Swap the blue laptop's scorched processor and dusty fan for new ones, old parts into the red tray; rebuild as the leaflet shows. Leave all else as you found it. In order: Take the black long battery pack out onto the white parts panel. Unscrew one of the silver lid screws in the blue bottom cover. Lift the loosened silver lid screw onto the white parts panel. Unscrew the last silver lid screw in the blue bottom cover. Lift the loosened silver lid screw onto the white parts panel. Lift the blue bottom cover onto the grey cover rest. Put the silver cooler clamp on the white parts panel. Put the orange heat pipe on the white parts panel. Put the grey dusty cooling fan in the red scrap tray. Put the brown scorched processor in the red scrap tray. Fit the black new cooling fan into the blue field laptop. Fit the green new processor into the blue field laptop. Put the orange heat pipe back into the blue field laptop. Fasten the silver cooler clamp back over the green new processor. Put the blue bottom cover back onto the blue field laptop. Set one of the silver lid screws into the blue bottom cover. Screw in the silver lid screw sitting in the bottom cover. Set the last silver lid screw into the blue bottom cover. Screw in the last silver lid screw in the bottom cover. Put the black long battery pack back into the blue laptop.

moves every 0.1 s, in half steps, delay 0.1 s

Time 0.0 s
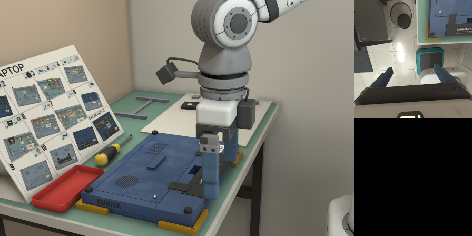C521 R513578384500600499534501594110e595492420

hold
B500500498
B500500493
B499500484
B498500473
B498500463
R499500502 B498500452
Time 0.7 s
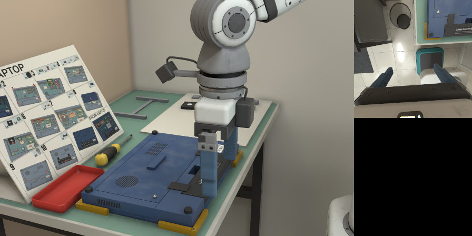C521 R513578386499600499536501593110e596492420

B497500441
B496500432
B496500424
R501500503 B495500415
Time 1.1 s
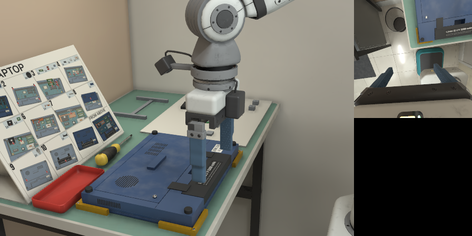C521 R511578397499600499545501589110e597492422

B495500406
B495500397
B496499391
R500500504500502500500 B494500385
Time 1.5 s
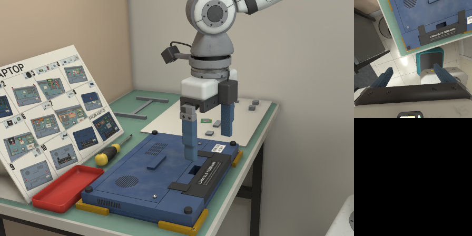C521 R511578415499600500560501580110e599492424

B494500380
B495498380
B495500376
B494500375
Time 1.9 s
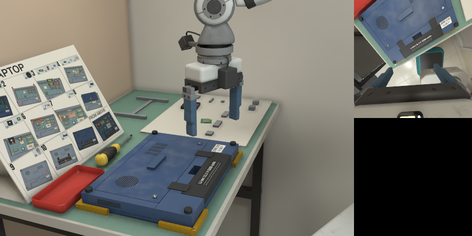C521 R515578440499600500578501563110e603492427

B497497378
B494501378
B493501378
B495496385
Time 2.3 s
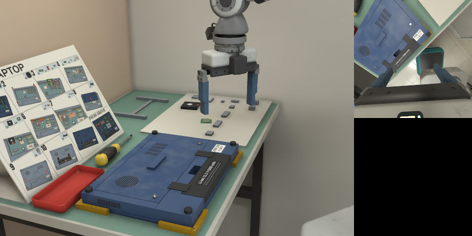C521 R525578464499600500591501540110e607492428

B493498386
B492498385
B495494394
B493497397
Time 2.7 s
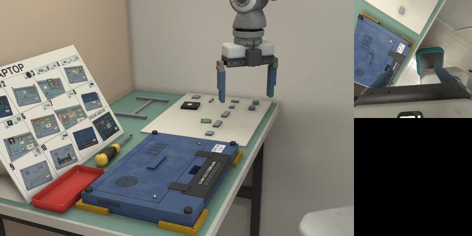C521 R539578482500600501598500519110e612492430

B494495401
B496493412
B493496419
B495493428
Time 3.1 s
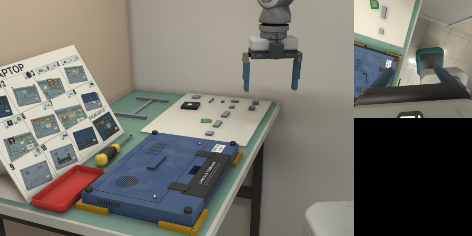C521 R556578497499600500600501498110e615492430

R504500505 B495492436
B495493444
R493500496500498500500 B496492454
B496492464
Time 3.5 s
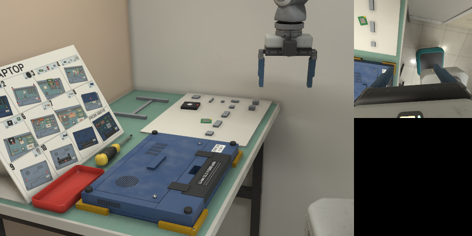C521 R566578503499600501599501486110e618492430

B496492473
B498491484
R502500501 B501492497
B504492512
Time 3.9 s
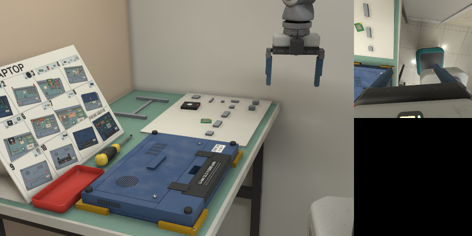C521 R571578505499600500598501481110e619492429

B507492528
R500500500 B511492547
B514493566
R498500499 B517493584
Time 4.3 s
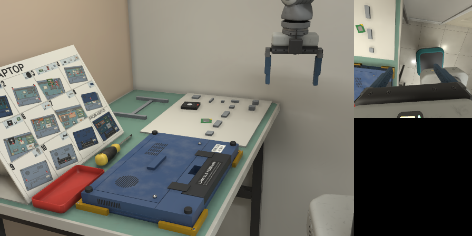C521 R570578507499600500599501483110e619492432

R498500499 B519494598
B522496613
R497500501500498500500 B524497626
R497500501 B525498635
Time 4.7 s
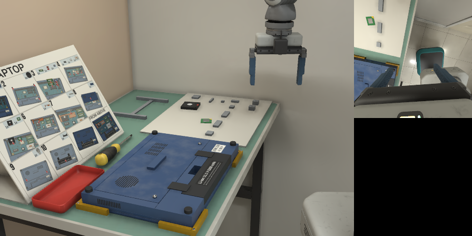C521 R558578507499600500600501496110e617492440

B526500641
R499500497 B529503644
B528502642
B527503641
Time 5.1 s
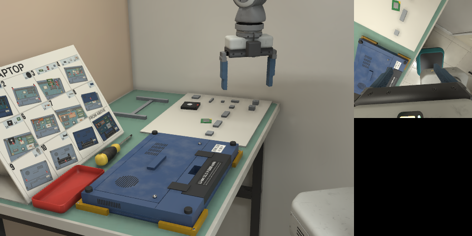C521 R538579501499600500598501520110e611492449

B532509632
B531506618
B525501605
R509492496 B525505600
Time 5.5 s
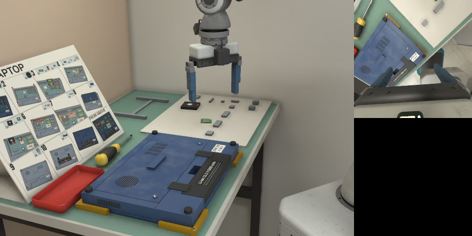C521 R518579485500600499588500547110e603492456

B520504589
R505498503 B516502581
B515506568
B511506554
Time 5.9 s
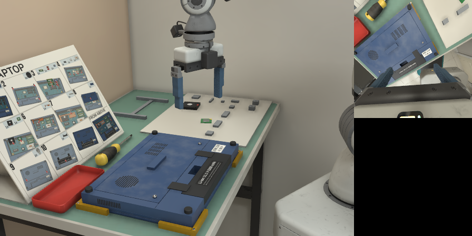C521 R508577472498600499577501564110e596492460

R503500502500502500500 B508505544
R504496500 B506507530
hold
R503498502
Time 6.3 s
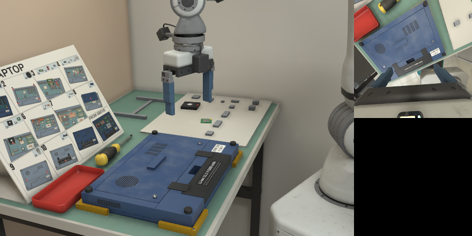C521 R502578464499600500570501571110e592492462

hold
hold
hold
hold
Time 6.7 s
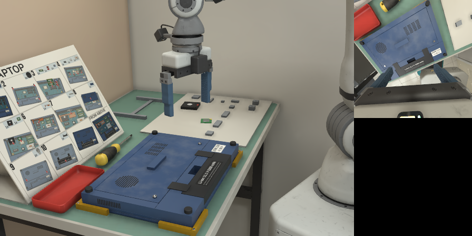C521 R502578464499600499570501572110e591492462

hold
hold
hold
R510512492500516500460 B500500500
R518524483500536500460
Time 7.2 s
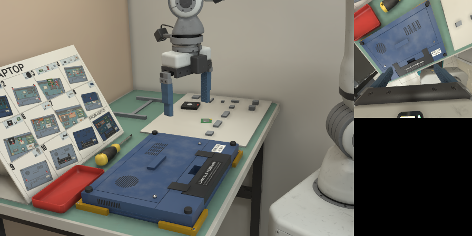C521 R502578464499600499570501572110e591492462

R524534477500558500460
R530538471500574500460
R532542471500582500462
R530546474500582500500
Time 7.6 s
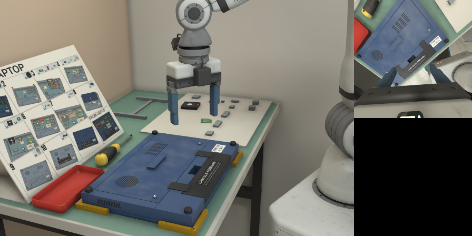C521 R506585459499600500591501541086e593492462

R528546475500582500500
R523546479500580500500
R513542487500568500500
R506536494500550500500
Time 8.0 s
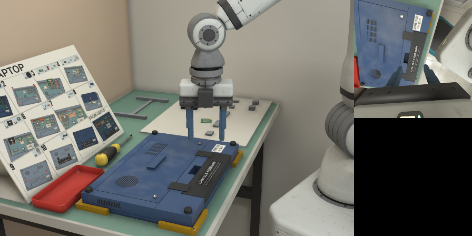C521 R512594454500600500598500483057e594492462

R503522499500526500500
hold
hold
hold
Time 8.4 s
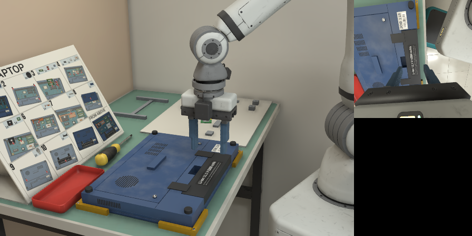C521 R513600453500600500592500460057e592492461

hold
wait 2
R500516500
R498534499
R498550499500498500500
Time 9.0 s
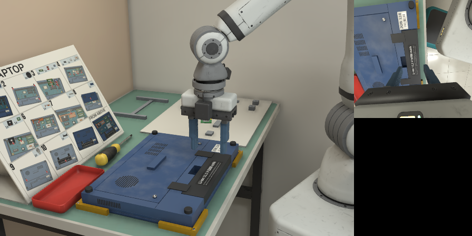C521 R513600453499600500592501461057e592492461

R500556500
R500550500499498502500
R500540500
R500530500
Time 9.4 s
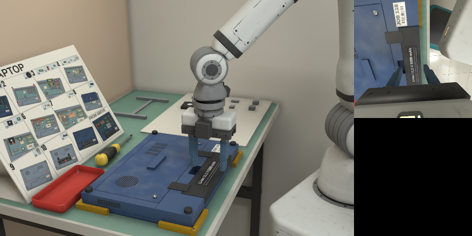C521 R513611453499600500592501462057e584493460

R500526500
R500516500
hold
hold
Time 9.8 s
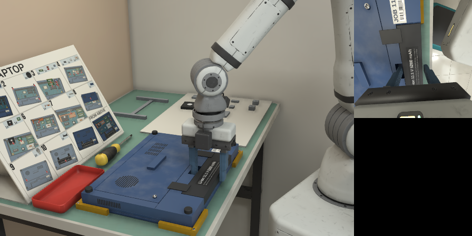C521 R512617453499600500592501462057e580494460

R500498500500500500460
R500498500500500500460
R500498500500500500460
R500500500500500500460
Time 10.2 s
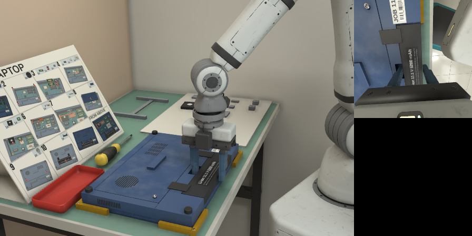C521 R513617453499600500592501462049e580494460

R500500500500500500490
R500500500500500500490
R500500500500500500490
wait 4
R500488500
R500474500
R500452500
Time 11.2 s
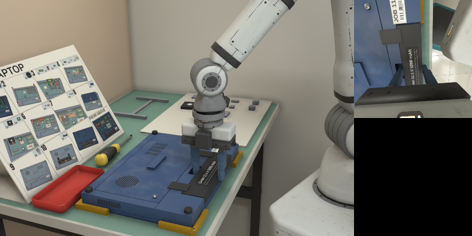C521 R513616453500600500592500462049e580494460

R501438506
R512436531
R523440561
R535460592
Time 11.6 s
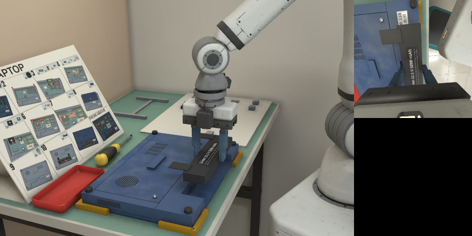C521 R514604457499600499592501462049e589492461

R541484608
R541498615
R544500615
R544500615
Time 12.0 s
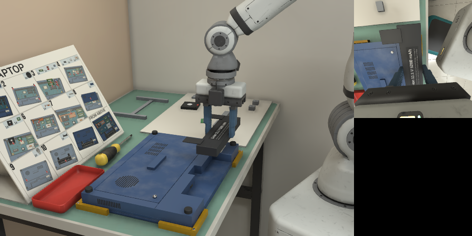C521 R522600479499600499592501462049e599492462

R543500616
R543500616
R543500616
R543500616
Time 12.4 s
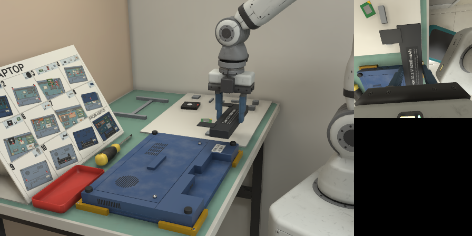C521 R531600503498600499592501462049e599492461

R543502616
R539512607
R535528592
R521550560
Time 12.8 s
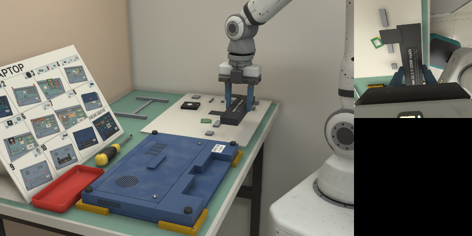C521 R540602526498600500592501462049e593492467

R510568530
R504564509
R501550503501500498500
R500534500
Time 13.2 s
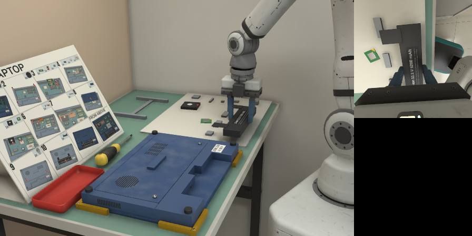C521 R542615533499600500592501462049e586494477

R499524497
R501512498
hold
R500502500
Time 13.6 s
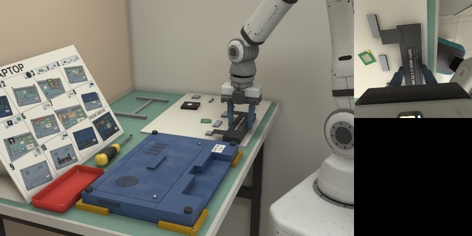C521 R542619532499600501592501462049e584495480

hold
hold
R500500500
R500500500500500500510
R500500500500500500508
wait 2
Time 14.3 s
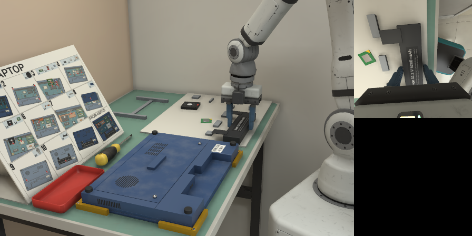C521 R542619533499600501592501462057e584495480

hold
hold
R500482500
R498460499
R494436491
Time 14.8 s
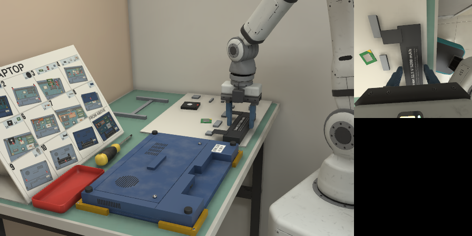C521 R542617533499600501592501462057e584495480

R484426476500502500460
R461442450500518500460
R439468424500540500460
R428490411498566499468
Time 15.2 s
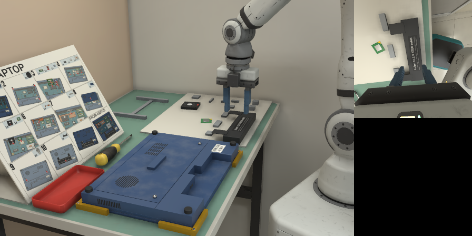C521 R536604525499600501589501454042e590493471

R426498407500586500500
R426500407499596502500
R428502408499596502500
R432504416499580502500
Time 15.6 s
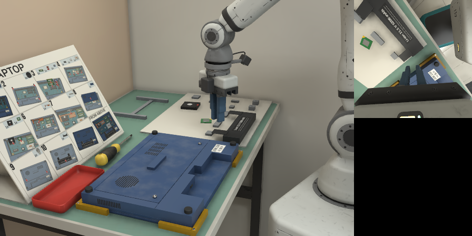C521 R521603506500600501546501411015e589493468

R440506425499558502500
R459514449499532502500
R477520472
R490516489
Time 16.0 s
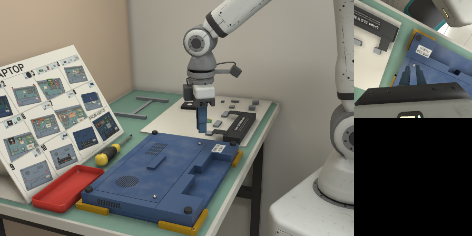C521 R510605492500600501513501401015e584493467

hold
hold
hold
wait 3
R501516503
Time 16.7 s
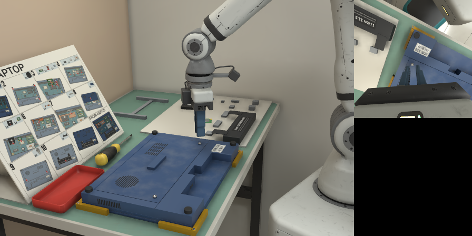C521 R509606492499600500513500401015e582493467

R501532503
R501536503
R500528500
R500516500
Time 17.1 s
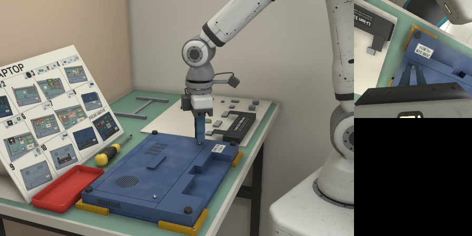C521 R509611492500600500512500401015e579494469

R500506500
hold
R500500500499500502485
hold
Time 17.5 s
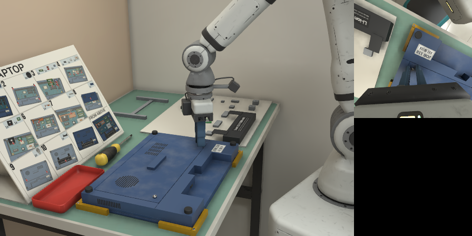C521 R510614492499600500513500401015e577494469

hold
hold
hold
hold
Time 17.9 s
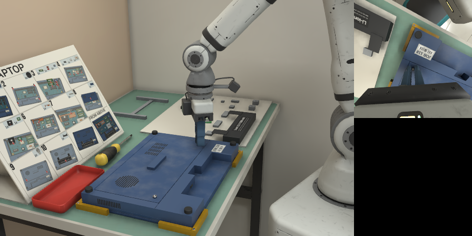C521 R509614492499600500512500401008e577494469

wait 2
R500500500501450498500
R500500500501400498500
R498500499500378500500
R499500497500378500500
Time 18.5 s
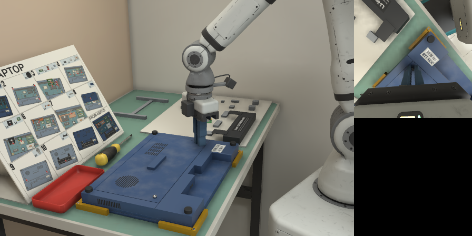C521 R509614492499600500555501416008e577494469

R499500497500376500500
R499500497500376500500
R499500497498376499500
R501500498498376499500
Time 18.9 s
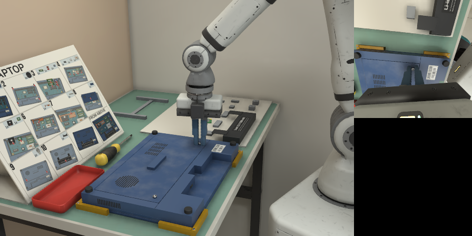C521 R509613492499600501600501490008e577494469

R501500498498376499500
R501500498500376500500
R501500498500376500500
R501500498501376498500
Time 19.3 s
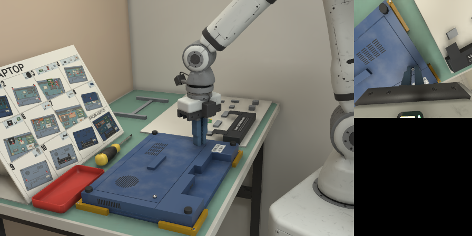C521 R509613492498600500570501572008e577494469

R501500498501376498500
R501500498501376498500
R501500498501376498500
R501500498501376498500
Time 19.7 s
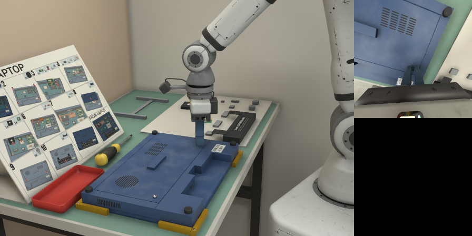C521 R509613492499600500488499599008e577494469

R501500498498376499500
R501500498498376499500
R501500498500376500500
R500500500500376500500
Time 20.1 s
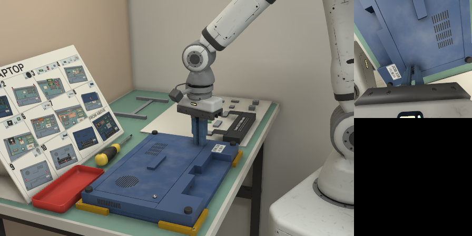C521 R509613492499600500415499552008e577494469

R500500500500376500500
R500500500500376500500
R500500500500376500500
R500500500500384500510
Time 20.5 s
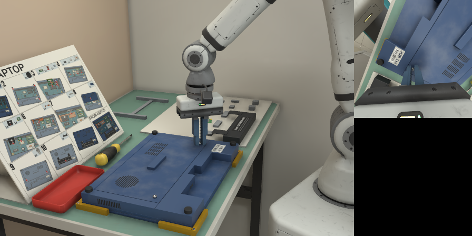C521 R509613492499600500406499466008e577494469

R500500500500426500507
R500500500500470500500
hold
hold
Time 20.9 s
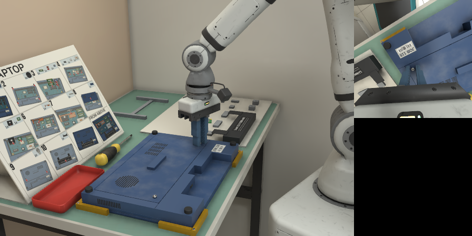C521 R509613492499600500430499428015e577494469

hold
R500498500500550500500
R500498500500600500500
R500500500500622500500
R500500500500624500500
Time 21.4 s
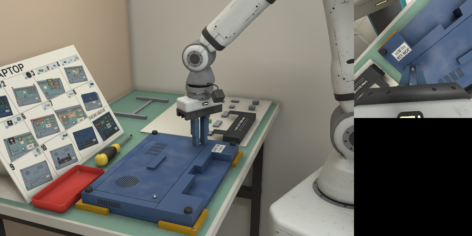C521 R509613492499600500410499456015e577494469

R500500500500624500500
R500500500500624500500
R500500500500624500500
R500500500500624500500
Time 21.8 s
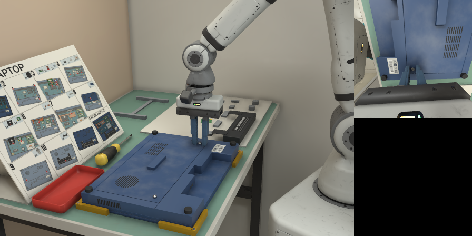C521 R509613492499600500410499543015e577494469

R500500500500624500500
R500500500500624500500
R500500500500624500500
R500500500500624500500
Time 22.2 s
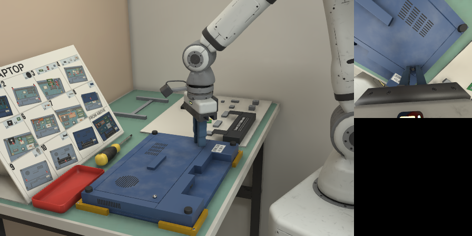C521 R509613492499600500477499597015e577494469

R500500500500624500500
R500498500500624500500
R500498500500624500500
R500500500499624502500
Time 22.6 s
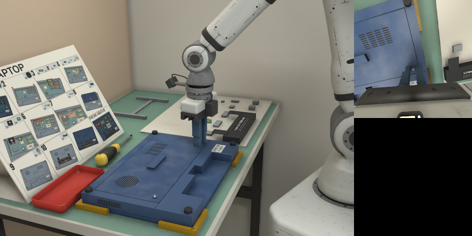C521 R509613492499600501562500579015e577494469

R500500500499624502500
R500500500500626500500
R500500500500626500500
R500500500500624500500
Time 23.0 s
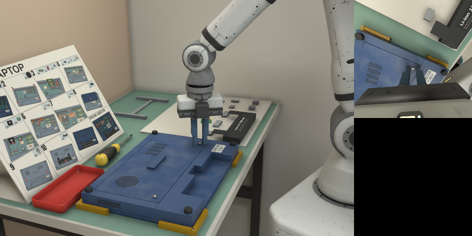C521 R509613492499600500600501500015e577494469

R500500500499624502500
R500500500500624500500
R500500500500624500500
R500500500500616500485
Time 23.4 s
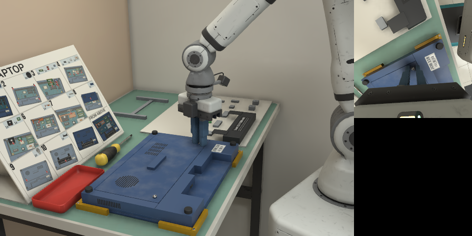C521 R509613492499600500563500422015e577495469

R501500498500574500500
R501500498500528500500
hold
R500498500500492500500
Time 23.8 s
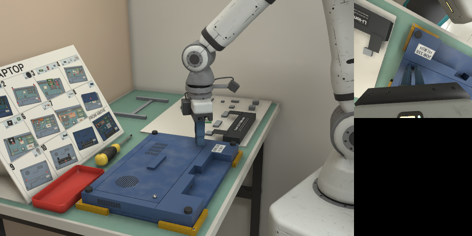C521 R509613492499600500512500401008e577494469

R500498500500450500500
R500498500500404500500
R500498500500380500500
R500498500500376500500
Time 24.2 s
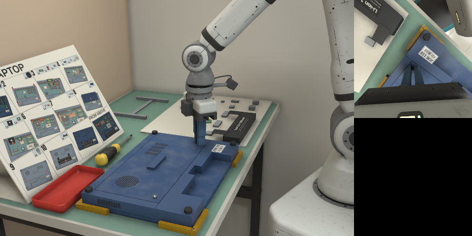C521 R509613492499600500545500411008e577495469

R500498500500376500500
R500498500500376500500
R500498500500376500500
R500498500500376500500
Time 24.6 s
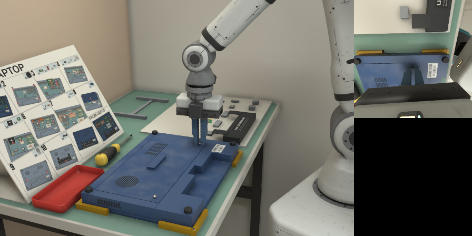C521 R509613492499600500598501479008e577494469

R500498500500376500500
R500498500500376500500
R500498500500376500500
R500498500500376500500
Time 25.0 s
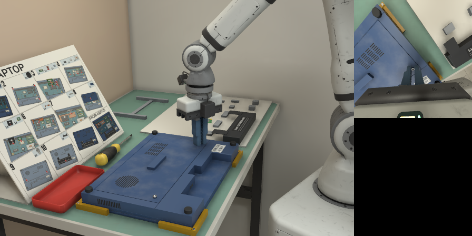C521 R509613492499600500577501563008e577494469

R500498500500376500500
R500498500500376500500
R500498500500376500500
R500498500500376500500
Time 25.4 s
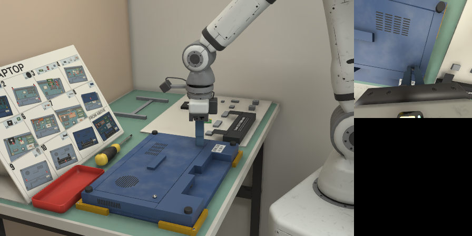C521 R509613492499600500499500600008e577494469

R500498500500376500500
R500498500502376501500
R500498500502376501500
R500498500500376500500
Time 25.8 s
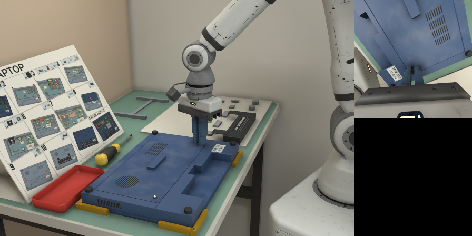C521 R509613492499600500421499562008e577494469

R501498498500376500500
R501498498500376500500
R501498498500374500500
R501500498500384500510
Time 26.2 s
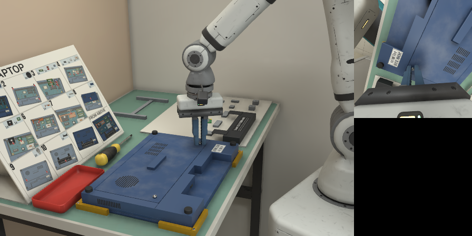C521 R509613492499600500403499477008e577494469

R501500498500426500507
R500498500500470500500
hold
R500500500
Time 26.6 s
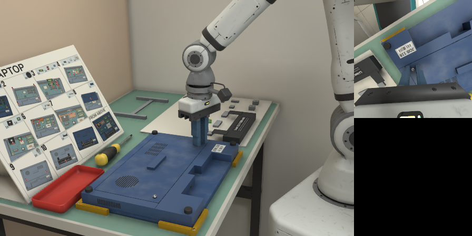C521 R509613492499600500430499429015e577494469

hold
hold
hold
R500500500500550500500
R500500500500600500500
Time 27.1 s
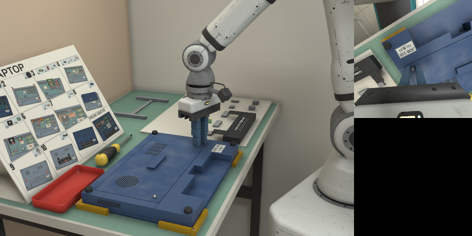C521 R509613492499600500428499431015e577494469

R500500500500624500500
R500498500500624500500
R500498500500624500500
R500500500500624500500
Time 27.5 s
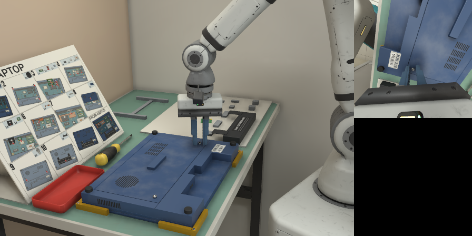C521 R509613492499600500401499511015e577494469

R500500500500624500500
R500500500500624500500
R500500500500624500500
R500500500500624500500
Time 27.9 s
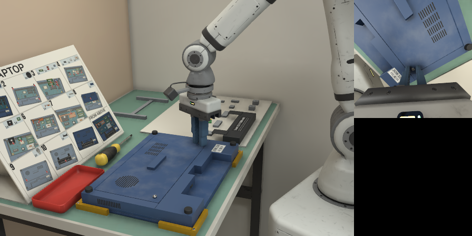C521 R509613492499600500446499584015e577494469

R500500500500624500500
R500498500500624500500
R500500500500624500500
R500500500500624500500
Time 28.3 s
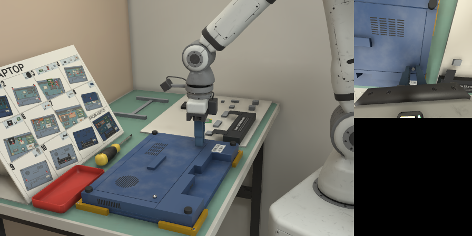C521 R509613492499600500533500595015e577494469

R500500500499624502500
R500498500499624502500
R502500501500624500500
R500500500500624500500
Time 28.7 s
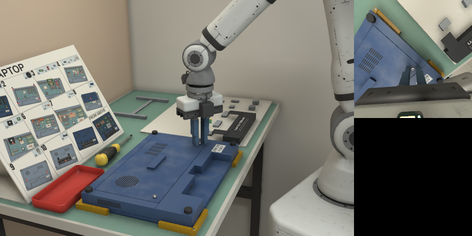C521 R509613492499600500594501534015e577494469

R500500500500624500500
R500498500500624500500
R500500500500624500500
R500500500500624500500
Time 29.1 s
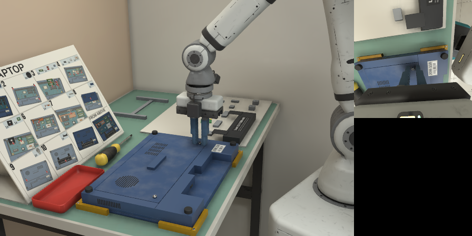C521 R509613492499600500585501447015e577494469

R500500500500624500500
R500500500500616500485
R500500500502574501500
R500500500502530501500
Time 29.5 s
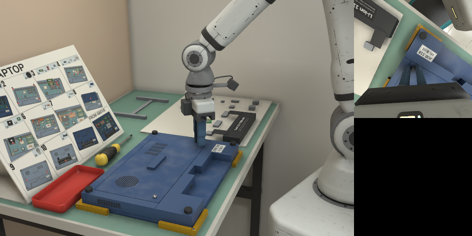C521 R509613492499600500518500402015e577494469

hold
hold
hold
R500500500500490500500
R500498500500450500500
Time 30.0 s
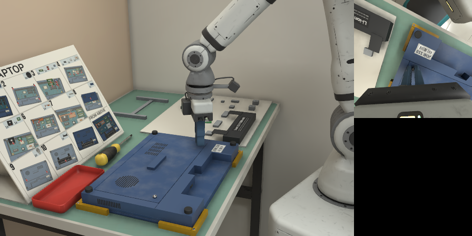C521 R509613492499600501512501401008e577494469

R500498500500406500500
R500498500500382500500
R500498500500376500500
R500498500500376500500
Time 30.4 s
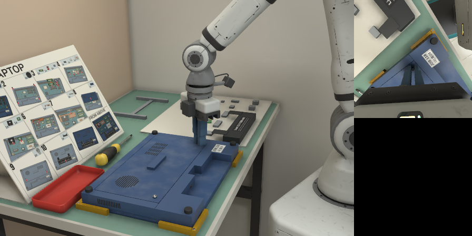C521 R509613492499600500563501423008e577494469

R500498500500376500500
R500498500501376498500
R500498500501376498500
R500498500500376500500
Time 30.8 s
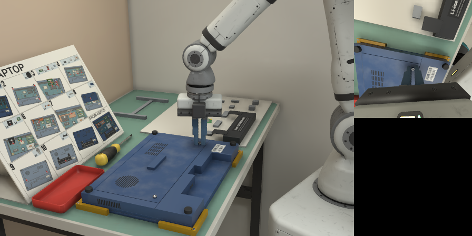C521 R509613492499600500600501501008e577494469

R500498500500376500500
R500498500500376500500
R500498500500376500500
R500498500501376498500
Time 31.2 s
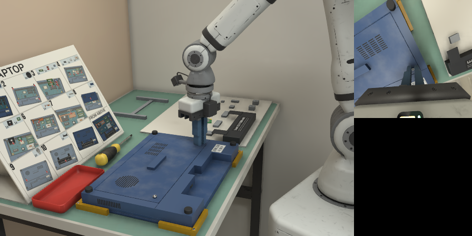C521 R509613492499600500562501579008e577494469

R500498500501376498500
R500498500500376500500
R500498500500376500500
R500498500500376500500
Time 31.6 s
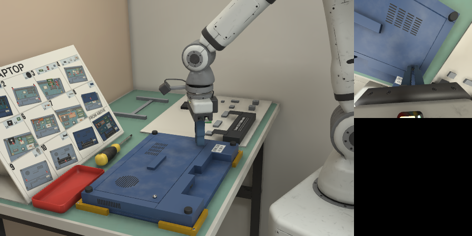C521 R509613492499600500477500597008e577494469

R500498500500374500500
R500498500500374500500
R500498500500376500500
R500498500500376500500
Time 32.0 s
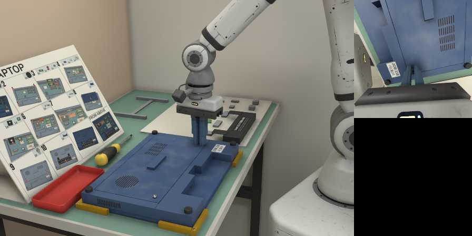C521 R509613492499600500409499542008e577494469

R500498500500376500500
R500498500500376500500
R500498500500384500510
R500498500500426500507
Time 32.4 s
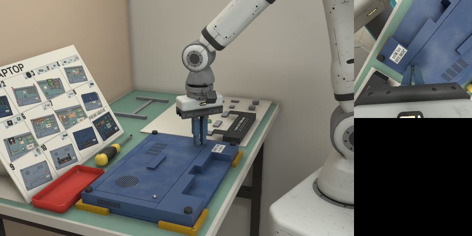C521 R509613492499600500410500455008e577494469

R501500498500472500500
hold
R500500500
hold
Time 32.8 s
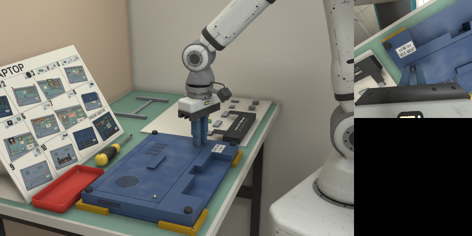C521 R509613492499600500430500429015e577494469

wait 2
R500500500500550500500
R500500500500598500500
R500500500500622500500
R500500500500624500500
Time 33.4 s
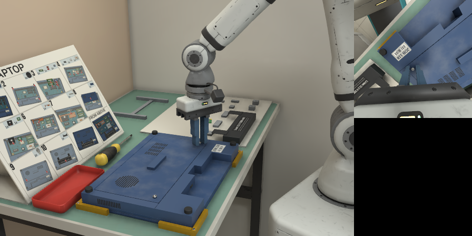C521 R509613492499600500410499456015e577494469

R500500500500624500500
R500500500500624500500
R500498500500624500500
R500498500500624500500
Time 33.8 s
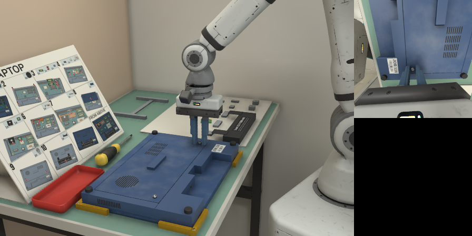C521 R509613492499600500410499543015e577494469

R500500500500624500500
R501500498500624500500
R501500498500624500500
R500500500500624500500
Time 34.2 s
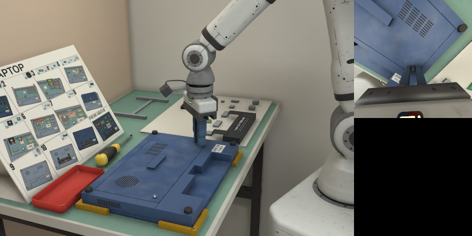C521 R509613492499600500477500597015e577494469

R500500500500624500500
R500500500500624500500
R500498500500624500500
R500500500500624500500
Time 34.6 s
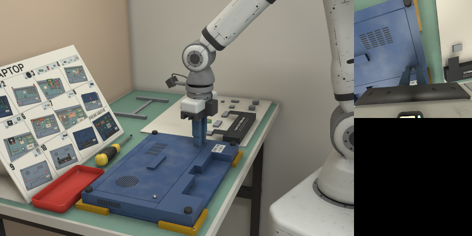C521 R509613492499600500562500579015e577494469

R500500500500624500500
R500500500500624500500
R500498500500624500500
R502500501500624500500
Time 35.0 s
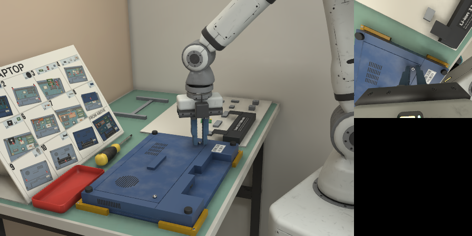C521 R509613492499600500600501501015e577494469

R500500500502624501500
R500500500502624501500
R500500500499624502500
R500500500499616502485
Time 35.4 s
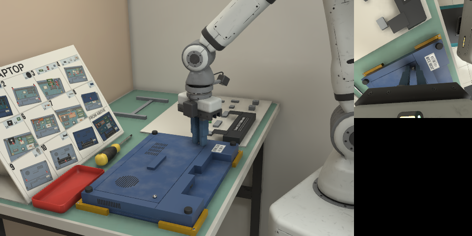C521 R509613492499600501563501422015e577494469

R500498500500574500500
R500498500500530500500
hold
R500500500
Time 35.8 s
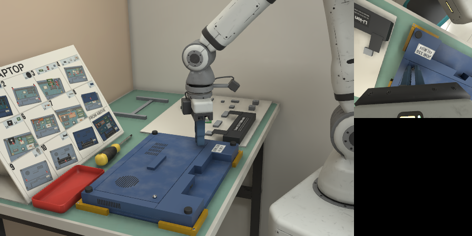C521 R509613492499600500512500401009e577494469

hold
R500500500500490500500
R500500500500450500500
R500500500500404500500
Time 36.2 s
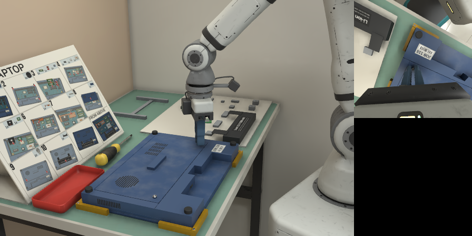C521 R509613492499600500518500402008e577494469

R500500500500382500500
R500500500500376500500
R500500500500376500500
R500500500500376500500
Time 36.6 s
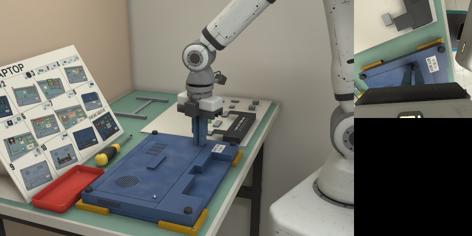C521 R509613492499600500586501448008e577494469

R500500500500376500500
R500500500500376500500
R500500500500376500500
R500500500500376500500
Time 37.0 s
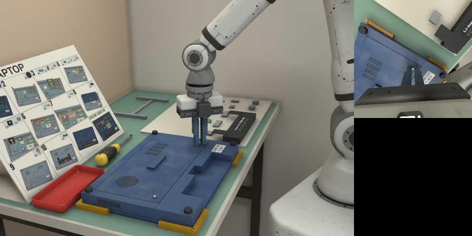C521 R509613492499600500594501534008e577494469

R500500500500376500500
R500500500500376500500
R500500500500376500500
R500500500500376500500
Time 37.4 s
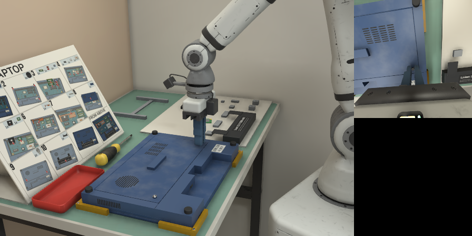C521 R509613492499600500532500595008e577494469

R500500500500376500500
R500500500500376500500
R500500500500376500500
R500500500500376500500
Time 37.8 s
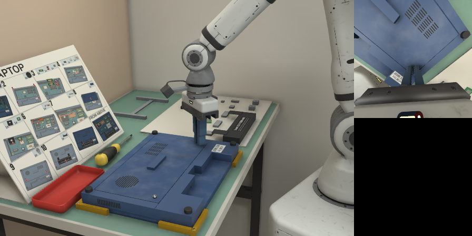C521 R509613492499600500446500584008e577494469

R500500500500376500500
R500500500500376500500
R500500500500376500500
R500500500500376500500
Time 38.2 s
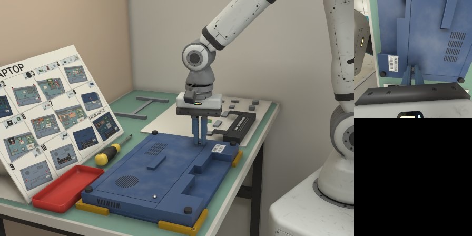C521 R509613492499600500401499510008e577494469

R500500500500376500500
R500500500500384500510
R500500500500424500507
hold
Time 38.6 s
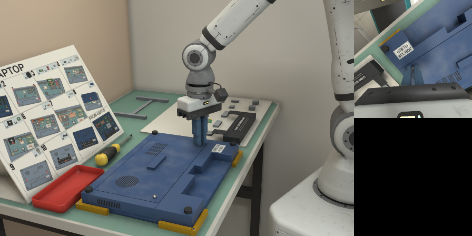C521 R509613492499600500426500433008e577494469

hold
hold
hold
R500500500500550500500
R500500500500600500500
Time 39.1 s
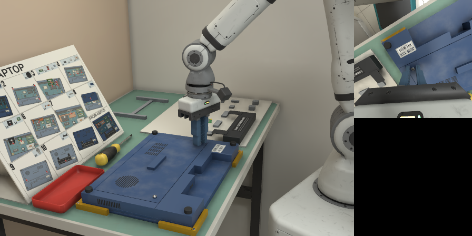C521 R509613492499600500428500431015e577494469

R500500500500622500500
R500500500500624500500
R500500500500624500500
R500498500500624500500
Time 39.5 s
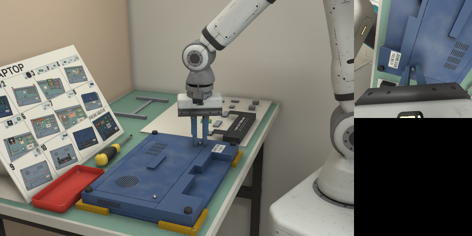C521 R509613492499600500401499511015e577494469

R500498500500624500500
R500500500500624500500
R500500500500624500500
R500500500500624500500
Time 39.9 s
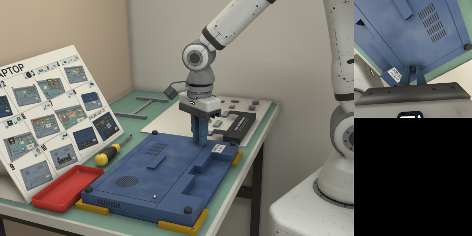C521 R509613492499600500446500584015e577494469

R500500500500624500500
R500500500500624500500
R500500500500624500500
R500498500500624500500
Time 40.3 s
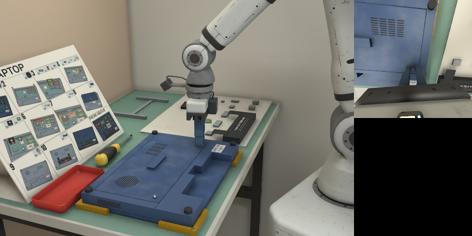C521 R509613492499600500533500595015e577494469

R500500500500624500500
R500500500500624500500
R501500498500624500500
R500500500500624500500
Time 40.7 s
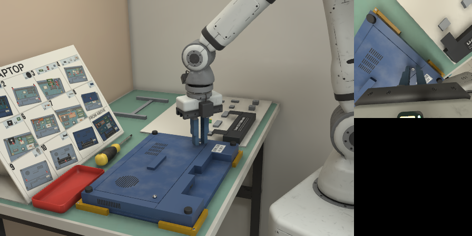C521 R509613492500600500594500533015e577494469

R500500500500624500500
R500500500500624500500
R500498500502624501500
R500498500502624501500
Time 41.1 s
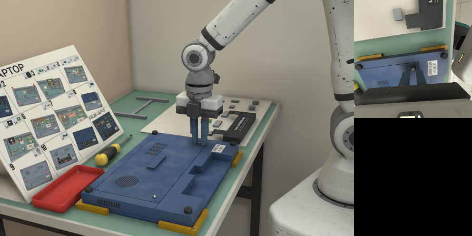C521 R509613492500600500585500447015e577494469

R500500500499624502500
R500500500499616502485
R500500500500574500500
R500500500500528500500
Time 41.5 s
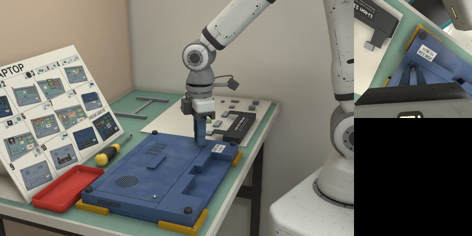C521 R509613492499600500517500402015e577494469

R500500500
R500500500500500500500
hold
R500500500500492500500
R500500500500450500500
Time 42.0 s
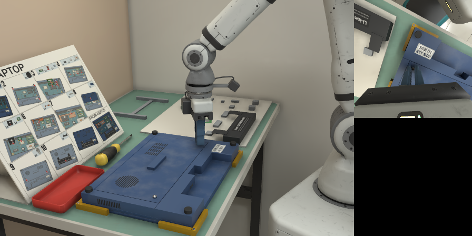C521 R509613492499600500512500401008e577494469

R500500500500404500500
R500500500500382500500
R500500500500378500500
R500500500500376500500
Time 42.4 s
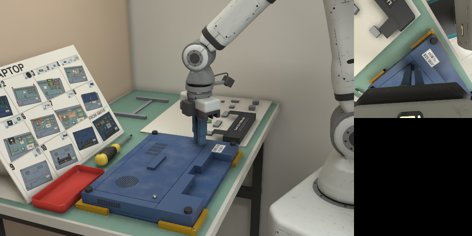C521 R509613492499600500563500423008e577494469

R500500500500376500500
R500500500500376500500
R500500500500376500500
R500500500500376500500
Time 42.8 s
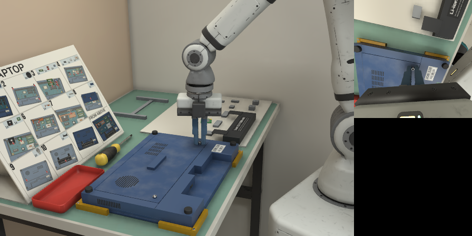C521 R509613492499600500600501501008e577494469

R500500500500376500500
R500500500500376500500
R500500500500376500500
R500500500500376500500
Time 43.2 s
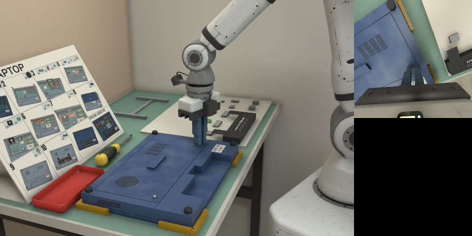C521 R509613492499600500562501579008e577494469

R500500500500376500500
R500500500500376500500
R500500500500376500500
R500500500500376500500
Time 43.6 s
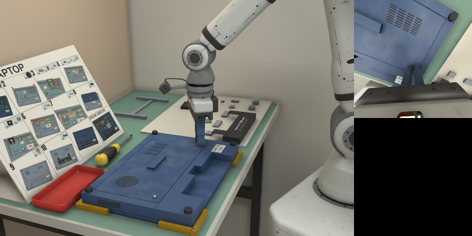C521 R509613492499600500477500597008e578494469

R500500500500376500500
R500500500500374500500
R500500500500374500500
R500500500500376500500
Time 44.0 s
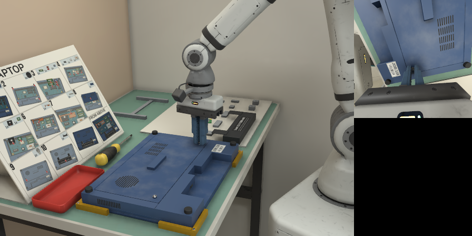C521 R509613492499600500409499542008e578494469

R500500500500376500500
R500500500500376500500
R500498500500384500500
R500496500500426500500
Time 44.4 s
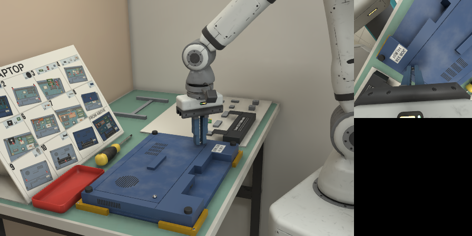C521 R509613492499600500411499455008e577494469

R500494500500472500500
hold
R500498500500500500500
hold
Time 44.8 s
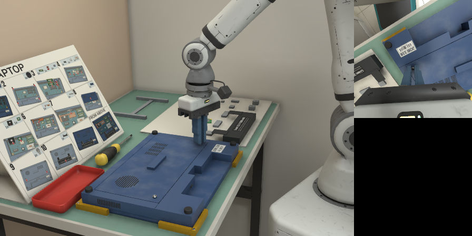C521 R509612492499600500430500429008e578494469

hold
R501488498
R501474498
R502462501
R505460508500504500500
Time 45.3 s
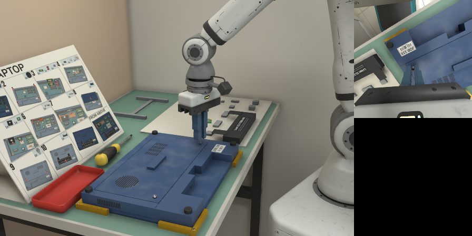C521 R509608492499600500430499429008e580494468

R520464536500522500500
R539474569500544500500
R553488592500574500500
R559496602501596498500
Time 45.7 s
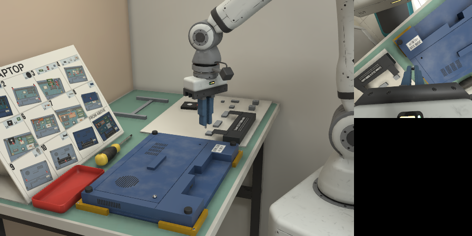C521 R515602502499600500416499446008e586493467

R561500606501608498500
R563500607501610498500
R561502606501610498500
R561502606502608497500
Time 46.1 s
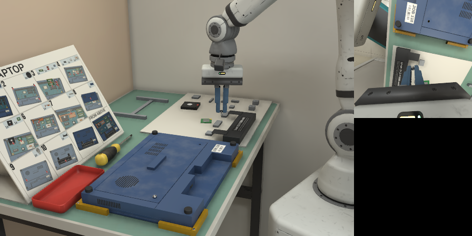C521 R528602524499600499402499520008e587493471

R560500608502608497500
R563500607501610498500
R561500606501610498500
R560502608501610498500
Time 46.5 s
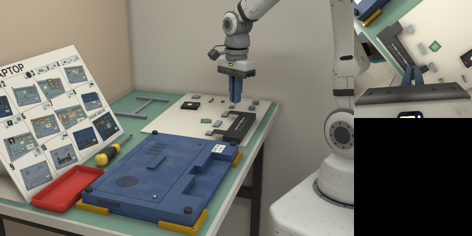C521 R541602546499600499445500583008e586494479

R560502608503608499500
R561504606503606499500
R554512595501588498500
R543524579501564498500
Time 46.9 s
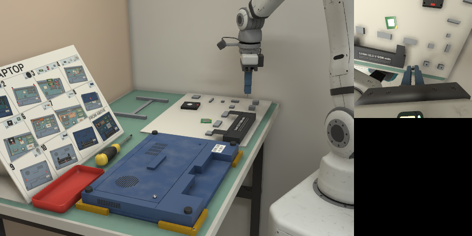C521 R553602568499600500517500599008e585497491

R525534546503534499500
R508536517503512499500
R500524500
R500510500500500500500
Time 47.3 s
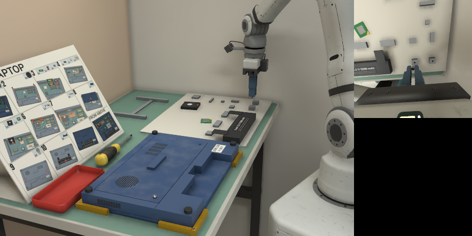C521 R558609576500600501538499593008e585501500

hold
hold
hold
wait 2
R499514506
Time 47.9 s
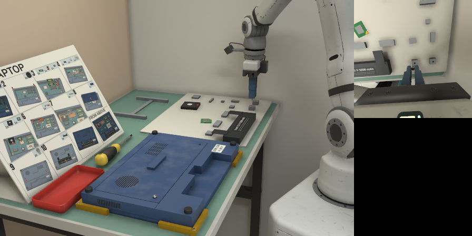C521 R558609576500600501538499593008e584501501

R500524512
R501524510
R501514503
R501508498
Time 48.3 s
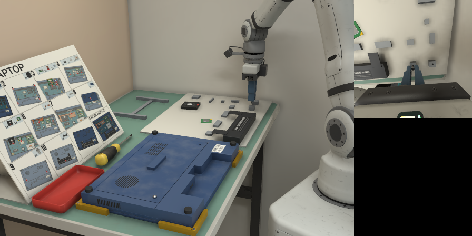C521 R558613578500600501538500593008e584502504

R500506500
R500508500
R500508500
R500506500
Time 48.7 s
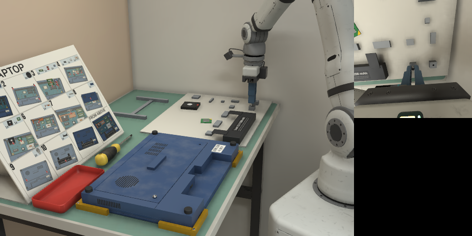C521 R558615577500600501538499593008e583503505

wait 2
R500502500
R500498500
R503496499
hold
R503502499
R500508500
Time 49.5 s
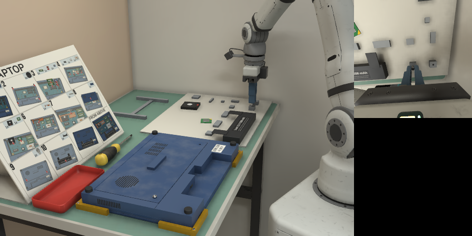C521 R558614577500600501538499593008e584503504

hold
hold
hold
R500506500
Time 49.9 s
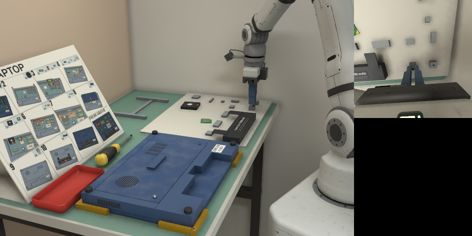C521 R558615577500600501538499593008e583503505

R500510500
R497514501
R497512501
hold
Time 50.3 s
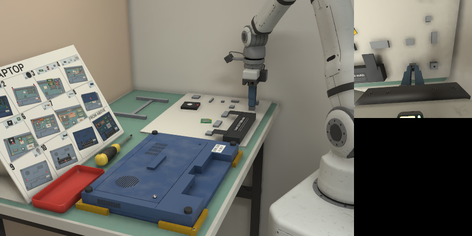C521 R558617577500600501538499593008e583503506

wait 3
R500500500500500500510
R500500500500500500507
hold
hold
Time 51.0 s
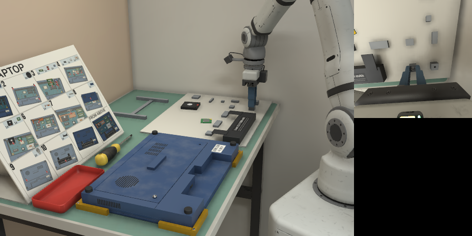C521 R558618578500600501538499593016e583504506

hold
hold
R500480500
R498456496
R489434479
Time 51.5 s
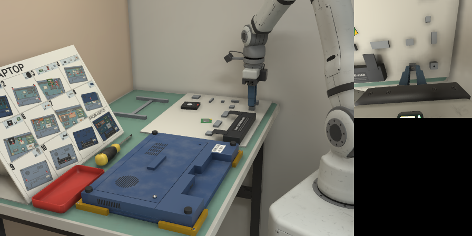C521 R558615577500600501538500593015e583503506

R480430457500502500500
R464450426500510500500
R452478399500522500500
R443494387500534500500
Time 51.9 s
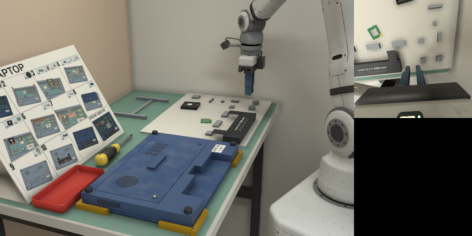C521 R552603566500600501542499591015e585498494

R443498384500544500500
R444500385498550499500
R444502385498552499500
R444502385499552502500
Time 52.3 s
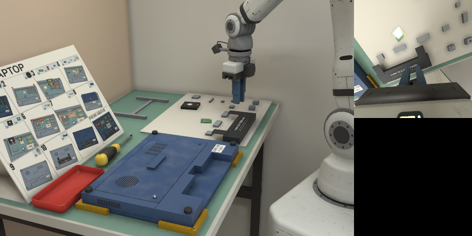C521 R540603542501600501569499573015e586494480

R443500384499550502500
R444500385499550502500
R443500387497550501500
R441500386497552501500
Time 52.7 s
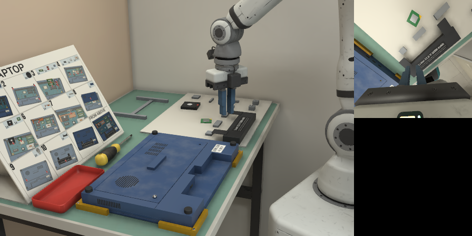C521 R528603518500600501590499543015e589493470

R441500386499552502500
R441502386499550502500
R441500386499550502500
R441500386499552502500
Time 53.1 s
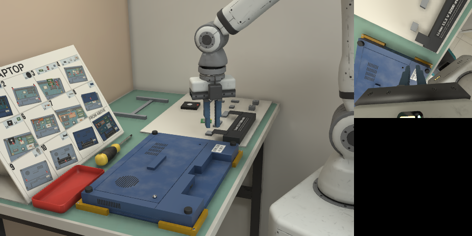C521 R517603494500600501600500508015e589492466

R440500385499552502500
R441500383497550501500
R440502385497550501500
R441502386499552502500
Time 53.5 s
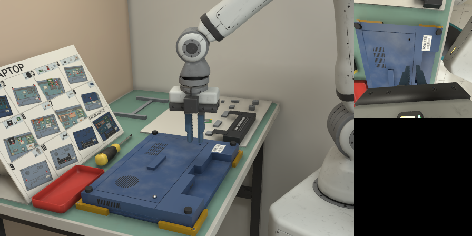C521 R504603470501600500596500472015e583493464

R441500386499552502500
R440500385499550502500
R440502385499548502500
R444502392499542502500
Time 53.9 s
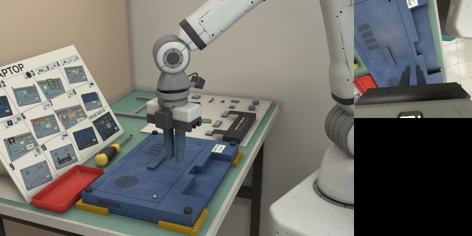C521 R492603446500600500580500440015e573495459

R451504404499530502500
R464512433499516502500
R478520460
R491516485
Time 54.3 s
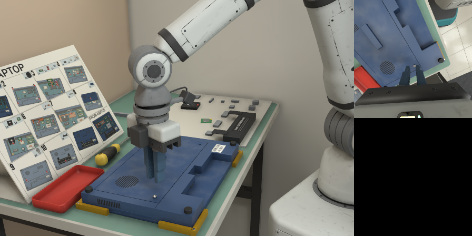C521 R484605429500600501567501426015e562499452

hold
hold
hold
hold
hold
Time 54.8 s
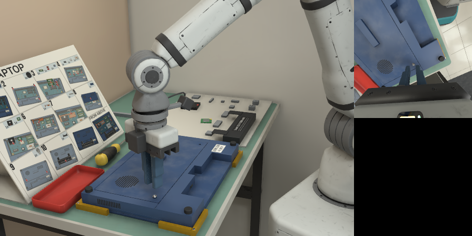C521 R483606428499600500567500426015e560500451

hold
R501516498
R502532497
R501536498
R502528501
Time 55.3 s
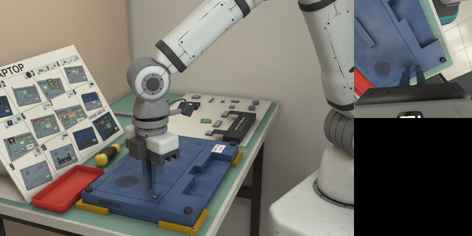C521 R483610428499600500567500426015e559501450

R502516501
R500506500
hold
R500500500500500500485
hold
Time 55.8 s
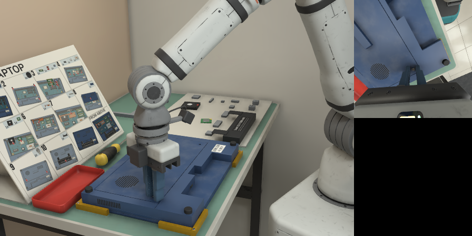C521 R483613428499600500567500426015e557502450

hold
hold
hold
hold
R500500500500450500500
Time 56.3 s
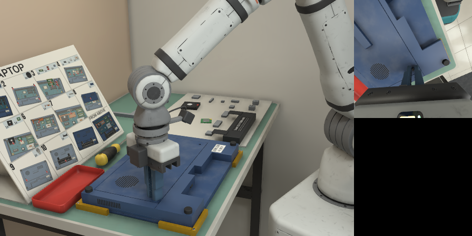C521 R484614428499600500567500426008e557502450

R500498500500400500500
R501498498500378500500
R501498498500376500500
R501498498500376500500
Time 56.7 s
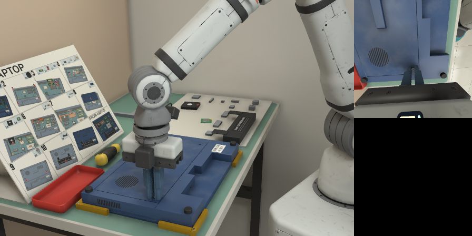C521 R483614428499600500596501474008e557501450

R501498498500376500500
R501498498501376498500
R501498498501376498500
R501498498501376498500
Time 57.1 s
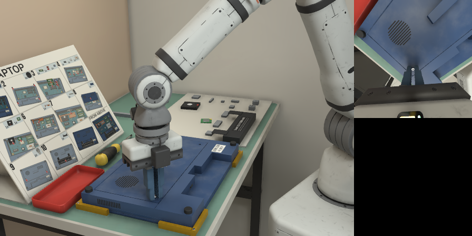C521 R483614428499600500581501559008e557501450

R501498498498376499500
R501498498498376499500
R501498498500376500500
R501498498500376500500
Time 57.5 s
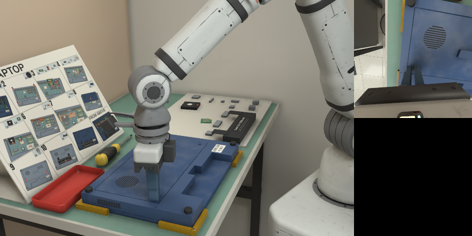C521 R483613428499600499504501600008e557501450

R500498500501376498500
R500498500501376498500
R500498500500376500500
R500498500499376502500
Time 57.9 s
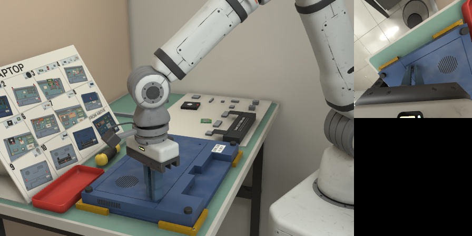C521 R483613428500600500425500566008e557502450

R500498500500376500500
R500498500502376501500
R500498500500376500500
R500498500500376500500
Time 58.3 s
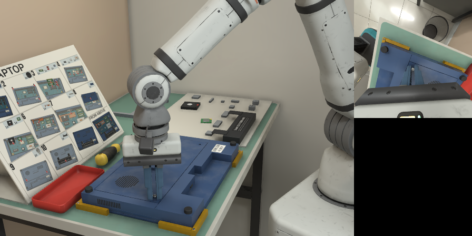C521 R483613428500600500402500482008e557502450

R500498500500376500500
R500498500499376502500
R500498500500384500510
R500498500500424500507
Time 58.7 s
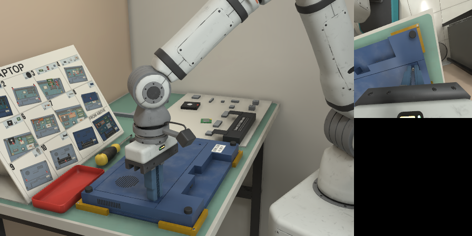C521 R484613428499600500452500412008e557502450

hold
hold
R500500500
hold
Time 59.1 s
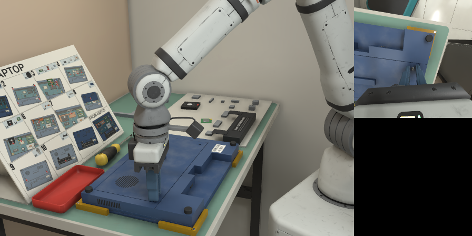C521 R483613428499600500484500401015e557501450

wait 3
R500500500500550500500
R500500500500600500500
R500500500500622500500
R500500500500622500500
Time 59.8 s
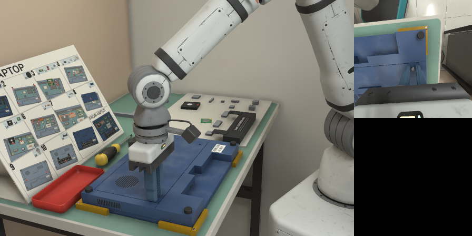C521 R483613428499600500451499413015e557502450

R500500500500624500500
R500500500500624500500
R500500500500624500500
R500500500500624500500
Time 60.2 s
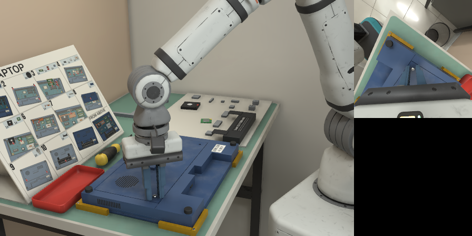C521 R483613428500600500402499483015e557502450

R500500500500624500500
R500500500500624500500
R500498500500624500500
R500498500500624500500
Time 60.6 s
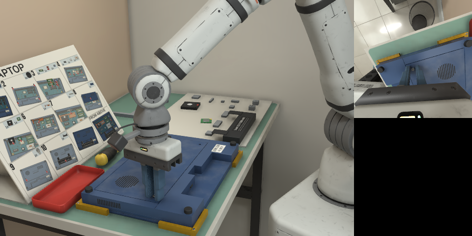C521 R483613428499600499425500566015e557502450

R500500500500624500500
R500500500500624500500
R500500500500624500500
R500500500500624500500
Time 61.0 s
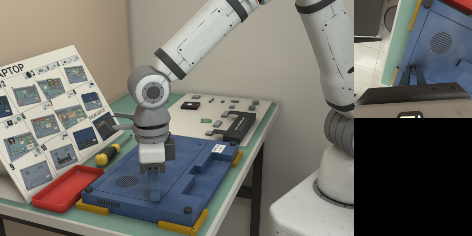C521 R483613428499600500505500600015e557502450

R500500500500624500500
R500500500500624500500
R500498500499624502500
R500500500499624502500
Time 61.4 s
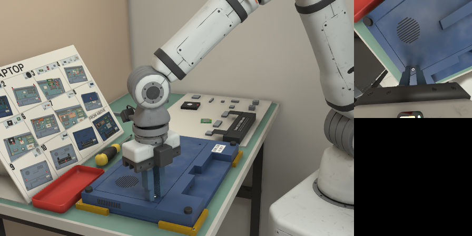C521 R483613428500600500581501559015e557502450

R502500501500624500500
R500500500500624500500
R500498500500624500500
R501500498500616500485
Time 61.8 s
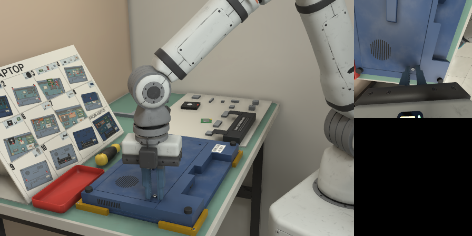C521 R483613428499600500596501473015e557502450

R500500500500576500500
hold
hold
hold
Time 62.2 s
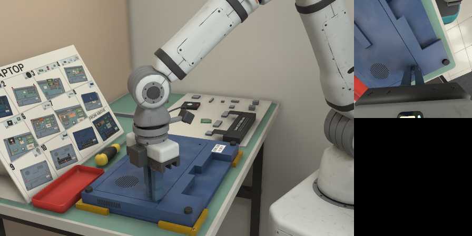C521 R483613428499600500567500426008e557502450

hold
R500498500500492500500
R500498500500450500500
R500498500500404500500
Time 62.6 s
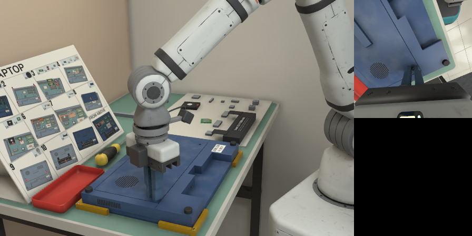C521 R483613428499600500572500430008e557502450

R500498500500382500500
R500498500500378500500
R500498500500376500500
R500498500500376500500
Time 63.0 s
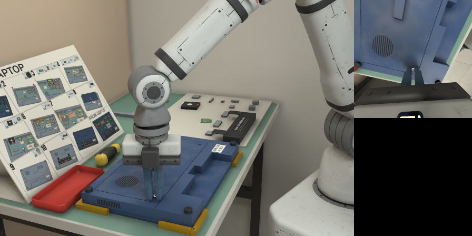C521 R483613428499600500600501507008e557502450

R500498500500376500500
R500498500500376500500
R500498500500376500500
R500498500500376500500
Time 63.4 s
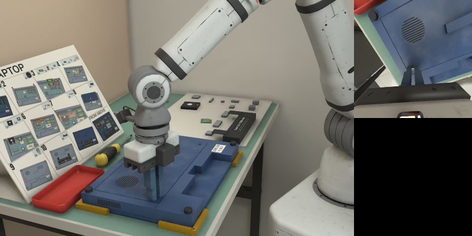C521 R484613428499600499557501582008e557501450

R500498500500376500500
R500498500500376500500
R500498500500376500500
R500498500500376500500
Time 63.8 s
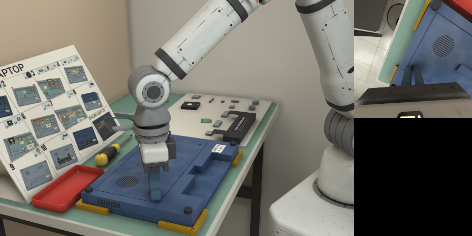C521 R484613428499600499471501596008e557501450

R500498500500376500500
R500498500500376500500
R500498500500376500500
R500498500500376500500
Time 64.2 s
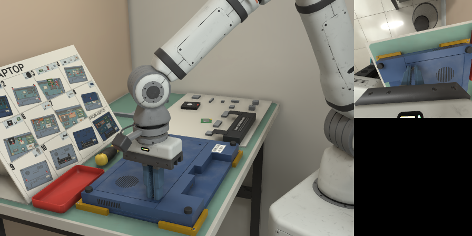C521 R483613428500600499407500537008e557502450

R500498500500376500500
R501498498500376500500
R501498498500376500500
R501498498500374500500
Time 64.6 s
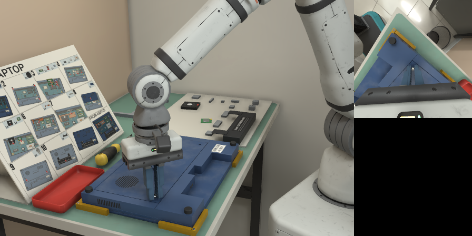C521 R483613428500600500413500451008e557502450

R501498498500374500500
R501500498500384500510
R500500500500426500507
hold
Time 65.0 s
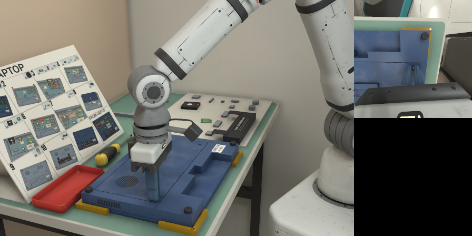C521 R483613428499600500479500402008e557501450

hold
R500498500498500499500
hold
R500500500500500500500
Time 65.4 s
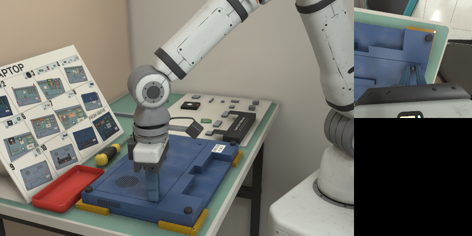C521 R483613428499600499484499401015e557502450

hold
hold
R500500500500550500500
R500500500500600500500
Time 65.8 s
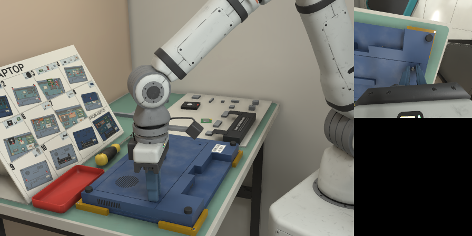C521 R483613428499600500481500402015e557502450

R500500500500622500500
R500498500500624500500
R500498500500624500500
R500500500500624500500
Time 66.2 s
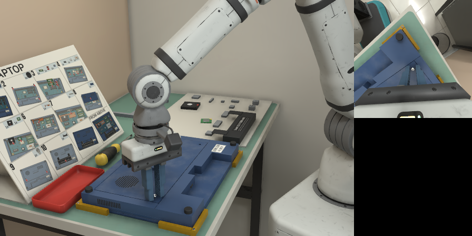C521 R483613428500600500413499451015e557502450

R500500500500624500500
R500500500500624500500
R500500500500624500500
R502500501500624500500
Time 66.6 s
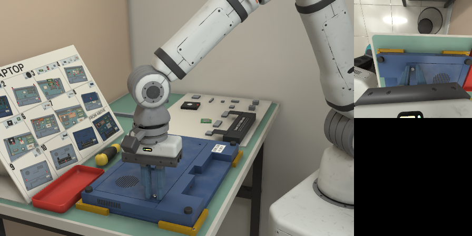C521 R483613428499600499407500538015e557502450

R502500501500624500500
R500498500500624500500
R500498500500624500500
R500500500500624500500
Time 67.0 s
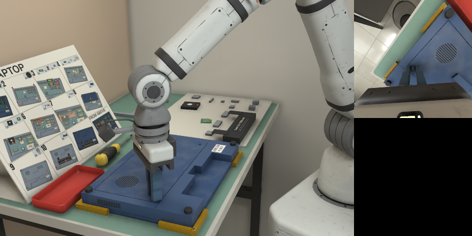C521 R483613428499600500472500596015e557501450

R500500500500624500500
R500500500500624500500
R500500500500624500500
R501500498500624500500
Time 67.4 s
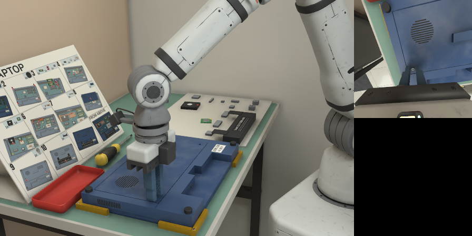C521 R483613428499600500557501582015e557501450

R500500500499624502500
R500500500499624502500
R500498500500624500500
R500500500500624500500
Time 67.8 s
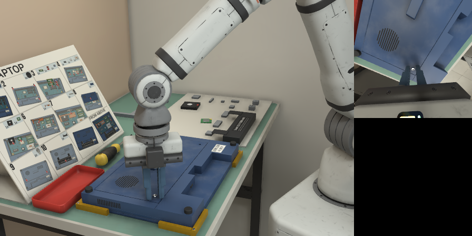C521 R484613428499600499600501506015e557501450

R500500500500624500500
R500500500500616500485
R500498500500576500500
hold
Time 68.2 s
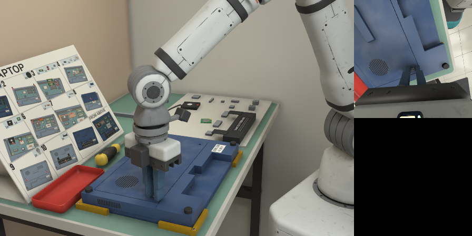C521 R483613428500600500571500430015e557502450

hold
R500500500
hold
R500500500500492500500
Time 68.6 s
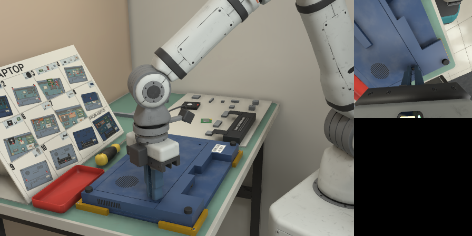C521 R483613428499600500567500426008e557501450

R500500500500450500500
R500500500500406500500
R500500500500382500500
R500500500500376500500
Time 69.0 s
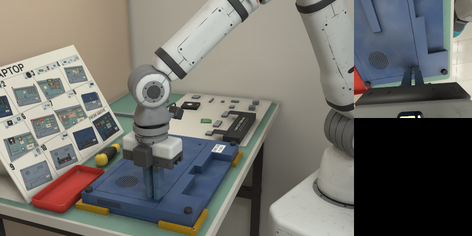C521 R483613428499600500593501463008e557501450

R500500500500376500500
R500500500500376500500
R500500500500376500500
R500500500500376500500
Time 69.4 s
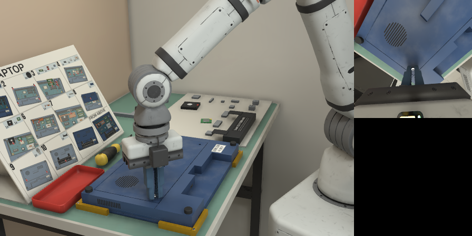C521 R483613428499600499587501550008e558501450

R500500500500376500500
R500500500500376500500
R500500500500376500500
R500500500502376501500
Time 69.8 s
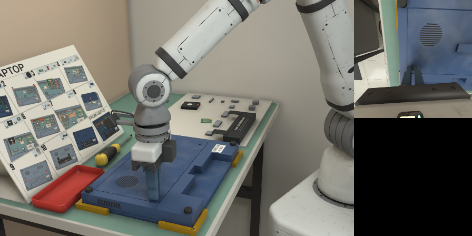C521 R483613428499600499516501599008e558501450

R500500500502376501500
R500500500502376501500
R500500500501376498500
R500500500501376498500
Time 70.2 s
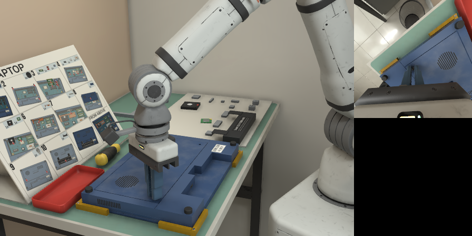C521 R483613428499600499433500574008e558501450

R500500500500376500500
R500500500500376500500
R500500500500376500500
R500500500500376500500
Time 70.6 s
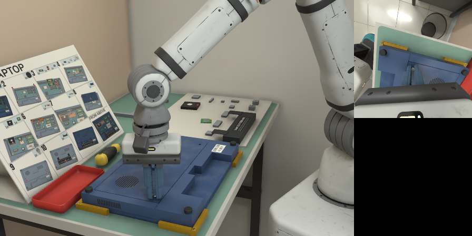C521 R483613428500600500400500493008e557501450

R500500500500376500500
R500502500500376500500
R500502500500376500500
R500500500500384500510
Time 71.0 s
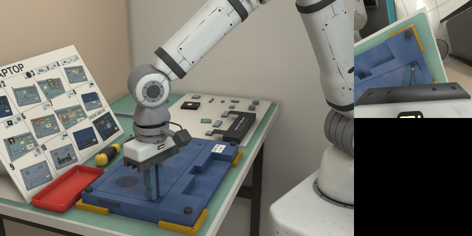C521 R483613428500600500443499418008e557501450

R500502500500424500508
hold
R500500500
hold
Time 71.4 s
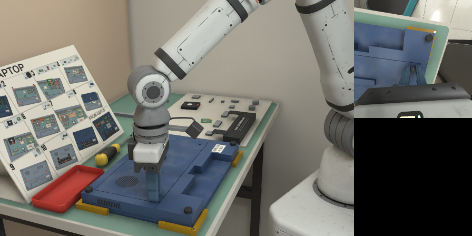C521 R483613428500600500484500401016e557502450

hold
hold
R500500500500550500500
R500500500500598500500
R500500500500622500500
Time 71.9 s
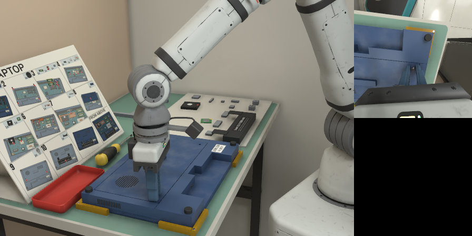C521 R483613428499600500472500404016e557501450

R500500500500624500500
R500500500500624500500
R500500500500624500500
R500500500500624500500
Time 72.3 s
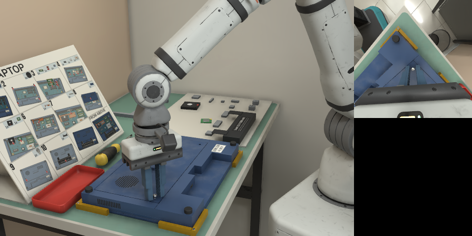C521 R483613428500600499408499461016e557501450

R500498500500624500500
R500498500500624500500
R500500500500624500500
R500500500500624500500
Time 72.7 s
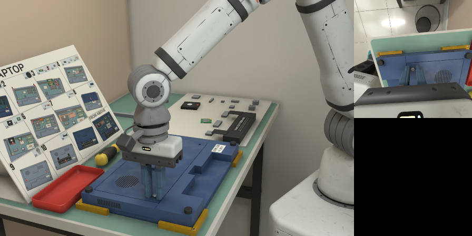C521 R483613428499600499412500548016e557501450

R500500500500624500500
R500500500500624500500
R500500500500624500500
R500500500500624500500
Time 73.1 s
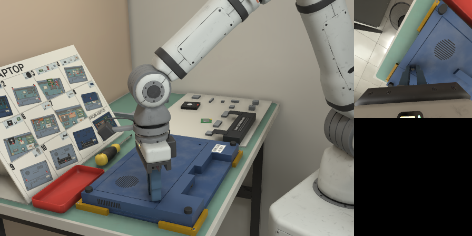C521 R483613428499600500483500598016e557501450

R500500500500624500500
R500500500500624500500
R500498500500624500500
R500498500499624502500
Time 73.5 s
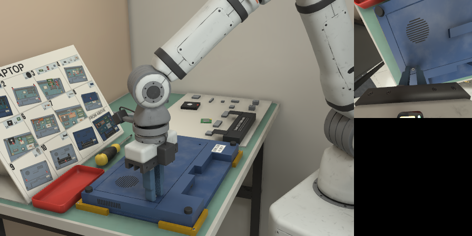C521 R483613428499600500566501575016e557502450

R500500500499624502500
R500500500500624500500
R500500500500624500500
R501500498500624500500
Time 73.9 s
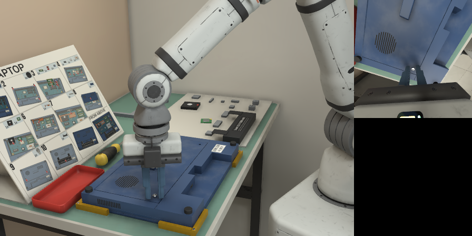C521 R483613428499600500600501495016e557501450

R503500499500616500485
R500500500500574500500
R500500500500530500500
hold
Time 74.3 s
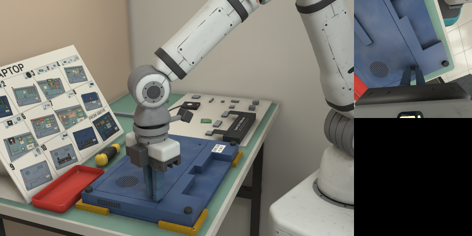C521 R483613428499600500569500428009e557501450

R500498500500492500500
R500498500500450500500
R500498500500404500500
R500498500500380500500
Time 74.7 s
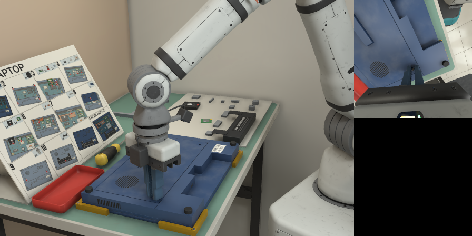C521 R483613428500600500577500436008e557501450

R500498500500376500500
R500498500500376500500
R500498500500376500500
R500498500500376500500
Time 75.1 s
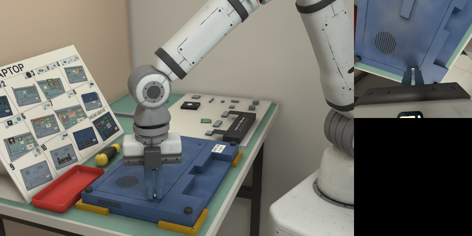C521 R484613428499600500598501518008e557501450

R500498500500376500500
R500498500500376500500
R500498500500376500500
R500498500500376500500
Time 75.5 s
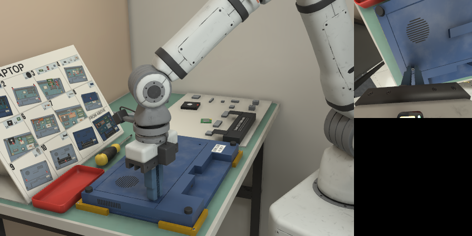C521 R484613428499600500547501588008e558501450

R500498500500376500500
R500498500500376500500
R500498500500376500500
R500498500500376500500
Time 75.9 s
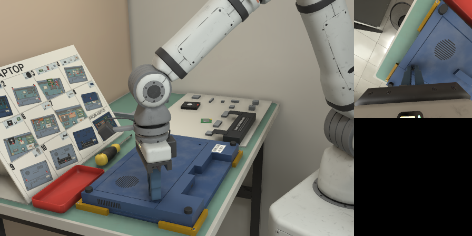C521 R484613428499600499461500592008e558501450

R500498500502376501500
R500498500502376501500
R500498500500376500500
R500498500500376500500
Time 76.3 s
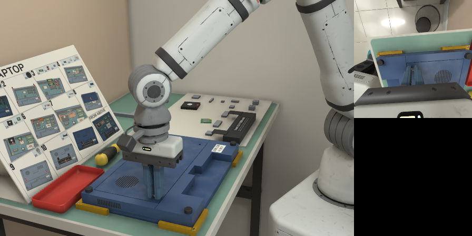C521 R484613428499600500404499527008e558501450

R500498500500376500500
R500498500500376500500
R500498500500376500500
R500498500500376500500
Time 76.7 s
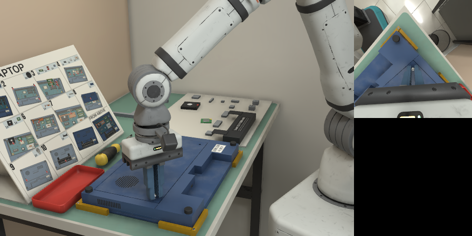C521 R483613428499600499419499441008e557501450

R500498500502384501510
R500498500500424500507
R500500500500470500500
hold
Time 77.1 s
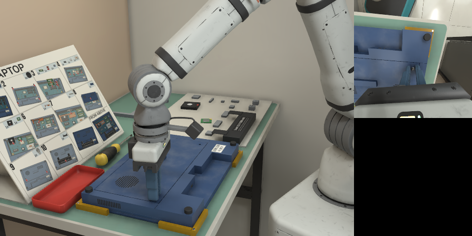C521 R483613428499600500482499402018e558501450

hold
hold
R500498500500550500500
R500498500500600500500
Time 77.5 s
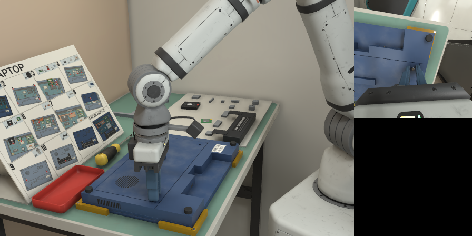C521 R483613428499600500484499401015e557501450

R500500500500622500500
R500500500500624500500
R500500500500624500500
R500498500500624500500
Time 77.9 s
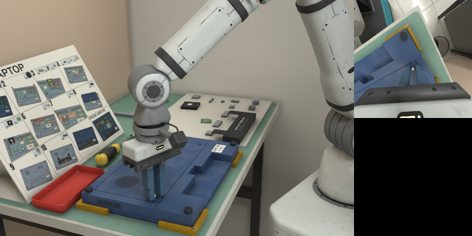C521 R483613428499600500419499442015e557501450

R500500500500624500500
R500500500500624500500
R500500500500624500500
R500500500500624500500
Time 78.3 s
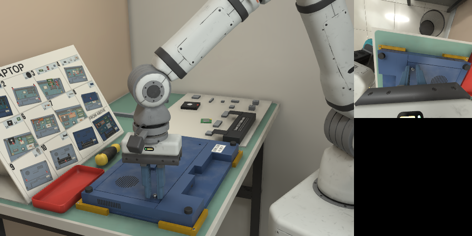C521 R483613428499600500404499527015e557501450

R500500500500624500500
R500500500500624500500
R500498500500624500500
R500498500500624500500
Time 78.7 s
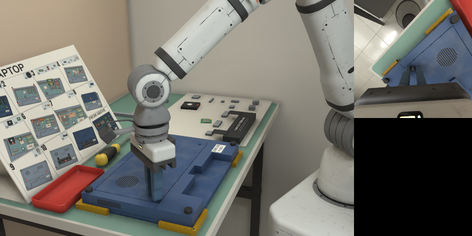C521 R483613428499600500461500592015e557501450

R500500500500624500500
R500500500499624502500
R500500500499624502500
R502500501500624500500
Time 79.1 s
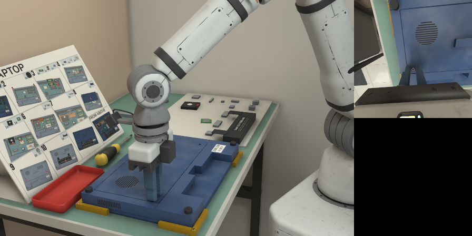C521 R483613428499600500548501588015e557501450

R500500500500624500500
R500500500500624500500
R501498498499624502500
R500500500499626502500
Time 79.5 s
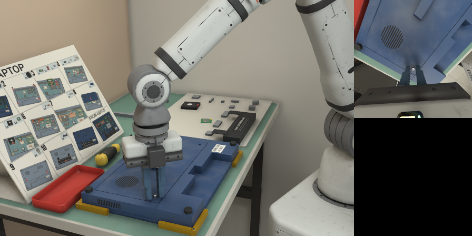C521 R483613428499600500598501518015e557501450

R500500500500624500500
R500500500500616500485
R500500500500574500500
R500498500500530500500
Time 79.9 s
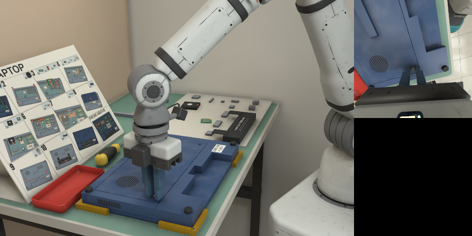C521 R483613428499600500576500435015e557501450

R500500500
hold
hold
R500500500500490500500
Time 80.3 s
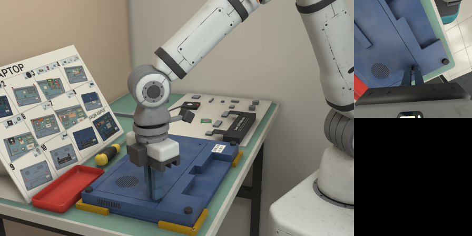C521 R484613428499600500567500426008e557501450

R500500500500450500500
R500498500500404500500
R500498500500380500500
R500500500500376500500
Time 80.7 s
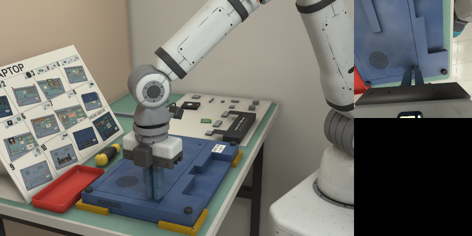C521 R484613428499600500593501463008e557501450

R500500500500376500500
R500498500500376500500
R500500500500376500500
R500500500500376500500
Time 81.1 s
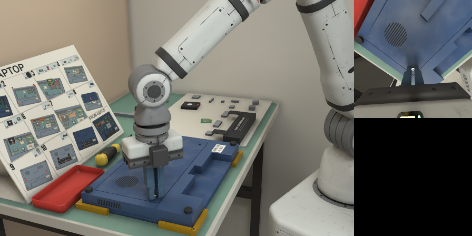C521 R484613428499600500587501550008e558501450

R500500500500376500500
R500500500500376500500
R500500500501376498500
R500500500501376498500
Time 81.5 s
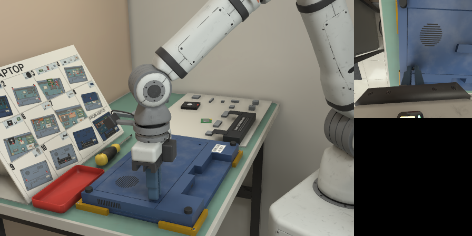C521 R484613428499600499515501599008e558501450

R500500500500376500500
R500500500500376500500
R500498500500376500500
R500498500500376500500
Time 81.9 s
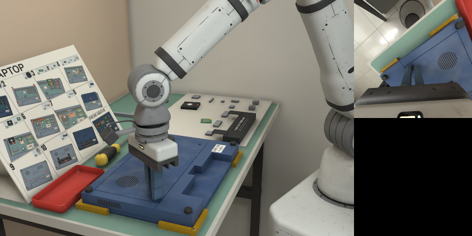C521 R484613428500600500432500574008e557501450

R500498500500376500500
R500500500500376500500
R500500500500376500500
R500498500500376500500
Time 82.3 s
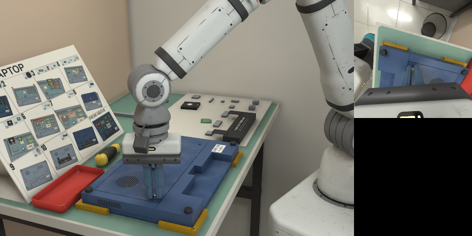C521 R484613428499600500400499493008e557501450

R500498500500376500500
R500500500500376500500
R500500500500376500500
R500500500500384500500
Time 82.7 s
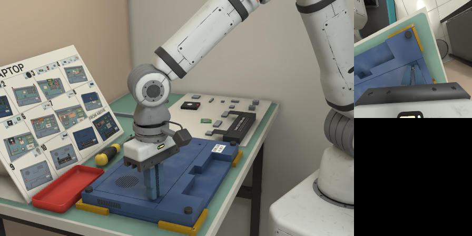C521 R483613428499600500443500418008e557501450

R500496500500426500500
R500494500500472500500
hold
hold
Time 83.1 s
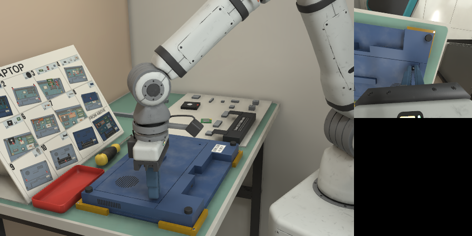C521 R483612428499600500484500401008e558501450

R500500500500500500500
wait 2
R500488500
R502474501
R502460504
R507456511500502500500
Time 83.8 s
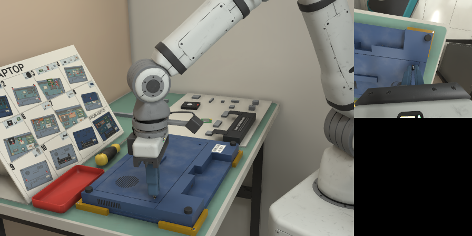C521 R483609428499600500484500401008e559501450

R520462543500514500500
R539476578500530500500
R552488603500550500500
R556496610501564498500
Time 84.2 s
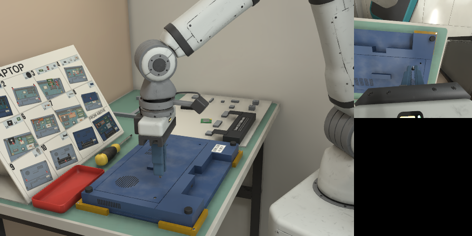C521 R488602436499600499474499404008e567497455

R557500613501570498500
R556500615501570498500
R556500615503572499500
R556500615503572499500
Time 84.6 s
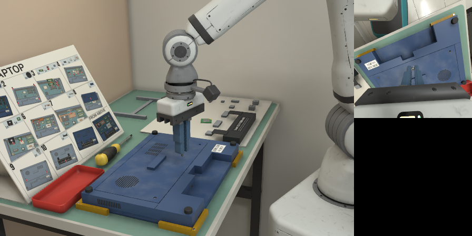C521 R499602460499600499432499426008e579494462

R556500615503572499500
R556500615501572498500
R556500615501572498500
R556500615501572498500
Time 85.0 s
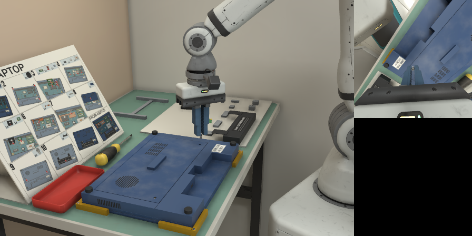C521 R511601484499600499405499470008e587493465

R556500615503572499500
R556500615503572499500
R555500616503572499500
R555500616501572498500
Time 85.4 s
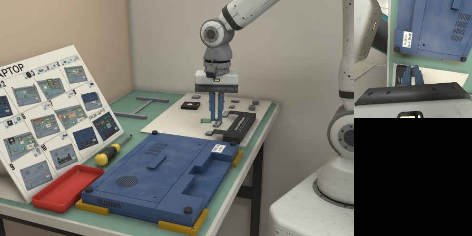C521 R523601507499600499402499521008e590492467

R555500616501572498500
R555500616502572497500
R555500616502572497500
R555502616501572498500
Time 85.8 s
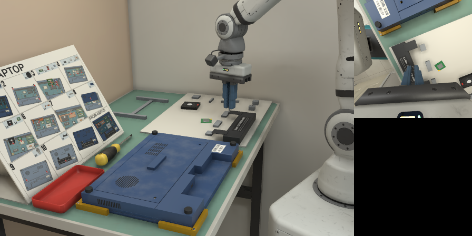C521 R534601531499600499426500567008e588493473

R556502618503572499500
R556500618503572499500
R555500616503572499500
R555500616501572498500
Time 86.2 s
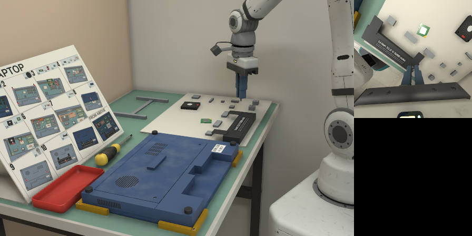C521 R546601555499600500469500595008e585496485

R555500616501574498500
R555504616501570498500
R549512606503558499500
R541522589503542499500
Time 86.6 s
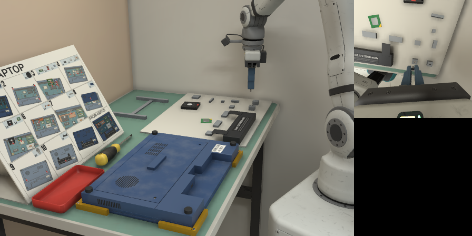C521 R558602579499600500520500598008e585501501

R524532553503524499500
R508538521500508500500
R501526503
hold
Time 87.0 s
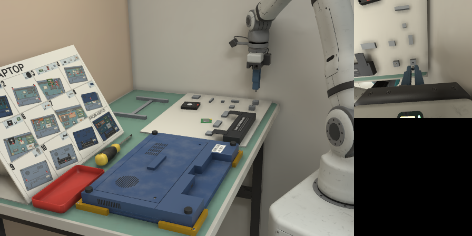C521 R563608591500600501539500592008e585506511

R500500500
hold
hold
hold
hold
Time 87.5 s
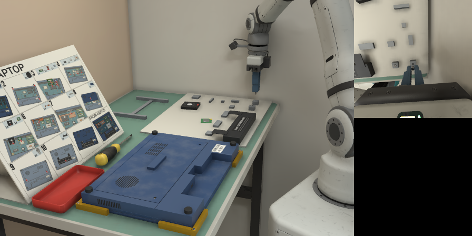C521 R563609591500600501539500592008e585506512

R500516500
R501530498
R501528498
R500516500
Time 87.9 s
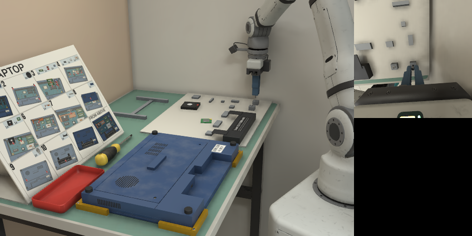C521 R563613591500600500539500592008e585507513

R500510500
R500510500
hold
hold
hold
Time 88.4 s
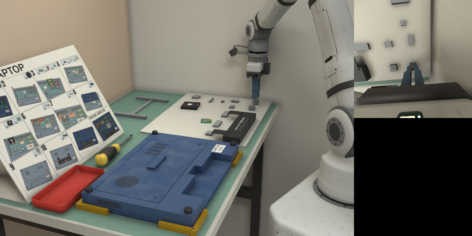C521 R563615591500600501539500592008e584508514

R500500500
R500498500
R503496499
hold
R503502499
R502508501
hold
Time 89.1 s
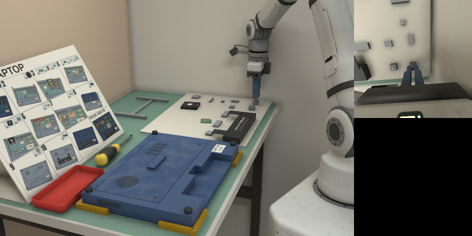C521 R564614591500600501539500592008e585508514

R500502500
hold
hold
hold
R500504500
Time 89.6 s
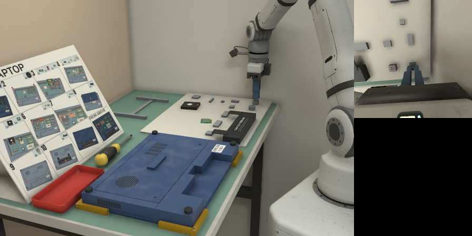C521 R564615591500600501539500592008e585508514

R500510500
R498514499
R497512501
R499508502
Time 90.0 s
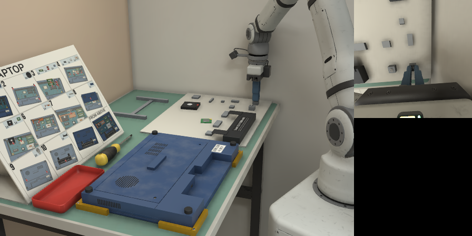C521 R564617591500600501539500592008e584508515

R500504500
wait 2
R500502500
R500500500500500500510
R500500500500500500507
hold
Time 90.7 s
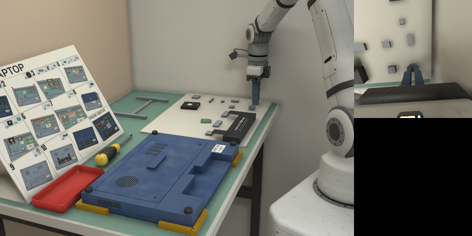C521 R564618591500600501539500592008e584509515

hold
hold
hold
R500480500
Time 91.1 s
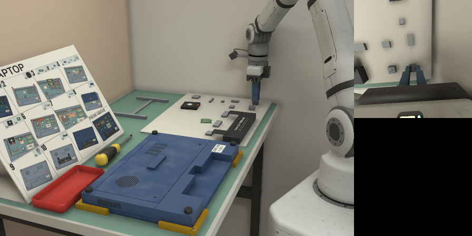C521 R564618591500600501539500592015e584508515

R499456497
R491432485
R479424466500502500515
R460444435500508500500
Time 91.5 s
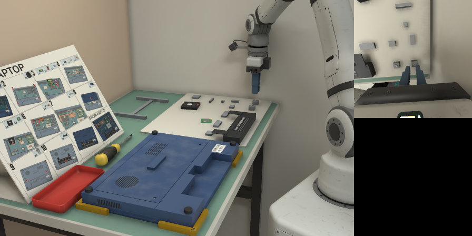C521 R562608589499600501539499592015e585506511

R443472410500518500500
R435492396500530500500
R433498395500538500500
R434500393498542499500
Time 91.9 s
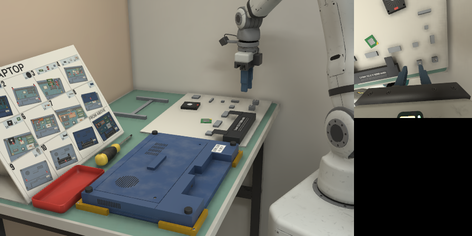C521 R551602571500600501553499585030e584499497

R432500394498544499500
R432500394499544502500
R434500393499544502500
R434500393499544502500
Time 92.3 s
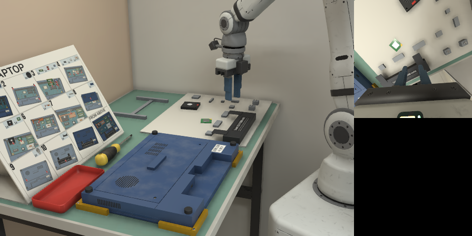C521 R536602548500600501576499564030e583496484

R432500394498542499500
R432500394497542501500
R431500396499544502500
R433500395499544502500
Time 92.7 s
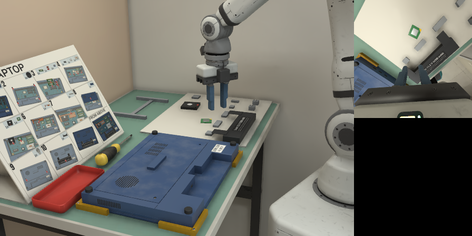C521 R522602526500600500592500538030e583494476

R432500394499544502500
R431500396499544502500
R431500396499544502500
R431500396499542502500
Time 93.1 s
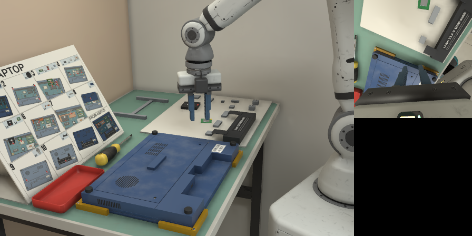C521 R508602504500600501600500507030e581494471

R430500393499542502500
R430500393499544502500
R431500396499542502500
R435500403499534502500
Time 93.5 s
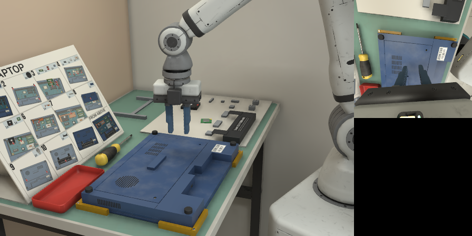C521 R494602482500600501597500476030e574495467

R443504413499526502500
R458510439499514502500
R474516463
R488512485
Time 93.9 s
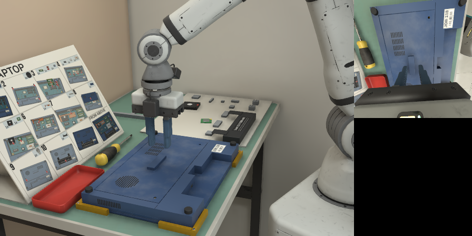C521 R484603466499600501592501462030e566497463

R496506495
hold
hold
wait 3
R499512502
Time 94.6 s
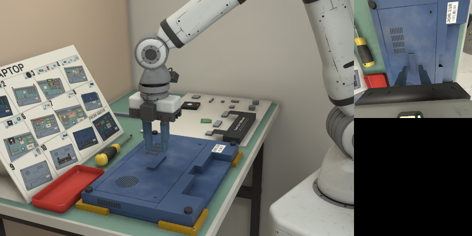C521 R483604465499600500592501462030e564498463

R497526501
R497532501
R499530502
R499526502
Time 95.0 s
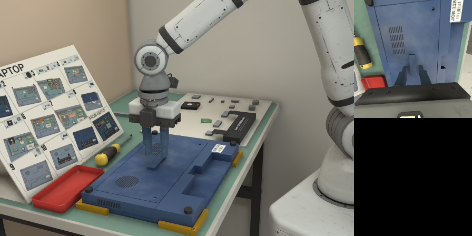C521 R483609465499600500592501462030e561499463

R500522500
R500514500
hold
R500500500
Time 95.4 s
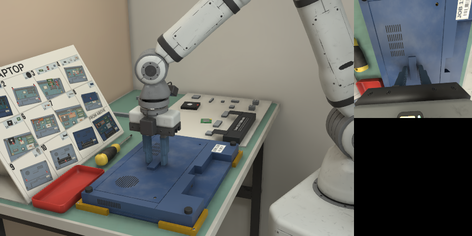C521 R482613465499600500592501462030e559500463

R500500500500500500470
hold
hold
hold
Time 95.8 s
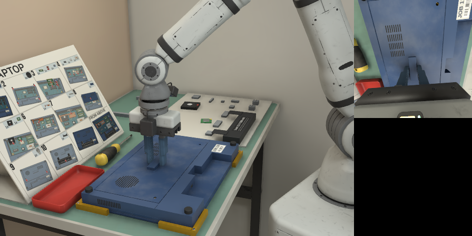C521 R482613466499600500592501462020e559500463

hold
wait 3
R500484500
R502468501
R504448509
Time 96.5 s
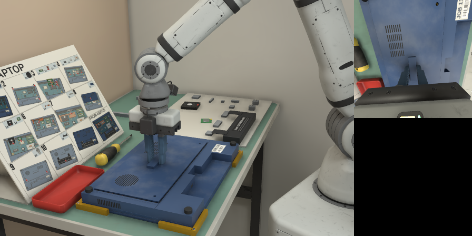C521 R482611466499600500592501462020e559500463

R509438524
R520450562
R531474597
R538492618
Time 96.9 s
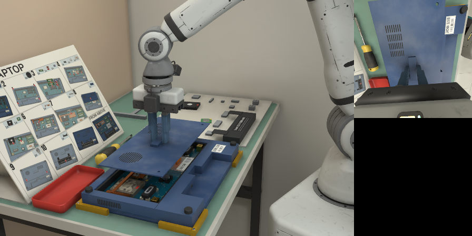C521 R486601474499600500593501462020e566497465

R538496620
R541498620
R540500621
R540500621
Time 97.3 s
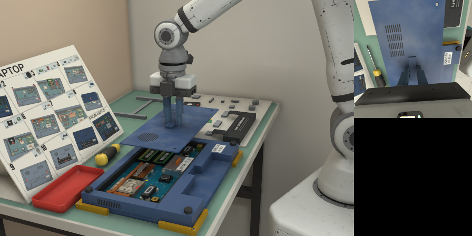C521 R494600499499600500593501462020e571496471

R540500621
R538500620
R538500620
R538500620
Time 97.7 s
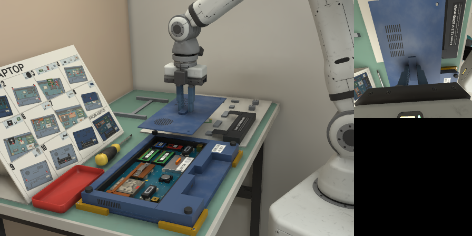C521 R502600525499600500593501462020e571497479

R534500623
R521500626
R502500626
R472500617
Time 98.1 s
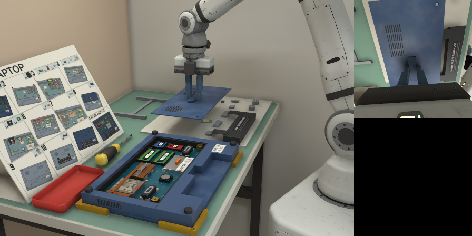C521 R508600550499600500593501462020e569500490

R442500608
R413502587
R394502568
R383500552
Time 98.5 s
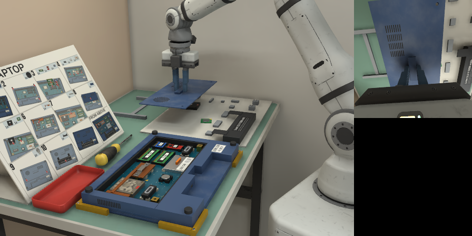C521 R495601571499600500593500462020e558511505

R380502545
R389516539
R404532532
R438554520
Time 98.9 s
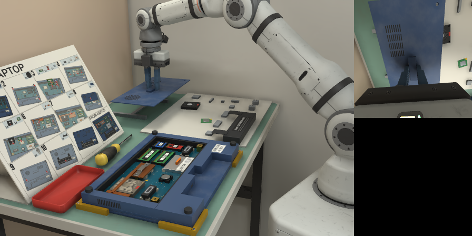C521 R472602580500600500593500462020e541530516

R469570509
R490562501
R498546499
R501532498
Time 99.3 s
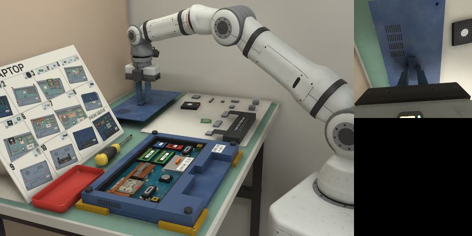C521 R465615582499600501593501462020e534541520

R501524498
R501512498
hold
R500506500
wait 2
R500504500
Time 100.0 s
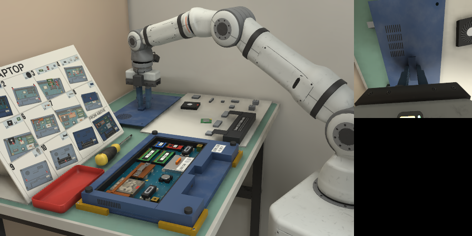C521 R466619582499600501593501462020e534542521

R500502500500500500511
R500500500
hold
hold
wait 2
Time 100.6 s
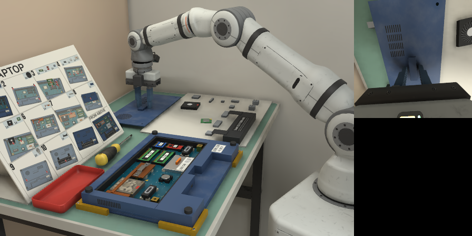C521 R466619582499600501593501462031e534542521

R500480500
R499456497
R502430485
R502420466500500500490
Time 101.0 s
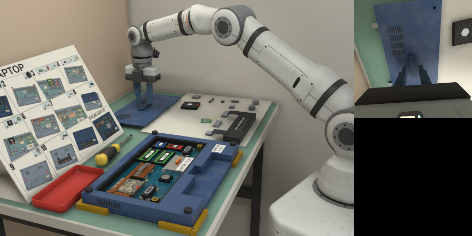C521 R466613582499600501593501462031e534541520

R507438429
R508468397
R510488379
R509496376
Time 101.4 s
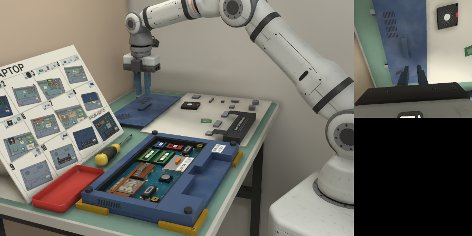C521 R467602565499600501593501462021e539528511

R509498376
R510498374
R511498377
R511500377
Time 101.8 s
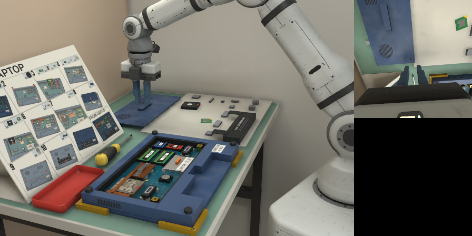C521 R469602539499600501593501462021e544515495

R509500376
R509500376
R509498376
R509498376
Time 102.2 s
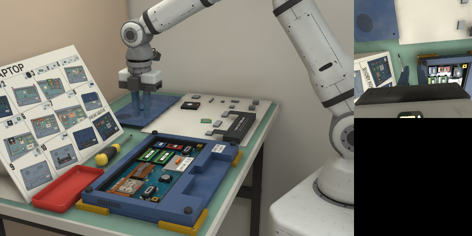C521 R470602513499600501593501462021e550507483

R509498376
R508500378
R508500378
R508500378
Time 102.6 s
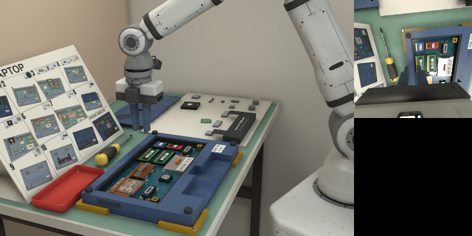C521 R472602487499600501593501462021e554503472

R510502386
R507506401
R503516434
R502524466
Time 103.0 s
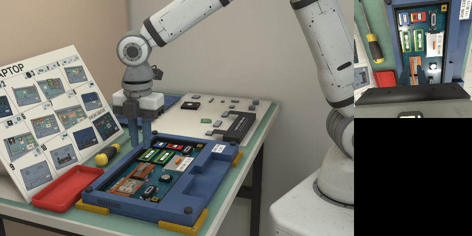C521 R474603465499600501593501462021e557501463

R502518489
R499506497
hold
hold
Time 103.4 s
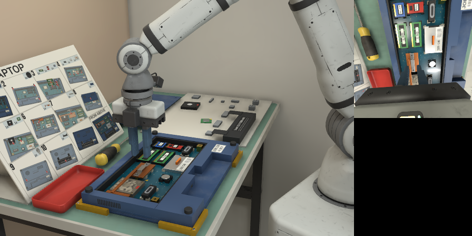C521 R474606462499600500593501462021e555502462

hold
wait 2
R499516502
R501530503
R501534503
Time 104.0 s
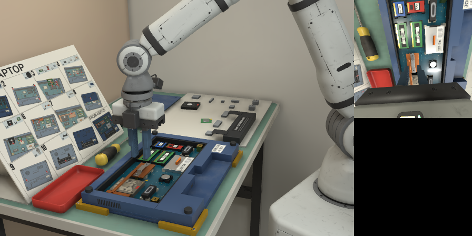C521 R474608462499600500593501462021e555502462

R500528500
R500526500
R500522500
R500514500
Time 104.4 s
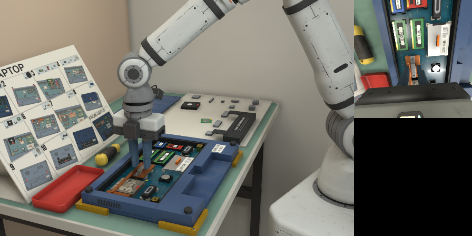C521 R474614462499600500592501462021e552503462

hold
hold
R500500500
R500498500500500500480
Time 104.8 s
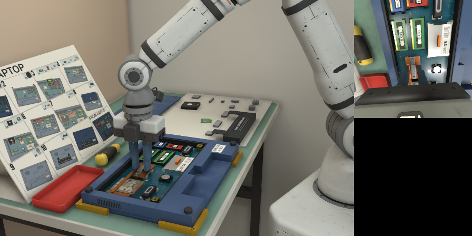C521 R474615463499600500592501462020e551504462

hold
hold
hold
hold
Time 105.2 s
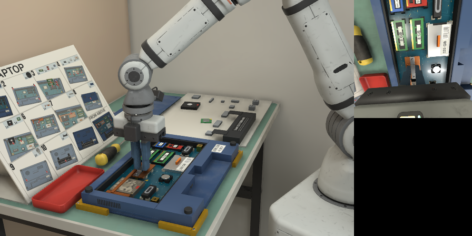C521 R474615462499600500592501462011e551504462

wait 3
R500496500
R500492500
hold
R500494500500498500500
hold
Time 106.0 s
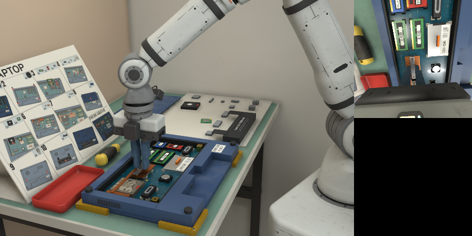C521 R474614462499600500592501462011e552503462

R500500500500496500500
R500500500500496500500
hold
R500500500500498500500
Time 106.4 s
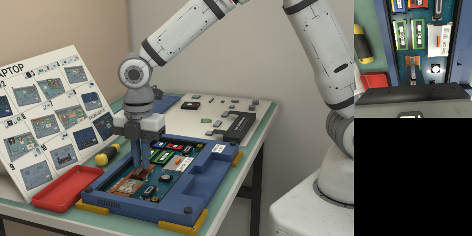C521 R474614462499600500593501464011e552503462

hold
hold
R500482500
R500464504
R502446523
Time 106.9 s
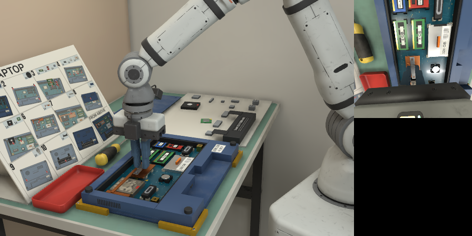C521 R474613462499600500594501465011e552503462

R506444546
R512460578
R516482607
R517496621500502500500
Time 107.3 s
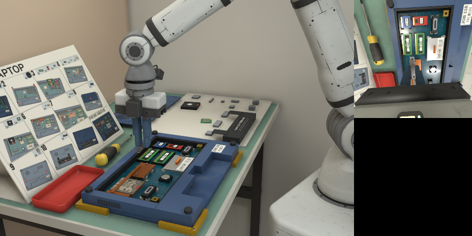C521 R475603472499600500594501465011e558501465

R516500623
R517500621
R518500622501502498500
R518500622
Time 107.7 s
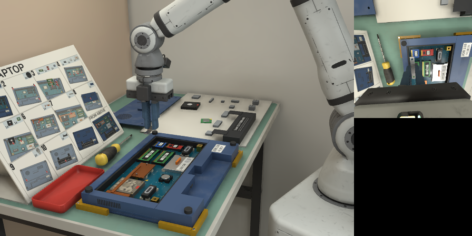C521 R478602497499600499593501464011e559501474

R516500623
R517500621
R517500621503502499500
R518500622
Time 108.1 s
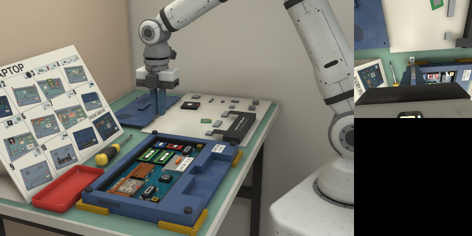C521 R482602523499600499593500464011e557503484

R517502621
R516514611
R512528595500502500500
R507552561
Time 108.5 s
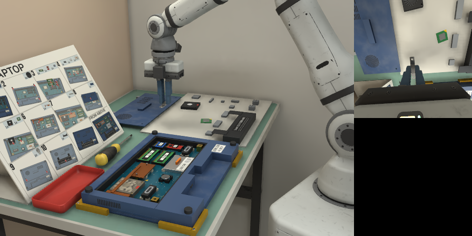C521 R486603548499600500593500463011e554508496

R503568530
R502566508
R500550500502500501500
R500534500
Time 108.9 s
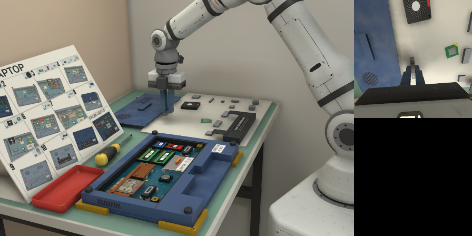C521 R487615556500600500592500462011e550514503

R499524497
R500512500
hold
hold
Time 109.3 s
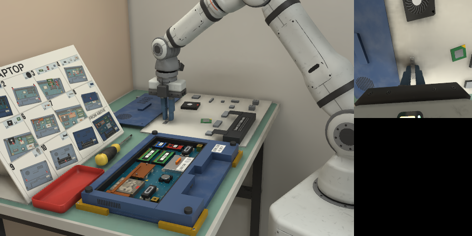C521 R487620556499600501592501462011e549515504

R500502500
R500500500500500500510
hold
hold
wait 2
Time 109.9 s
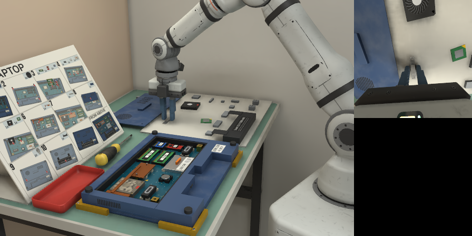C521 R487620557499600500592501462021e549516504

hold
R501478498
R500452496
R498422485
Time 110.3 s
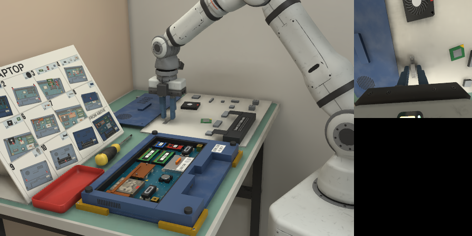C521 R487618556499600500592501462021e550515503

R495412466500500500528
R491432428
R485464392
R480490372
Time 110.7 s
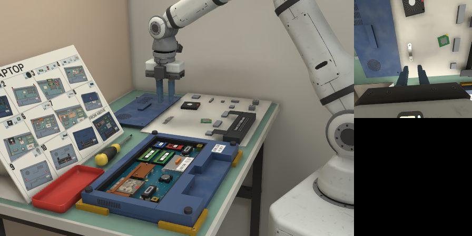C521 R485603546499600501592501462029e554509496

R480496370
R480500370
R480500370
R482500371
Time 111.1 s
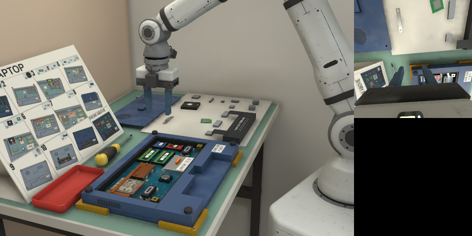C521 R481602518499600501592501462049e557503483

R482500371
R480500370
R480500370
R480500370
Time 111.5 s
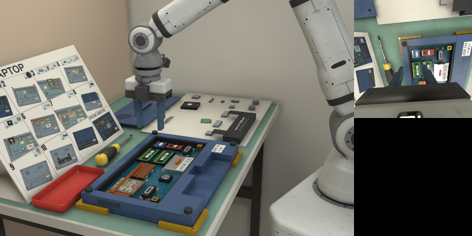C521 R477602491499600501592501462049e558501473

R480500370
R480502377
R482506392
R487516426
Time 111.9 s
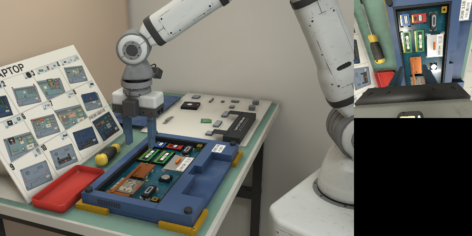C521 R473602465499600501592501462049e557501464

R492524460
R497518486
R499508497
hold
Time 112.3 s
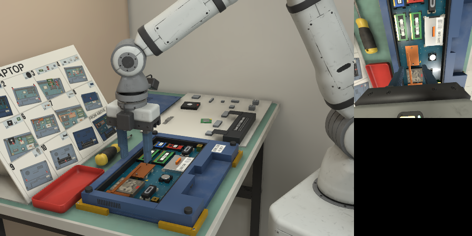C521 R471606457499600500592501462049e554502460

hold
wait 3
R500516500
R498532499
R498538499
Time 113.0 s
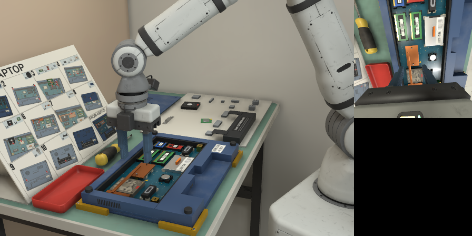C521 R471607457499600500592501462049e553503460

R500534500
R501530498
R500526500
R500514500
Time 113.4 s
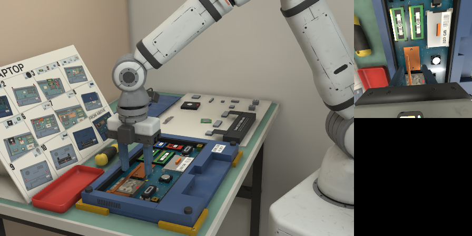C521 R471615457499600500592501462049e549505460

hold
R500500500
R500500500500500500460
R500500500500500500460
R500500500500500500460
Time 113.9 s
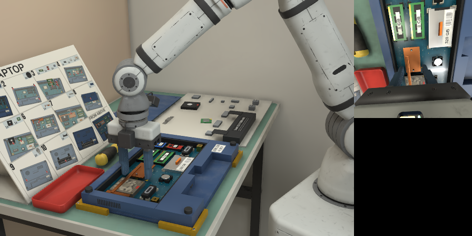C521 R471617457499600500592501462049e549505460

R500500500500500500460
hold
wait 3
R500488500
R500472500
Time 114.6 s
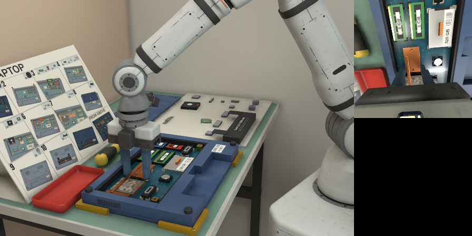C521 R471616457499600500592501462040e549505460

R502450501
R502438508500498500500
R509444546500486500500
R516458588498470499500
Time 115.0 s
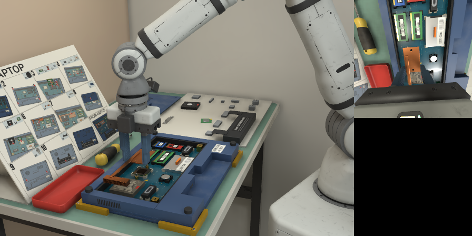C521 R472606458499600500593501463040e553503460

R522478615498452499500
R524492624498436499500
R526500625498428499500
R527500627498428499500
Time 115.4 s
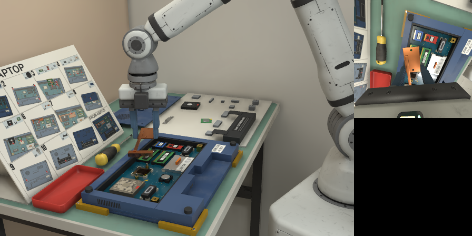C521 R476602482499600498600501501040e558501468

R527500627498428499500
R526500629498428499500
R524500628499428497500
R525502626501428498500
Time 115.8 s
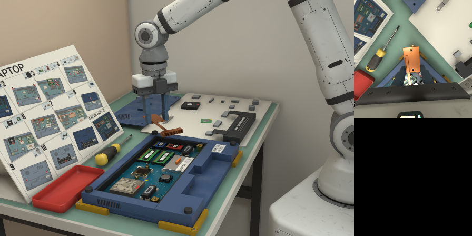C521 R482602509501600497586501550040e558501477

R524510621501428498500
R521522610498430499500
R517548574499442497500
R511570540501458498500
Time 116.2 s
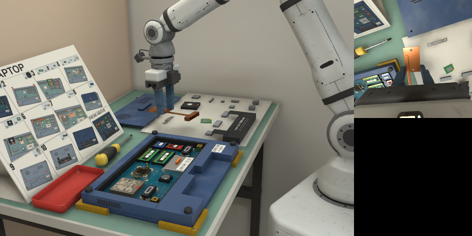C521 R487605533503600497551501586040e556505488

R506570513503476499500
R503556502
R501538498
R501526498
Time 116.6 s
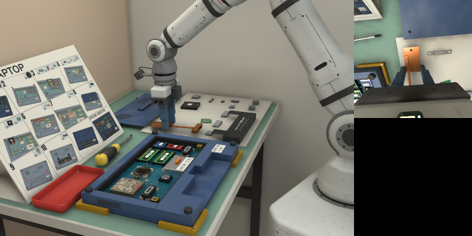C521 R488618536504600499538500593040e551509493

R500514500
hold
R500506500500500500500
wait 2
R500502500
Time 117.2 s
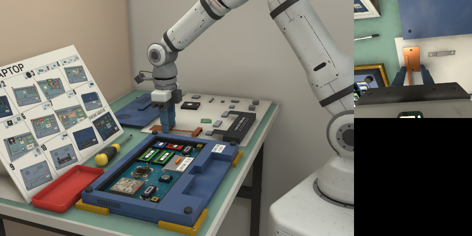C521 R488620536504600498538500593040e550510494

R500500500500500500510
hold
hold
hold
hold
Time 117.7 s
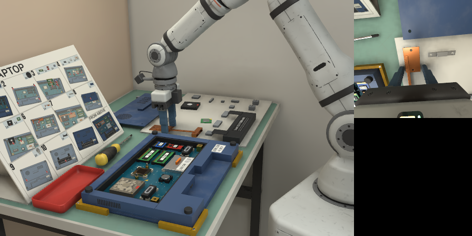C521 R488620536504600498538500593050e550510494

hold
R500478500
R498456499
R496428491
R491416476500500500515
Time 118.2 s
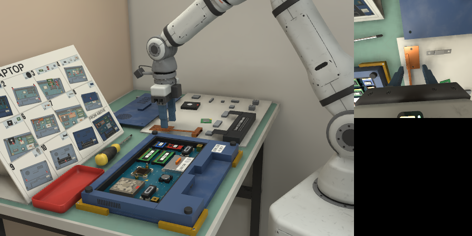C521 R488614535504600498538500593050e552509493

R483430440
R478460404
R475486381500500500500
R475494378501500503500
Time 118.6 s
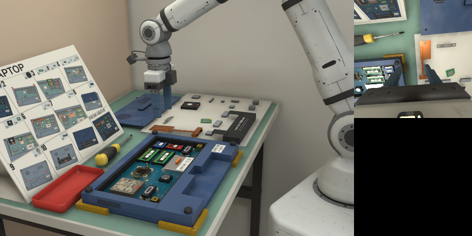C521 R484602521504600499538500593065e556504485

R475500378
R475500378501500503500
R475500378
R475500378499500502500
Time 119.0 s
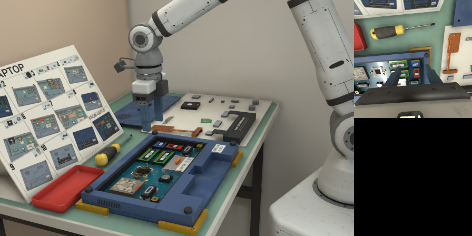C521 R478602495502600500538499593065e557502474

R473500377498500503500
R473500377
R475500378501502503500
R473502380501500503500
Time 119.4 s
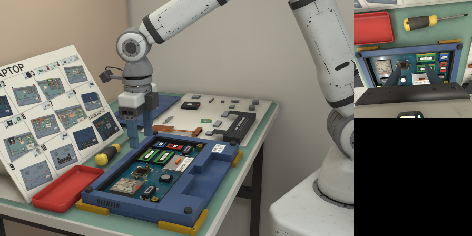C521 R473602469501600500538500592065e556501466

R475502388
R479506402499500502500
R485518434
R491524466
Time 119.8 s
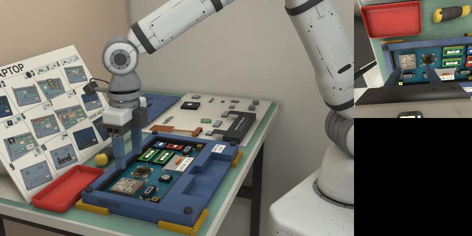C521 R468603447500600500538500592065e552503457

R497518489
hold
hold
hold
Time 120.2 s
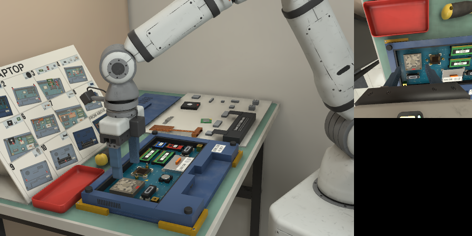C521 R468606444499600500538500592065e550505455

hold
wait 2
R500518500
R500534500
R498542499
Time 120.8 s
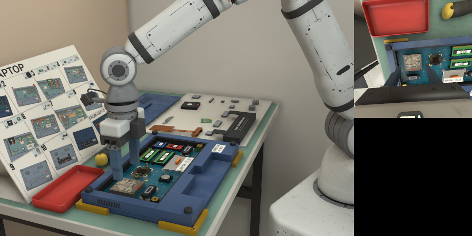C521 R468608444499600500538500592065e549505455

R500538500
R500534500
R500528500
R500516500
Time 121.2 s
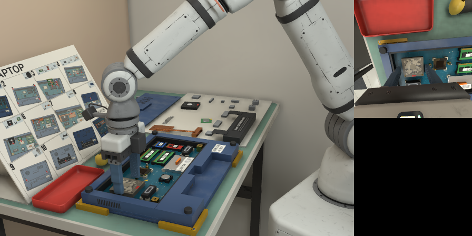C521 R467616444499600500538500592065e546507455

hold
hold
R500500500499500502460
R500500500500500500460
R500500500500500500460
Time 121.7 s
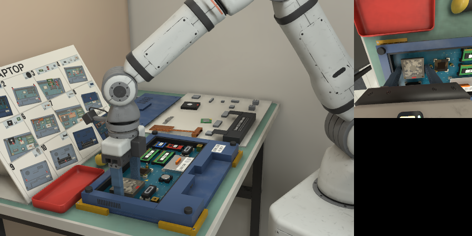C521 R467618444499600500538501592065e545508455

R500500500500500500460
R500500500500500500490
R500500500500500500490
R500500500500500500490
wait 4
R500488500
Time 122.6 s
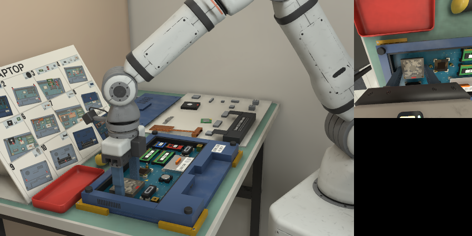C521 R467618444499600500538500592057e545508455

R500474500
R497456501
R490448501
R456452506
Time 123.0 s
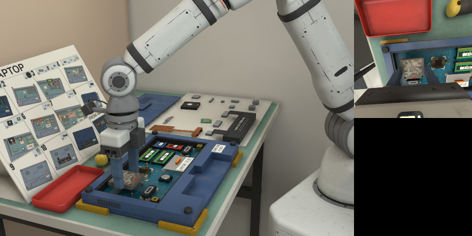C521 R467611444499600500538501592057e547506455

R418464510
R393484513
R388496513500498500500
R397504511
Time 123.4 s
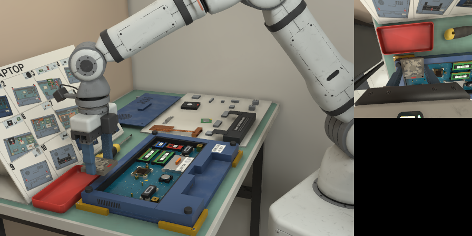C521 R450605447500600500538500592057e539512456

R409508510
R439516507
R469520504
R490514501
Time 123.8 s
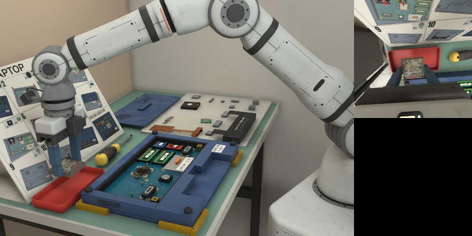C521 R434607449500600500537500593057e524524456

hold
R500500500
hold
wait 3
R502518501
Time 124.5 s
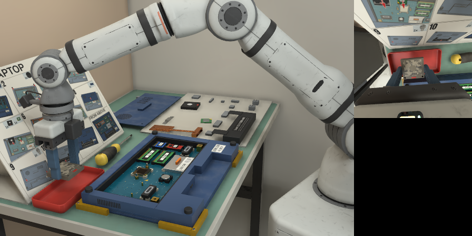C521 R433609449499600500537500593057e523526456

R503536502
R503546502
R504540500
R503536499
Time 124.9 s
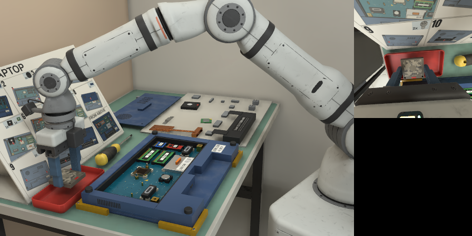C521 R433615449499600500537500593057e522527456

R500532500
R500520500
R500506500
hold
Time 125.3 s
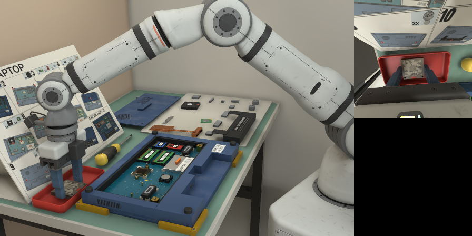C521 R434621449499600500537500593057e521529456

hold
R500502500
R500500500500502500510
R500500500500502500507
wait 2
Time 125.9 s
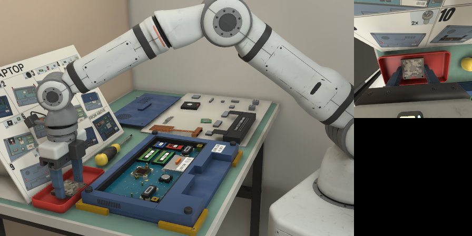C521 R434621449499600500538500592061e521529456

hold
hold
R500480500
R502460501
R504434500
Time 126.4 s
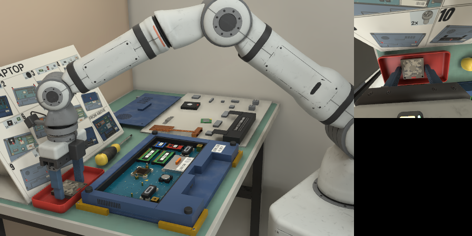C521 R434620449500600500538500592064e521528456

R512422503500502500479
R531430510500520500500
R554450519500546500500
R568474523500574500500
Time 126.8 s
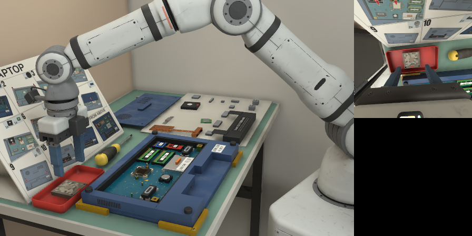C521 R437606450499600500543501590063e527522457

R572488524500596500500
R574498525500606500500
R574498525498608499500
R575500523498608499500
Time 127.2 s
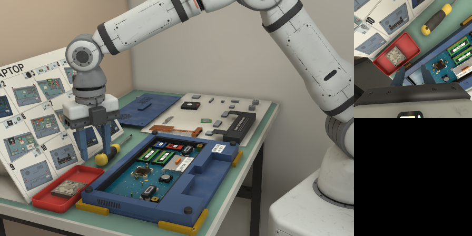C521 R451602455499600500588501547043e539511459

R575500523500606500500
R574502525501588498500
R568506523500564500500
R547516515500534500500
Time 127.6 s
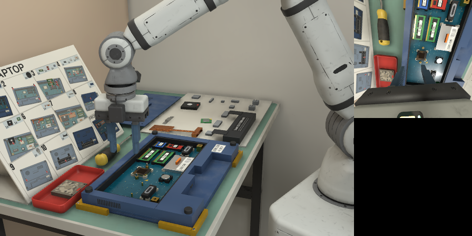C521 R467602460499600500597501476043e552503461

R526522507
R508518503
hold
hold
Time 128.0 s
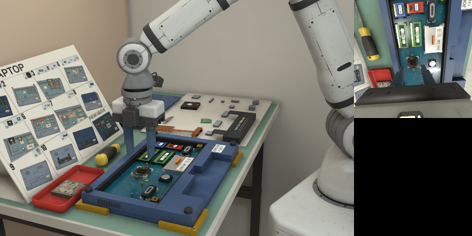C521 R474606462499600500592501462043e556501462

hold
hold
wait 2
R500516500
R502534501
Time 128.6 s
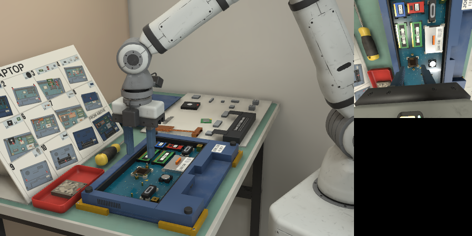C521 R474606462499600500592501462043e555502462

R502542501
R500540500
R500534500
R500528500
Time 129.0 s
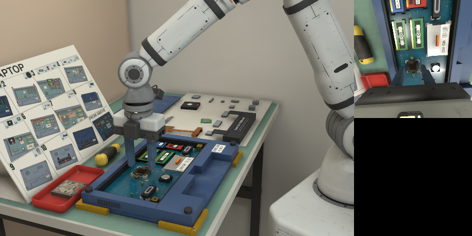C521 R474615462499600500592501462043e552503462

R500516500
hold
hold
R500498500500500500460
R500498500500500500460
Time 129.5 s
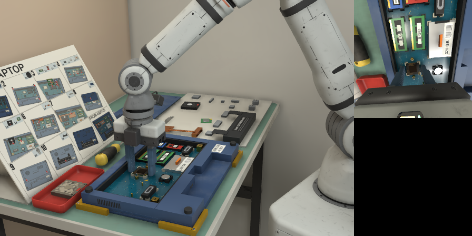C521 R474618462499600500592501462043e550504462

R500500500500500500460
R500500500500500500464
hold
hold
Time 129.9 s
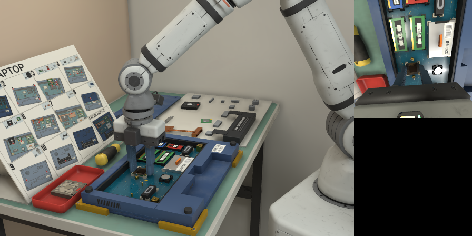C521 R474617462499600500592501462034e550504462

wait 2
R500488500
R500474500
R497456501
R488446500
R453452499
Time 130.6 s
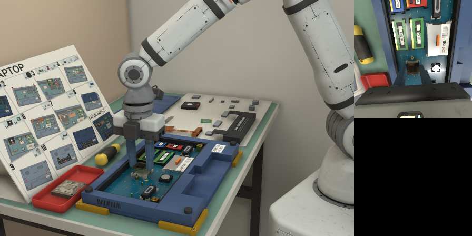C521 R473613462499600500592501462034e552503462

R416468499
R390486500
R384496501
R394504500
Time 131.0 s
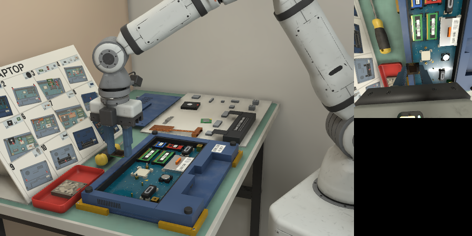C521 R458605462500600500592500462034e544508462

R408512500
R441520501
R471526501
R491518499
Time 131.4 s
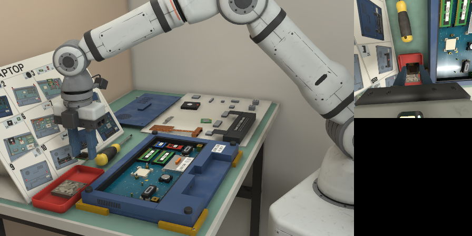C521 R440607462500600500593500462034e529520462

hold
R500500500
hold
hold
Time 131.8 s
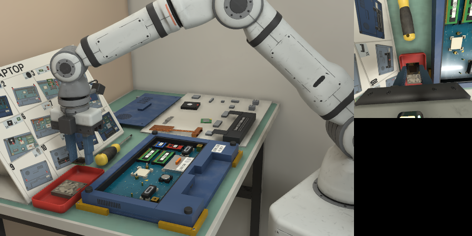C521 R439610462499600500593501462034e527521462

hold
hold
R500518500
R500536500
R500546500
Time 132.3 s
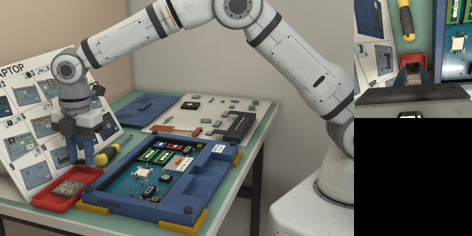C521 R439612462499600500593501462034e527521462

R500540500
R501536498
R500532500
R500520500
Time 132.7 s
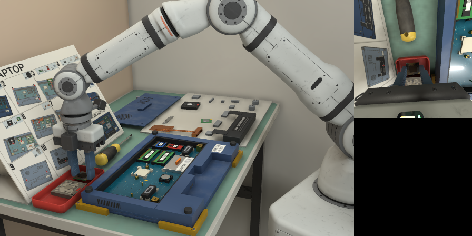C521 R439621462499600500592501462034e525524462

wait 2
R500502500
R500500500500500500510
R500500500500500500507
hold
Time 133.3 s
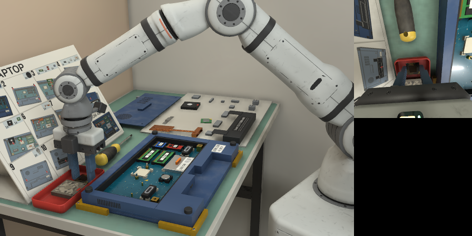C521 R439622462499600500592500462034e524525462

hold
hold
hold
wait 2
R500480500
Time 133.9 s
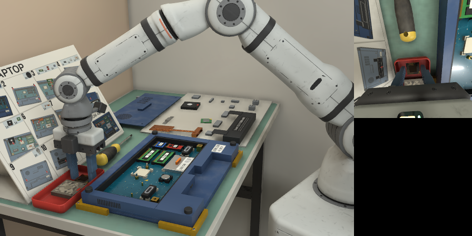C521 R438622462499600500592501462041e524525462

R502456501
R504426505
R510412518500500500523
R528426550500492500500
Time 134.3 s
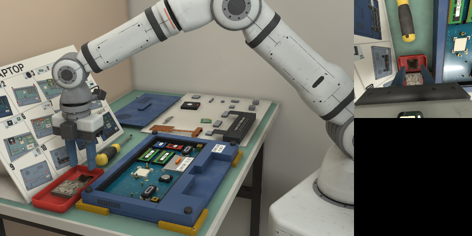C521 R439611463499600500593501462041e527522462

R545452582500480500500
R557478601500468500500
R558492607501460498500
R559500610501454498500
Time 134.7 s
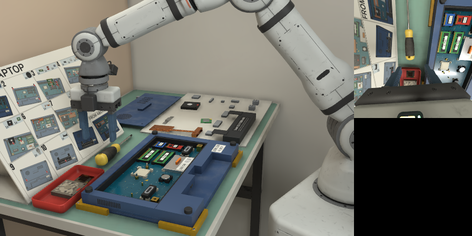C521 R449602480499600500598501478064e536514469

R559500610499454497500
R562500609501454498500
R560498608500454500500
R560500608500454500500
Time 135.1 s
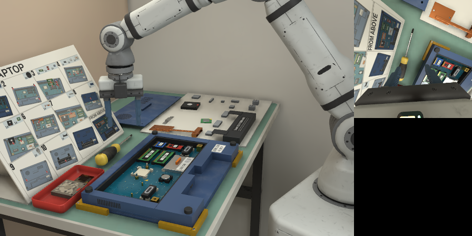C521 R461602503499600500599501511064e543510477

R559500610501454498500
R560500608501454498500
R560498608501452498500
R559498610500452500500
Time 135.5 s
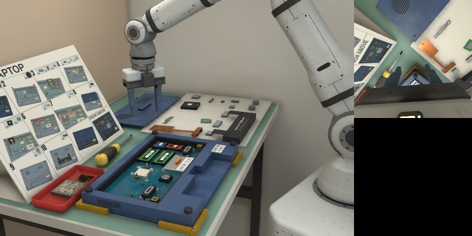C521 R474602526500600499590501543064e550508486

R557500609502454501500
R559500610502454501500
R560500608501454498500
R560500608501454498500
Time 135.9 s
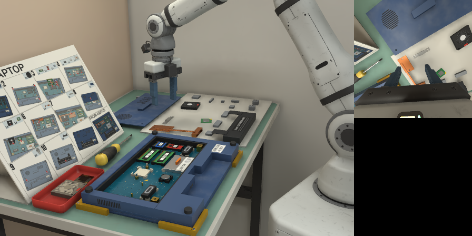C521 R486602549499600500570501571064e554508495

R557500609501454498500
R560500608502454501500
R558502607502456501500
R554508599500462500500
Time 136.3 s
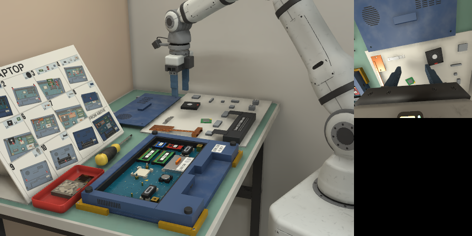C521 R499602572499600500543500590064e557512505

R544516584501472498500
R527528552
R512532519502496501500
R501522503
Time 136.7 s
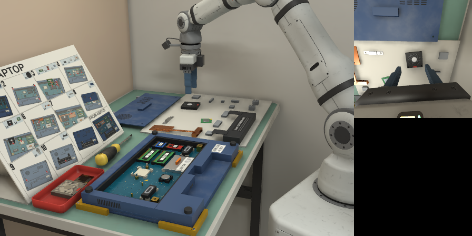C521 R507606587499600500528500596064e559517515

R500508500
hold
hold
hold
hold
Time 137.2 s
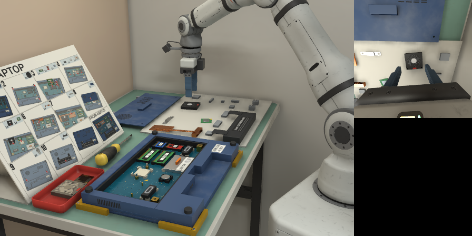C521 R506608587499600501528500596064e559517516

hold
R501518503
R500536504
R497546505500498500500
R498542503
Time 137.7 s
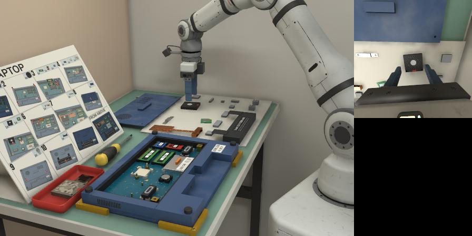C521 R506613587499600500528500596064e558519517

R499534502
R500528500
R500516500
R500506500
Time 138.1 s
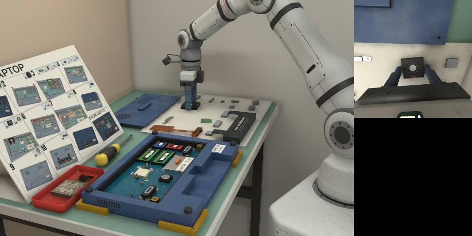C521 R506620588499600501527500596064e557521519

hold
R500500500500500500460
R500498500500500500460
R500498500500500500460
R501498498500500500490
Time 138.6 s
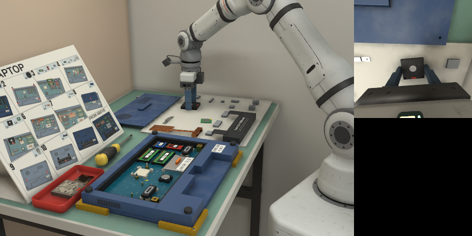C521 R506621588499600501527500596058e556522520

R501500498500500500490
R500500500500500500490
hold
hold
hold
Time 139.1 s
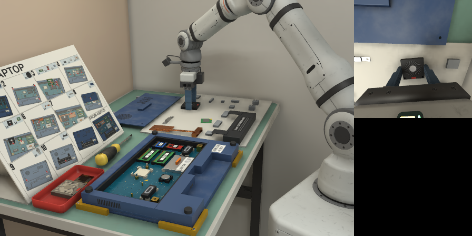C521 R506621588499600501527500596057e556522520

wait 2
R500478500
R501452498
R498422487
R494410468
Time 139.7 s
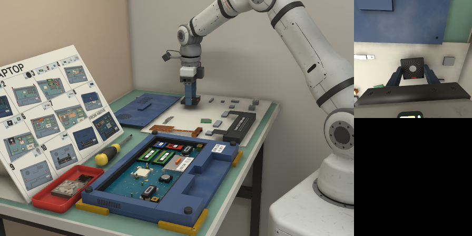C521 R506614588499600501527500596057e557520518

R482430430
R471464395500502500500
R467488376
R468496374498504499500
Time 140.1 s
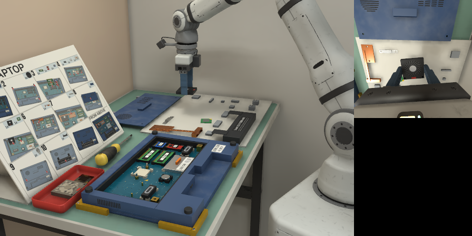C521 R502602571499600501528499596057e560511507

R468498374
R466500373498504499500
R466500373
R466500373
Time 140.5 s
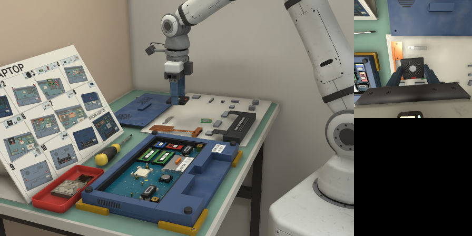C521 R494602545500600501530499595057e561505493

R466500373499504502500
R466498373
R468498374497504501500
R465500375
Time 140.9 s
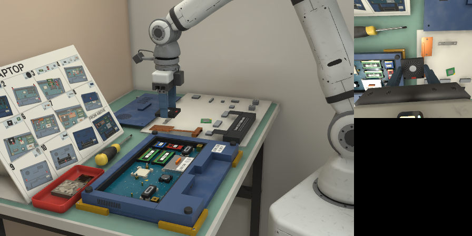C521 R487602518499600501532499595057e562501481

R465500375498502499500
R466498373500504500500
R466500373
R465500375499504502500
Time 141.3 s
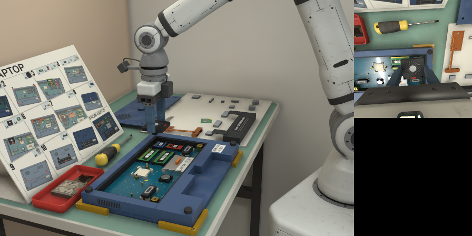C521 R480602491499600501535499594057e561500472

R465500375
R466500373497502501500
R463500374497504501500
R463504378
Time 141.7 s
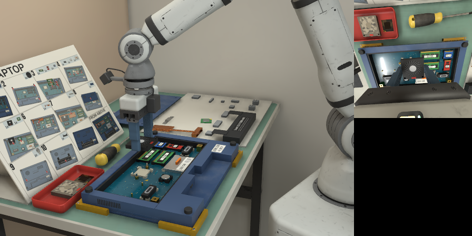C521 R473602465499600500537500593057e557501464

R470520397
R479538421500502500500
R487548457
R493544484
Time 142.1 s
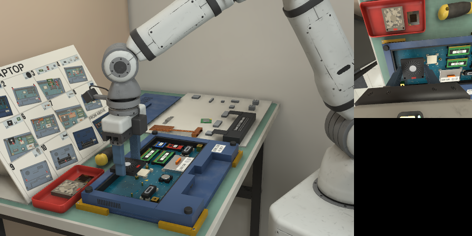C521 R468607445500600500538500592057e551504456

R498526499
R499510502
hold
hold
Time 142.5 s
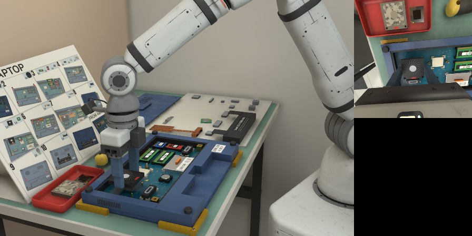C521 R467612444499600500539500592057e547506455

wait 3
R501508498
R501518498
R500522500500498500500
R500518500
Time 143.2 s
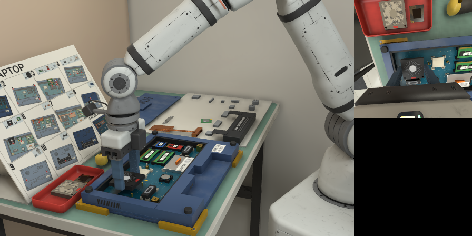C521 R468614444499600500539500592057e547507455

R500516500
R500514500
R500510500
hold
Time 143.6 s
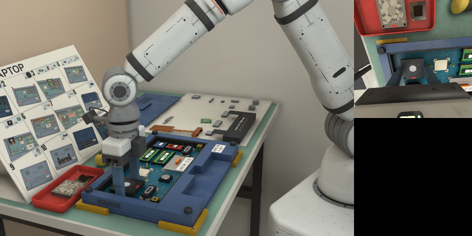C521 R467618444499600500538500593057e545508455

hold
R500500500
R500500500500500500510
R500500500500500500508
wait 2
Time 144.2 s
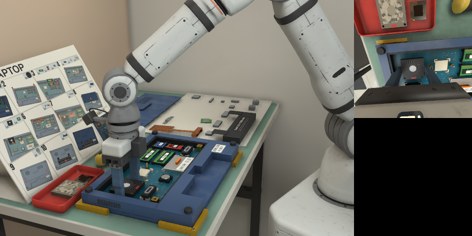C521 R467618444499600500538501593065e545508455

hold
hold
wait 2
R502478501
R502456504
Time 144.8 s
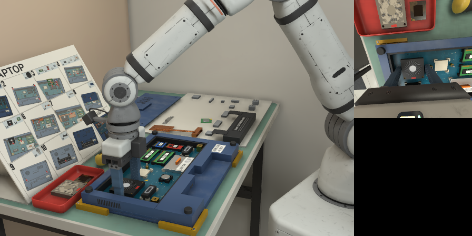C521 R467618444499600500538500593065e545508455

R508432514
R515424533500500500478
R532442567
R546472597500496500500
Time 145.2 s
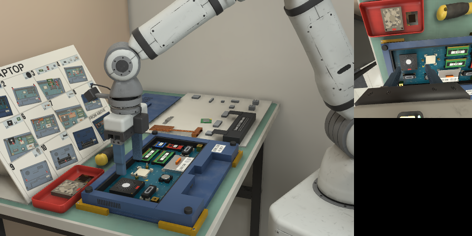C521 R470604449499600500538501593061e552504457

R552492610500492500500
R552498613501490498500
R552500613501490498500
R552500613501490498500
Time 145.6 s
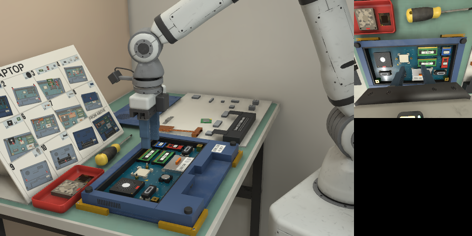C521 R480602472499600500533501595043e562499464

R554500614501492498500
R554500614501492498500
R553502615501490498500
R551500614502490501500
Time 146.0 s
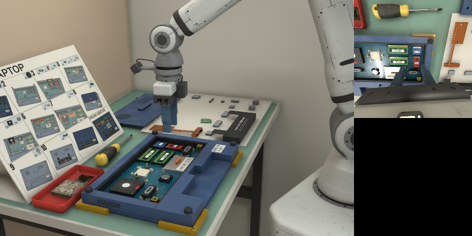C521 R492602496499600499527501596043e568497471

R552500613502490501500
R554500614503490499500
R553502615501490498500
R551502614501490498500
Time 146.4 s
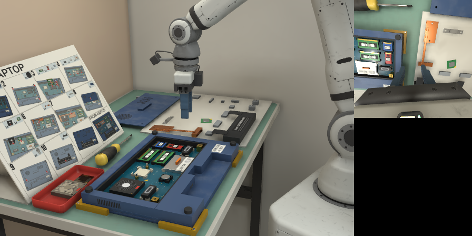C521 R503602520499600500519500598043e572497477

R551502614501490498500
R550502613503490499500
R546510604503492499500
R540520586503494499500
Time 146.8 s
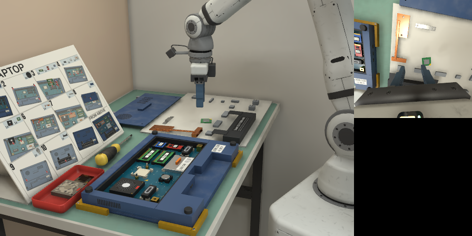C521 R513602543499600500513500599043e573498485

R524532553
R508536521
R501526503
hold
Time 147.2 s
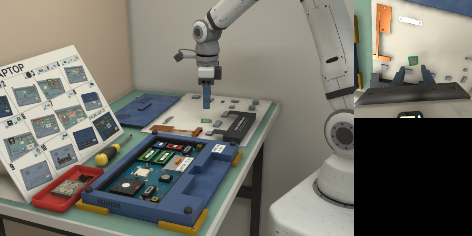C521 R518609552499600501511500599043e571501492

hold
hold
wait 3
R497516501
R496532502
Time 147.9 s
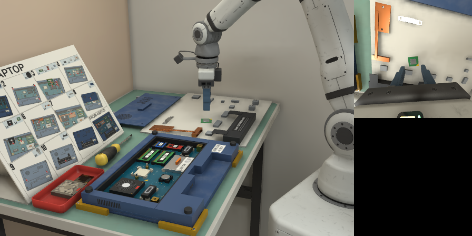C521 R518609552499600501511499599043e571501493

R496540502
R499534502
R500528500
R500524500
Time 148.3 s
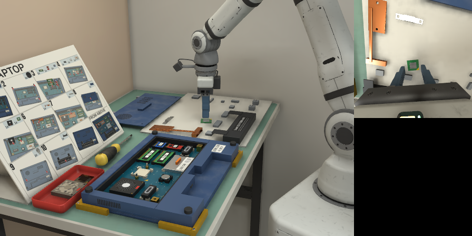C521 R517616553499600501511499599043e568503496

R500522500
R500518500
R500510500
hold
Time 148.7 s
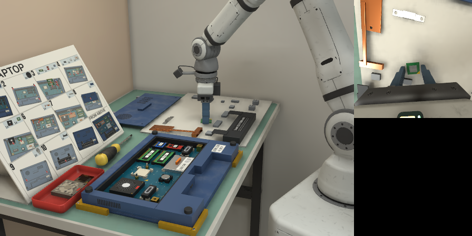C521 R517621553500600501511499599043e566504498

R500502500
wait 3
R500500500500500500460
R500498500500500500460
R500498500500500500460
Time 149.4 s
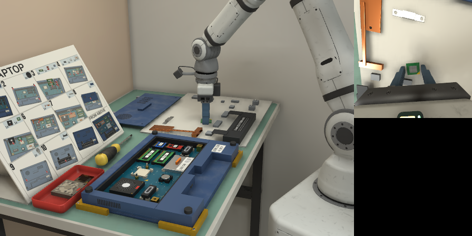C521 R517621553499600500511500599040e566504498

R500498500500500500464
hold
hold
R500500500
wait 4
R500480500
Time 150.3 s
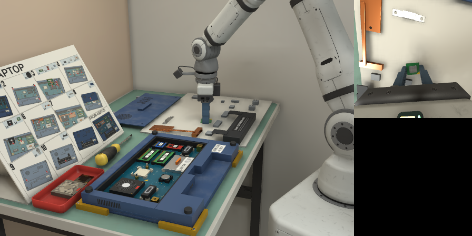C521 R517621553499600500511500599034e566504498

R500456500
R498426492
R492414479500502500500
R474430446500514500500
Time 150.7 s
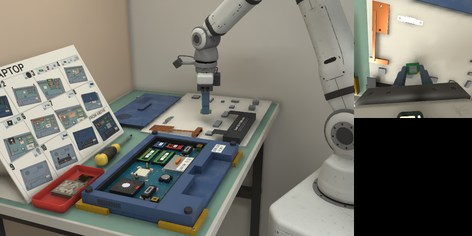C521 R517610552499600501511499599034e569502494

R458458413500530500500
R449482393498550499500
R448492387498564499500
R446500386498572499500
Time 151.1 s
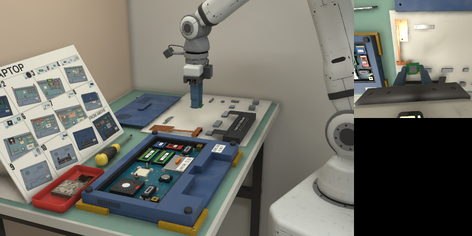C521 R508602534500600501537499593034e572498484

R446502386500574500500
R446502386499574502500
R446500386499574502500
R445500388499574502500
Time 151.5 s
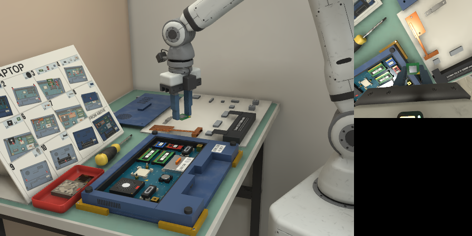C521 R497602510500600501579499562034e570497476

R445502388499574502500
R445502388499574502500
R444502385499574502500
R444502385499574502500
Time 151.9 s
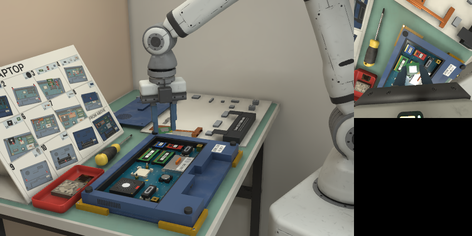C521 R485602486500600501599500513034e566498470

R447504392499570502500
R456522409499558502500
R465538431499544502500
R481546462499524502500
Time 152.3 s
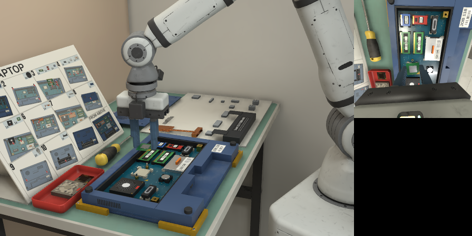C521 R475605465500600500595501468034e558500464

R491542488
R500526500
hold
hold
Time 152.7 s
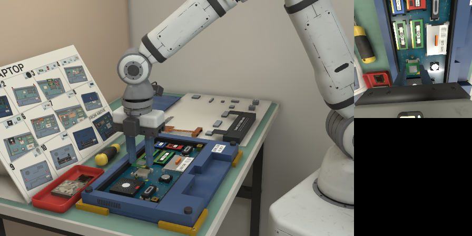C521 R474612462499600500592501462034e553503462

hold
hold
R500500500
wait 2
R500510500
R500520500
R500522500
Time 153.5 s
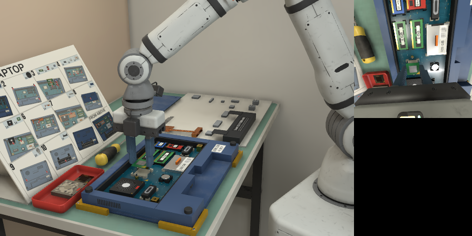C521 R474612462499600500592501462034e552503462

R500518500
R500516500
R500514500
R500508500
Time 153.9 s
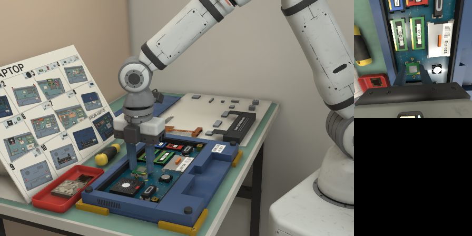C521 R473617462499600500592501462034e550504462

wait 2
R500502500
R500500500500500500510
R500500500500500500508
hold
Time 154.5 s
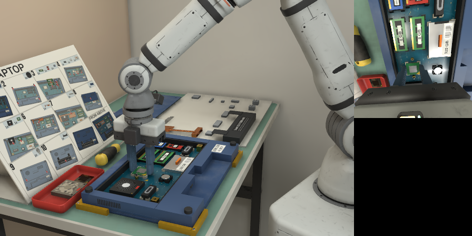C521 R474617462499600500592501462034e550504462

hold
hold
hold
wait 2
R500476500
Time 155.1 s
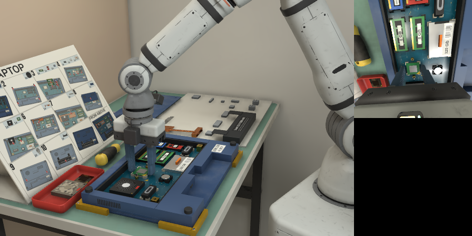C521 R473617462499600500592501462042e550504462

R502452504
R506432525
R509428553498496499507
R515450589498478499500
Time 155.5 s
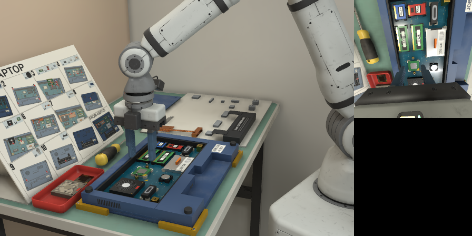C521 R474607466499600500593501462042e555502463

R521478614498456499500
R524496628498428499500
R523500630498404499500
R525500631498392499500
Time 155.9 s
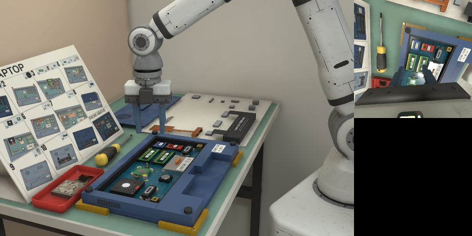C521 R479602490499600498600501500049e559500470

R524502632498390499500
R524502632498392499500
R523502630499396497500
R523508622499412497500
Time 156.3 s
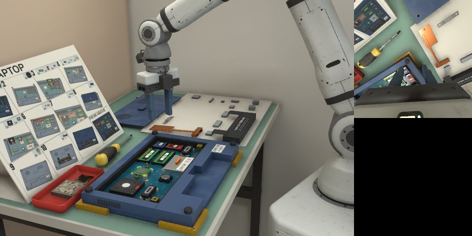C521 R484602517501600497571501571049e558502480

R521516607501436498500
R514528568501464498500
R506536528
R501526506
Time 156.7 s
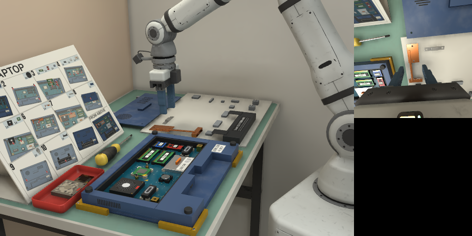C521 R487606535504600498538501593049e555506490

hold
R500500500
hold
hold
hold
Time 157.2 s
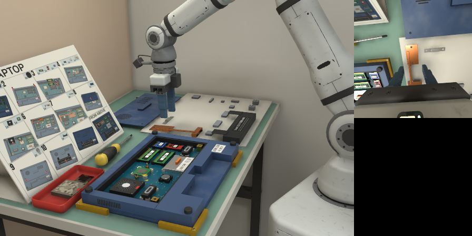C521 R487608536504600498538500592049e554507491

hold
R500518500
R498536499
R499546497
R501540498
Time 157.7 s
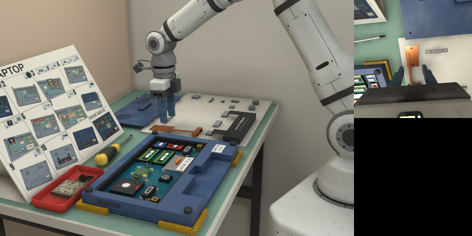C521 R487613536504600498538500592049e553508492

R503534499
R500528500
R500518500
hold
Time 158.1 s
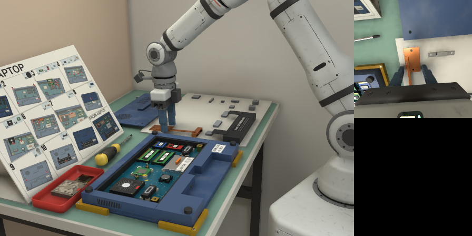C521 R487620536504600498538500592049e550510494

hold
R500498500500500500460
R500498500500500500460
R500500500500500500460
R501500498500500500460
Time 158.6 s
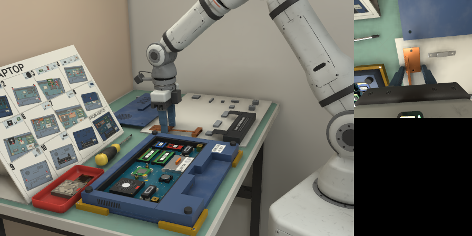C521 R487620536504600498538500592043e550510494

R501500498500500500490
R500500500500500500490
R500500500500500500490
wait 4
R500478500
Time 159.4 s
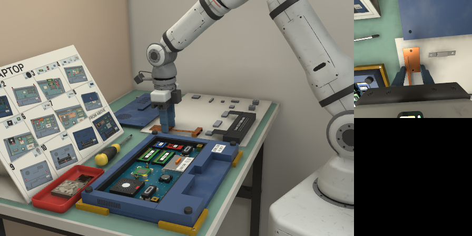C521 R488620535504600498538500592040e550510494

R498454499
R496424488
R490412470500504500500
R483430433500518500500
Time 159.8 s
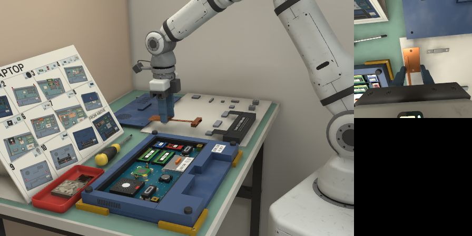C521 R487609534504600499538500592040e553508491

R480462396500536500500
R477488375502558501500
R476496372501576503500
R476500372501586503500
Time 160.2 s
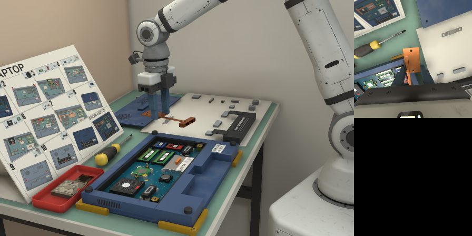C521 R482602512503600499565499576040e557503481

R474500371501588503500
R474500371501588503500
R474500371501586503500
R476500372502586501500
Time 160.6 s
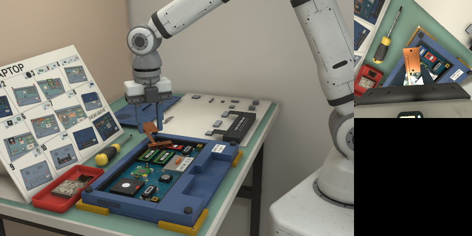C521 R477602485500600499597500523040e558501471

R477502375502584501500
R479516390500570500500
R482532411499550502500
R487542449499528502500
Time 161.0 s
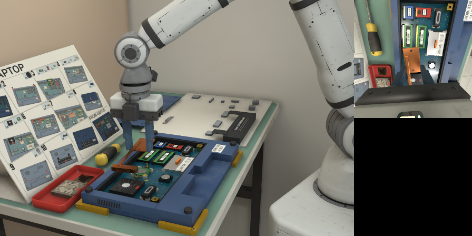C521 R473604461500600500595500469040e556501462

R496540481
R498528499
hold
hold
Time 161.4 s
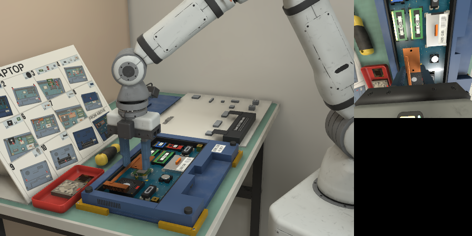C521 R471611457499600500592501462040e551504460

hold
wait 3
R500510500
R502518501
R502522501
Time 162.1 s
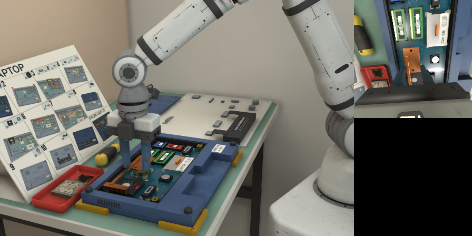C521 R471612457499600500592501462040e551504460

R500516500
R498514499
R500514500
R500510500
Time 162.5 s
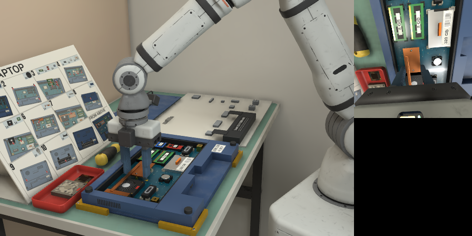C521 R471616457499600500592501462040e549505460

hold
hold
R500500500
R500500500500500500510
R500500500500500500508
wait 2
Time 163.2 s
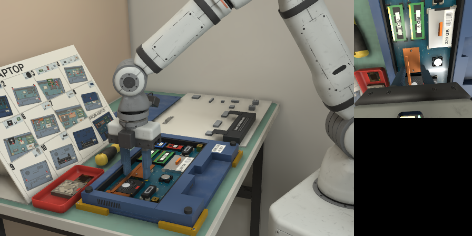C521 R471617457499600500592501462043e549505460

hold
hold
R501478498
R502454504
R506432525
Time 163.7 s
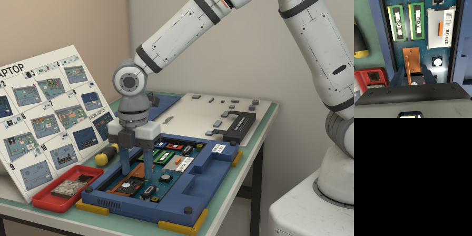C521 R471615457499600500592501462048e549505460

R508428552500500500473
R512450587
R516480614
R520498628
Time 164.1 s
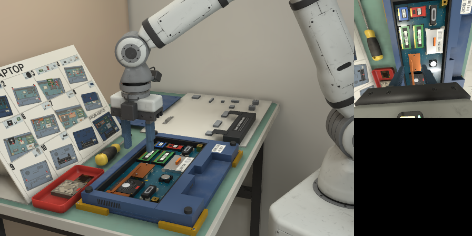C521 R473602467499600500592501462047e556501464

R521500629
R521500629
R520500630
R520502630
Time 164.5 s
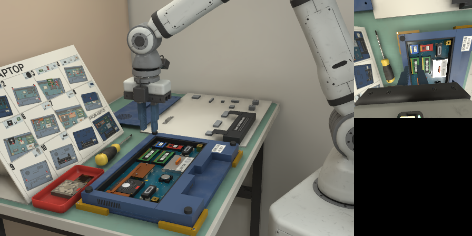C521 R477602494499600499592501462021e558501473

R518500629
R518500629
R518500629
R520500630
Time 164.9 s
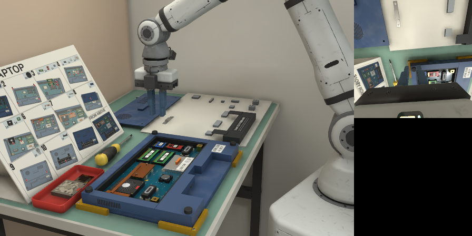C521 R481602521499600499592501462021e557503483

R520502628
R518508619
R515514604
R509526565
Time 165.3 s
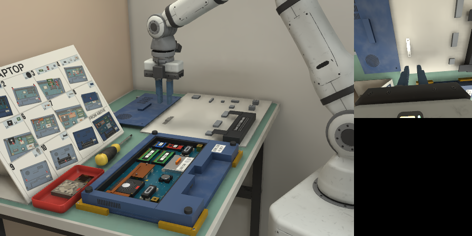C521 R486603547499600500592501462021e555508495

R504534528
R500526504
hold
hold
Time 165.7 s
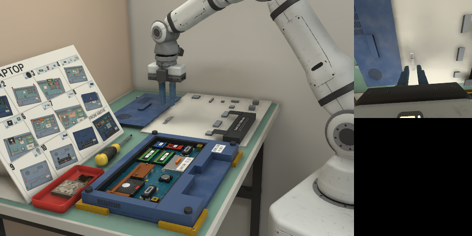C521 R487608556499600500592501462021e553512501

hold
hold
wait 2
R500518500
R500536500
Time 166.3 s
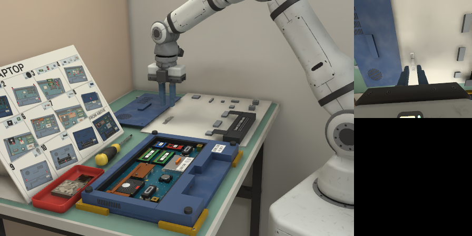C521 R487608556499600500592501462021e552512501

R498544499
R498540499500502500500
R501534498
R500530500
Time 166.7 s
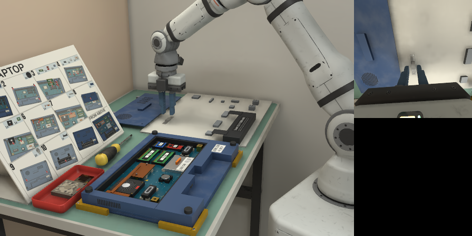C521 R487616556499600500592501461021e550514503

R500516500
hold
hold
R500500500500500500480
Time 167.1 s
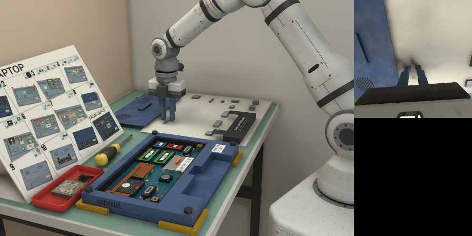C521 R487620556499600500592501461021e549516504

R500500500
hold
hold
hold
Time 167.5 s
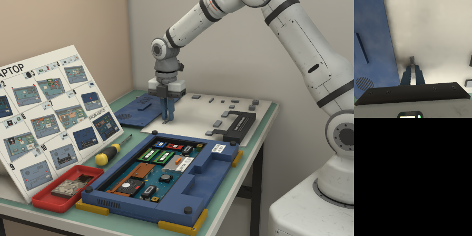C521 R487621556499600500592501461011e549516504

hold
R500478500
R501452498
R500422486
R497412467
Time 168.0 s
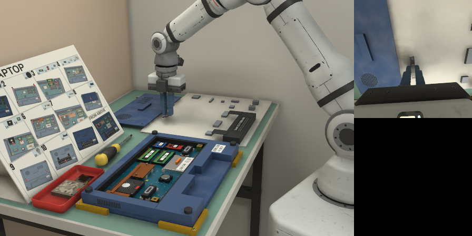C521 R487614556499600500592501461011e550514503

R491432428
R486464394
R484488375
R484496370
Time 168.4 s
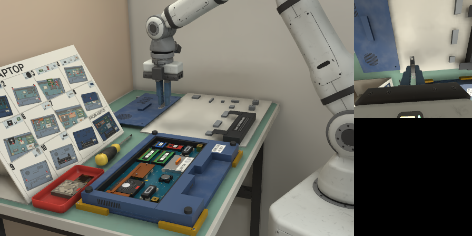C521 R484602539499600501592501461011e555507493

R484500370
R483500369
R482500371
R482498371
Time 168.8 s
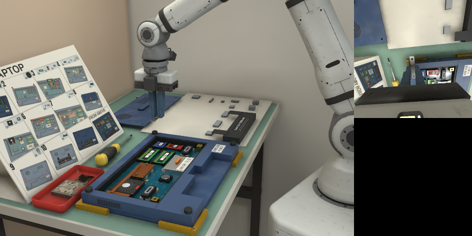C521 R481602512499600501592501461011e558502480

R483500372
R483500372
R482500371
R482502373
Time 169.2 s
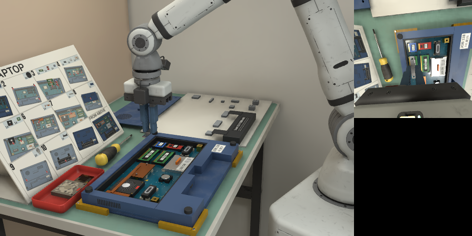C521 R477602485499600500592501461011e559500470

R485514387499498502500
R488530410
R492542448
R494542482
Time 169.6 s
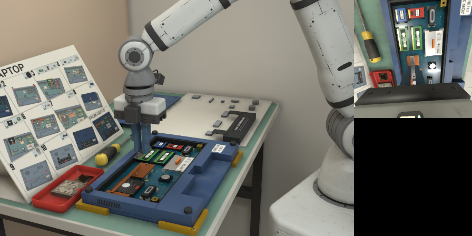C521 R474606463499600500592501462011e556501463

R498526499
hold
hold
hold
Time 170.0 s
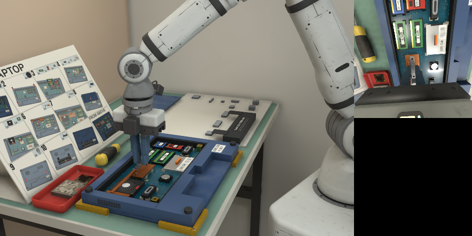C521 R474611462499600500592501462011e553503462

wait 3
R499510502
R499520502
R499524502
R500518500
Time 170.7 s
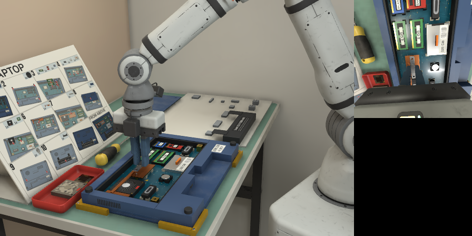C521 R474613462499600500592501462011e552503462

hold
hold
R500508500
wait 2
R500504500
R500498500
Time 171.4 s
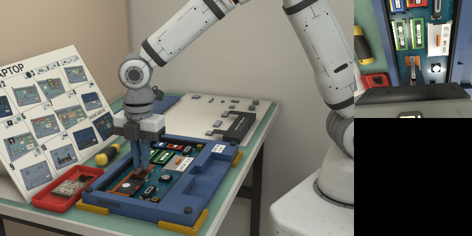C521 R473614462498600500592501462011e551504462

hold
R501498498
R501502498
R501506498
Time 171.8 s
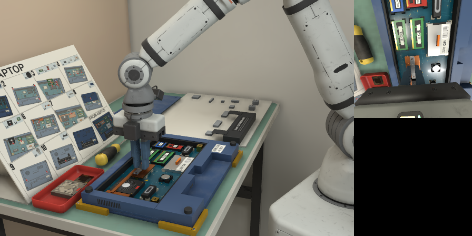C521 R474614462499600500592501462011e552503462

R500506500
R500506500
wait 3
R500502500
R500500500500500500510
R500498500500500500505
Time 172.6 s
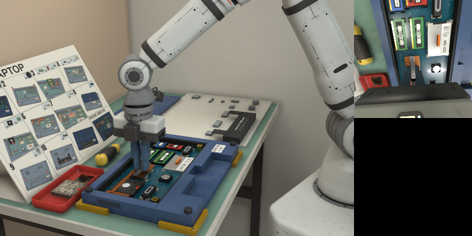C521 R474615462499600500592501462011e551504462

hold
hold
hold
R500494500
R500490500500500500484
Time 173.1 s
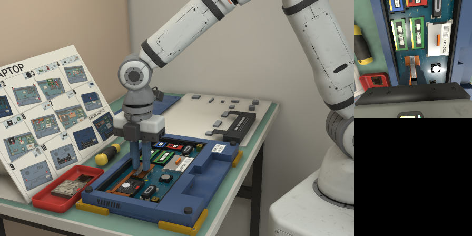C521 R474615462499600500592501462016e551504462

R500490500
hold
hold
hold
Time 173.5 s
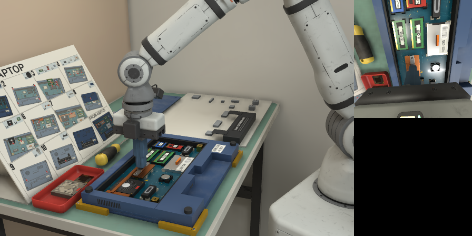C521 R474613462499600500592501462000e552503462

R500506500
R500510500
R502510501
hold
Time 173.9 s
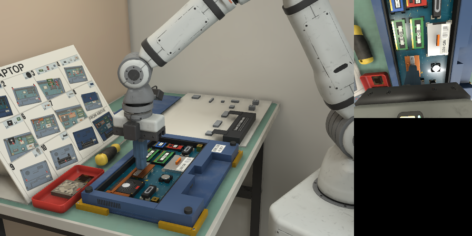C521 R474614462499600500592501462000e552503462

hold
R500510500
R500514500
R500520500
R500522500
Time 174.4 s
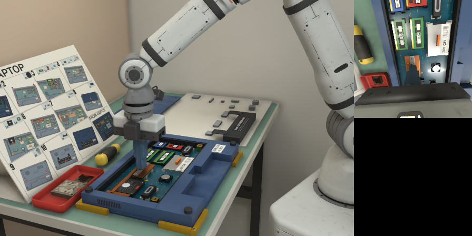C521 R474614462498600500592501462000e551503462

R500524500
R500520500
R500512500
R500504500
R500502500
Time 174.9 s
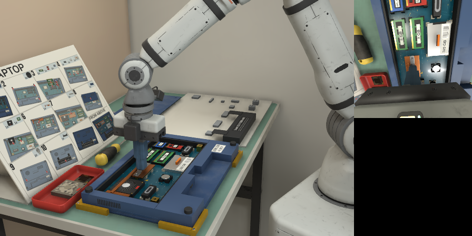C521 R474614462499600500592501462000e551504462

hold
hold
R500480500
R500458507
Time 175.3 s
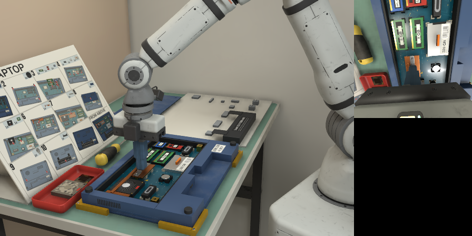C521 R474614462499600500592501462000e551504462

R498440534
R497442566500500500530
R494462600
R493484621
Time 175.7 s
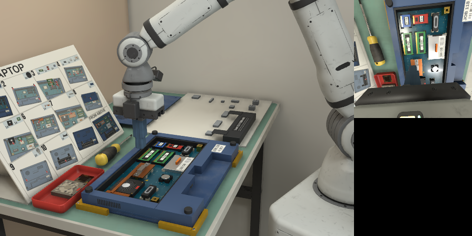C521 R473603471499600500592501462000e556501464

R490498630
R490502633
R490502633
R490502633
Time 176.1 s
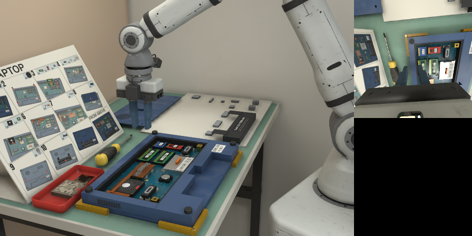C521 R471602499499600499592501462030e553503474

R491500631
R491500631
R490500633
R490502633
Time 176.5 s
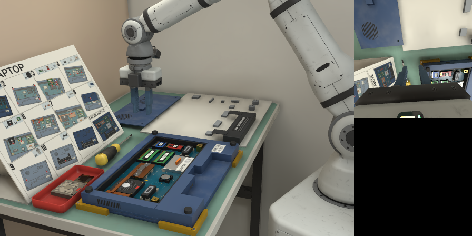C521 R469602527499600499592501462030e548509486

R490502633
R491500631
R491500631
R491500631503500499500
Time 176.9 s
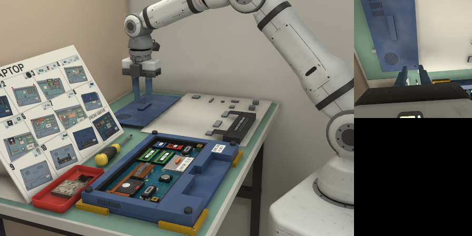C521 R468602554499600500592501462030e542518501

R491504624
R491508610
R494518574
R497526538
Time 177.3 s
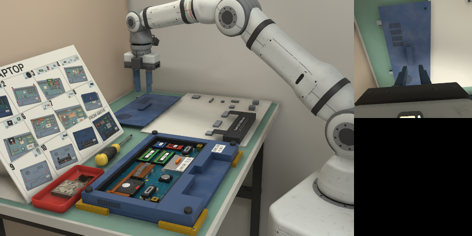C521 R466603579499600500592501462030e537534516

R499518513
hold
hold
hold
hold
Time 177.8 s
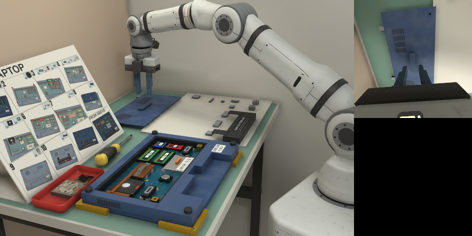C521 R466607582499600501593501462030e535540519

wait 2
R500518500
R500536500
R498546499
R498540499
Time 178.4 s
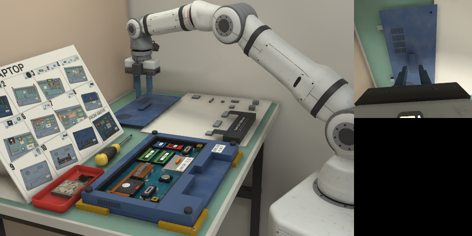C521 R466610582499600501593501462030e535540520

R500534500
R500528500
R500516500
hold
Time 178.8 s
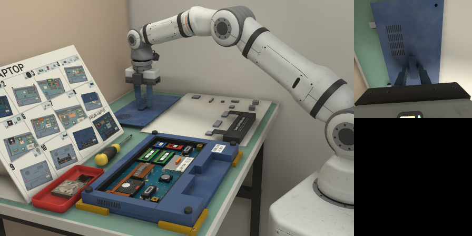C521 R465618582499600501592501462030e534542520

hold
R500500500500500500470
hold
hold
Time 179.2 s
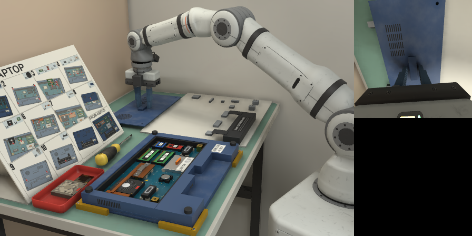C521 R465619582499600501592501462025e534542520

hold
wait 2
R501478498
R504456498
R516428493
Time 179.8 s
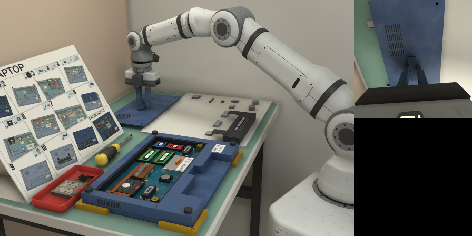C521 R465618582499600501592501462020e534542520

R535416489
R571436476
R602466465
R619488456
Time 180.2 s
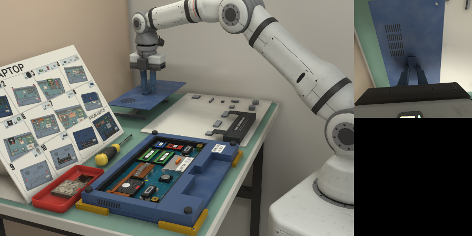C521 R473604579499600501593501462020e541530516

R618494454498500499500
R611498442
R600498426
R575498406
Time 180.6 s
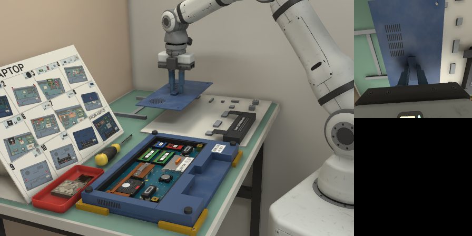C521 R497602570499600501592501462020e558511505

R548498389
R514498379
R490498376
R472498379
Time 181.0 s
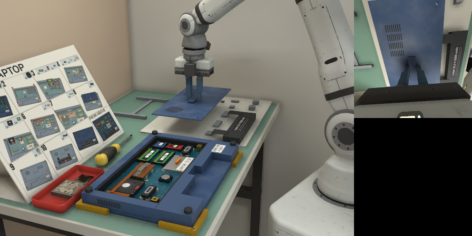C521 R508602547499600501592501462020e569501490

R463500378
R457498379
R457498379
R459498380
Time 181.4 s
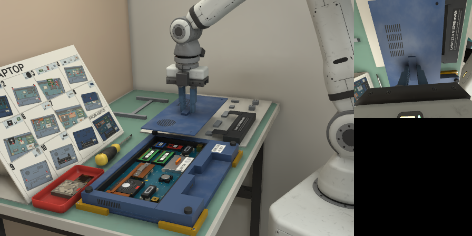C521 R501602522500600501592501462020e571497479

R457498379
R458498378
R458498378
R457498379
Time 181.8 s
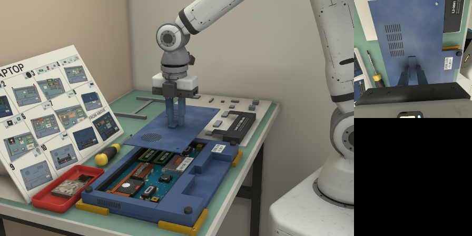C521 R493602497500600501592501462020e570496471

R458500382
R462510391
R467518406
R478530441
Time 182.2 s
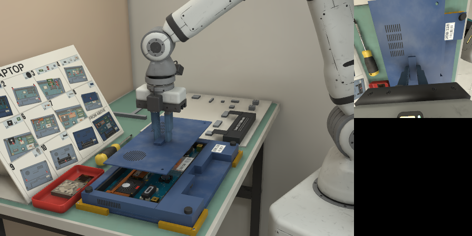C521 R485603473500600501592501462020e566497465

R489534476
R498524496
R497508501
hold
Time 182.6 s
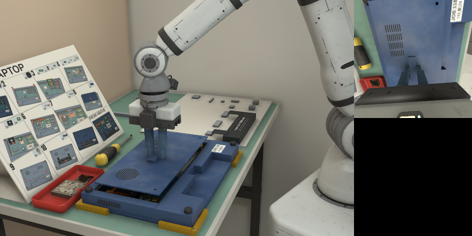C521 R483609465500600500592500462020e561499463

hold
hold
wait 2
R499506502502500504500
R498514503504502505500
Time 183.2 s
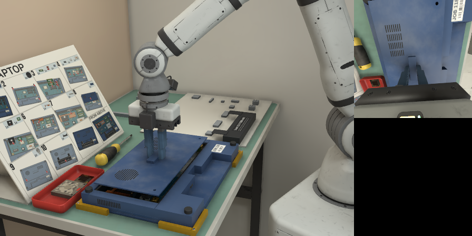C521 R482609465499600500592500462020e561499463

R499516502
R500512500
R502508497
R503502492498500499500
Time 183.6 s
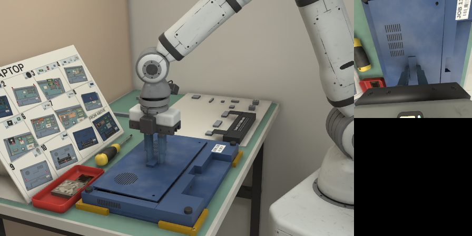C521 R482612466497600502592503461020e560500463

R503502492
R500502496497500498500
hold
R499502497
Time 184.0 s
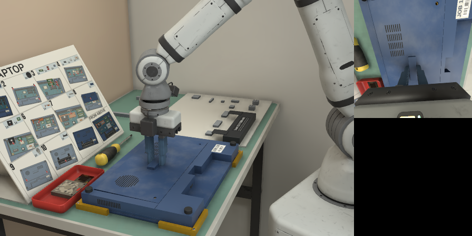C521 R482613465498600501592502462020e559500463

R500500500
R499500502
R499502502
hold
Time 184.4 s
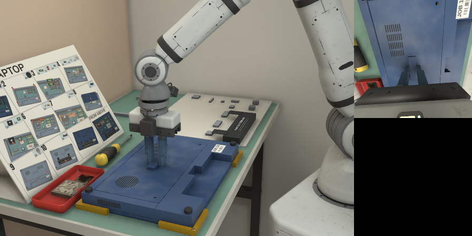C521 R482613465499600500592501461020e558500463

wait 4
R499500502500500500510
R499500502500500500508
hold
R500500500
hold
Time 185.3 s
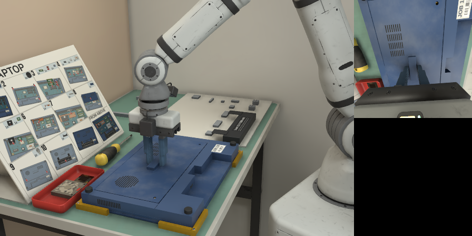C521 R482613465499600500592501462027e558500463

hold
R500478500
R504458505
R519446526
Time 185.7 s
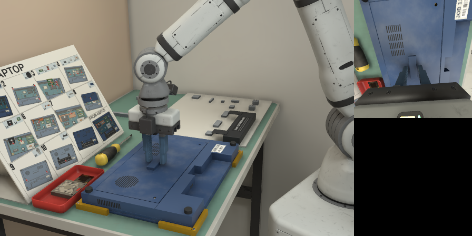C521 R482611465499600500592501461028e559500463

R534450554500498500491
R551466581498492499500
R563486596498482499500
R568498603500470500500
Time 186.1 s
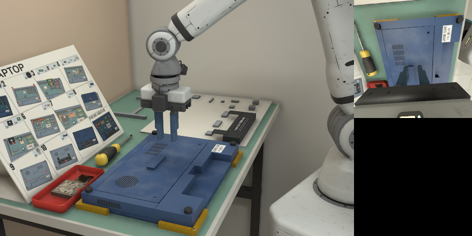C521 R490602478499600499594501465020e569496466

R568500606500462500500
R568500606501458498500
R568502606501456498500
R568500606501456498500
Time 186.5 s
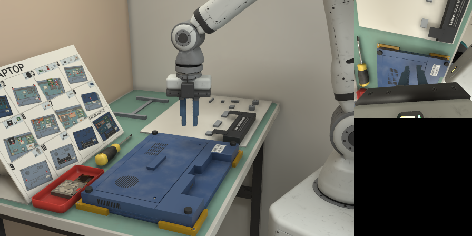C521 R505602500499600499600501492019e578494470

R570500607501456498500
R570500607503456499500
R568502606503456499500
R568500606501456498500
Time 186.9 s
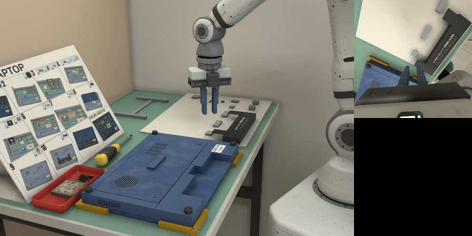C521 R519602522499600499597501523019e582494474

R567500608501456498500
R567500608503456499500
R567502608503456499500
R567502608501456498500
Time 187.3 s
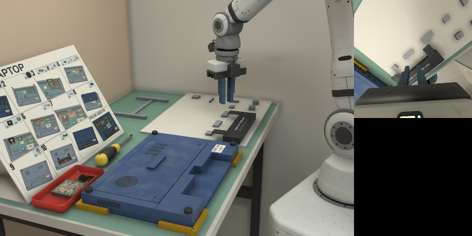C521 R534602544499600500586501552019e583495480

R567500608501456498500
R568500606503456499500
R569502609503456499500
R569502609501456498500
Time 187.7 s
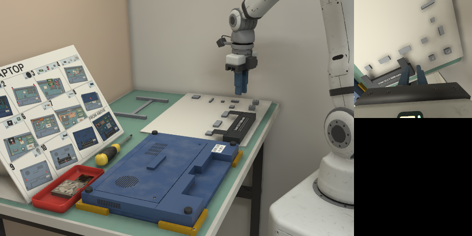C521 R548602566499600500565500576019e583497491

R566504607500458500500
R558512595502464501500
R549524580503474499500
R529534548501486498500
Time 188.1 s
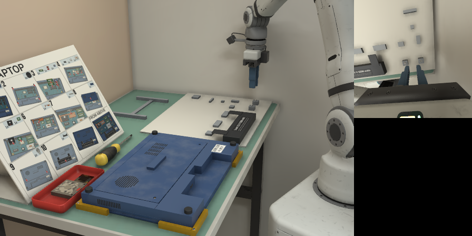C521 R561604587499600500542500591019e585503505

R509538520
R501526503
hold
hold
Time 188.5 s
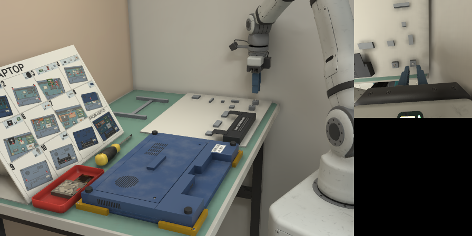C521 R564610591500600500539500592019e585506512

hold
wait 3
R498518499
R498534499
R499540502
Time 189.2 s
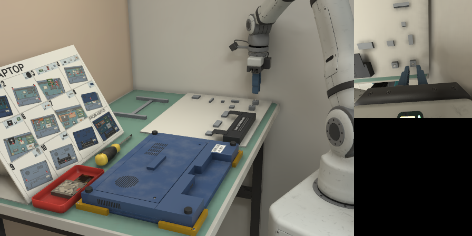C521 R564611591500600501539500592019e585507512

R499532502
R500518500
hold
hold
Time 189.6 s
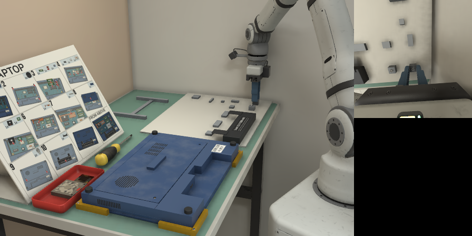C521 R563618591500600500539500592019e584509515

R500500500500500500482
hold
hold
hold
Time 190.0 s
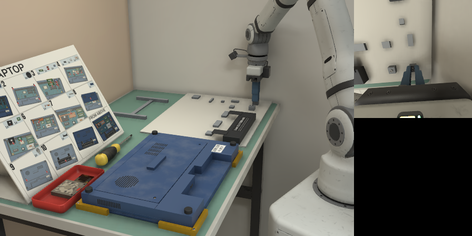C521 R563618591500600500539500592009e584509515

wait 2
R500486500
R500470500
R499446494
R492432483502498501500
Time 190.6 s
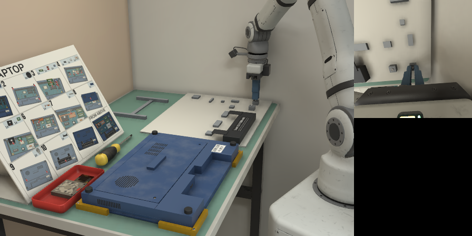C521 R563615591500600500539500592008e584508514

R474442446500484500500
R457464407500466500500
R446484386500444500500
R443494380498428499500
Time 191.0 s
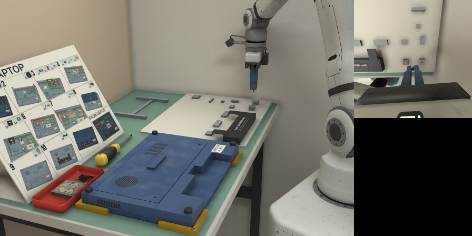C521 R558604581500600501528499596008e585501502

R442500381497420501500
R442502381497418501500
R443500380497418501500
R443500380498418499500
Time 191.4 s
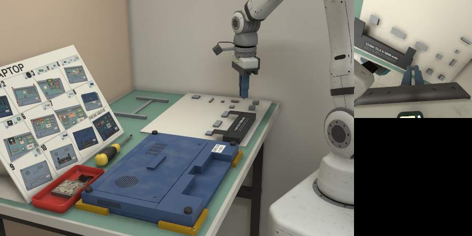C521 R546603556500600501474499596008e585496486

R443500380499418502500
R443500380499418502500
R442500381497418501500
R440500380498416499500
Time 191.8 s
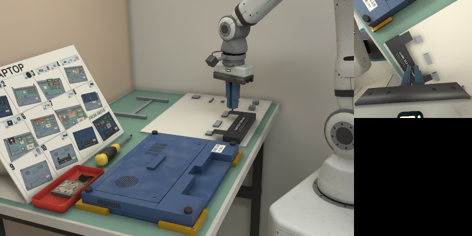C521 R534603531500600501424499565008e587493473

R440500380497418501500
R442500381497418501500
R442500381497418501500
R440500380497418501500
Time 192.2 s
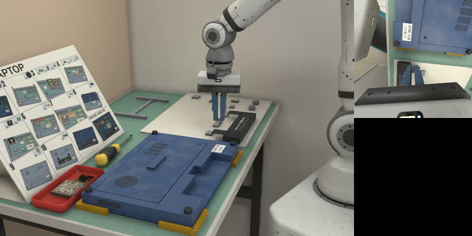C521 R522603506500600501401500512008e589493467

R440500380497418501500
R440500380499418502500
R440500380499418502500
R440500380497418501500
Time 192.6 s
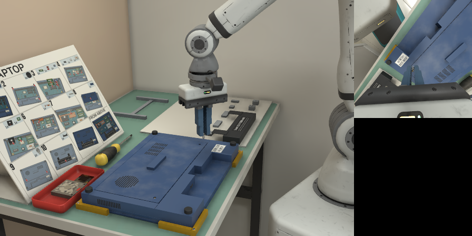C521 R510603481500600501411500454008e586493465

R437500381497418501500
R438500379497418501500
R438500379497418501500
R440502380497420501500
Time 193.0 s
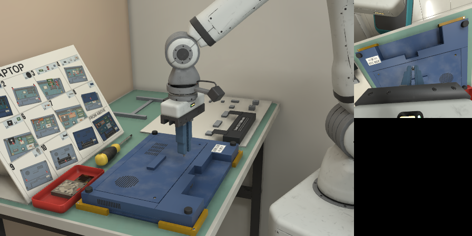C521 R498603456499600501451500413008e576494461

R443504387497434501500
R448506397497452501500
R463516430499474502500
R478526463500490500500
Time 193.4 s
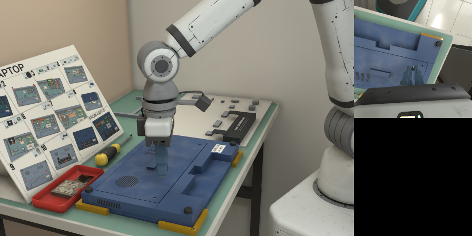C521 R486604433499600500497500400008e565498453

R492520486
R496508495
hold
hold
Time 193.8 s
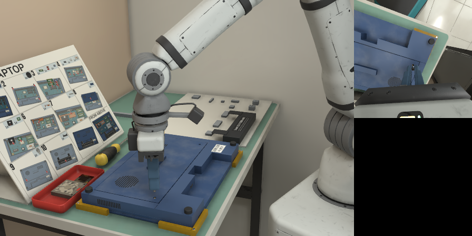C521 R484607428499600500501500400008e560500451

hold
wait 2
R498506499
R497512501
R499516502
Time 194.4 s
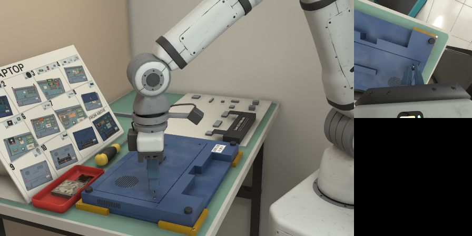C521 R483608428499600500501500400008e560500451

R500512500
R500510500
R500510500
hold
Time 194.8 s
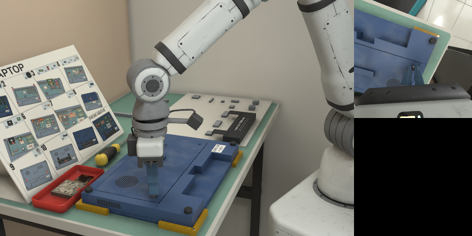C521 R483611428499600500501500400008e558501450

hold
R500500500
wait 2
R500504500
R500508500
R500510500
R500514500
hold
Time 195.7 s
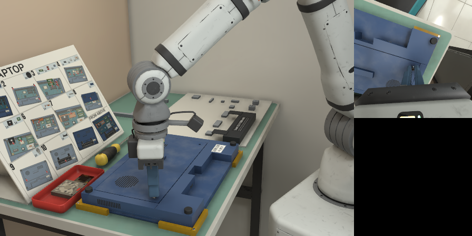C521 R483611428499600500501500400008e558501450

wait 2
R500506500
R500500500
R502498501
R503500499
R503502499
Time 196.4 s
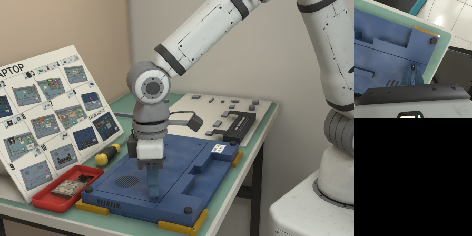C521 R483611428499600500501500400008e558501450

R500506500
hold
hold
hold
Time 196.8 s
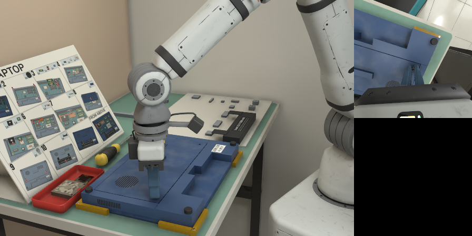C521 R483612428499600500501500400008e558501450

R501504498
R500508500
R500506500
hold
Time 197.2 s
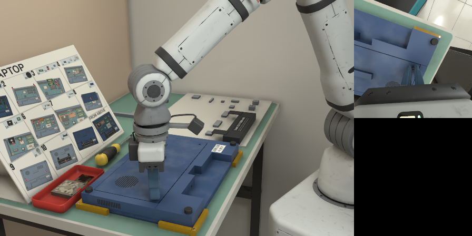C521 R484613428499600500501500400008e558501450

hold
R500504500500548500500
R500504500500598500500
R500504500500622500500
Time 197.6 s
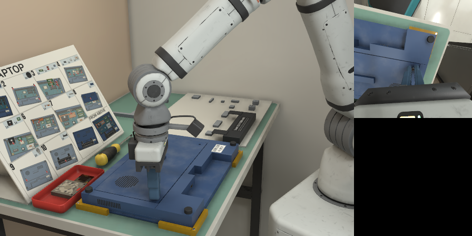C521 R484613428499600500479499402008e558501450

R500504500500622500500
R500504500500622500500
R500504500500624500500
R500504500500624500500
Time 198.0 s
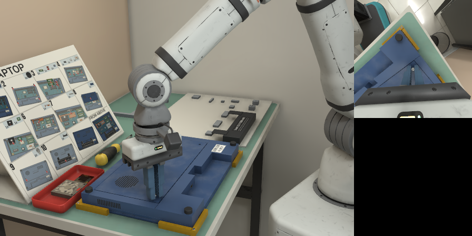C521 R484613427499600499411499453008e558501450

R500502500500622500500
R500504500500622500500
R500504500500624500500
R500502500500624500500
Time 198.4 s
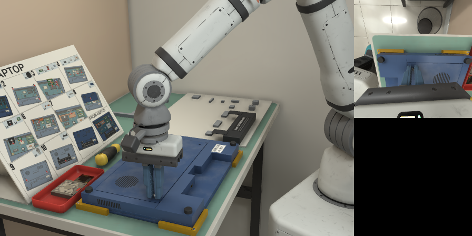C521 R483613427499600500408499539008e558501450

R500502500500622500500
R500502500500622500500
R500502500499624502500
R500502500499624502500
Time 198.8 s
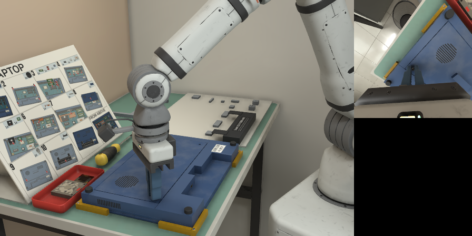C521 R483613428499600500471500596008e557501450

R500502500500624500500
R500502500498622499500
R500502500500622500500
R500502500500622500500
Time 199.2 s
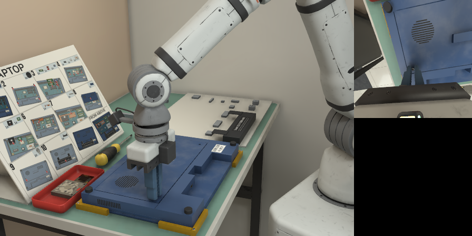C521 R483613428499600500556501583008e557501450

R501502498499622502500
R501502498499624502500
R501502498499624502500
R501502498498622499500
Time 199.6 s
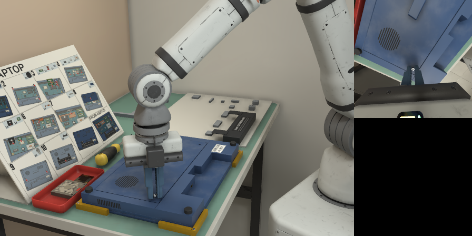C521 R483613428499600500600501510008e558501450

R500502500498622499500
R500502500500622500500
R500502500500614500500
R500502500500574500500
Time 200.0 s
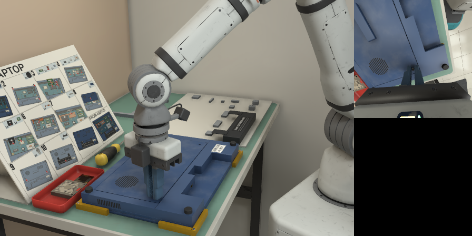C521 R484613428499600500572500430008e557501450

R498502499500530500500
hold
hold
hold
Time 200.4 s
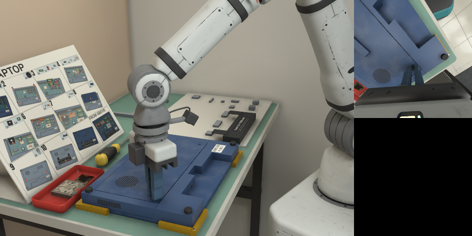C521 R484613428500600500554500416008e557501450

R500500500499500502510
R500500500499500502507
hold
hold
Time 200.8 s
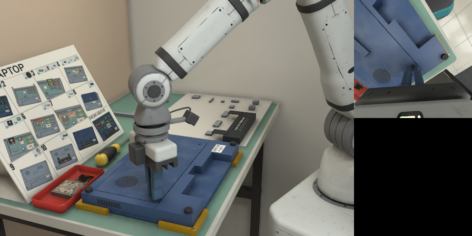C521 R484613428499600499554500416012e558501450

R498498499500492500500
R500498500500452500500
R500500500500410500500
R500500500500386500500
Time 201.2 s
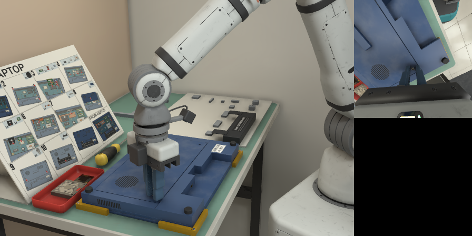C521 R484613428499600499571500430015e558501450

R500500500500382500500
R500500500500382500500
R500500500500382500500
R500500500500382500500
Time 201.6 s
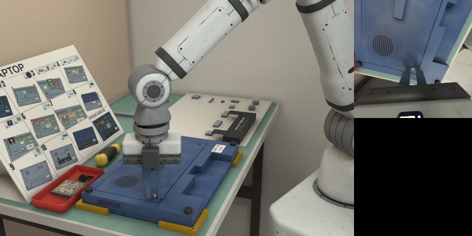C521 R484613428499600499600501507015e557501450

R500498500500382500500
R500498500500382500500
R500500500502382501500
R500500500502382501500
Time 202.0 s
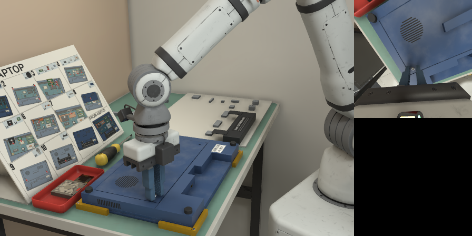C521 R483613428499600499560501580015e558501450

R500500500500382500500
R500500500500382500500
R500500500500382500500
R500500500500382500500
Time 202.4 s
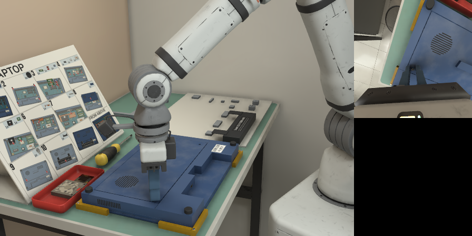C521 R483613428499600499479500598015e558501450

R500500500501382498500
R500500500502382501500
R500498500500382500500
R500498500500382500500
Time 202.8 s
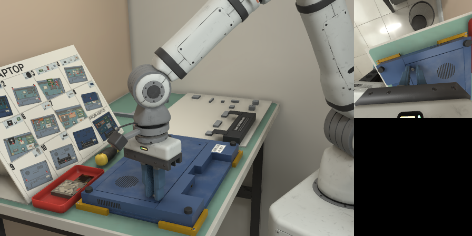C521 R483613427499600499413499549015e557501450

R500500500500382500500
R500500500500382500500
R500500500500382500500
R500500500502382501500
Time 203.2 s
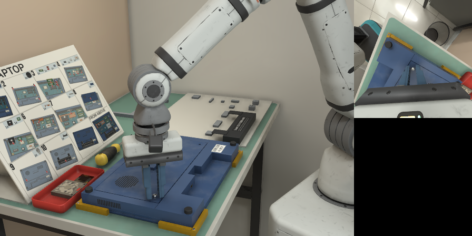C521 R483613428499600499406499466015e557501450

R500500500502382501500
R500500500500382500500
R500500500500390500485
R500500500500428500500
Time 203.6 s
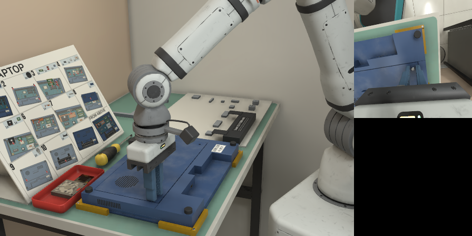C521 R483613427499600500463499407015e557501450

hold
R500500500
R500500500500508500500
R500500500500550500500
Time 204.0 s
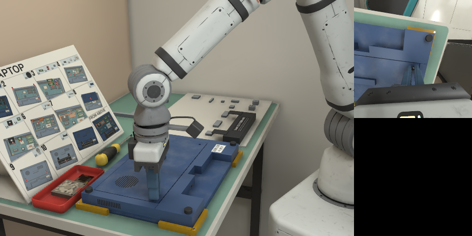C521 R483613428499600500484500401008e558501450

R500500500500596500500
R500500500500620500500
R500500500500624500500
R500500500500624500500
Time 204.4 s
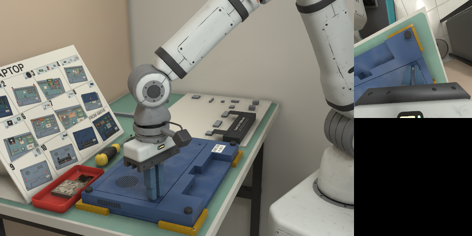C521 R483613428499600500426499433007e558501450

R500500500500624500500
R500500500500624500500
R500500500500624500500
R500500500500624500500
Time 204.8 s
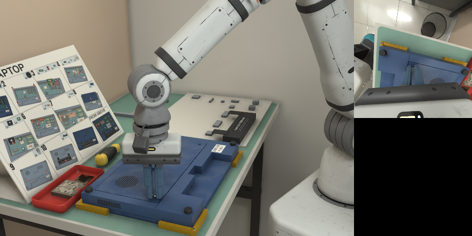C521 R483613428499600500401499517007e557501450

R500500500499624502500
R500500500499624502500
R500500500500624500500
R500500500500624500500
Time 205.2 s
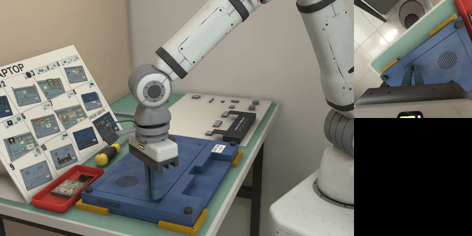C521 R483613428499600500451500587007e558501450

R500500500500624500500
R500500500500624500500
R500500500500624500500
R500500500499624502500
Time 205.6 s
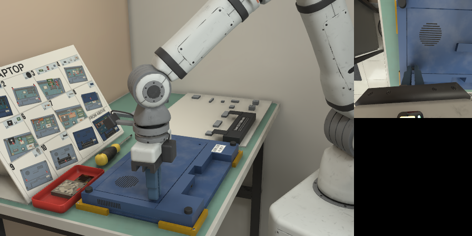C521 R483613428499600500538500593007e557501450

R500500500499624502500
R500500500499624502500
R500500500500624500500
R500500500500624500500
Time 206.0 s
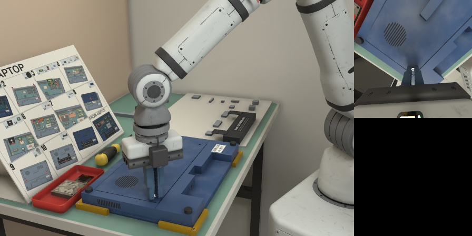C521 R483613428499600500596501528007e558501450

R500500500499624502500
R500500500499624502500
R500500500500616500510
R500500500500574500508
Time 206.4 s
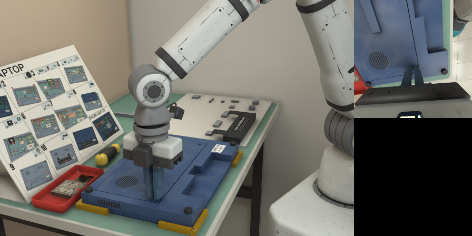C521 R483613428499600500582501443007e558501450

R500500500500528500500
hold
R500500500500500500500
R500500500
hold
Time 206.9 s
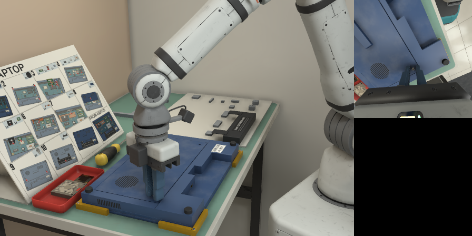C521 R484613428499600500567500426015e557501450

hold
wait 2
R500500500500450500500
R500500500500400500500
R500500500500378500500
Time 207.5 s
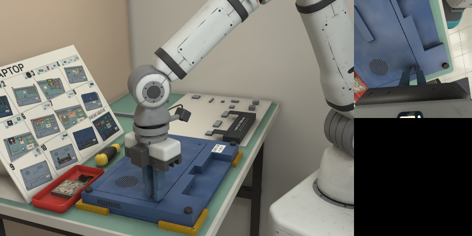C521 R483613428499600500583500444015e557501450

R500498500500376500500
R500498500500376500500
R500500500500376500500
R500500500500376500500
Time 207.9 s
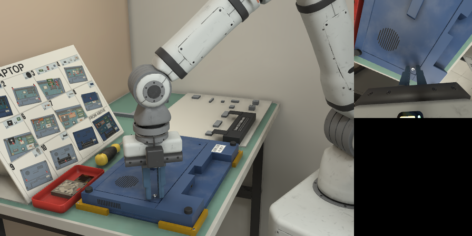C521 R483613428499600500596501529015e558501450

R500500500500376500500
R500500500500376500500
R500500500500376500500
R500500500501376498500
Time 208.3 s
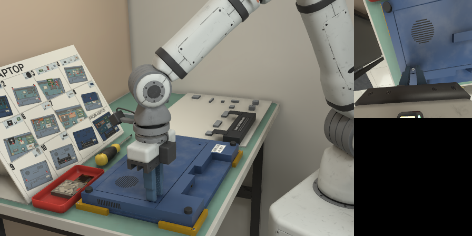C521 R483613427499600499537501593015e558501450

R500500500502376501500
R500500500500376500500
R502498501500376500500
R500500500500376500500
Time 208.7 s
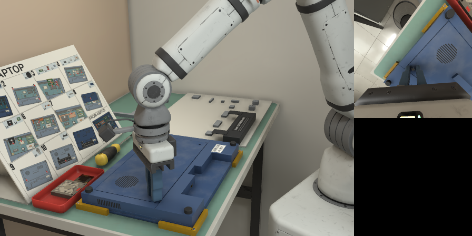C521 R484613428499600499450500587015e557501450

R500500500502376501500
R500500500502376501500
R500498500500376500500
R500500500500376500500
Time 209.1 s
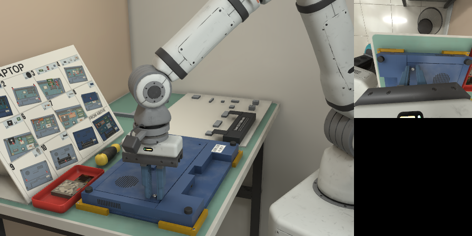C521 R483613428499600500401499515015e558501450

R500500500500376500500
R500500500500376500500
R500498500500376500500
R500500500502376501500
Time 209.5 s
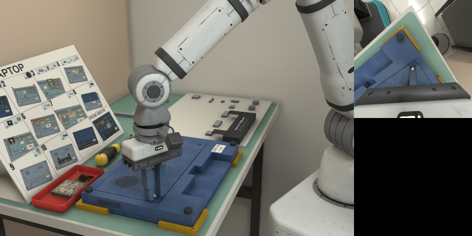C521 R483613428499600499426499432015e557501450

R500500500502384501485
R500500500500426500500
R500500500500472500500
hold
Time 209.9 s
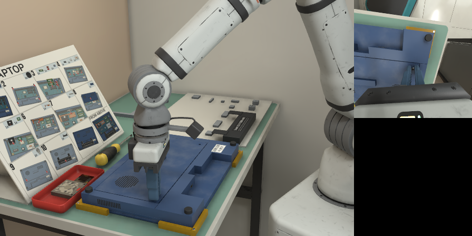C521 R483613428499600500484499401009e557501450

R500500500500508500500
R500500500500550500500
R500500500500596500500
R500500500500618500500
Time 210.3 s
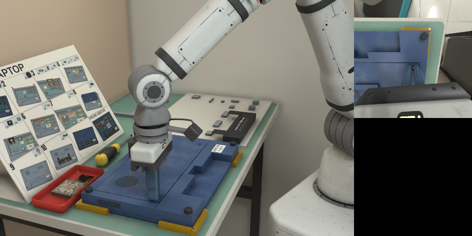C521 R483613428499600500461499408008e557501450

R500500500500622500500
R500500500500624500500
R500500500499624502500
R500500500499624502500
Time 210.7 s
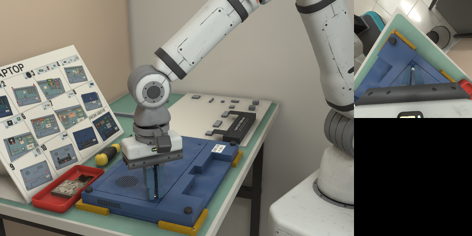C521 R483613428499600500404499472008e557501450

R500500500500624500500
R500500500498624499500
R500500500500624500500
R500500500500624500500
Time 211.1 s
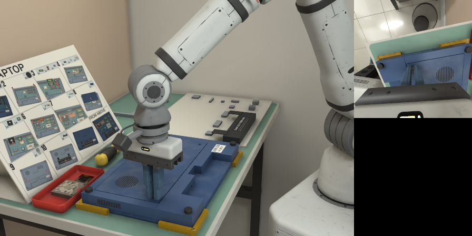C521 R484613428499600499418500557008e557501450

R500500500500624500500
R500500500499624502500
R500500500499624502500
R500500500500624500500
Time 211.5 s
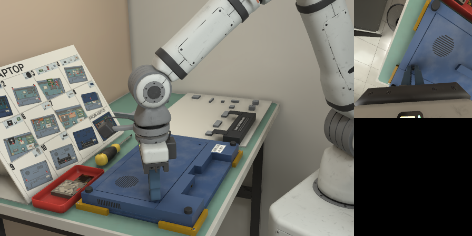C521 R484613428499600500493500600008e557501450

R500500500498624499500
R500500500498624499500
R500500500500626500500
R500500500500626500500
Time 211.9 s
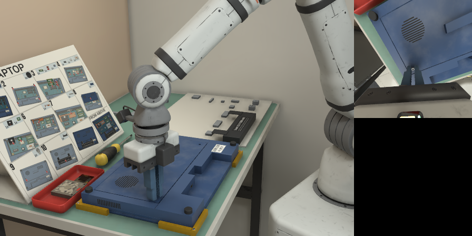C521 R484613428500600499574501567008e557501450

R500500500500624500500
R500500500499624502500
R500500500499624502500
R500500500500624500500
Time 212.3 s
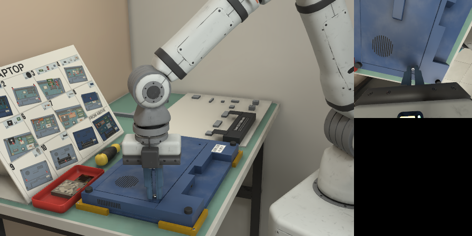C521 R483613428499600499599501484008e557501450

R500500500500616500510
R500500500500574500507
R500500500500528500500
hold
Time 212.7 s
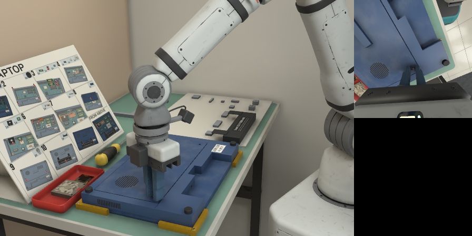C521 R483613428499600499568500426015e557501450

hold
hold
R500498500500450500500
R500498500500400500500
R500500500500378500500
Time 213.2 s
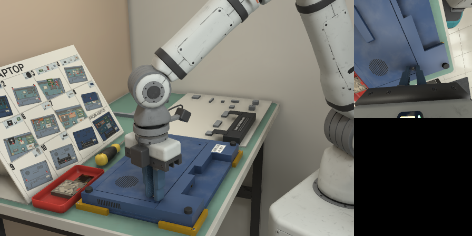C521 R483613428499600499583500444015e557501450

R500500500500376500500
R500500500500376500500
R500500500500376500500
R500500500500376500500
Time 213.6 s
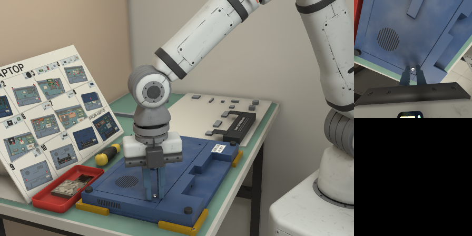C521 R483613427499600499596501529015e557501450

R500500500500376500500
R500500500500376500500
R500500500500376500500
R500500500500376500500
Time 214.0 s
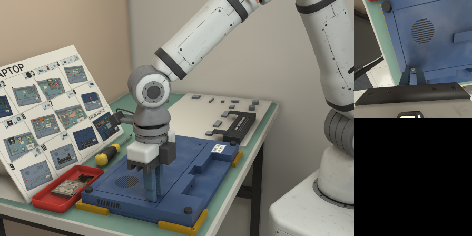C521 R483613427499600499537501593015e557501450

R500498500502376501500
R500498500502376501500
R500500500500376500500
R500500500500376500500
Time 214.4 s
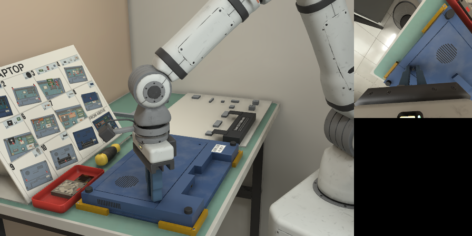C521 R483613427499600500450500587015e557501450

R500500500500376500500
R502500501500376500500
R500500500500376500500
R500500500502376501500
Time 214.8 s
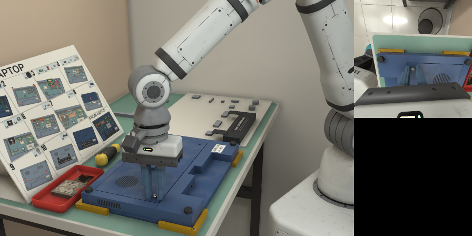C521 R483613428499600499401499515015e557501450

R500498500502376501500
R500500500500376500500
R500500500500376500500
R500500500500376500500
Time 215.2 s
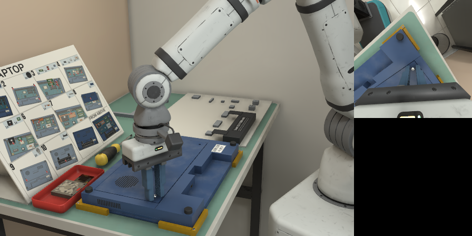C521 R483613428499600499426499432015e557501450

R500498500500384500485
R500500500500426500500
R500500500500472500500
hold
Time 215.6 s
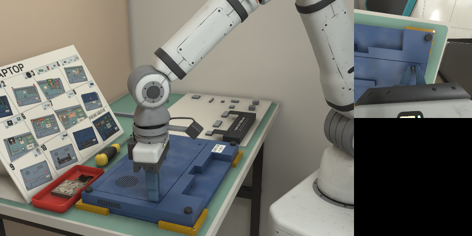C521 R483613428499600499484499401009e557502450

R500500500500500500500
hold
R500500500500508500500
R500500500500550500500
R500500500500596500500
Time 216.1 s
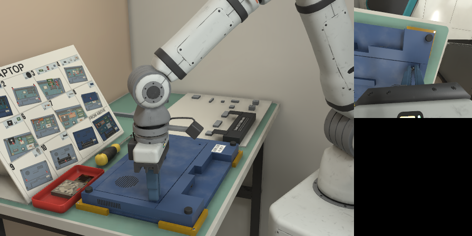C521 R483613428499600499482499402008e557502450

R500500500500618500500
R500500500500622500500
R500500500500624500500
R500500500500624500500
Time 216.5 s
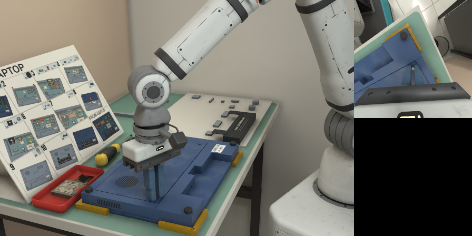C521 R483613428499600499419499441008e557502450

R500500500500624500500
R500500500500624500500
R500500500500624500500
R500500500500624500500
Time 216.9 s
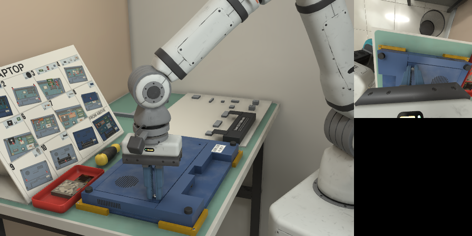C521 R484613428499600499404499527008e557501450

R500500500500624500500
R500500500500624500500
R500500500500624500500
R500500500500624500500
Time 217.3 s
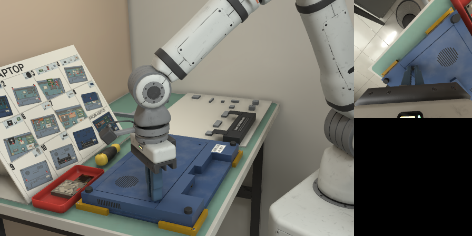C521 R484613428499600499461500592008e557501450

R500500500500626500500
R500500500500626500500
R500500500500624500500
R500500500500624500500
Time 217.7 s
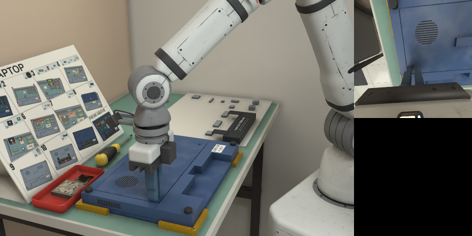C521 R484613427499600500548501588008e557502450

R500500500500624500500
R500500500500624500500
R500500500500624500500
R500500500500624500500
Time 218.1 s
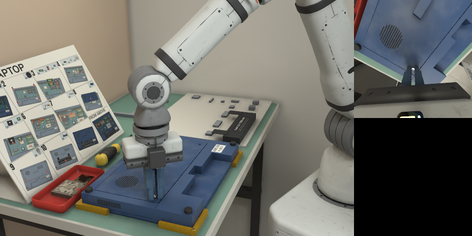C521 R483613427499600499598501517008e557502450

R500500500500624500500
R500500500500616500510
R500500500500574500507
R500500500500528500500
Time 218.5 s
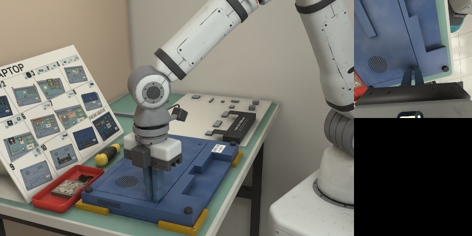C521 R483613427499600499576500435008e557502450

hold
hold
hold
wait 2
R500498500500452500500
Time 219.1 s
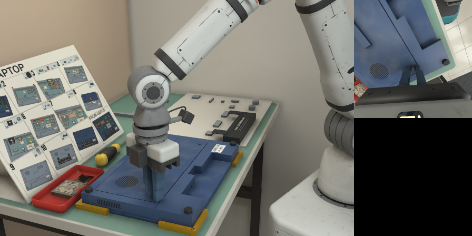C521 R483614427500600499568500426015e557502450

R500498500500402500500
R500498500500378500500
R500500500500376500500
R500500500500376500500
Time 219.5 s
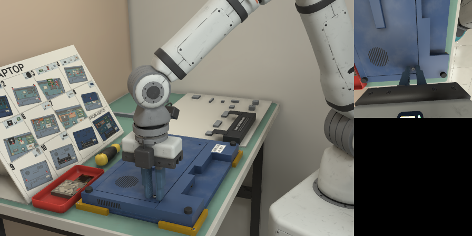C521 R483613427499600500596500473015e557502450

R500500500500376500500
R500500500500376500500
R500500500500376500500
R500498500500376500500
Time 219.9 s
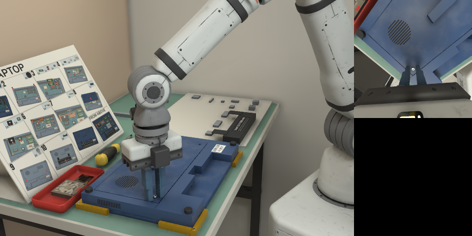C521 R483613427499600500581501559015e557502450

R500498500500376500500
R500500500500376500500
R500500500500376500500
R502500501500376500500
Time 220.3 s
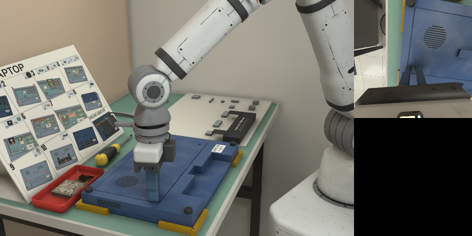C521 R483613427499600499505501600015e557501450

R502500501500376500500
R500500500502376501500
R500500500502374501500
R500500500500374500500
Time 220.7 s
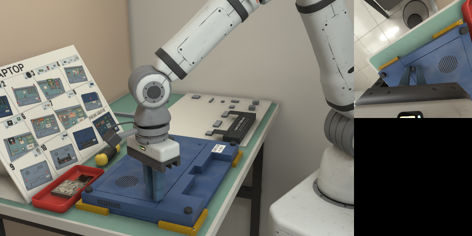C521 R483613428499600499425500566015e557501450

R500500500500376500500
R500500500500376500500
R500498500502376501500
R500498500502376501500
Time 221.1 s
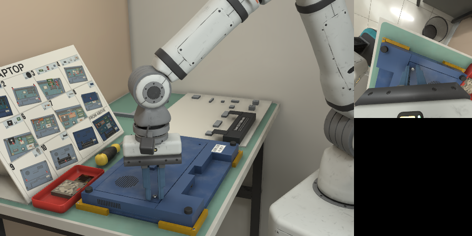C521 R484613427499600499402499482015e557501450

R500500500500376500500
R500500500500376500500
R500500500500384500485
R500500500500426500500
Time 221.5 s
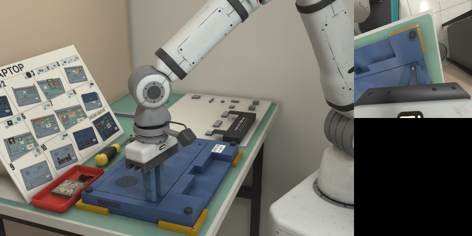C521 R483613428499600499453499412015e557501450

R500500500500472500500
hold
hold
hold
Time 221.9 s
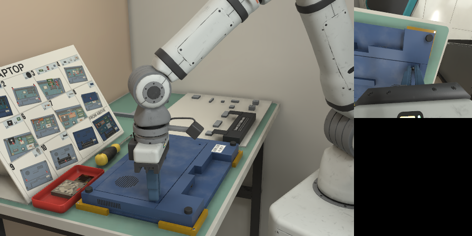C521 R483613428499600499484499401008e557501450

R500498500500508500500
R500498500500550500500
R500500500500596500500
R500500500500618500500
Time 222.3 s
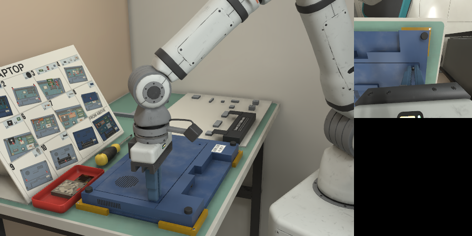C521 R483613428499600499461499408008e557501450

R500498500500622500500
R500500500500624500500
R500500500500624500500
R500500500500624500500
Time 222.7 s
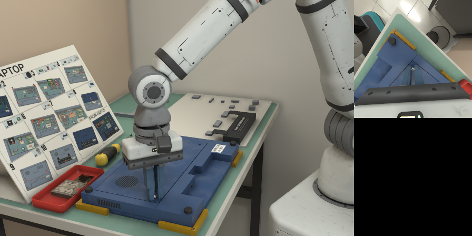C521 R483613428499600499404499472008e557501450

R500500500500624500500
R500500500500624500500
R500500500500624500500
R500500500500624500500
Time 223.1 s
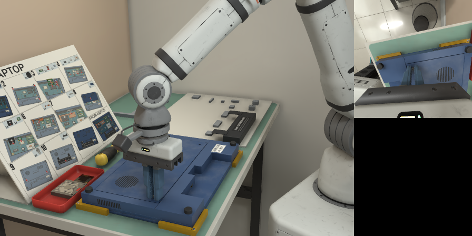C521 R483613428499600500418499557008e557501450

R500500500500624500500
R500500500500624500500
R500500500499624502500
R500500500499624502500
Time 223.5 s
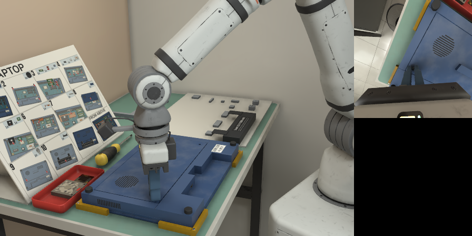C521 R484613428499600500493500600008e557502450

R500500500499624502500
R500500500498624499500
R500500500498624499500
R500500500500626500500
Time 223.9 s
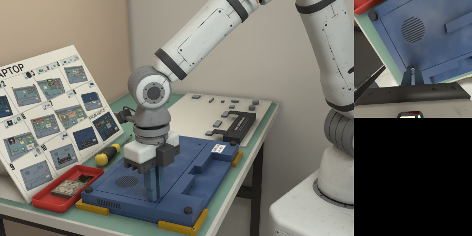C521 R484614428500600500574501568008e557502450

R500500500499626502500
R500500500499624502500
R500500500500624500500
R500500500500626500500
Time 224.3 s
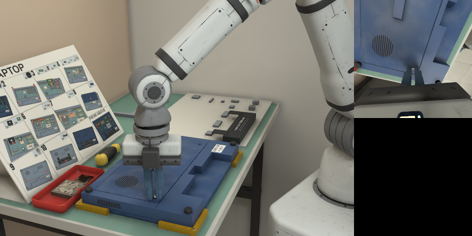C521 R483614428499600499599501485008e557501450

R500500500500618500510
R500500500500576500507
hold
hold
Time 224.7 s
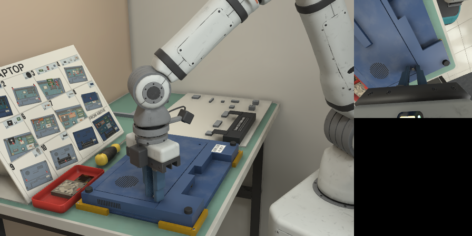C521 R483614428499600500568500426018e557502450

hold
hold
R500478500
R503456507
R516444531
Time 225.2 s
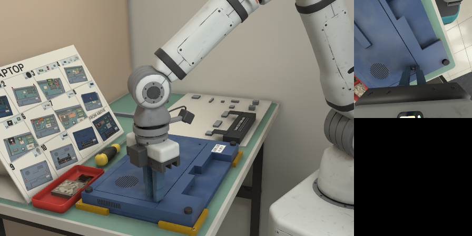C521 R483612427499600500568500426015e558501450

R530450561500500500503
R546468590500490500500
R554486607500478500500
R557498613501466498500
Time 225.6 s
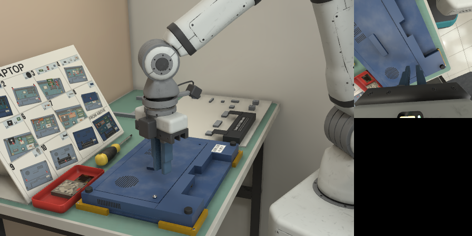C521 R489602439499600499570500428017e568497456

R557500616501456498500
R559500614501450498500
R560500615501450498500
R557502616501450498500
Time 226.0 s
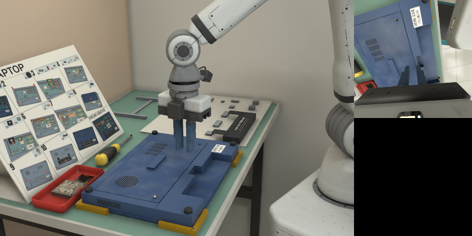C521 R501602463499600499587500451018e580494462

R557502616501448498500
R557500616501448498500
R557500616501450498500
R557500616503450499500
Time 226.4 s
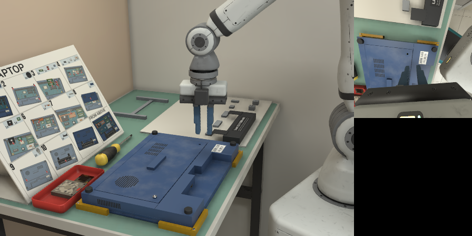C521 R513602487500600499599500485018e588493465

R556500618503448499500
R556500618503448499500
R556502618501450498500
R556500618501450498500
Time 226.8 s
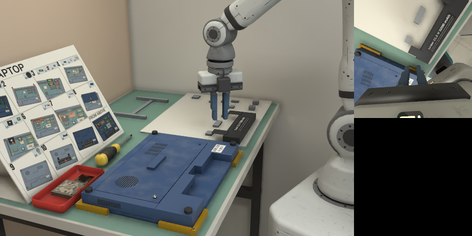C521 R525602511500600499598501522018e590492468

R556500618501448498500
R556500618503448499500
R557502616503450499500
R556500618503450499500
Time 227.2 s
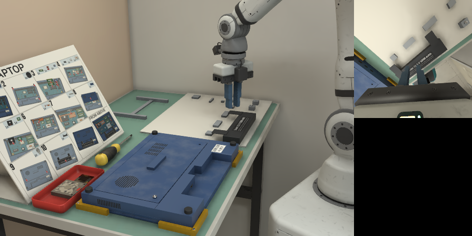C521 R537602535500600500583500555018e587493475

R556500618501448498500
R556500618500448500500
R555504616502452501500
R551512607503460499500
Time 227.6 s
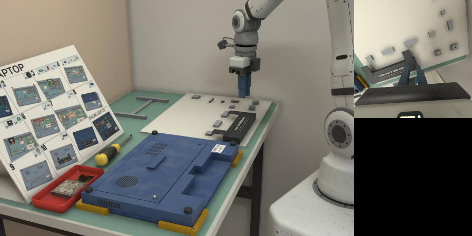C521 R549602559500600500558501581018e586496487

R543524590503470499500
R524534555501484498500
R510538522501494498500
R500526504
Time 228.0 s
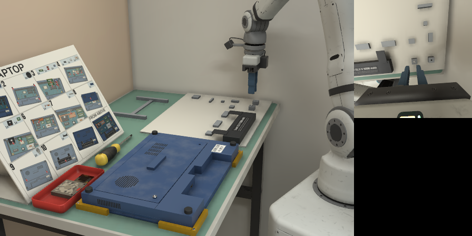C521 R558606577499600500539500592018e585501501

hold
hold
hold
hold
hold
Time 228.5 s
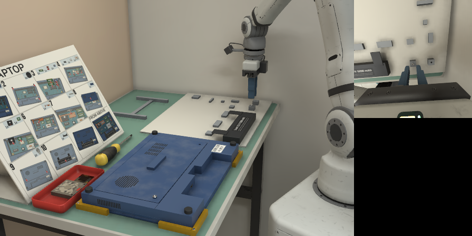C521 R558610577500600501539499592018e584502502

hold
R501518498
R501536498
R500540500
R500532500
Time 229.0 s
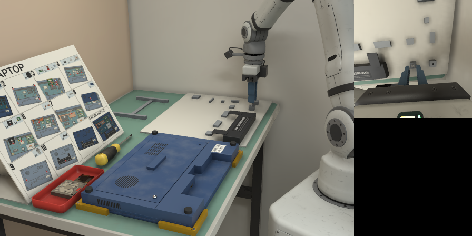C521 R558614577500600501539499592018e584502504

R500516500
R500506500
hold
R500500500500500500482
hold
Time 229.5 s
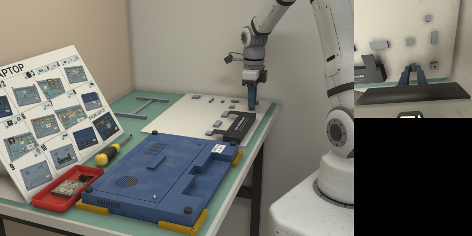C521 R558618577500600501539499592018e583504506

hold
hold
hold
hold
R500486500
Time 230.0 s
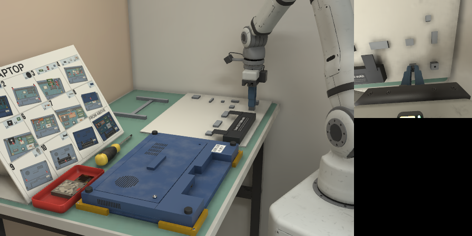C521 R558618577500600501539499592008e583504506

R501470498
R498450496
R495438490500496500500
R478444463500480500500
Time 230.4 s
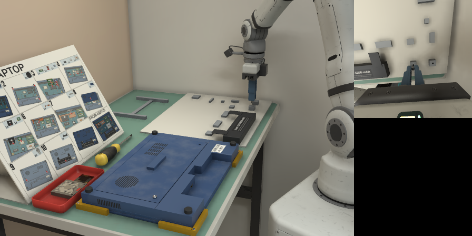C521 R558610577500600501539499592008e584502503

R464460433500458500500
R452480414500430500500
R450494410497410501500
R450500410497402501500
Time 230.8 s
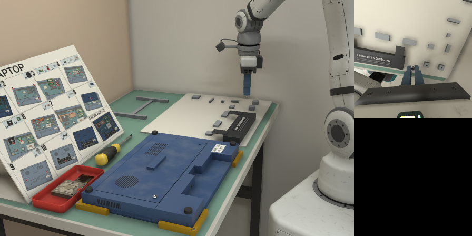C521 R550603563500600501502499600008e585497491

R449500412497400501500
R450500410499398502500
R450500410500398500500
R450500410500400500500
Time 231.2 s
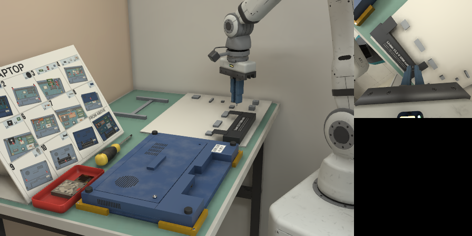C521 R539603544500600501435499576008e585495481

R449500412497400501500
R451500413497400501500
R451498413497398501500
R450500410499398502500
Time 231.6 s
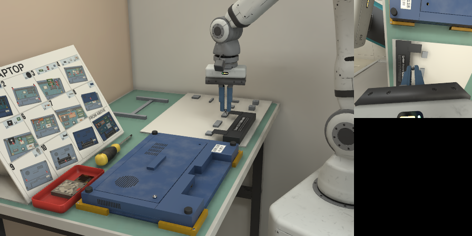C521 R529603525500600501401500513008e586493473

R449500412499400502500
R449500412499400502500
R449500412497402501500
R451502413497420501500
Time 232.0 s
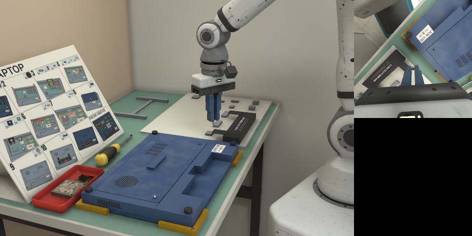C521 R518603507499600501418500443008e587493469

R454506419499442502500
R467516444499468502500
R481524470
R492520490
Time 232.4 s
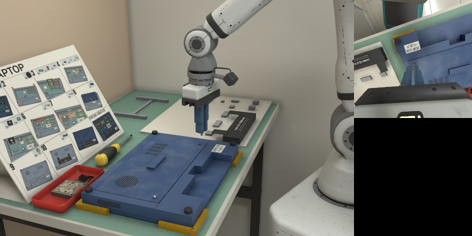C521 R510605492499600500444500417008e583493467

hold
hold
hold
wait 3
R497506501
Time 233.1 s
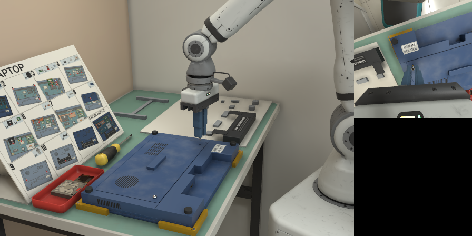C521 R510607492499600500443499418008e582494468

R499514502
R499516502
R499512502
R500510500
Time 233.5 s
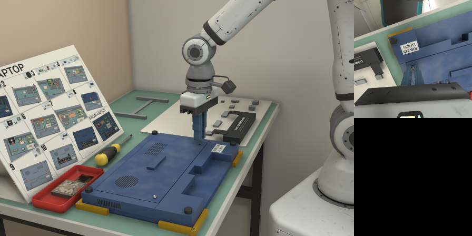C521 R509610492499600500443499418008e580494468

R500510500
hold
hold
hold
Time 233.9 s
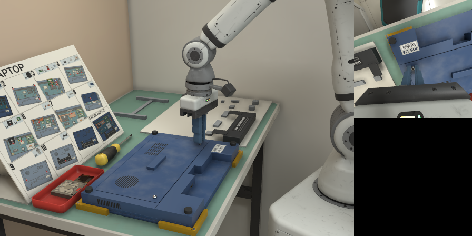C521 R509611492499600500443499418008e578494469

R500504500
R500508500
R500508500
R500506500
R500504500
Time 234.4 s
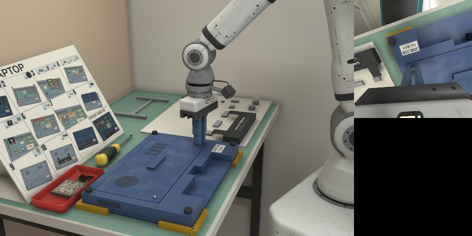C521 R509613492499600500443499418008e578494469

hold
hold
R500504500500548500500
R500504500500598500500
R500504500500622500500
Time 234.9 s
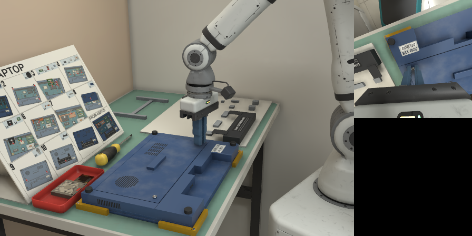C521 R509613492499600500434499425008e578494469

R500504500500624500500
R500504500500622500500
R500504500500622500500
R500504500500624500500
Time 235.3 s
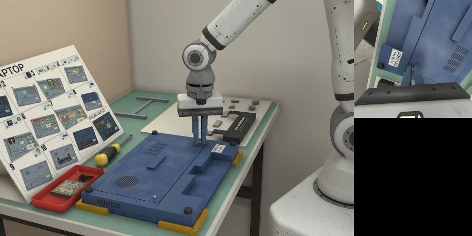C521 R509613492499600500400499502008e578494469

R500504500500624500500
R500502500500622500500
R500502500499622502500
R498502499499624502500
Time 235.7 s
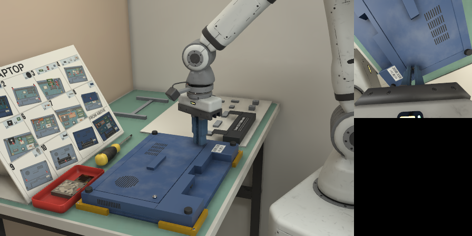C521 R509613492499600501438499579008e578494469

R498504499500624500500
R500502500500622500500
R500502500499622502500
R500502500499624502500
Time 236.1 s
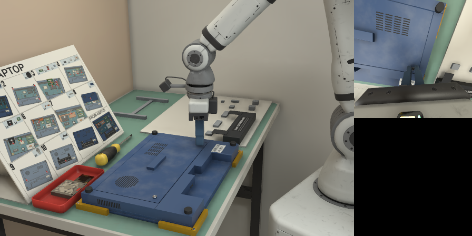C521 R509613492499600501521500598008e577494469

R500502500500624500500
R500502500500622500500
R500502500499622502500
R500502500499624502500
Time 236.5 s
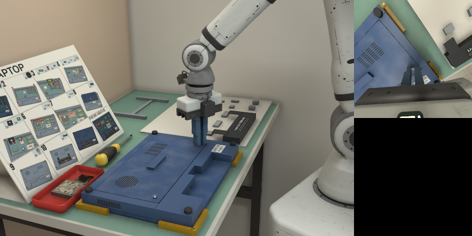C521 R509613492499600501589500546008e577494469

R500502500499624502500
R500502500500622500500
R500502500500622500500
R500502500500624500500
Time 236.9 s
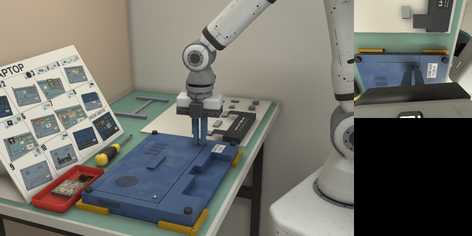C521 R509613492499600500592501461008e577494469

R500502500500624500500
R500502500500622500500
R500502500499614502500
R500502500499574502500
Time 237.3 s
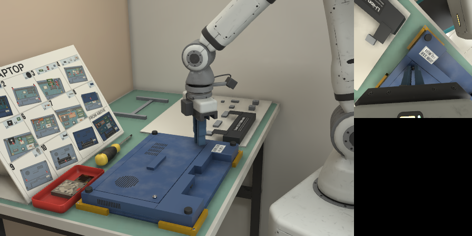C521 R509613492499600500528500404008e577494469

R500502500500530500500
hold
hold
hold
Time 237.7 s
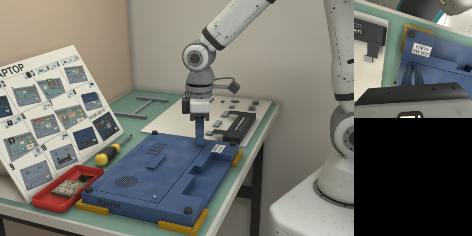C521 R509613492499600500496500400008e577494469

R500500500500500500510
R500500500500500500507
hold
hold
R500498500500492500500
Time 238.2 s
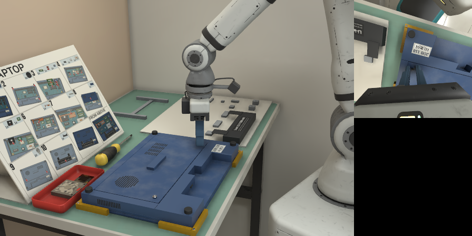C521 R509613492499600500496500400015e577494469

R500498500500454500500
R500500500500410500500
R500500500500386500500
R500500500500382500500
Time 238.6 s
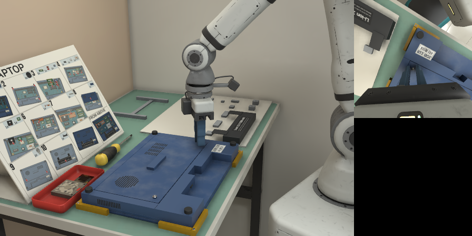C521 R509613492499600500528500404015e577494469

R500500500500382500500
R500500500500382500500
R500500500500382500500
R500498500500382500500
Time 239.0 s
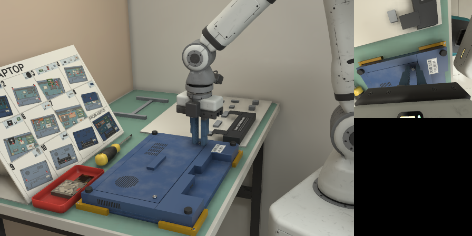C521 R509613492499600500591501458015e577494469

R500498500500382500500
R500500500500382500500
R500500500500382500500
R500500500500382500500
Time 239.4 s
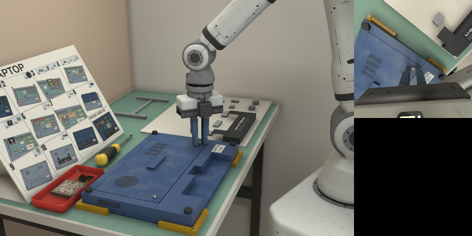C521 R509613492499600500591501541015e578494469

R500500500500382500500
R500500500501382498500
R500500500501382498500
R500500500500382500500
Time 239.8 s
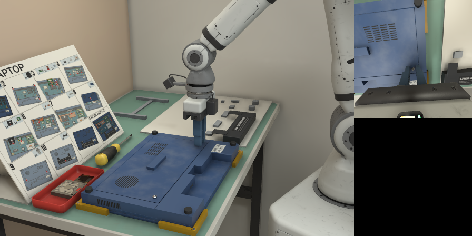C521 R509613492499600500530500596015e577494469

R500500500500382500500
R500500500500382500500
R500500500500382500500
R500500500500382500500
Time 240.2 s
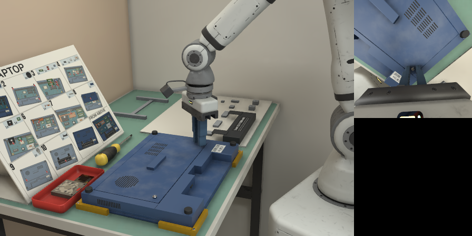C521 R509613492499600500447500585015e577494469

R500500500500382500500
R500498500500382500500
R500498500500382500500
R500500500500382500500
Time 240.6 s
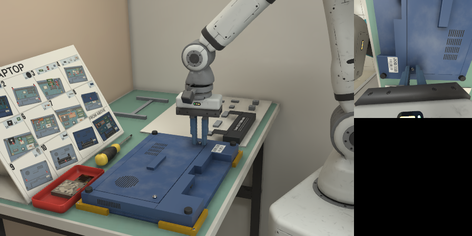C521 R509613492499600500401499516015e577494469

R500500500500382500500
R500500500500390500485
R500500500500428500500
R500500500
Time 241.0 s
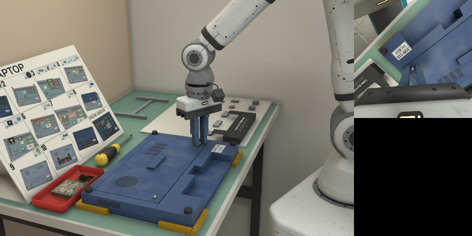C521 R509613492499600500422500438015e577494469

hold
R500500500499508502500
R500500500499550502500
R500500500500596500500
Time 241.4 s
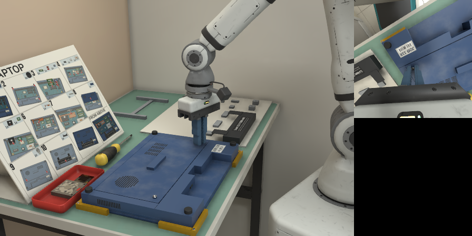C521 R509613492499600500429499430008e577494469

R500500500500620500500
R500500500500624500500
R500500500500624500500
R500500500500624500500
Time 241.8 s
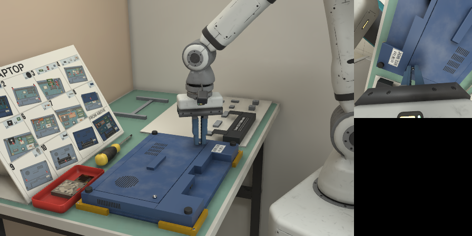C521 R509613492499600500400499500008e577494469

R500500500500624500500
R500500500500624500500
R498500499500624500500
R498500499500624500500
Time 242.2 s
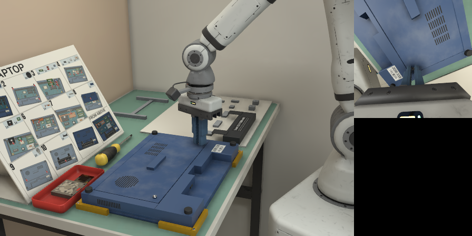C521 R509613492499600500437499578008e577494469

R498500499500624500500
R498500499499624502500
R500500500499624502500
R500500500500624500500
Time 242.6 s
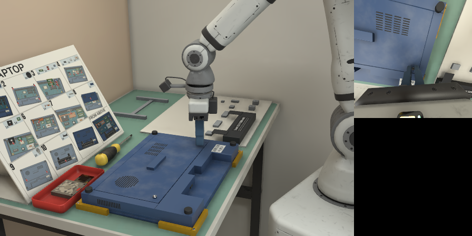C521 R509613492499600500522500598008e577494469

R500500500500624500500
R500500500500624500500
R500500500500624500500
R500500500500624500500
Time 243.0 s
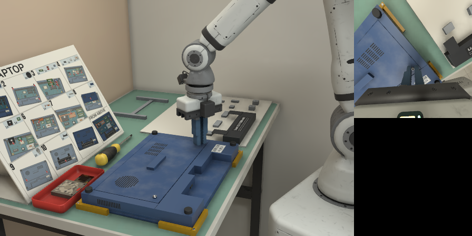C521 R509613492499600500590500544008e577494469

R500500500500624500500
R500500500500624500500
R500500500502624501500
R500500500502624501500
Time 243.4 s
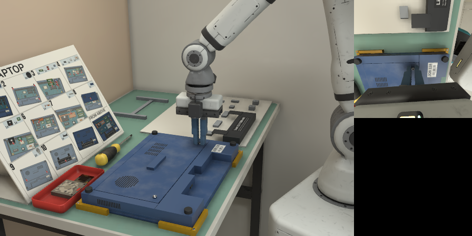C521 R509613492500600500590500457008e577494469

R500500500500624500500
R500500500499616502510
R500500500500574500507
R500500500500530500500
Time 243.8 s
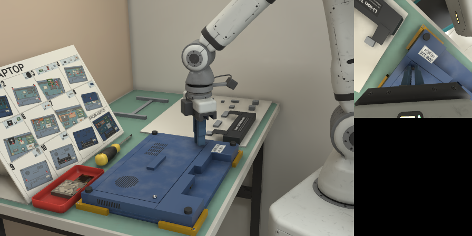C521 R509613492499600500525500403008e577494469

hold
hold
hold
R500500500500450500500
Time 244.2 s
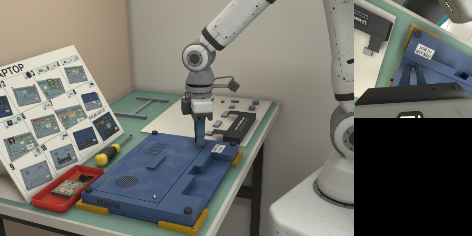C521 R509613492499600500512500401015e577494469

R500500500500400500500
R500500500500376500500
R500500500500376500500
R500500500500376500500
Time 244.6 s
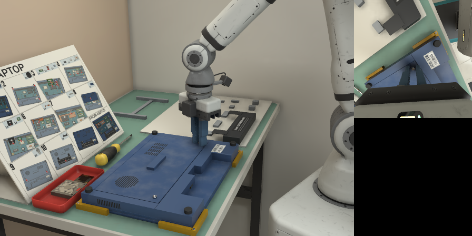C521 R509613492499600500572501431015e577494469

R500498500500376500500
R500498500500376500500
R500500500500376500500
R500500500500376500500
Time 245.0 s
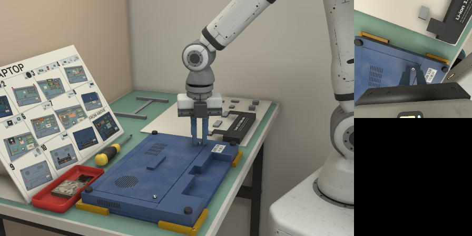C521 R509613492499600500599501513015e577494469

R500500500500376500500
R500500500500376500500
R500500500500376500500
R500500500501376498500
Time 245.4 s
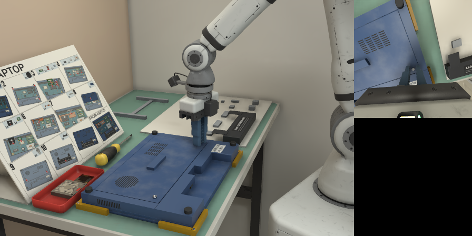C521 R509613492499600500552501585015e577494469

R500500500501376498500
R500500500500376500500
R500500500500376500500
R502498501500376500500
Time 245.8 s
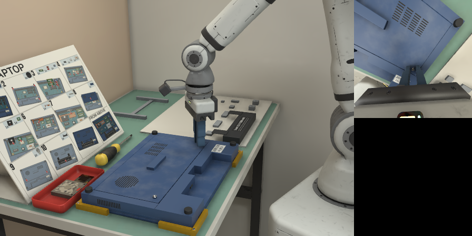C521 R509613492499600500466500594015e577494469

R500498500500376500500
R500500500500376500500
R500500500500376500500
R500500500500376500500
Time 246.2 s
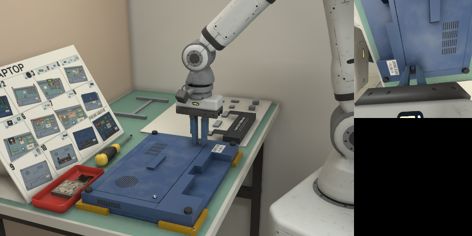C521 R509613492499600500405499532015e577494469

R500500500500376500500
R500500500500376500500
R500500500500384500485
R500500500500424500500
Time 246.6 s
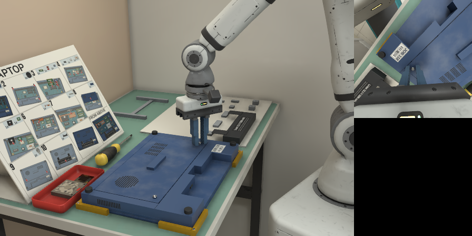C521 R509613492499600500416500446015e577494469

hold
hold
R500500500500508500500
R500500500500550500500
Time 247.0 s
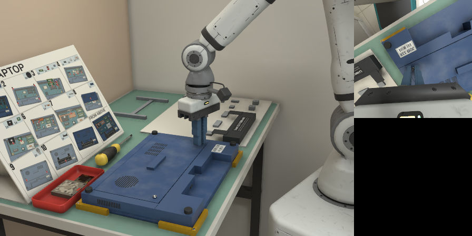C521 R509613492500600500430500429008e577494469

R500500500499596502500
R500500500499620502500
R500500500500624500500
R500500500500624500500
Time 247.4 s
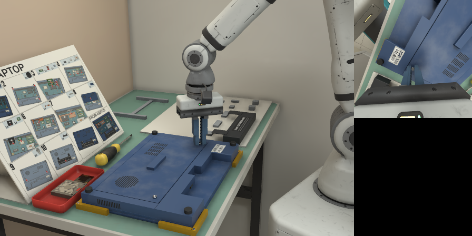C521 R509613492499600500401499488008e577494469

R500500500500624500500
R498500499500624500500
R498500499500624500500
R498500499500624500500
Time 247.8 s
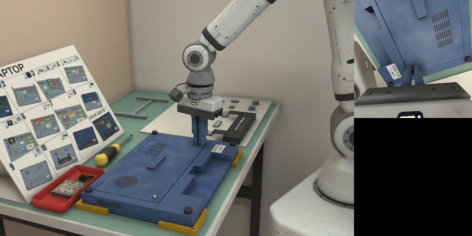C521 R509613492499600500429499570008e577494469

R498500499500624500500
R498500499500624500500
R498500499499624502500
R498500499499624502500
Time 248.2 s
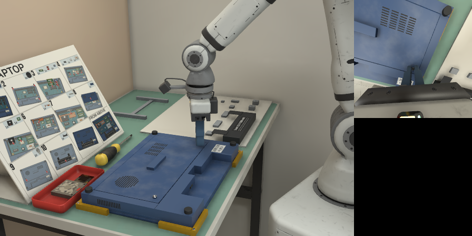C521 R509613492500600500511500599008e577494469

R498500499499624502500
R499500502500624500500
R499500502500624500500
R499500502500624500500
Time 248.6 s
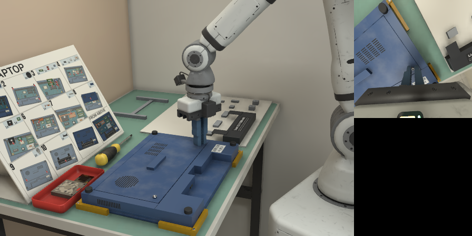C521 R509613492499600500584500554008e577494469

R499500502500624500500
R499500502500624500500
R499500502502624501500
R500500500502624501500
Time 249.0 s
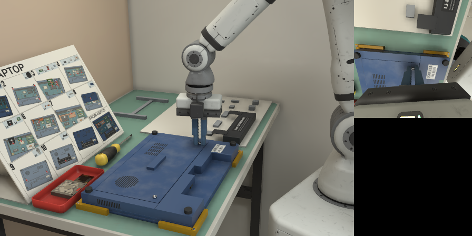C521 R509613492500600500595500468008e577495469

R500500500502624501500
R500500500500624500500
R500500500500616500510
R500500500500574500507
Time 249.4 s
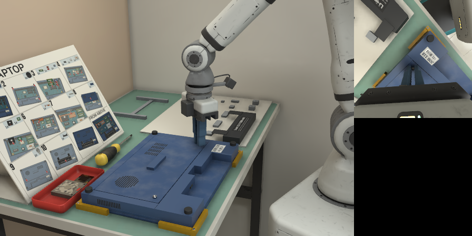C521 R509613492499600500534500406008e577494469

R500500500500530500500
hold
hold
hold
R500498500500450500500
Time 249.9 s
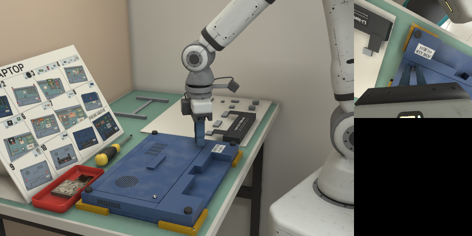C521 R509613492500600500512500401015e577495469

R500498500500400500500
R500500500500376500500
R500500500500376500500
R500500500500376500500
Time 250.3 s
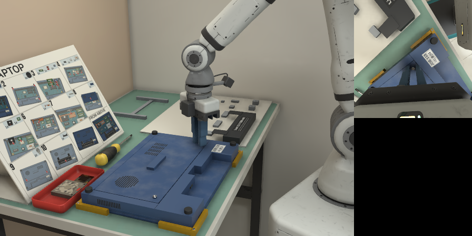C521 R509613492499600500564501423015e577494469

R500500500500376500500
R500500500500376500500
R500500500500376500500
R502500501500376500500
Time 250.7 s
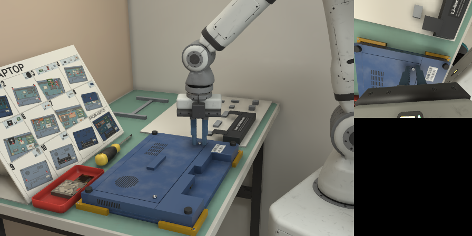C521 R509613492499600500600501502015e577494469

R500500500500376500500
R500498500500376500500
R500498500501376498500
R500500500501376498500
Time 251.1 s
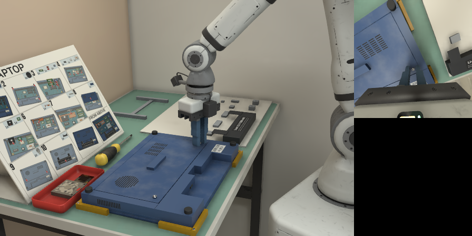C521 R509613492499600500561501579015e577494469

R500500500500376500500
R500500500500376500500
R500500500500376500500
R500500500500376500500
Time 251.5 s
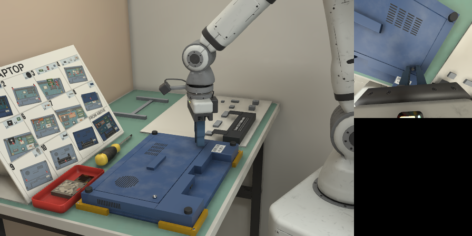C521 R509613492499600500477500597015e577494469

R500500500500376500500
R500498500500376500500
R500500500500376500500
R500500500500376500500
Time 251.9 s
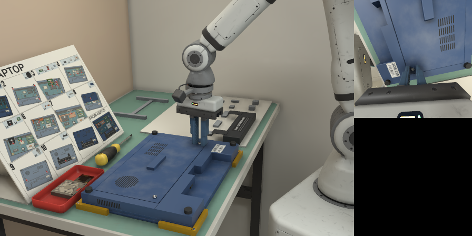C521 R509613492499600500409499542015e577494469

R500500500502376501500
R500500500502376501500
R500500500500384500485
R500500500500424500500
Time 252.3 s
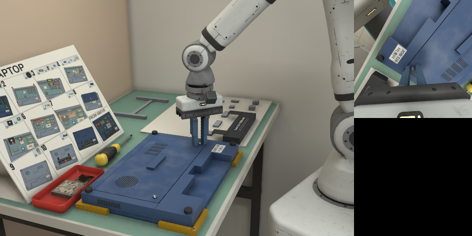C521 R509613492499600500410499456015e577494469

hold
hold
R501498498
hold
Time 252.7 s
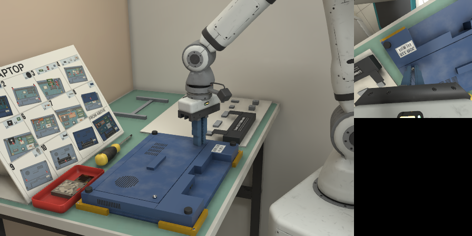C521 R509613492499600500430499429008e577494469

R501498498500508500500
R501498498500550500500
R501498498500596500500
R501498498498620499500
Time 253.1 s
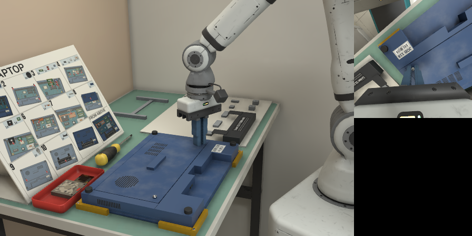C521 R509613492499600500415499447008e577494469

R501498498498624499500
R501498498500626500500
R499498497500626500500
R498498499499626502500
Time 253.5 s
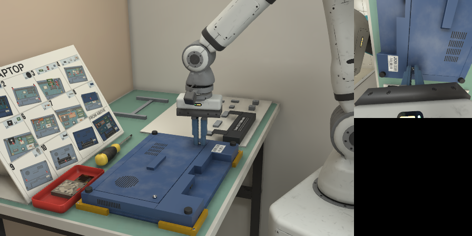C521 R509613492499600501405499532008e577494469

R498498499499626502500
R498498499499626502500
R498498499500624500500
R498498499500624500500
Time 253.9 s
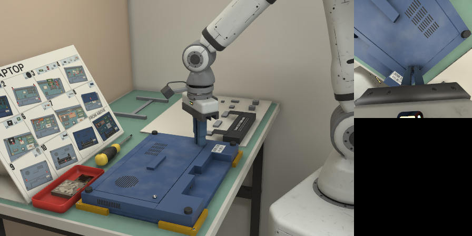C521 R509613492499600500466499594008e577494469

R498498499499626502500
R497498501499626502500
R497498501499624502500
R497498501500624500500
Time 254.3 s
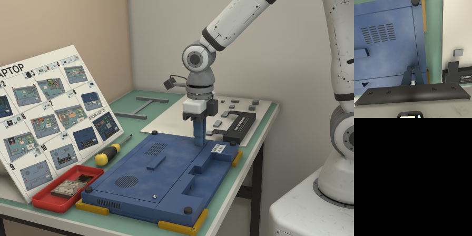C521 R509614492499600500553500585008e577494469

R499498502500624500500
R499498502502624501500
R499498502502624501500
R499498502502624501500
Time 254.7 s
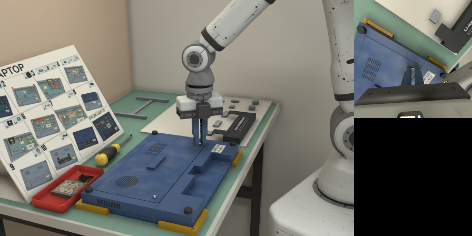C521 R509614492500600500599500512008e577495469

R499498502500624500500
R499498502499624502500
R499498502502624501500
R502498501502624501500
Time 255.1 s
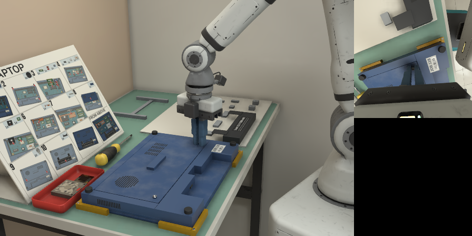C521 R509614492499600500571500430008e577495469

R502498501500616500510
R502498501500576500507
hold
hold
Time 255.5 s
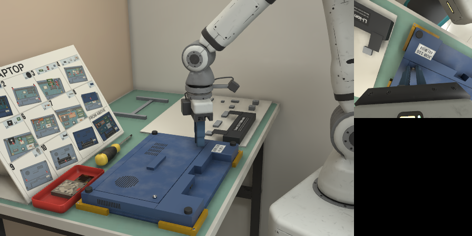C521 R509613492499600500513500401018e577494469

R500500500500500500500
hold
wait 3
R500500500500450500500
R500500500500400500500
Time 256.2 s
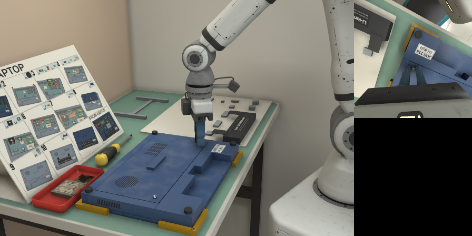C521 R509613492499600500515500401015e577494469

R500500500500378500500
R500500500500376500500
R500500500500376500500
R500500500500376500500
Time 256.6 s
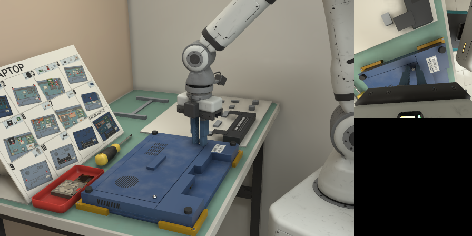C521 R509613492499600500586501448015e577494469

R500500500500376500500
R500500500500376500500
R501498498500376500500
R501498498500376500500
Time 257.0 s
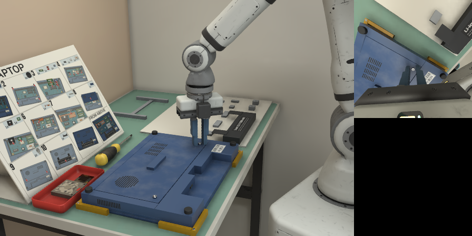C521 R509614492499600500594501534015e577494469

R500500500500376500500
R499500502501376498500
R500500500501376498500
R500500500500376500500
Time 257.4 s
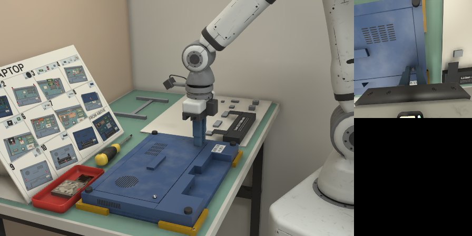C521 R509613492499600500532500595015e577494469

R500500500500376500500
R500500500500376500500
R500500500500376500500
R500500500500376500500
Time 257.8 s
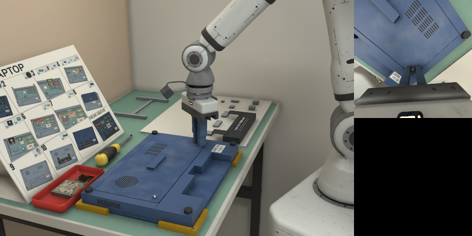C521 R509613492499600500446500584015e577494469

R500498500500376500500
R500498500500376500500
R500500500500376500500
R500500500500376500500
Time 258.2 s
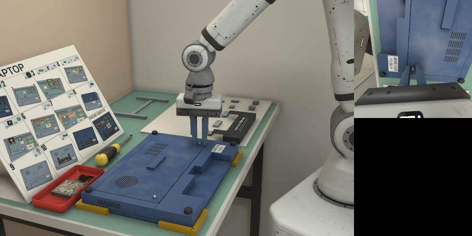C521 R509613492499600500401499510015e577494469

R500500500500376500500
R500500500500384500485
R500500500500424500500
hold
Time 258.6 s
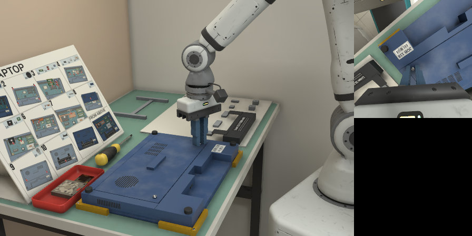C521 R509613492500600500426500432009e577495469

hold
R500500500500508500500
R500500500500550500500
R500500500499596502500
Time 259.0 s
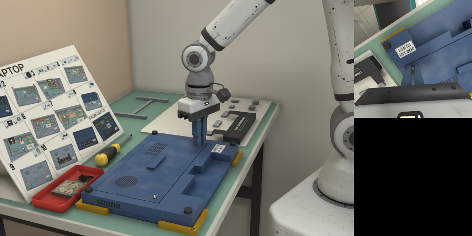C521 R509613492500600500426500432008e577495469

R500500500500620500500
R500500500500624500500
R500500500500624500500
R500500500500624500500
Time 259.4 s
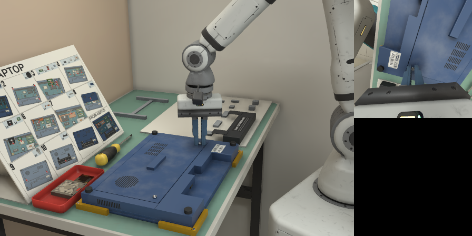C521 R509613492499600500401499511008e577495469

R500500500500624500500
R498500499500624500500
R498500499500624500500
R498500499500624500500
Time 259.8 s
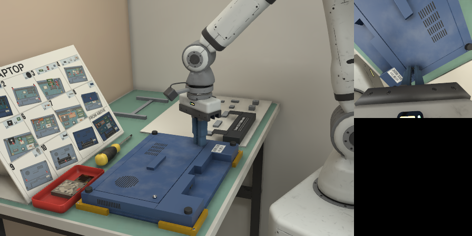C521 R509614492499600500447500584008e577495469

R498500499500624500500
R498500499500624500500
R498500499500624500500
R500500500502624501500
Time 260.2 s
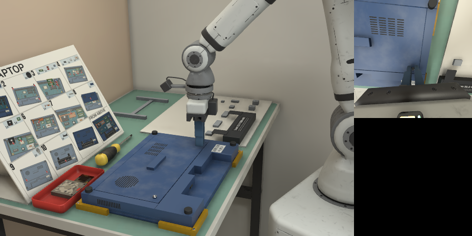C521 R509614492499600500532500595008e577495469

R500500500502624501500
R500500500500624500500
R499500502500624500500
R499500502500624500500
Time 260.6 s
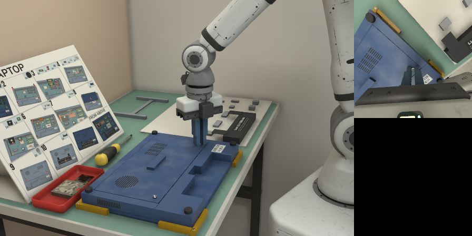C521 R509614492499600500594501534008e577495469

R499500502500624500500
R500500500500626500500
R500500500502626501500
R500500500502626501500
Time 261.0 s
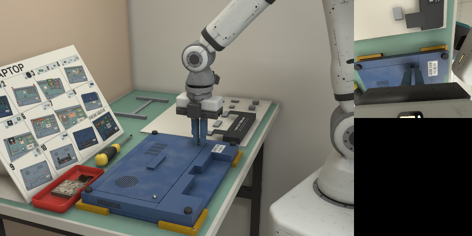C521 R509614492499600500585500448008e577495469

R500500500500624500500
R500500500500616500510
R500500500500576500507
hold
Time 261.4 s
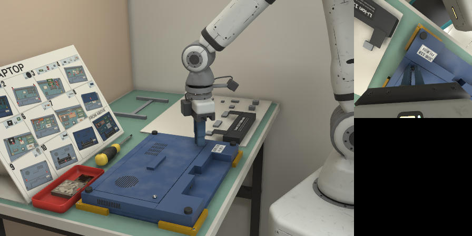C521 R509614492499600500518500402013e577495469

hold
hold
hold
R500482500
R502462504
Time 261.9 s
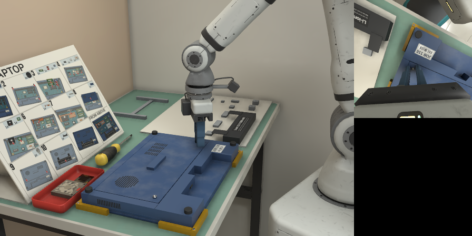C521 R509613492500600500513500401015e577495469

R516446519
R532446539500498500540
R549462561500482500540
R560482575500460500538
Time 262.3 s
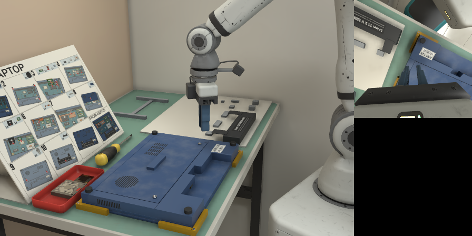C521 R514603497499600500515500401023e585493467

R565496581501434498500
R569498583501414498500
R569498583501404498500
R566498583501406498500
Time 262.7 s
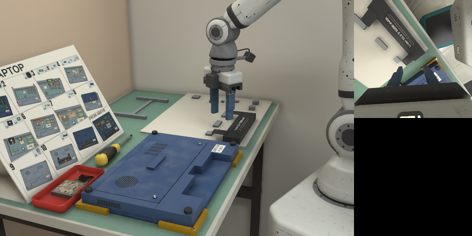C521 R527601514499600500561501420057e590492467

R562500579501422498500
R557502571501442498500
R541510551501468498500
R524516529
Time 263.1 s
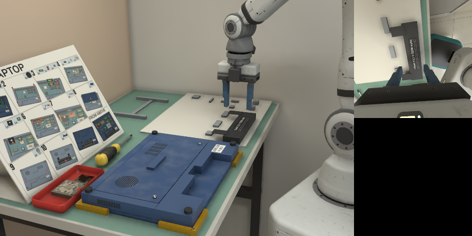C521 R540601530499600500592501460057e591492470

R510512514
R504504505
hold
R498500499500498500500
hold
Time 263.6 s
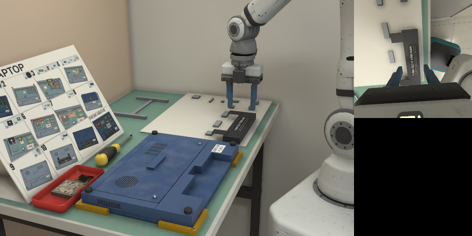C521 R542603533500600501592500461057e590493472

hold
hold
R500516500
R500532500
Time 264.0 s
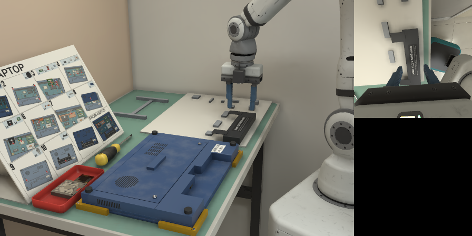C521 R542604532500600501593501462057e590493472

R500546500
R500550500
R500544500
R499534502
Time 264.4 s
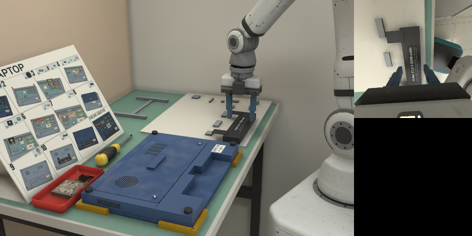C521 R542613532500600500593500462057e587494476

R500526500
R500524500
R500514500
hold
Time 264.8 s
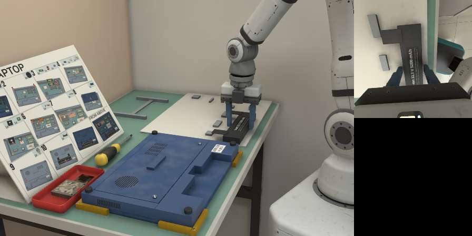C521 R542619533500600500593500462057e584495480

hold
R500498500500500500460
R500500500500500500460
R500500500500500500460
R500500500500500500490
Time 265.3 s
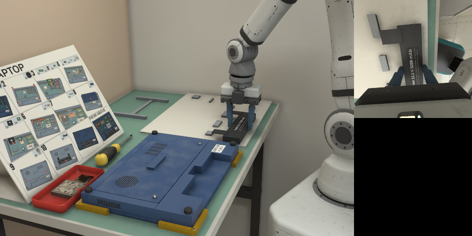C521 R542619533500600500593500462049e583495481

R500500500500500500490
R500500500500500500490
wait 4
R500482500
R501458498
R498430492
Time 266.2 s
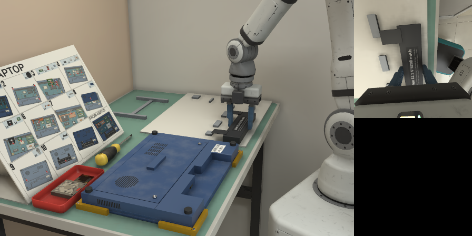C521 R542618533500600500593500462049e584495480

R494414480
R481428448
R468454414
R461480393
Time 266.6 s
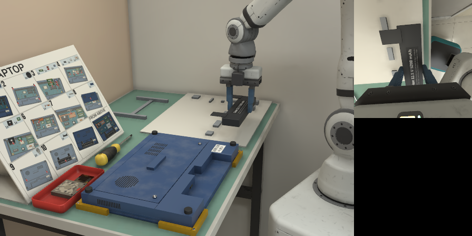C521 R540603527500600501593501462049e592492469

R459492388
R459498385499500502500
R458500386
R458500386
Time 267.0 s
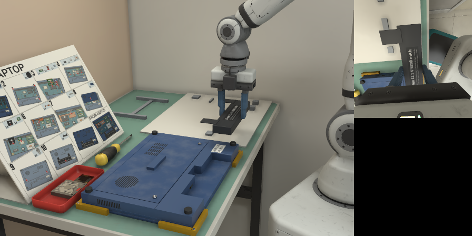C521 R531600505500600501593501462049e598492462

R458500386
R459500385
R459500385
R458500386
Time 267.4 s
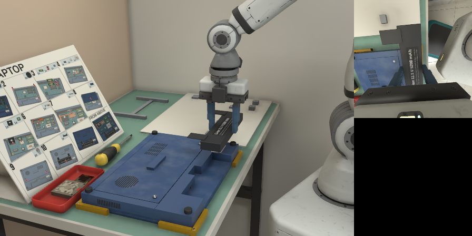C521 R523601481500600501593501462049e599492462

R458502389
R465516405497502501500
R473530426
R483540459
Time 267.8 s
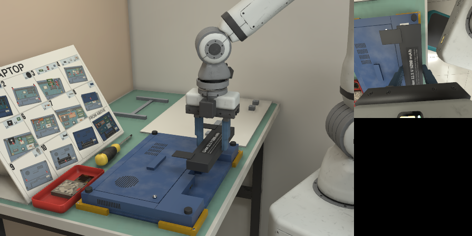C521 R514602458499600501592501462049e593492462

R493538484
R498524499
hold
hold
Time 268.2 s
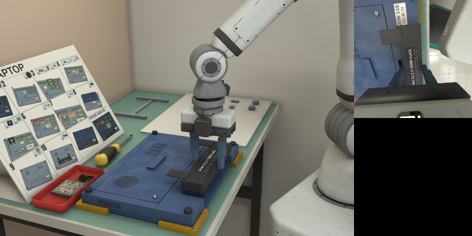C521 R512609453500600500592500461049e585493461

hold
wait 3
R503500502506498499500
R508502503508498498500
R506506501
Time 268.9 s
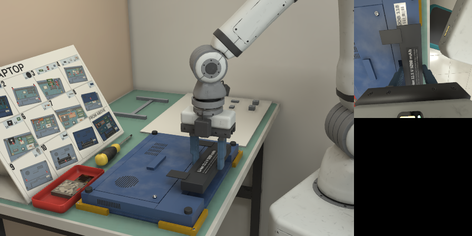C521 R512609453500600501592501462049e585493461

R503510499
R499508497
R497502493
R498500496
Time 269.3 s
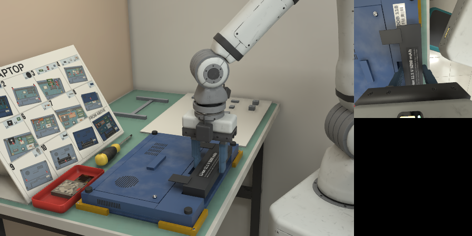C521 R513611453500600503593501462049e584493460

R498500499497500501500
R500502500494500501500
R500504500494500501500
R500510500496500502500
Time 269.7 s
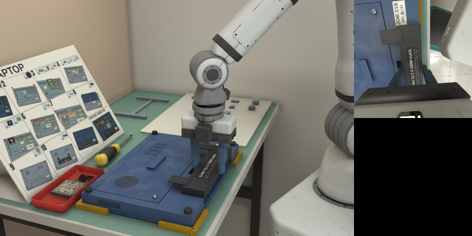C521 R513612453500600501593501462049e583493460

R499514502
R499516502
R499518502
R499514502
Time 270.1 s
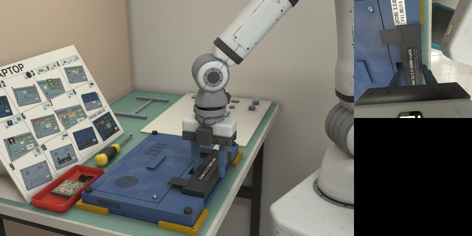C521 R513615453499600500593501462049e582493460

R500514500
R500518500
R500518500
hold
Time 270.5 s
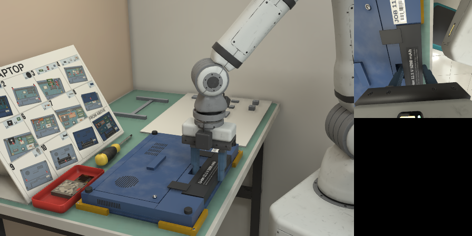C521 R512617453499600501592501462049e580494460

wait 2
R500508500
R500504500
R502498501
R502496501
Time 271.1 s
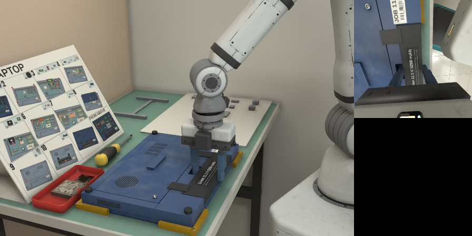C521 R512617453500600500592501462049e580494460

R502494501
hold
hold
R500504500
R500510500
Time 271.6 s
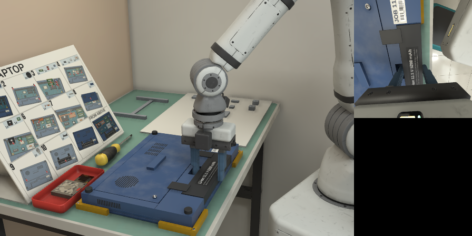C521 R512617453499600500593501462049e580494460

R500512500
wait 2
R500506500
R500504500499500502510
R500502500499500502508
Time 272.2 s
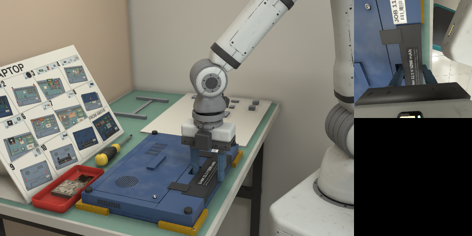C521 R512617453500600500593500462049e580494460

hold
hold
hold
hold
R500484500
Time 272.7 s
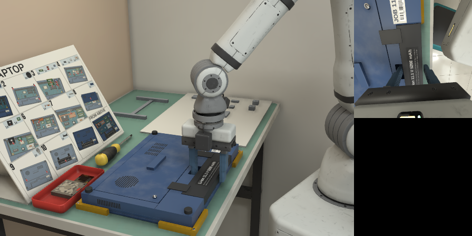C521 R512617453499600500593501462057e580494460

R502466501
R502444501
R500430500
R500420500
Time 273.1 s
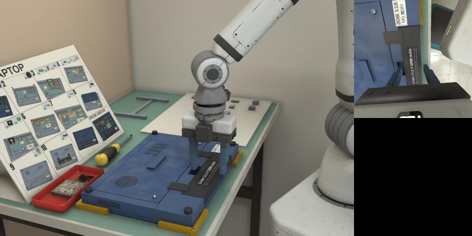C521 R513610453499600500593501462057e585493461

R500418500
R500420500
R500428500
R502444501
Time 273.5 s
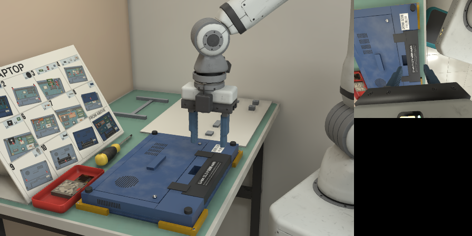C521 R513594453499600500593501462057e596492462

R502462501
R500480500
hold
hold
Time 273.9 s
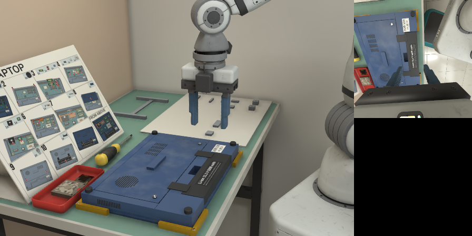C521 R513585453499600500593501462057e600492462

R499500502
hold
hold
hold
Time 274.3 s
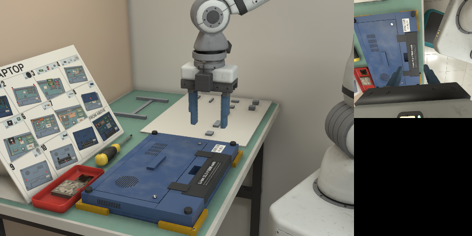C521 R513585453499600500593501462057e600492462

hold
hold
hold
hold
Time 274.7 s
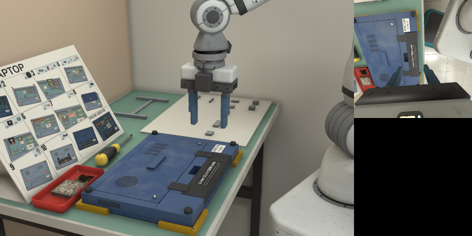C521 R513585453499600500593501462057e600492462

done
